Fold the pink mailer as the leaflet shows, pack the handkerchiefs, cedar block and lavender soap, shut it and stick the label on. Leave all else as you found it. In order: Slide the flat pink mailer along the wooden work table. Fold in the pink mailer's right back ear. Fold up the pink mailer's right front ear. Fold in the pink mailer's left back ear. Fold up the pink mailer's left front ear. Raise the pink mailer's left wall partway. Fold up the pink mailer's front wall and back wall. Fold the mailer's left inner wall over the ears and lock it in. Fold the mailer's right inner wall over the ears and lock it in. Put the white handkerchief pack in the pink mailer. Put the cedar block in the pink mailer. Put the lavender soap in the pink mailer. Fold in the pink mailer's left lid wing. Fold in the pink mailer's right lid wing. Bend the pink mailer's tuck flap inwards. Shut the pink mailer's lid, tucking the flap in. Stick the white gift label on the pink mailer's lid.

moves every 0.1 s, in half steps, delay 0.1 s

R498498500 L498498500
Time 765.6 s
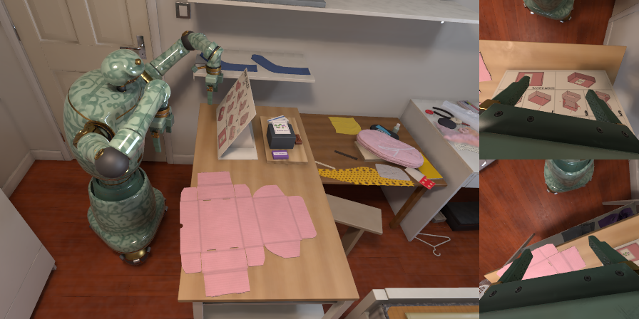C543 R445685463500600500514500599110e424652398 L486686551501600500514500599110e451645613

R498494500 L498494500
R496484500e494484502 L496484500e492480498
R496472502500500498500e488470502 L496470500500500498500e484464498
R494460502e482456504 L494456500e480450495
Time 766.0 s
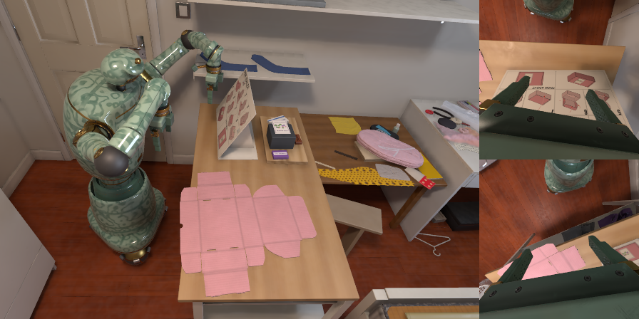C543 R445682463501600500514500599110e423649398 L486682551501600500514500599110e450641613

R496452500e480450505 L496450502e482448494
R498444500e480444507 L498444502e482444492
R498446500e482446508 L498448500e482446492
R498452500e484450506 L498452500e486450492
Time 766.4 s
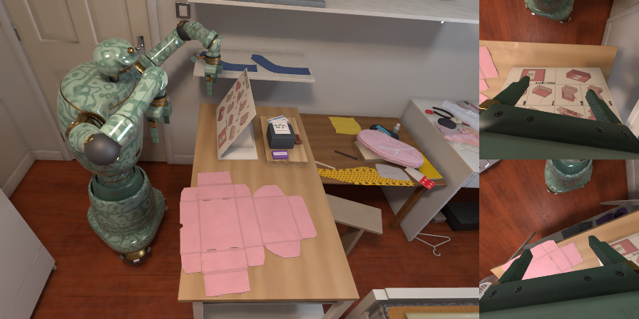C543 R444671463501600500514499599110e419638399 L486671551501600500514500599110e446629611

R500454500e484450506 L500454500e486452492
R500458500e484452506 L500456500e488454494
R498458500e486454506 L498458500e488456494
R498458500e486454506 L500458500e490456494
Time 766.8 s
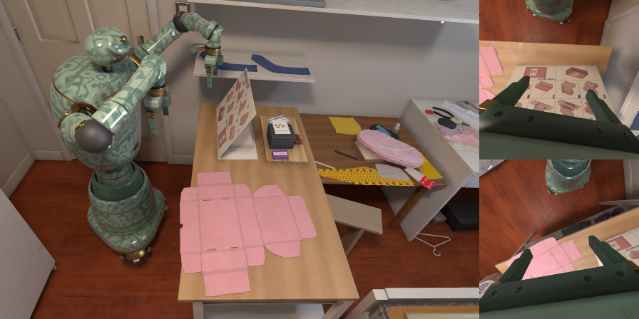C543 R444662463501600500514499599110e415628401 L486662551501600500514500599110e443620610

R500454500e486452506 L500454500e490454494
R500452500e486448508 L500452500e490452494
R500454500e486450506 L500454500e490452494
R500454500e488450506 L500454500e490452492
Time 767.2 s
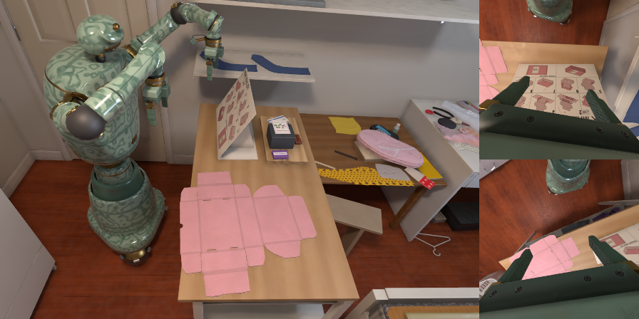C543 R444652463501600500514499599110e412618402 L486653551501600500514500599110e441610608

R502456500e488450506 L502458500e492454492
R502460500500500500500e488452506 L502460500e492458494
R502470500e492460504 L500470500e496464496
R498496502 L502502502500500502500
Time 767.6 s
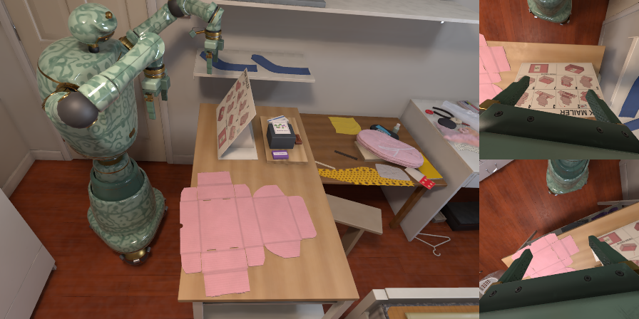C543 R445649463500600501514499599110e412613402 L486648551501600500514500599110e441605607

R492480502 L502498500
L498498500500500500500
hold
hold
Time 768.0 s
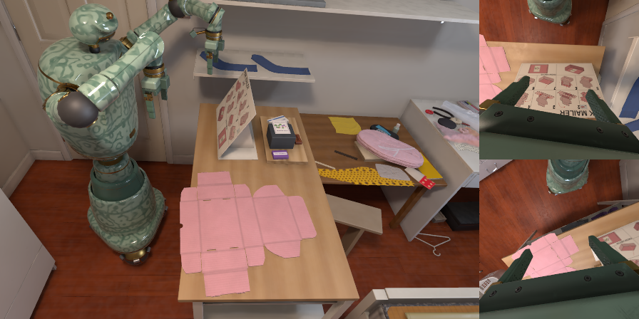C543 R445647463501600500514499599110e411611403 L486648551501600500514500599110e441605607

B500499500
B500495501
B500488503
B501481505
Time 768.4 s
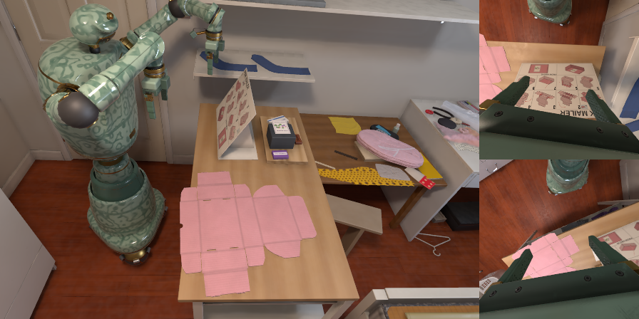C543 R445647462501600500514500599110e411611401 L486648550501600500514500599110e440605605

L498496496 B501473506
B501466508
B502460510
B502454511
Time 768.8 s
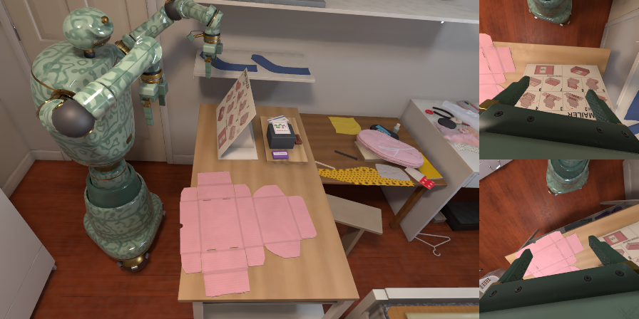C543 R445647450501600500511500599110e412611389 L484648540501600500512500599110e437605594

B502449512
B503445513
B503441514
B503438514
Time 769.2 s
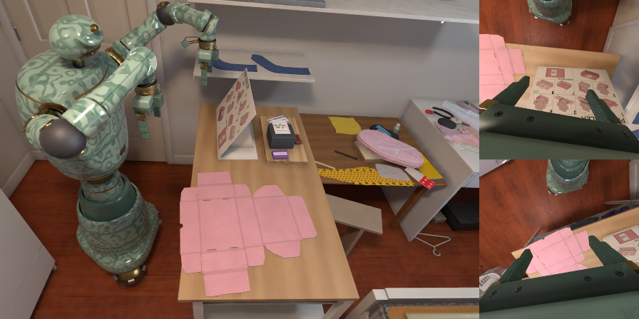C543 R445647431501600500508500600110e415611368 L481648522501600500508500600110e432604574

B503436515
B503436515
B503436515
B503437515
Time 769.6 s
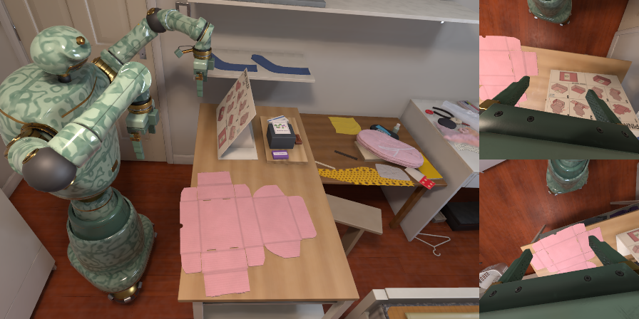C543 R447647408501600501503499600110e419611344 L479648500501600500504500600110e427605551

B503438514
B503441514
B503445513
B502450512
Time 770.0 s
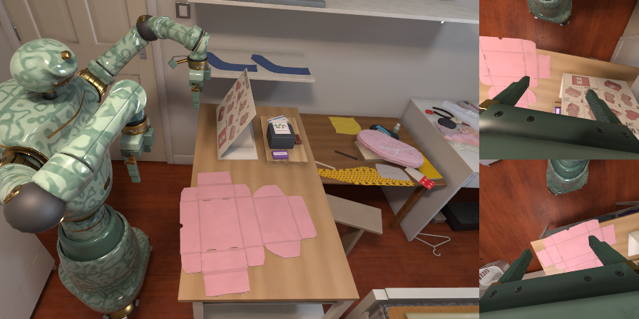C543 R449647387501600501499499600110e424611322 L477648480501600500500500600110e424604529

B502455510
B502460509
B501466508
B501474506
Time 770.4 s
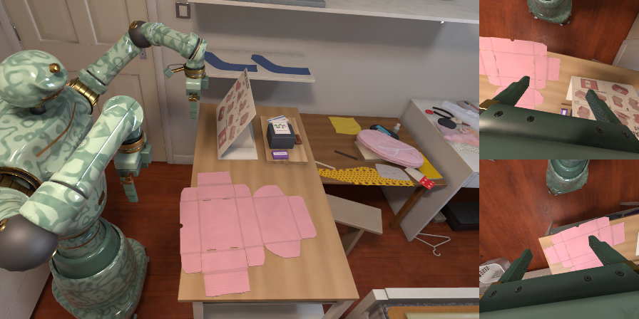C543 R451647372501600501497499600110e428611307 L477648466501600500497500600110e422604514

B501481504
B500489503
hold
hold
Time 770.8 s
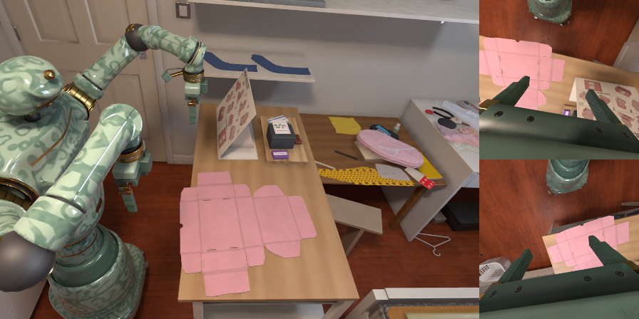C543 R452647368501600501496499600110e429611302 L476648462501600500496500600110e421604509

hold
hold
hold
hold
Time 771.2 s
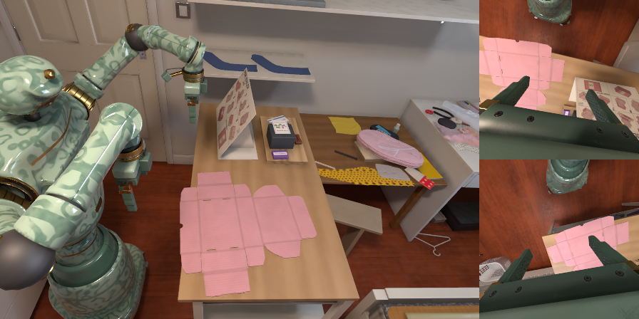C543 R452647368501600501496499600110e429611303 L476648463501600500496500600110e421604509

hold
hold
hold
hold
hold
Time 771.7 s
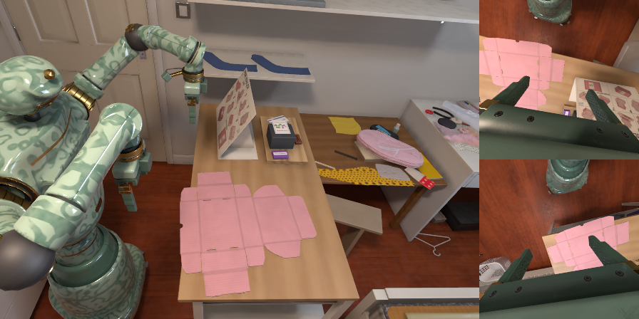C543 R452647368501600501496499600110e429611303 L476648463501600500496500600110e421604509

R498502506502500502500
R496504512508502504500
R493508520512502506500e504508498
R491510528516502510500e504508498
R489510536522504515500e506512498
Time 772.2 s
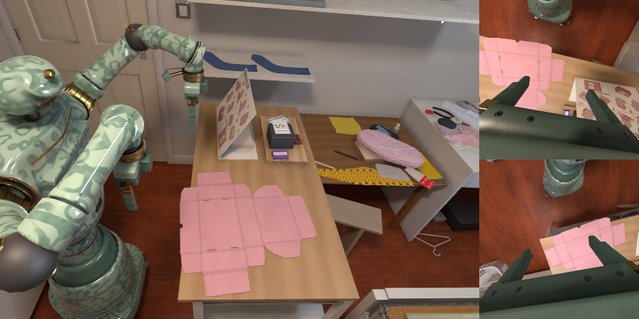C543 R451648371497600506497494600110e430613303 L476648463501600500496500600110e421604509

R487510546528508519500e510522496
R485508554531512523500e512526496
R480504561535516527500e512528496
R478494569541520533500e512532494
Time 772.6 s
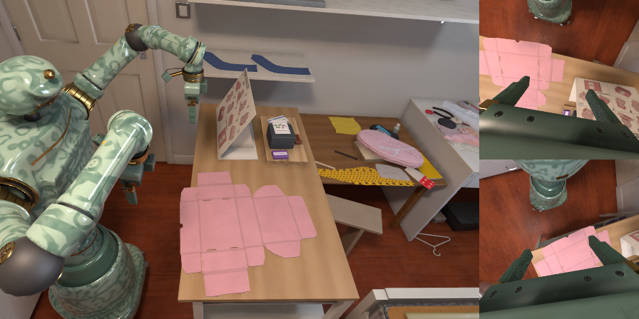C543 R448650381484595526505474597110e433618302 L476648463501600500496500600110e421605509

R478484575545524539500e512534494
R482472580549530547500e512534496
R490458582551538555500e512540494
R504442580550544565500e512544494
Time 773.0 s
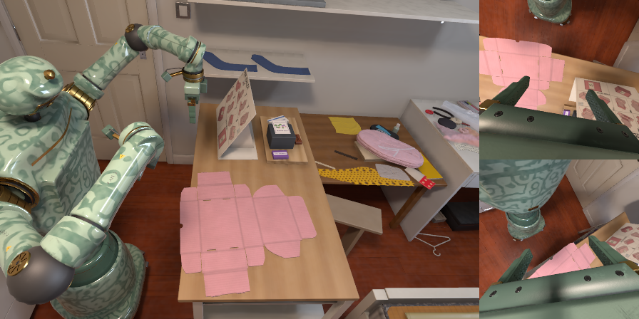C543 R444646397467574558533451581110e435625301 L476648463501600500496500600110e421604509

R520430575550548573500e510546490
R544424563550554583500e510550494
R571422550547558593500e506552490
R599428533545560601500e504554490
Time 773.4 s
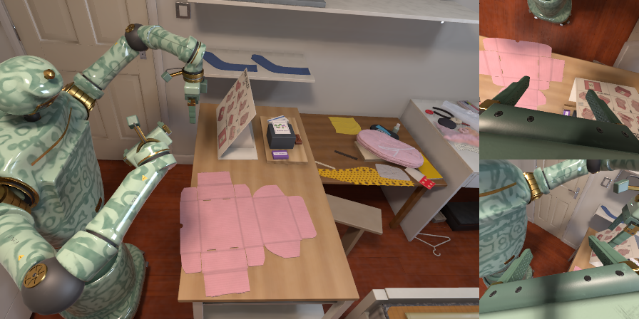C543 R451632412466528590581461544110e437634300 L476648463501600500496500600110e421605509

R624444513541562609500e504554494
R646472494539562615500e498556488
R663506474537562621500
R669546457535562625500
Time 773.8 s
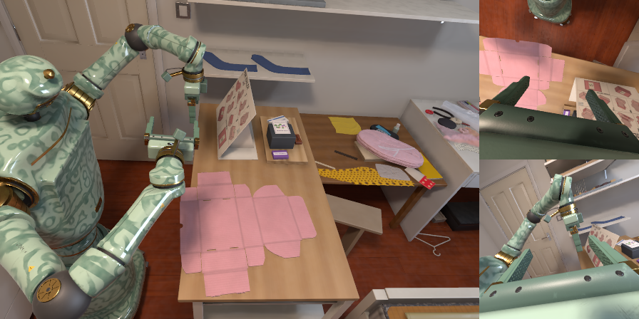C543 R477623413503486599596529501110e438644299 L476648463501600500496500600110e421604509

R664584442531562627500
R648618434527560625500
R628642429525560623500
R606656431525560617500e504544510
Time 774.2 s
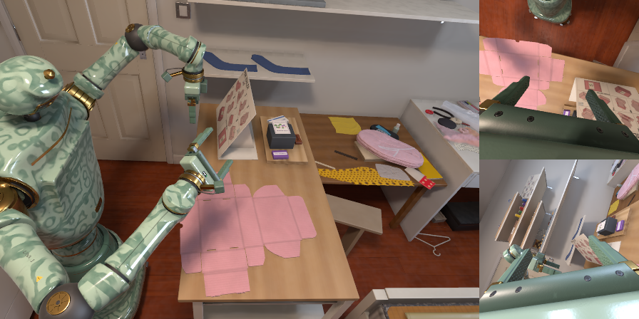C543 R510641401555493583533594486110e437653298 L476648463501600500496500600110e421604509

R584656436523560609500
R562652440521560601500
R542644441520560593500
R522638445518560585500
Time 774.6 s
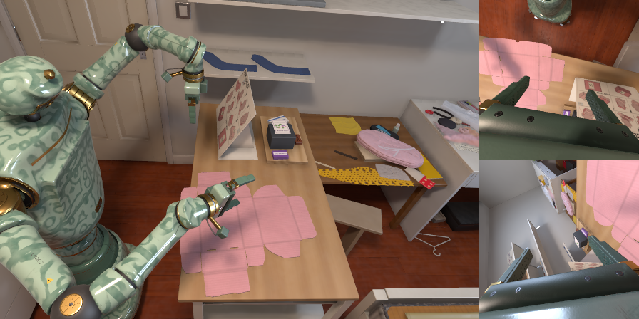C543 R526673388575533557456590506110e439660302 L476648463501600500496500600110e421604509

R503626448514558576500
R487614452508556568500e513520526
R477600457504552560500e511520524
R471586463503546552500e509518522
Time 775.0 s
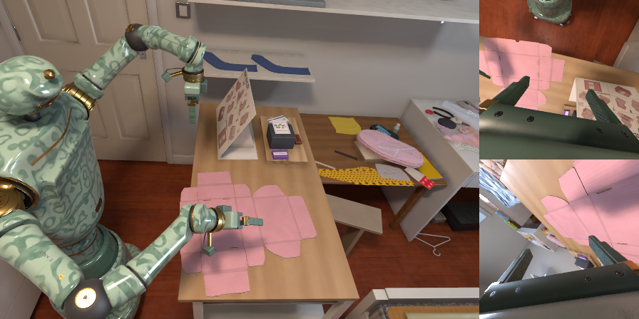C543 R526699378567567533426555539110e442665307 L476648463501600500496500600110e421605509

R469572467501542544500e507514520
R467560473499536538500e506512518
R469548477497530532500e506510516
R472536481497524526500e506508512
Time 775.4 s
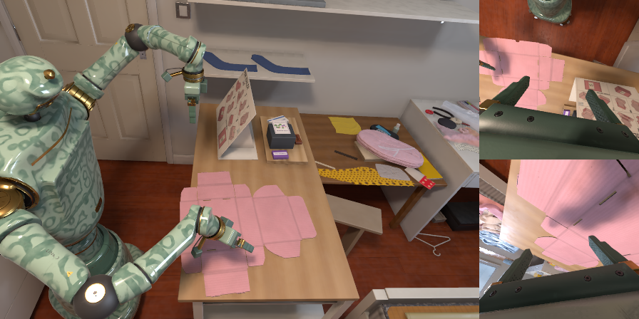C543 R520714371550585517427531561110e443667311 L476648463501600500496500600110e421604509

R478526485498518518500e504506510
R484518490498512512500
R492508496498508508500
R496504498
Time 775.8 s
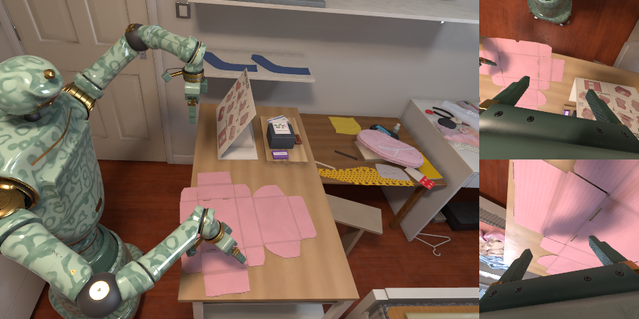C543 R516719369541591510432523570110e443668312 L476648463501600500496500600110e421604509

R500500500500500500500
R498498500
hold
R498498500500500500463 L500508494498502498495
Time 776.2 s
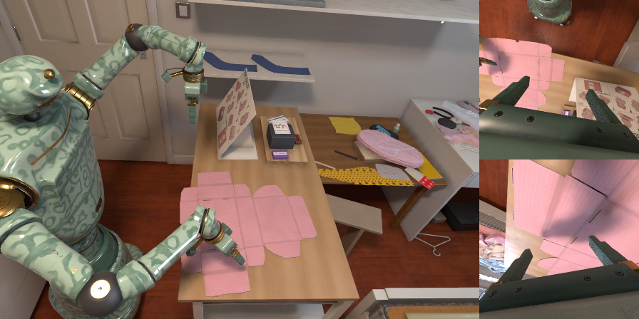C543 R516719369540591510432522570110e443668312 L476648463501600500496500600110e421604509

L511542472496510488500
R500500500500500500460 L521578447493520478491
R500500500500500500462 L526594435489524472500
R500498500500500500460 L526596433489526470496
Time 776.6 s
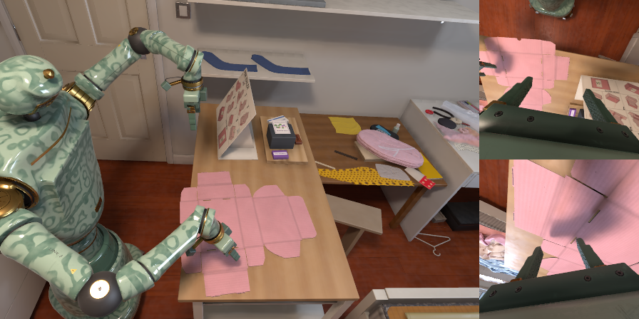C543 R516719369540591510432522570053e443668312 L480659456510599497505503600100e426613511

R500498502500500500462 L524596433489526470500
L524596433489526472495
L526596433487526472500
L526596433487526470495
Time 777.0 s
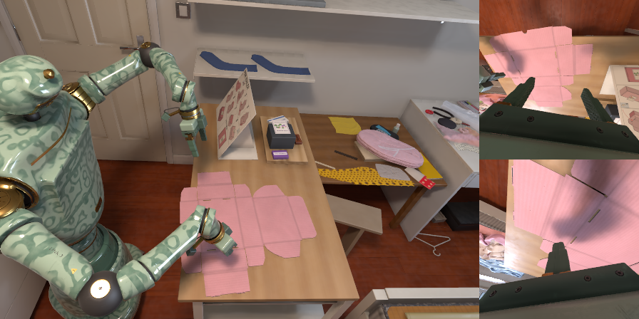C543 R516719369540591510432522570000e443668312 L485679442528595486524507597091e432627511

R498498500 L526596433487524470500
L526596433489524470495
L526596433489526470500
L526596433489526470495
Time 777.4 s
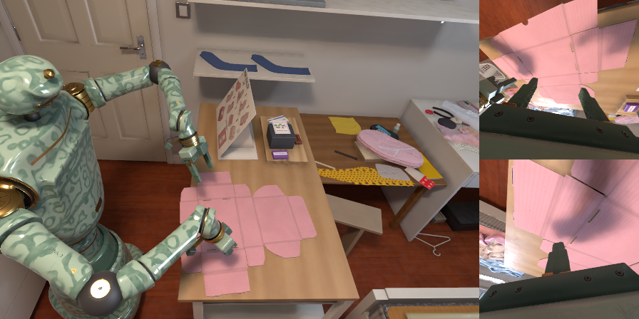C543 R516719369540591510432522570000e443668312 L491699428544586473542507590081e438644508

L526596433487524470500
L522588439489522474500
L511554462492514484500
L502518486
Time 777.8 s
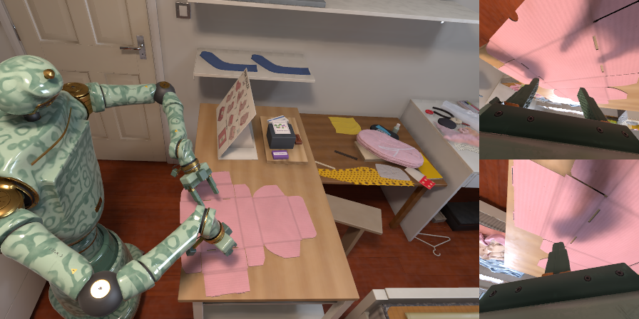C543 R516719369540591510432522570000e443668312 L496718416553575459557504582076e440661503

L500500498
L500498500500500498500
hold
hold
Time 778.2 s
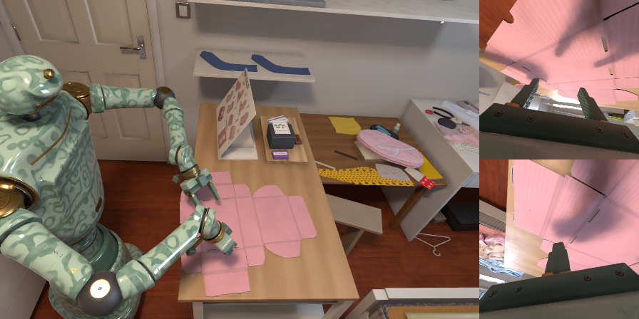C543 R516719369540591510432522570000e443668312 L497718415554573458558504581076e439662503

R498496500
R498486500e494506504 L498486500e488526504
R500472500500500498500e488506508 L500470498e474548501
R498468500e486502514 L500466500e466552495
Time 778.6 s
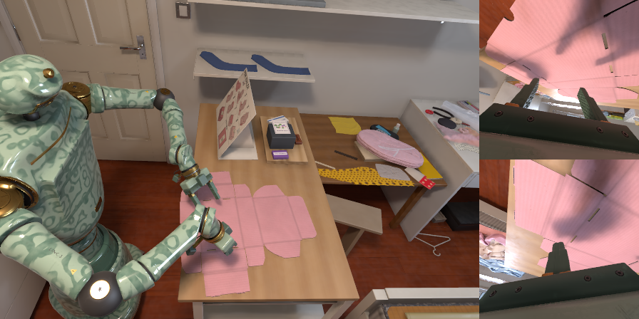C543 R516717369540591510432522570000e442669313 L497715415554573458558504581076e437666503

R498478500500500500500e488504514 L500478500e468552489
Re494512512 Le476548489
hold
hold
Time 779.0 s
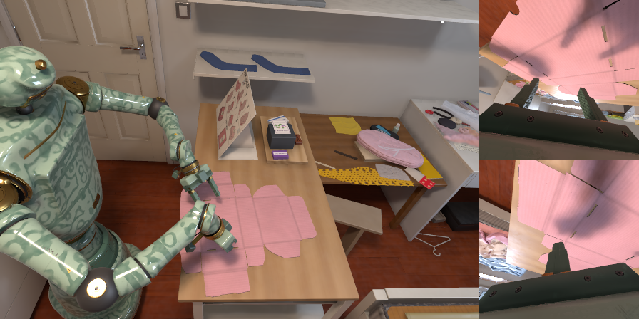C543 R516714369540591510432522570000e441670315 L497713415553574458558504581076e432675501

hold
hold
R502540492 L502542496500500498500
R506580484500502498500 L506582494
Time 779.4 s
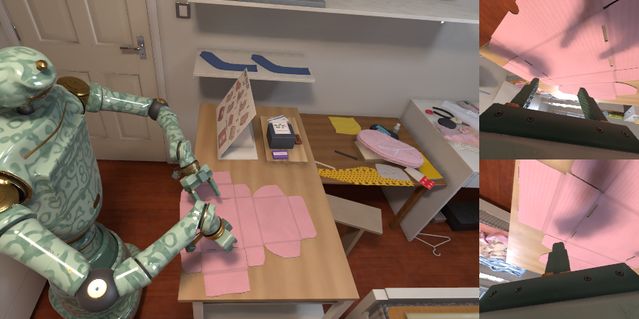C543 R516716368540591510432522570000e440671315 L497716415554573458558503581076e432676501

R504590484 L504592492500500498500
R502568490 L502570494
R500548496 L498550498
R498534498 L498536500
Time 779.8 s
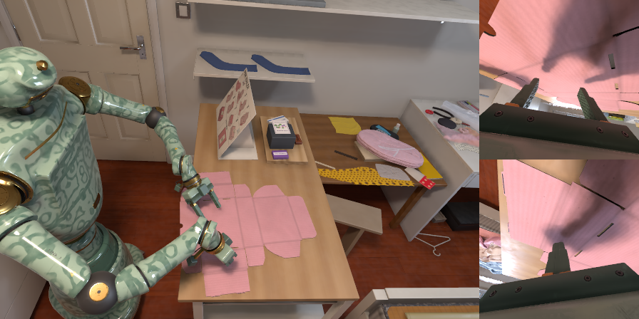C543 R517732366541591510433523570000e438678317 L498732414555573458558503581076e429684497

R498518498 L500518500
L500506500
hold
hold
R488510500 L490508502
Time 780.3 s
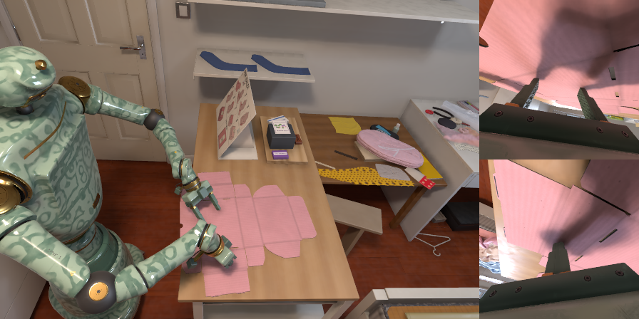C543 R517733366542590510433523570000e437679317 L498734414555572459558502581076e428685497

R476512499498502502500 L480510503500502502500
R460512501498504502500 L466512505500504502500
R446514503500506502500 L456512507500506504500
R440514502500508504500 L452512509500506504500
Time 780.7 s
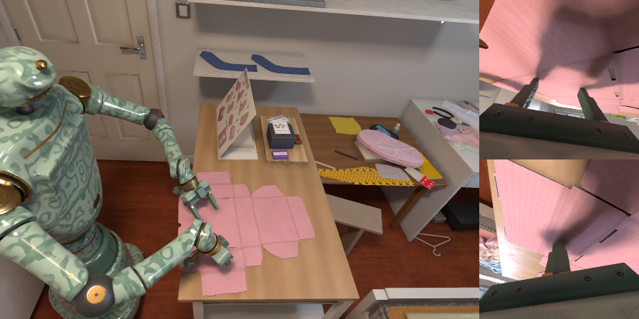C543 R513733366543590508435525572000e435680313 L494734414556571458560501580076e426686500

R438514502500508506500 L452512509500506506500
R440514502500506506500 L452512509500506506500
R440514502500506504500 L452512509500506508500
R438514502500506504500 L452510509500506508500
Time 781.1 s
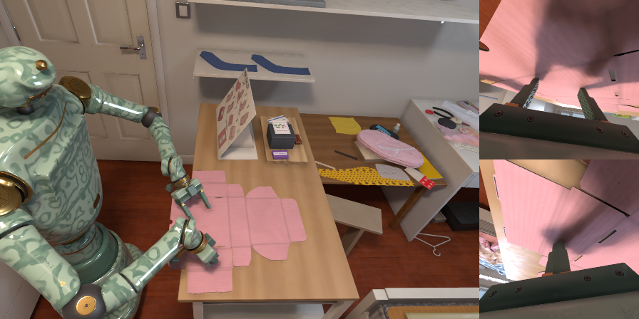C543 R502733367544590507439524575000e431681308 L485734416554571455564499577076e422687505

R440512504500506506500 L452510509500506508500
R448510503500506506500 L458510507
R458510503 L466508505498504506500
R472510501498502504500 L478508503
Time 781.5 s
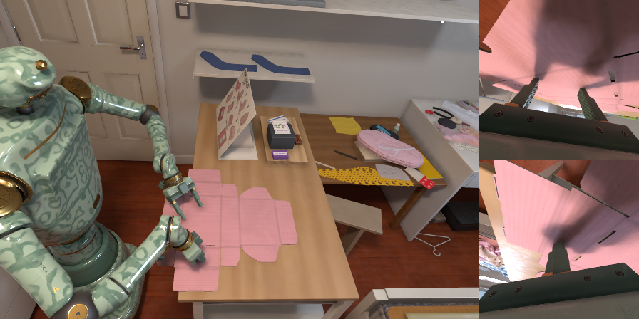C543 R492733368544590505442524578000e428682305 L477734417552571453567500574076e419688509

L488508502
R494508500500500504500
hold
R496508500
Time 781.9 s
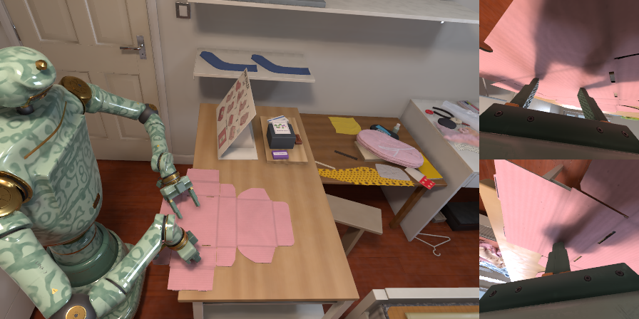C543 R490733368543590504442524578000e427682305 L476734417551571452568500573076e418687510

R496504500
R496488500
R498468500 L496506500
R512440494508494504500 L496496500
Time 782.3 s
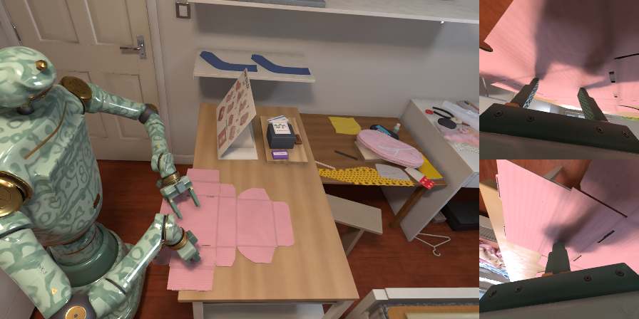C543 R489731368542591504442523578000e428681304 L476734417551572452568501573076e418687510

R528428487516490506500 L496488500e508486504
R557438474528486509500 L504488500500502494500
R581462460536484511500 L510496500500504486500
R593492453538490507500 L510508500500504482500
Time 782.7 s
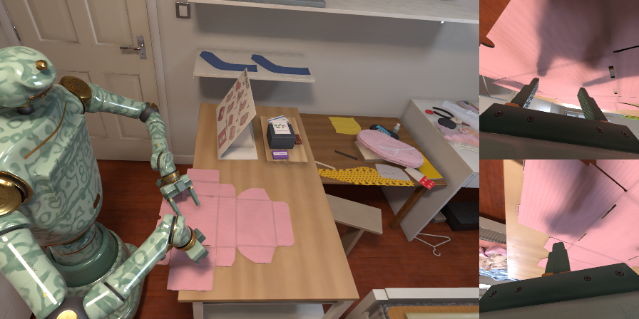C543 R500719363535590524434506575000e429675300 L476732417553570452569498573076e418687510

R589518456534496503500 L506510500500502482500
R559550480532498503500 L500506500500500482500
R528566503528498505500 L496500502501500480500
R508550508518498502500 L496502500503500480500
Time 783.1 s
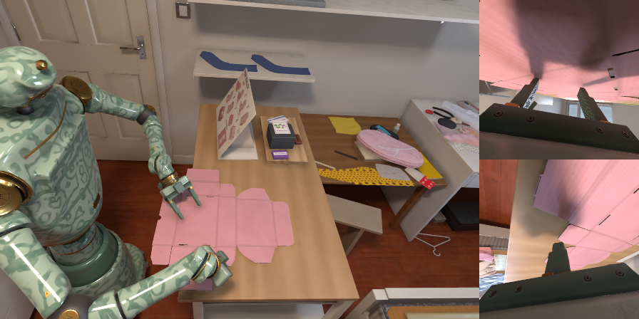C543 R513726358531584545432487572000e429679304 L477733417561562451569489572076e414691510

R502522504 L496502500503498480500
L498502502503498478500
L498502502503500478500
R498500500 L498502502503500480500
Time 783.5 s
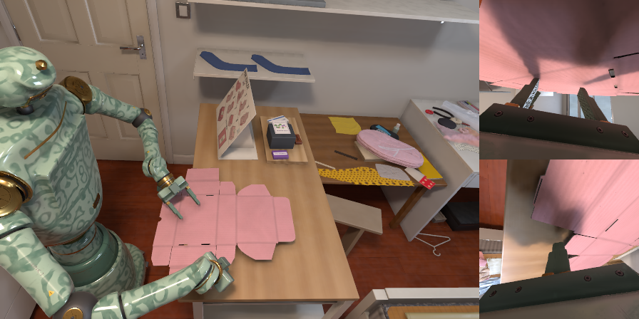C543 R513729358531582548432485571000e429681305 L476732417570553451566479572076e409695510

L498502500503498480500
L498502500
L498504500504500494500
hold
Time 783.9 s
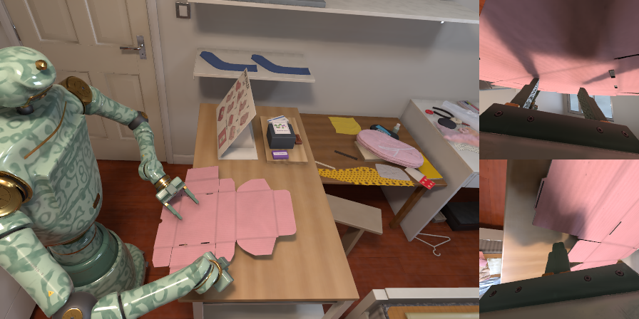C543 R513729358531582548432485571000e429681305 L476732417574546452564472572076e406698510

hold
hold
hold
R498500512504500502500 L502504504502498508500
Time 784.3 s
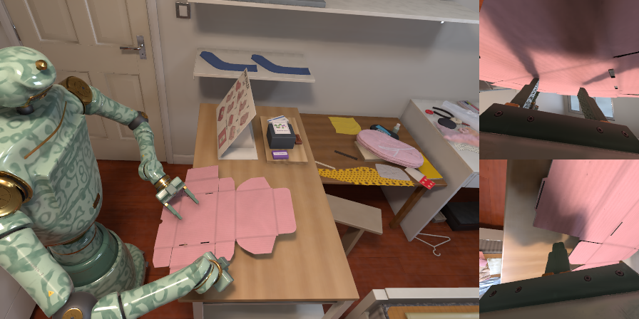C543 R513729358531582548432485571000e429681305 L476732417574546452564472571076e406698510

R497502526508500502500 L502506504502498516500e524480505
R497504532508500502500 L502506504499500520500
R495502530508500502500 L502506504499500520500
R495498526506502506500 L500506504501500522500
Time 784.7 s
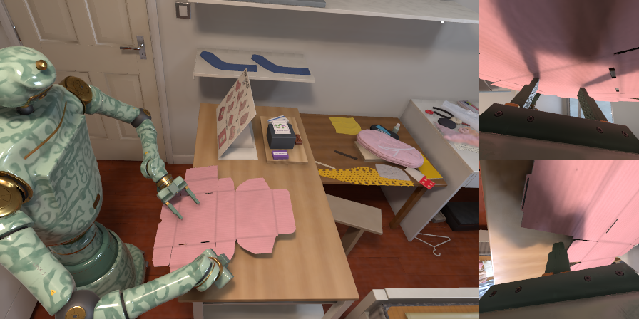C543 R513730363530580552432480570000e429682307 L476733418568555452567481572076e410694511

R497494520504504508500 L500504504501500520500
R500492516502504508500 L502504502499500520500
R500492512500504508500 L502504502499500520500
R500492508500506508500 L502504502499500520500
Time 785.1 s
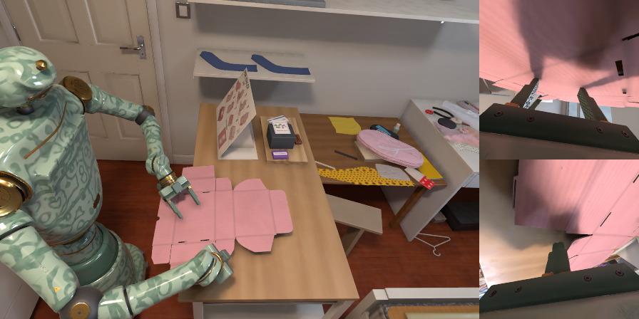C543 R513729367527581552435475572000e431681309 L477733418560564452569491572076e415690511

R500490506500506508500 L502506500499500520500
R500490506500506506500 L502508500501500520500
R500490510500508508500 L500510500501502520500
R501488530492518516500
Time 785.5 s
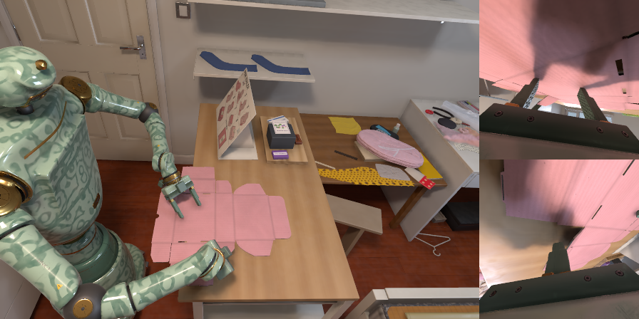C543 R512727368525582551441471575000e433680310 L477734418550572452569500572076e419685510

R501484554483530524500 L500510500500500506500
R500490568479538525500
R498498568479542521500
R500512562480546517500
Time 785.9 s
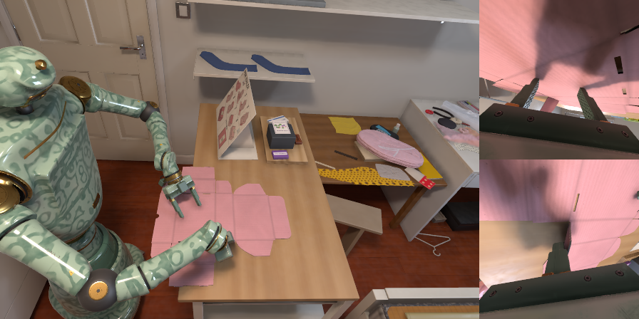C543 R512725380521591535466473590000e441675321 L477734418549572452569501572076e420685510

R500526556482546514500
R501534546484540510500
R499536532486532506500
R500526518490520504500
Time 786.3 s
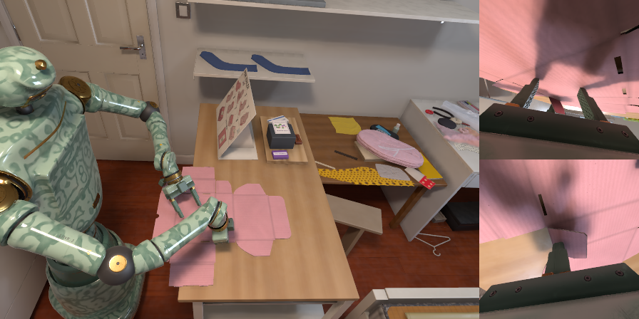C543 R512731390522596517496483598000e445674334 L477734418549572452569501572076e420685510

R500504504
R502464488504500500500
R501428472506498500500
R497410466508498500500
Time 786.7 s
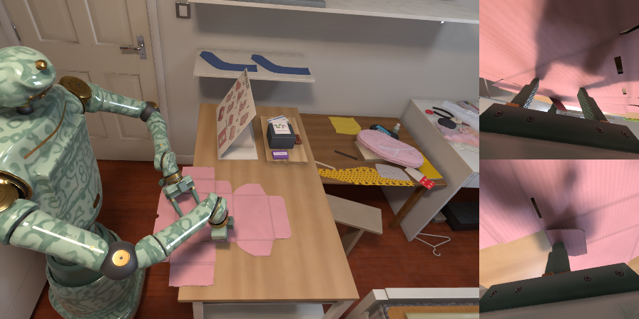C543 R512725388522596517499483599000e446672332 L477734418549572452569501572076e420685510

R485414464510498500500
R455450457510494500500
R421488450510488500500e455504397
R399514443512484500500
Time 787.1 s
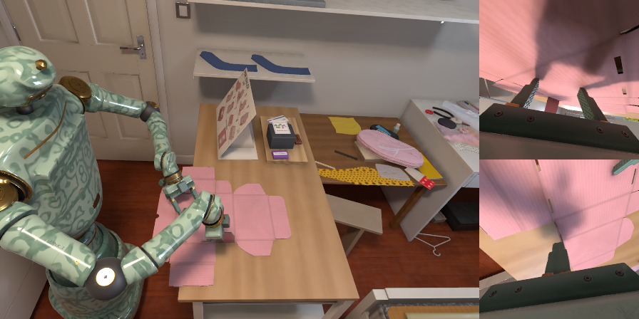C543 R503714379522595524494477597000e441669315 L477734418549572452569501572075e420685510

R390522441512484498500
R386526441512484498500
R386524441514484498500
R388524441514482500500
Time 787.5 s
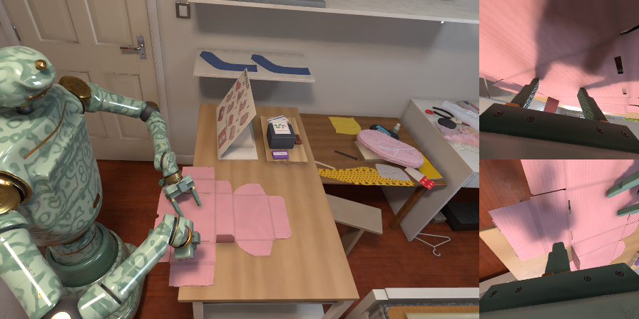C543 R480718367521592534483469593000e423672293 L477734418549572452569501572075e420685510

R389530443514484500500
R407554453518496504500
R431584466524510511500
R462610481528524517500
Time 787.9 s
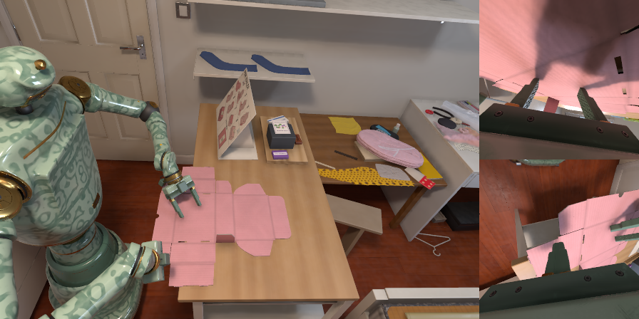C543 R462730358518587546482457588000e404670280 L477734418549572452569500572076e420685510

R484614492528530519500
R496576498518522514500
R500530500
hold
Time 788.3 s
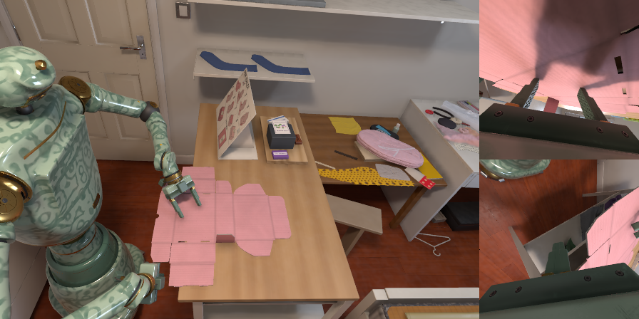C543 R460745356517582555499444583000e400676281 L477734418549572452569500572076e420685510

hold
R501498532500494500500
R500496560500490500500
R498480558500492502500
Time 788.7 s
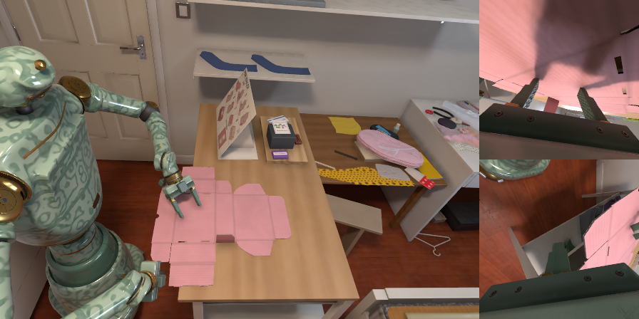C543 R460745362515582556496444583000e403679283 L477734418549572452569500572076e420685510

R499464532500494502500
R498450516498496504500
R498444516498496506500 L498510500
R497442520498496506500
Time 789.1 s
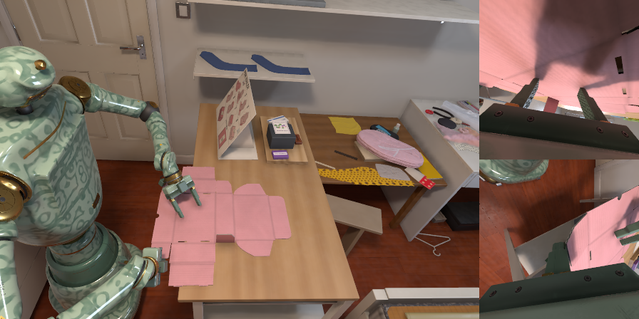C543 R459736367511583555495445583000e406677284 L477734418549572452569500572076e420685510

R497444526496496506500
R493452538484494508500
R493462552472494507500
R494478562466498503500
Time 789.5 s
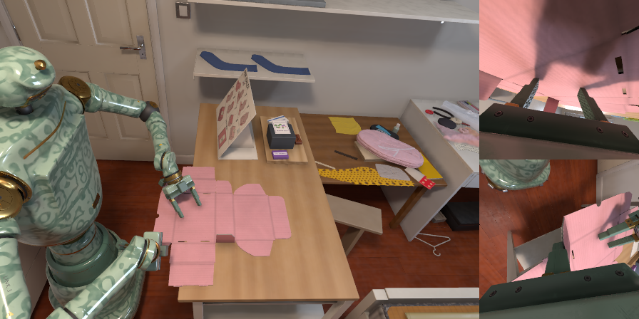C543 R458726375505588546494454588000e416675289 L477734418550572452569500572076e420685510

R496494566466500499500
R496514562468500497500
R499528554470500497500
R499538540474500497500
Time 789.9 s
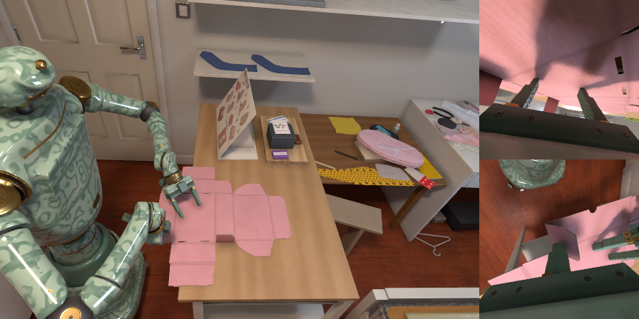C543 R457728387506597525494476597000e431677305 L477734418549572452569500572076e420685510

R497538528480500499500
R498526514490500500500
R500504504
R502470490502498500500
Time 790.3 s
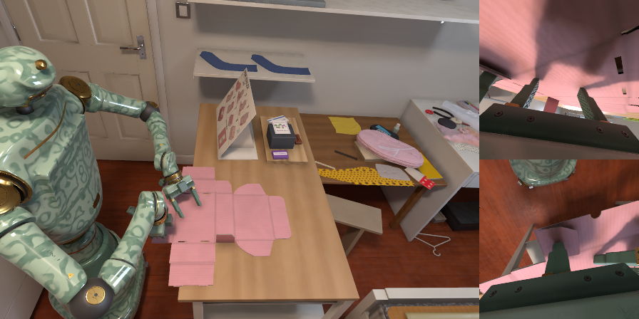C543 R457733391507599516494485599000e435679313 L477734418549572452569500572076e420685510

R506444484504490500513
R518448494504468496500
R528466511504446492526
R531480521502432490500
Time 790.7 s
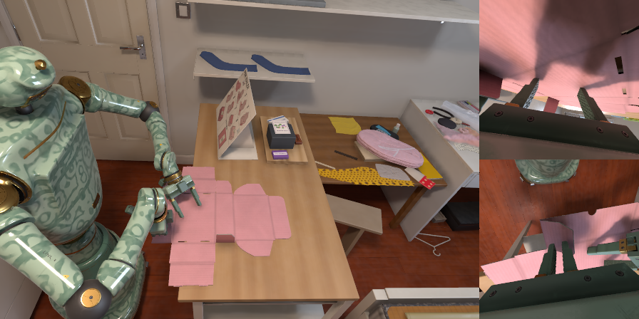C543 R460724390506598520473483595026e436674311 L477734418549572452569500572076e420685510

R535484523502430490513
R535488525502430490500
R533488525502428490512
R533488525502428490500
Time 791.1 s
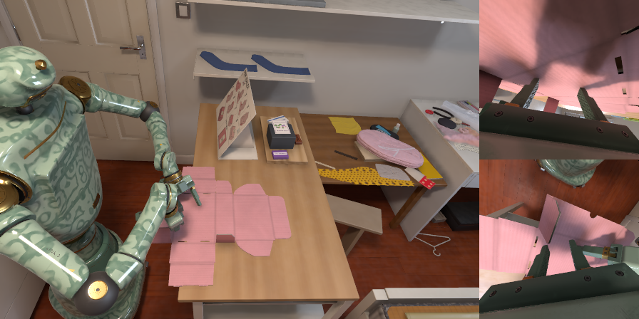C543 R467721395502597523429485569051e439674316 L477734418549572452569500572076e420685510

R535486523504428490513e511506532
R533488523504430488500e511508534
R533492523502430488512e513506538
R533502523502430488500
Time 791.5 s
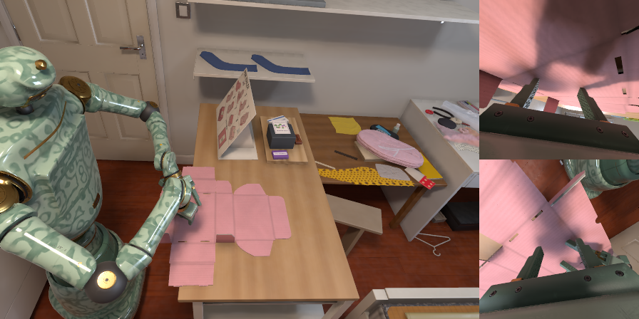C543 R474718400497597524404491525076e442675323 L477734418550572452569500572076e420685510

R529518523502436490500
R520550515502460494500
R508574506500484496500
R500568500500496498500
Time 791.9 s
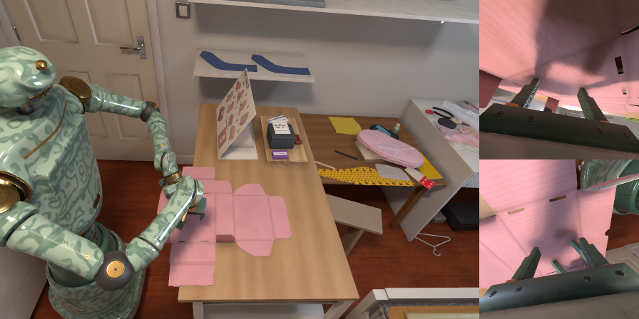C543 R478727403494597524400495494076e442680330 L477734418549572452569500572076e420685510

R500544500
R502528498
R500524500
R498518500
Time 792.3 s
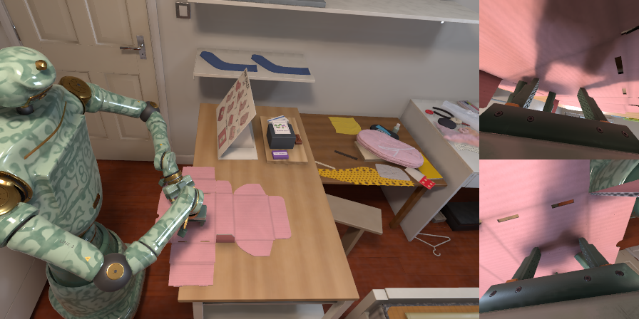C543 R478734403495597524400496494075e440683331 L477734418549572452569500572076e420685510

hold
hold
L498492500
L500474502498500506496
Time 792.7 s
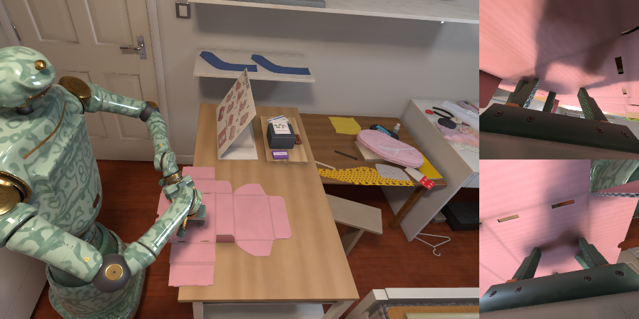C543 R478734403497597524400498494075e440683331 L477734419549573452569501572076e420685510

R498510500500500498500 L504454506498498504500
R498506500502500490500 L507450520500494506480
R496502500502502484500 L519458553498486514500
R496500500500502482500 L530470585497478520479
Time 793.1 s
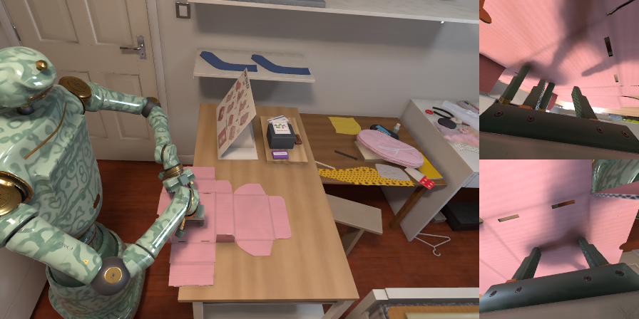C543 R478734403504597525400505494076e438685328 L479724424547575453566505575052e421679514

R496500500500500482500 L535478607497474524500
R496500500500500482500 L537480611497472526480
R496500500501500480500 L539480611497472526500
R496500500501500480500 L541482609499472524490
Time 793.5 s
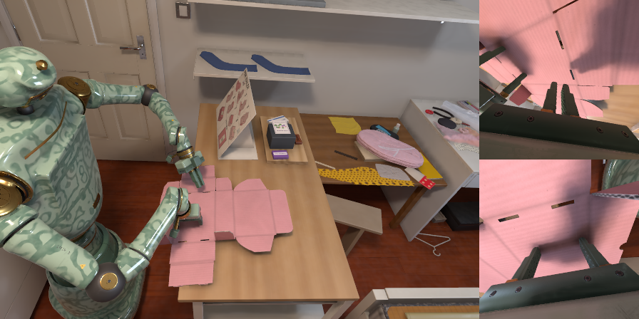C543 R478733403517595525402519494076e436686325 L486720446542582460548517586010e417669524

R498500500503500480500 L551490601499478520500
R498500500503500480500 L566500592500484514500
R498500500501500480500 L578512576498492508500
R498500500501500480500 L579526556496498504500
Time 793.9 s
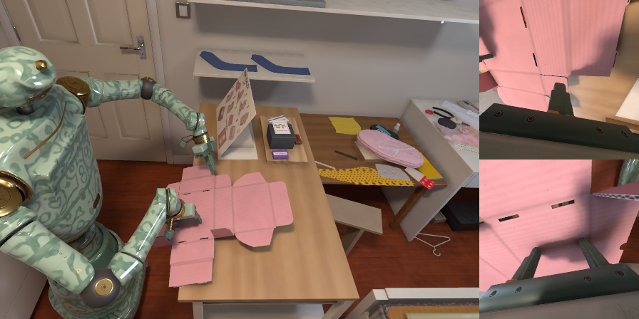C543 R478733403530592525406533494076e433688323 L499720466537586464535523591000e418665525

L559548526488500502500
L532566499482502504500
L512550492486502502500
hold
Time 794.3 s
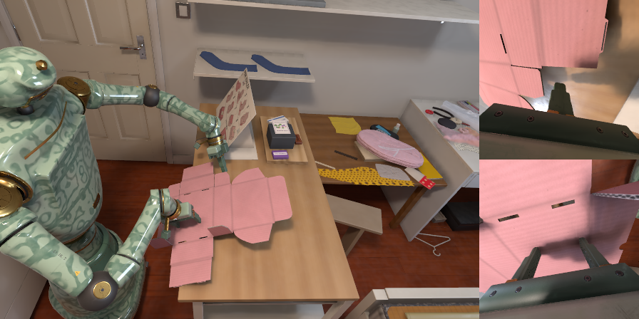C543 R477733403535590526407537494076e432689322 L507730468534582455535533588000e422672518

L500502498
hold
hold
R500504500500500506500 L498502486496500502500
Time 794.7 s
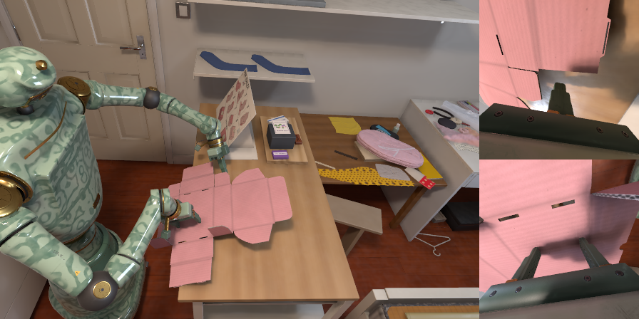C543 R477733403535590526407537494076e432689322 L507730468535582455535533587000e422672518

R500504500500500514500 L495502474492500502500
R500504500499500520500 L495502470492500502500
R500504500499500520500 L497500474492500504500
R500506500499500520500 L497496478494498506500e508494494
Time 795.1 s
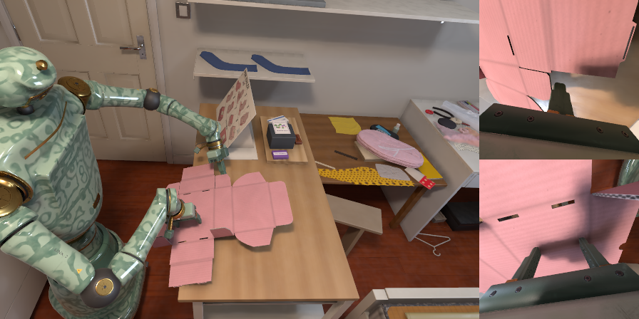C543 R477733403523594525404526493076e435687324 L507731463533580451534538586000e422673517

R500506500500502518500 L497494480496496506500
R500504502500502518500 L496494482498496508500
R502506502499500520500 L496494484498496508500
R502506502499500520500 L496492486498496508500
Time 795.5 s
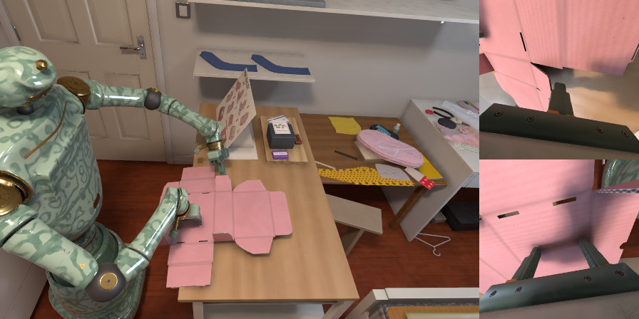C543 R477734403509597525401511493076e437685327 L507729460531581450529542586000e424672516

R502506500500502518500 L496492490500496508500
R502508500500502518500 L498492492500496508500
R502510500500500518500 L500490488502494508500
R500510500 L501488468510492512500
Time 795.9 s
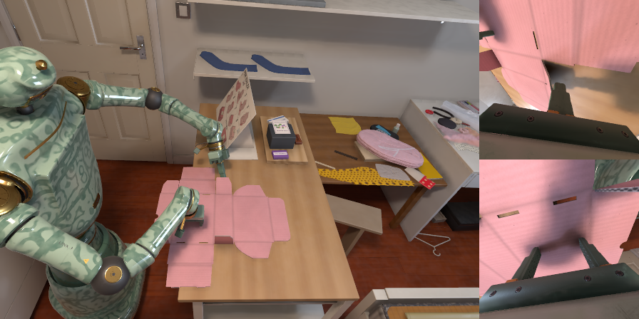C543 R478734403496597524400498494075e440683330 L506727458529582451524543587000e426670515

L503486446518488516500
L506490434524484517500
R498512500500500504500 L506498434526480513500
L506514438526480511500
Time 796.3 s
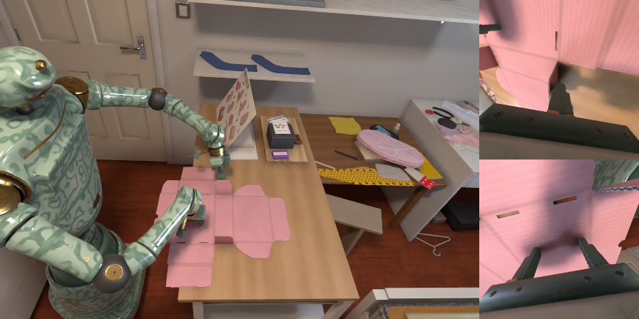C543 R478734403496597524400497494075e440683330 L507725446524591467510532594000e434665505

R500512500 L506528444524480509500
L503536456522482507500
L503536470518484504500
L502524484
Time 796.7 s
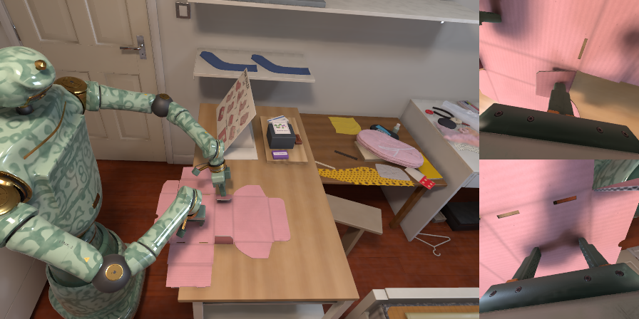C543 R478734403496597524400497494075e440683330 L507732437523596485495516599000e441665491

L502504496
L500464512498500500500
L499428526496500500500
L493410536492500500500
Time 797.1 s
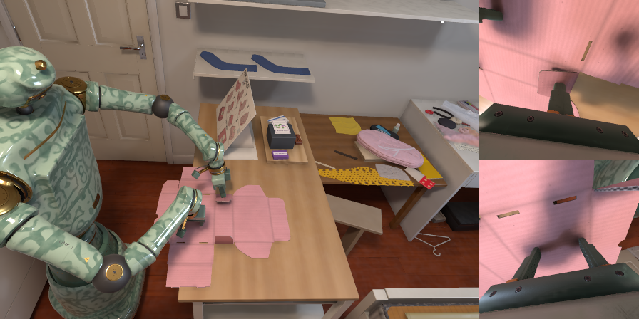C543 R478734403496597524400497494075e440683330 L507725438523596485494517598000e441662494

L481416538490502500500
L451450541490508500500e466474581
L421488544490512498500
L397516549488514498500
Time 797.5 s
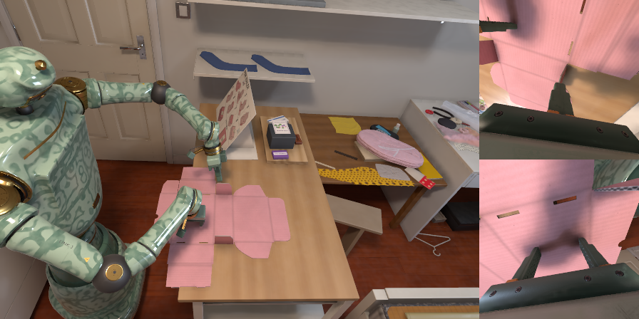C543 R478734403496597524400497494075e440683330 L498715447524595478499523597000e434656510

L387522551488516498500
L383524551488518498500
L383526549488516498500
L383526549488516498500
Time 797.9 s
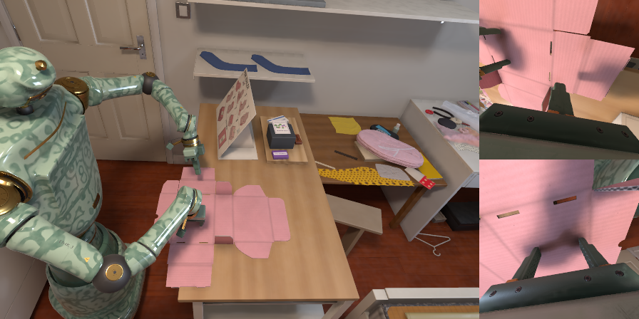C543 R478734403496597524400497494075e440683330 L474719457524592468510531595000e415659529

L387530549486514500500
L407556540480504503500
L431586528476490509500
L462610515472478515500
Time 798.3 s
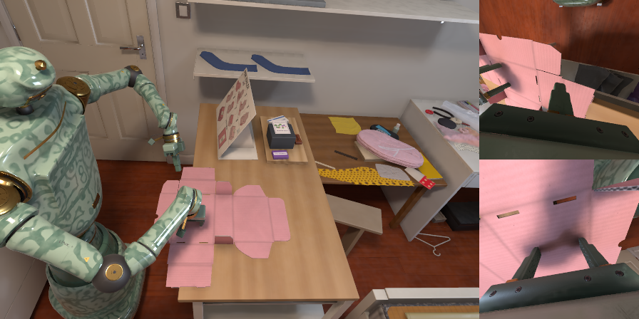C543 R478734403496597524400497494075e440683330 L455731465521587455512543590000e396661539

L486614508472470515500
L498576504482478512500
L500530502
hold
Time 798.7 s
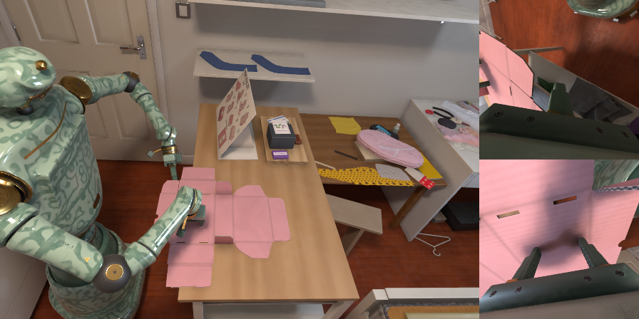C543 R478734403496597524400497494075e440683330 L453746466522582447496555583000e394667538

hold
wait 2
L504500498
hold
hold
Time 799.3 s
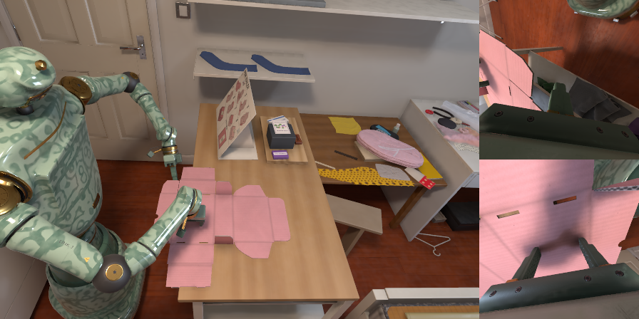C543 R478734403496597524400497494075e440683330 L453746466522582447496555583000e394667538

hold
L503500470498502500500e518504490
L504496444498504500500
L503480446500504502500
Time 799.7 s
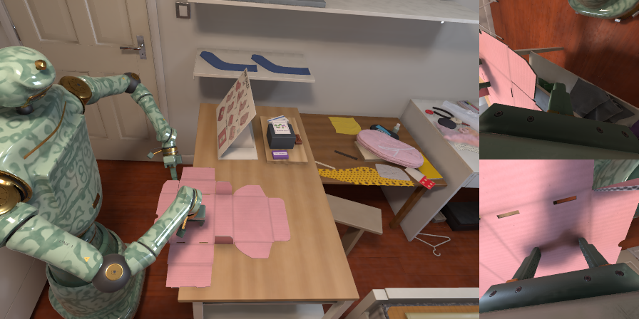C543 R478734403496597524400497494075e440683330 L453746460521582446497556583000e397668536

L503464470502504504500
L500450486500504504500
L498444486500504506500
L498444482502504506500
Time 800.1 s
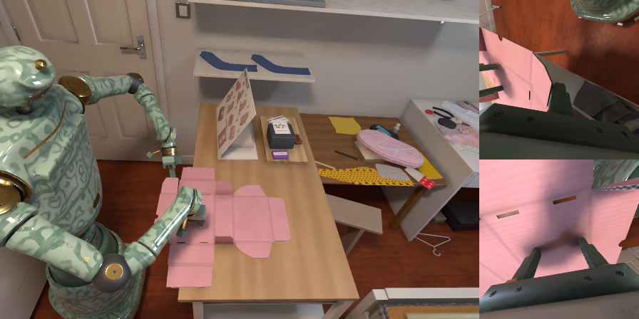C543 R478734403496597524400497494075e440683330 L453737455517582446497555583000e400665536

L501446476504504506500
L499454462516504508500
L499462448528504511500
L502478438534504507500
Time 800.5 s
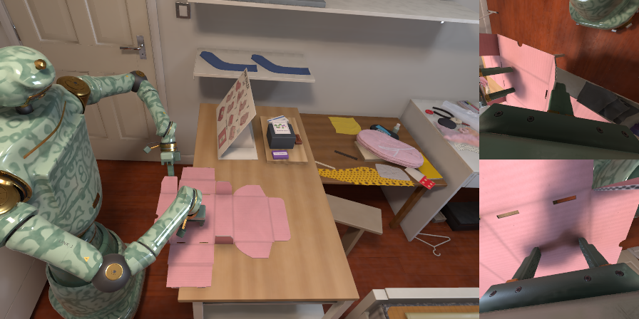C543 R478734403496597524400497494075e440683330 L453727448511588455497546589000e408663532

L504496434534502503500
L504516438532500503500
L503530446528500503500
L503538460524500501500
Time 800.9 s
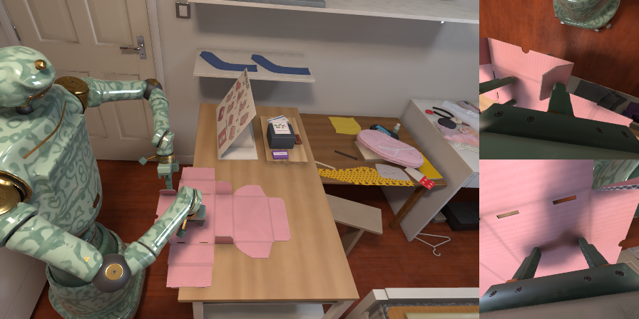C543 R478734403496597524400497494075e440683330 L454729435509597476496524597000e426664517

L501538472520500501500
L500526486
L500506496
L502470512
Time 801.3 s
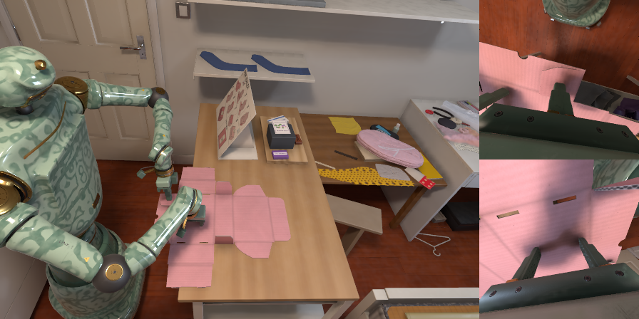C543 R478734403496597524400497494075e440683330 L454734431509598485496516599000e431666509

L501436524496500500500
L501414530494500500500
L499414536494500500500
L499440554496500496500
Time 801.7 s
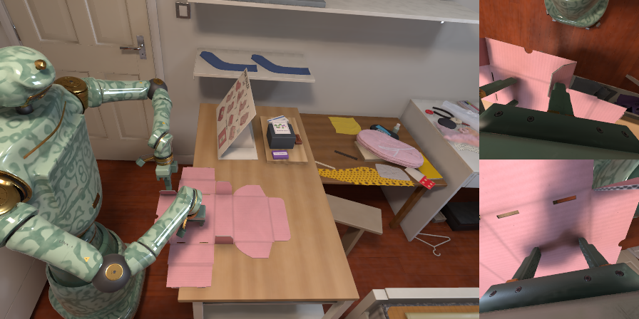C543 R478734403496597524400497494075e440683330 L453718437510598481496519598000e429657517

L500470576498498492500
L501498598500498488500
L503512610504496486500
L503520614504496486500
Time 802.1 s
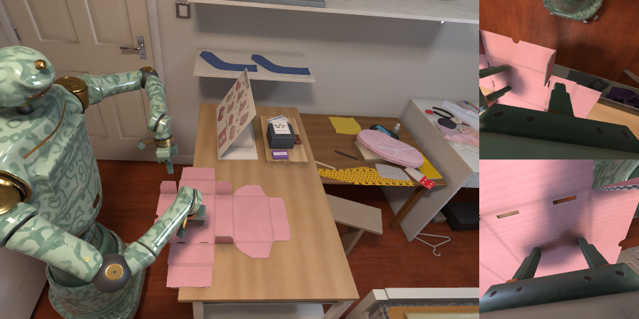C543 R478734403496597524400497494075e440683330 L453716456518597482496519598000e413654531

L503518606504498486500
L502512568504498490500
L501504526
hold
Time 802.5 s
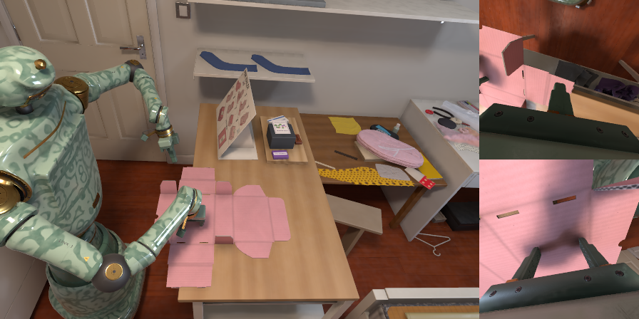C543 R478734403496597524400497494075e440683330 L453718471525596485496517598000e400653539

hold
L498542506511498478500
L494582510519496457500
L492600510521494447500
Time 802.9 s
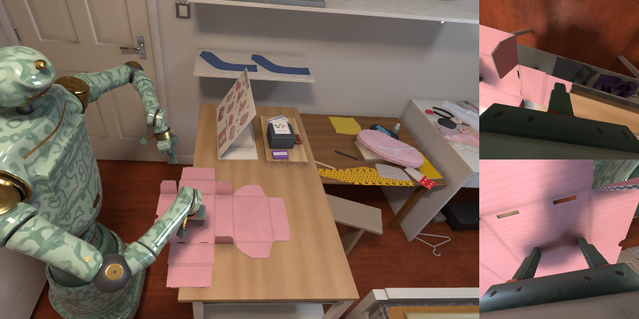C543 R478734403496597524400497494075e440683330 L453726472538592492497510599000e399658539

L496596510522494445500e490576482
L518576506517496456500
L542550501509498472500
L554524499
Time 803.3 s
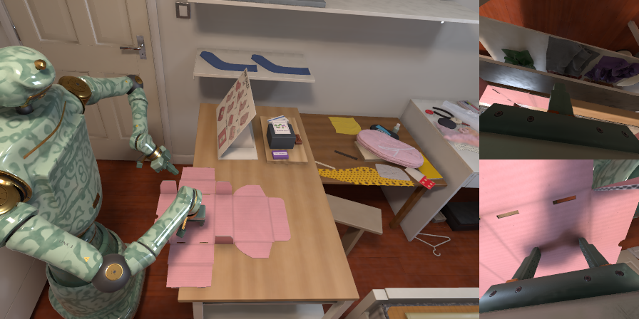C543 R478734403496597524400497494075e440683330 L456742474564577503495499600000e399671534

L546504499498500496500
L530466497490500500500
L510432494482500502500
L502410486466502503500
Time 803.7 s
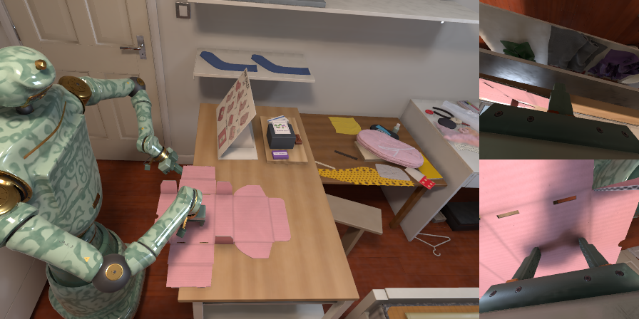C543 R478734403496597524400497494075e440683330 L462736473565576499495506600000e400668535

L499408478452502507500
L499410464450504511500e465442529
L499414452454506513500e484452516
L502424438468506513500e514470502
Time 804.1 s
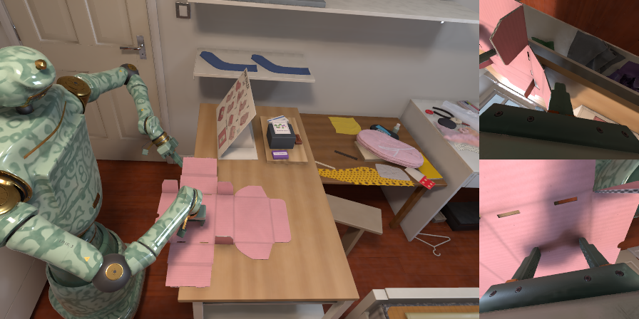C543 R478734403496597524400498494076e440683330 L462718466559576472496537593000e393656541

L504434428484506514500
L508452420502508516500
L514466414518508518500
L516482414526508519500
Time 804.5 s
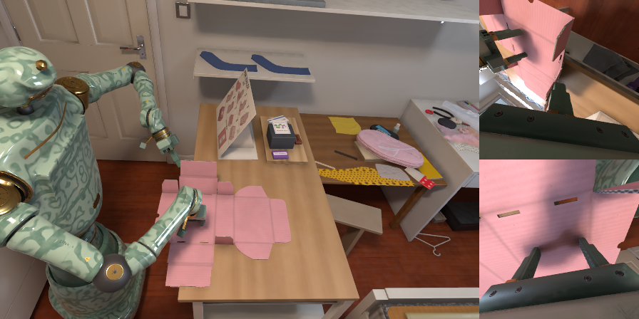C543 R478734403496597524400498494076e440683330 L463707451549581468496539592000e409655534

L518492418528506517500e625476407
L516500424526504517500e609472401
L514504432526504515500
L502504482
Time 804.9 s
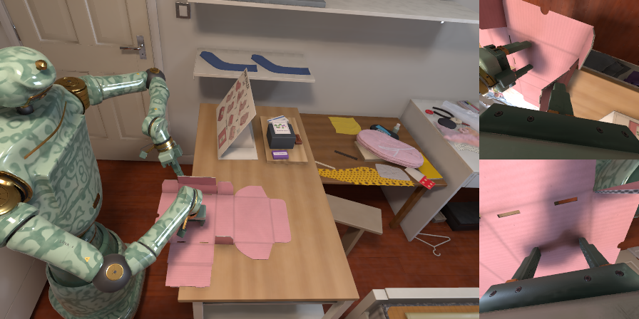C543 R478734403496597524400498494076e440683330 L467707435538591483496520598000e432650515

L491498544504502504510
L478494575498506500507
L470492565500518500510
L461494531508538498500
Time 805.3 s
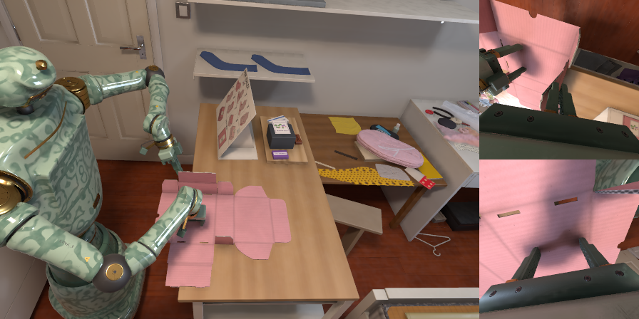C543 R478734403496597524400498494076e440683330 L463706445536592483501518598011e424649524

L450496499518556498523
L449500479522566495500
L457504471522568493515
L471512467522570489500
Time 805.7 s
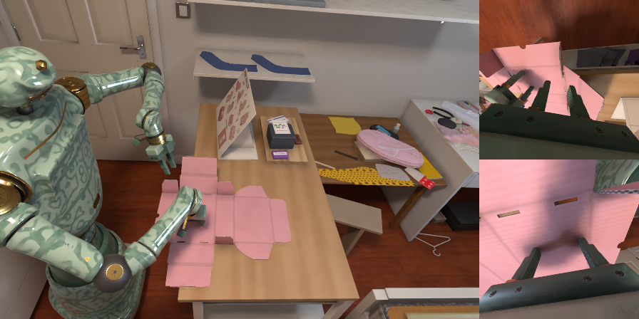C543 R478734403496597524400498494076e440683330 L453705443531593481544504590049e423648524

L483516466522570485513
L491522462520568483500
L497528460521566481512
L497544458523564477500
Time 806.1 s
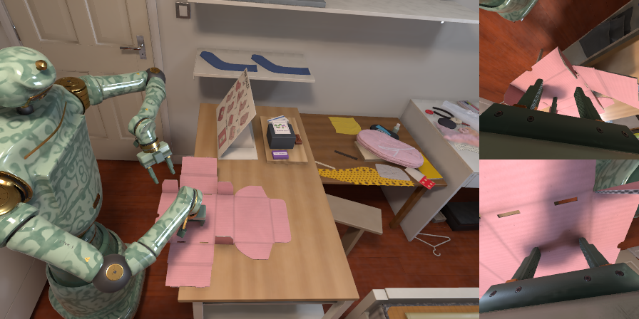C543 R478734403496597524400498494076e440683330 L451710435533593481580484557074e429652518

L495564458523560471506
L491588460521550467500
L489604466519540464500
L491576478513524474500
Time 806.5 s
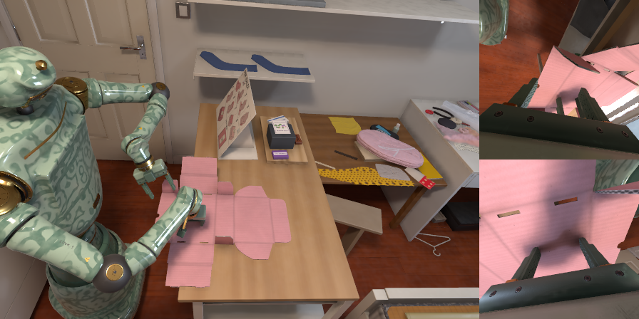C543 R478734403496597524400498494076e440683330 L449727427546587481589458520080e433666508

L496534492
L500506498
hold
L502500500500500498504
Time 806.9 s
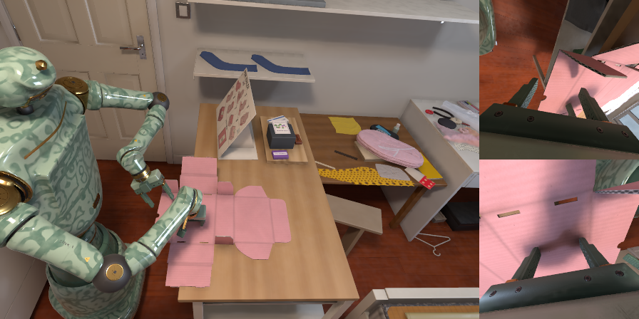C543 R478734403496597524400498494076e440683330 L448731425549585481587453515080e432670506

R496514498 L520518499500498488500
R496516498 L540536497501496474504e494530486
L544520497501496472500
L532486497501498480506
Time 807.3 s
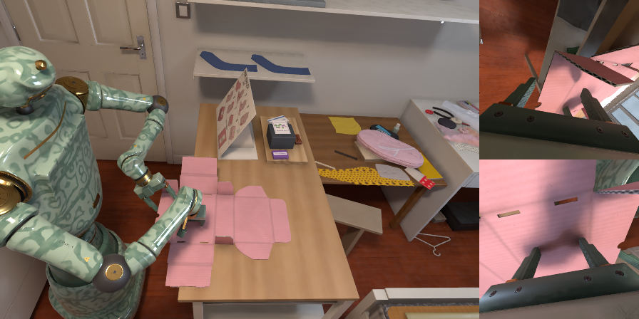C543 R478734403496597525400498494075e440683330 L455736425561577483579441516088e432674504

R494516498 L524456499500500494500
L524440501500502506509
L538442503499506520500
L548452499499510536504
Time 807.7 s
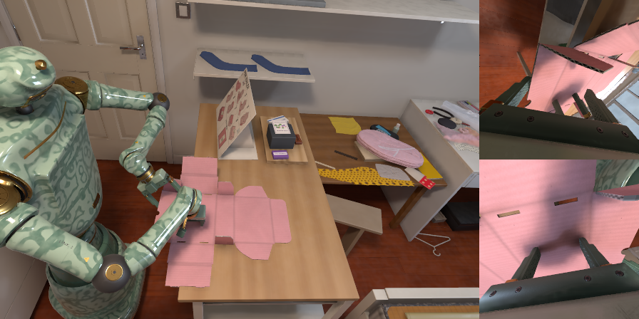C543 R478734403497597525400499494077e440683330 L459726425557580482582445514104e434666506

R494516498 L558468498499512550500
L560482496498512558500
L556502494498512562500
L548518491496514560500
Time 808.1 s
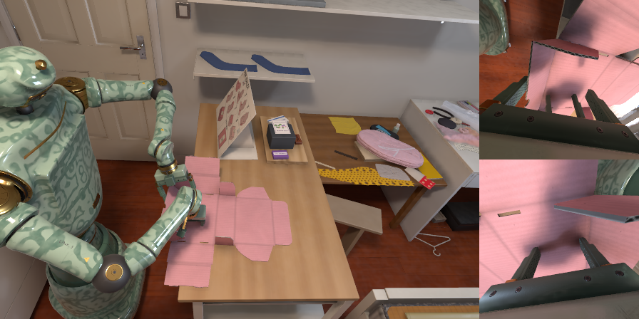C543 R479734403497597525400499494077e440683330 L469722425519596478598482506109e438653504

L532532491497510546500
L518544494497506526500
L508544498500502510500
L504540500500500502500
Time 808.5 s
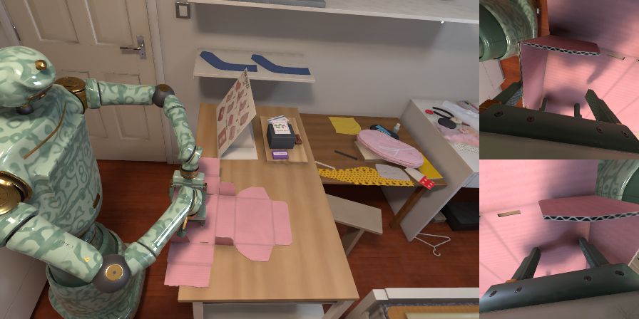C543 R479734403497597525400499494077e440683330 L473730424495597476600506500109e441657497

L502534500
L502530500
R492506498 L502522500
R492492498
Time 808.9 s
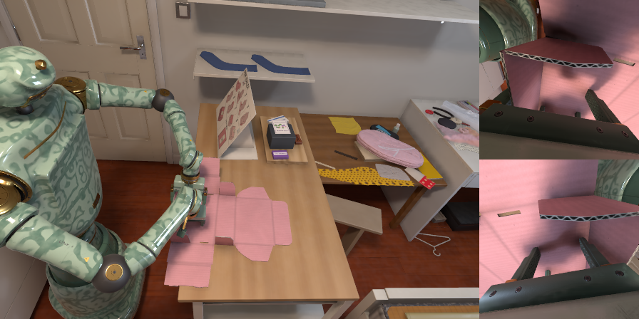C543 R478734403497597524400499493077e440683330 L473734423496597476600504500108e440660496

R494470498
R502446500500502504504
R518438492496502498500
R536438483492502492506 L498512502
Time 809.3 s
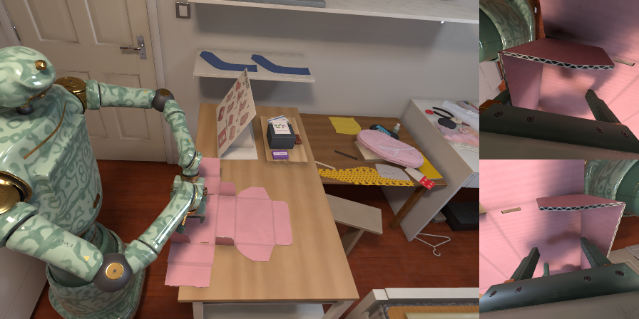C543 R479725403496597523400497494080e442678329 L473734423497597476600503500108e440660496

R561440472486504488500
R579442464482506484504e524454515
R591454456480506485500
R593468449480504489500
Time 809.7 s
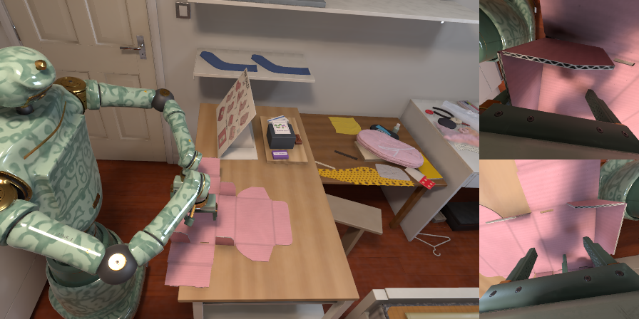C543 R493713395506599512400506498090e447668332 L473734423497597476600503500109e440660496

R594488439482502500500 L498512502500500506500
R588504434482500508500
R559510452488500508500
R525506479
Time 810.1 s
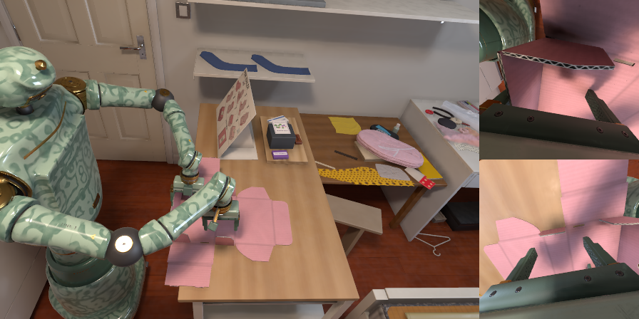C543 R510712383503600501400503498090e450662340 L473734423497597476600503500108e440660497

L498512502
hold
hold
hold
R502502500
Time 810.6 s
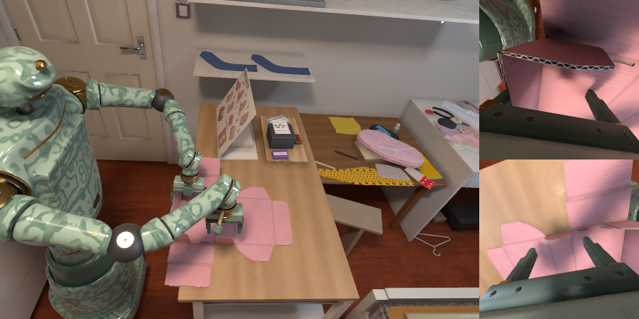C543 R510712383503600501400503498090e450662340 L473734423497597476600503500108e440660497

hold
R502502502
hold
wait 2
R504532498500504500496 L500512502500500506497
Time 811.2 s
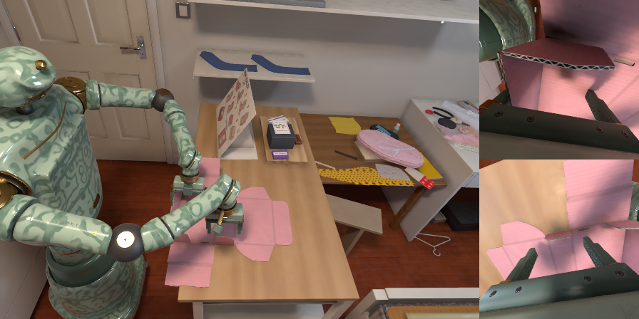C543 R510712383503600501400503498090e450662340 L473734423497597476600503500108e440660497

R506562498500506500494 L502512502
R506578498500506500500 L502512502500500506495
R504570500500502500475 L502512502500500506494
R500546500 L500512502
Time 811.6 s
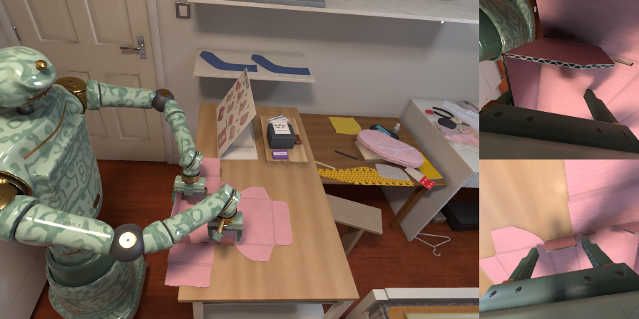C543 R511726383503600501400503501064e449668344 L474734423497597476600503500100e440660496

R498518500498500496500 L500512502
R496498500499500478500
R490490500499500460500
R484488500501500448500 L498512500
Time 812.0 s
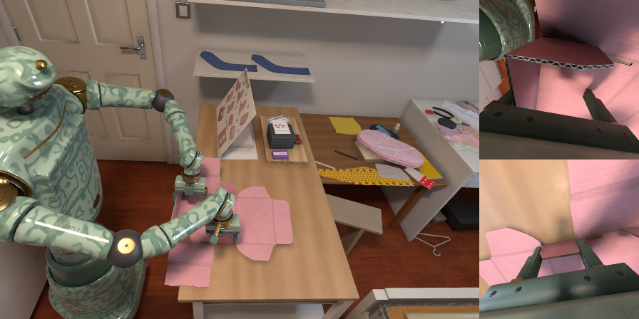C543 R511727383519598499402519501064e447672335 L475734424497597475600503500100e440660496

R480488499502500444500
R478488501500500440500
R476490503500500438500
R480492503501498456500
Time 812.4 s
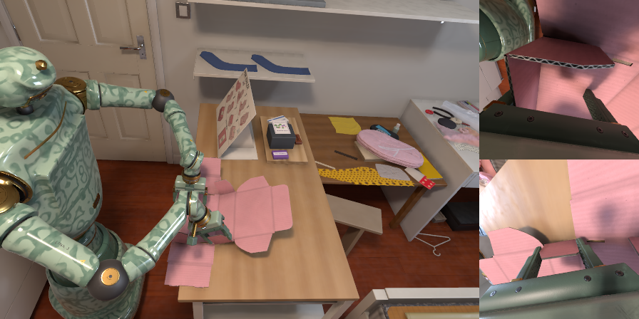C543 R507724383559581498419559501065e439679321 L475734424497597475600503500100e440660496

R488496504503498480510
R490498502502498504504
R488496500499500522500
R478496499499500542506
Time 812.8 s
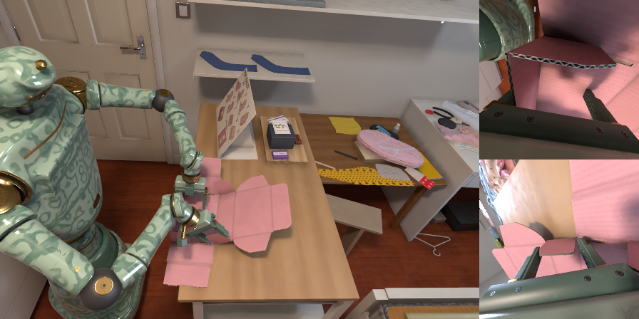C543 R505723383562579499421562501070e438679319 L475734424497597475600503500100e440660496

R470488501500500558508
R464478501502500564500
R460474503502500564500
R458476501500500558500
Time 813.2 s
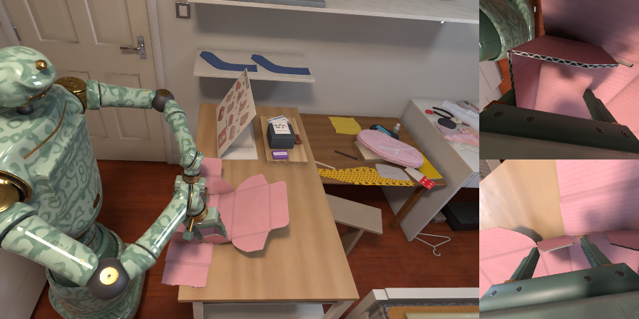C543 R499719383525597500403525502080e444671324 L475734424497597475600503500099e440660496

R456480501501500550503
R452488499501500540500
R450496499499500530500
R454506499
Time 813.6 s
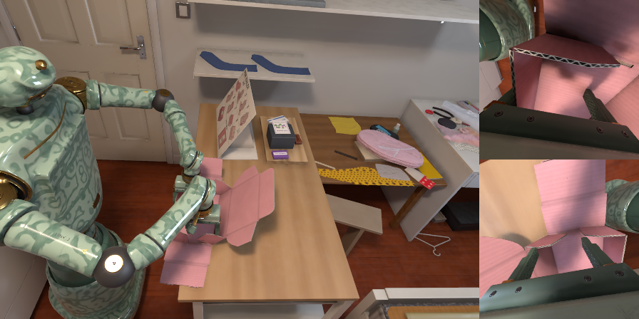C543 R490715383498600501400498502084e447666326 L475734424497597475600503500100e440660496

R460516499500500504496
R472522499500500498500
R486524498500500498500
R498524498
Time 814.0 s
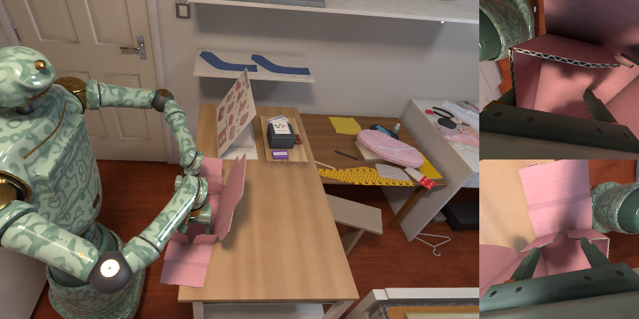C543 R484716384501600500400501501080e445667323 L475734424497597475600503500100e440660496

hold
hold
L494492502502500504500
L490468504502502502500
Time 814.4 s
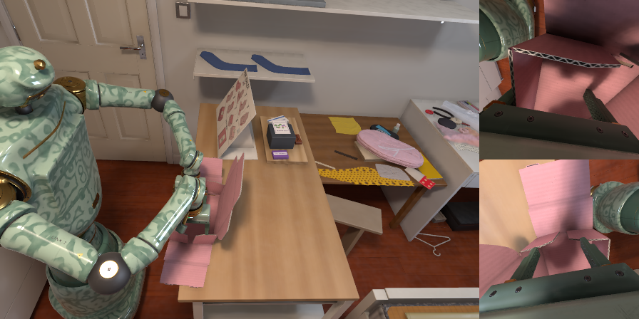C543 R484716383502600500400502502079e445667323 L474734424497597476600503500100e440660496

L494426508502506496500
L498394516502506492495
L503384528502498488500
L507392540498484490487
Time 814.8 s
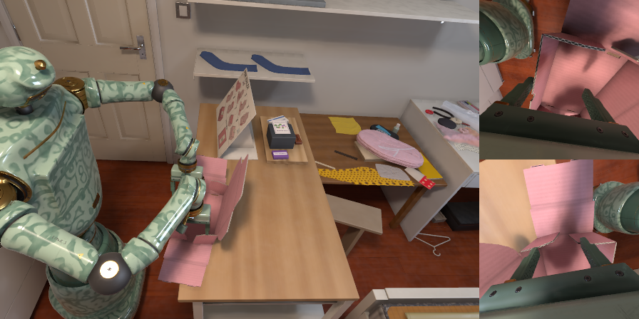C543 R485716383501600500400501502079e445667323 L473715427503597477600496498095e439648503

L512424558492460494500
L518454573486438500488
L522476579482428502500
L522482579482428502487
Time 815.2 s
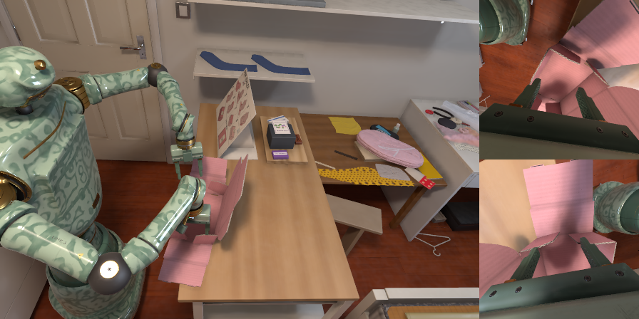C543 R484716383501600500400501502079e445667323 L476703441516595473593495536070e430642517

L522484577482428502500
L522484577482428504487
L524486577482428504500
L526488579480428501486e447492543
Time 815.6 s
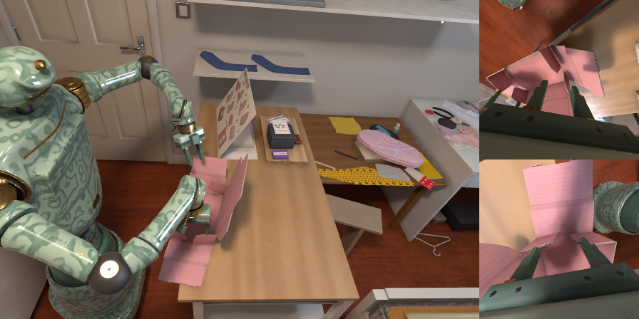C543 R484716384501600500400501502079e445667323 L480699457529591472563504578044e419641528

L538498583476430501500
L548510587470434503491
L554528577468444503500
L552542559470454501500
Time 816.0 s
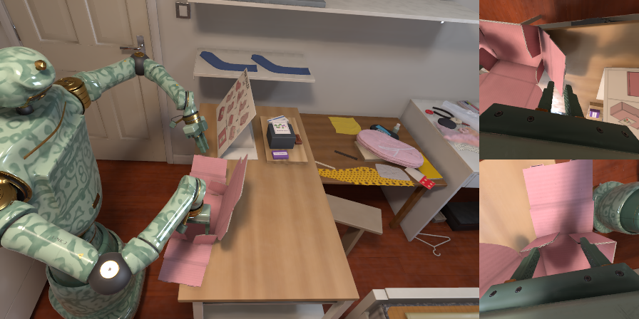C543 R484716384501600500400501502079e445667323 L488701474542586470521523595021e409643535

L537562521478472501500
L520570489488490502500
L509550478
hold
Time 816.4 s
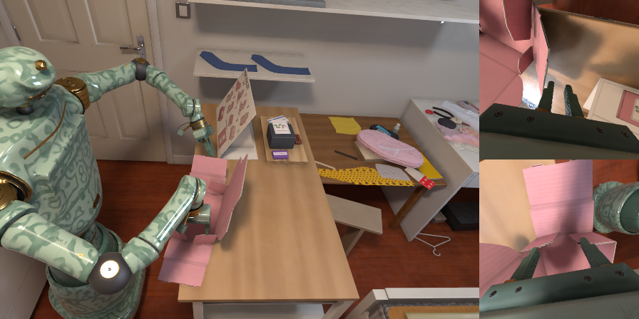C543 R484716384501600500400501502079e445667323 L493713476545583466509533594021e411649534

L502504498500500500500
hold
L502502494500500500503
L509498476504504500500
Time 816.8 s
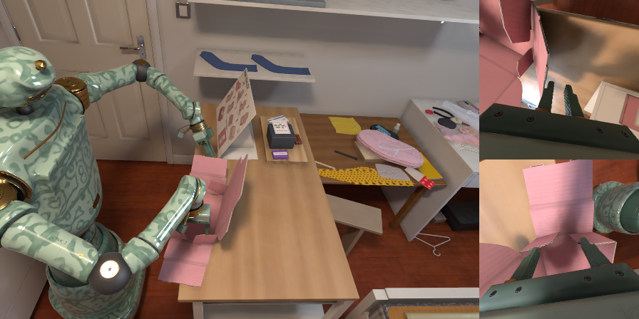C543 R484716384501600500400501502079e445667323 L493713475545583467509533594024e411649534

L515492456506506500505
L516484444512506498500
R500522498500500504493 L510478442518504498509e545478467
R500522498500498502500 L504478442526502497500e549470461
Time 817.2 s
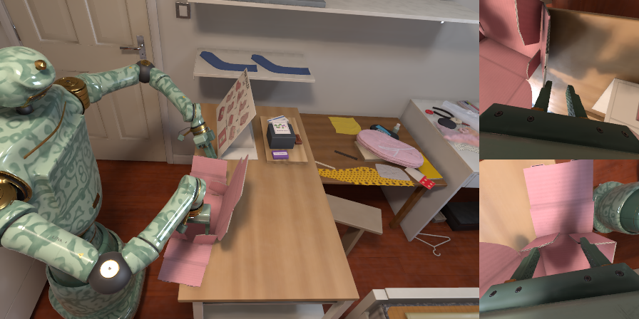C543 R484716384501600500400501502078e445667323 L495709466545585471513526596037e418647529

R500524498500498500487 L502478444532500497513
R500524496500500496500 L498482442534500495500
R500522496500500496493 L497488446534500495500
R498524496500500498500 L501496464524500497500
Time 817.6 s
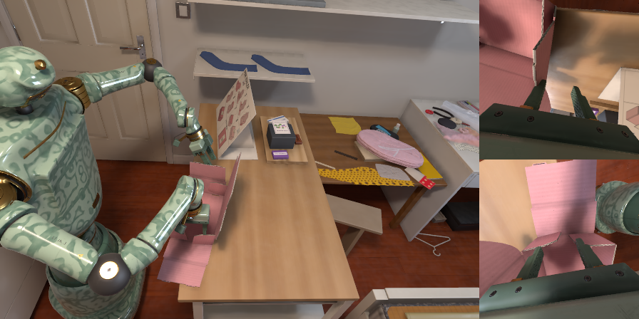C543 R484717384505600500400505501056e445668322 L494703455547588490513504599050e429640519

R500522498500500498493 L502502486
R500524498498500498500
R500520498498500496500
R500520498
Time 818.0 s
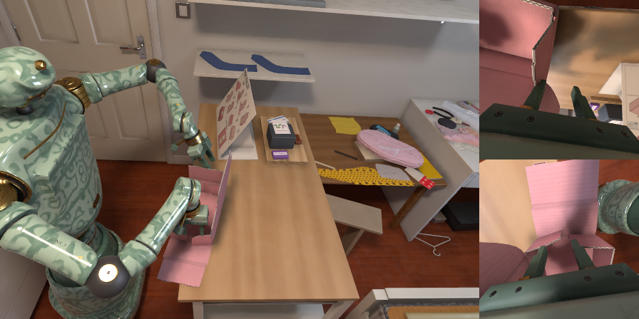C543 R484718383508600499400508501048e444669322 L494703453548588494513499599050e431639516

R500520498
hold
hold
L516516484502502500530
L527528469502506500540
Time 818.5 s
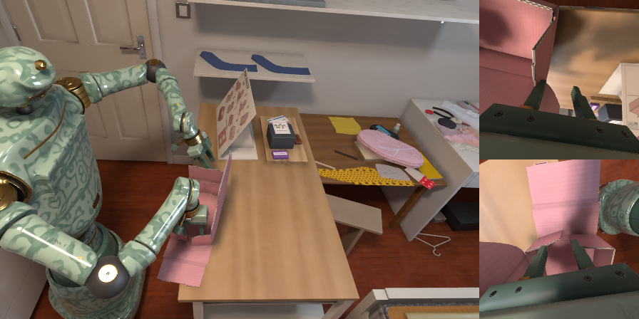C543 R484718383509600499400509501048e444669322 L495703452548587494514499599059e432640515

L523546461500506502540
L513550462500502500512
L503554472500500500500
L501558480500500500489
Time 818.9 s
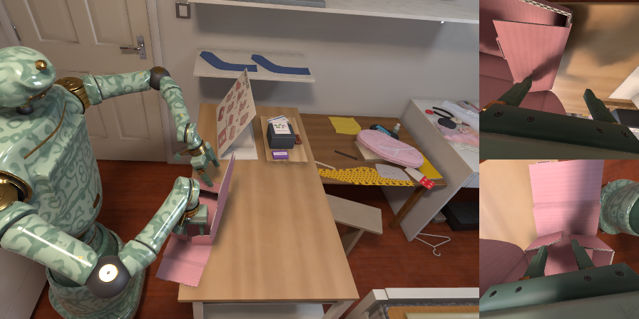C543 R484718384509600499400509501048e444669322 L497713445547588493516499599101e436645509

L500562486
L500564490500500500478
L500564496
L500560498e502528486
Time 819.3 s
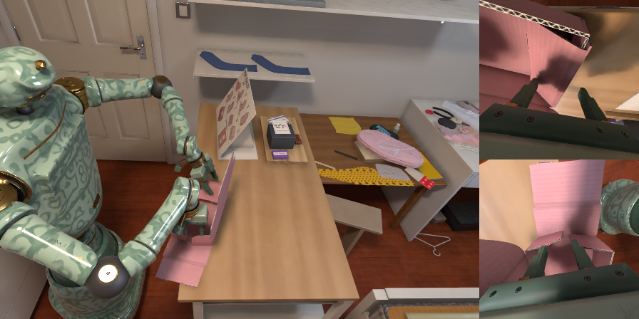C543 R484718383509600499400509501047e444669322 L497725442548588493516499599078e437653506

L500540500
hold
hold
L502502502502500500474
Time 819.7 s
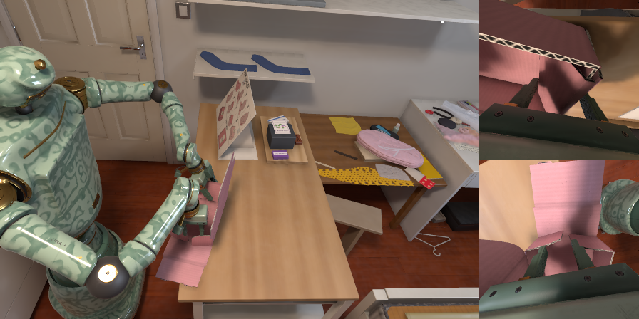C543 R484718383509600499400509501047e444669322 L497730442548588493516499599078e437655504

hold
hold
hold
L504500502500500500474
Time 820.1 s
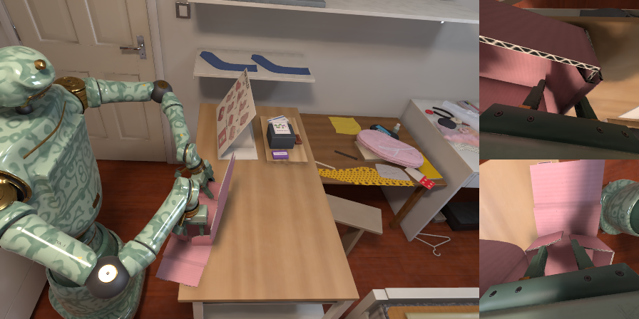C543 R484718383509600499400509501047e444669322 L497730442548588493516499599052e437655504

hold
hold
L502502502
L502502502500500500473
hold
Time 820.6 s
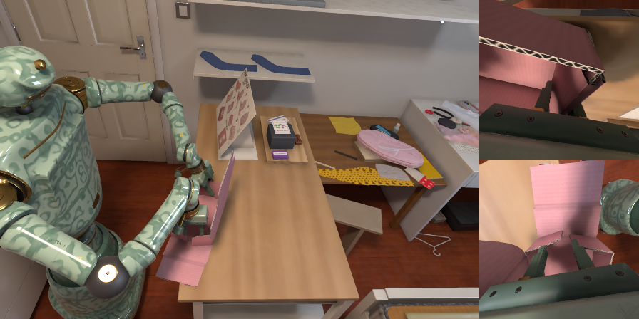C543 R484718383509600499400509501048e444669322 L497730442548588493516499599022e437655505

hold
hold
hold
hold
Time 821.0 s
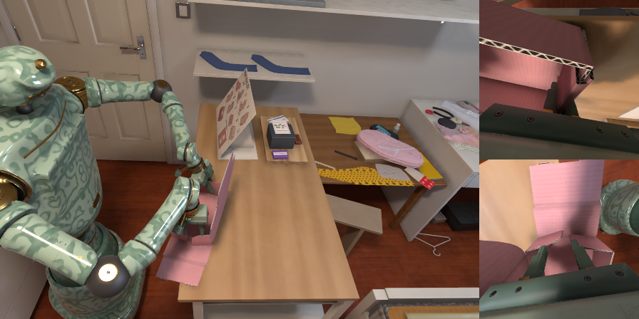C543 R484718383509600499400509501048e444669322 L497730443548587493517499599009e437655505

L502508494500498502506
L502516494
L502522494
L502530494
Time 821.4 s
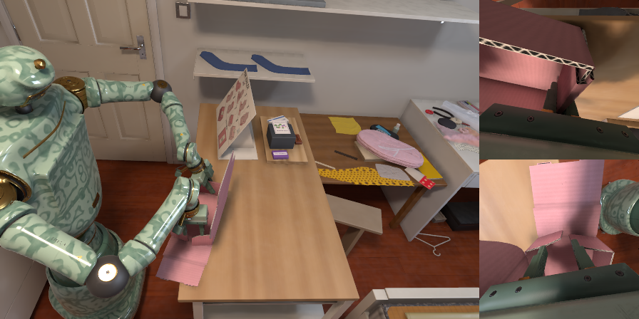C543 R484718383509600499400509501048e444669322 L497731443548588492517499598010e437656505

L500534494500498500506
L500534494
L500528494
hold
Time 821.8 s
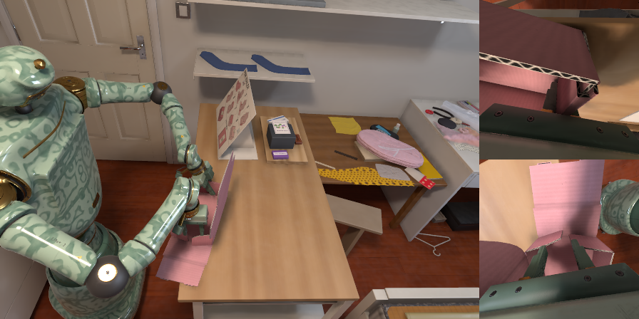C543 R484718383509600499400509501047e444669322 L497733443547588493517499599010e437657504

hold
R500500498 L500514494
R496482496502504504496 L500506494
R486474486506522502500 L500504494
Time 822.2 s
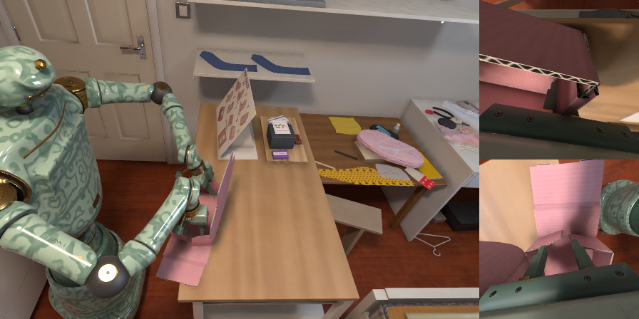C543 R484717383508600499400508502043e444668321 L497733443547588493517499599010e437657504

R477474471512542500492 L498504496500498498500
R467488459516560500500 L488504498500490498500
R463500453518570502491 L474504499500482498500
R459508453518572502500 L466504503500478498500
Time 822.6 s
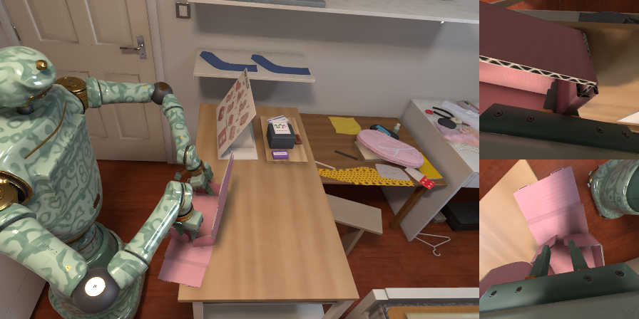C543 R478714376509599506409506541026e439666309 L495733443547588496511499599010e437657504

R459508453518572502491 L464504505498478498500
R459506453518572500500 L464504505498478498500
R461508453518574502492 L468506503500480498500
R461508451518574502500 L478510501500486498500
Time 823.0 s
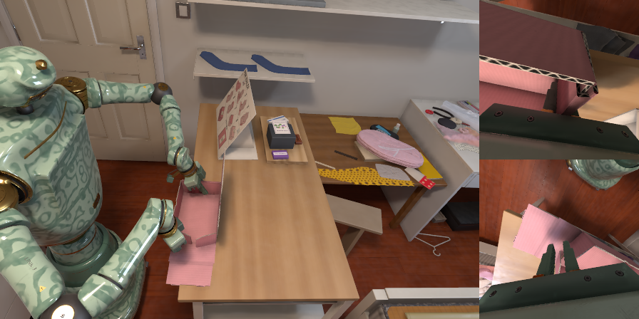C543 R470715366514598514441497581008e429665295 L488733444548588503496499600010e436658505

R459508451518572502492 L490516500
R459508453518572500500
R463508457516568500500 L496518500
R477504473510544500500
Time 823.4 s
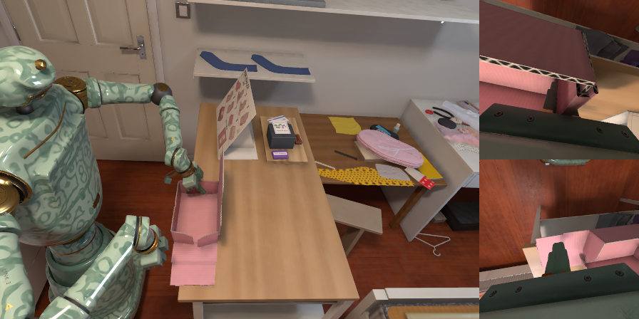C543 R462717356522596518489485598000e415663283 L487733444547588504493499600010e436658505

R492502490504516502500
hold
hold
R500500502500500500500
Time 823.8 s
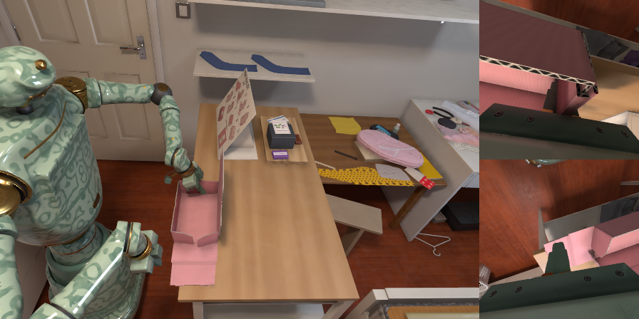C543 R461717355523596518496483598000e413663282 L487733444547588504493499600010e436658505

hold
R500524496496502486500 L496516500500500498490
R500566488487502464500 L496514500
R498594484481504445500
R500600486482504439500
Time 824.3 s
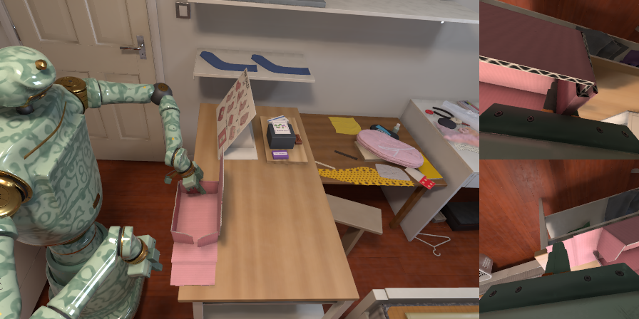C543 R461729353543590510495492600000e409670282 L487733444547588504493499600009e436658505

R512586492485504450500
R536560499491502468500
R552532503496500484500
R548508505500500494500
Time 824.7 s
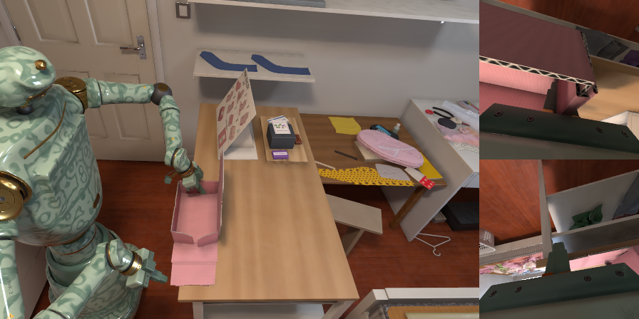C543 R467742352564577503495500600000e406680286 L487733444547588504493499600009e436658505

R532476505506500498500
R514440506516500502500
R504416512530500505500
R497408520544498509500
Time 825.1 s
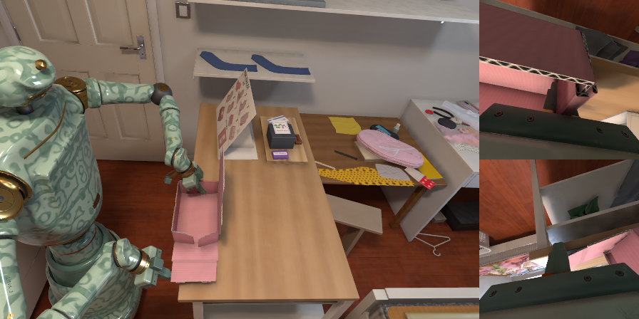C543 R471732353563576512495489599000e406675283 L487733444547588504493500600009e436658505

R497410532550496513500
R495414544546496517500
R496422556536494517500
R502432564520494515500e542486515
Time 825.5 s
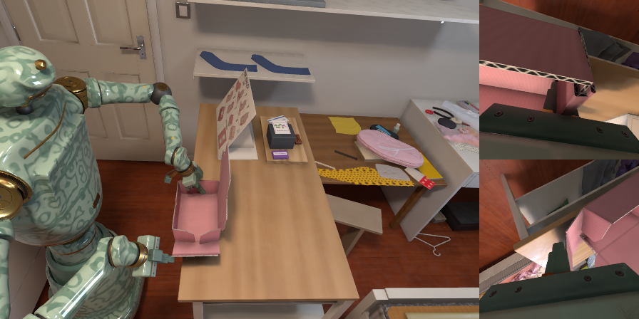C543 R470715362554576537496459591000e406666279 L487733444547588500493504600010e435659506

R516446568500494512500e575500540
R542462565478494509500e608506571 L498514500510500498500e510500482
R562474558464496509516
R571478552458496509500
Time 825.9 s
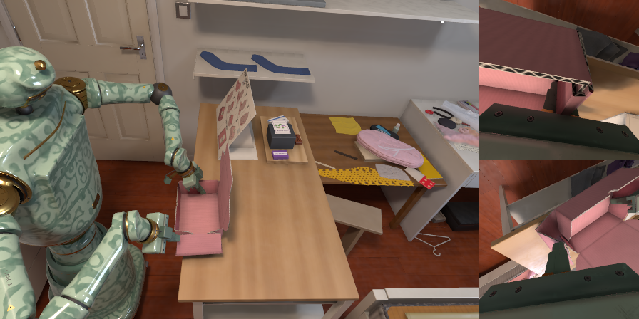C543 R477706374547583530496468595014e425666291 L487733444547588504492500600009e437658504

R567484542456498507534
R559490532458498505500
R549502521466500501539
R534522515480500495500
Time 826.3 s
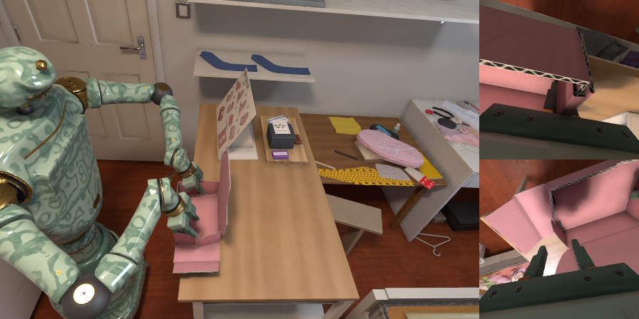C543 R489704381543590505496496600077e442661311 L487733443547588504493500600009e437658504

R520540513492500492526
R510556512498500492500
R506566512500500494488
R502570512
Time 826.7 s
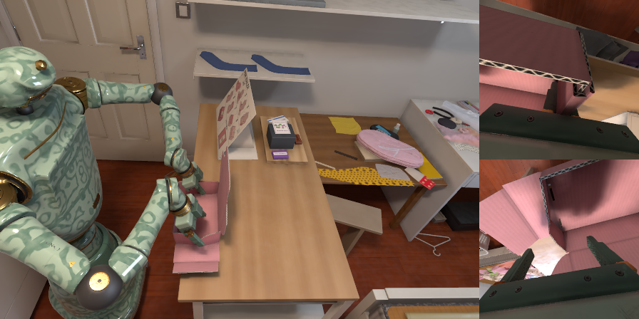C543 R493715384547588502496500600091e442667315 L487733443547588504493499600009e437658504

R500570510500500498487
R500570508
R498558506500500500474
R500530502
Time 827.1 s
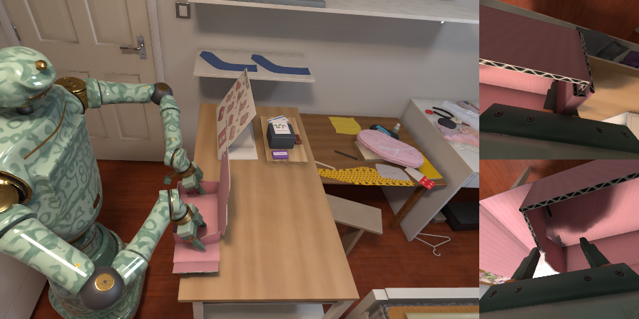C543 R493729385547588502496500600052e440675318 L487733443547588504493499600009e437658504

hold
hold
R500498502500500500474
hold
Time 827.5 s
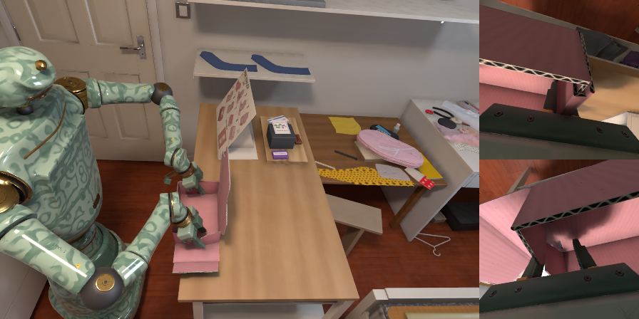C543 R493730385547588502496500600026e440675318 L487733443547588504493500600009e437658504

R500500502
hold
R500500500500500500474
hold
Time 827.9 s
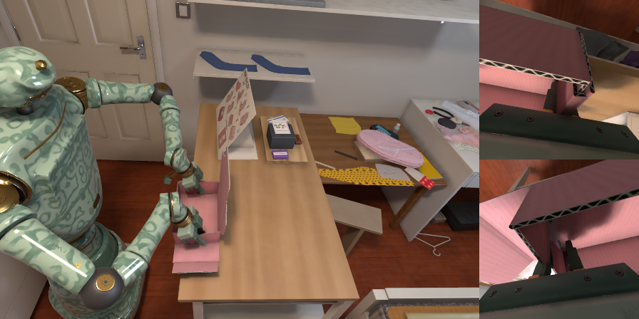C543 R493730385547588502496500600003e440675318 L487733443547588504493499600009e437658504

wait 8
R498498502
hold
hold
R500498502
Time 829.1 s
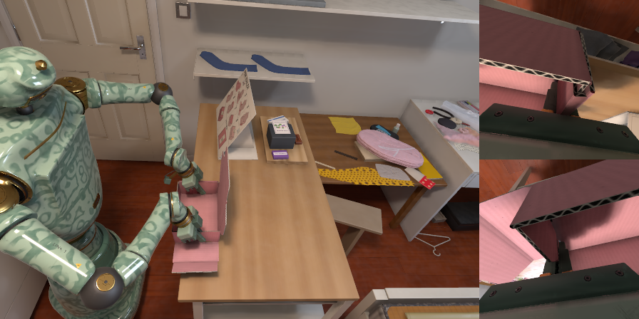C543 R493730385547588501496501600002e440675318 L487733443547588503493500600009e437658504

hold
R500498502502498500510
R502496502502498500508
R504496504502498500507
R506496504
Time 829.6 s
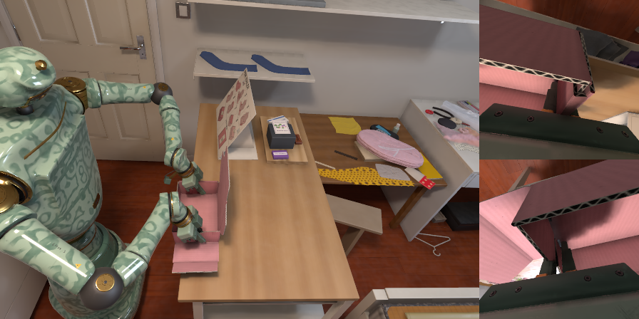C543 R493729385547588502495500600020e440675318 L487733443547588504493500600009e437658504

R504494508500498500518
R501488520
R499482534500498500506
R499484542
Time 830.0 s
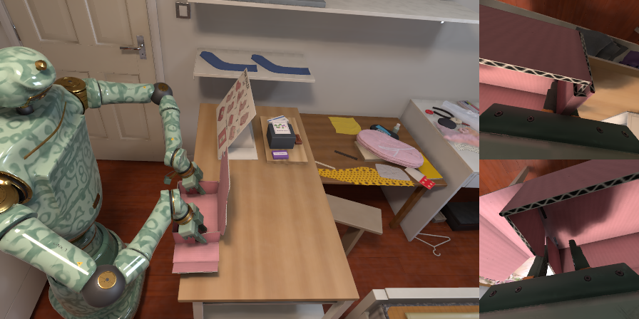C543 R493727389547588503494500600044e441674321 L487733443547588504493499600009e437658504

R501490544
R511496544
R519498543
R523498535
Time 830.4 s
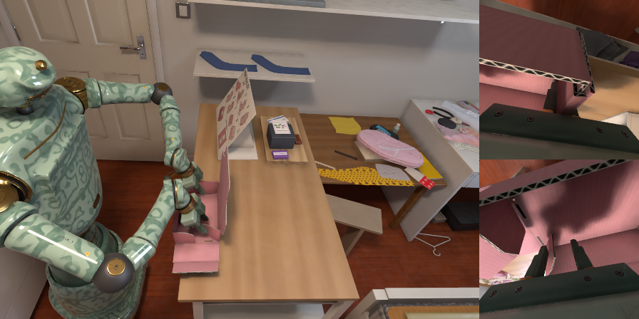C543 R495726398547588503494500600045e444674329 L487733443547588504493500600009e437658504

R525498527
R526500519
R524500513
R522500507e506492512
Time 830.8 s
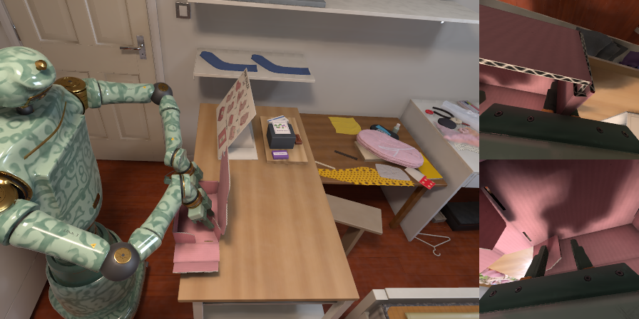C543 R500726402547588503494500600044e446674335 L487733443547588504492499600009e437658504

R520500507e506490510
hold
R506500502
hold
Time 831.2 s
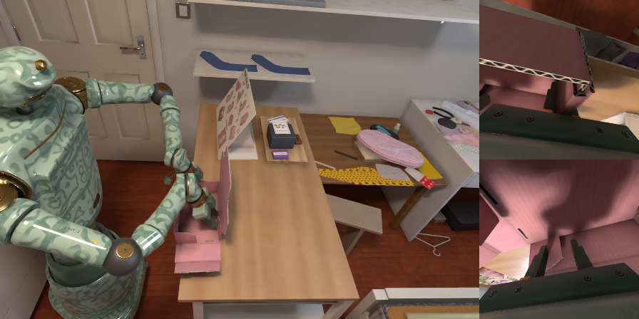C543 R502725403547588503494500600045e446673337 L487733444547588505491499600009e437658504

hold
hold
R488498496500498498500
R472498489500494498500
R465496477
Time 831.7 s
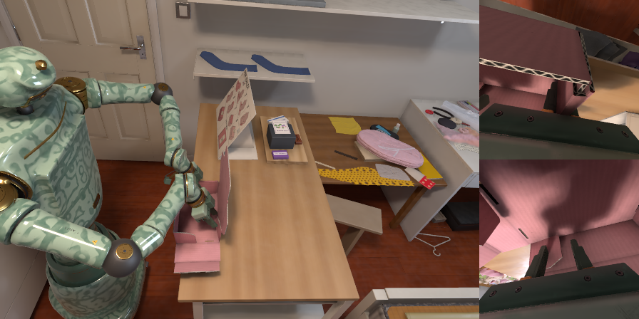C543 R500725402548588504492500600044e446673334 L487733444547588504492499600009e437658504

R465492467
R473486457
R481478451500500502496
R493464452502500502500
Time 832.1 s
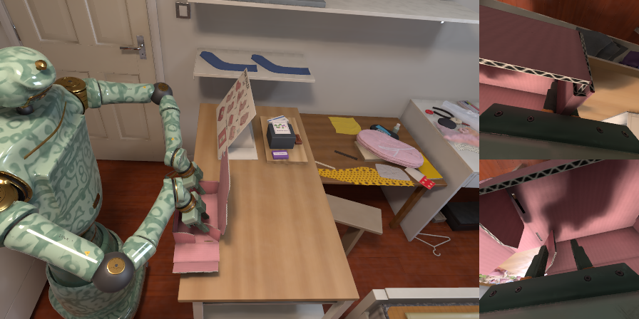C543 R494722394548588505491500600040e444672324 L487733443547588504493499600009e437658504

R499450454504500502490
R501438454508500502500
R501438456510500502500
R501458472508500500500
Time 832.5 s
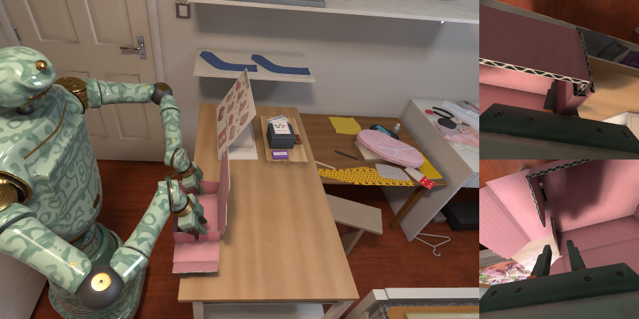C543 R494710384547588509491494599030e441666313 L487733443547588504493499600009e437658504

hold
hold
hold
hold
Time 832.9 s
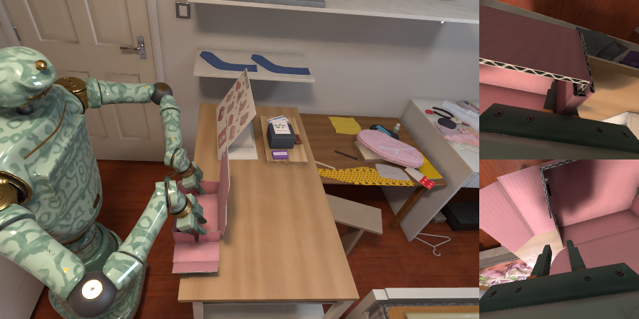C543 R493708383547588511491493599030e440665311 L487733443547588504493499600009e437658504

hold
R501500452514502502489 L500514504
R503498404530502503479
R501498376538502503500 L500516502
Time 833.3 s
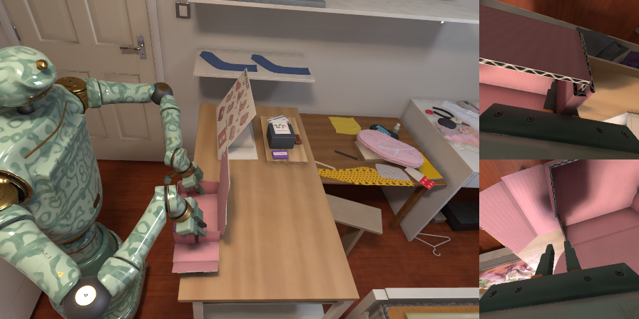C543 R494708374546587519492483598009e433666301 L487733444547588503493500600009e437658504

R503500380538502503500
R505512392538502505500
R505528402542502503500
R504548420544500503500
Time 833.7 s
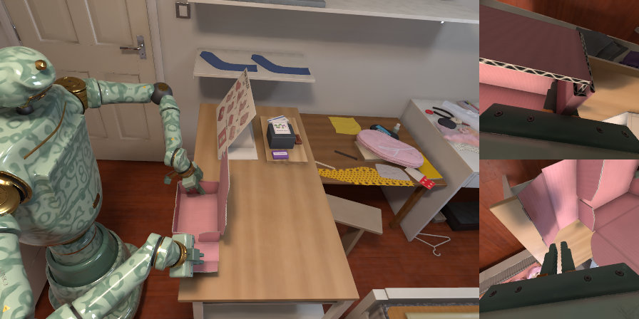C543 R494711351545579542494456590009e414664282 L487733443547588504493499600009e437658504

R506562444540500501503
R504568488530502501503
R501566524518502500500
R499538552506500500500e518522518
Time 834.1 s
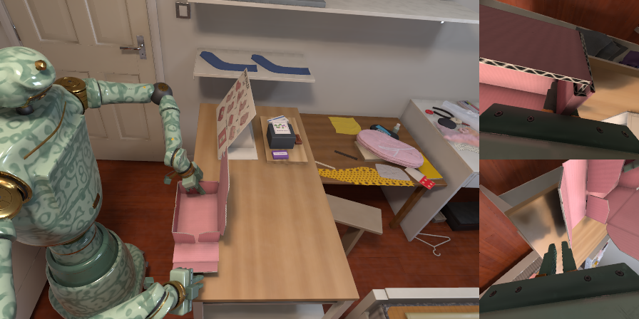C543 R495724346544568558495437578012e408670282 L487733443547588504493499600009e437658504

R496504560494498498500
R495470552476498497500
R495454542460500499508
R499444540452500497500
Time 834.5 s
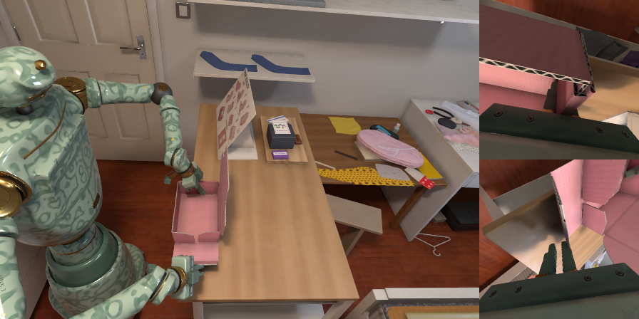C543 R494720356545575548494449586015e414668284 L487733443547588504493499600009e437658504

R499446542450500497513
R499448544452500497500
R499452548454500497510
R499458554458500497500
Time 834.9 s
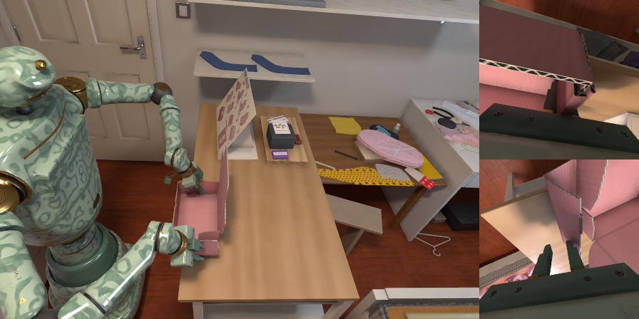C543 R493710365546586521493480598038e428665294 L487733443547588503493500600009e437658504

R498466560464500497512
R496476564474500497500
R496486562484500500500
R497494540
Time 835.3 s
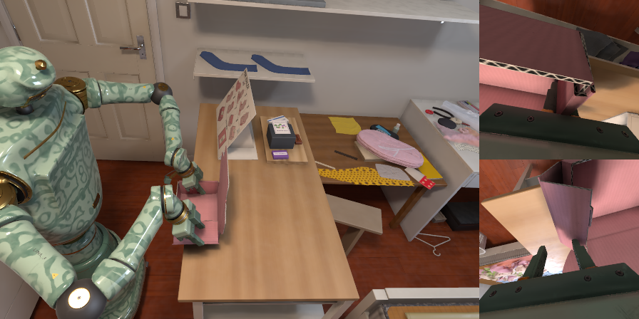C543 R492705377548588504494499600050e440661308 L487733443546588504493500600009e437658504

R500498516
hold
R500500502
hold
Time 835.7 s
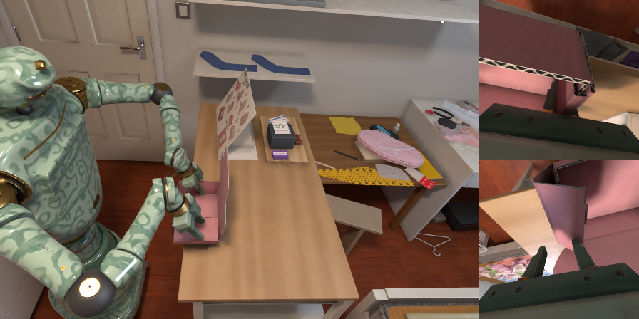C543 R492705379548588503494500600050e441661310 L487733443547588504493499600009e437658504

R502508502508500500517
R502524502530500503500
R504536504548498503517
R504542510550498503500
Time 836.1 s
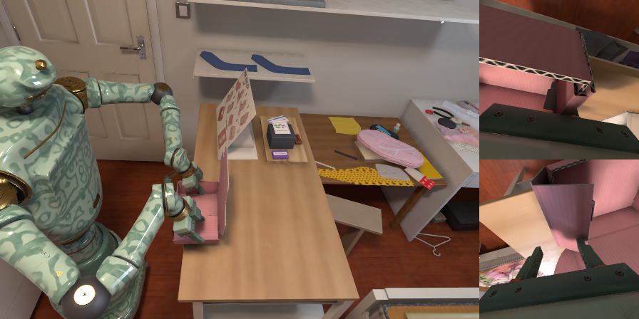C543 R492709380546586520493481598070e436666304 L487733443546588504493499600009e437658504

R504540518542500503494
R501532526528500503500
R501522528516500500492
R501512530
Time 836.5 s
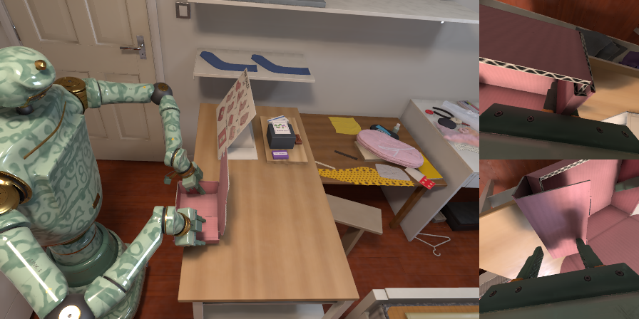C543 R493715384545580539493460591056e431673302 L487733444546588504493499600009e437658504

R501510530494500500500
R501514528480500499500
R503524524468500497504
R506536510456500497500
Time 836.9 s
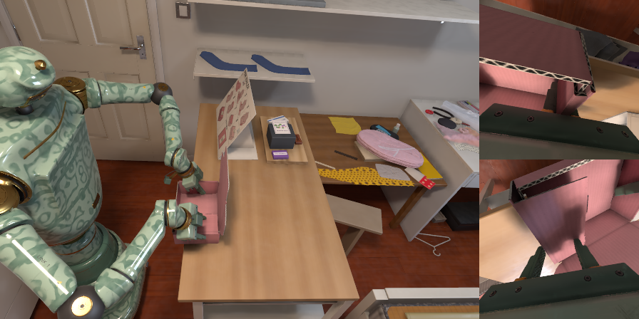C543 R493718390546584529493471595061e436674309 L487733444546588504492499600009e437658504

R508548492452500497517
R507554480460500497500
R505552476474500497474
R502532484486500500500
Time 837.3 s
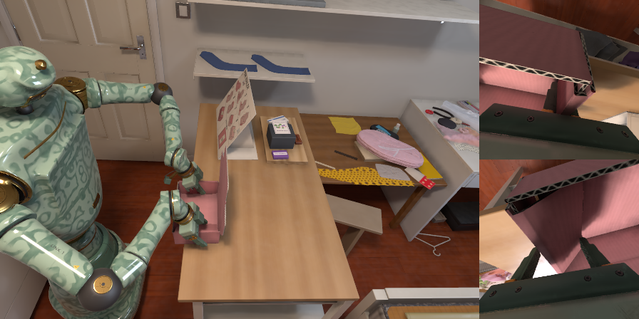C543 R494728387548588506493498600071e439676318 L487733443546589504493499600009e437658504

hold
hold
R502500498500500500474
hold
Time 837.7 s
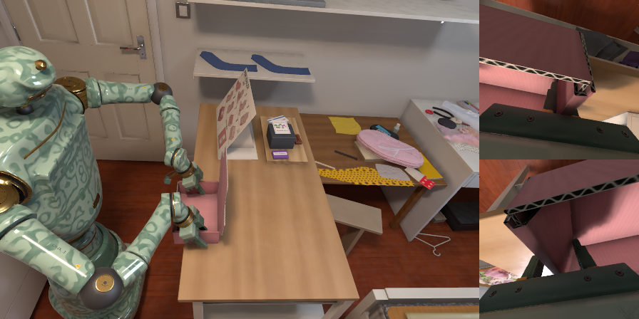C543 R494730386547588504492499600028e439676318 L487733443546589504493500600009e437658504

hold
hold
R504500494498502500473
hold
hold
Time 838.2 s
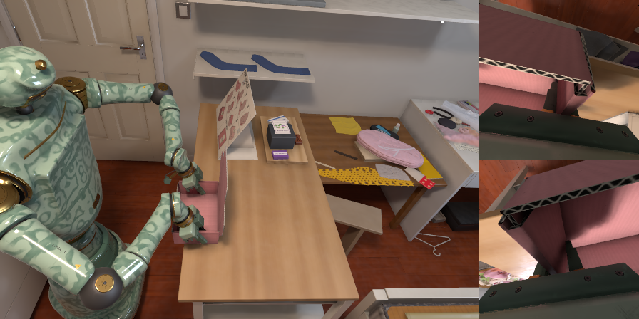C543 R494729386547588504493499600021e439676318 L487733443546589504493500600009e437658504

hold
R500502502
hold
hold
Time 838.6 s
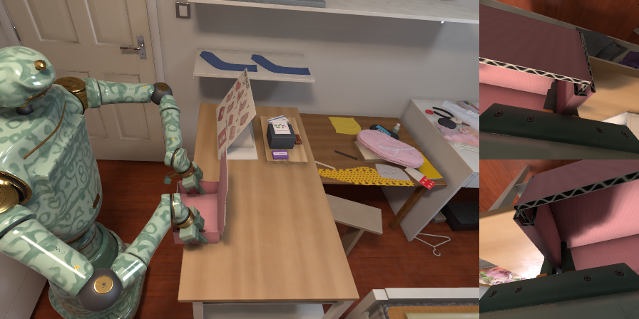C543 R494729385547588503493500600009e439676318 L487733444546589504493499600009e437658504

hold
R500510506502500500506
R500516506
R500524506
R498530506
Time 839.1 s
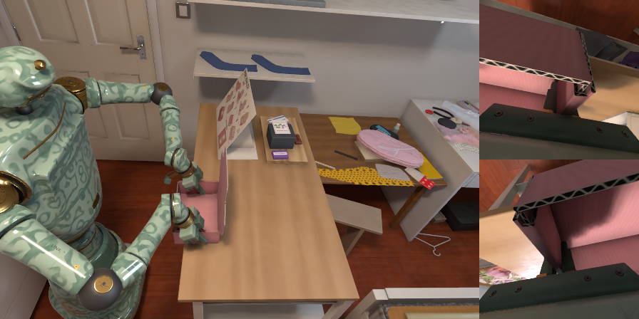C543 R494730385548588503493501600010e439677318 L487733444546589504493499600009e437658504

R498534506502500502506
R498534506e498508506
R500526506
R500524506
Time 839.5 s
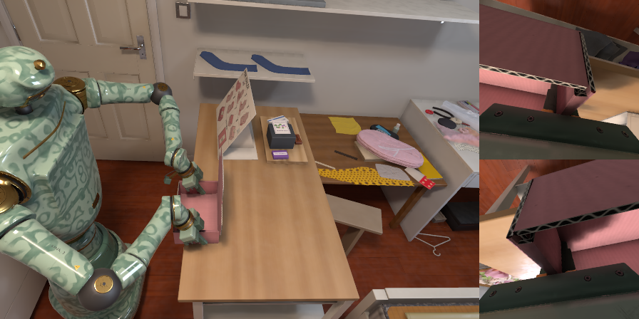C543 R494732385547588503493501600010e439677318 L487733444546588504493499600009e437658504

hold
hold
R498502502502500498504 L502498502500500496504
R498486500502502498500 L506484502500502496500
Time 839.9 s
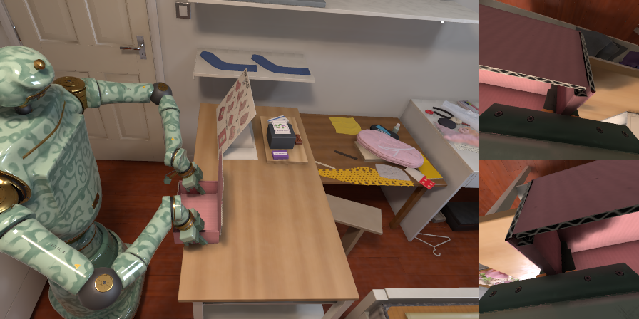C543 R494733385547588503493500600009e439677318 L487733444546588504493499600009e437658504

R500476500500512498500 L528476503500512496500
R500474498500524500500 L552476501500524498500
R502484502500538500500 L580484502500538498500
R506494508500546500500 L602494501500546500500
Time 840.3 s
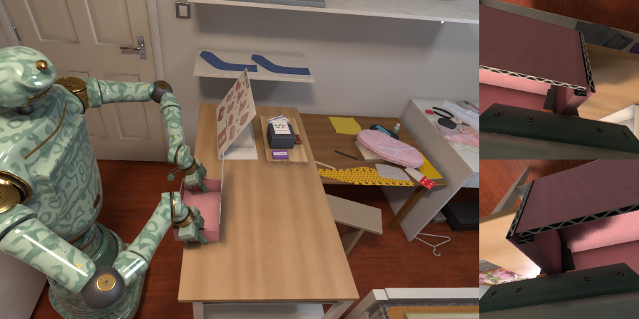C543 R494729385548588498505500600009e441676321 L494729444548588498506499600009e437655505

R506498512500550500500 L610498495500550498500
R504498516500550500500 L608498489500550498500
R503500520500546500500 L598498487500546498500
R503504520500540502500e514496556 L584502486500540498500
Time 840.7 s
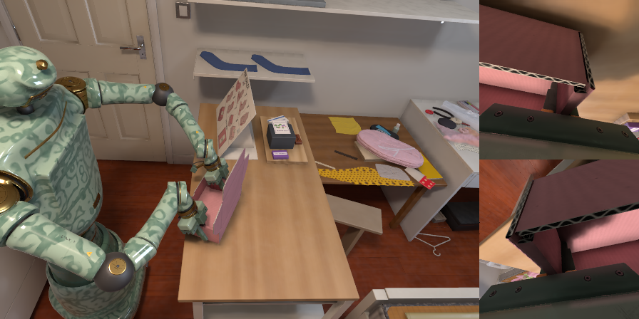C543 R495728388544588481541500591009e444677334 L516729443543589481541500591009e441658496

R502510516500528502500 L558508490500528496500
R500514510502516500500 L534514493500516496500
R498516504 L514514496
R496516502 L504514500
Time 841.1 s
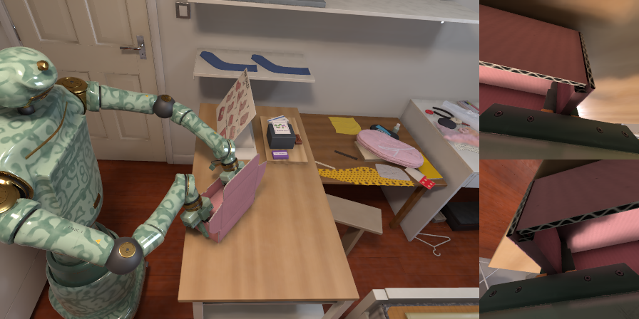C543 R496731390539588473558500582009e445677340 L526731441538588473557500582009e443663486

R498510502 L500510502
hold
L502502500500500498500
L502502500
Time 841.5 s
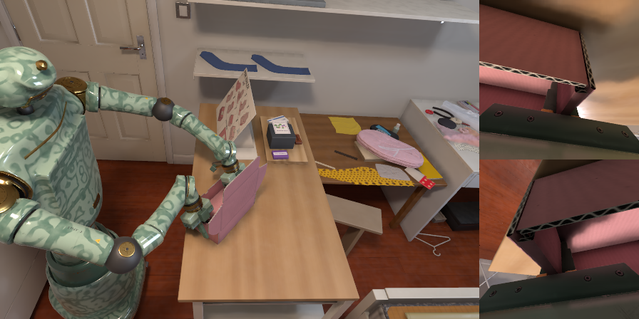C543 R496732390539588473558499582009e444678340 L526733441538589474557499582009e443663485

R498502500
L500500500500500500500
hold
hold
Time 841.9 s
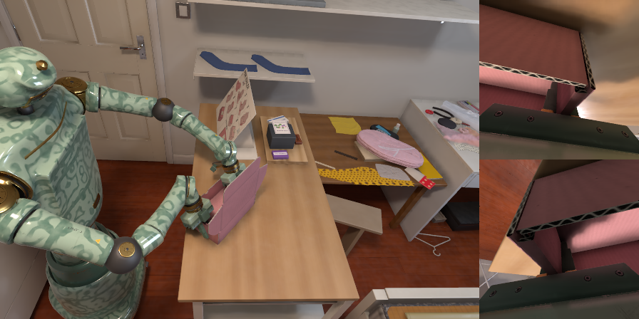C543 R496732390538589474558499582009e444678340 L526733441538589474558499582009e443663485

hold
R498502500498498498527 L500498500500500500527
hold
hold
L498500500
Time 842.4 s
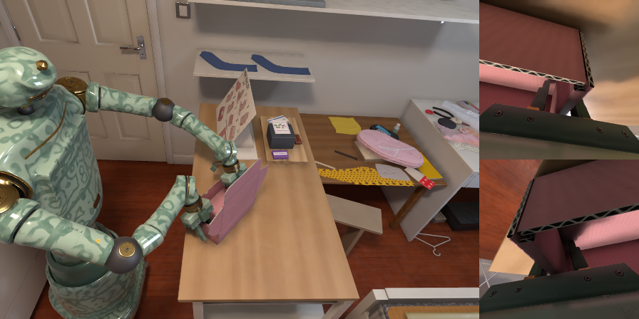C543 R496732390539588473558500582036e444678340 L527733441537589474558499582036e443663485

R498498502 L498496502500500498500
R488462508 L490462508498500496500
R476416517500498500500 L478418515
R467384519500494500500 L467390523500498500500
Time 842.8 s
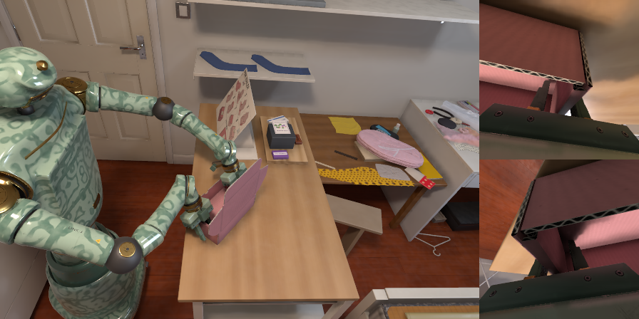C543 R495727391539588473557500582036e446675340 L526728442539588474557499582036e442659492

R462380517498488502500 L461386525500496502500
R458408501496468506500 L443410532498480506500e472432573
R454444485492444510500 L419442546494458512500e462438579
R453474475492430512500 L398472555492442516500e454450579
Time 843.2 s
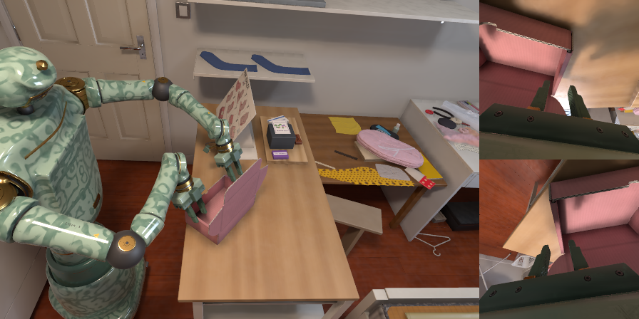C543 R487707393541589478543502590036e448666334 L516708448540588477549501587036e437645508

R455488471492426512500 L392488559492434518503
R457496469492424512500 L390496559491432520500
R457498469490424512503 L390498559491432520500
R457498471490426512500 L390498559491430520500
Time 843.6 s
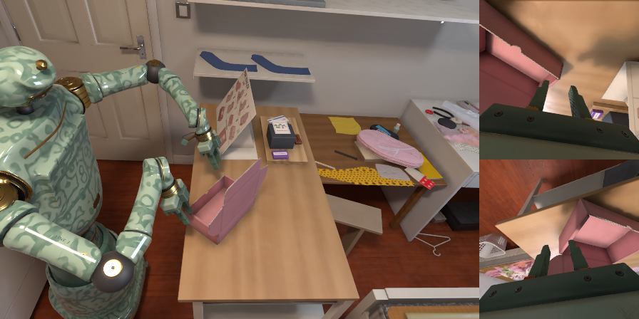C543 R478704388541591495491510599037e443671320 L495705460538592489504510599039e426639521

R459498471492428512500 L390500561491430520500
R459498471492428512500e465520449 L390500561491430520500
R459498471492426512500e465518453 L392500559491432520500
R459498471492426512500e469512459 L423500540494452514500
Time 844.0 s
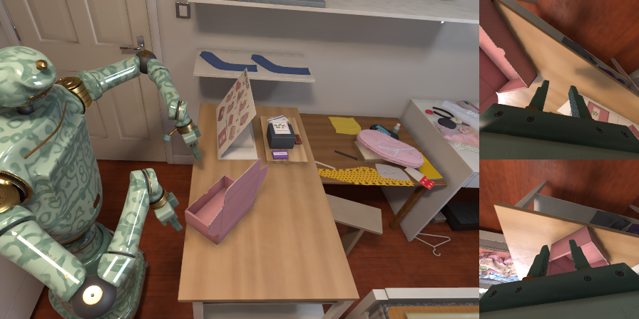C543 R469704382532594508442513580039e435674309 L473704472530595499455515588039e414636532

R461498471492428512500e473504463 L466500517
R473500479494450508500
L500500500502498502500
R496500500498496502500
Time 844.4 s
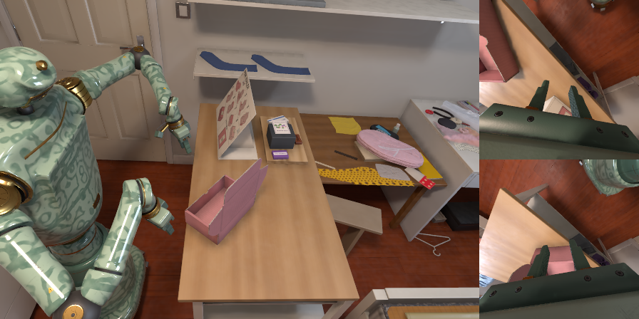C543 R462704377521597515413511549039e431675303 L466704476526597501442514580039e412635533

hold
R500500500500500500500
hold
hold
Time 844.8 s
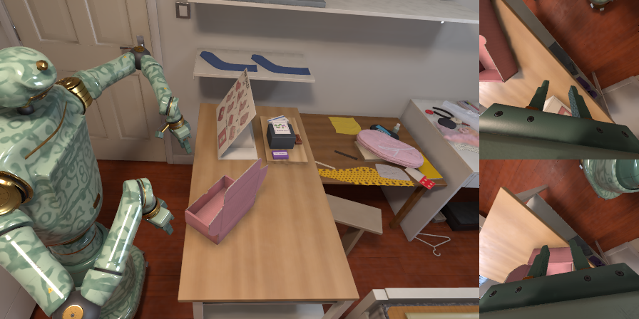C543 R462704377521597515413511548039e432675304 L466705476526597502441514580039e412635533

hold
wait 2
L496498502
hold
hold
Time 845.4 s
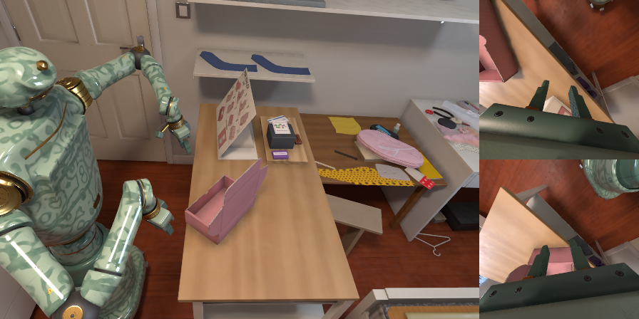C543 R462704377521597515413511548039e432675304 L465704476526597502441514580039e411635533

hold
hold
R498490500e504470492 L500492498e498496500
R498474500e504430484 L500476498e494490500
R498458498e502404482 L498458500e490480500
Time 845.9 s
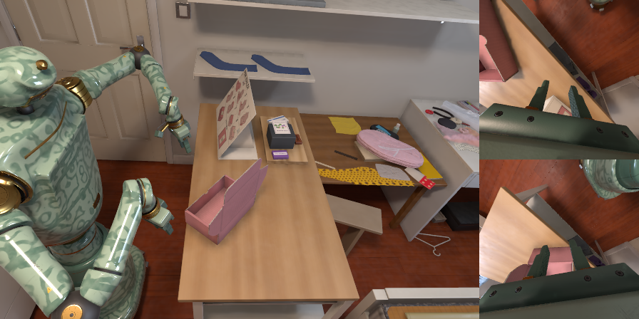C543 R462702377521597515413511548039e432668302 L465702476525597502441514580039e411634533

R496448498e500400486 L498446500e488476502
R498444500e500406492 L498444500e490474500
R500448500500500500500e498418496 L500448500e490470500
R500456500e496430498 L500456500e492470498
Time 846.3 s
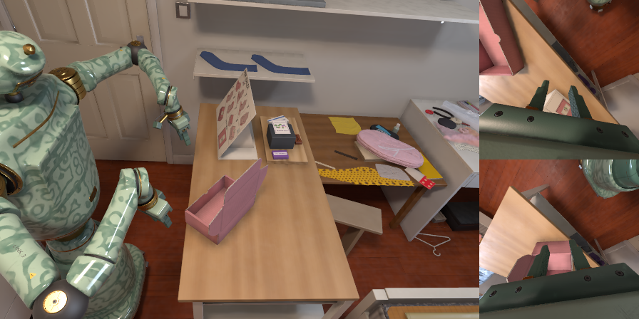C543 R462691377521597515413512548039e432649300 L465691476525597502441514580039e409629533

R500462498e494434498 L500462500e494474498
R500470498e494440500 L500470500e494478498
Re496458500 Le496492498
hold
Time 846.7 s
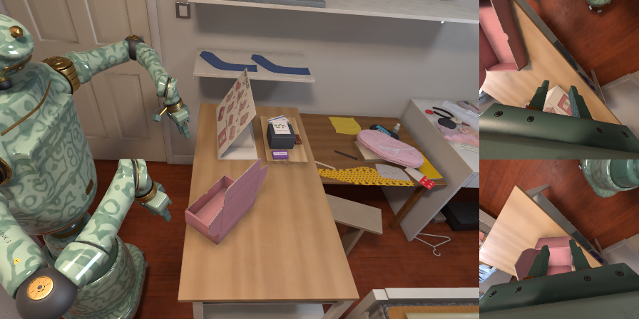C543 R462685377521597515413512548039e431637300 L465685476525597502441514580039e408624533

hold
hold
R498496500500500500500
hold
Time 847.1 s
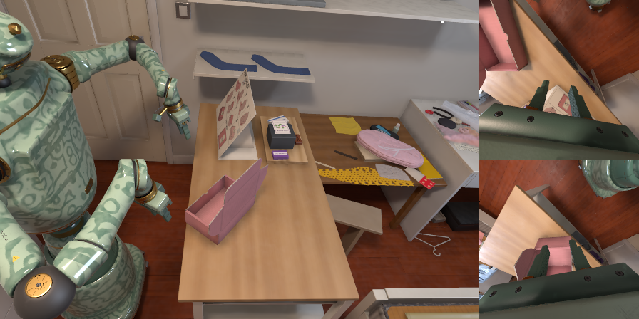C543 R462685377521597515413511548039e431637300 L465685476525597502441514580039e408625533

B500502497
B499507491
B498513483
B497518475
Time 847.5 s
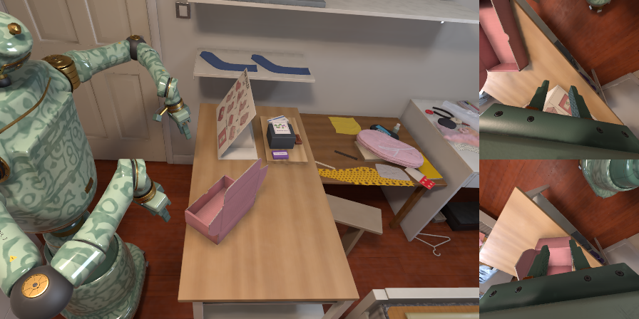C543 R461685377521597514414511550039e428637300 L467685476525597502443514581039e411625534

B497523468
B497529462
B496534456
L500500502 B496538450
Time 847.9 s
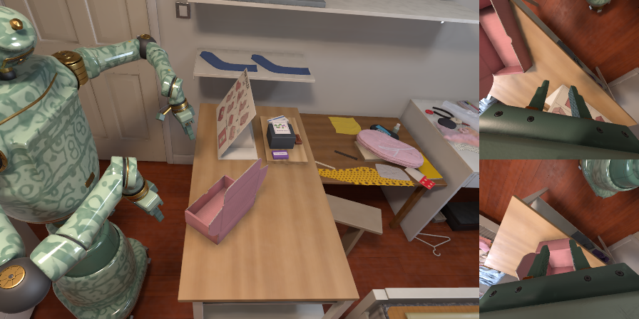C543 R456685377523597512420511559039e415637305 L472685475525597499452514587039e422625539

B495542444
B495545439
B495548435
B496551431
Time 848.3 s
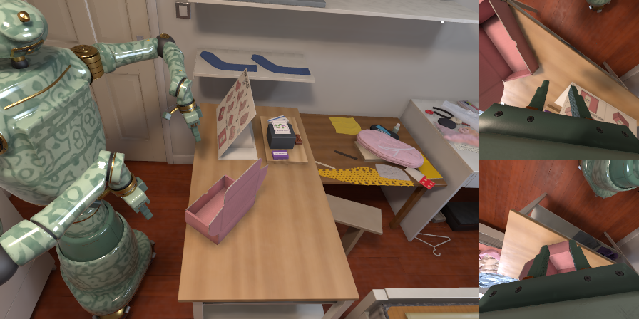C543 R446685379524597508432511572039e394637315 L479685472525597494468514594039e442625544

B495554428
R502500502 B495555427
B495556426
B495557425
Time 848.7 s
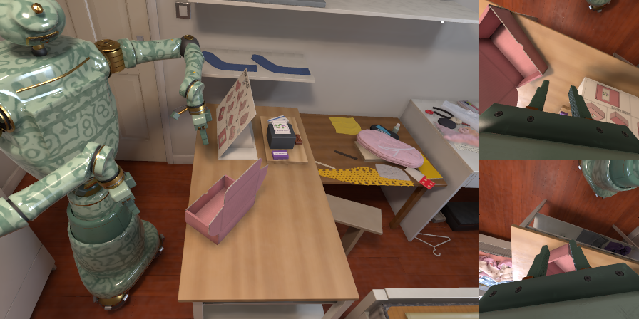C543 R437685383526597503448511585039e372637331 L488685468523597489488514598039e467625545

B495557424
B495555425
B495554427
B495552430
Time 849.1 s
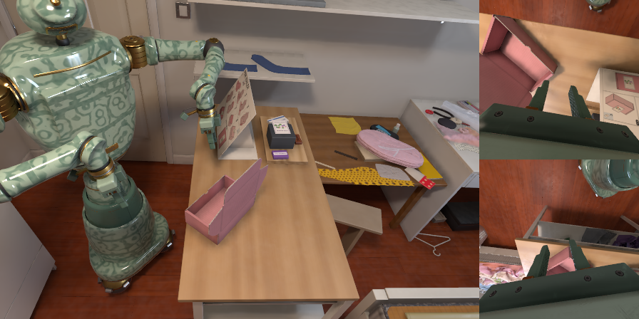C543 R428685390525597497468511594039e353637353 L496685461520597485510514599039e492625541

B496550434
B496547437
B495544442
B495540446
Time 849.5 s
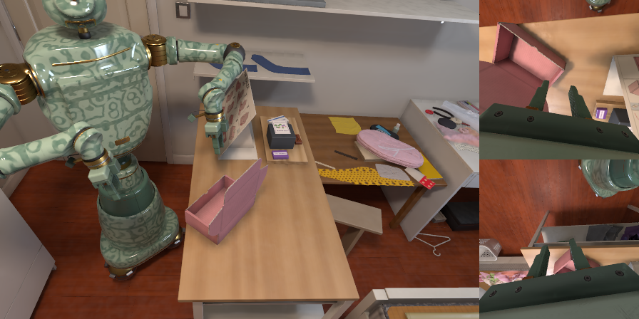C543 R422685397524597492486511598039e341637374 L502685454517597481528514595039e512625534

B496536452
B497531458
B497526465
B497521472
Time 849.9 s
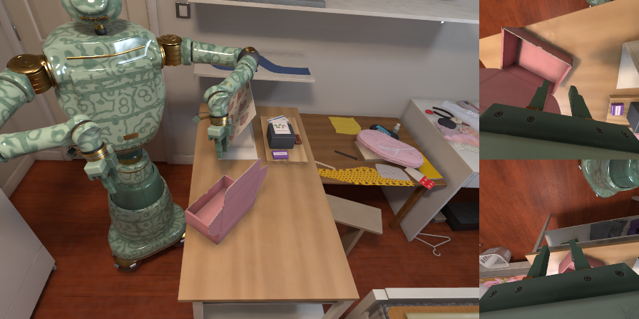C543 R418685402523597489498511599039e336637390 L505685449514597479539514591039e525625527

B498516480
B499510487
hold
hold
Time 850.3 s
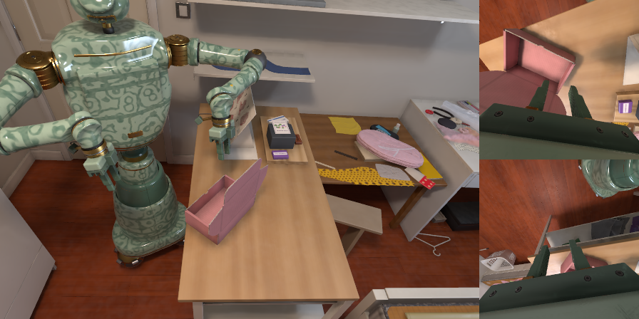C543 R417685404523597488502511599039e334637395 L506685447513597478543514589039e529625524

hold
hold
hold
hold
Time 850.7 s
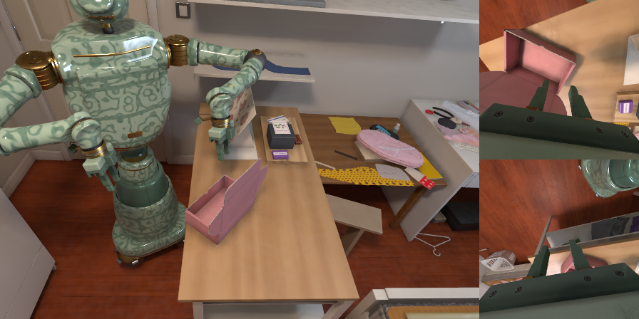C543 R417685404523597488502511599039e334637395 L506685447514597478543514589039e529625524

hold
hold
L544522517502484502500
L587544534504466504500
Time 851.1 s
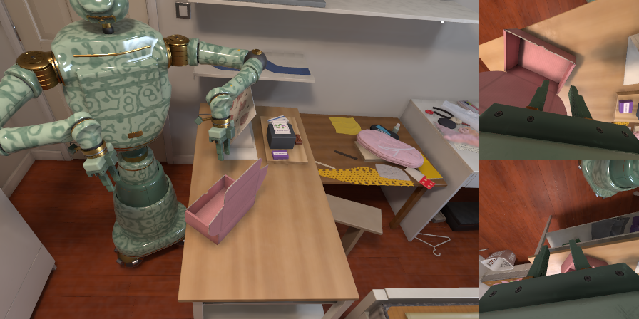C543 R417685403523597488502511599039e334637395 L509687448514597479540513591039e529625526

L613548547506458506500
L615538549506458506500
L615522551506458504500
L615506555506458504500
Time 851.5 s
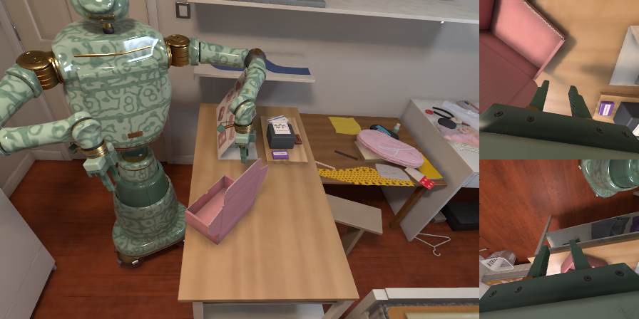C543 R417685404523597488502511599039e334637395 L532695458514598488510511599039e530628536

L612496561506460504500
L608492569506462504500
L602492577506466504500
L596496585504468504500
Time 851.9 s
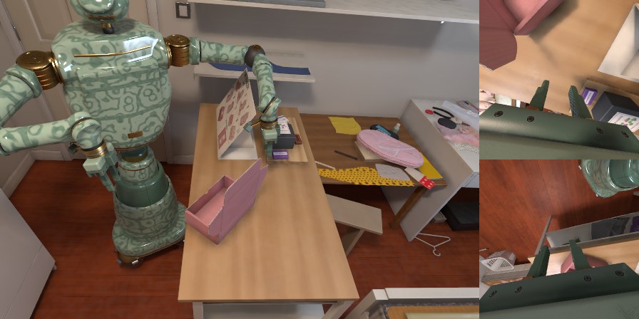C543 R417685404523597488502511599039e334637395 L555694472513599496483506598039e529627543

L587500594504472502500
L579504602504474502503
L567506608504478502500
L557508614504480502506
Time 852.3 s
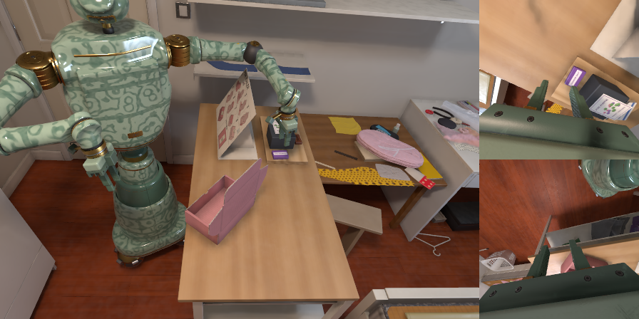C543 R417685404523597488502511599039e334637395 L572695493510599501464503593042e527627553

L543508619502484500500
L527506625502486500508
L509506628502490500500
L497506628502494500509
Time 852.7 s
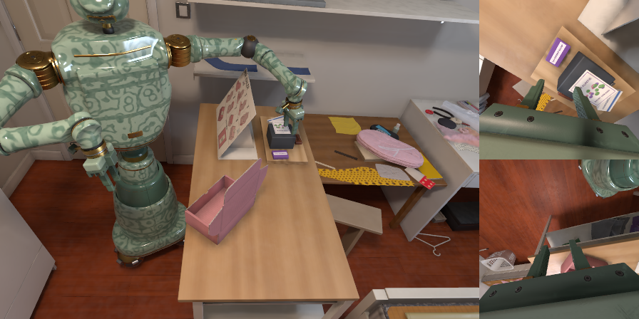C543 R417685404523597488502511599039e334637395 L578697519509600503455502589057e522625566

L491508628502494500500e458490577
L489508628502494502509e454496573
L489508628502494502500
L489508628500494502509
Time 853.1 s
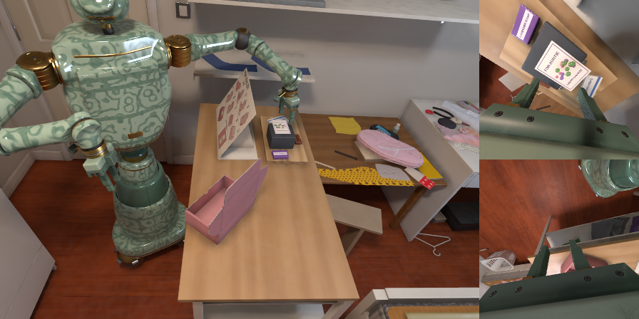C543 R417685404523597488502511599039e334637395 L576698545509600504451501587074e513623581

L488514630
L489524620502496500500e463502539
L492560586502496500500e486516516
L495588546
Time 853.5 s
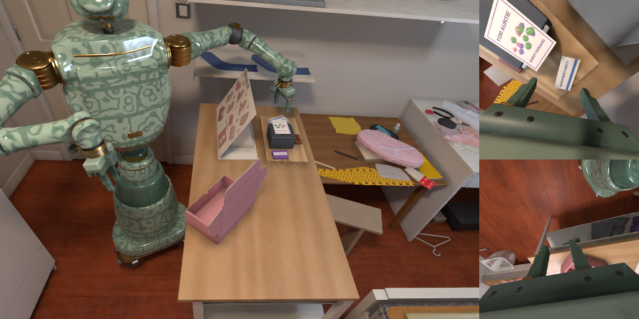C543 R417685404523597488502511599039e334637395 L573705569508600505449500586083e506624589

L500566518
hold
hold
L498498500
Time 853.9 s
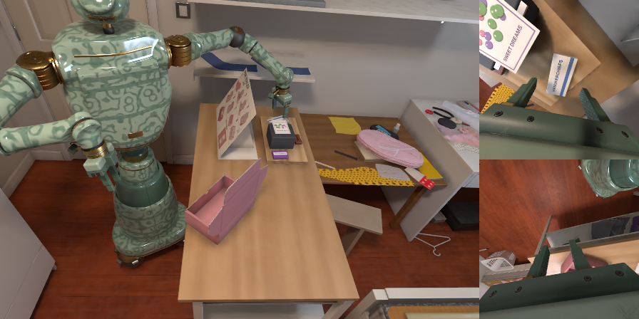C543 R417685404523597488502511599039e334637395 L573713571508600505449500586083e507625587

L500500500
L502504500
L504524502
L506544504
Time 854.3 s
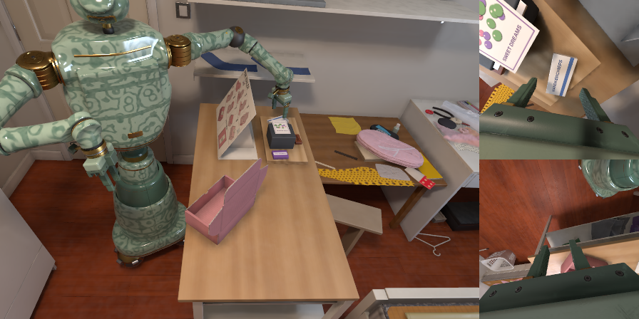C543 R417685404523597488502511599039e334637395 L574715572508600505448500586083e508626586

L506552504
L502546504
L500540502
L498536500500500500467
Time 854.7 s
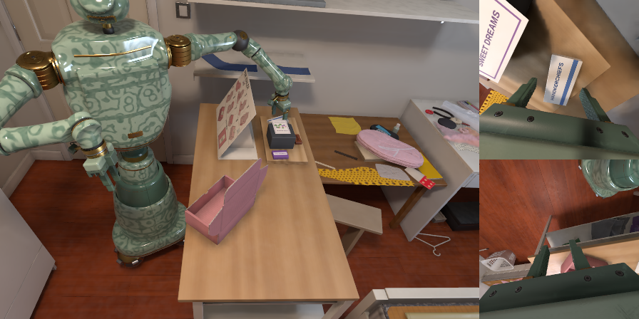C543 R417685404523597488502511599039e334637395 L575726572508600505449500586083e513628580

L500522500
hold
hold
hold
hold
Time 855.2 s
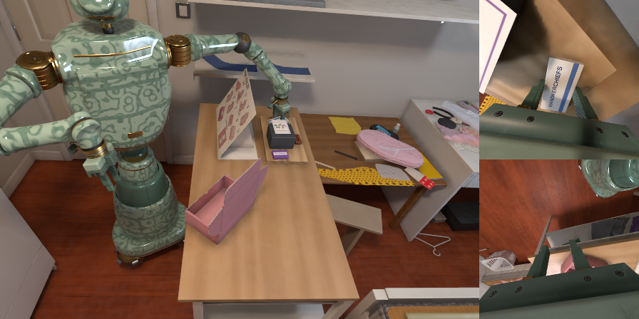C543 R417685404523597488502511599039e334637395 L575728572508600505449499586054e515628578

L500492500
L498452500
L498404500
L498376500
L500378488
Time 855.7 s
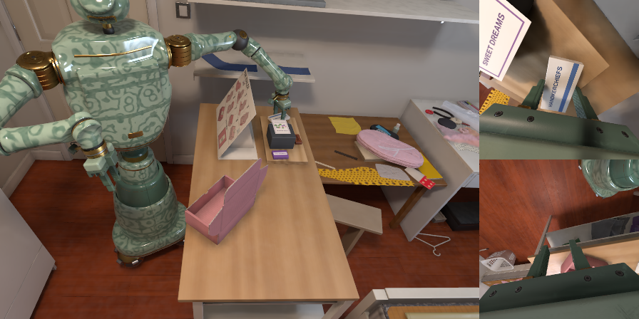C543 R417685404523597488502511599039e334637395 L575716572508600505449500586054e508624586

L505410450502502500500
L508444410502506500500
L509472384500506500500
L509486378498506500500
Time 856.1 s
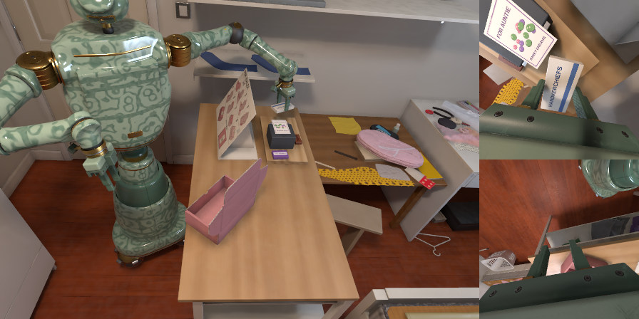C543 R417685404523597488502511599039e334637395 L576699560508599506451499587054e510621584

L509492376500506500500
L509492376500506500500
L509492374500506500500
L509492376498506500500
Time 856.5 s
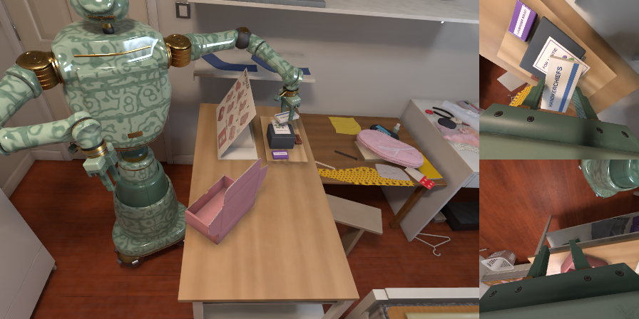C543 R417685404523597488502511599039e334637395 L578697534508600505454499589054e519624572

L503492376498508500500
L493492376498510500500
L479490379500514500500
L465490383500518498500e524502433
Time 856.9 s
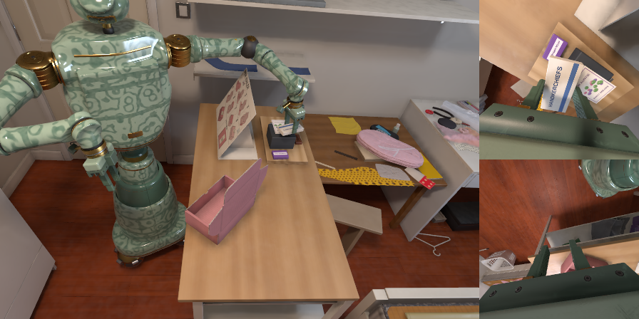C543 R417685404523597488502511599039e334637395 L578696508508600504460500591054e526627556

L449490389500522498500
L435490394498524500500
L425494402498528502500
L421496406500530500500
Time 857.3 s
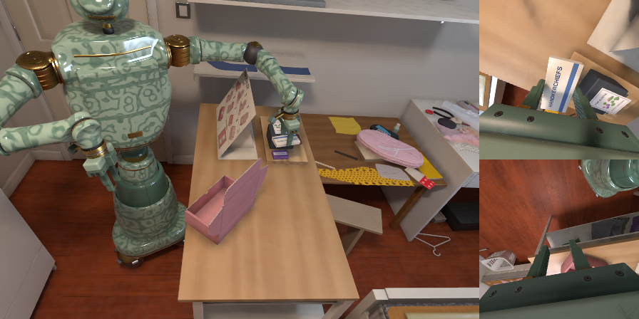C543 R417685404523597488502511599039e334637395 L567694485510600503475500597054e528627546

L412498414500534500500
L404502419500538500500
L398508429500542502500
L396514435500544502500
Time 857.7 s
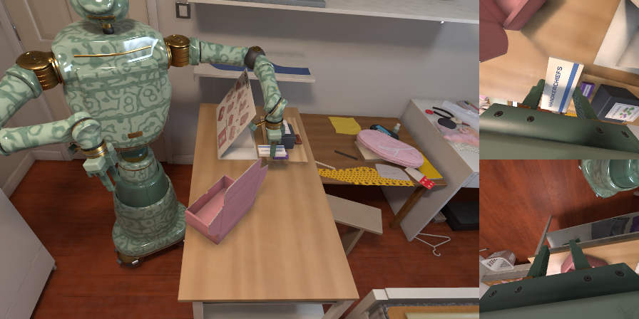C543 R417685404523597488502511599039e334637395 L548694467511599501500499600054e530629536

L400520431498544502500e500508442
L408526423498546500500
L420532414500544500500
L431538406500544500500
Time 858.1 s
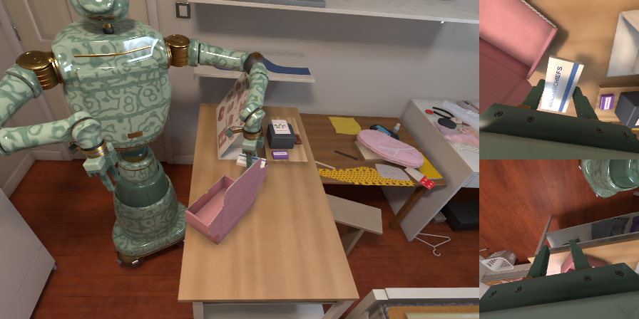C543 R417685404523597488502511599039e334637395 L528699451510599497532500595054e529631521

L441542398500542500500
L451542405498538500500
L470526439498524500500
L489508478
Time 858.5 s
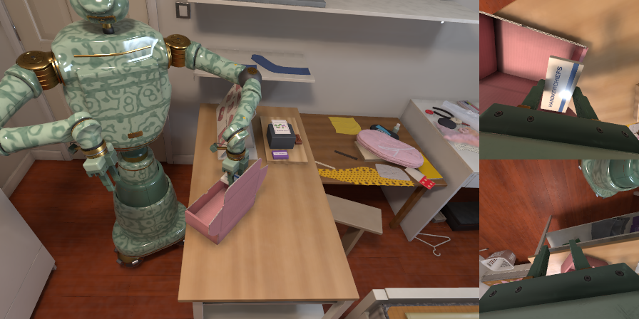C543 R417685403523597488502511599039e334637395 L516708432508600496558499582054e523638503

hold
hold
hold
hold
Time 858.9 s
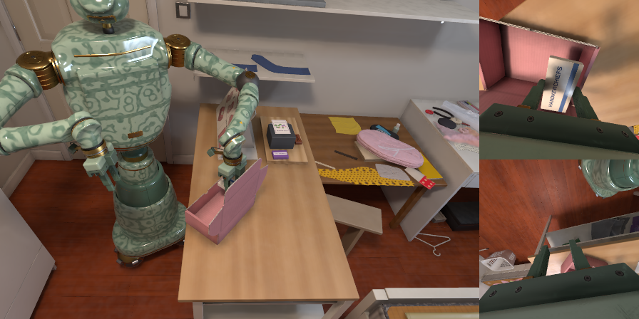C543 R417685404523597488502511599039e334637395 L516708431508600494559500581054e523638503

L502526500
L502554498
L500572498
L498572498
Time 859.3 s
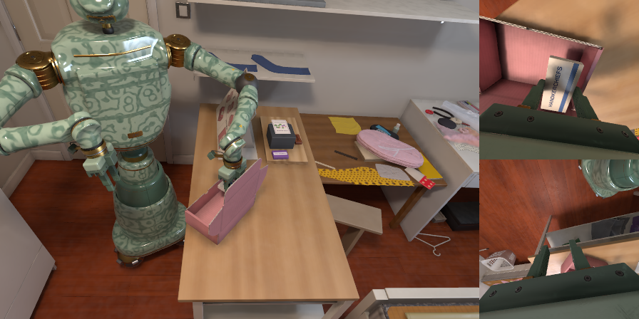C543 R417685404523597488502511599039e334637395 L516716430508600495559499581054e521643502

L498564502
L498554502
L500546502
L500538500500502500510
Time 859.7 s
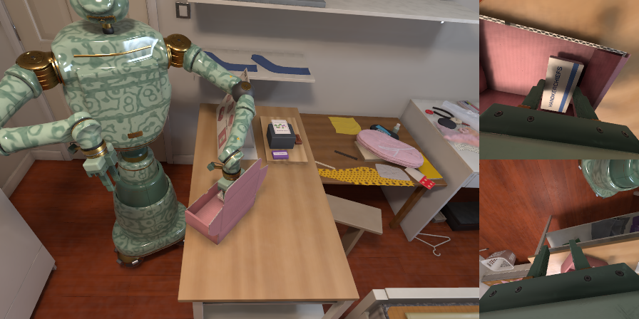C543 R417685404523597488502511599039e334637395 L516729430508600495559499581054e518649500

L500522500500500500509
L500506500500500500500
hold
hold
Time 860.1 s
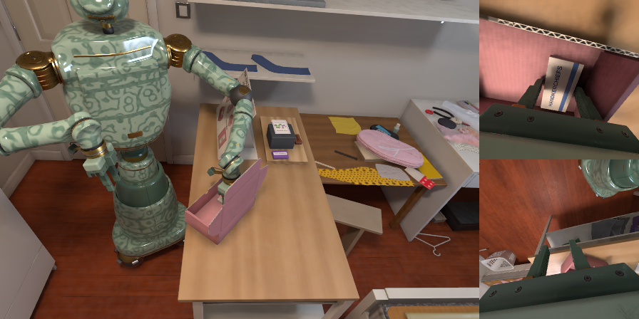C543 R417685404523597488502511599039e334637395 L516733430508600495559499581063e517651500

hold
L500490502
L500448502
L502400502e526444513
L502374504
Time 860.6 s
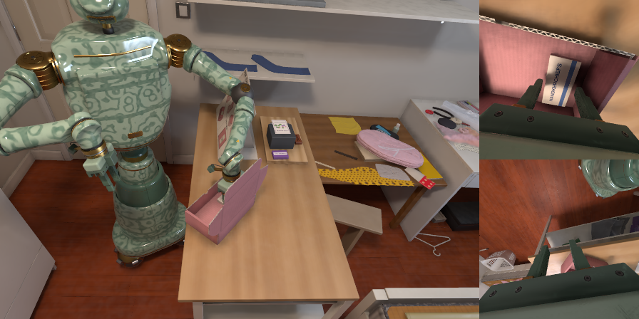C543 R417685404523597488502511599039e334637395 L516723430508600495559499581063e520645502

L506376514500496500500
L521398545500488498500
L540422577500478498500
L555450598500472498500
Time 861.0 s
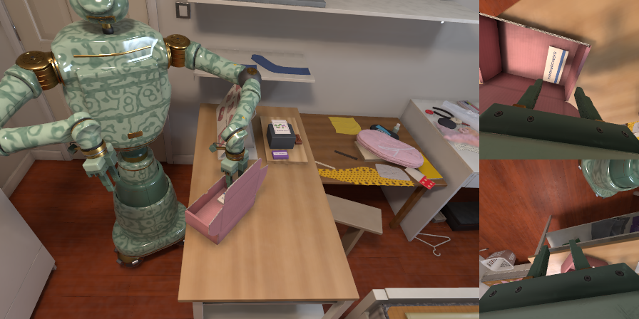C543 R417685403523597489502511599039e334637395 L521702438510599494552500585063e527634512

L569468602500468496500
L586478590502468496500
L600482577502468496500
L610484561500468496500
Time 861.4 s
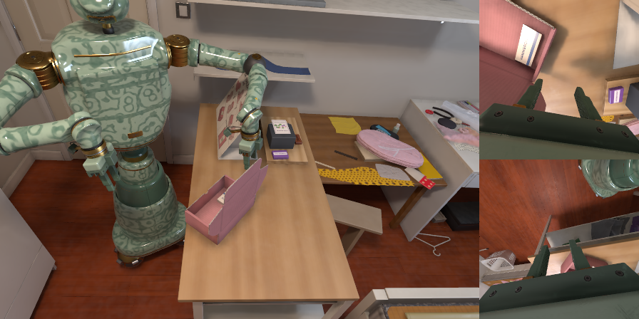C543 R417685404523597488502511599039e334637395 L538696457513599497532499595063e530630530

L617486551500468496500
L615488553500472496500
L610492561500474496500
L604498573500476496500
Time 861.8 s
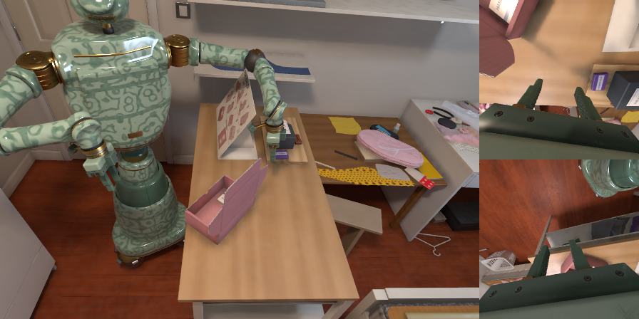C543 R417685404523597488502511599039e334637395 L561694469516599500511498599063e529629537

L598502583500478496500
L592506591500480496500
L583506596498482496506
L573508604500484496500
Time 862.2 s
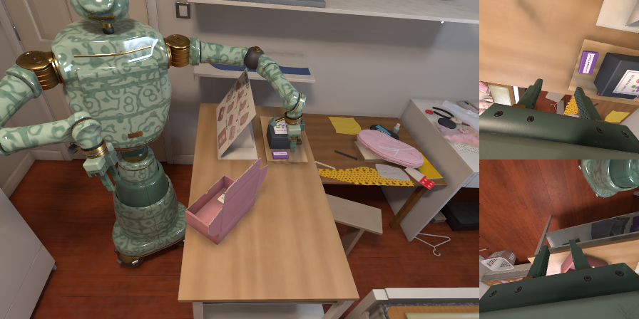C543 R417685404523597488502511599039e334637395 L580695487517598502496499600069e529629544

L563508610500484496510
L551510615500488498500
L541510619500490498512
L531512623500492498500
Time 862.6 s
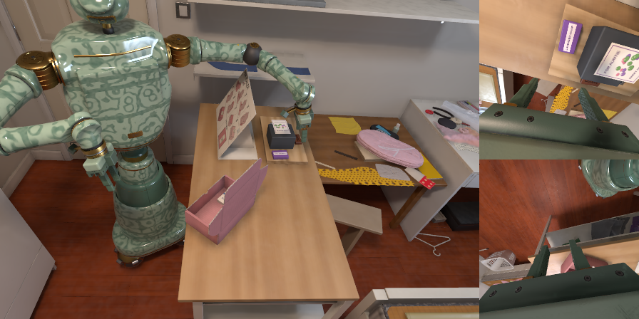C543 R417685404523597488502511599039e334637395 L592697511518598503487499599091e526629554

L523514623500492498509
L519530613500492498500
L516542592
L509532554500496500500
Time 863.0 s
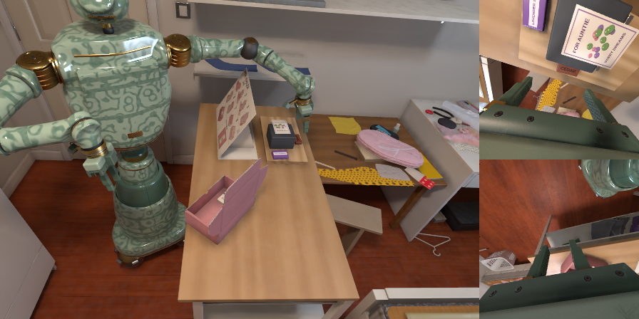C543 R417685404523597488502511599039e334637395 L596703534519598504482499598100e524628562

L503512522
hold
hold
hold
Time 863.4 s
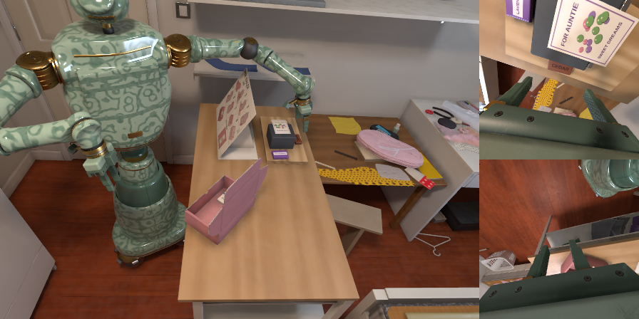C543 R417685404523597488502511599039e334637395 L596705536519598504481499598100e523628563

hold
L500524498500502500500
L500546498500504500500
L500554500
L500546500
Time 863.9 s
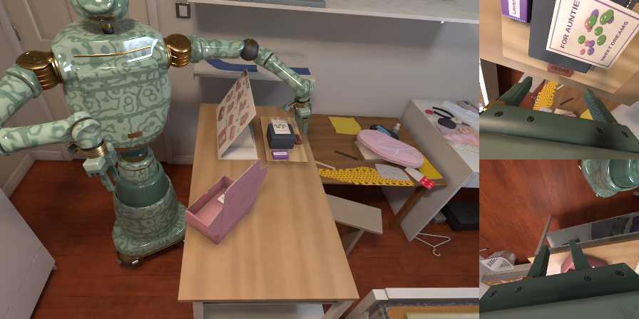C543 R417685404523597488502511599039e334637395 L596711536519598504483499599100e524630560

L498542500
L498540500e507512478
L500540500
L502538500
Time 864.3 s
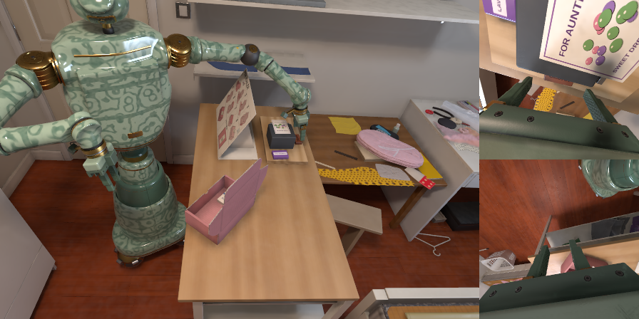C543 R417685404523597488502511599039e334637395 L596720536519598504483499599100e526633555

L498540502
L498536502500500500466
L498522502
L500508500
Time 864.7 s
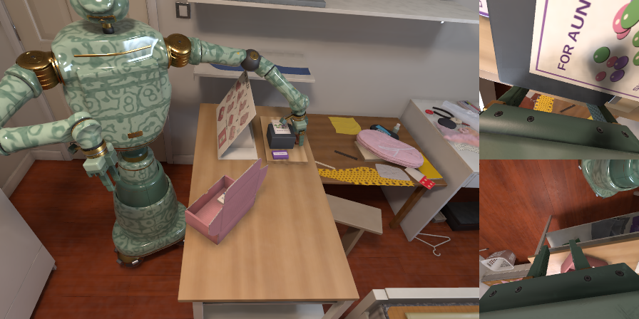C543 R417685404523597488502511599039e334637395 L596728536519598504483499599077e526638552

L500500500
hold
hold
L500492500
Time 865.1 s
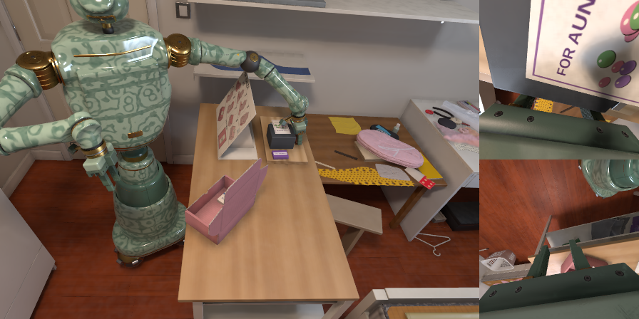C543 R417685404523597488502511599039e334637395 L596728536519598504483499599070e526638552

L500448500
L500398498
L498370494500502500500
L494374482500504500500
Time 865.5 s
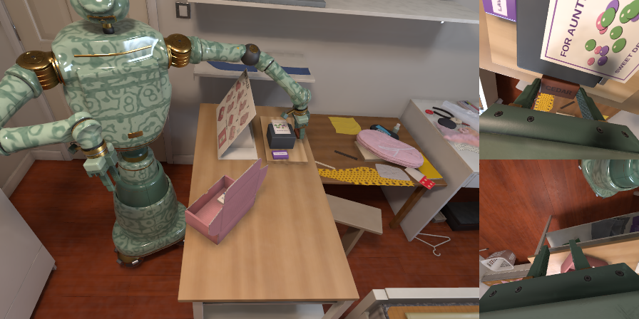C543 R417685404523597488502511599039e334637395 L596712535519598504484499599070e524630560

L490408444500510500500
L483446403500516500500
L477472377502522500500
L473482371500524500500
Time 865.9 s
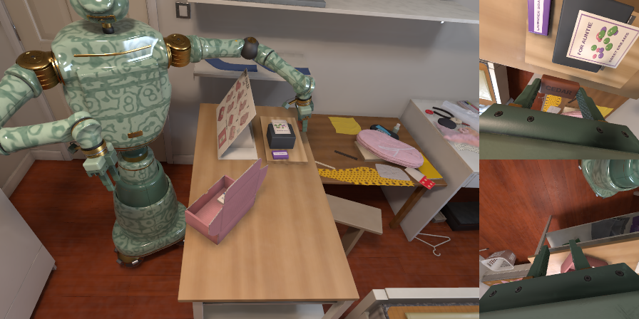C543 R417685404523597488502511599039e334637395 L593698519520598502494499600070e525627559

L465486373500528500500
L455486379500532500500e513500452
L441486384500540500500e509496462
L429488390498546502500
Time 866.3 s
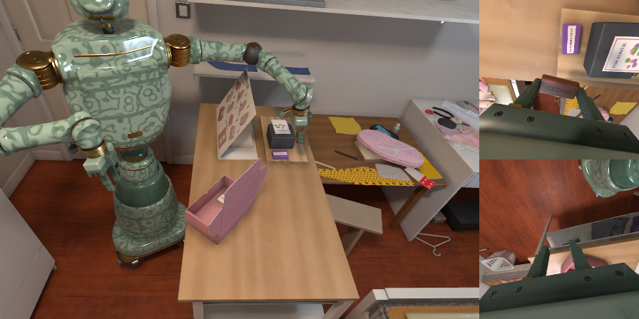C543 R417685404523597488502511599039e334637395 L585695493520598498517498599070e528628549

L419492398498550502500
L413494406500554502500
L404496413500562500500
L398498421500568500500
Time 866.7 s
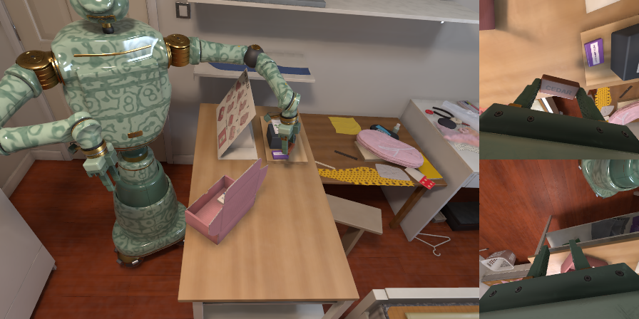C543 R417685404523597488502511599039e334637395 L567694473518598491554498584070e529629544

L392502435500572502500
L389506447500576502500e502500486
L389510453500578502500
L391512453500576500500
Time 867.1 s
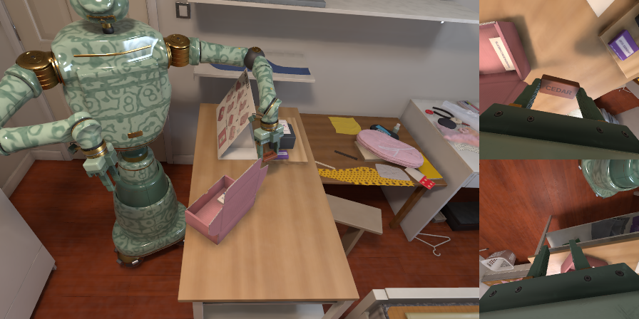C543 R417685404523597488502511599039e334637395 L544695460510598483590498544070e529629540

L394516441500574502500
L398518429500570502500
L406520413500560500500
L417522404498552500500
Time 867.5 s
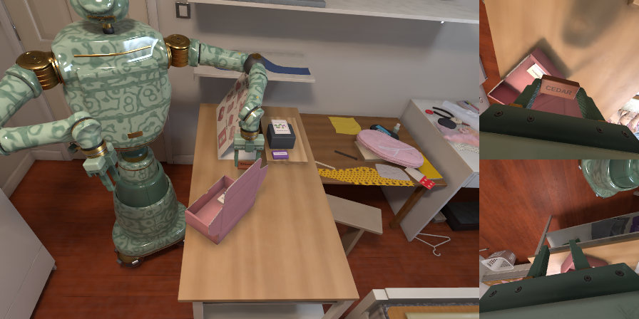C543 R417685404523597488502511599039e334637395 L523699445501598481600499496070e529633527

L423522398498546500500
L427522396500542500500
L429522394500542500500
L429522392498542500500e449520387
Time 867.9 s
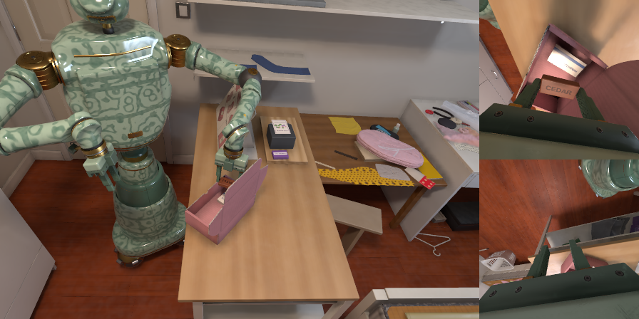C543 R417685404523597488502511599039e334637395 L508704424494598483593499464070e523639504

L431522392498542500500e437518388
L435520400498538500500
L458514437498524500500
L485504476
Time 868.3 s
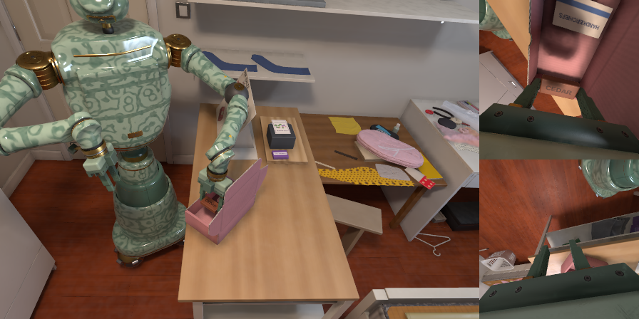C543 R417685403523597488502511599039e334637395 L494709405489598485581500441070e510643484

hold
hold
hold
hold
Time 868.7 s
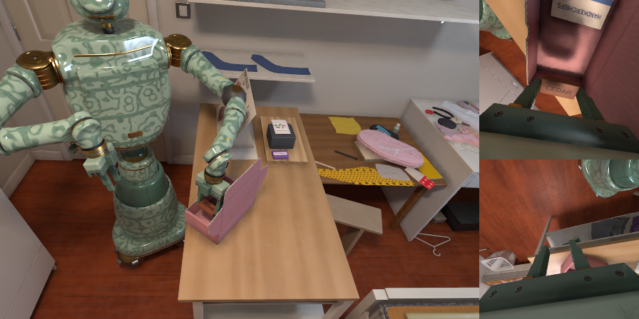C543 R417685404523597488502511599039e334637395 L495709404489598484581499441070e510643484

hold
L502498500
hold
hold
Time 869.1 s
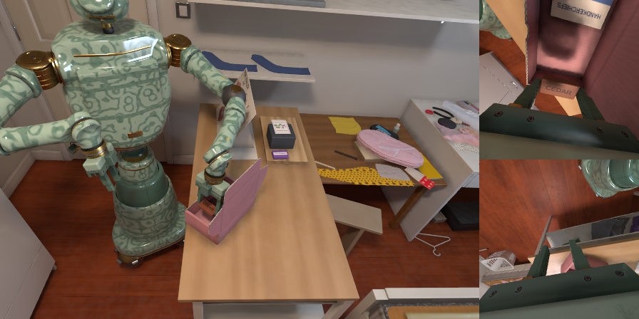C543 R417685404523597488502511599039e334637395 L495708404489598484581499441070e510643484

hold
L500526502
L500554502
L500572502
L500570500500498498500
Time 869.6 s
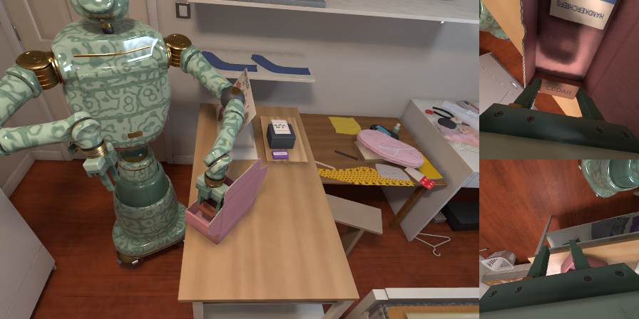C543 R417685404523597488502511599039e334637395 L495716404489598485581500441070e508648483

L500564500
L500554502
L500546502
L500538502500500500510
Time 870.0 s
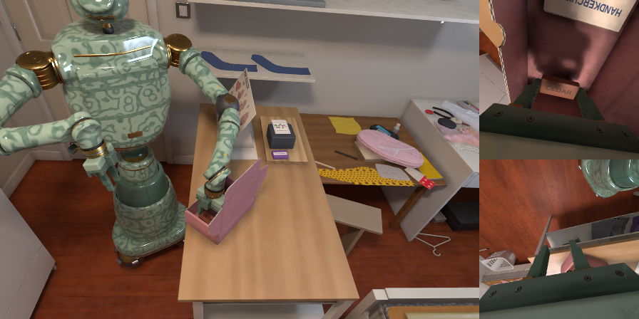C543 R417685404523597488502511599039e334637395 L495729404490598485581499442070e503654482

L498522500500500500508
L500506500
hold
hold
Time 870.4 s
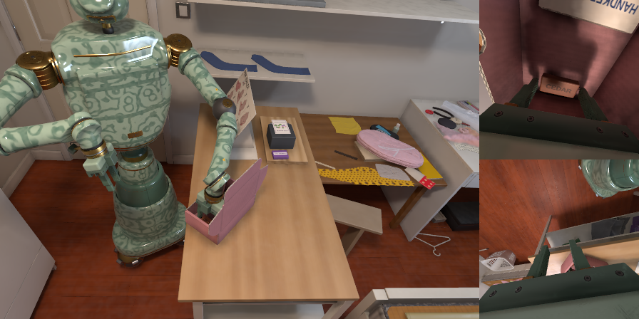C543 R417685404523597488502511599039e334637395 L495733404490598485581499441078e502655481

hold
L500490500
L500450500
L500404502e540448511
L502378504e544434513
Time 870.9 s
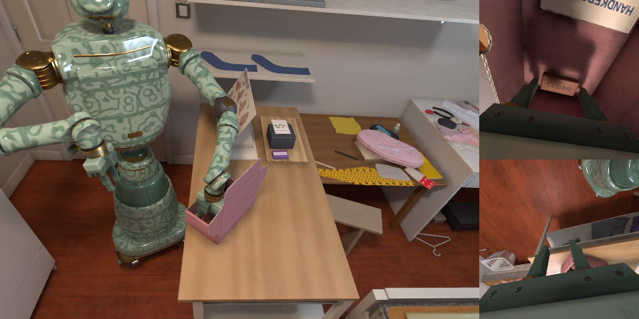C543 R417685403523597488502511599039e334637395 L495726404490598485581499442078e506650483

L508380512e541436519
L525400537500496500500e549446541
L544428567500492500500
L560456592500488502500
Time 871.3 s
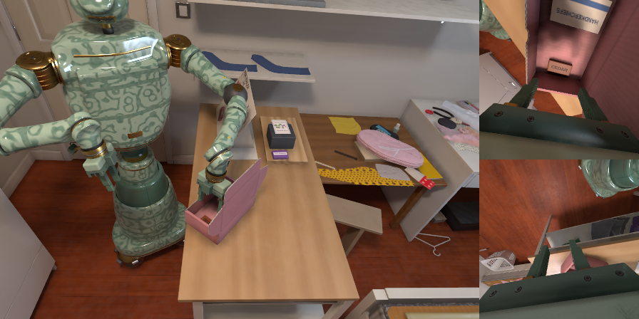C543 R417685403523597489502511599039e334637395 L498704409491598484582498443078e516639491

L565478602502486502500
L567488604502486502500
L567490604502488500500
L569488604502488500500
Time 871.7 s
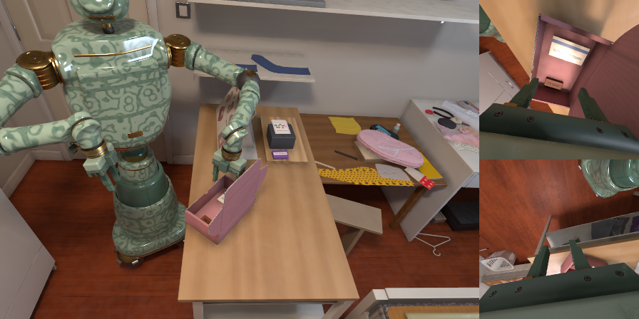C543 R417685404523597489502511599039e334637395 L512700429492598483587499451078e526636513

L569488604502486500500
L575488600502484500500
L581488594502482500500
L590488582500478500500
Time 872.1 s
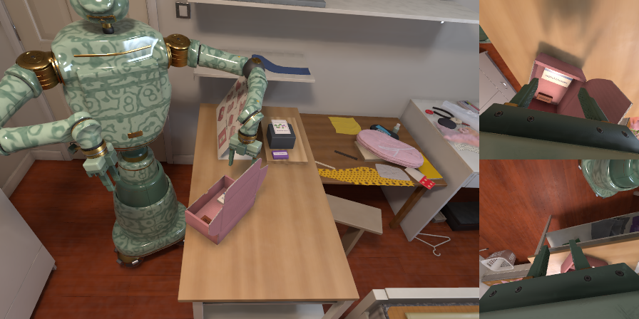C543 R417685404523597488502511599039e334637395 L527697450494598483592499460078e529633534

L596488575500476500500
L600488571502472500500
L600490571502470500507
L592496579502470500500
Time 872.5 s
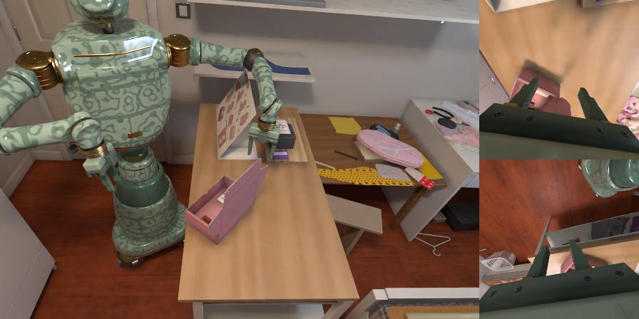C543 R417685404523597488502511599039e334637395 L547695466497598482598499478080e528630546

L584504588502472500508
L571510598500472498500
L561518604500472498508
L551528605502474498500
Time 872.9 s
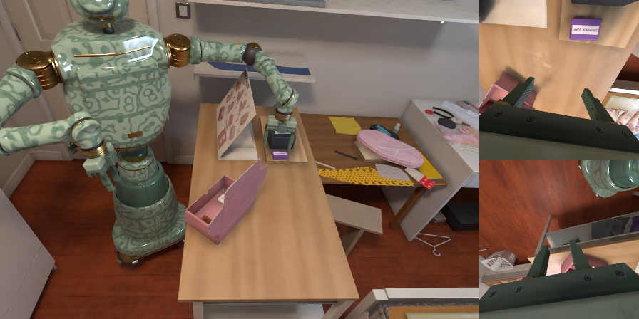C543 R417685404523597488502511599039e334637395 L563696485500598482600499499101e526628557

L545540599502476500500
L530570569500484500500
L517590536500492500500
L506568514
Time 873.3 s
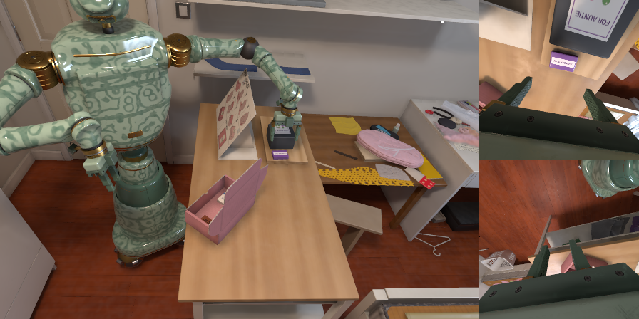C543 R417685404523597488502511599039e334637395 L571708502503599483599500513101e524629561

L500526504500500498503
L498502500500500498500
hold
hold
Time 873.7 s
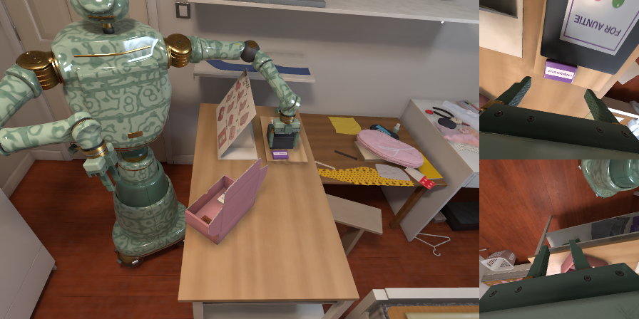C543 R417685404523597488502511599039e334637395 L572714503503599483599499513104e524630560

hold
L496522500
L492546500
L494554502
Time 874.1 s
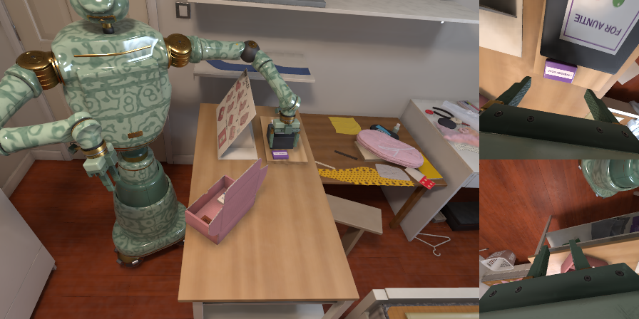C543 R417685404523597488502511599039e334637395 L571717503503599483599499513104e525631559

L498548502
L498542502e504510482
L498536500500502500467
L500520498
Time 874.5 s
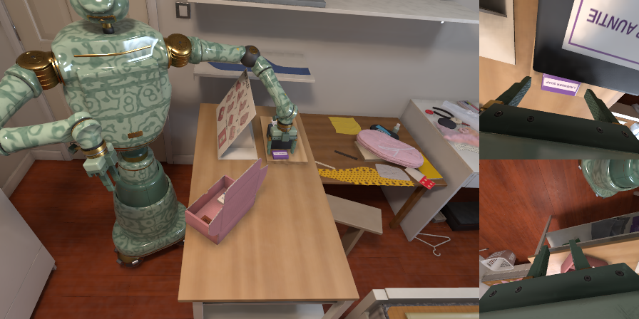C543 R417685404523597488502511599039e334637395 L571727503503599483599499513103e526634555

hold
hold
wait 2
L500494502
L500454502
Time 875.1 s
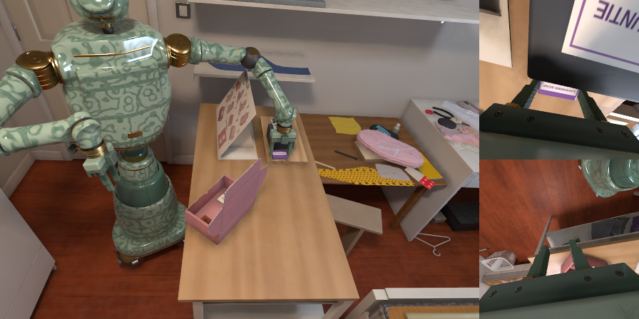C543 R417685404523597488502511599039e334637395 L571728503503599483599499512075e526635555

L500406500
L498378498
L494378490500502500500
L481402459500510500500
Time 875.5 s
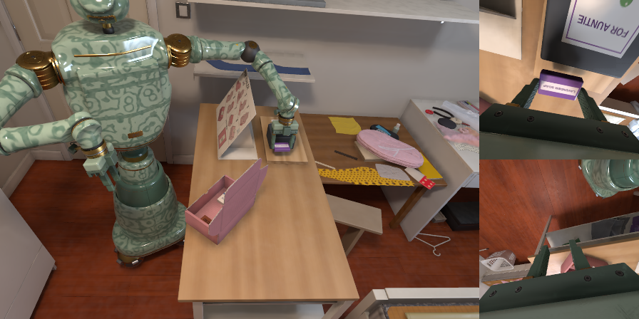C543 R417685404523597488502511599039e334637395 L571710503504599483599499512075e524628562

L468430427500516502500
L457454403500522502500
L451470393500526500500
L441480396500528500500
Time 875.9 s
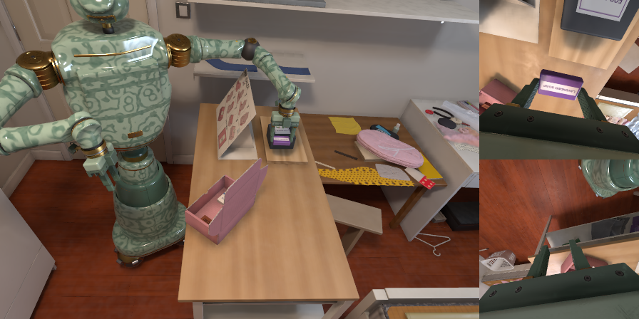C543 R417685404523597488502511599039e334637395 L564697487501599483600499500075e526628555

L431486402500528500500
L416494414500528500500e511504446
L408502423500528500500
L402508431498528500500
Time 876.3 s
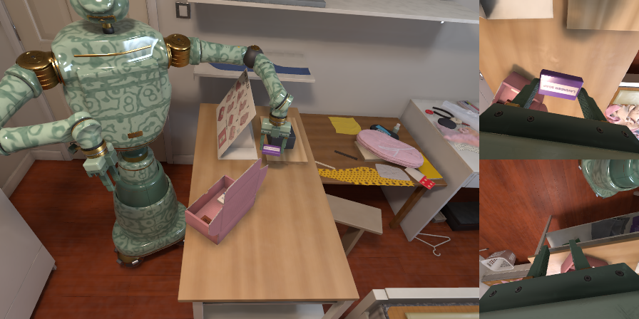C543 R417685404523597488502511599039e334637395 L549695467498599484598499480075e529630544

L400514433498528502500
L406518427500526502500
L414522420500524500500
L424524412500520500500
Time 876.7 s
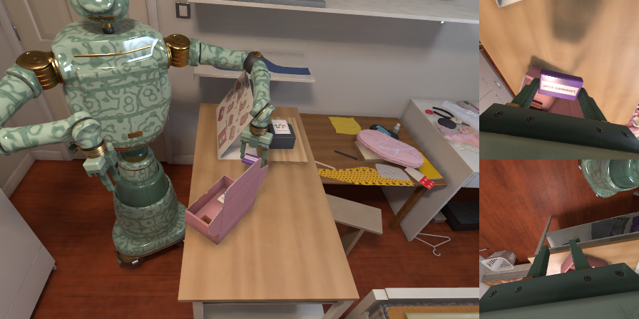C543 R417685404523597488502511599039e334637395 L529698452494599485592499461075e529634530

L431526406498518500500
L437526402498518500500e479518397
L439526400498518500500
L439526398498516500500
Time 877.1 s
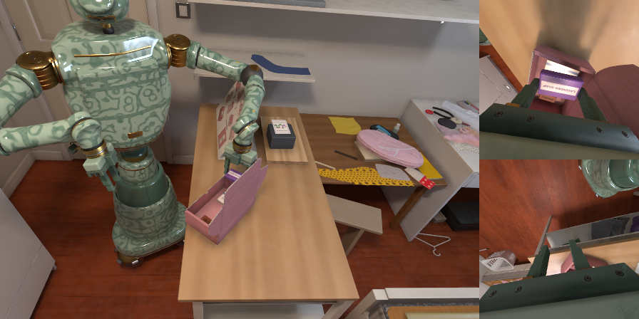C543 R417685404523597488502512599039e334637395 L515704432492599485586499449075e525638509

L443526406500516500500
L464516441
hold
L502498500
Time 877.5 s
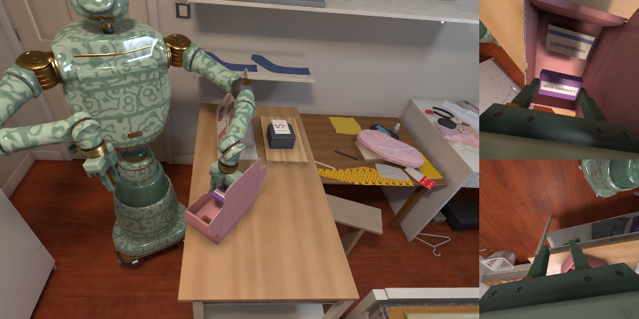C543 R417685403523597488502511599039e334637395 L505709416491599487581500441075e518642495

L504498504498500500500
hold
hold
L500526500
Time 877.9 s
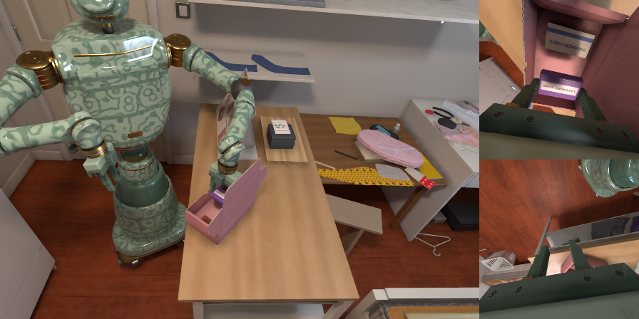C543 R417685403523597488502511599039e334637395 L505708417491599486581499441075e518642496

L500554502500502500500
L498572502
L498570500
L498564502
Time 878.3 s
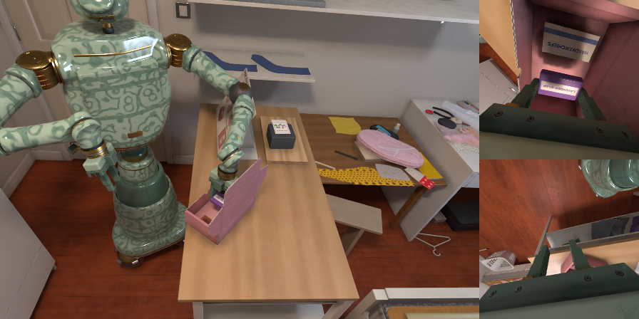C543 R417685404523597488502511599039e334637395 L505720417490599486580500441075e515649494

L500554502
L500546500
L500538500500500500510
L500522500500500500508
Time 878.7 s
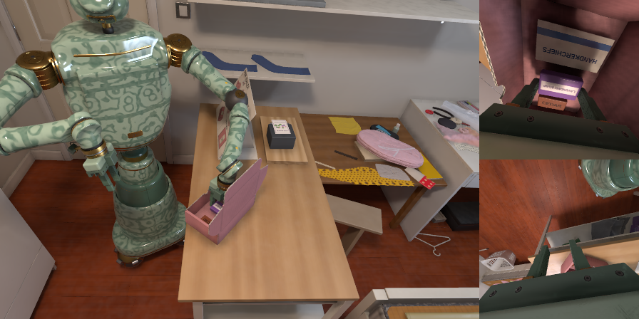C543 R417685404523597488502511599039e334637395 L505731417490599486580500441075e512654493

hold
hold
hold
hold
L498492502
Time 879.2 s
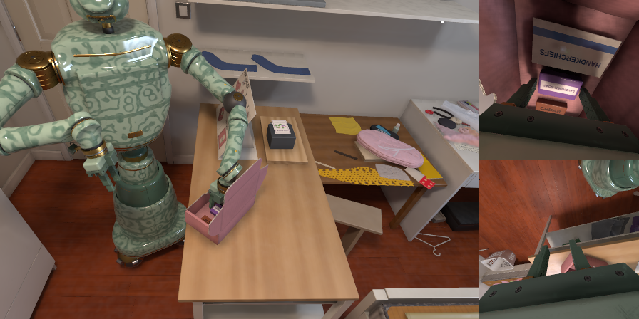C543 R417685404523597488502511599039e334637395 L505733417490599486581500441083e512655493

L498452502
L500408500e530450511
L500384500e532436511
L496384502500504500487
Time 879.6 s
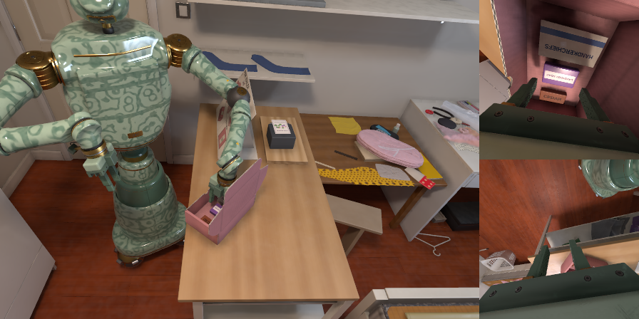C543 R417685404523597488502511599039e334637395 L505718417491599486581499441083e516646495

L480388505498518504500
L460396511496534508480
L442414516496550512500
L435432518494558514500
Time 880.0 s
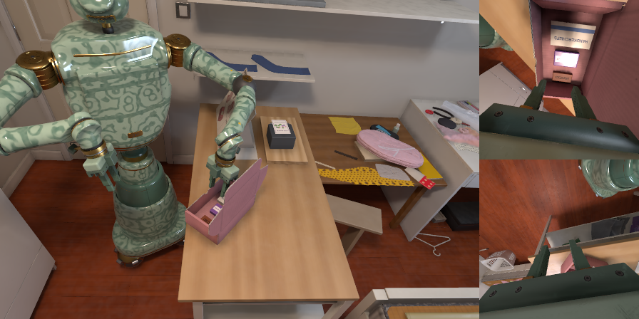C543 R417685404523597488502511599039e334637395 L498697419483598486566500425050e520638498

L454460513496540510500
hold
L496498502500504502500
hold
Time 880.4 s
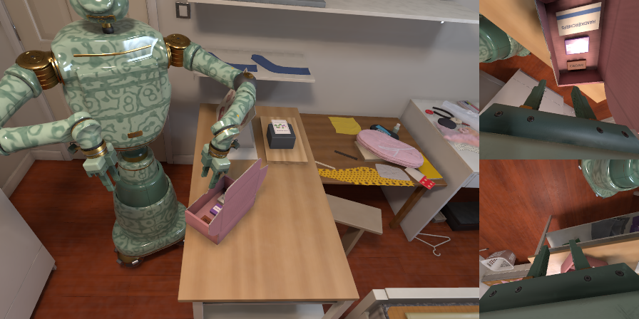C543 R417685404523597488502511599039e334637395 L492692420477596487552501414050e521637498

hold
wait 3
L498498502
hold
hold
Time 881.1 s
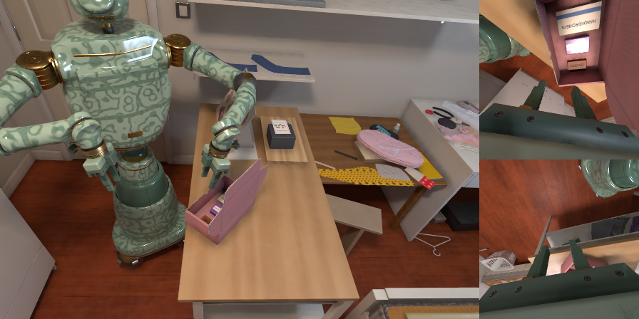C543 R417685404523597488502511599039e334637395 L492692420476596487551501414050e521637498

hold
B501499504
B504496514
B508492529
B512488544
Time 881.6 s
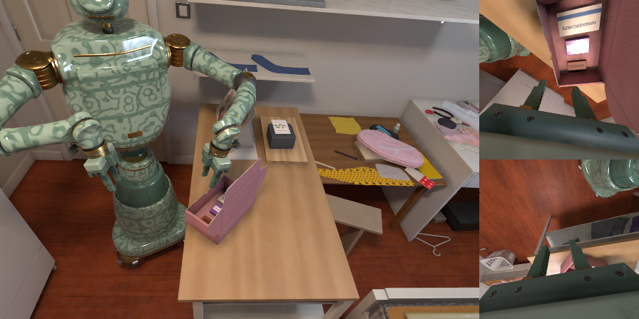C543 R419685403523597489500512599039e338637391 L494692422477596487553501416050e521637501

B516485557
B519483566
B520482572
B521481575
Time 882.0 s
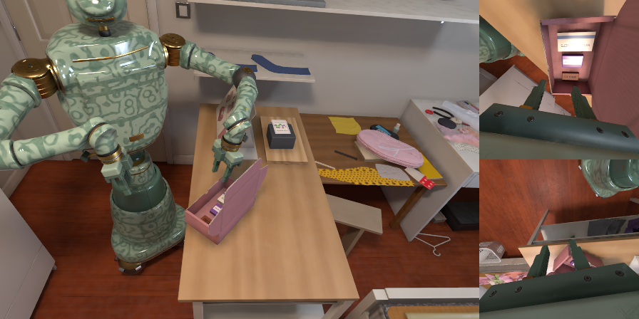C543 R435685400525597493483511598039e359637373 L506692431479596483567501426050e518637515

L500500502 B521481574
B519482569
B517484560
B514487549
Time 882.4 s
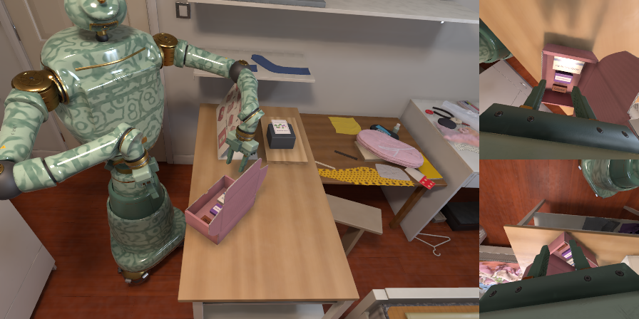C543 R456685399525597498463511592039e386637358 L518692444483596479581501441050e513637529

B510491535
B505495520
hold
hold
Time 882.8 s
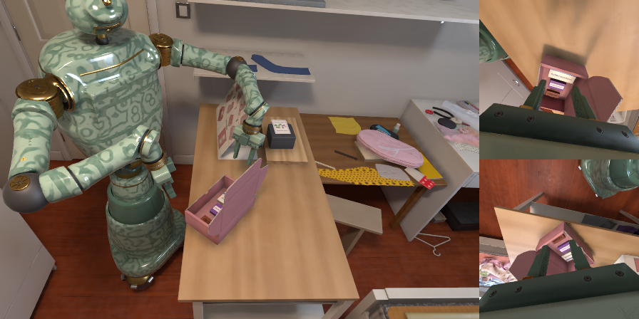C543 R465685401525597501455511589039e396637354 L523692451485596478586502449050e511637533

hold
hold
hold
R525536525504478504500 L544472499492500506493
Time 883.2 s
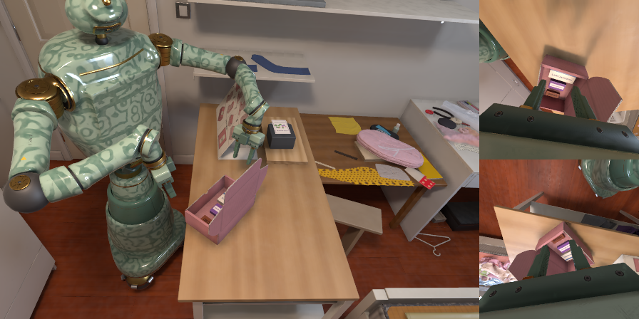C543 R464685401526597501455511589039e395637354 L523692451485596478586501448050e511637533

R549570549508456508500 L588448494486502512500
R558582558508450508500 L603448481482508514506
R553572549506454506500 L591464466482514512500
R541570541506460506500 L567478460484514510500
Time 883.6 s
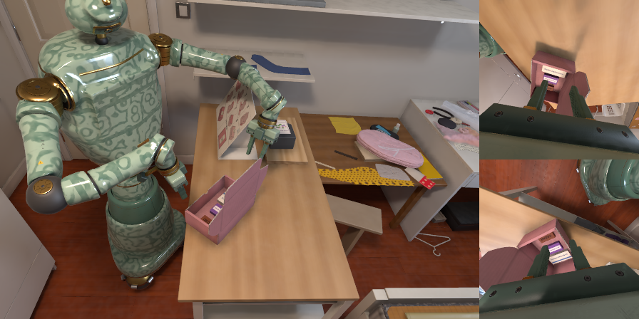C543 R474698409519598511432505573039e406647362 L539684449476592469583503445049e511635523

R531580533506468504500 L535504461488510506497
R521592523504480502496 L507532466494504502489
R512596512500490500500 L489556470
R502580504500496500482 L479566471500498498493
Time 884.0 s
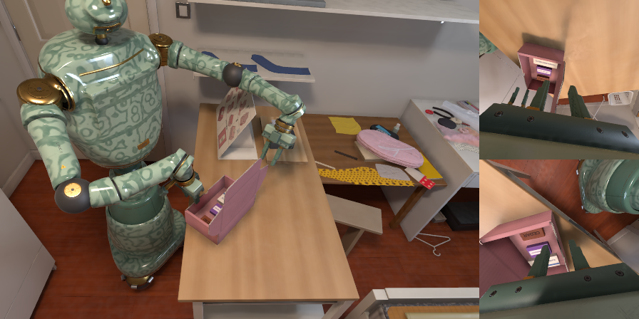C543 R480715415512598517419500559035e411658370 L545687441470589464580503440037e508637510

R498544502 L475568471500496498500
R498514500500500498483 L477556477498492500479
L484532488498482500500
L490508500498468500500
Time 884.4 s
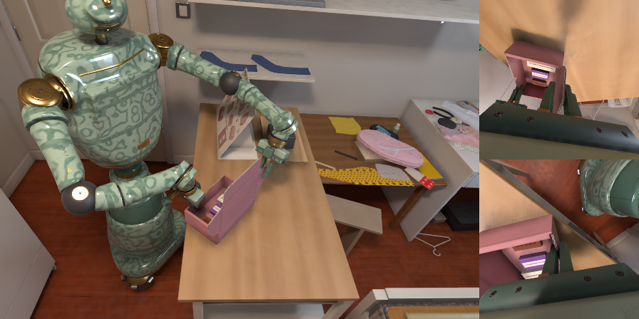C543 R480723415513598517419500558003e410661371 L540699436472588463582503443009e507644510

L490498506496446500500e516502586
L484498508494432500500
L482498506492426502500
L480498501488426500500
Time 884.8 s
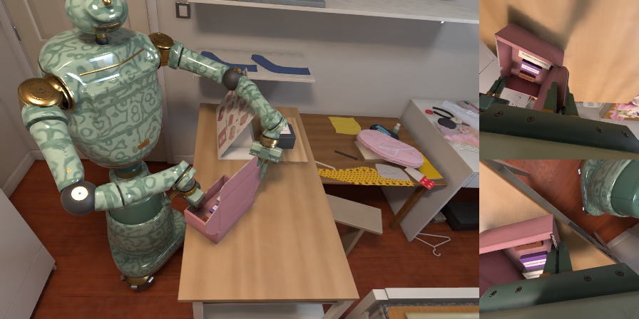C543 R480723415513598517418501558003e410661371 L538700437490587453598500480010e509644528

L480496497486424498500
L480496495486426498500
L480496493486426496500
L482498492486426494500
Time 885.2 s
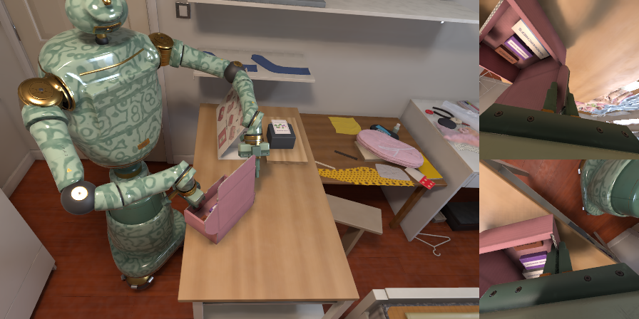C543 R480723415513598517419501558003e410661371 L535699436519583447595499533009e509644536

L484498488486424492500
L486498486488424490500
L488500484490424488500
L486502482494430488514
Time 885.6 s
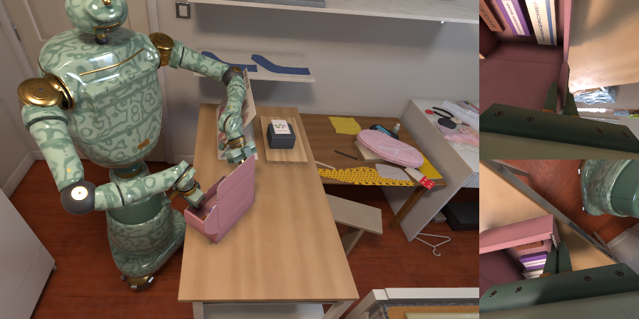C543 R480723415513598517419501558003e410661371 L532699434550576458565499576009e507651527

L479508475496448492500
L475514469500468496512
L473518465502484498500
L475520461502494498508
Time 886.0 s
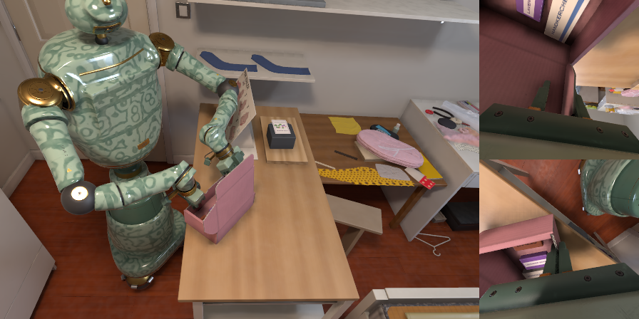C543 R480723415513598517419500559003e410661371 L528701429565572475537499593036e502657513

L477520455500504500500e487504460
L489518456500512502500
L505512456500516502500
L517510460500516500500
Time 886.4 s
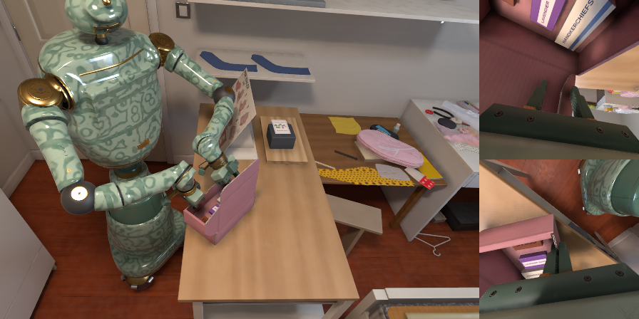C543 R480723415513598517419501559003e410661371 L525704421564571473540499592044e500657506

L523508461500516500500
L523506469500512500500
L514502482500508500500
L496496502
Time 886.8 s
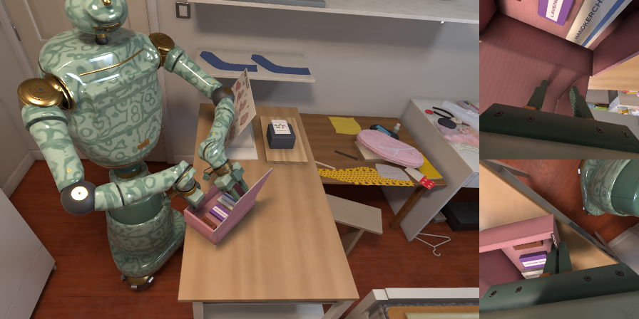C543 R480723415513598516420501559003e410661371 L529706413562572467548499588044e500656503

R498500502 L473488525500506500500
L453480545500510500500e519498551
L444476557500512500500e520496561
L444474565500514500496e520494569
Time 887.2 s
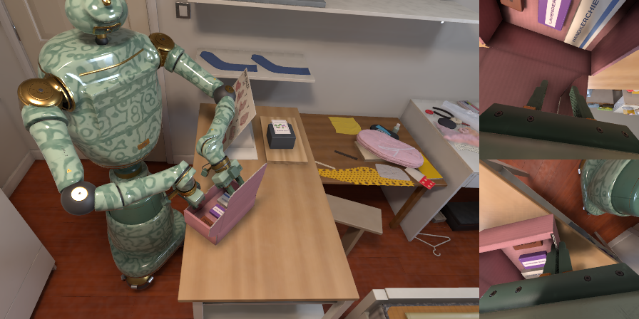C543 R480723415513598517419501559003e410661371 L523703419560572464553499585044e503656512

L446472575500520500500
L454472571500522500500
L473484545500514500500
hold
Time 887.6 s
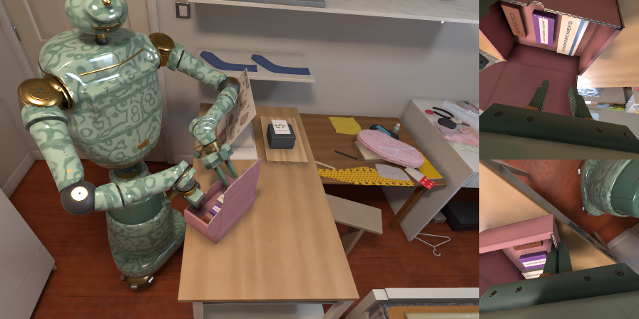C543 R480723415513598517419501558003e410661371 L513698432554571455564499577040e506654526

hold
hold
L500498502
hold
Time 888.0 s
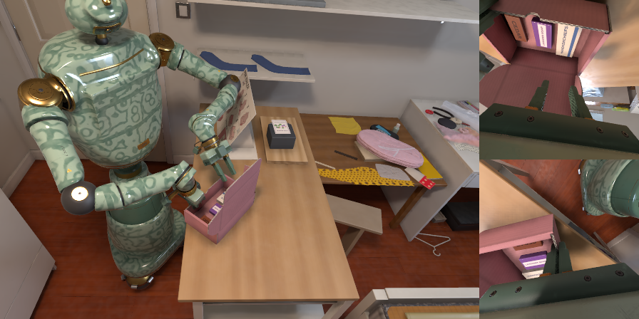C543 R480723415513598517419501558003e410661371 L513698433554571455565499576040e506654526

hold
hold
R500498500500500500515 L492506508512528502500
R500498500500500500532 L484512518524556503500
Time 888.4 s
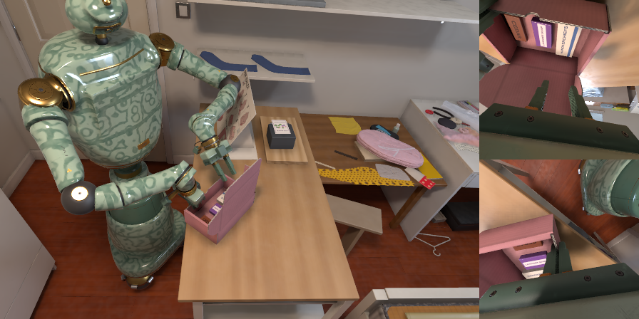C543 R480723415513598517419501558018e410661371 L512698433550573454570497572040e506653527

L479514521528568503500
R498492500 L479514521528568503500
R492452492 L479514519530568505500
R489410478502502498500 L479514521530570505500
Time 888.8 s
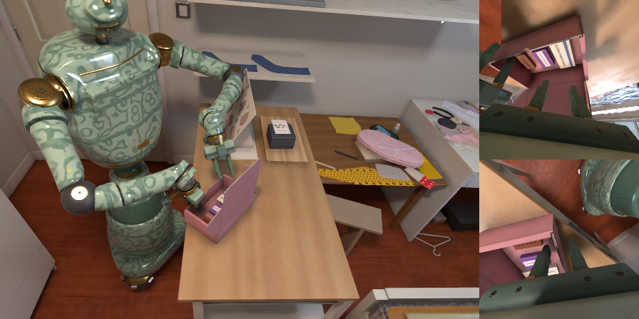C543 R479720415513598517419501558035e410659370 L508701437525584452595488529040e509645534

R487402448510504494500 L477514521530570503500
R490420420518506490504 L479516521530570503500
R495442396526506487500 L477520519530570503500
R501456384530506483500 L480526517528568503497
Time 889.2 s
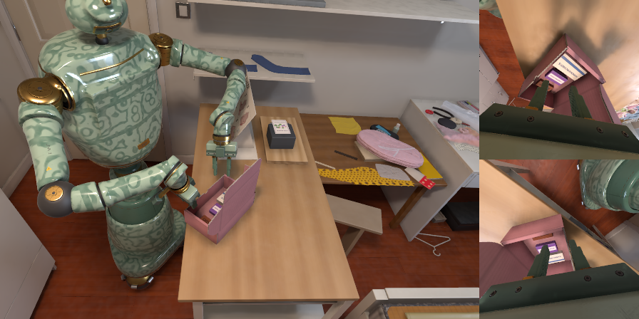C543 R478703400520594527421499561039e399651360 L504705442502594465597490478040e511639532

R507462382533506481500 L479544519528564503500
R517464384533504479508 L484560518524556503500
R541468393531496477500 L490576512514536502500
R563472406527488477500 L496582506506514500481e489538478
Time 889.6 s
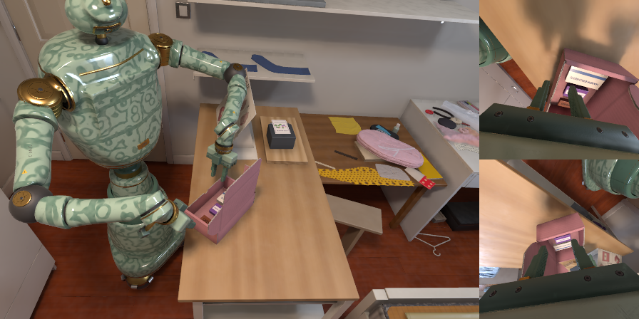C543 R482695376534581547421497562047e391651357 L500717445489598482582499442037e509644524

R572484444521486479500 L500556502
R569496482516492482491 L500520500500500500482
R555512522
R543520547502502498490
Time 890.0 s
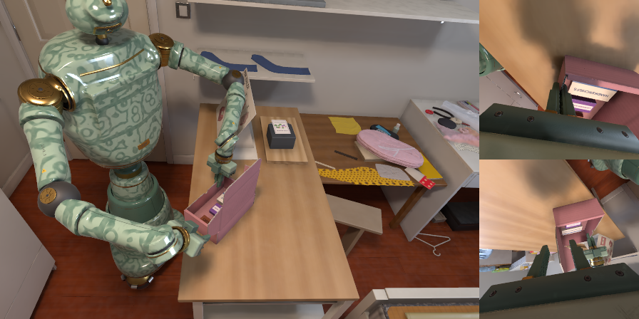C543 R495694369539570560417499556038e406652364 L501724445489598484581500441003e508647523

R536524561498506500500
R532522559498508500480
R519514541498516500500
R505506520498526500500
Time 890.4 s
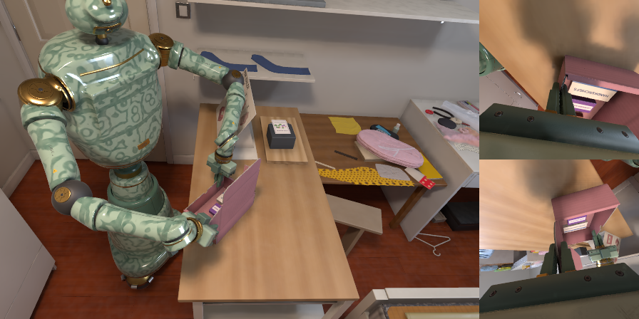C543 R502698380543571556421499561009e408656367 L500724445489598484581500441003e508647523

R494500510498546500500
R488500510498564502500
R486500516500574502500
R490498518500576500500
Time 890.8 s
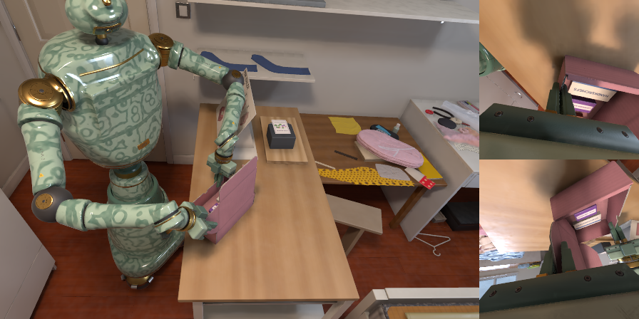C543 R500699382561572534452499588010e394657361 L500724445488598484581500441003e508647523

R493498520500574500500
R497498520500574500500
R501498520498576500497
R504496518498578500503
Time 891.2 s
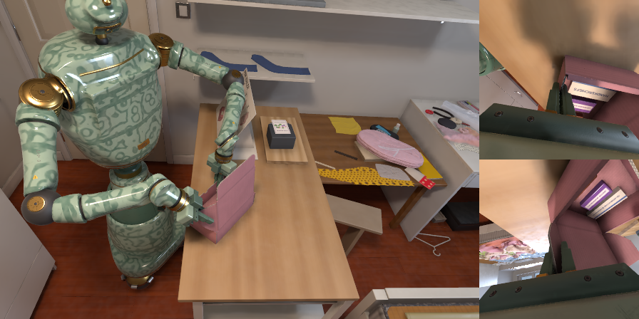C543 R499699386569572499503499600010e393662363 L500724445488598483581500441003e508647523

R506496516498578500500
R508498516498578500500
R510498516496578502500
R512500518496574502511
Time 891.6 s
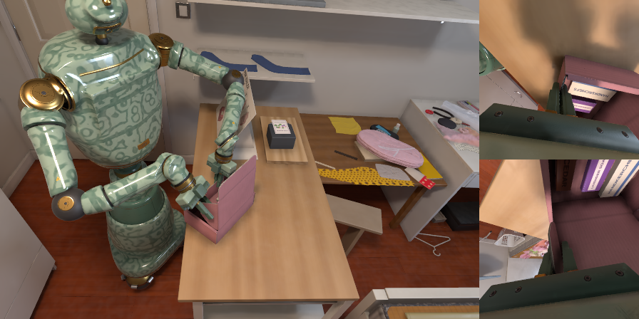C543 R500699389559572463554499584013e405672376 L500724445488598483581500441003e508647523

R513506526498558502500
R517514534498538502511
R521516535498518502500
R525518535498506502508
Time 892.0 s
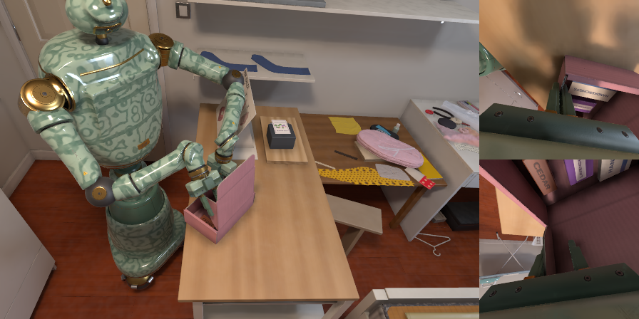C543 R504701395545571446577500564037e416676392 L501724445489598483581499442003e508647523

R533518533500496502500
R537516529500490502500
R540514515502486502500
R544510501502484500500e522472491
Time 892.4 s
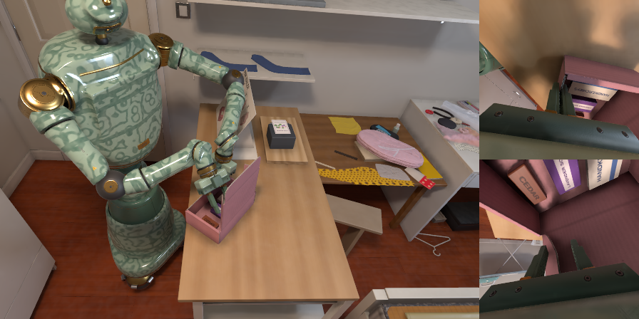C543 R511704400547571448574501568045e421674396 L501724445489598484582499442003e508646523

R544510491502484500500e520468487
R540506487500486500500
R524504493500490500500
R506500500
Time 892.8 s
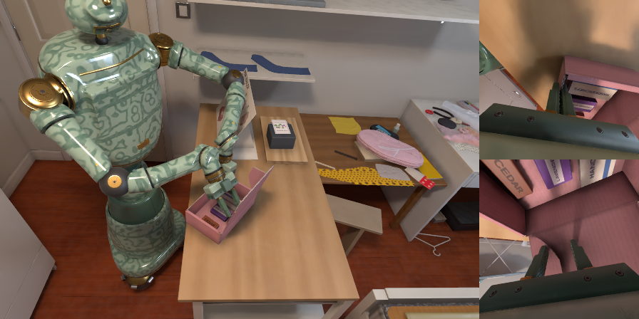C543 R519706398551572453567501574044e425669394 L501724445489598483582499442003e508646523

R476492513500494500500
R449482527500490500500
R431476534500488500500
R423476532500486500496e451526471
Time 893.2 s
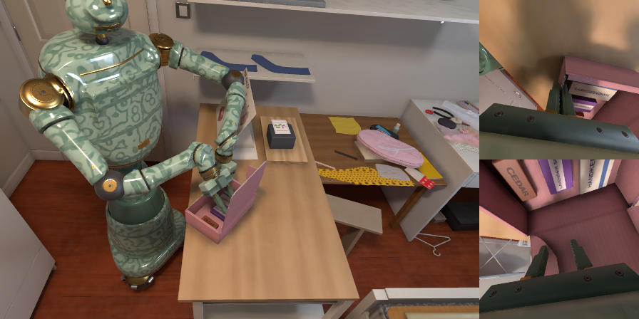C543 R511703403554572456562500578044e419673391 L501724445489598483581499442003e508647523

R415472528500482500500e443520460
R411470524500478500500
R440480514500484500500
R474492503
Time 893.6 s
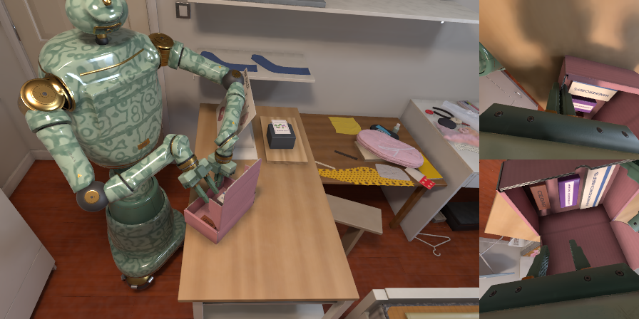C543 R495698408560571464551500586040e408677384 L500724445489598484581499441003e508647523

hold
hold
hold
hold
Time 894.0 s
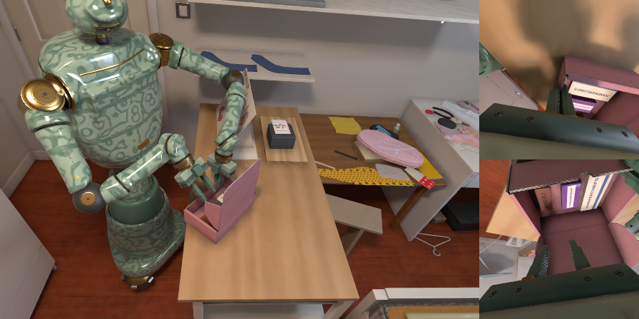C543 R495698408560572464551500586040e408677384 L500724445489598484581499441003e508647523

hold
hold
R500500502e511476480
Re519452462
Re523438457
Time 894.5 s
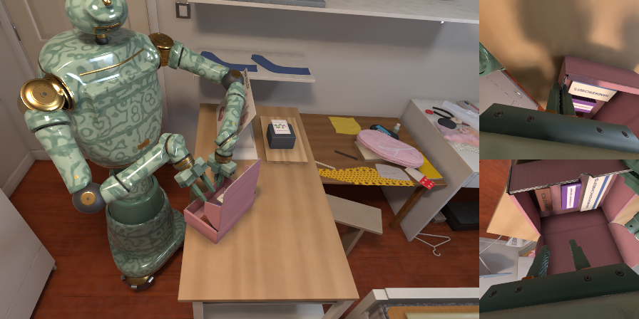C543 R495698408560571464551500586040e410672380 L500724445489598483581499441003e508647523

R498500500e525434461
Re525432465
Re525436473
hold
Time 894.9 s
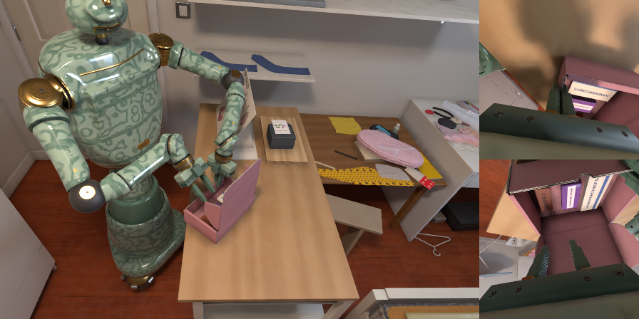C543 R495698408560571464551500586040e415659373 L500724445489598483581499441003e508647523

hold
R498500500
hold
hold
R502460498500474516500
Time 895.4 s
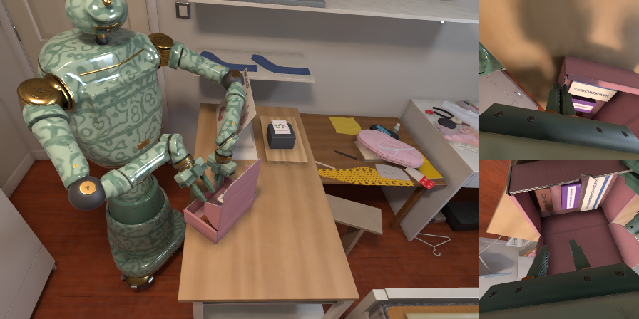C543 R495698408560572464551500586040e415658373 L500724445489598483581499441003e508647523

R502422496497450530500
R504402496497438536500
R504404498497436536500
R506402498499436538500
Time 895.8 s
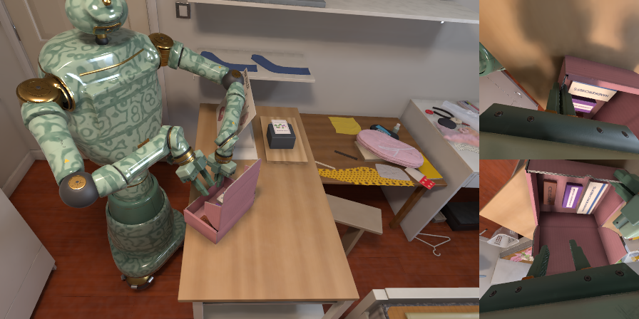C543 R495683407554582482520509598040e416642366 L500724445489598483581499441003e508647523

R508404498499436536500
R518412494499434530500
R532426491501432524505
R550444483506432518500
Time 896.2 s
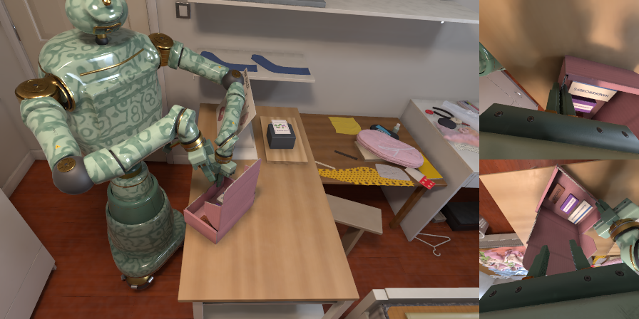C543 R498664406537593502471509595040e421628367 L500724445489598483581499441003e508647523

R567460478508430512505
R569472478508434508500
R565480480508440504496
R546506485506456502500
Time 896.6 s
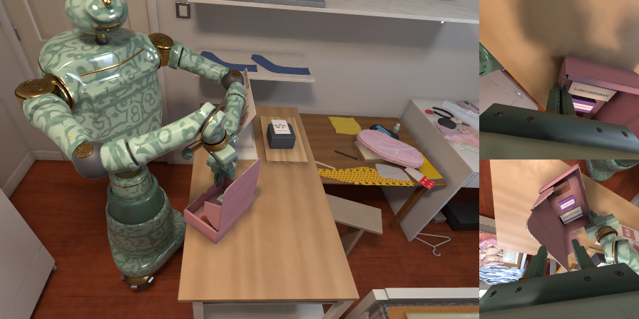C543 R511656402522595522430500571047e433624380 L500724445489598483581499441003e508647523

R526540491502474502496
R510564496498488500500
R502570498498496498460
R498550500
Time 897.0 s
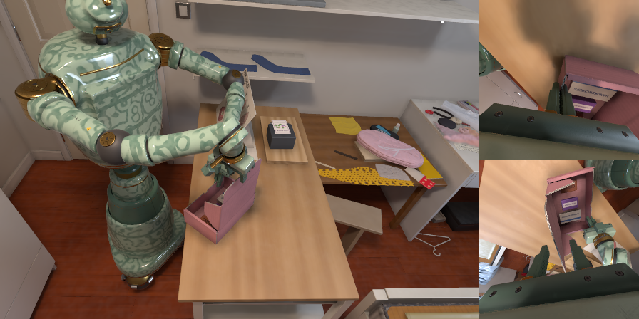C543 R517665400516595527418497558027e437629385 L500724445489598483581499441003e508647523

R498522500
R498514500
hold
R496516502492504492500
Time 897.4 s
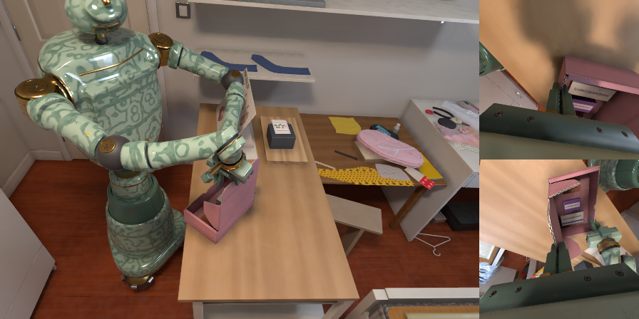C543 R516668400518595527418499558002e436630385 L500724445489598483581499441003e508647523

R488516506481510477500
R482518510473514465500
R482520510469520459500
R482522510467522455500
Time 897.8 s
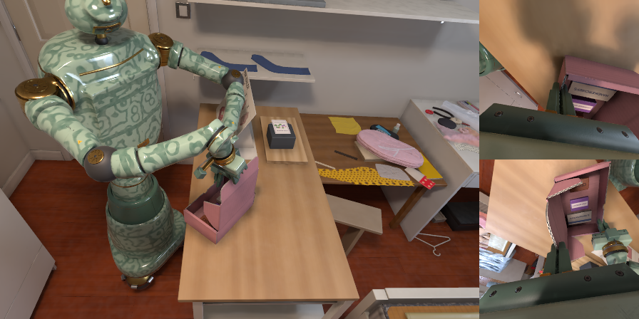C543 R514668402536592512424522561003e426636373 L500724445489598483581499441003e508647523

R482526512465524453500
R482526512465524451500
R484528510465524453500
R486526510467524453500
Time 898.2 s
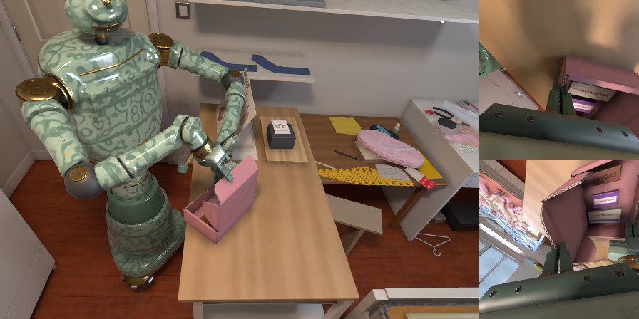C543 R510670404567573483448561559005e418645369 L500724445489598483581499441003e508647523

R488526508467524453500
R490526508469524453500
R492526508469524453500
R492524508469524453500
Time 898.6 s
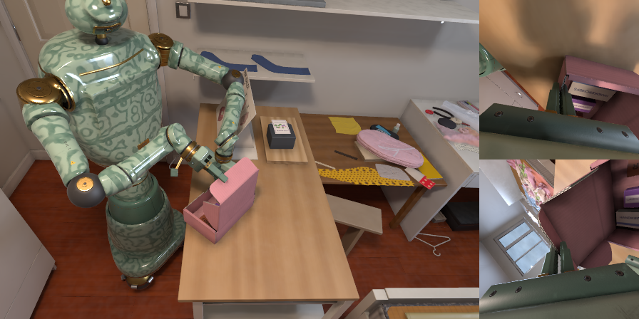C543 R507675406582538458482588545007e417658374 L500724445489598483580499440003e508647523

R494524506469524451500
R494524506469524449500e508556558
R496522504469522449500e512550564
R496518506473520453510e510546566
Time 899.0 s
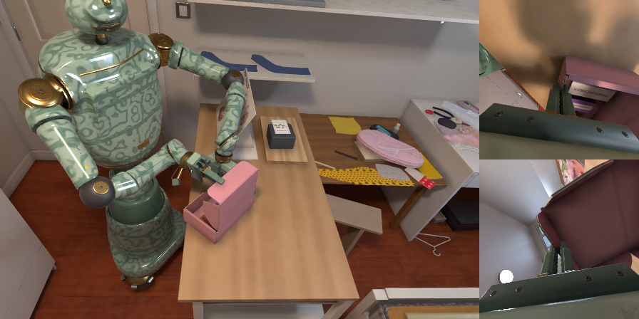C543 R506680406581496441519596520008e418669385 L500724445489598484580499441003e508647523

R496510506485512470500
hold
R498502500502502498500
R498498500508500506500
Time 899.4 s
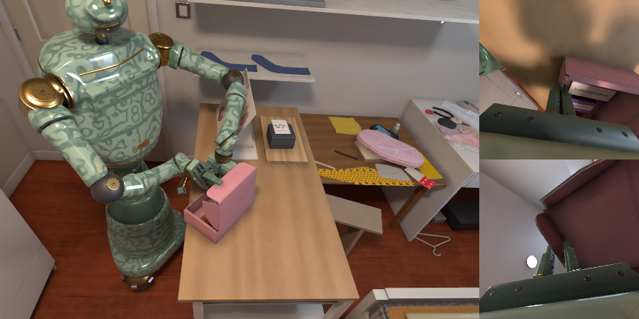C543 R506681407574476438537592508018e419673391 L500724445489598483581499441003e508647523

R486486510521492527500
R474472517535482547500e480472441
R467458521540476557500e482464439
R469450521542476559510e487466452 L500498500500500500515
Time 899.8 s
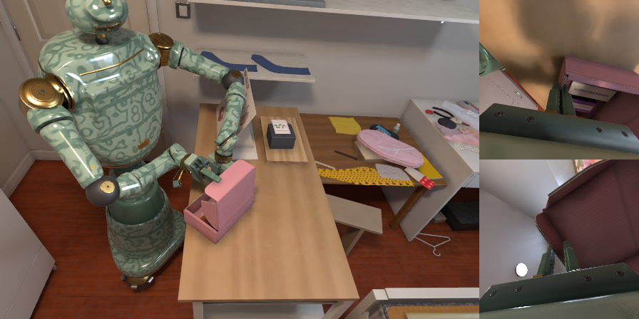C543 R502678409581504442514595527018e416669382 L500724445489598484581499441003e508647523

R478444517542476559500e499464466
R490444512542476559525e511458474 L500498502500500500522
R502446502540476557500e523444479
R512452494540476557513 L500488502
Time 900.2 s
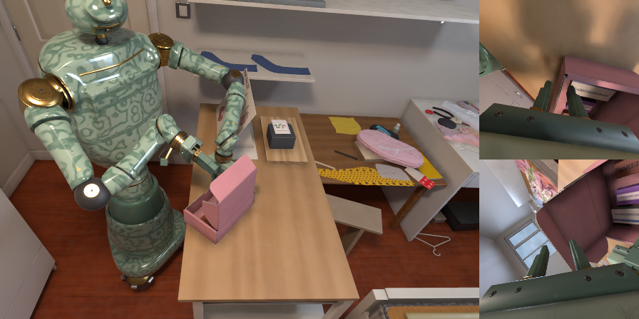C543 R499667412577553465470579553043e417660376 L500724445489598484581499441035e508646523

R526466485540478559500 L506448510500498500500
R539480479540478559510 L514412518500490500500
R553494473536480557500 L519410529500466502500
R557506472533482553509 L521434533500444504497
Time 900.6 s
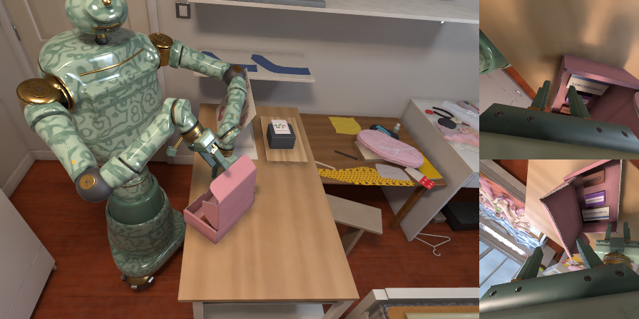C543 R505661408551586495435542563066e426645376 L502712447490598483584499446035e511638529

R551512475527486543500 L519460529500444504500
R541512479521488533500 L515478520502454502500
R537510479517490528500 L512486516502458502500
R524508485511494520500 L513486520500452502500
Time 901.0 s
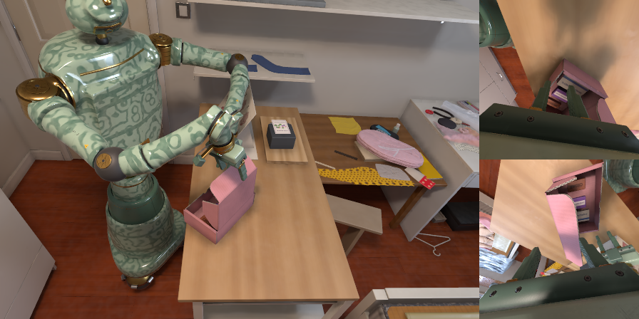C543 R516663403523596517420508560075e437634388 L506704453495598480598501480032e511633535

R510506494504498510500 L517484524500440502500
L519482529502432504500
L517482528502428504497
L519484529500428504500
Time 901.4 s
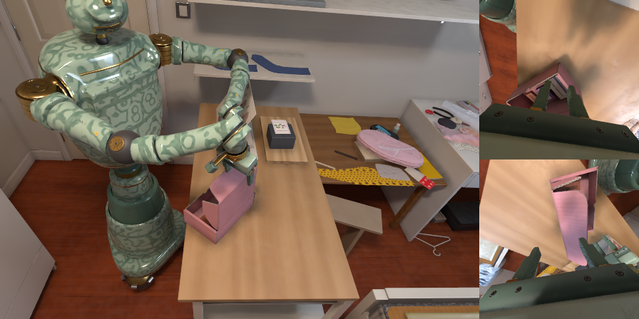C543 R518663402515596521419500558075e440631392 L510701458502598479597503524031e511630540

L521484529500428504500
R500500502500500500500 L517486520500446502500
L508494510
L500498502
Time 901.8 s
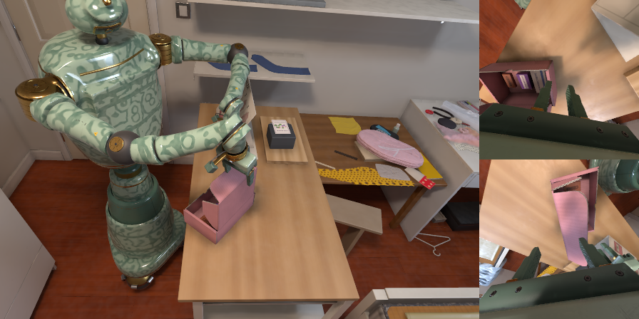C543 R518664402516597521419500559075e440631392 L514698463509598481578505563029e511627544

hold
L498498500500500500500
R496514504
R492536506
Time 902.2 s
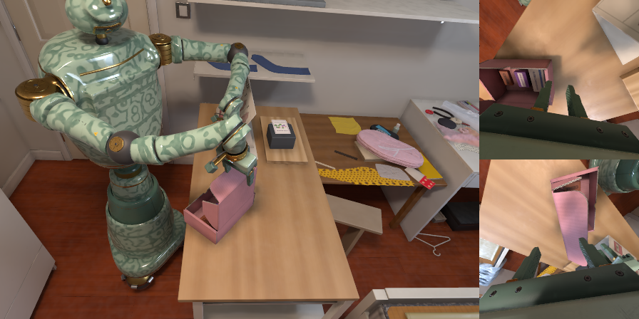C543 R518664402516597521419500559075e440632391 L514698463509598481578505563029e511627544

R486552510
R482554512
R480554513
R478554515500500500490
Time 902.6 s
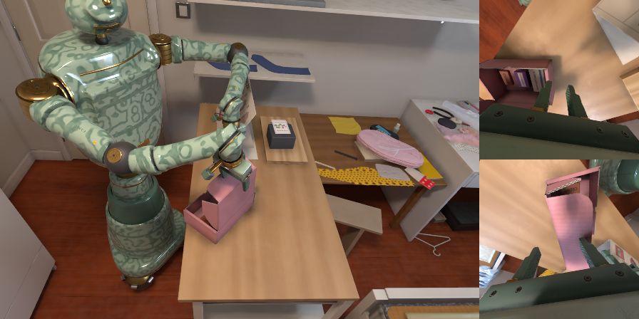C543 R515675404516597521419500559075e436641388 L514698463509598481578505563029e511627544

R476554517
R471552519500500500482 L500500500
R467546521
R463540525500500500494
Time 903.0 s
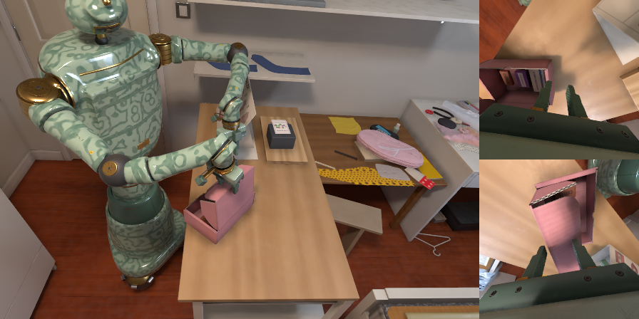C543 R509685409515597521419500559050e431650386 L514698463509598481578505563029e511627544

R461538525496500496500e466550487
R459540525492502490500
R461546525484506482500
R463548521479510471500
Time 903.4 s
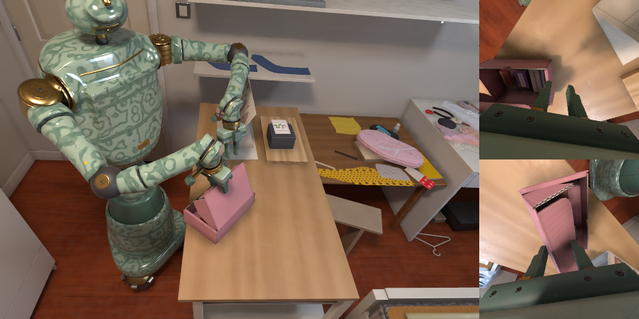C543 R501693414523596515421510560046e423660382 L514698463509598481578505563029e511627544

R465552519475512465500
R470554515475512463500
R474556513475512463500
R478558511475512465505
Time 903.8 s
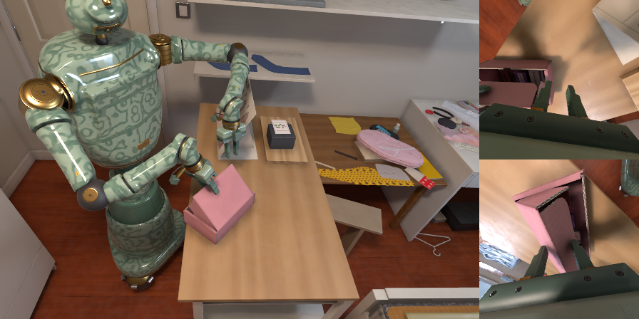C543 R495703418548588495432540561046e411673382 L514698463509598481578505563029e511627544

R480546513486506482500
R482528518506498508516
R481514520521492531500
R481506520529488541511
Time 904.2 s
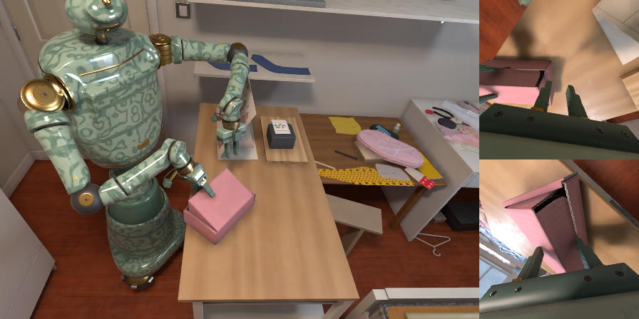C543 R491710421547588495432539562064e408677383 L514698463509598481578504563029e511627544

R479506519529486541500
R480510515525488535500
R484526512517492524500
R490538506
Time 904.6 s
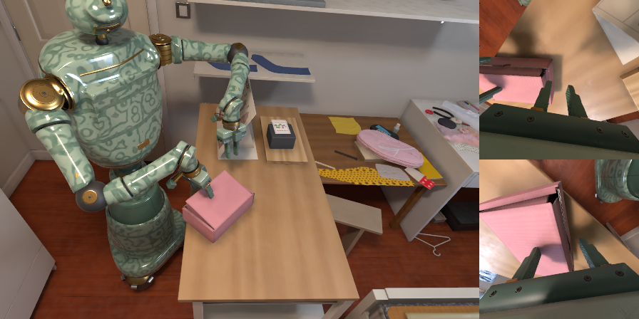C543 R487713424524596514421511560075e412673383 L514698463509598481578504563029e511627544

R494534504
R498516502
R500504500500500500500
R500500500
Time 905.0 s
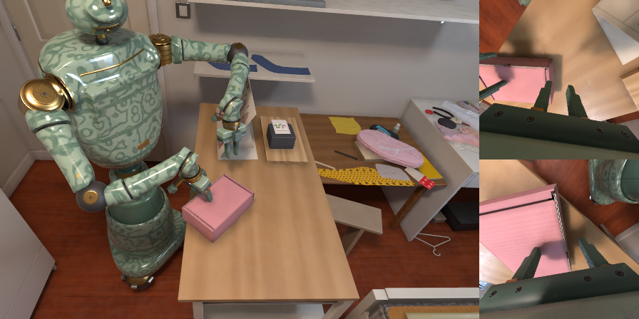C543 R487717424523596515420509560075e411675384 L514698463509598481578504563029e511627544

L500500500500500500503
R500470500 L524476501500510486500
R498422498500500500491 L560440502501528462503
R485402478496496500500 L584414502501538446500e496458518
R465418447490490498489e485456448 L592408504504542440500
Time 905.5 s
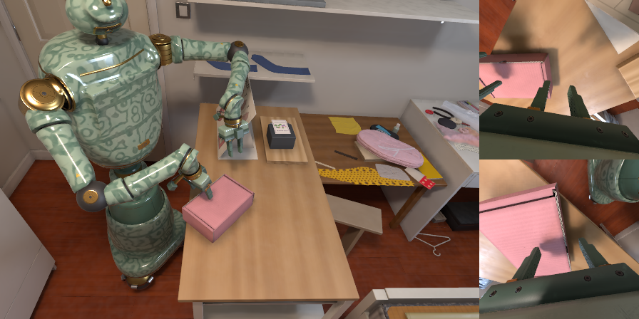C543 R487707424523596515420510560066e412669380 L522690463523595480585490553035e511623546

R448446421486486498500e458470439 L594408507504542438500
R437472406484482498488e436480436 L596412511502544438505
R435480398482480498500e422478440 L600414517502544438500
R431486398480480497489e413480448 L599420525502544436503
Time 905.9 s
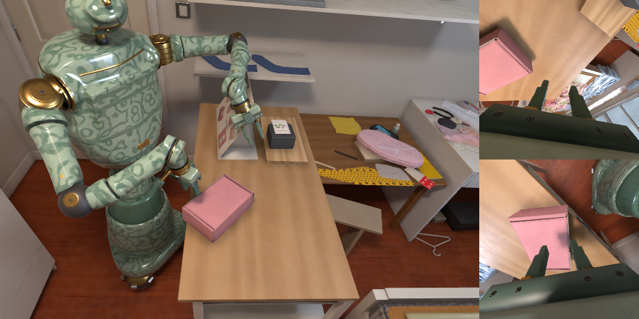C543 R476697407524597508415517550042e400664367 L542672465554578469584452525040e508620555

R431486398480482497500e409478452 L601424533502544436500
R431486398480482497489e405476457 L603430539502546436503
R431486398480482497500e401474463 L605434543500546436500
R431486398480482495500e399470471 L605434545500546436500
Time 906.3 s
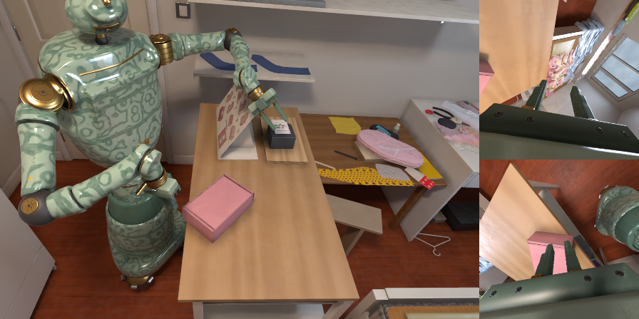C543 R462694387526596498410525535020e381659358 L563656472570551451558419500046e502622570

R448490423486486498500e422476482 L577450536501534450500
R475496463492492500500 L536476519501518474500
hold
R500500500
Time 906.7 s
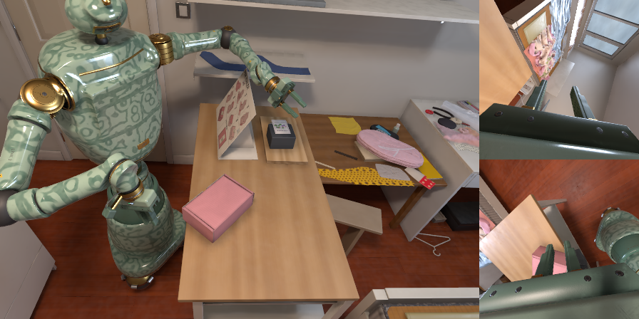C543 R453692374528596492408529525020e371656356 L575648478571531436532406489046e499622574

hold
hold
hold
R498500500
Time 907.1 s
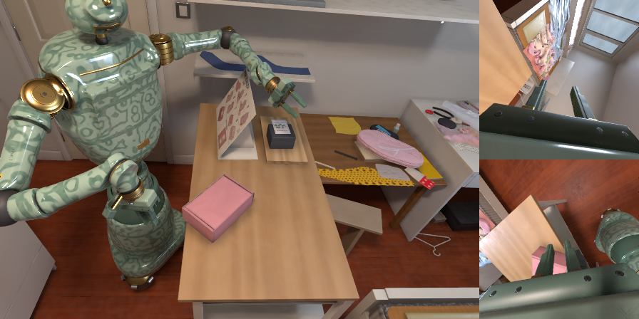C543 R453692374528596492408529525020e371656356 L576648478571531437532406489046e499623574

hold
R498500500
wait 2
B499500499
B496503492
B491508479
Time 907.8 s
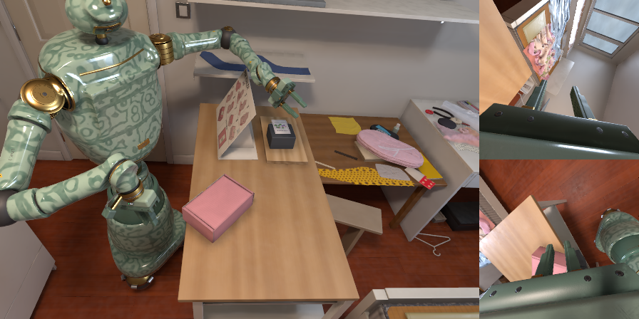C543 R453693374528596492408529525020e370656357 L576649477570531436532406489046e499623574

B485514465
B480519452
B475524441
B472528431
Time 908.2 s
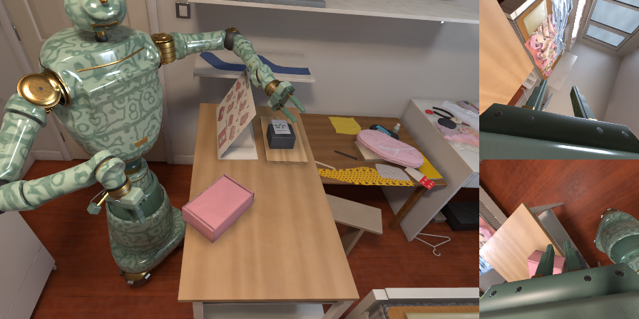C543 R438692377527596489411529535020e351656371 L571648466563531429531406486046e507623570

B469530425
B468531422
B468531423
B469530425
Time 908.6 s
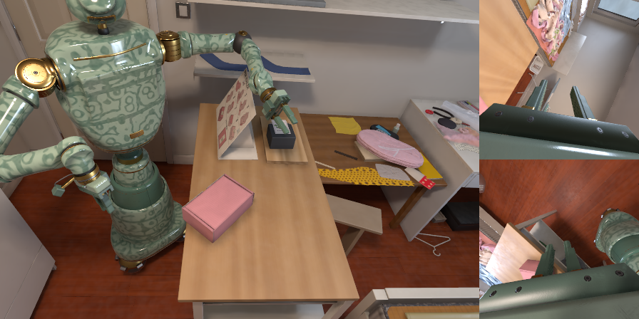C543 R410692387524596483421529553020e323656401 L559648446546531417527406480046e520623560

B471528430
B474525438
B479521449
B484515462
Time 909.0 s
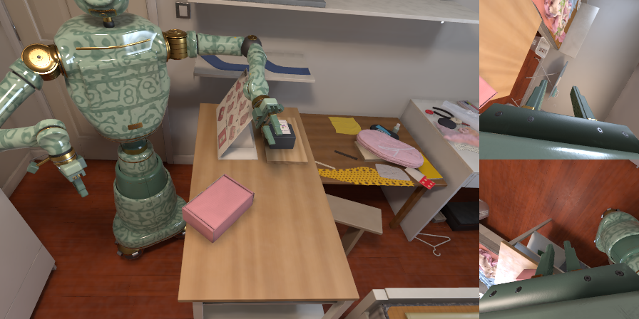C543 R387692402520596479433529568020e306656430 L545648430529531410523406475046e528623551

B490509475
B495504489
hold
hold
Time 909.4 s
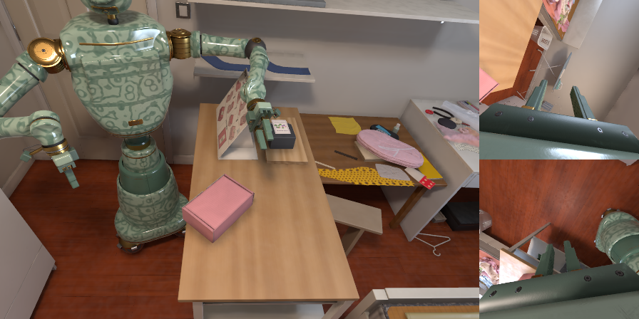C543 R381692407519596477437529572020e302656438 L540648425524531408521406473046e530623548

hold
hold
hold
L541490525490490494500
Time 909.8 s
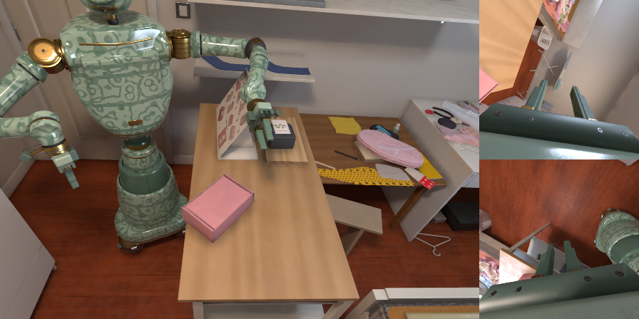C543 R381692407519596477437529572020e302656437 L540648426524531408521406473046e530623548

L583482548482482486500
L598480561478478483500
L590480558478480483500
L581482554480482485500
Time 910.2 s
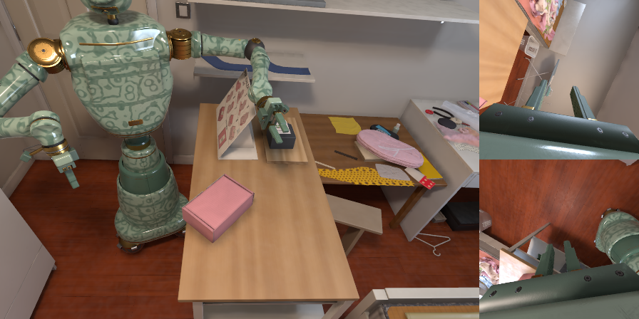C543 R381692407519596477437529572020e302656437 L558645436539515409514402489046e529627558

L575484552482484486500
L571488554484484488500
L567490556484484488500
L564492558484486488500
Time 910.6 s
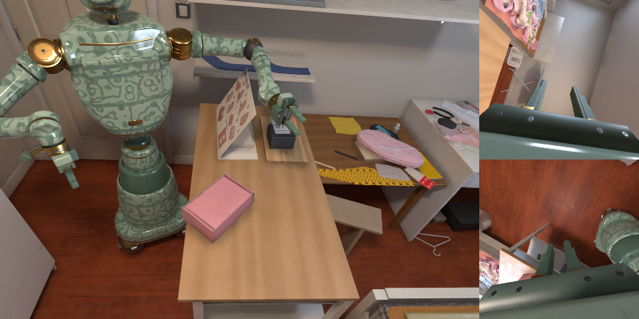C543 R381692407519596478437529572020e302656437 L573642448550501413505400502046e528629564

L564494560484488486500
L562498568486488486500
L560500578486488488500
L556506590488490488500
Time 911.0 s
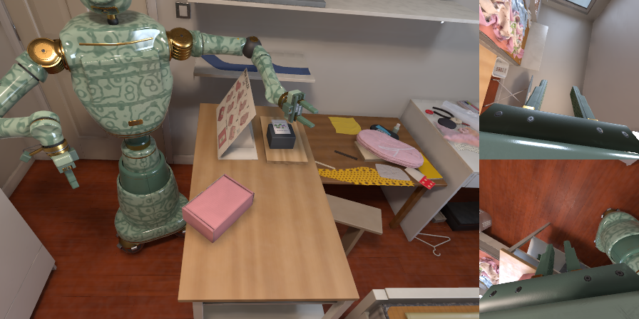C543 R381692407519596478437529572020e302656437 L586642462556487418494401512046e526628570

L551514601490492488500
L539526609494496490500
L527536615500502492500
Re500500500 L509544616506506494500e481474545
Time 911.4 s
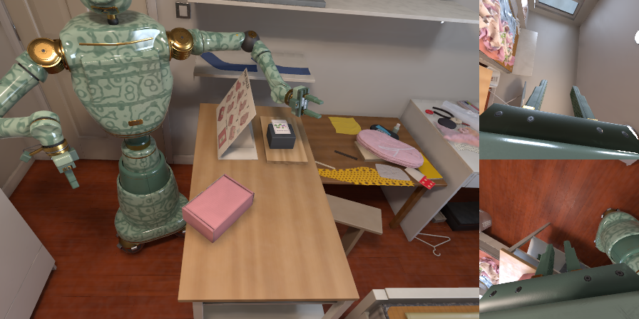C543 R381692407519596478437529572020e302656437 L594647484557480420486402515046e524624578

L495552614512510498500
L481558610516512502500
L471564605522516507500
L463566599528518509500
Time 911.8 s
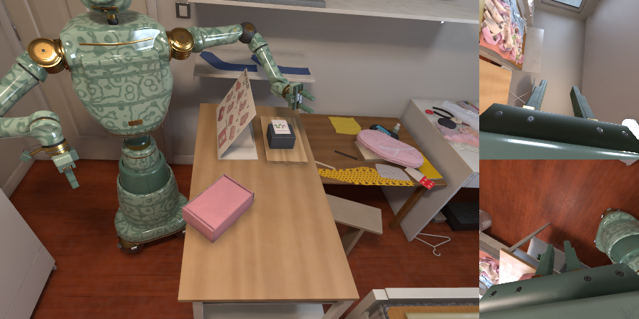C543 R381692407519596478437529572020e302656437 L591659507549490413487401504046e519617587

L459570597530518511500
L457572593534520513500
L456576591536522515500
L454578589540522517500
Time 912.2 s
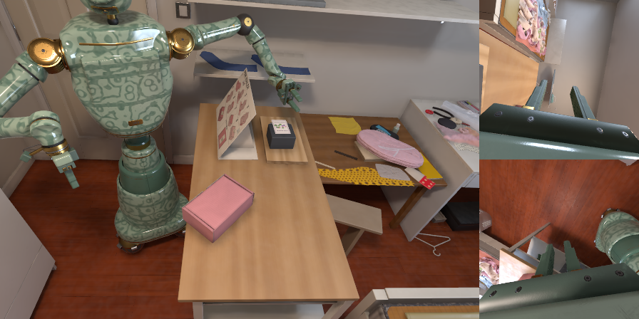C543 R381692407519596478437529572020e302656437 L582674526536515408495402482046e516611590

L454578589542520517500
L458576585541520519500
L460574579541520519500
L466568569539518519500
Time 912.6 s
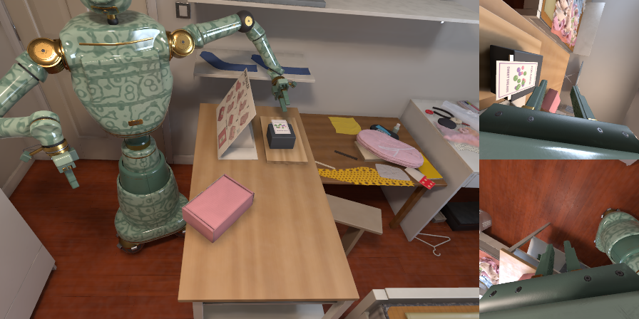C543 R381692407519596477437529572020e302656437 L573690544518546413503411454046e517609588

L472558557534514515500
L483536534522508509500
hold
hold
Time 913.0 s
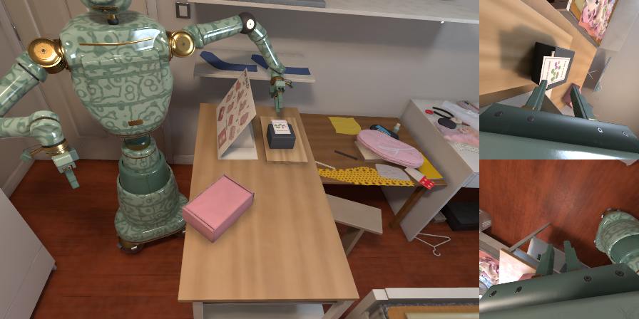C543 R381692407519596477437529572020e302656437 L569698552509560421505420440046e518609586

hold
hold
hold
L504528500498500500500
L506554498498502500500
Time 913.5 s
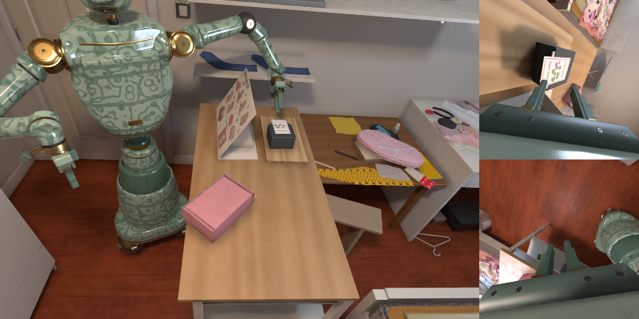C543 R381692407519596477437529572020e302656437 L569699552509560421505420440046e519611586

L508562492498502500500
L508548488498502500500
L504532484
L500520482500498500478
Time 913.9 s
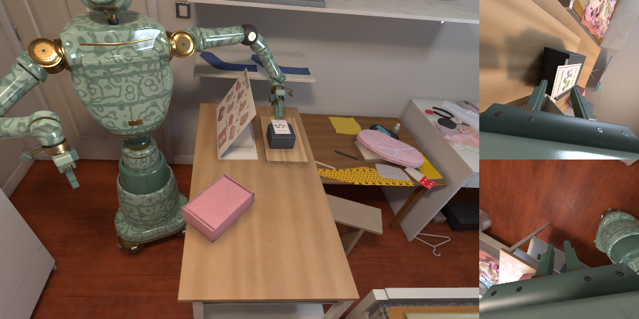C543 R381692407519596478437529572020e302656437 L571710550508559419504419441046e521622583

L500506486
L500496492500500500473
L502492498
L500492500500500500493
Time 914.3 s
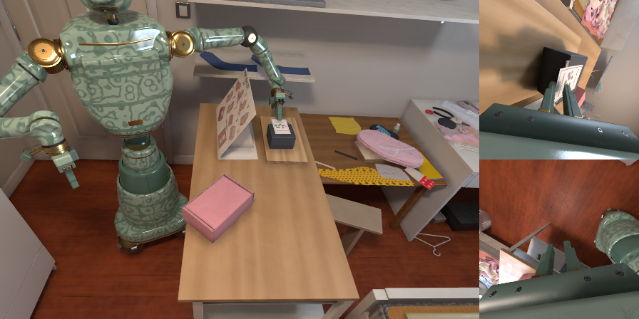C543 R381692407519596477437529572020e302656437 L571710548508559420505419441016e521622583

L500490500
L498490500
hold
L500498500
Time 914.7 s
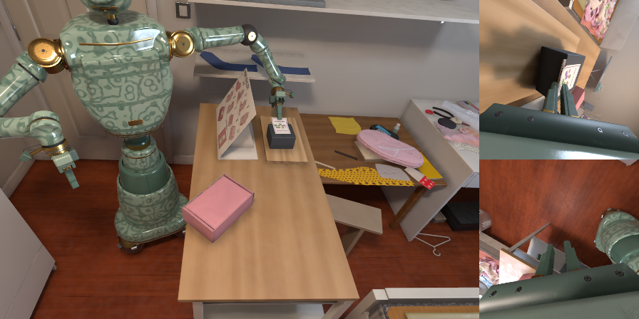C543 R381692407519596477437529572020e302656437 L571709548508559420505419441007e521620583

hold
L500500500500500500493
hold
hold
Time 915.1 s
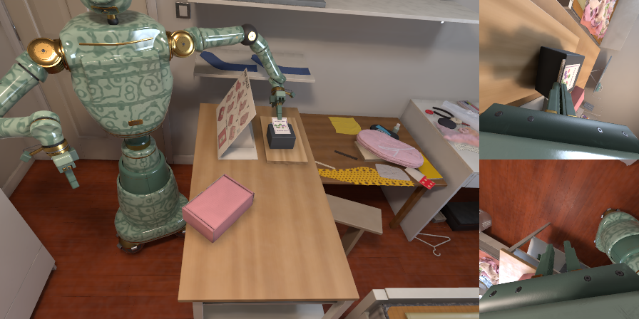C543 R381692407519596477437529572020e302656438 L571708547508558419505419442001e521620583

hold
hold
hold
L498496504
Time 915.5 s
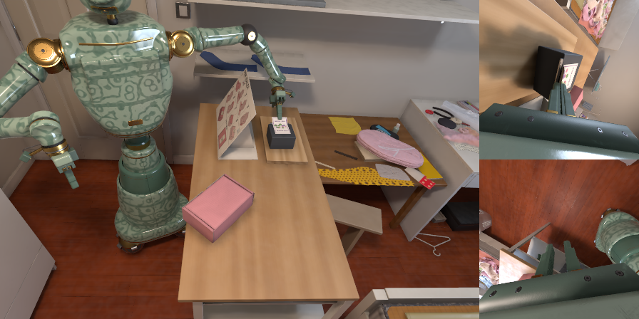C543 R381693407519596478437529572020e302656437 L571708547509557419504418443000e521621583

L498478502
L500454500500500500500e487464520
L500438498494500500500
L498430494488500498500
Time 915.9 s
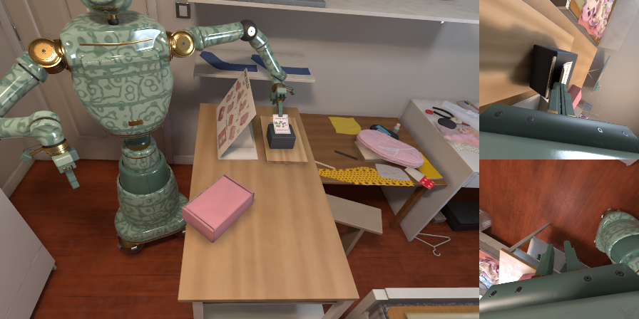C543 R381692407519596478437529572020e302656437 L571700547509557418505418444000e519614586

L500426490480500497500
L502438490480500497500
L500468496
hold
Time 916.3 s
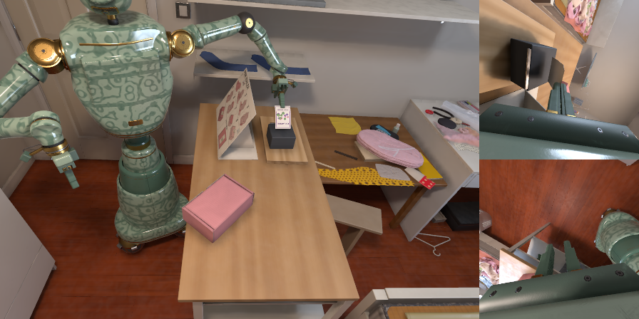C543 R381692407519596477437529572020e302656437 L571689545510547412503412453000e517609588

hold
hold
hold
L497478454494500500500
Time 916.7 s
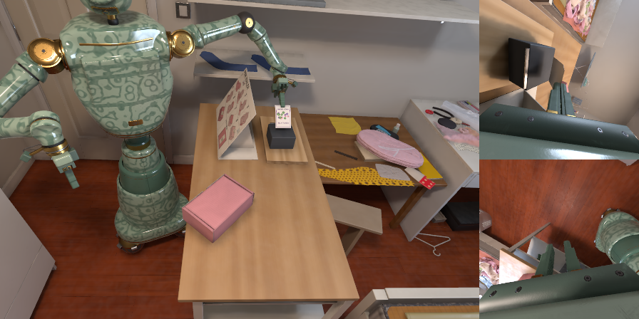C543 R381692407519596477437529572020e302656437 L571689545509547412503412453000e517610588

L494458410490498500500
L491446388488496498500
L489442390486496498500
L489438392482496498500
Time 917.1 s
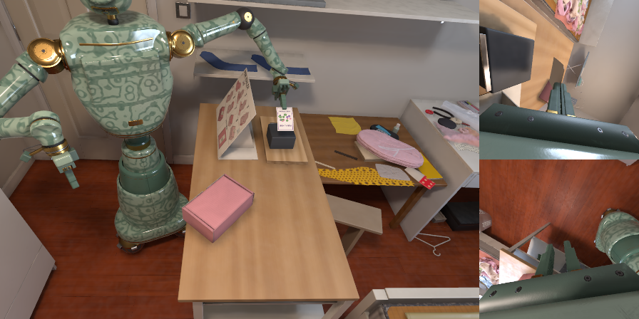C543 R381693407519596478437529572020e302656437 L570679525512540409503408460000e516604588

L487436394480494497500e494496508
L483434395480494495500e494502512
L479432397478496495500
L475430401476496495500
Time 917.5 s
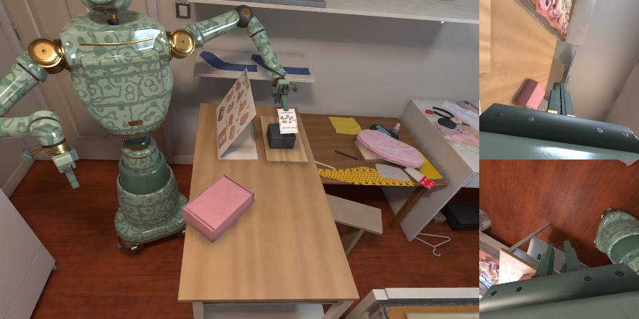C543 R381692407519596477437529572020e302656437 L567665503516526405502403474000e515604590

L471430403476496495500
L463428405476498495500
L456428407476498495500
L446432411476500495500
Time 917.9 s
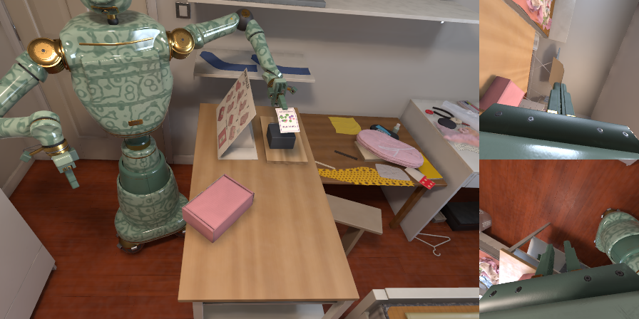C543 R381692407519596477437529572020e302656437 L560651483519509402499400491000e516609589

L438438416478502495500
L430448422480504493500
L424456426482504494500
L416466430486506494500
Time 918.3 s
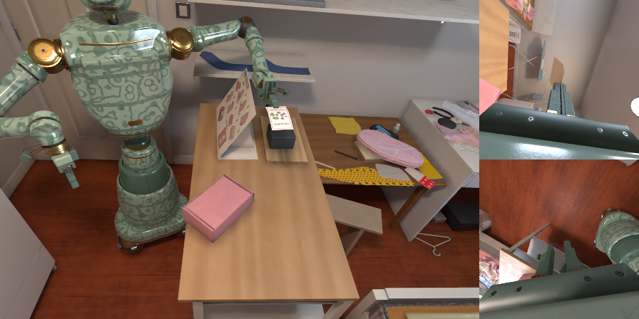C543 R381692407519596477437529572020e302656437 L546640466517494402496400506000e520616585

L408476433490510496500
L400488437496512496500
L394498441500514496500
L391508445502516496500
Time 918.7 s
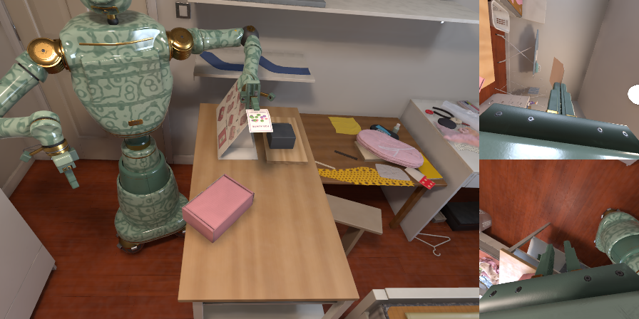C543 R381692407519596477437529572020e302656437 L526637452509490401493401510000e524623577

L393516449506516496500
L395522453510516496500
L395528455512518496500
L395536455514520496500e512530430
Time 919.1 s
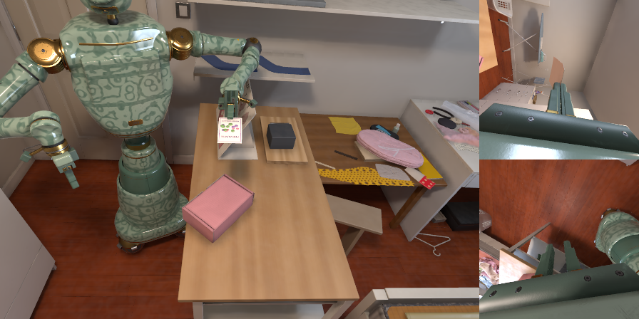C543 R381692407519596477437529572020e302656437 L504641442498496400492400504000e527632565

L395540457516520496500
L399542459518518496500
L403544463518518498500
L413542468518518498500
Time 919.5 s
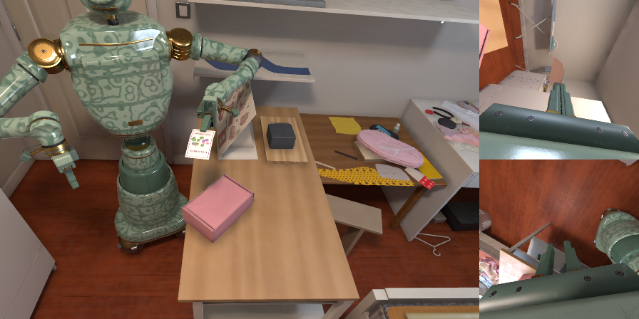C543 R381692407519596477437529572020e302656437 L483650433484508402490401494000e528637548

L421540470518516498500
L429538474518514498500
L437534478516512498500
L462520487510508498500
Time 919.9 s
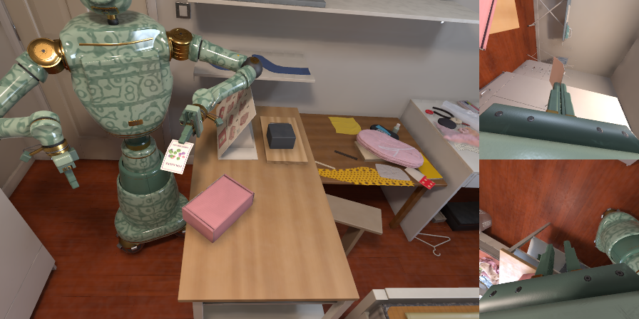C543 R381692407519596477437529572020e302656437 L467658427475520405488402482000e527638534

L486508496
hold
hold
hold
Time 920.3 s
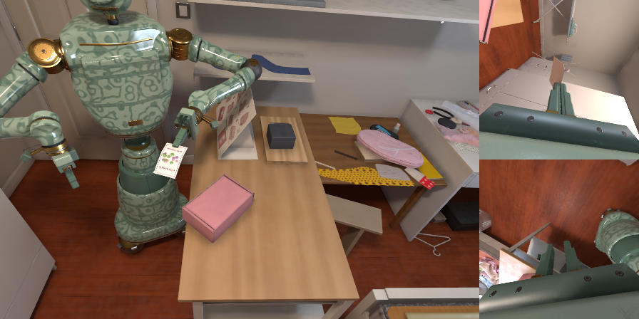C543 R381692407519596477437529572020e302656437 L466660426473522406487403481000e527638532

B502497506
B504493517
B507488530
B511484541
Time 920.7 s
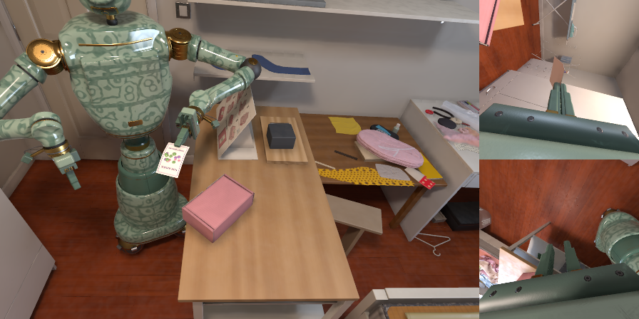C543 R385692404520596478434529569020e305656431 L469660427478522405488403480000e525638536

B514479552
B517475561
B519473569
B521471575
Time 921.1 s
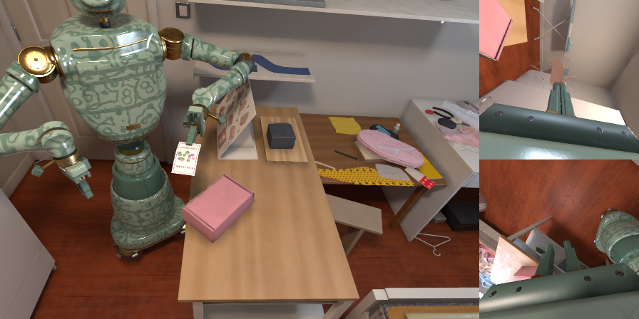C543 R401692394523596482423529557020e318656407 L479659431494522403492403479000e517638548

B521469579
B522468581
B522468581
B522469579
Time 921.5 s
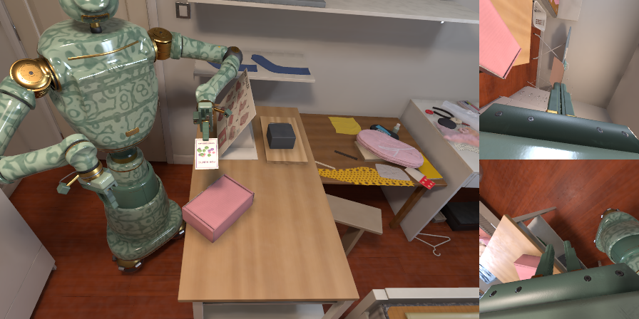C543 R425692386527596488412529537020e341656380 L493659440516522404497403477000e502638562

B521471575
B519473569
B516476561
B514480551
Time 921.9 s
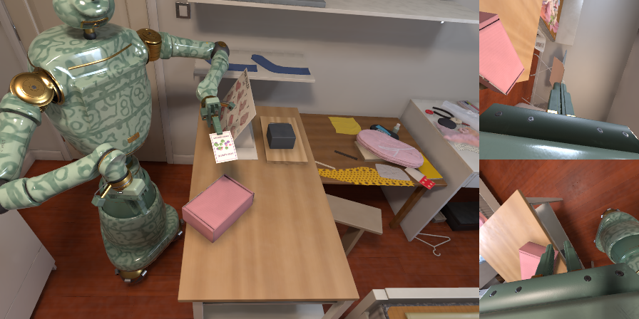C543 R447693383528596493406529519020e366656360 L503660450536522409502403477000e487638572

B511484540
B507488529
B504493517
hold
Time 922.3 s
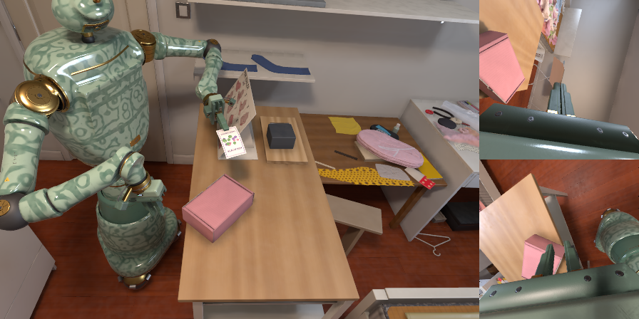C543 R457693384529596496405529510020e379656353 L507660455544522413504403477000e480638575

hold
hold
hold
hold
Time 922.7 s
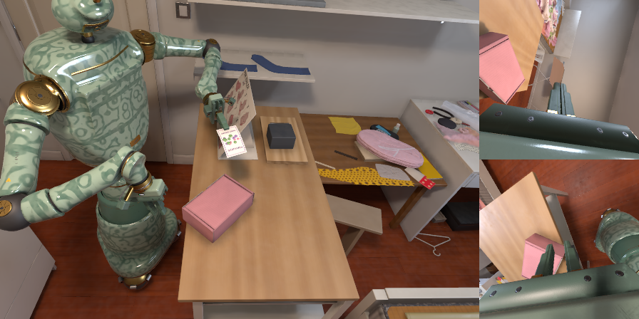C543 R457692384529596496405529510020e379656353 L507660455544522413504403478000e480638575

R541496525500500500495 L483538470500488502500
R585492550500500500491 L468574441498474502500
R608490563500500500500 L462594425498466504500
R606490563500500500497 L462594425498466504500
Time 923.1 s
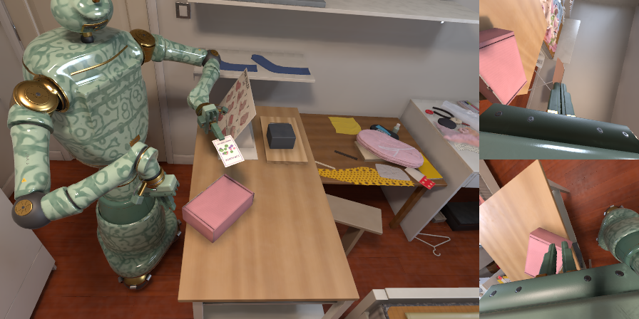C543 R471692392528596496405529511011e395659359 L502672445555522420509403479000e482653561

R604490565500500498500 L456592425498468504500e469614377
R602488565500502498493 L454592427498468504500e451606379
R604490565 L462592433498468502500e437594388
R600496561 L468592441498472500500e433578402
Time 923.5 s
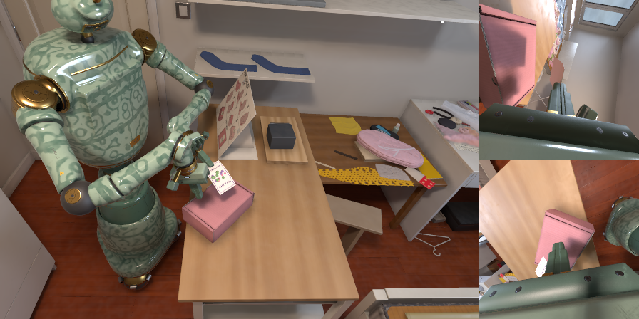C543 R493690405528596497405528512000e417658373 L494691430572522434515403484000e473675537

R581524550 L479584457496482498500
R557552536 L491576474496490496500
R530544519 L502570486494496492500
R510518506 L504562490494500492500
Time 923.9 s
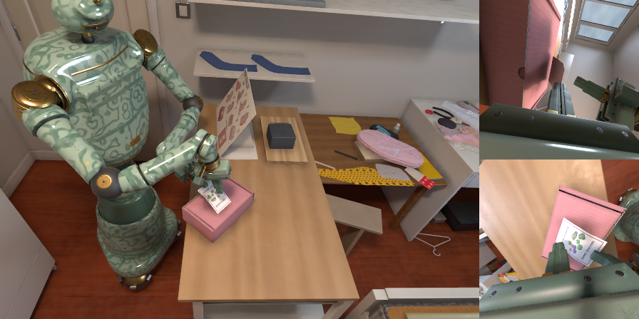C543 R506697412528596496405528512000e426660385 L492707424578518440513402488000e464684526

L504538496
L500514500
hold
L500500502500500500500
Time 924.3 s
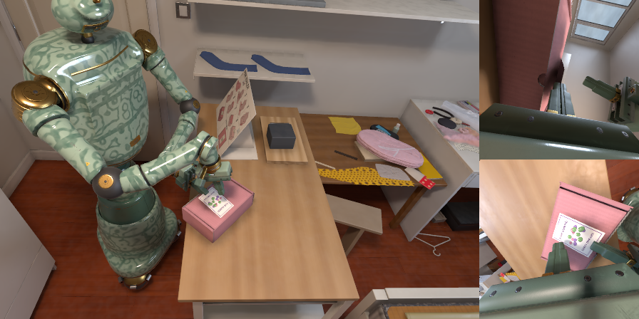C543 R506697412529596496405529511000e426660385 L492712423578515439511401490000e462685525

hold
hold
R514546488
R527588481
R522588483
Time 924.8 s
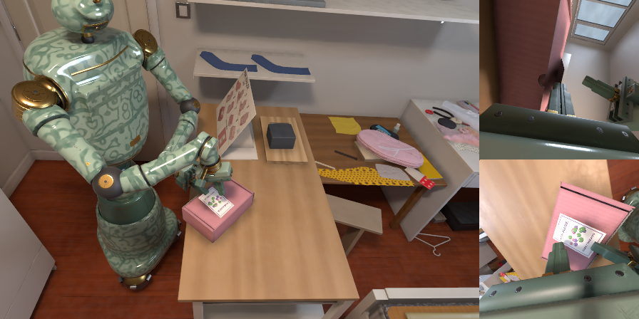C543 R508703411529596496405529512000e425662388 L492712423578515439511401490000e462685525

R510558492
R502538498 L498498500
R498530500
R500518500
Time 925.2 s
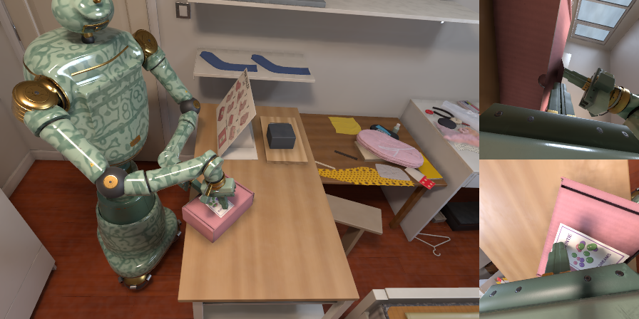C543 R510715409529596496405529511000e425665390 L492712423578515439511401490000e462685525

hold
hold
L498500500500500500512
hold
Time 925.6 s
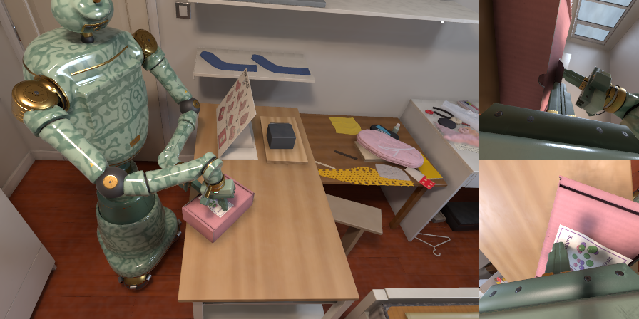C543 R510716409529596496405529511000e425665390 L492712423578515440511401490004e462685525

hold
hold
L498498502
L484498514
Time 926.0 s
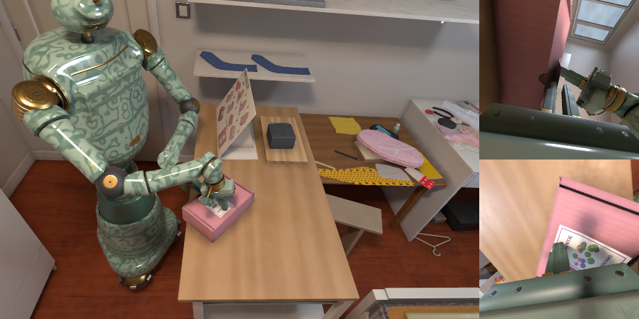C543 R510716409529596496405529511000e425665390 L492712423578515439511401490012e462685525

R500508500 L469496529e495506526
L463490541e495506536
L469480549500500500503
L484466560
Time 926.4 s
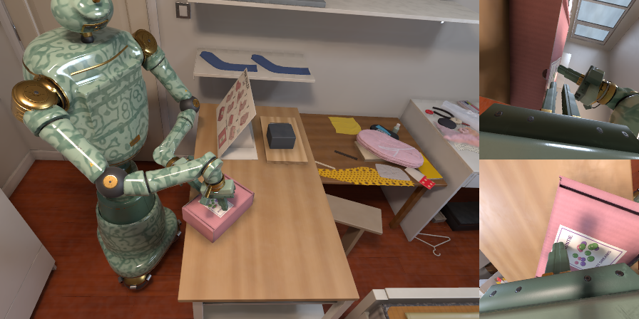C543 R510716409529596496405529511000e425665390 L485710431578515439511401489015e461686533

R500506500 L506452572498500498522
R498492500 L524442585e528470587
R494480504 L531436595500500500532e531456595
R480480517 L537430599e529444601
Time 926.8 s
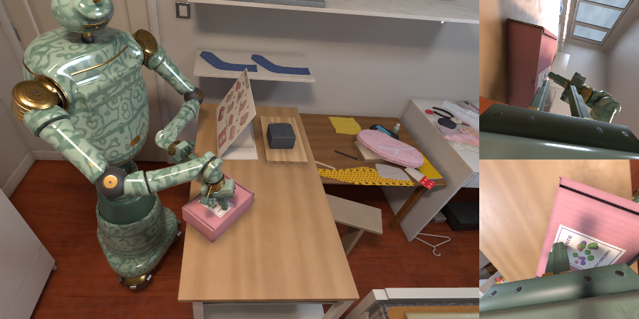C543 R510714409529596496405529511000e425665389 L488699448578515439511401489066e466681550

R463488531 L535432595e521440597
R461504529 L524456561e512458562
R473514519 L511482522
R486522508
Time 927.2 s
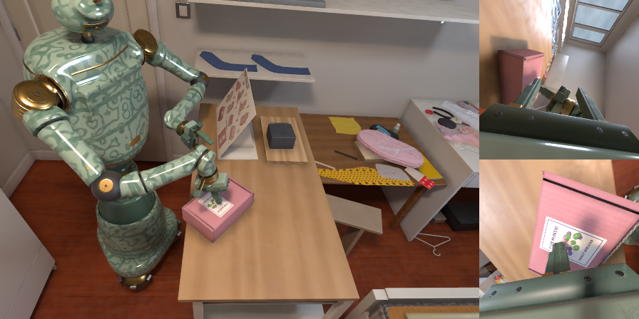C543 R503714415529596496405529511000e421668388 L493690461578515439511401489070e469672564

R494524504
R498516502
hold
hold
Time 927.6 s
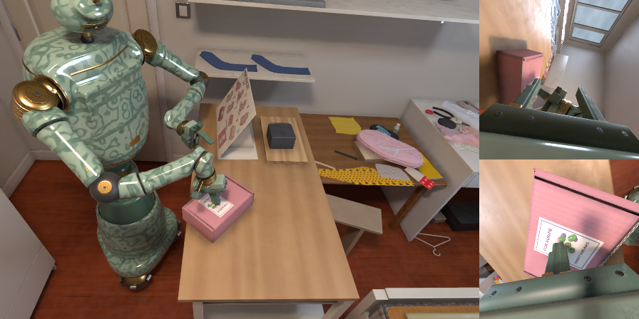C543 R502716415529595496405530511000e421669388 L493690461578515439511401490070e469672564

R498508502
R498494502
R496482506
R482478518
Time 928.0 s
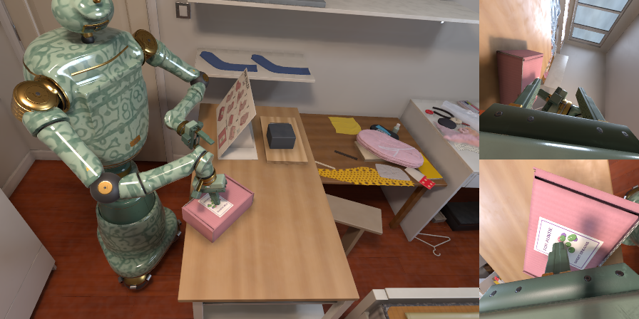C543 R502715415529596496405529511000e421669387 L493690461578515439511401489070e469672564

R463486529
R463502529
R473512519
R486522512
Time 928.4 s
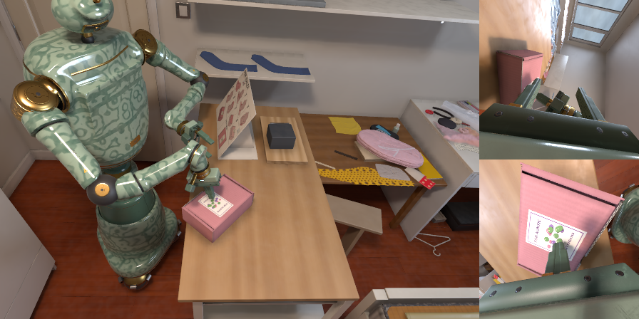C543 R496714421529596496405529511000e418671386 L493690461578515439511401490070e469672564

R494524504
R498516502
hold
hold
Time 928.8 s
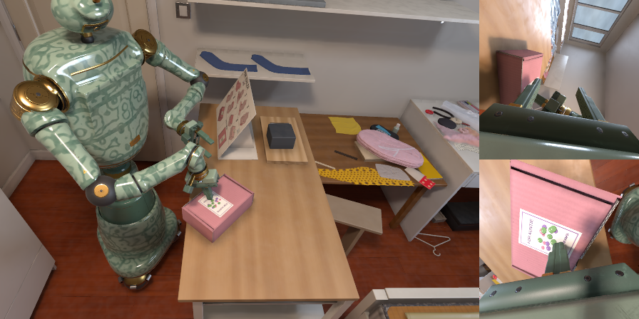C543 R495717421529596496405530511000e417672387 L493690461578515439511401490070e469672564

R498506502
R498480500
R496450498500500500510
R488428486
R473426471500500500519
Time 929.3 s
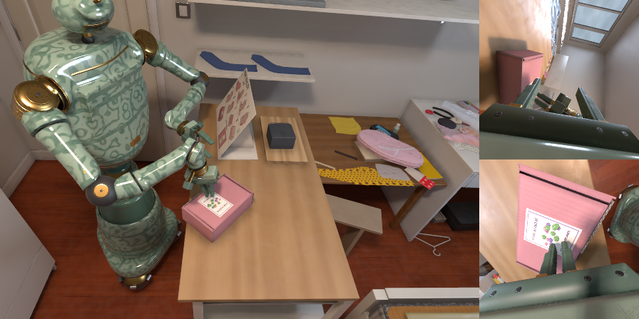C543 R494708420530595496405530511010e418669384 L493690461578515439511401490070e469672564

R453440447
R440454430502500502520e448484435
R430464422
R428464420500500500520
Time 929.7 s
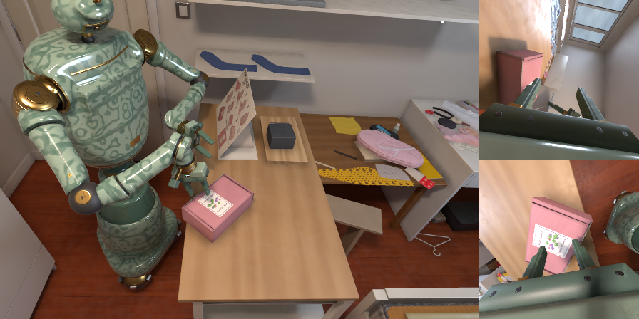C543 R483698408529596497405529512050e408665371 L493690461578515439511401490070e469672564

R428464420
R434468426500500502500
R457480453
R483492480
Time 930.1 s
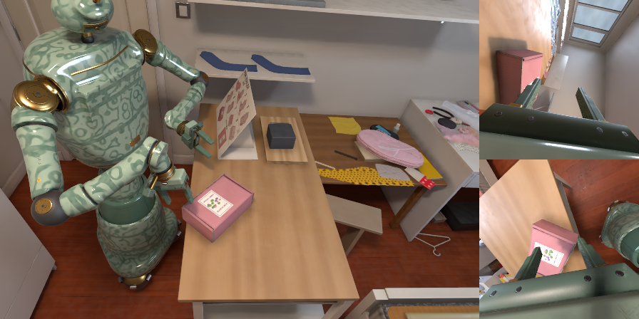C543 R470691394530595497405530511070e395659360 L493690461578515439511401489070e469672564

hold
hold
hold
hold
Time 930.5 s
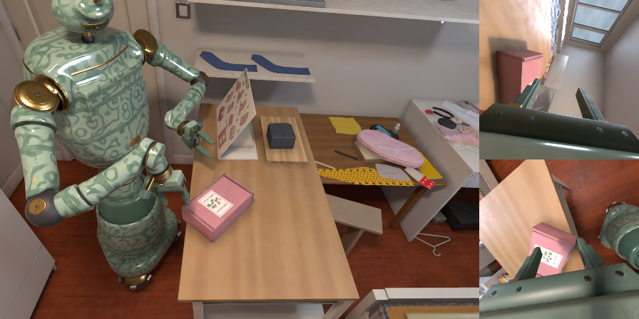C543 R470691393529596496405529511070e395659359 L493690461578515439511401489070e469672564

hold
hold
hold
hold
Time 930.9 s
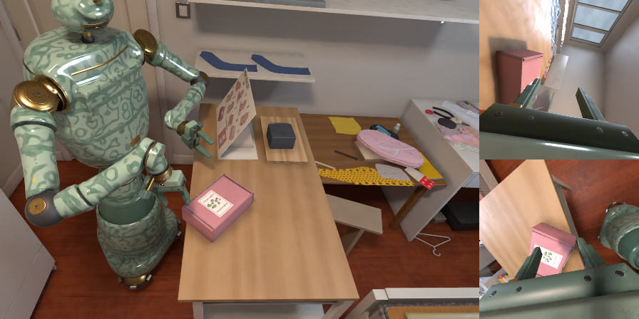C543 R470691393529596496405529511070e395659359 L493690461578515439511401489070e469672564

hold
hold
hold
hold
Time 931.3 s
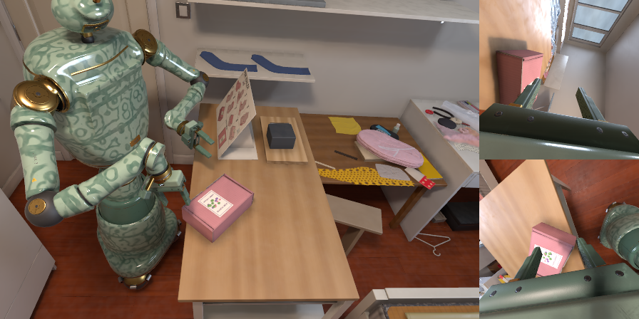C543 R470691393529596496405529511070e395659359 L493690461578515439511401489070e469672564

done
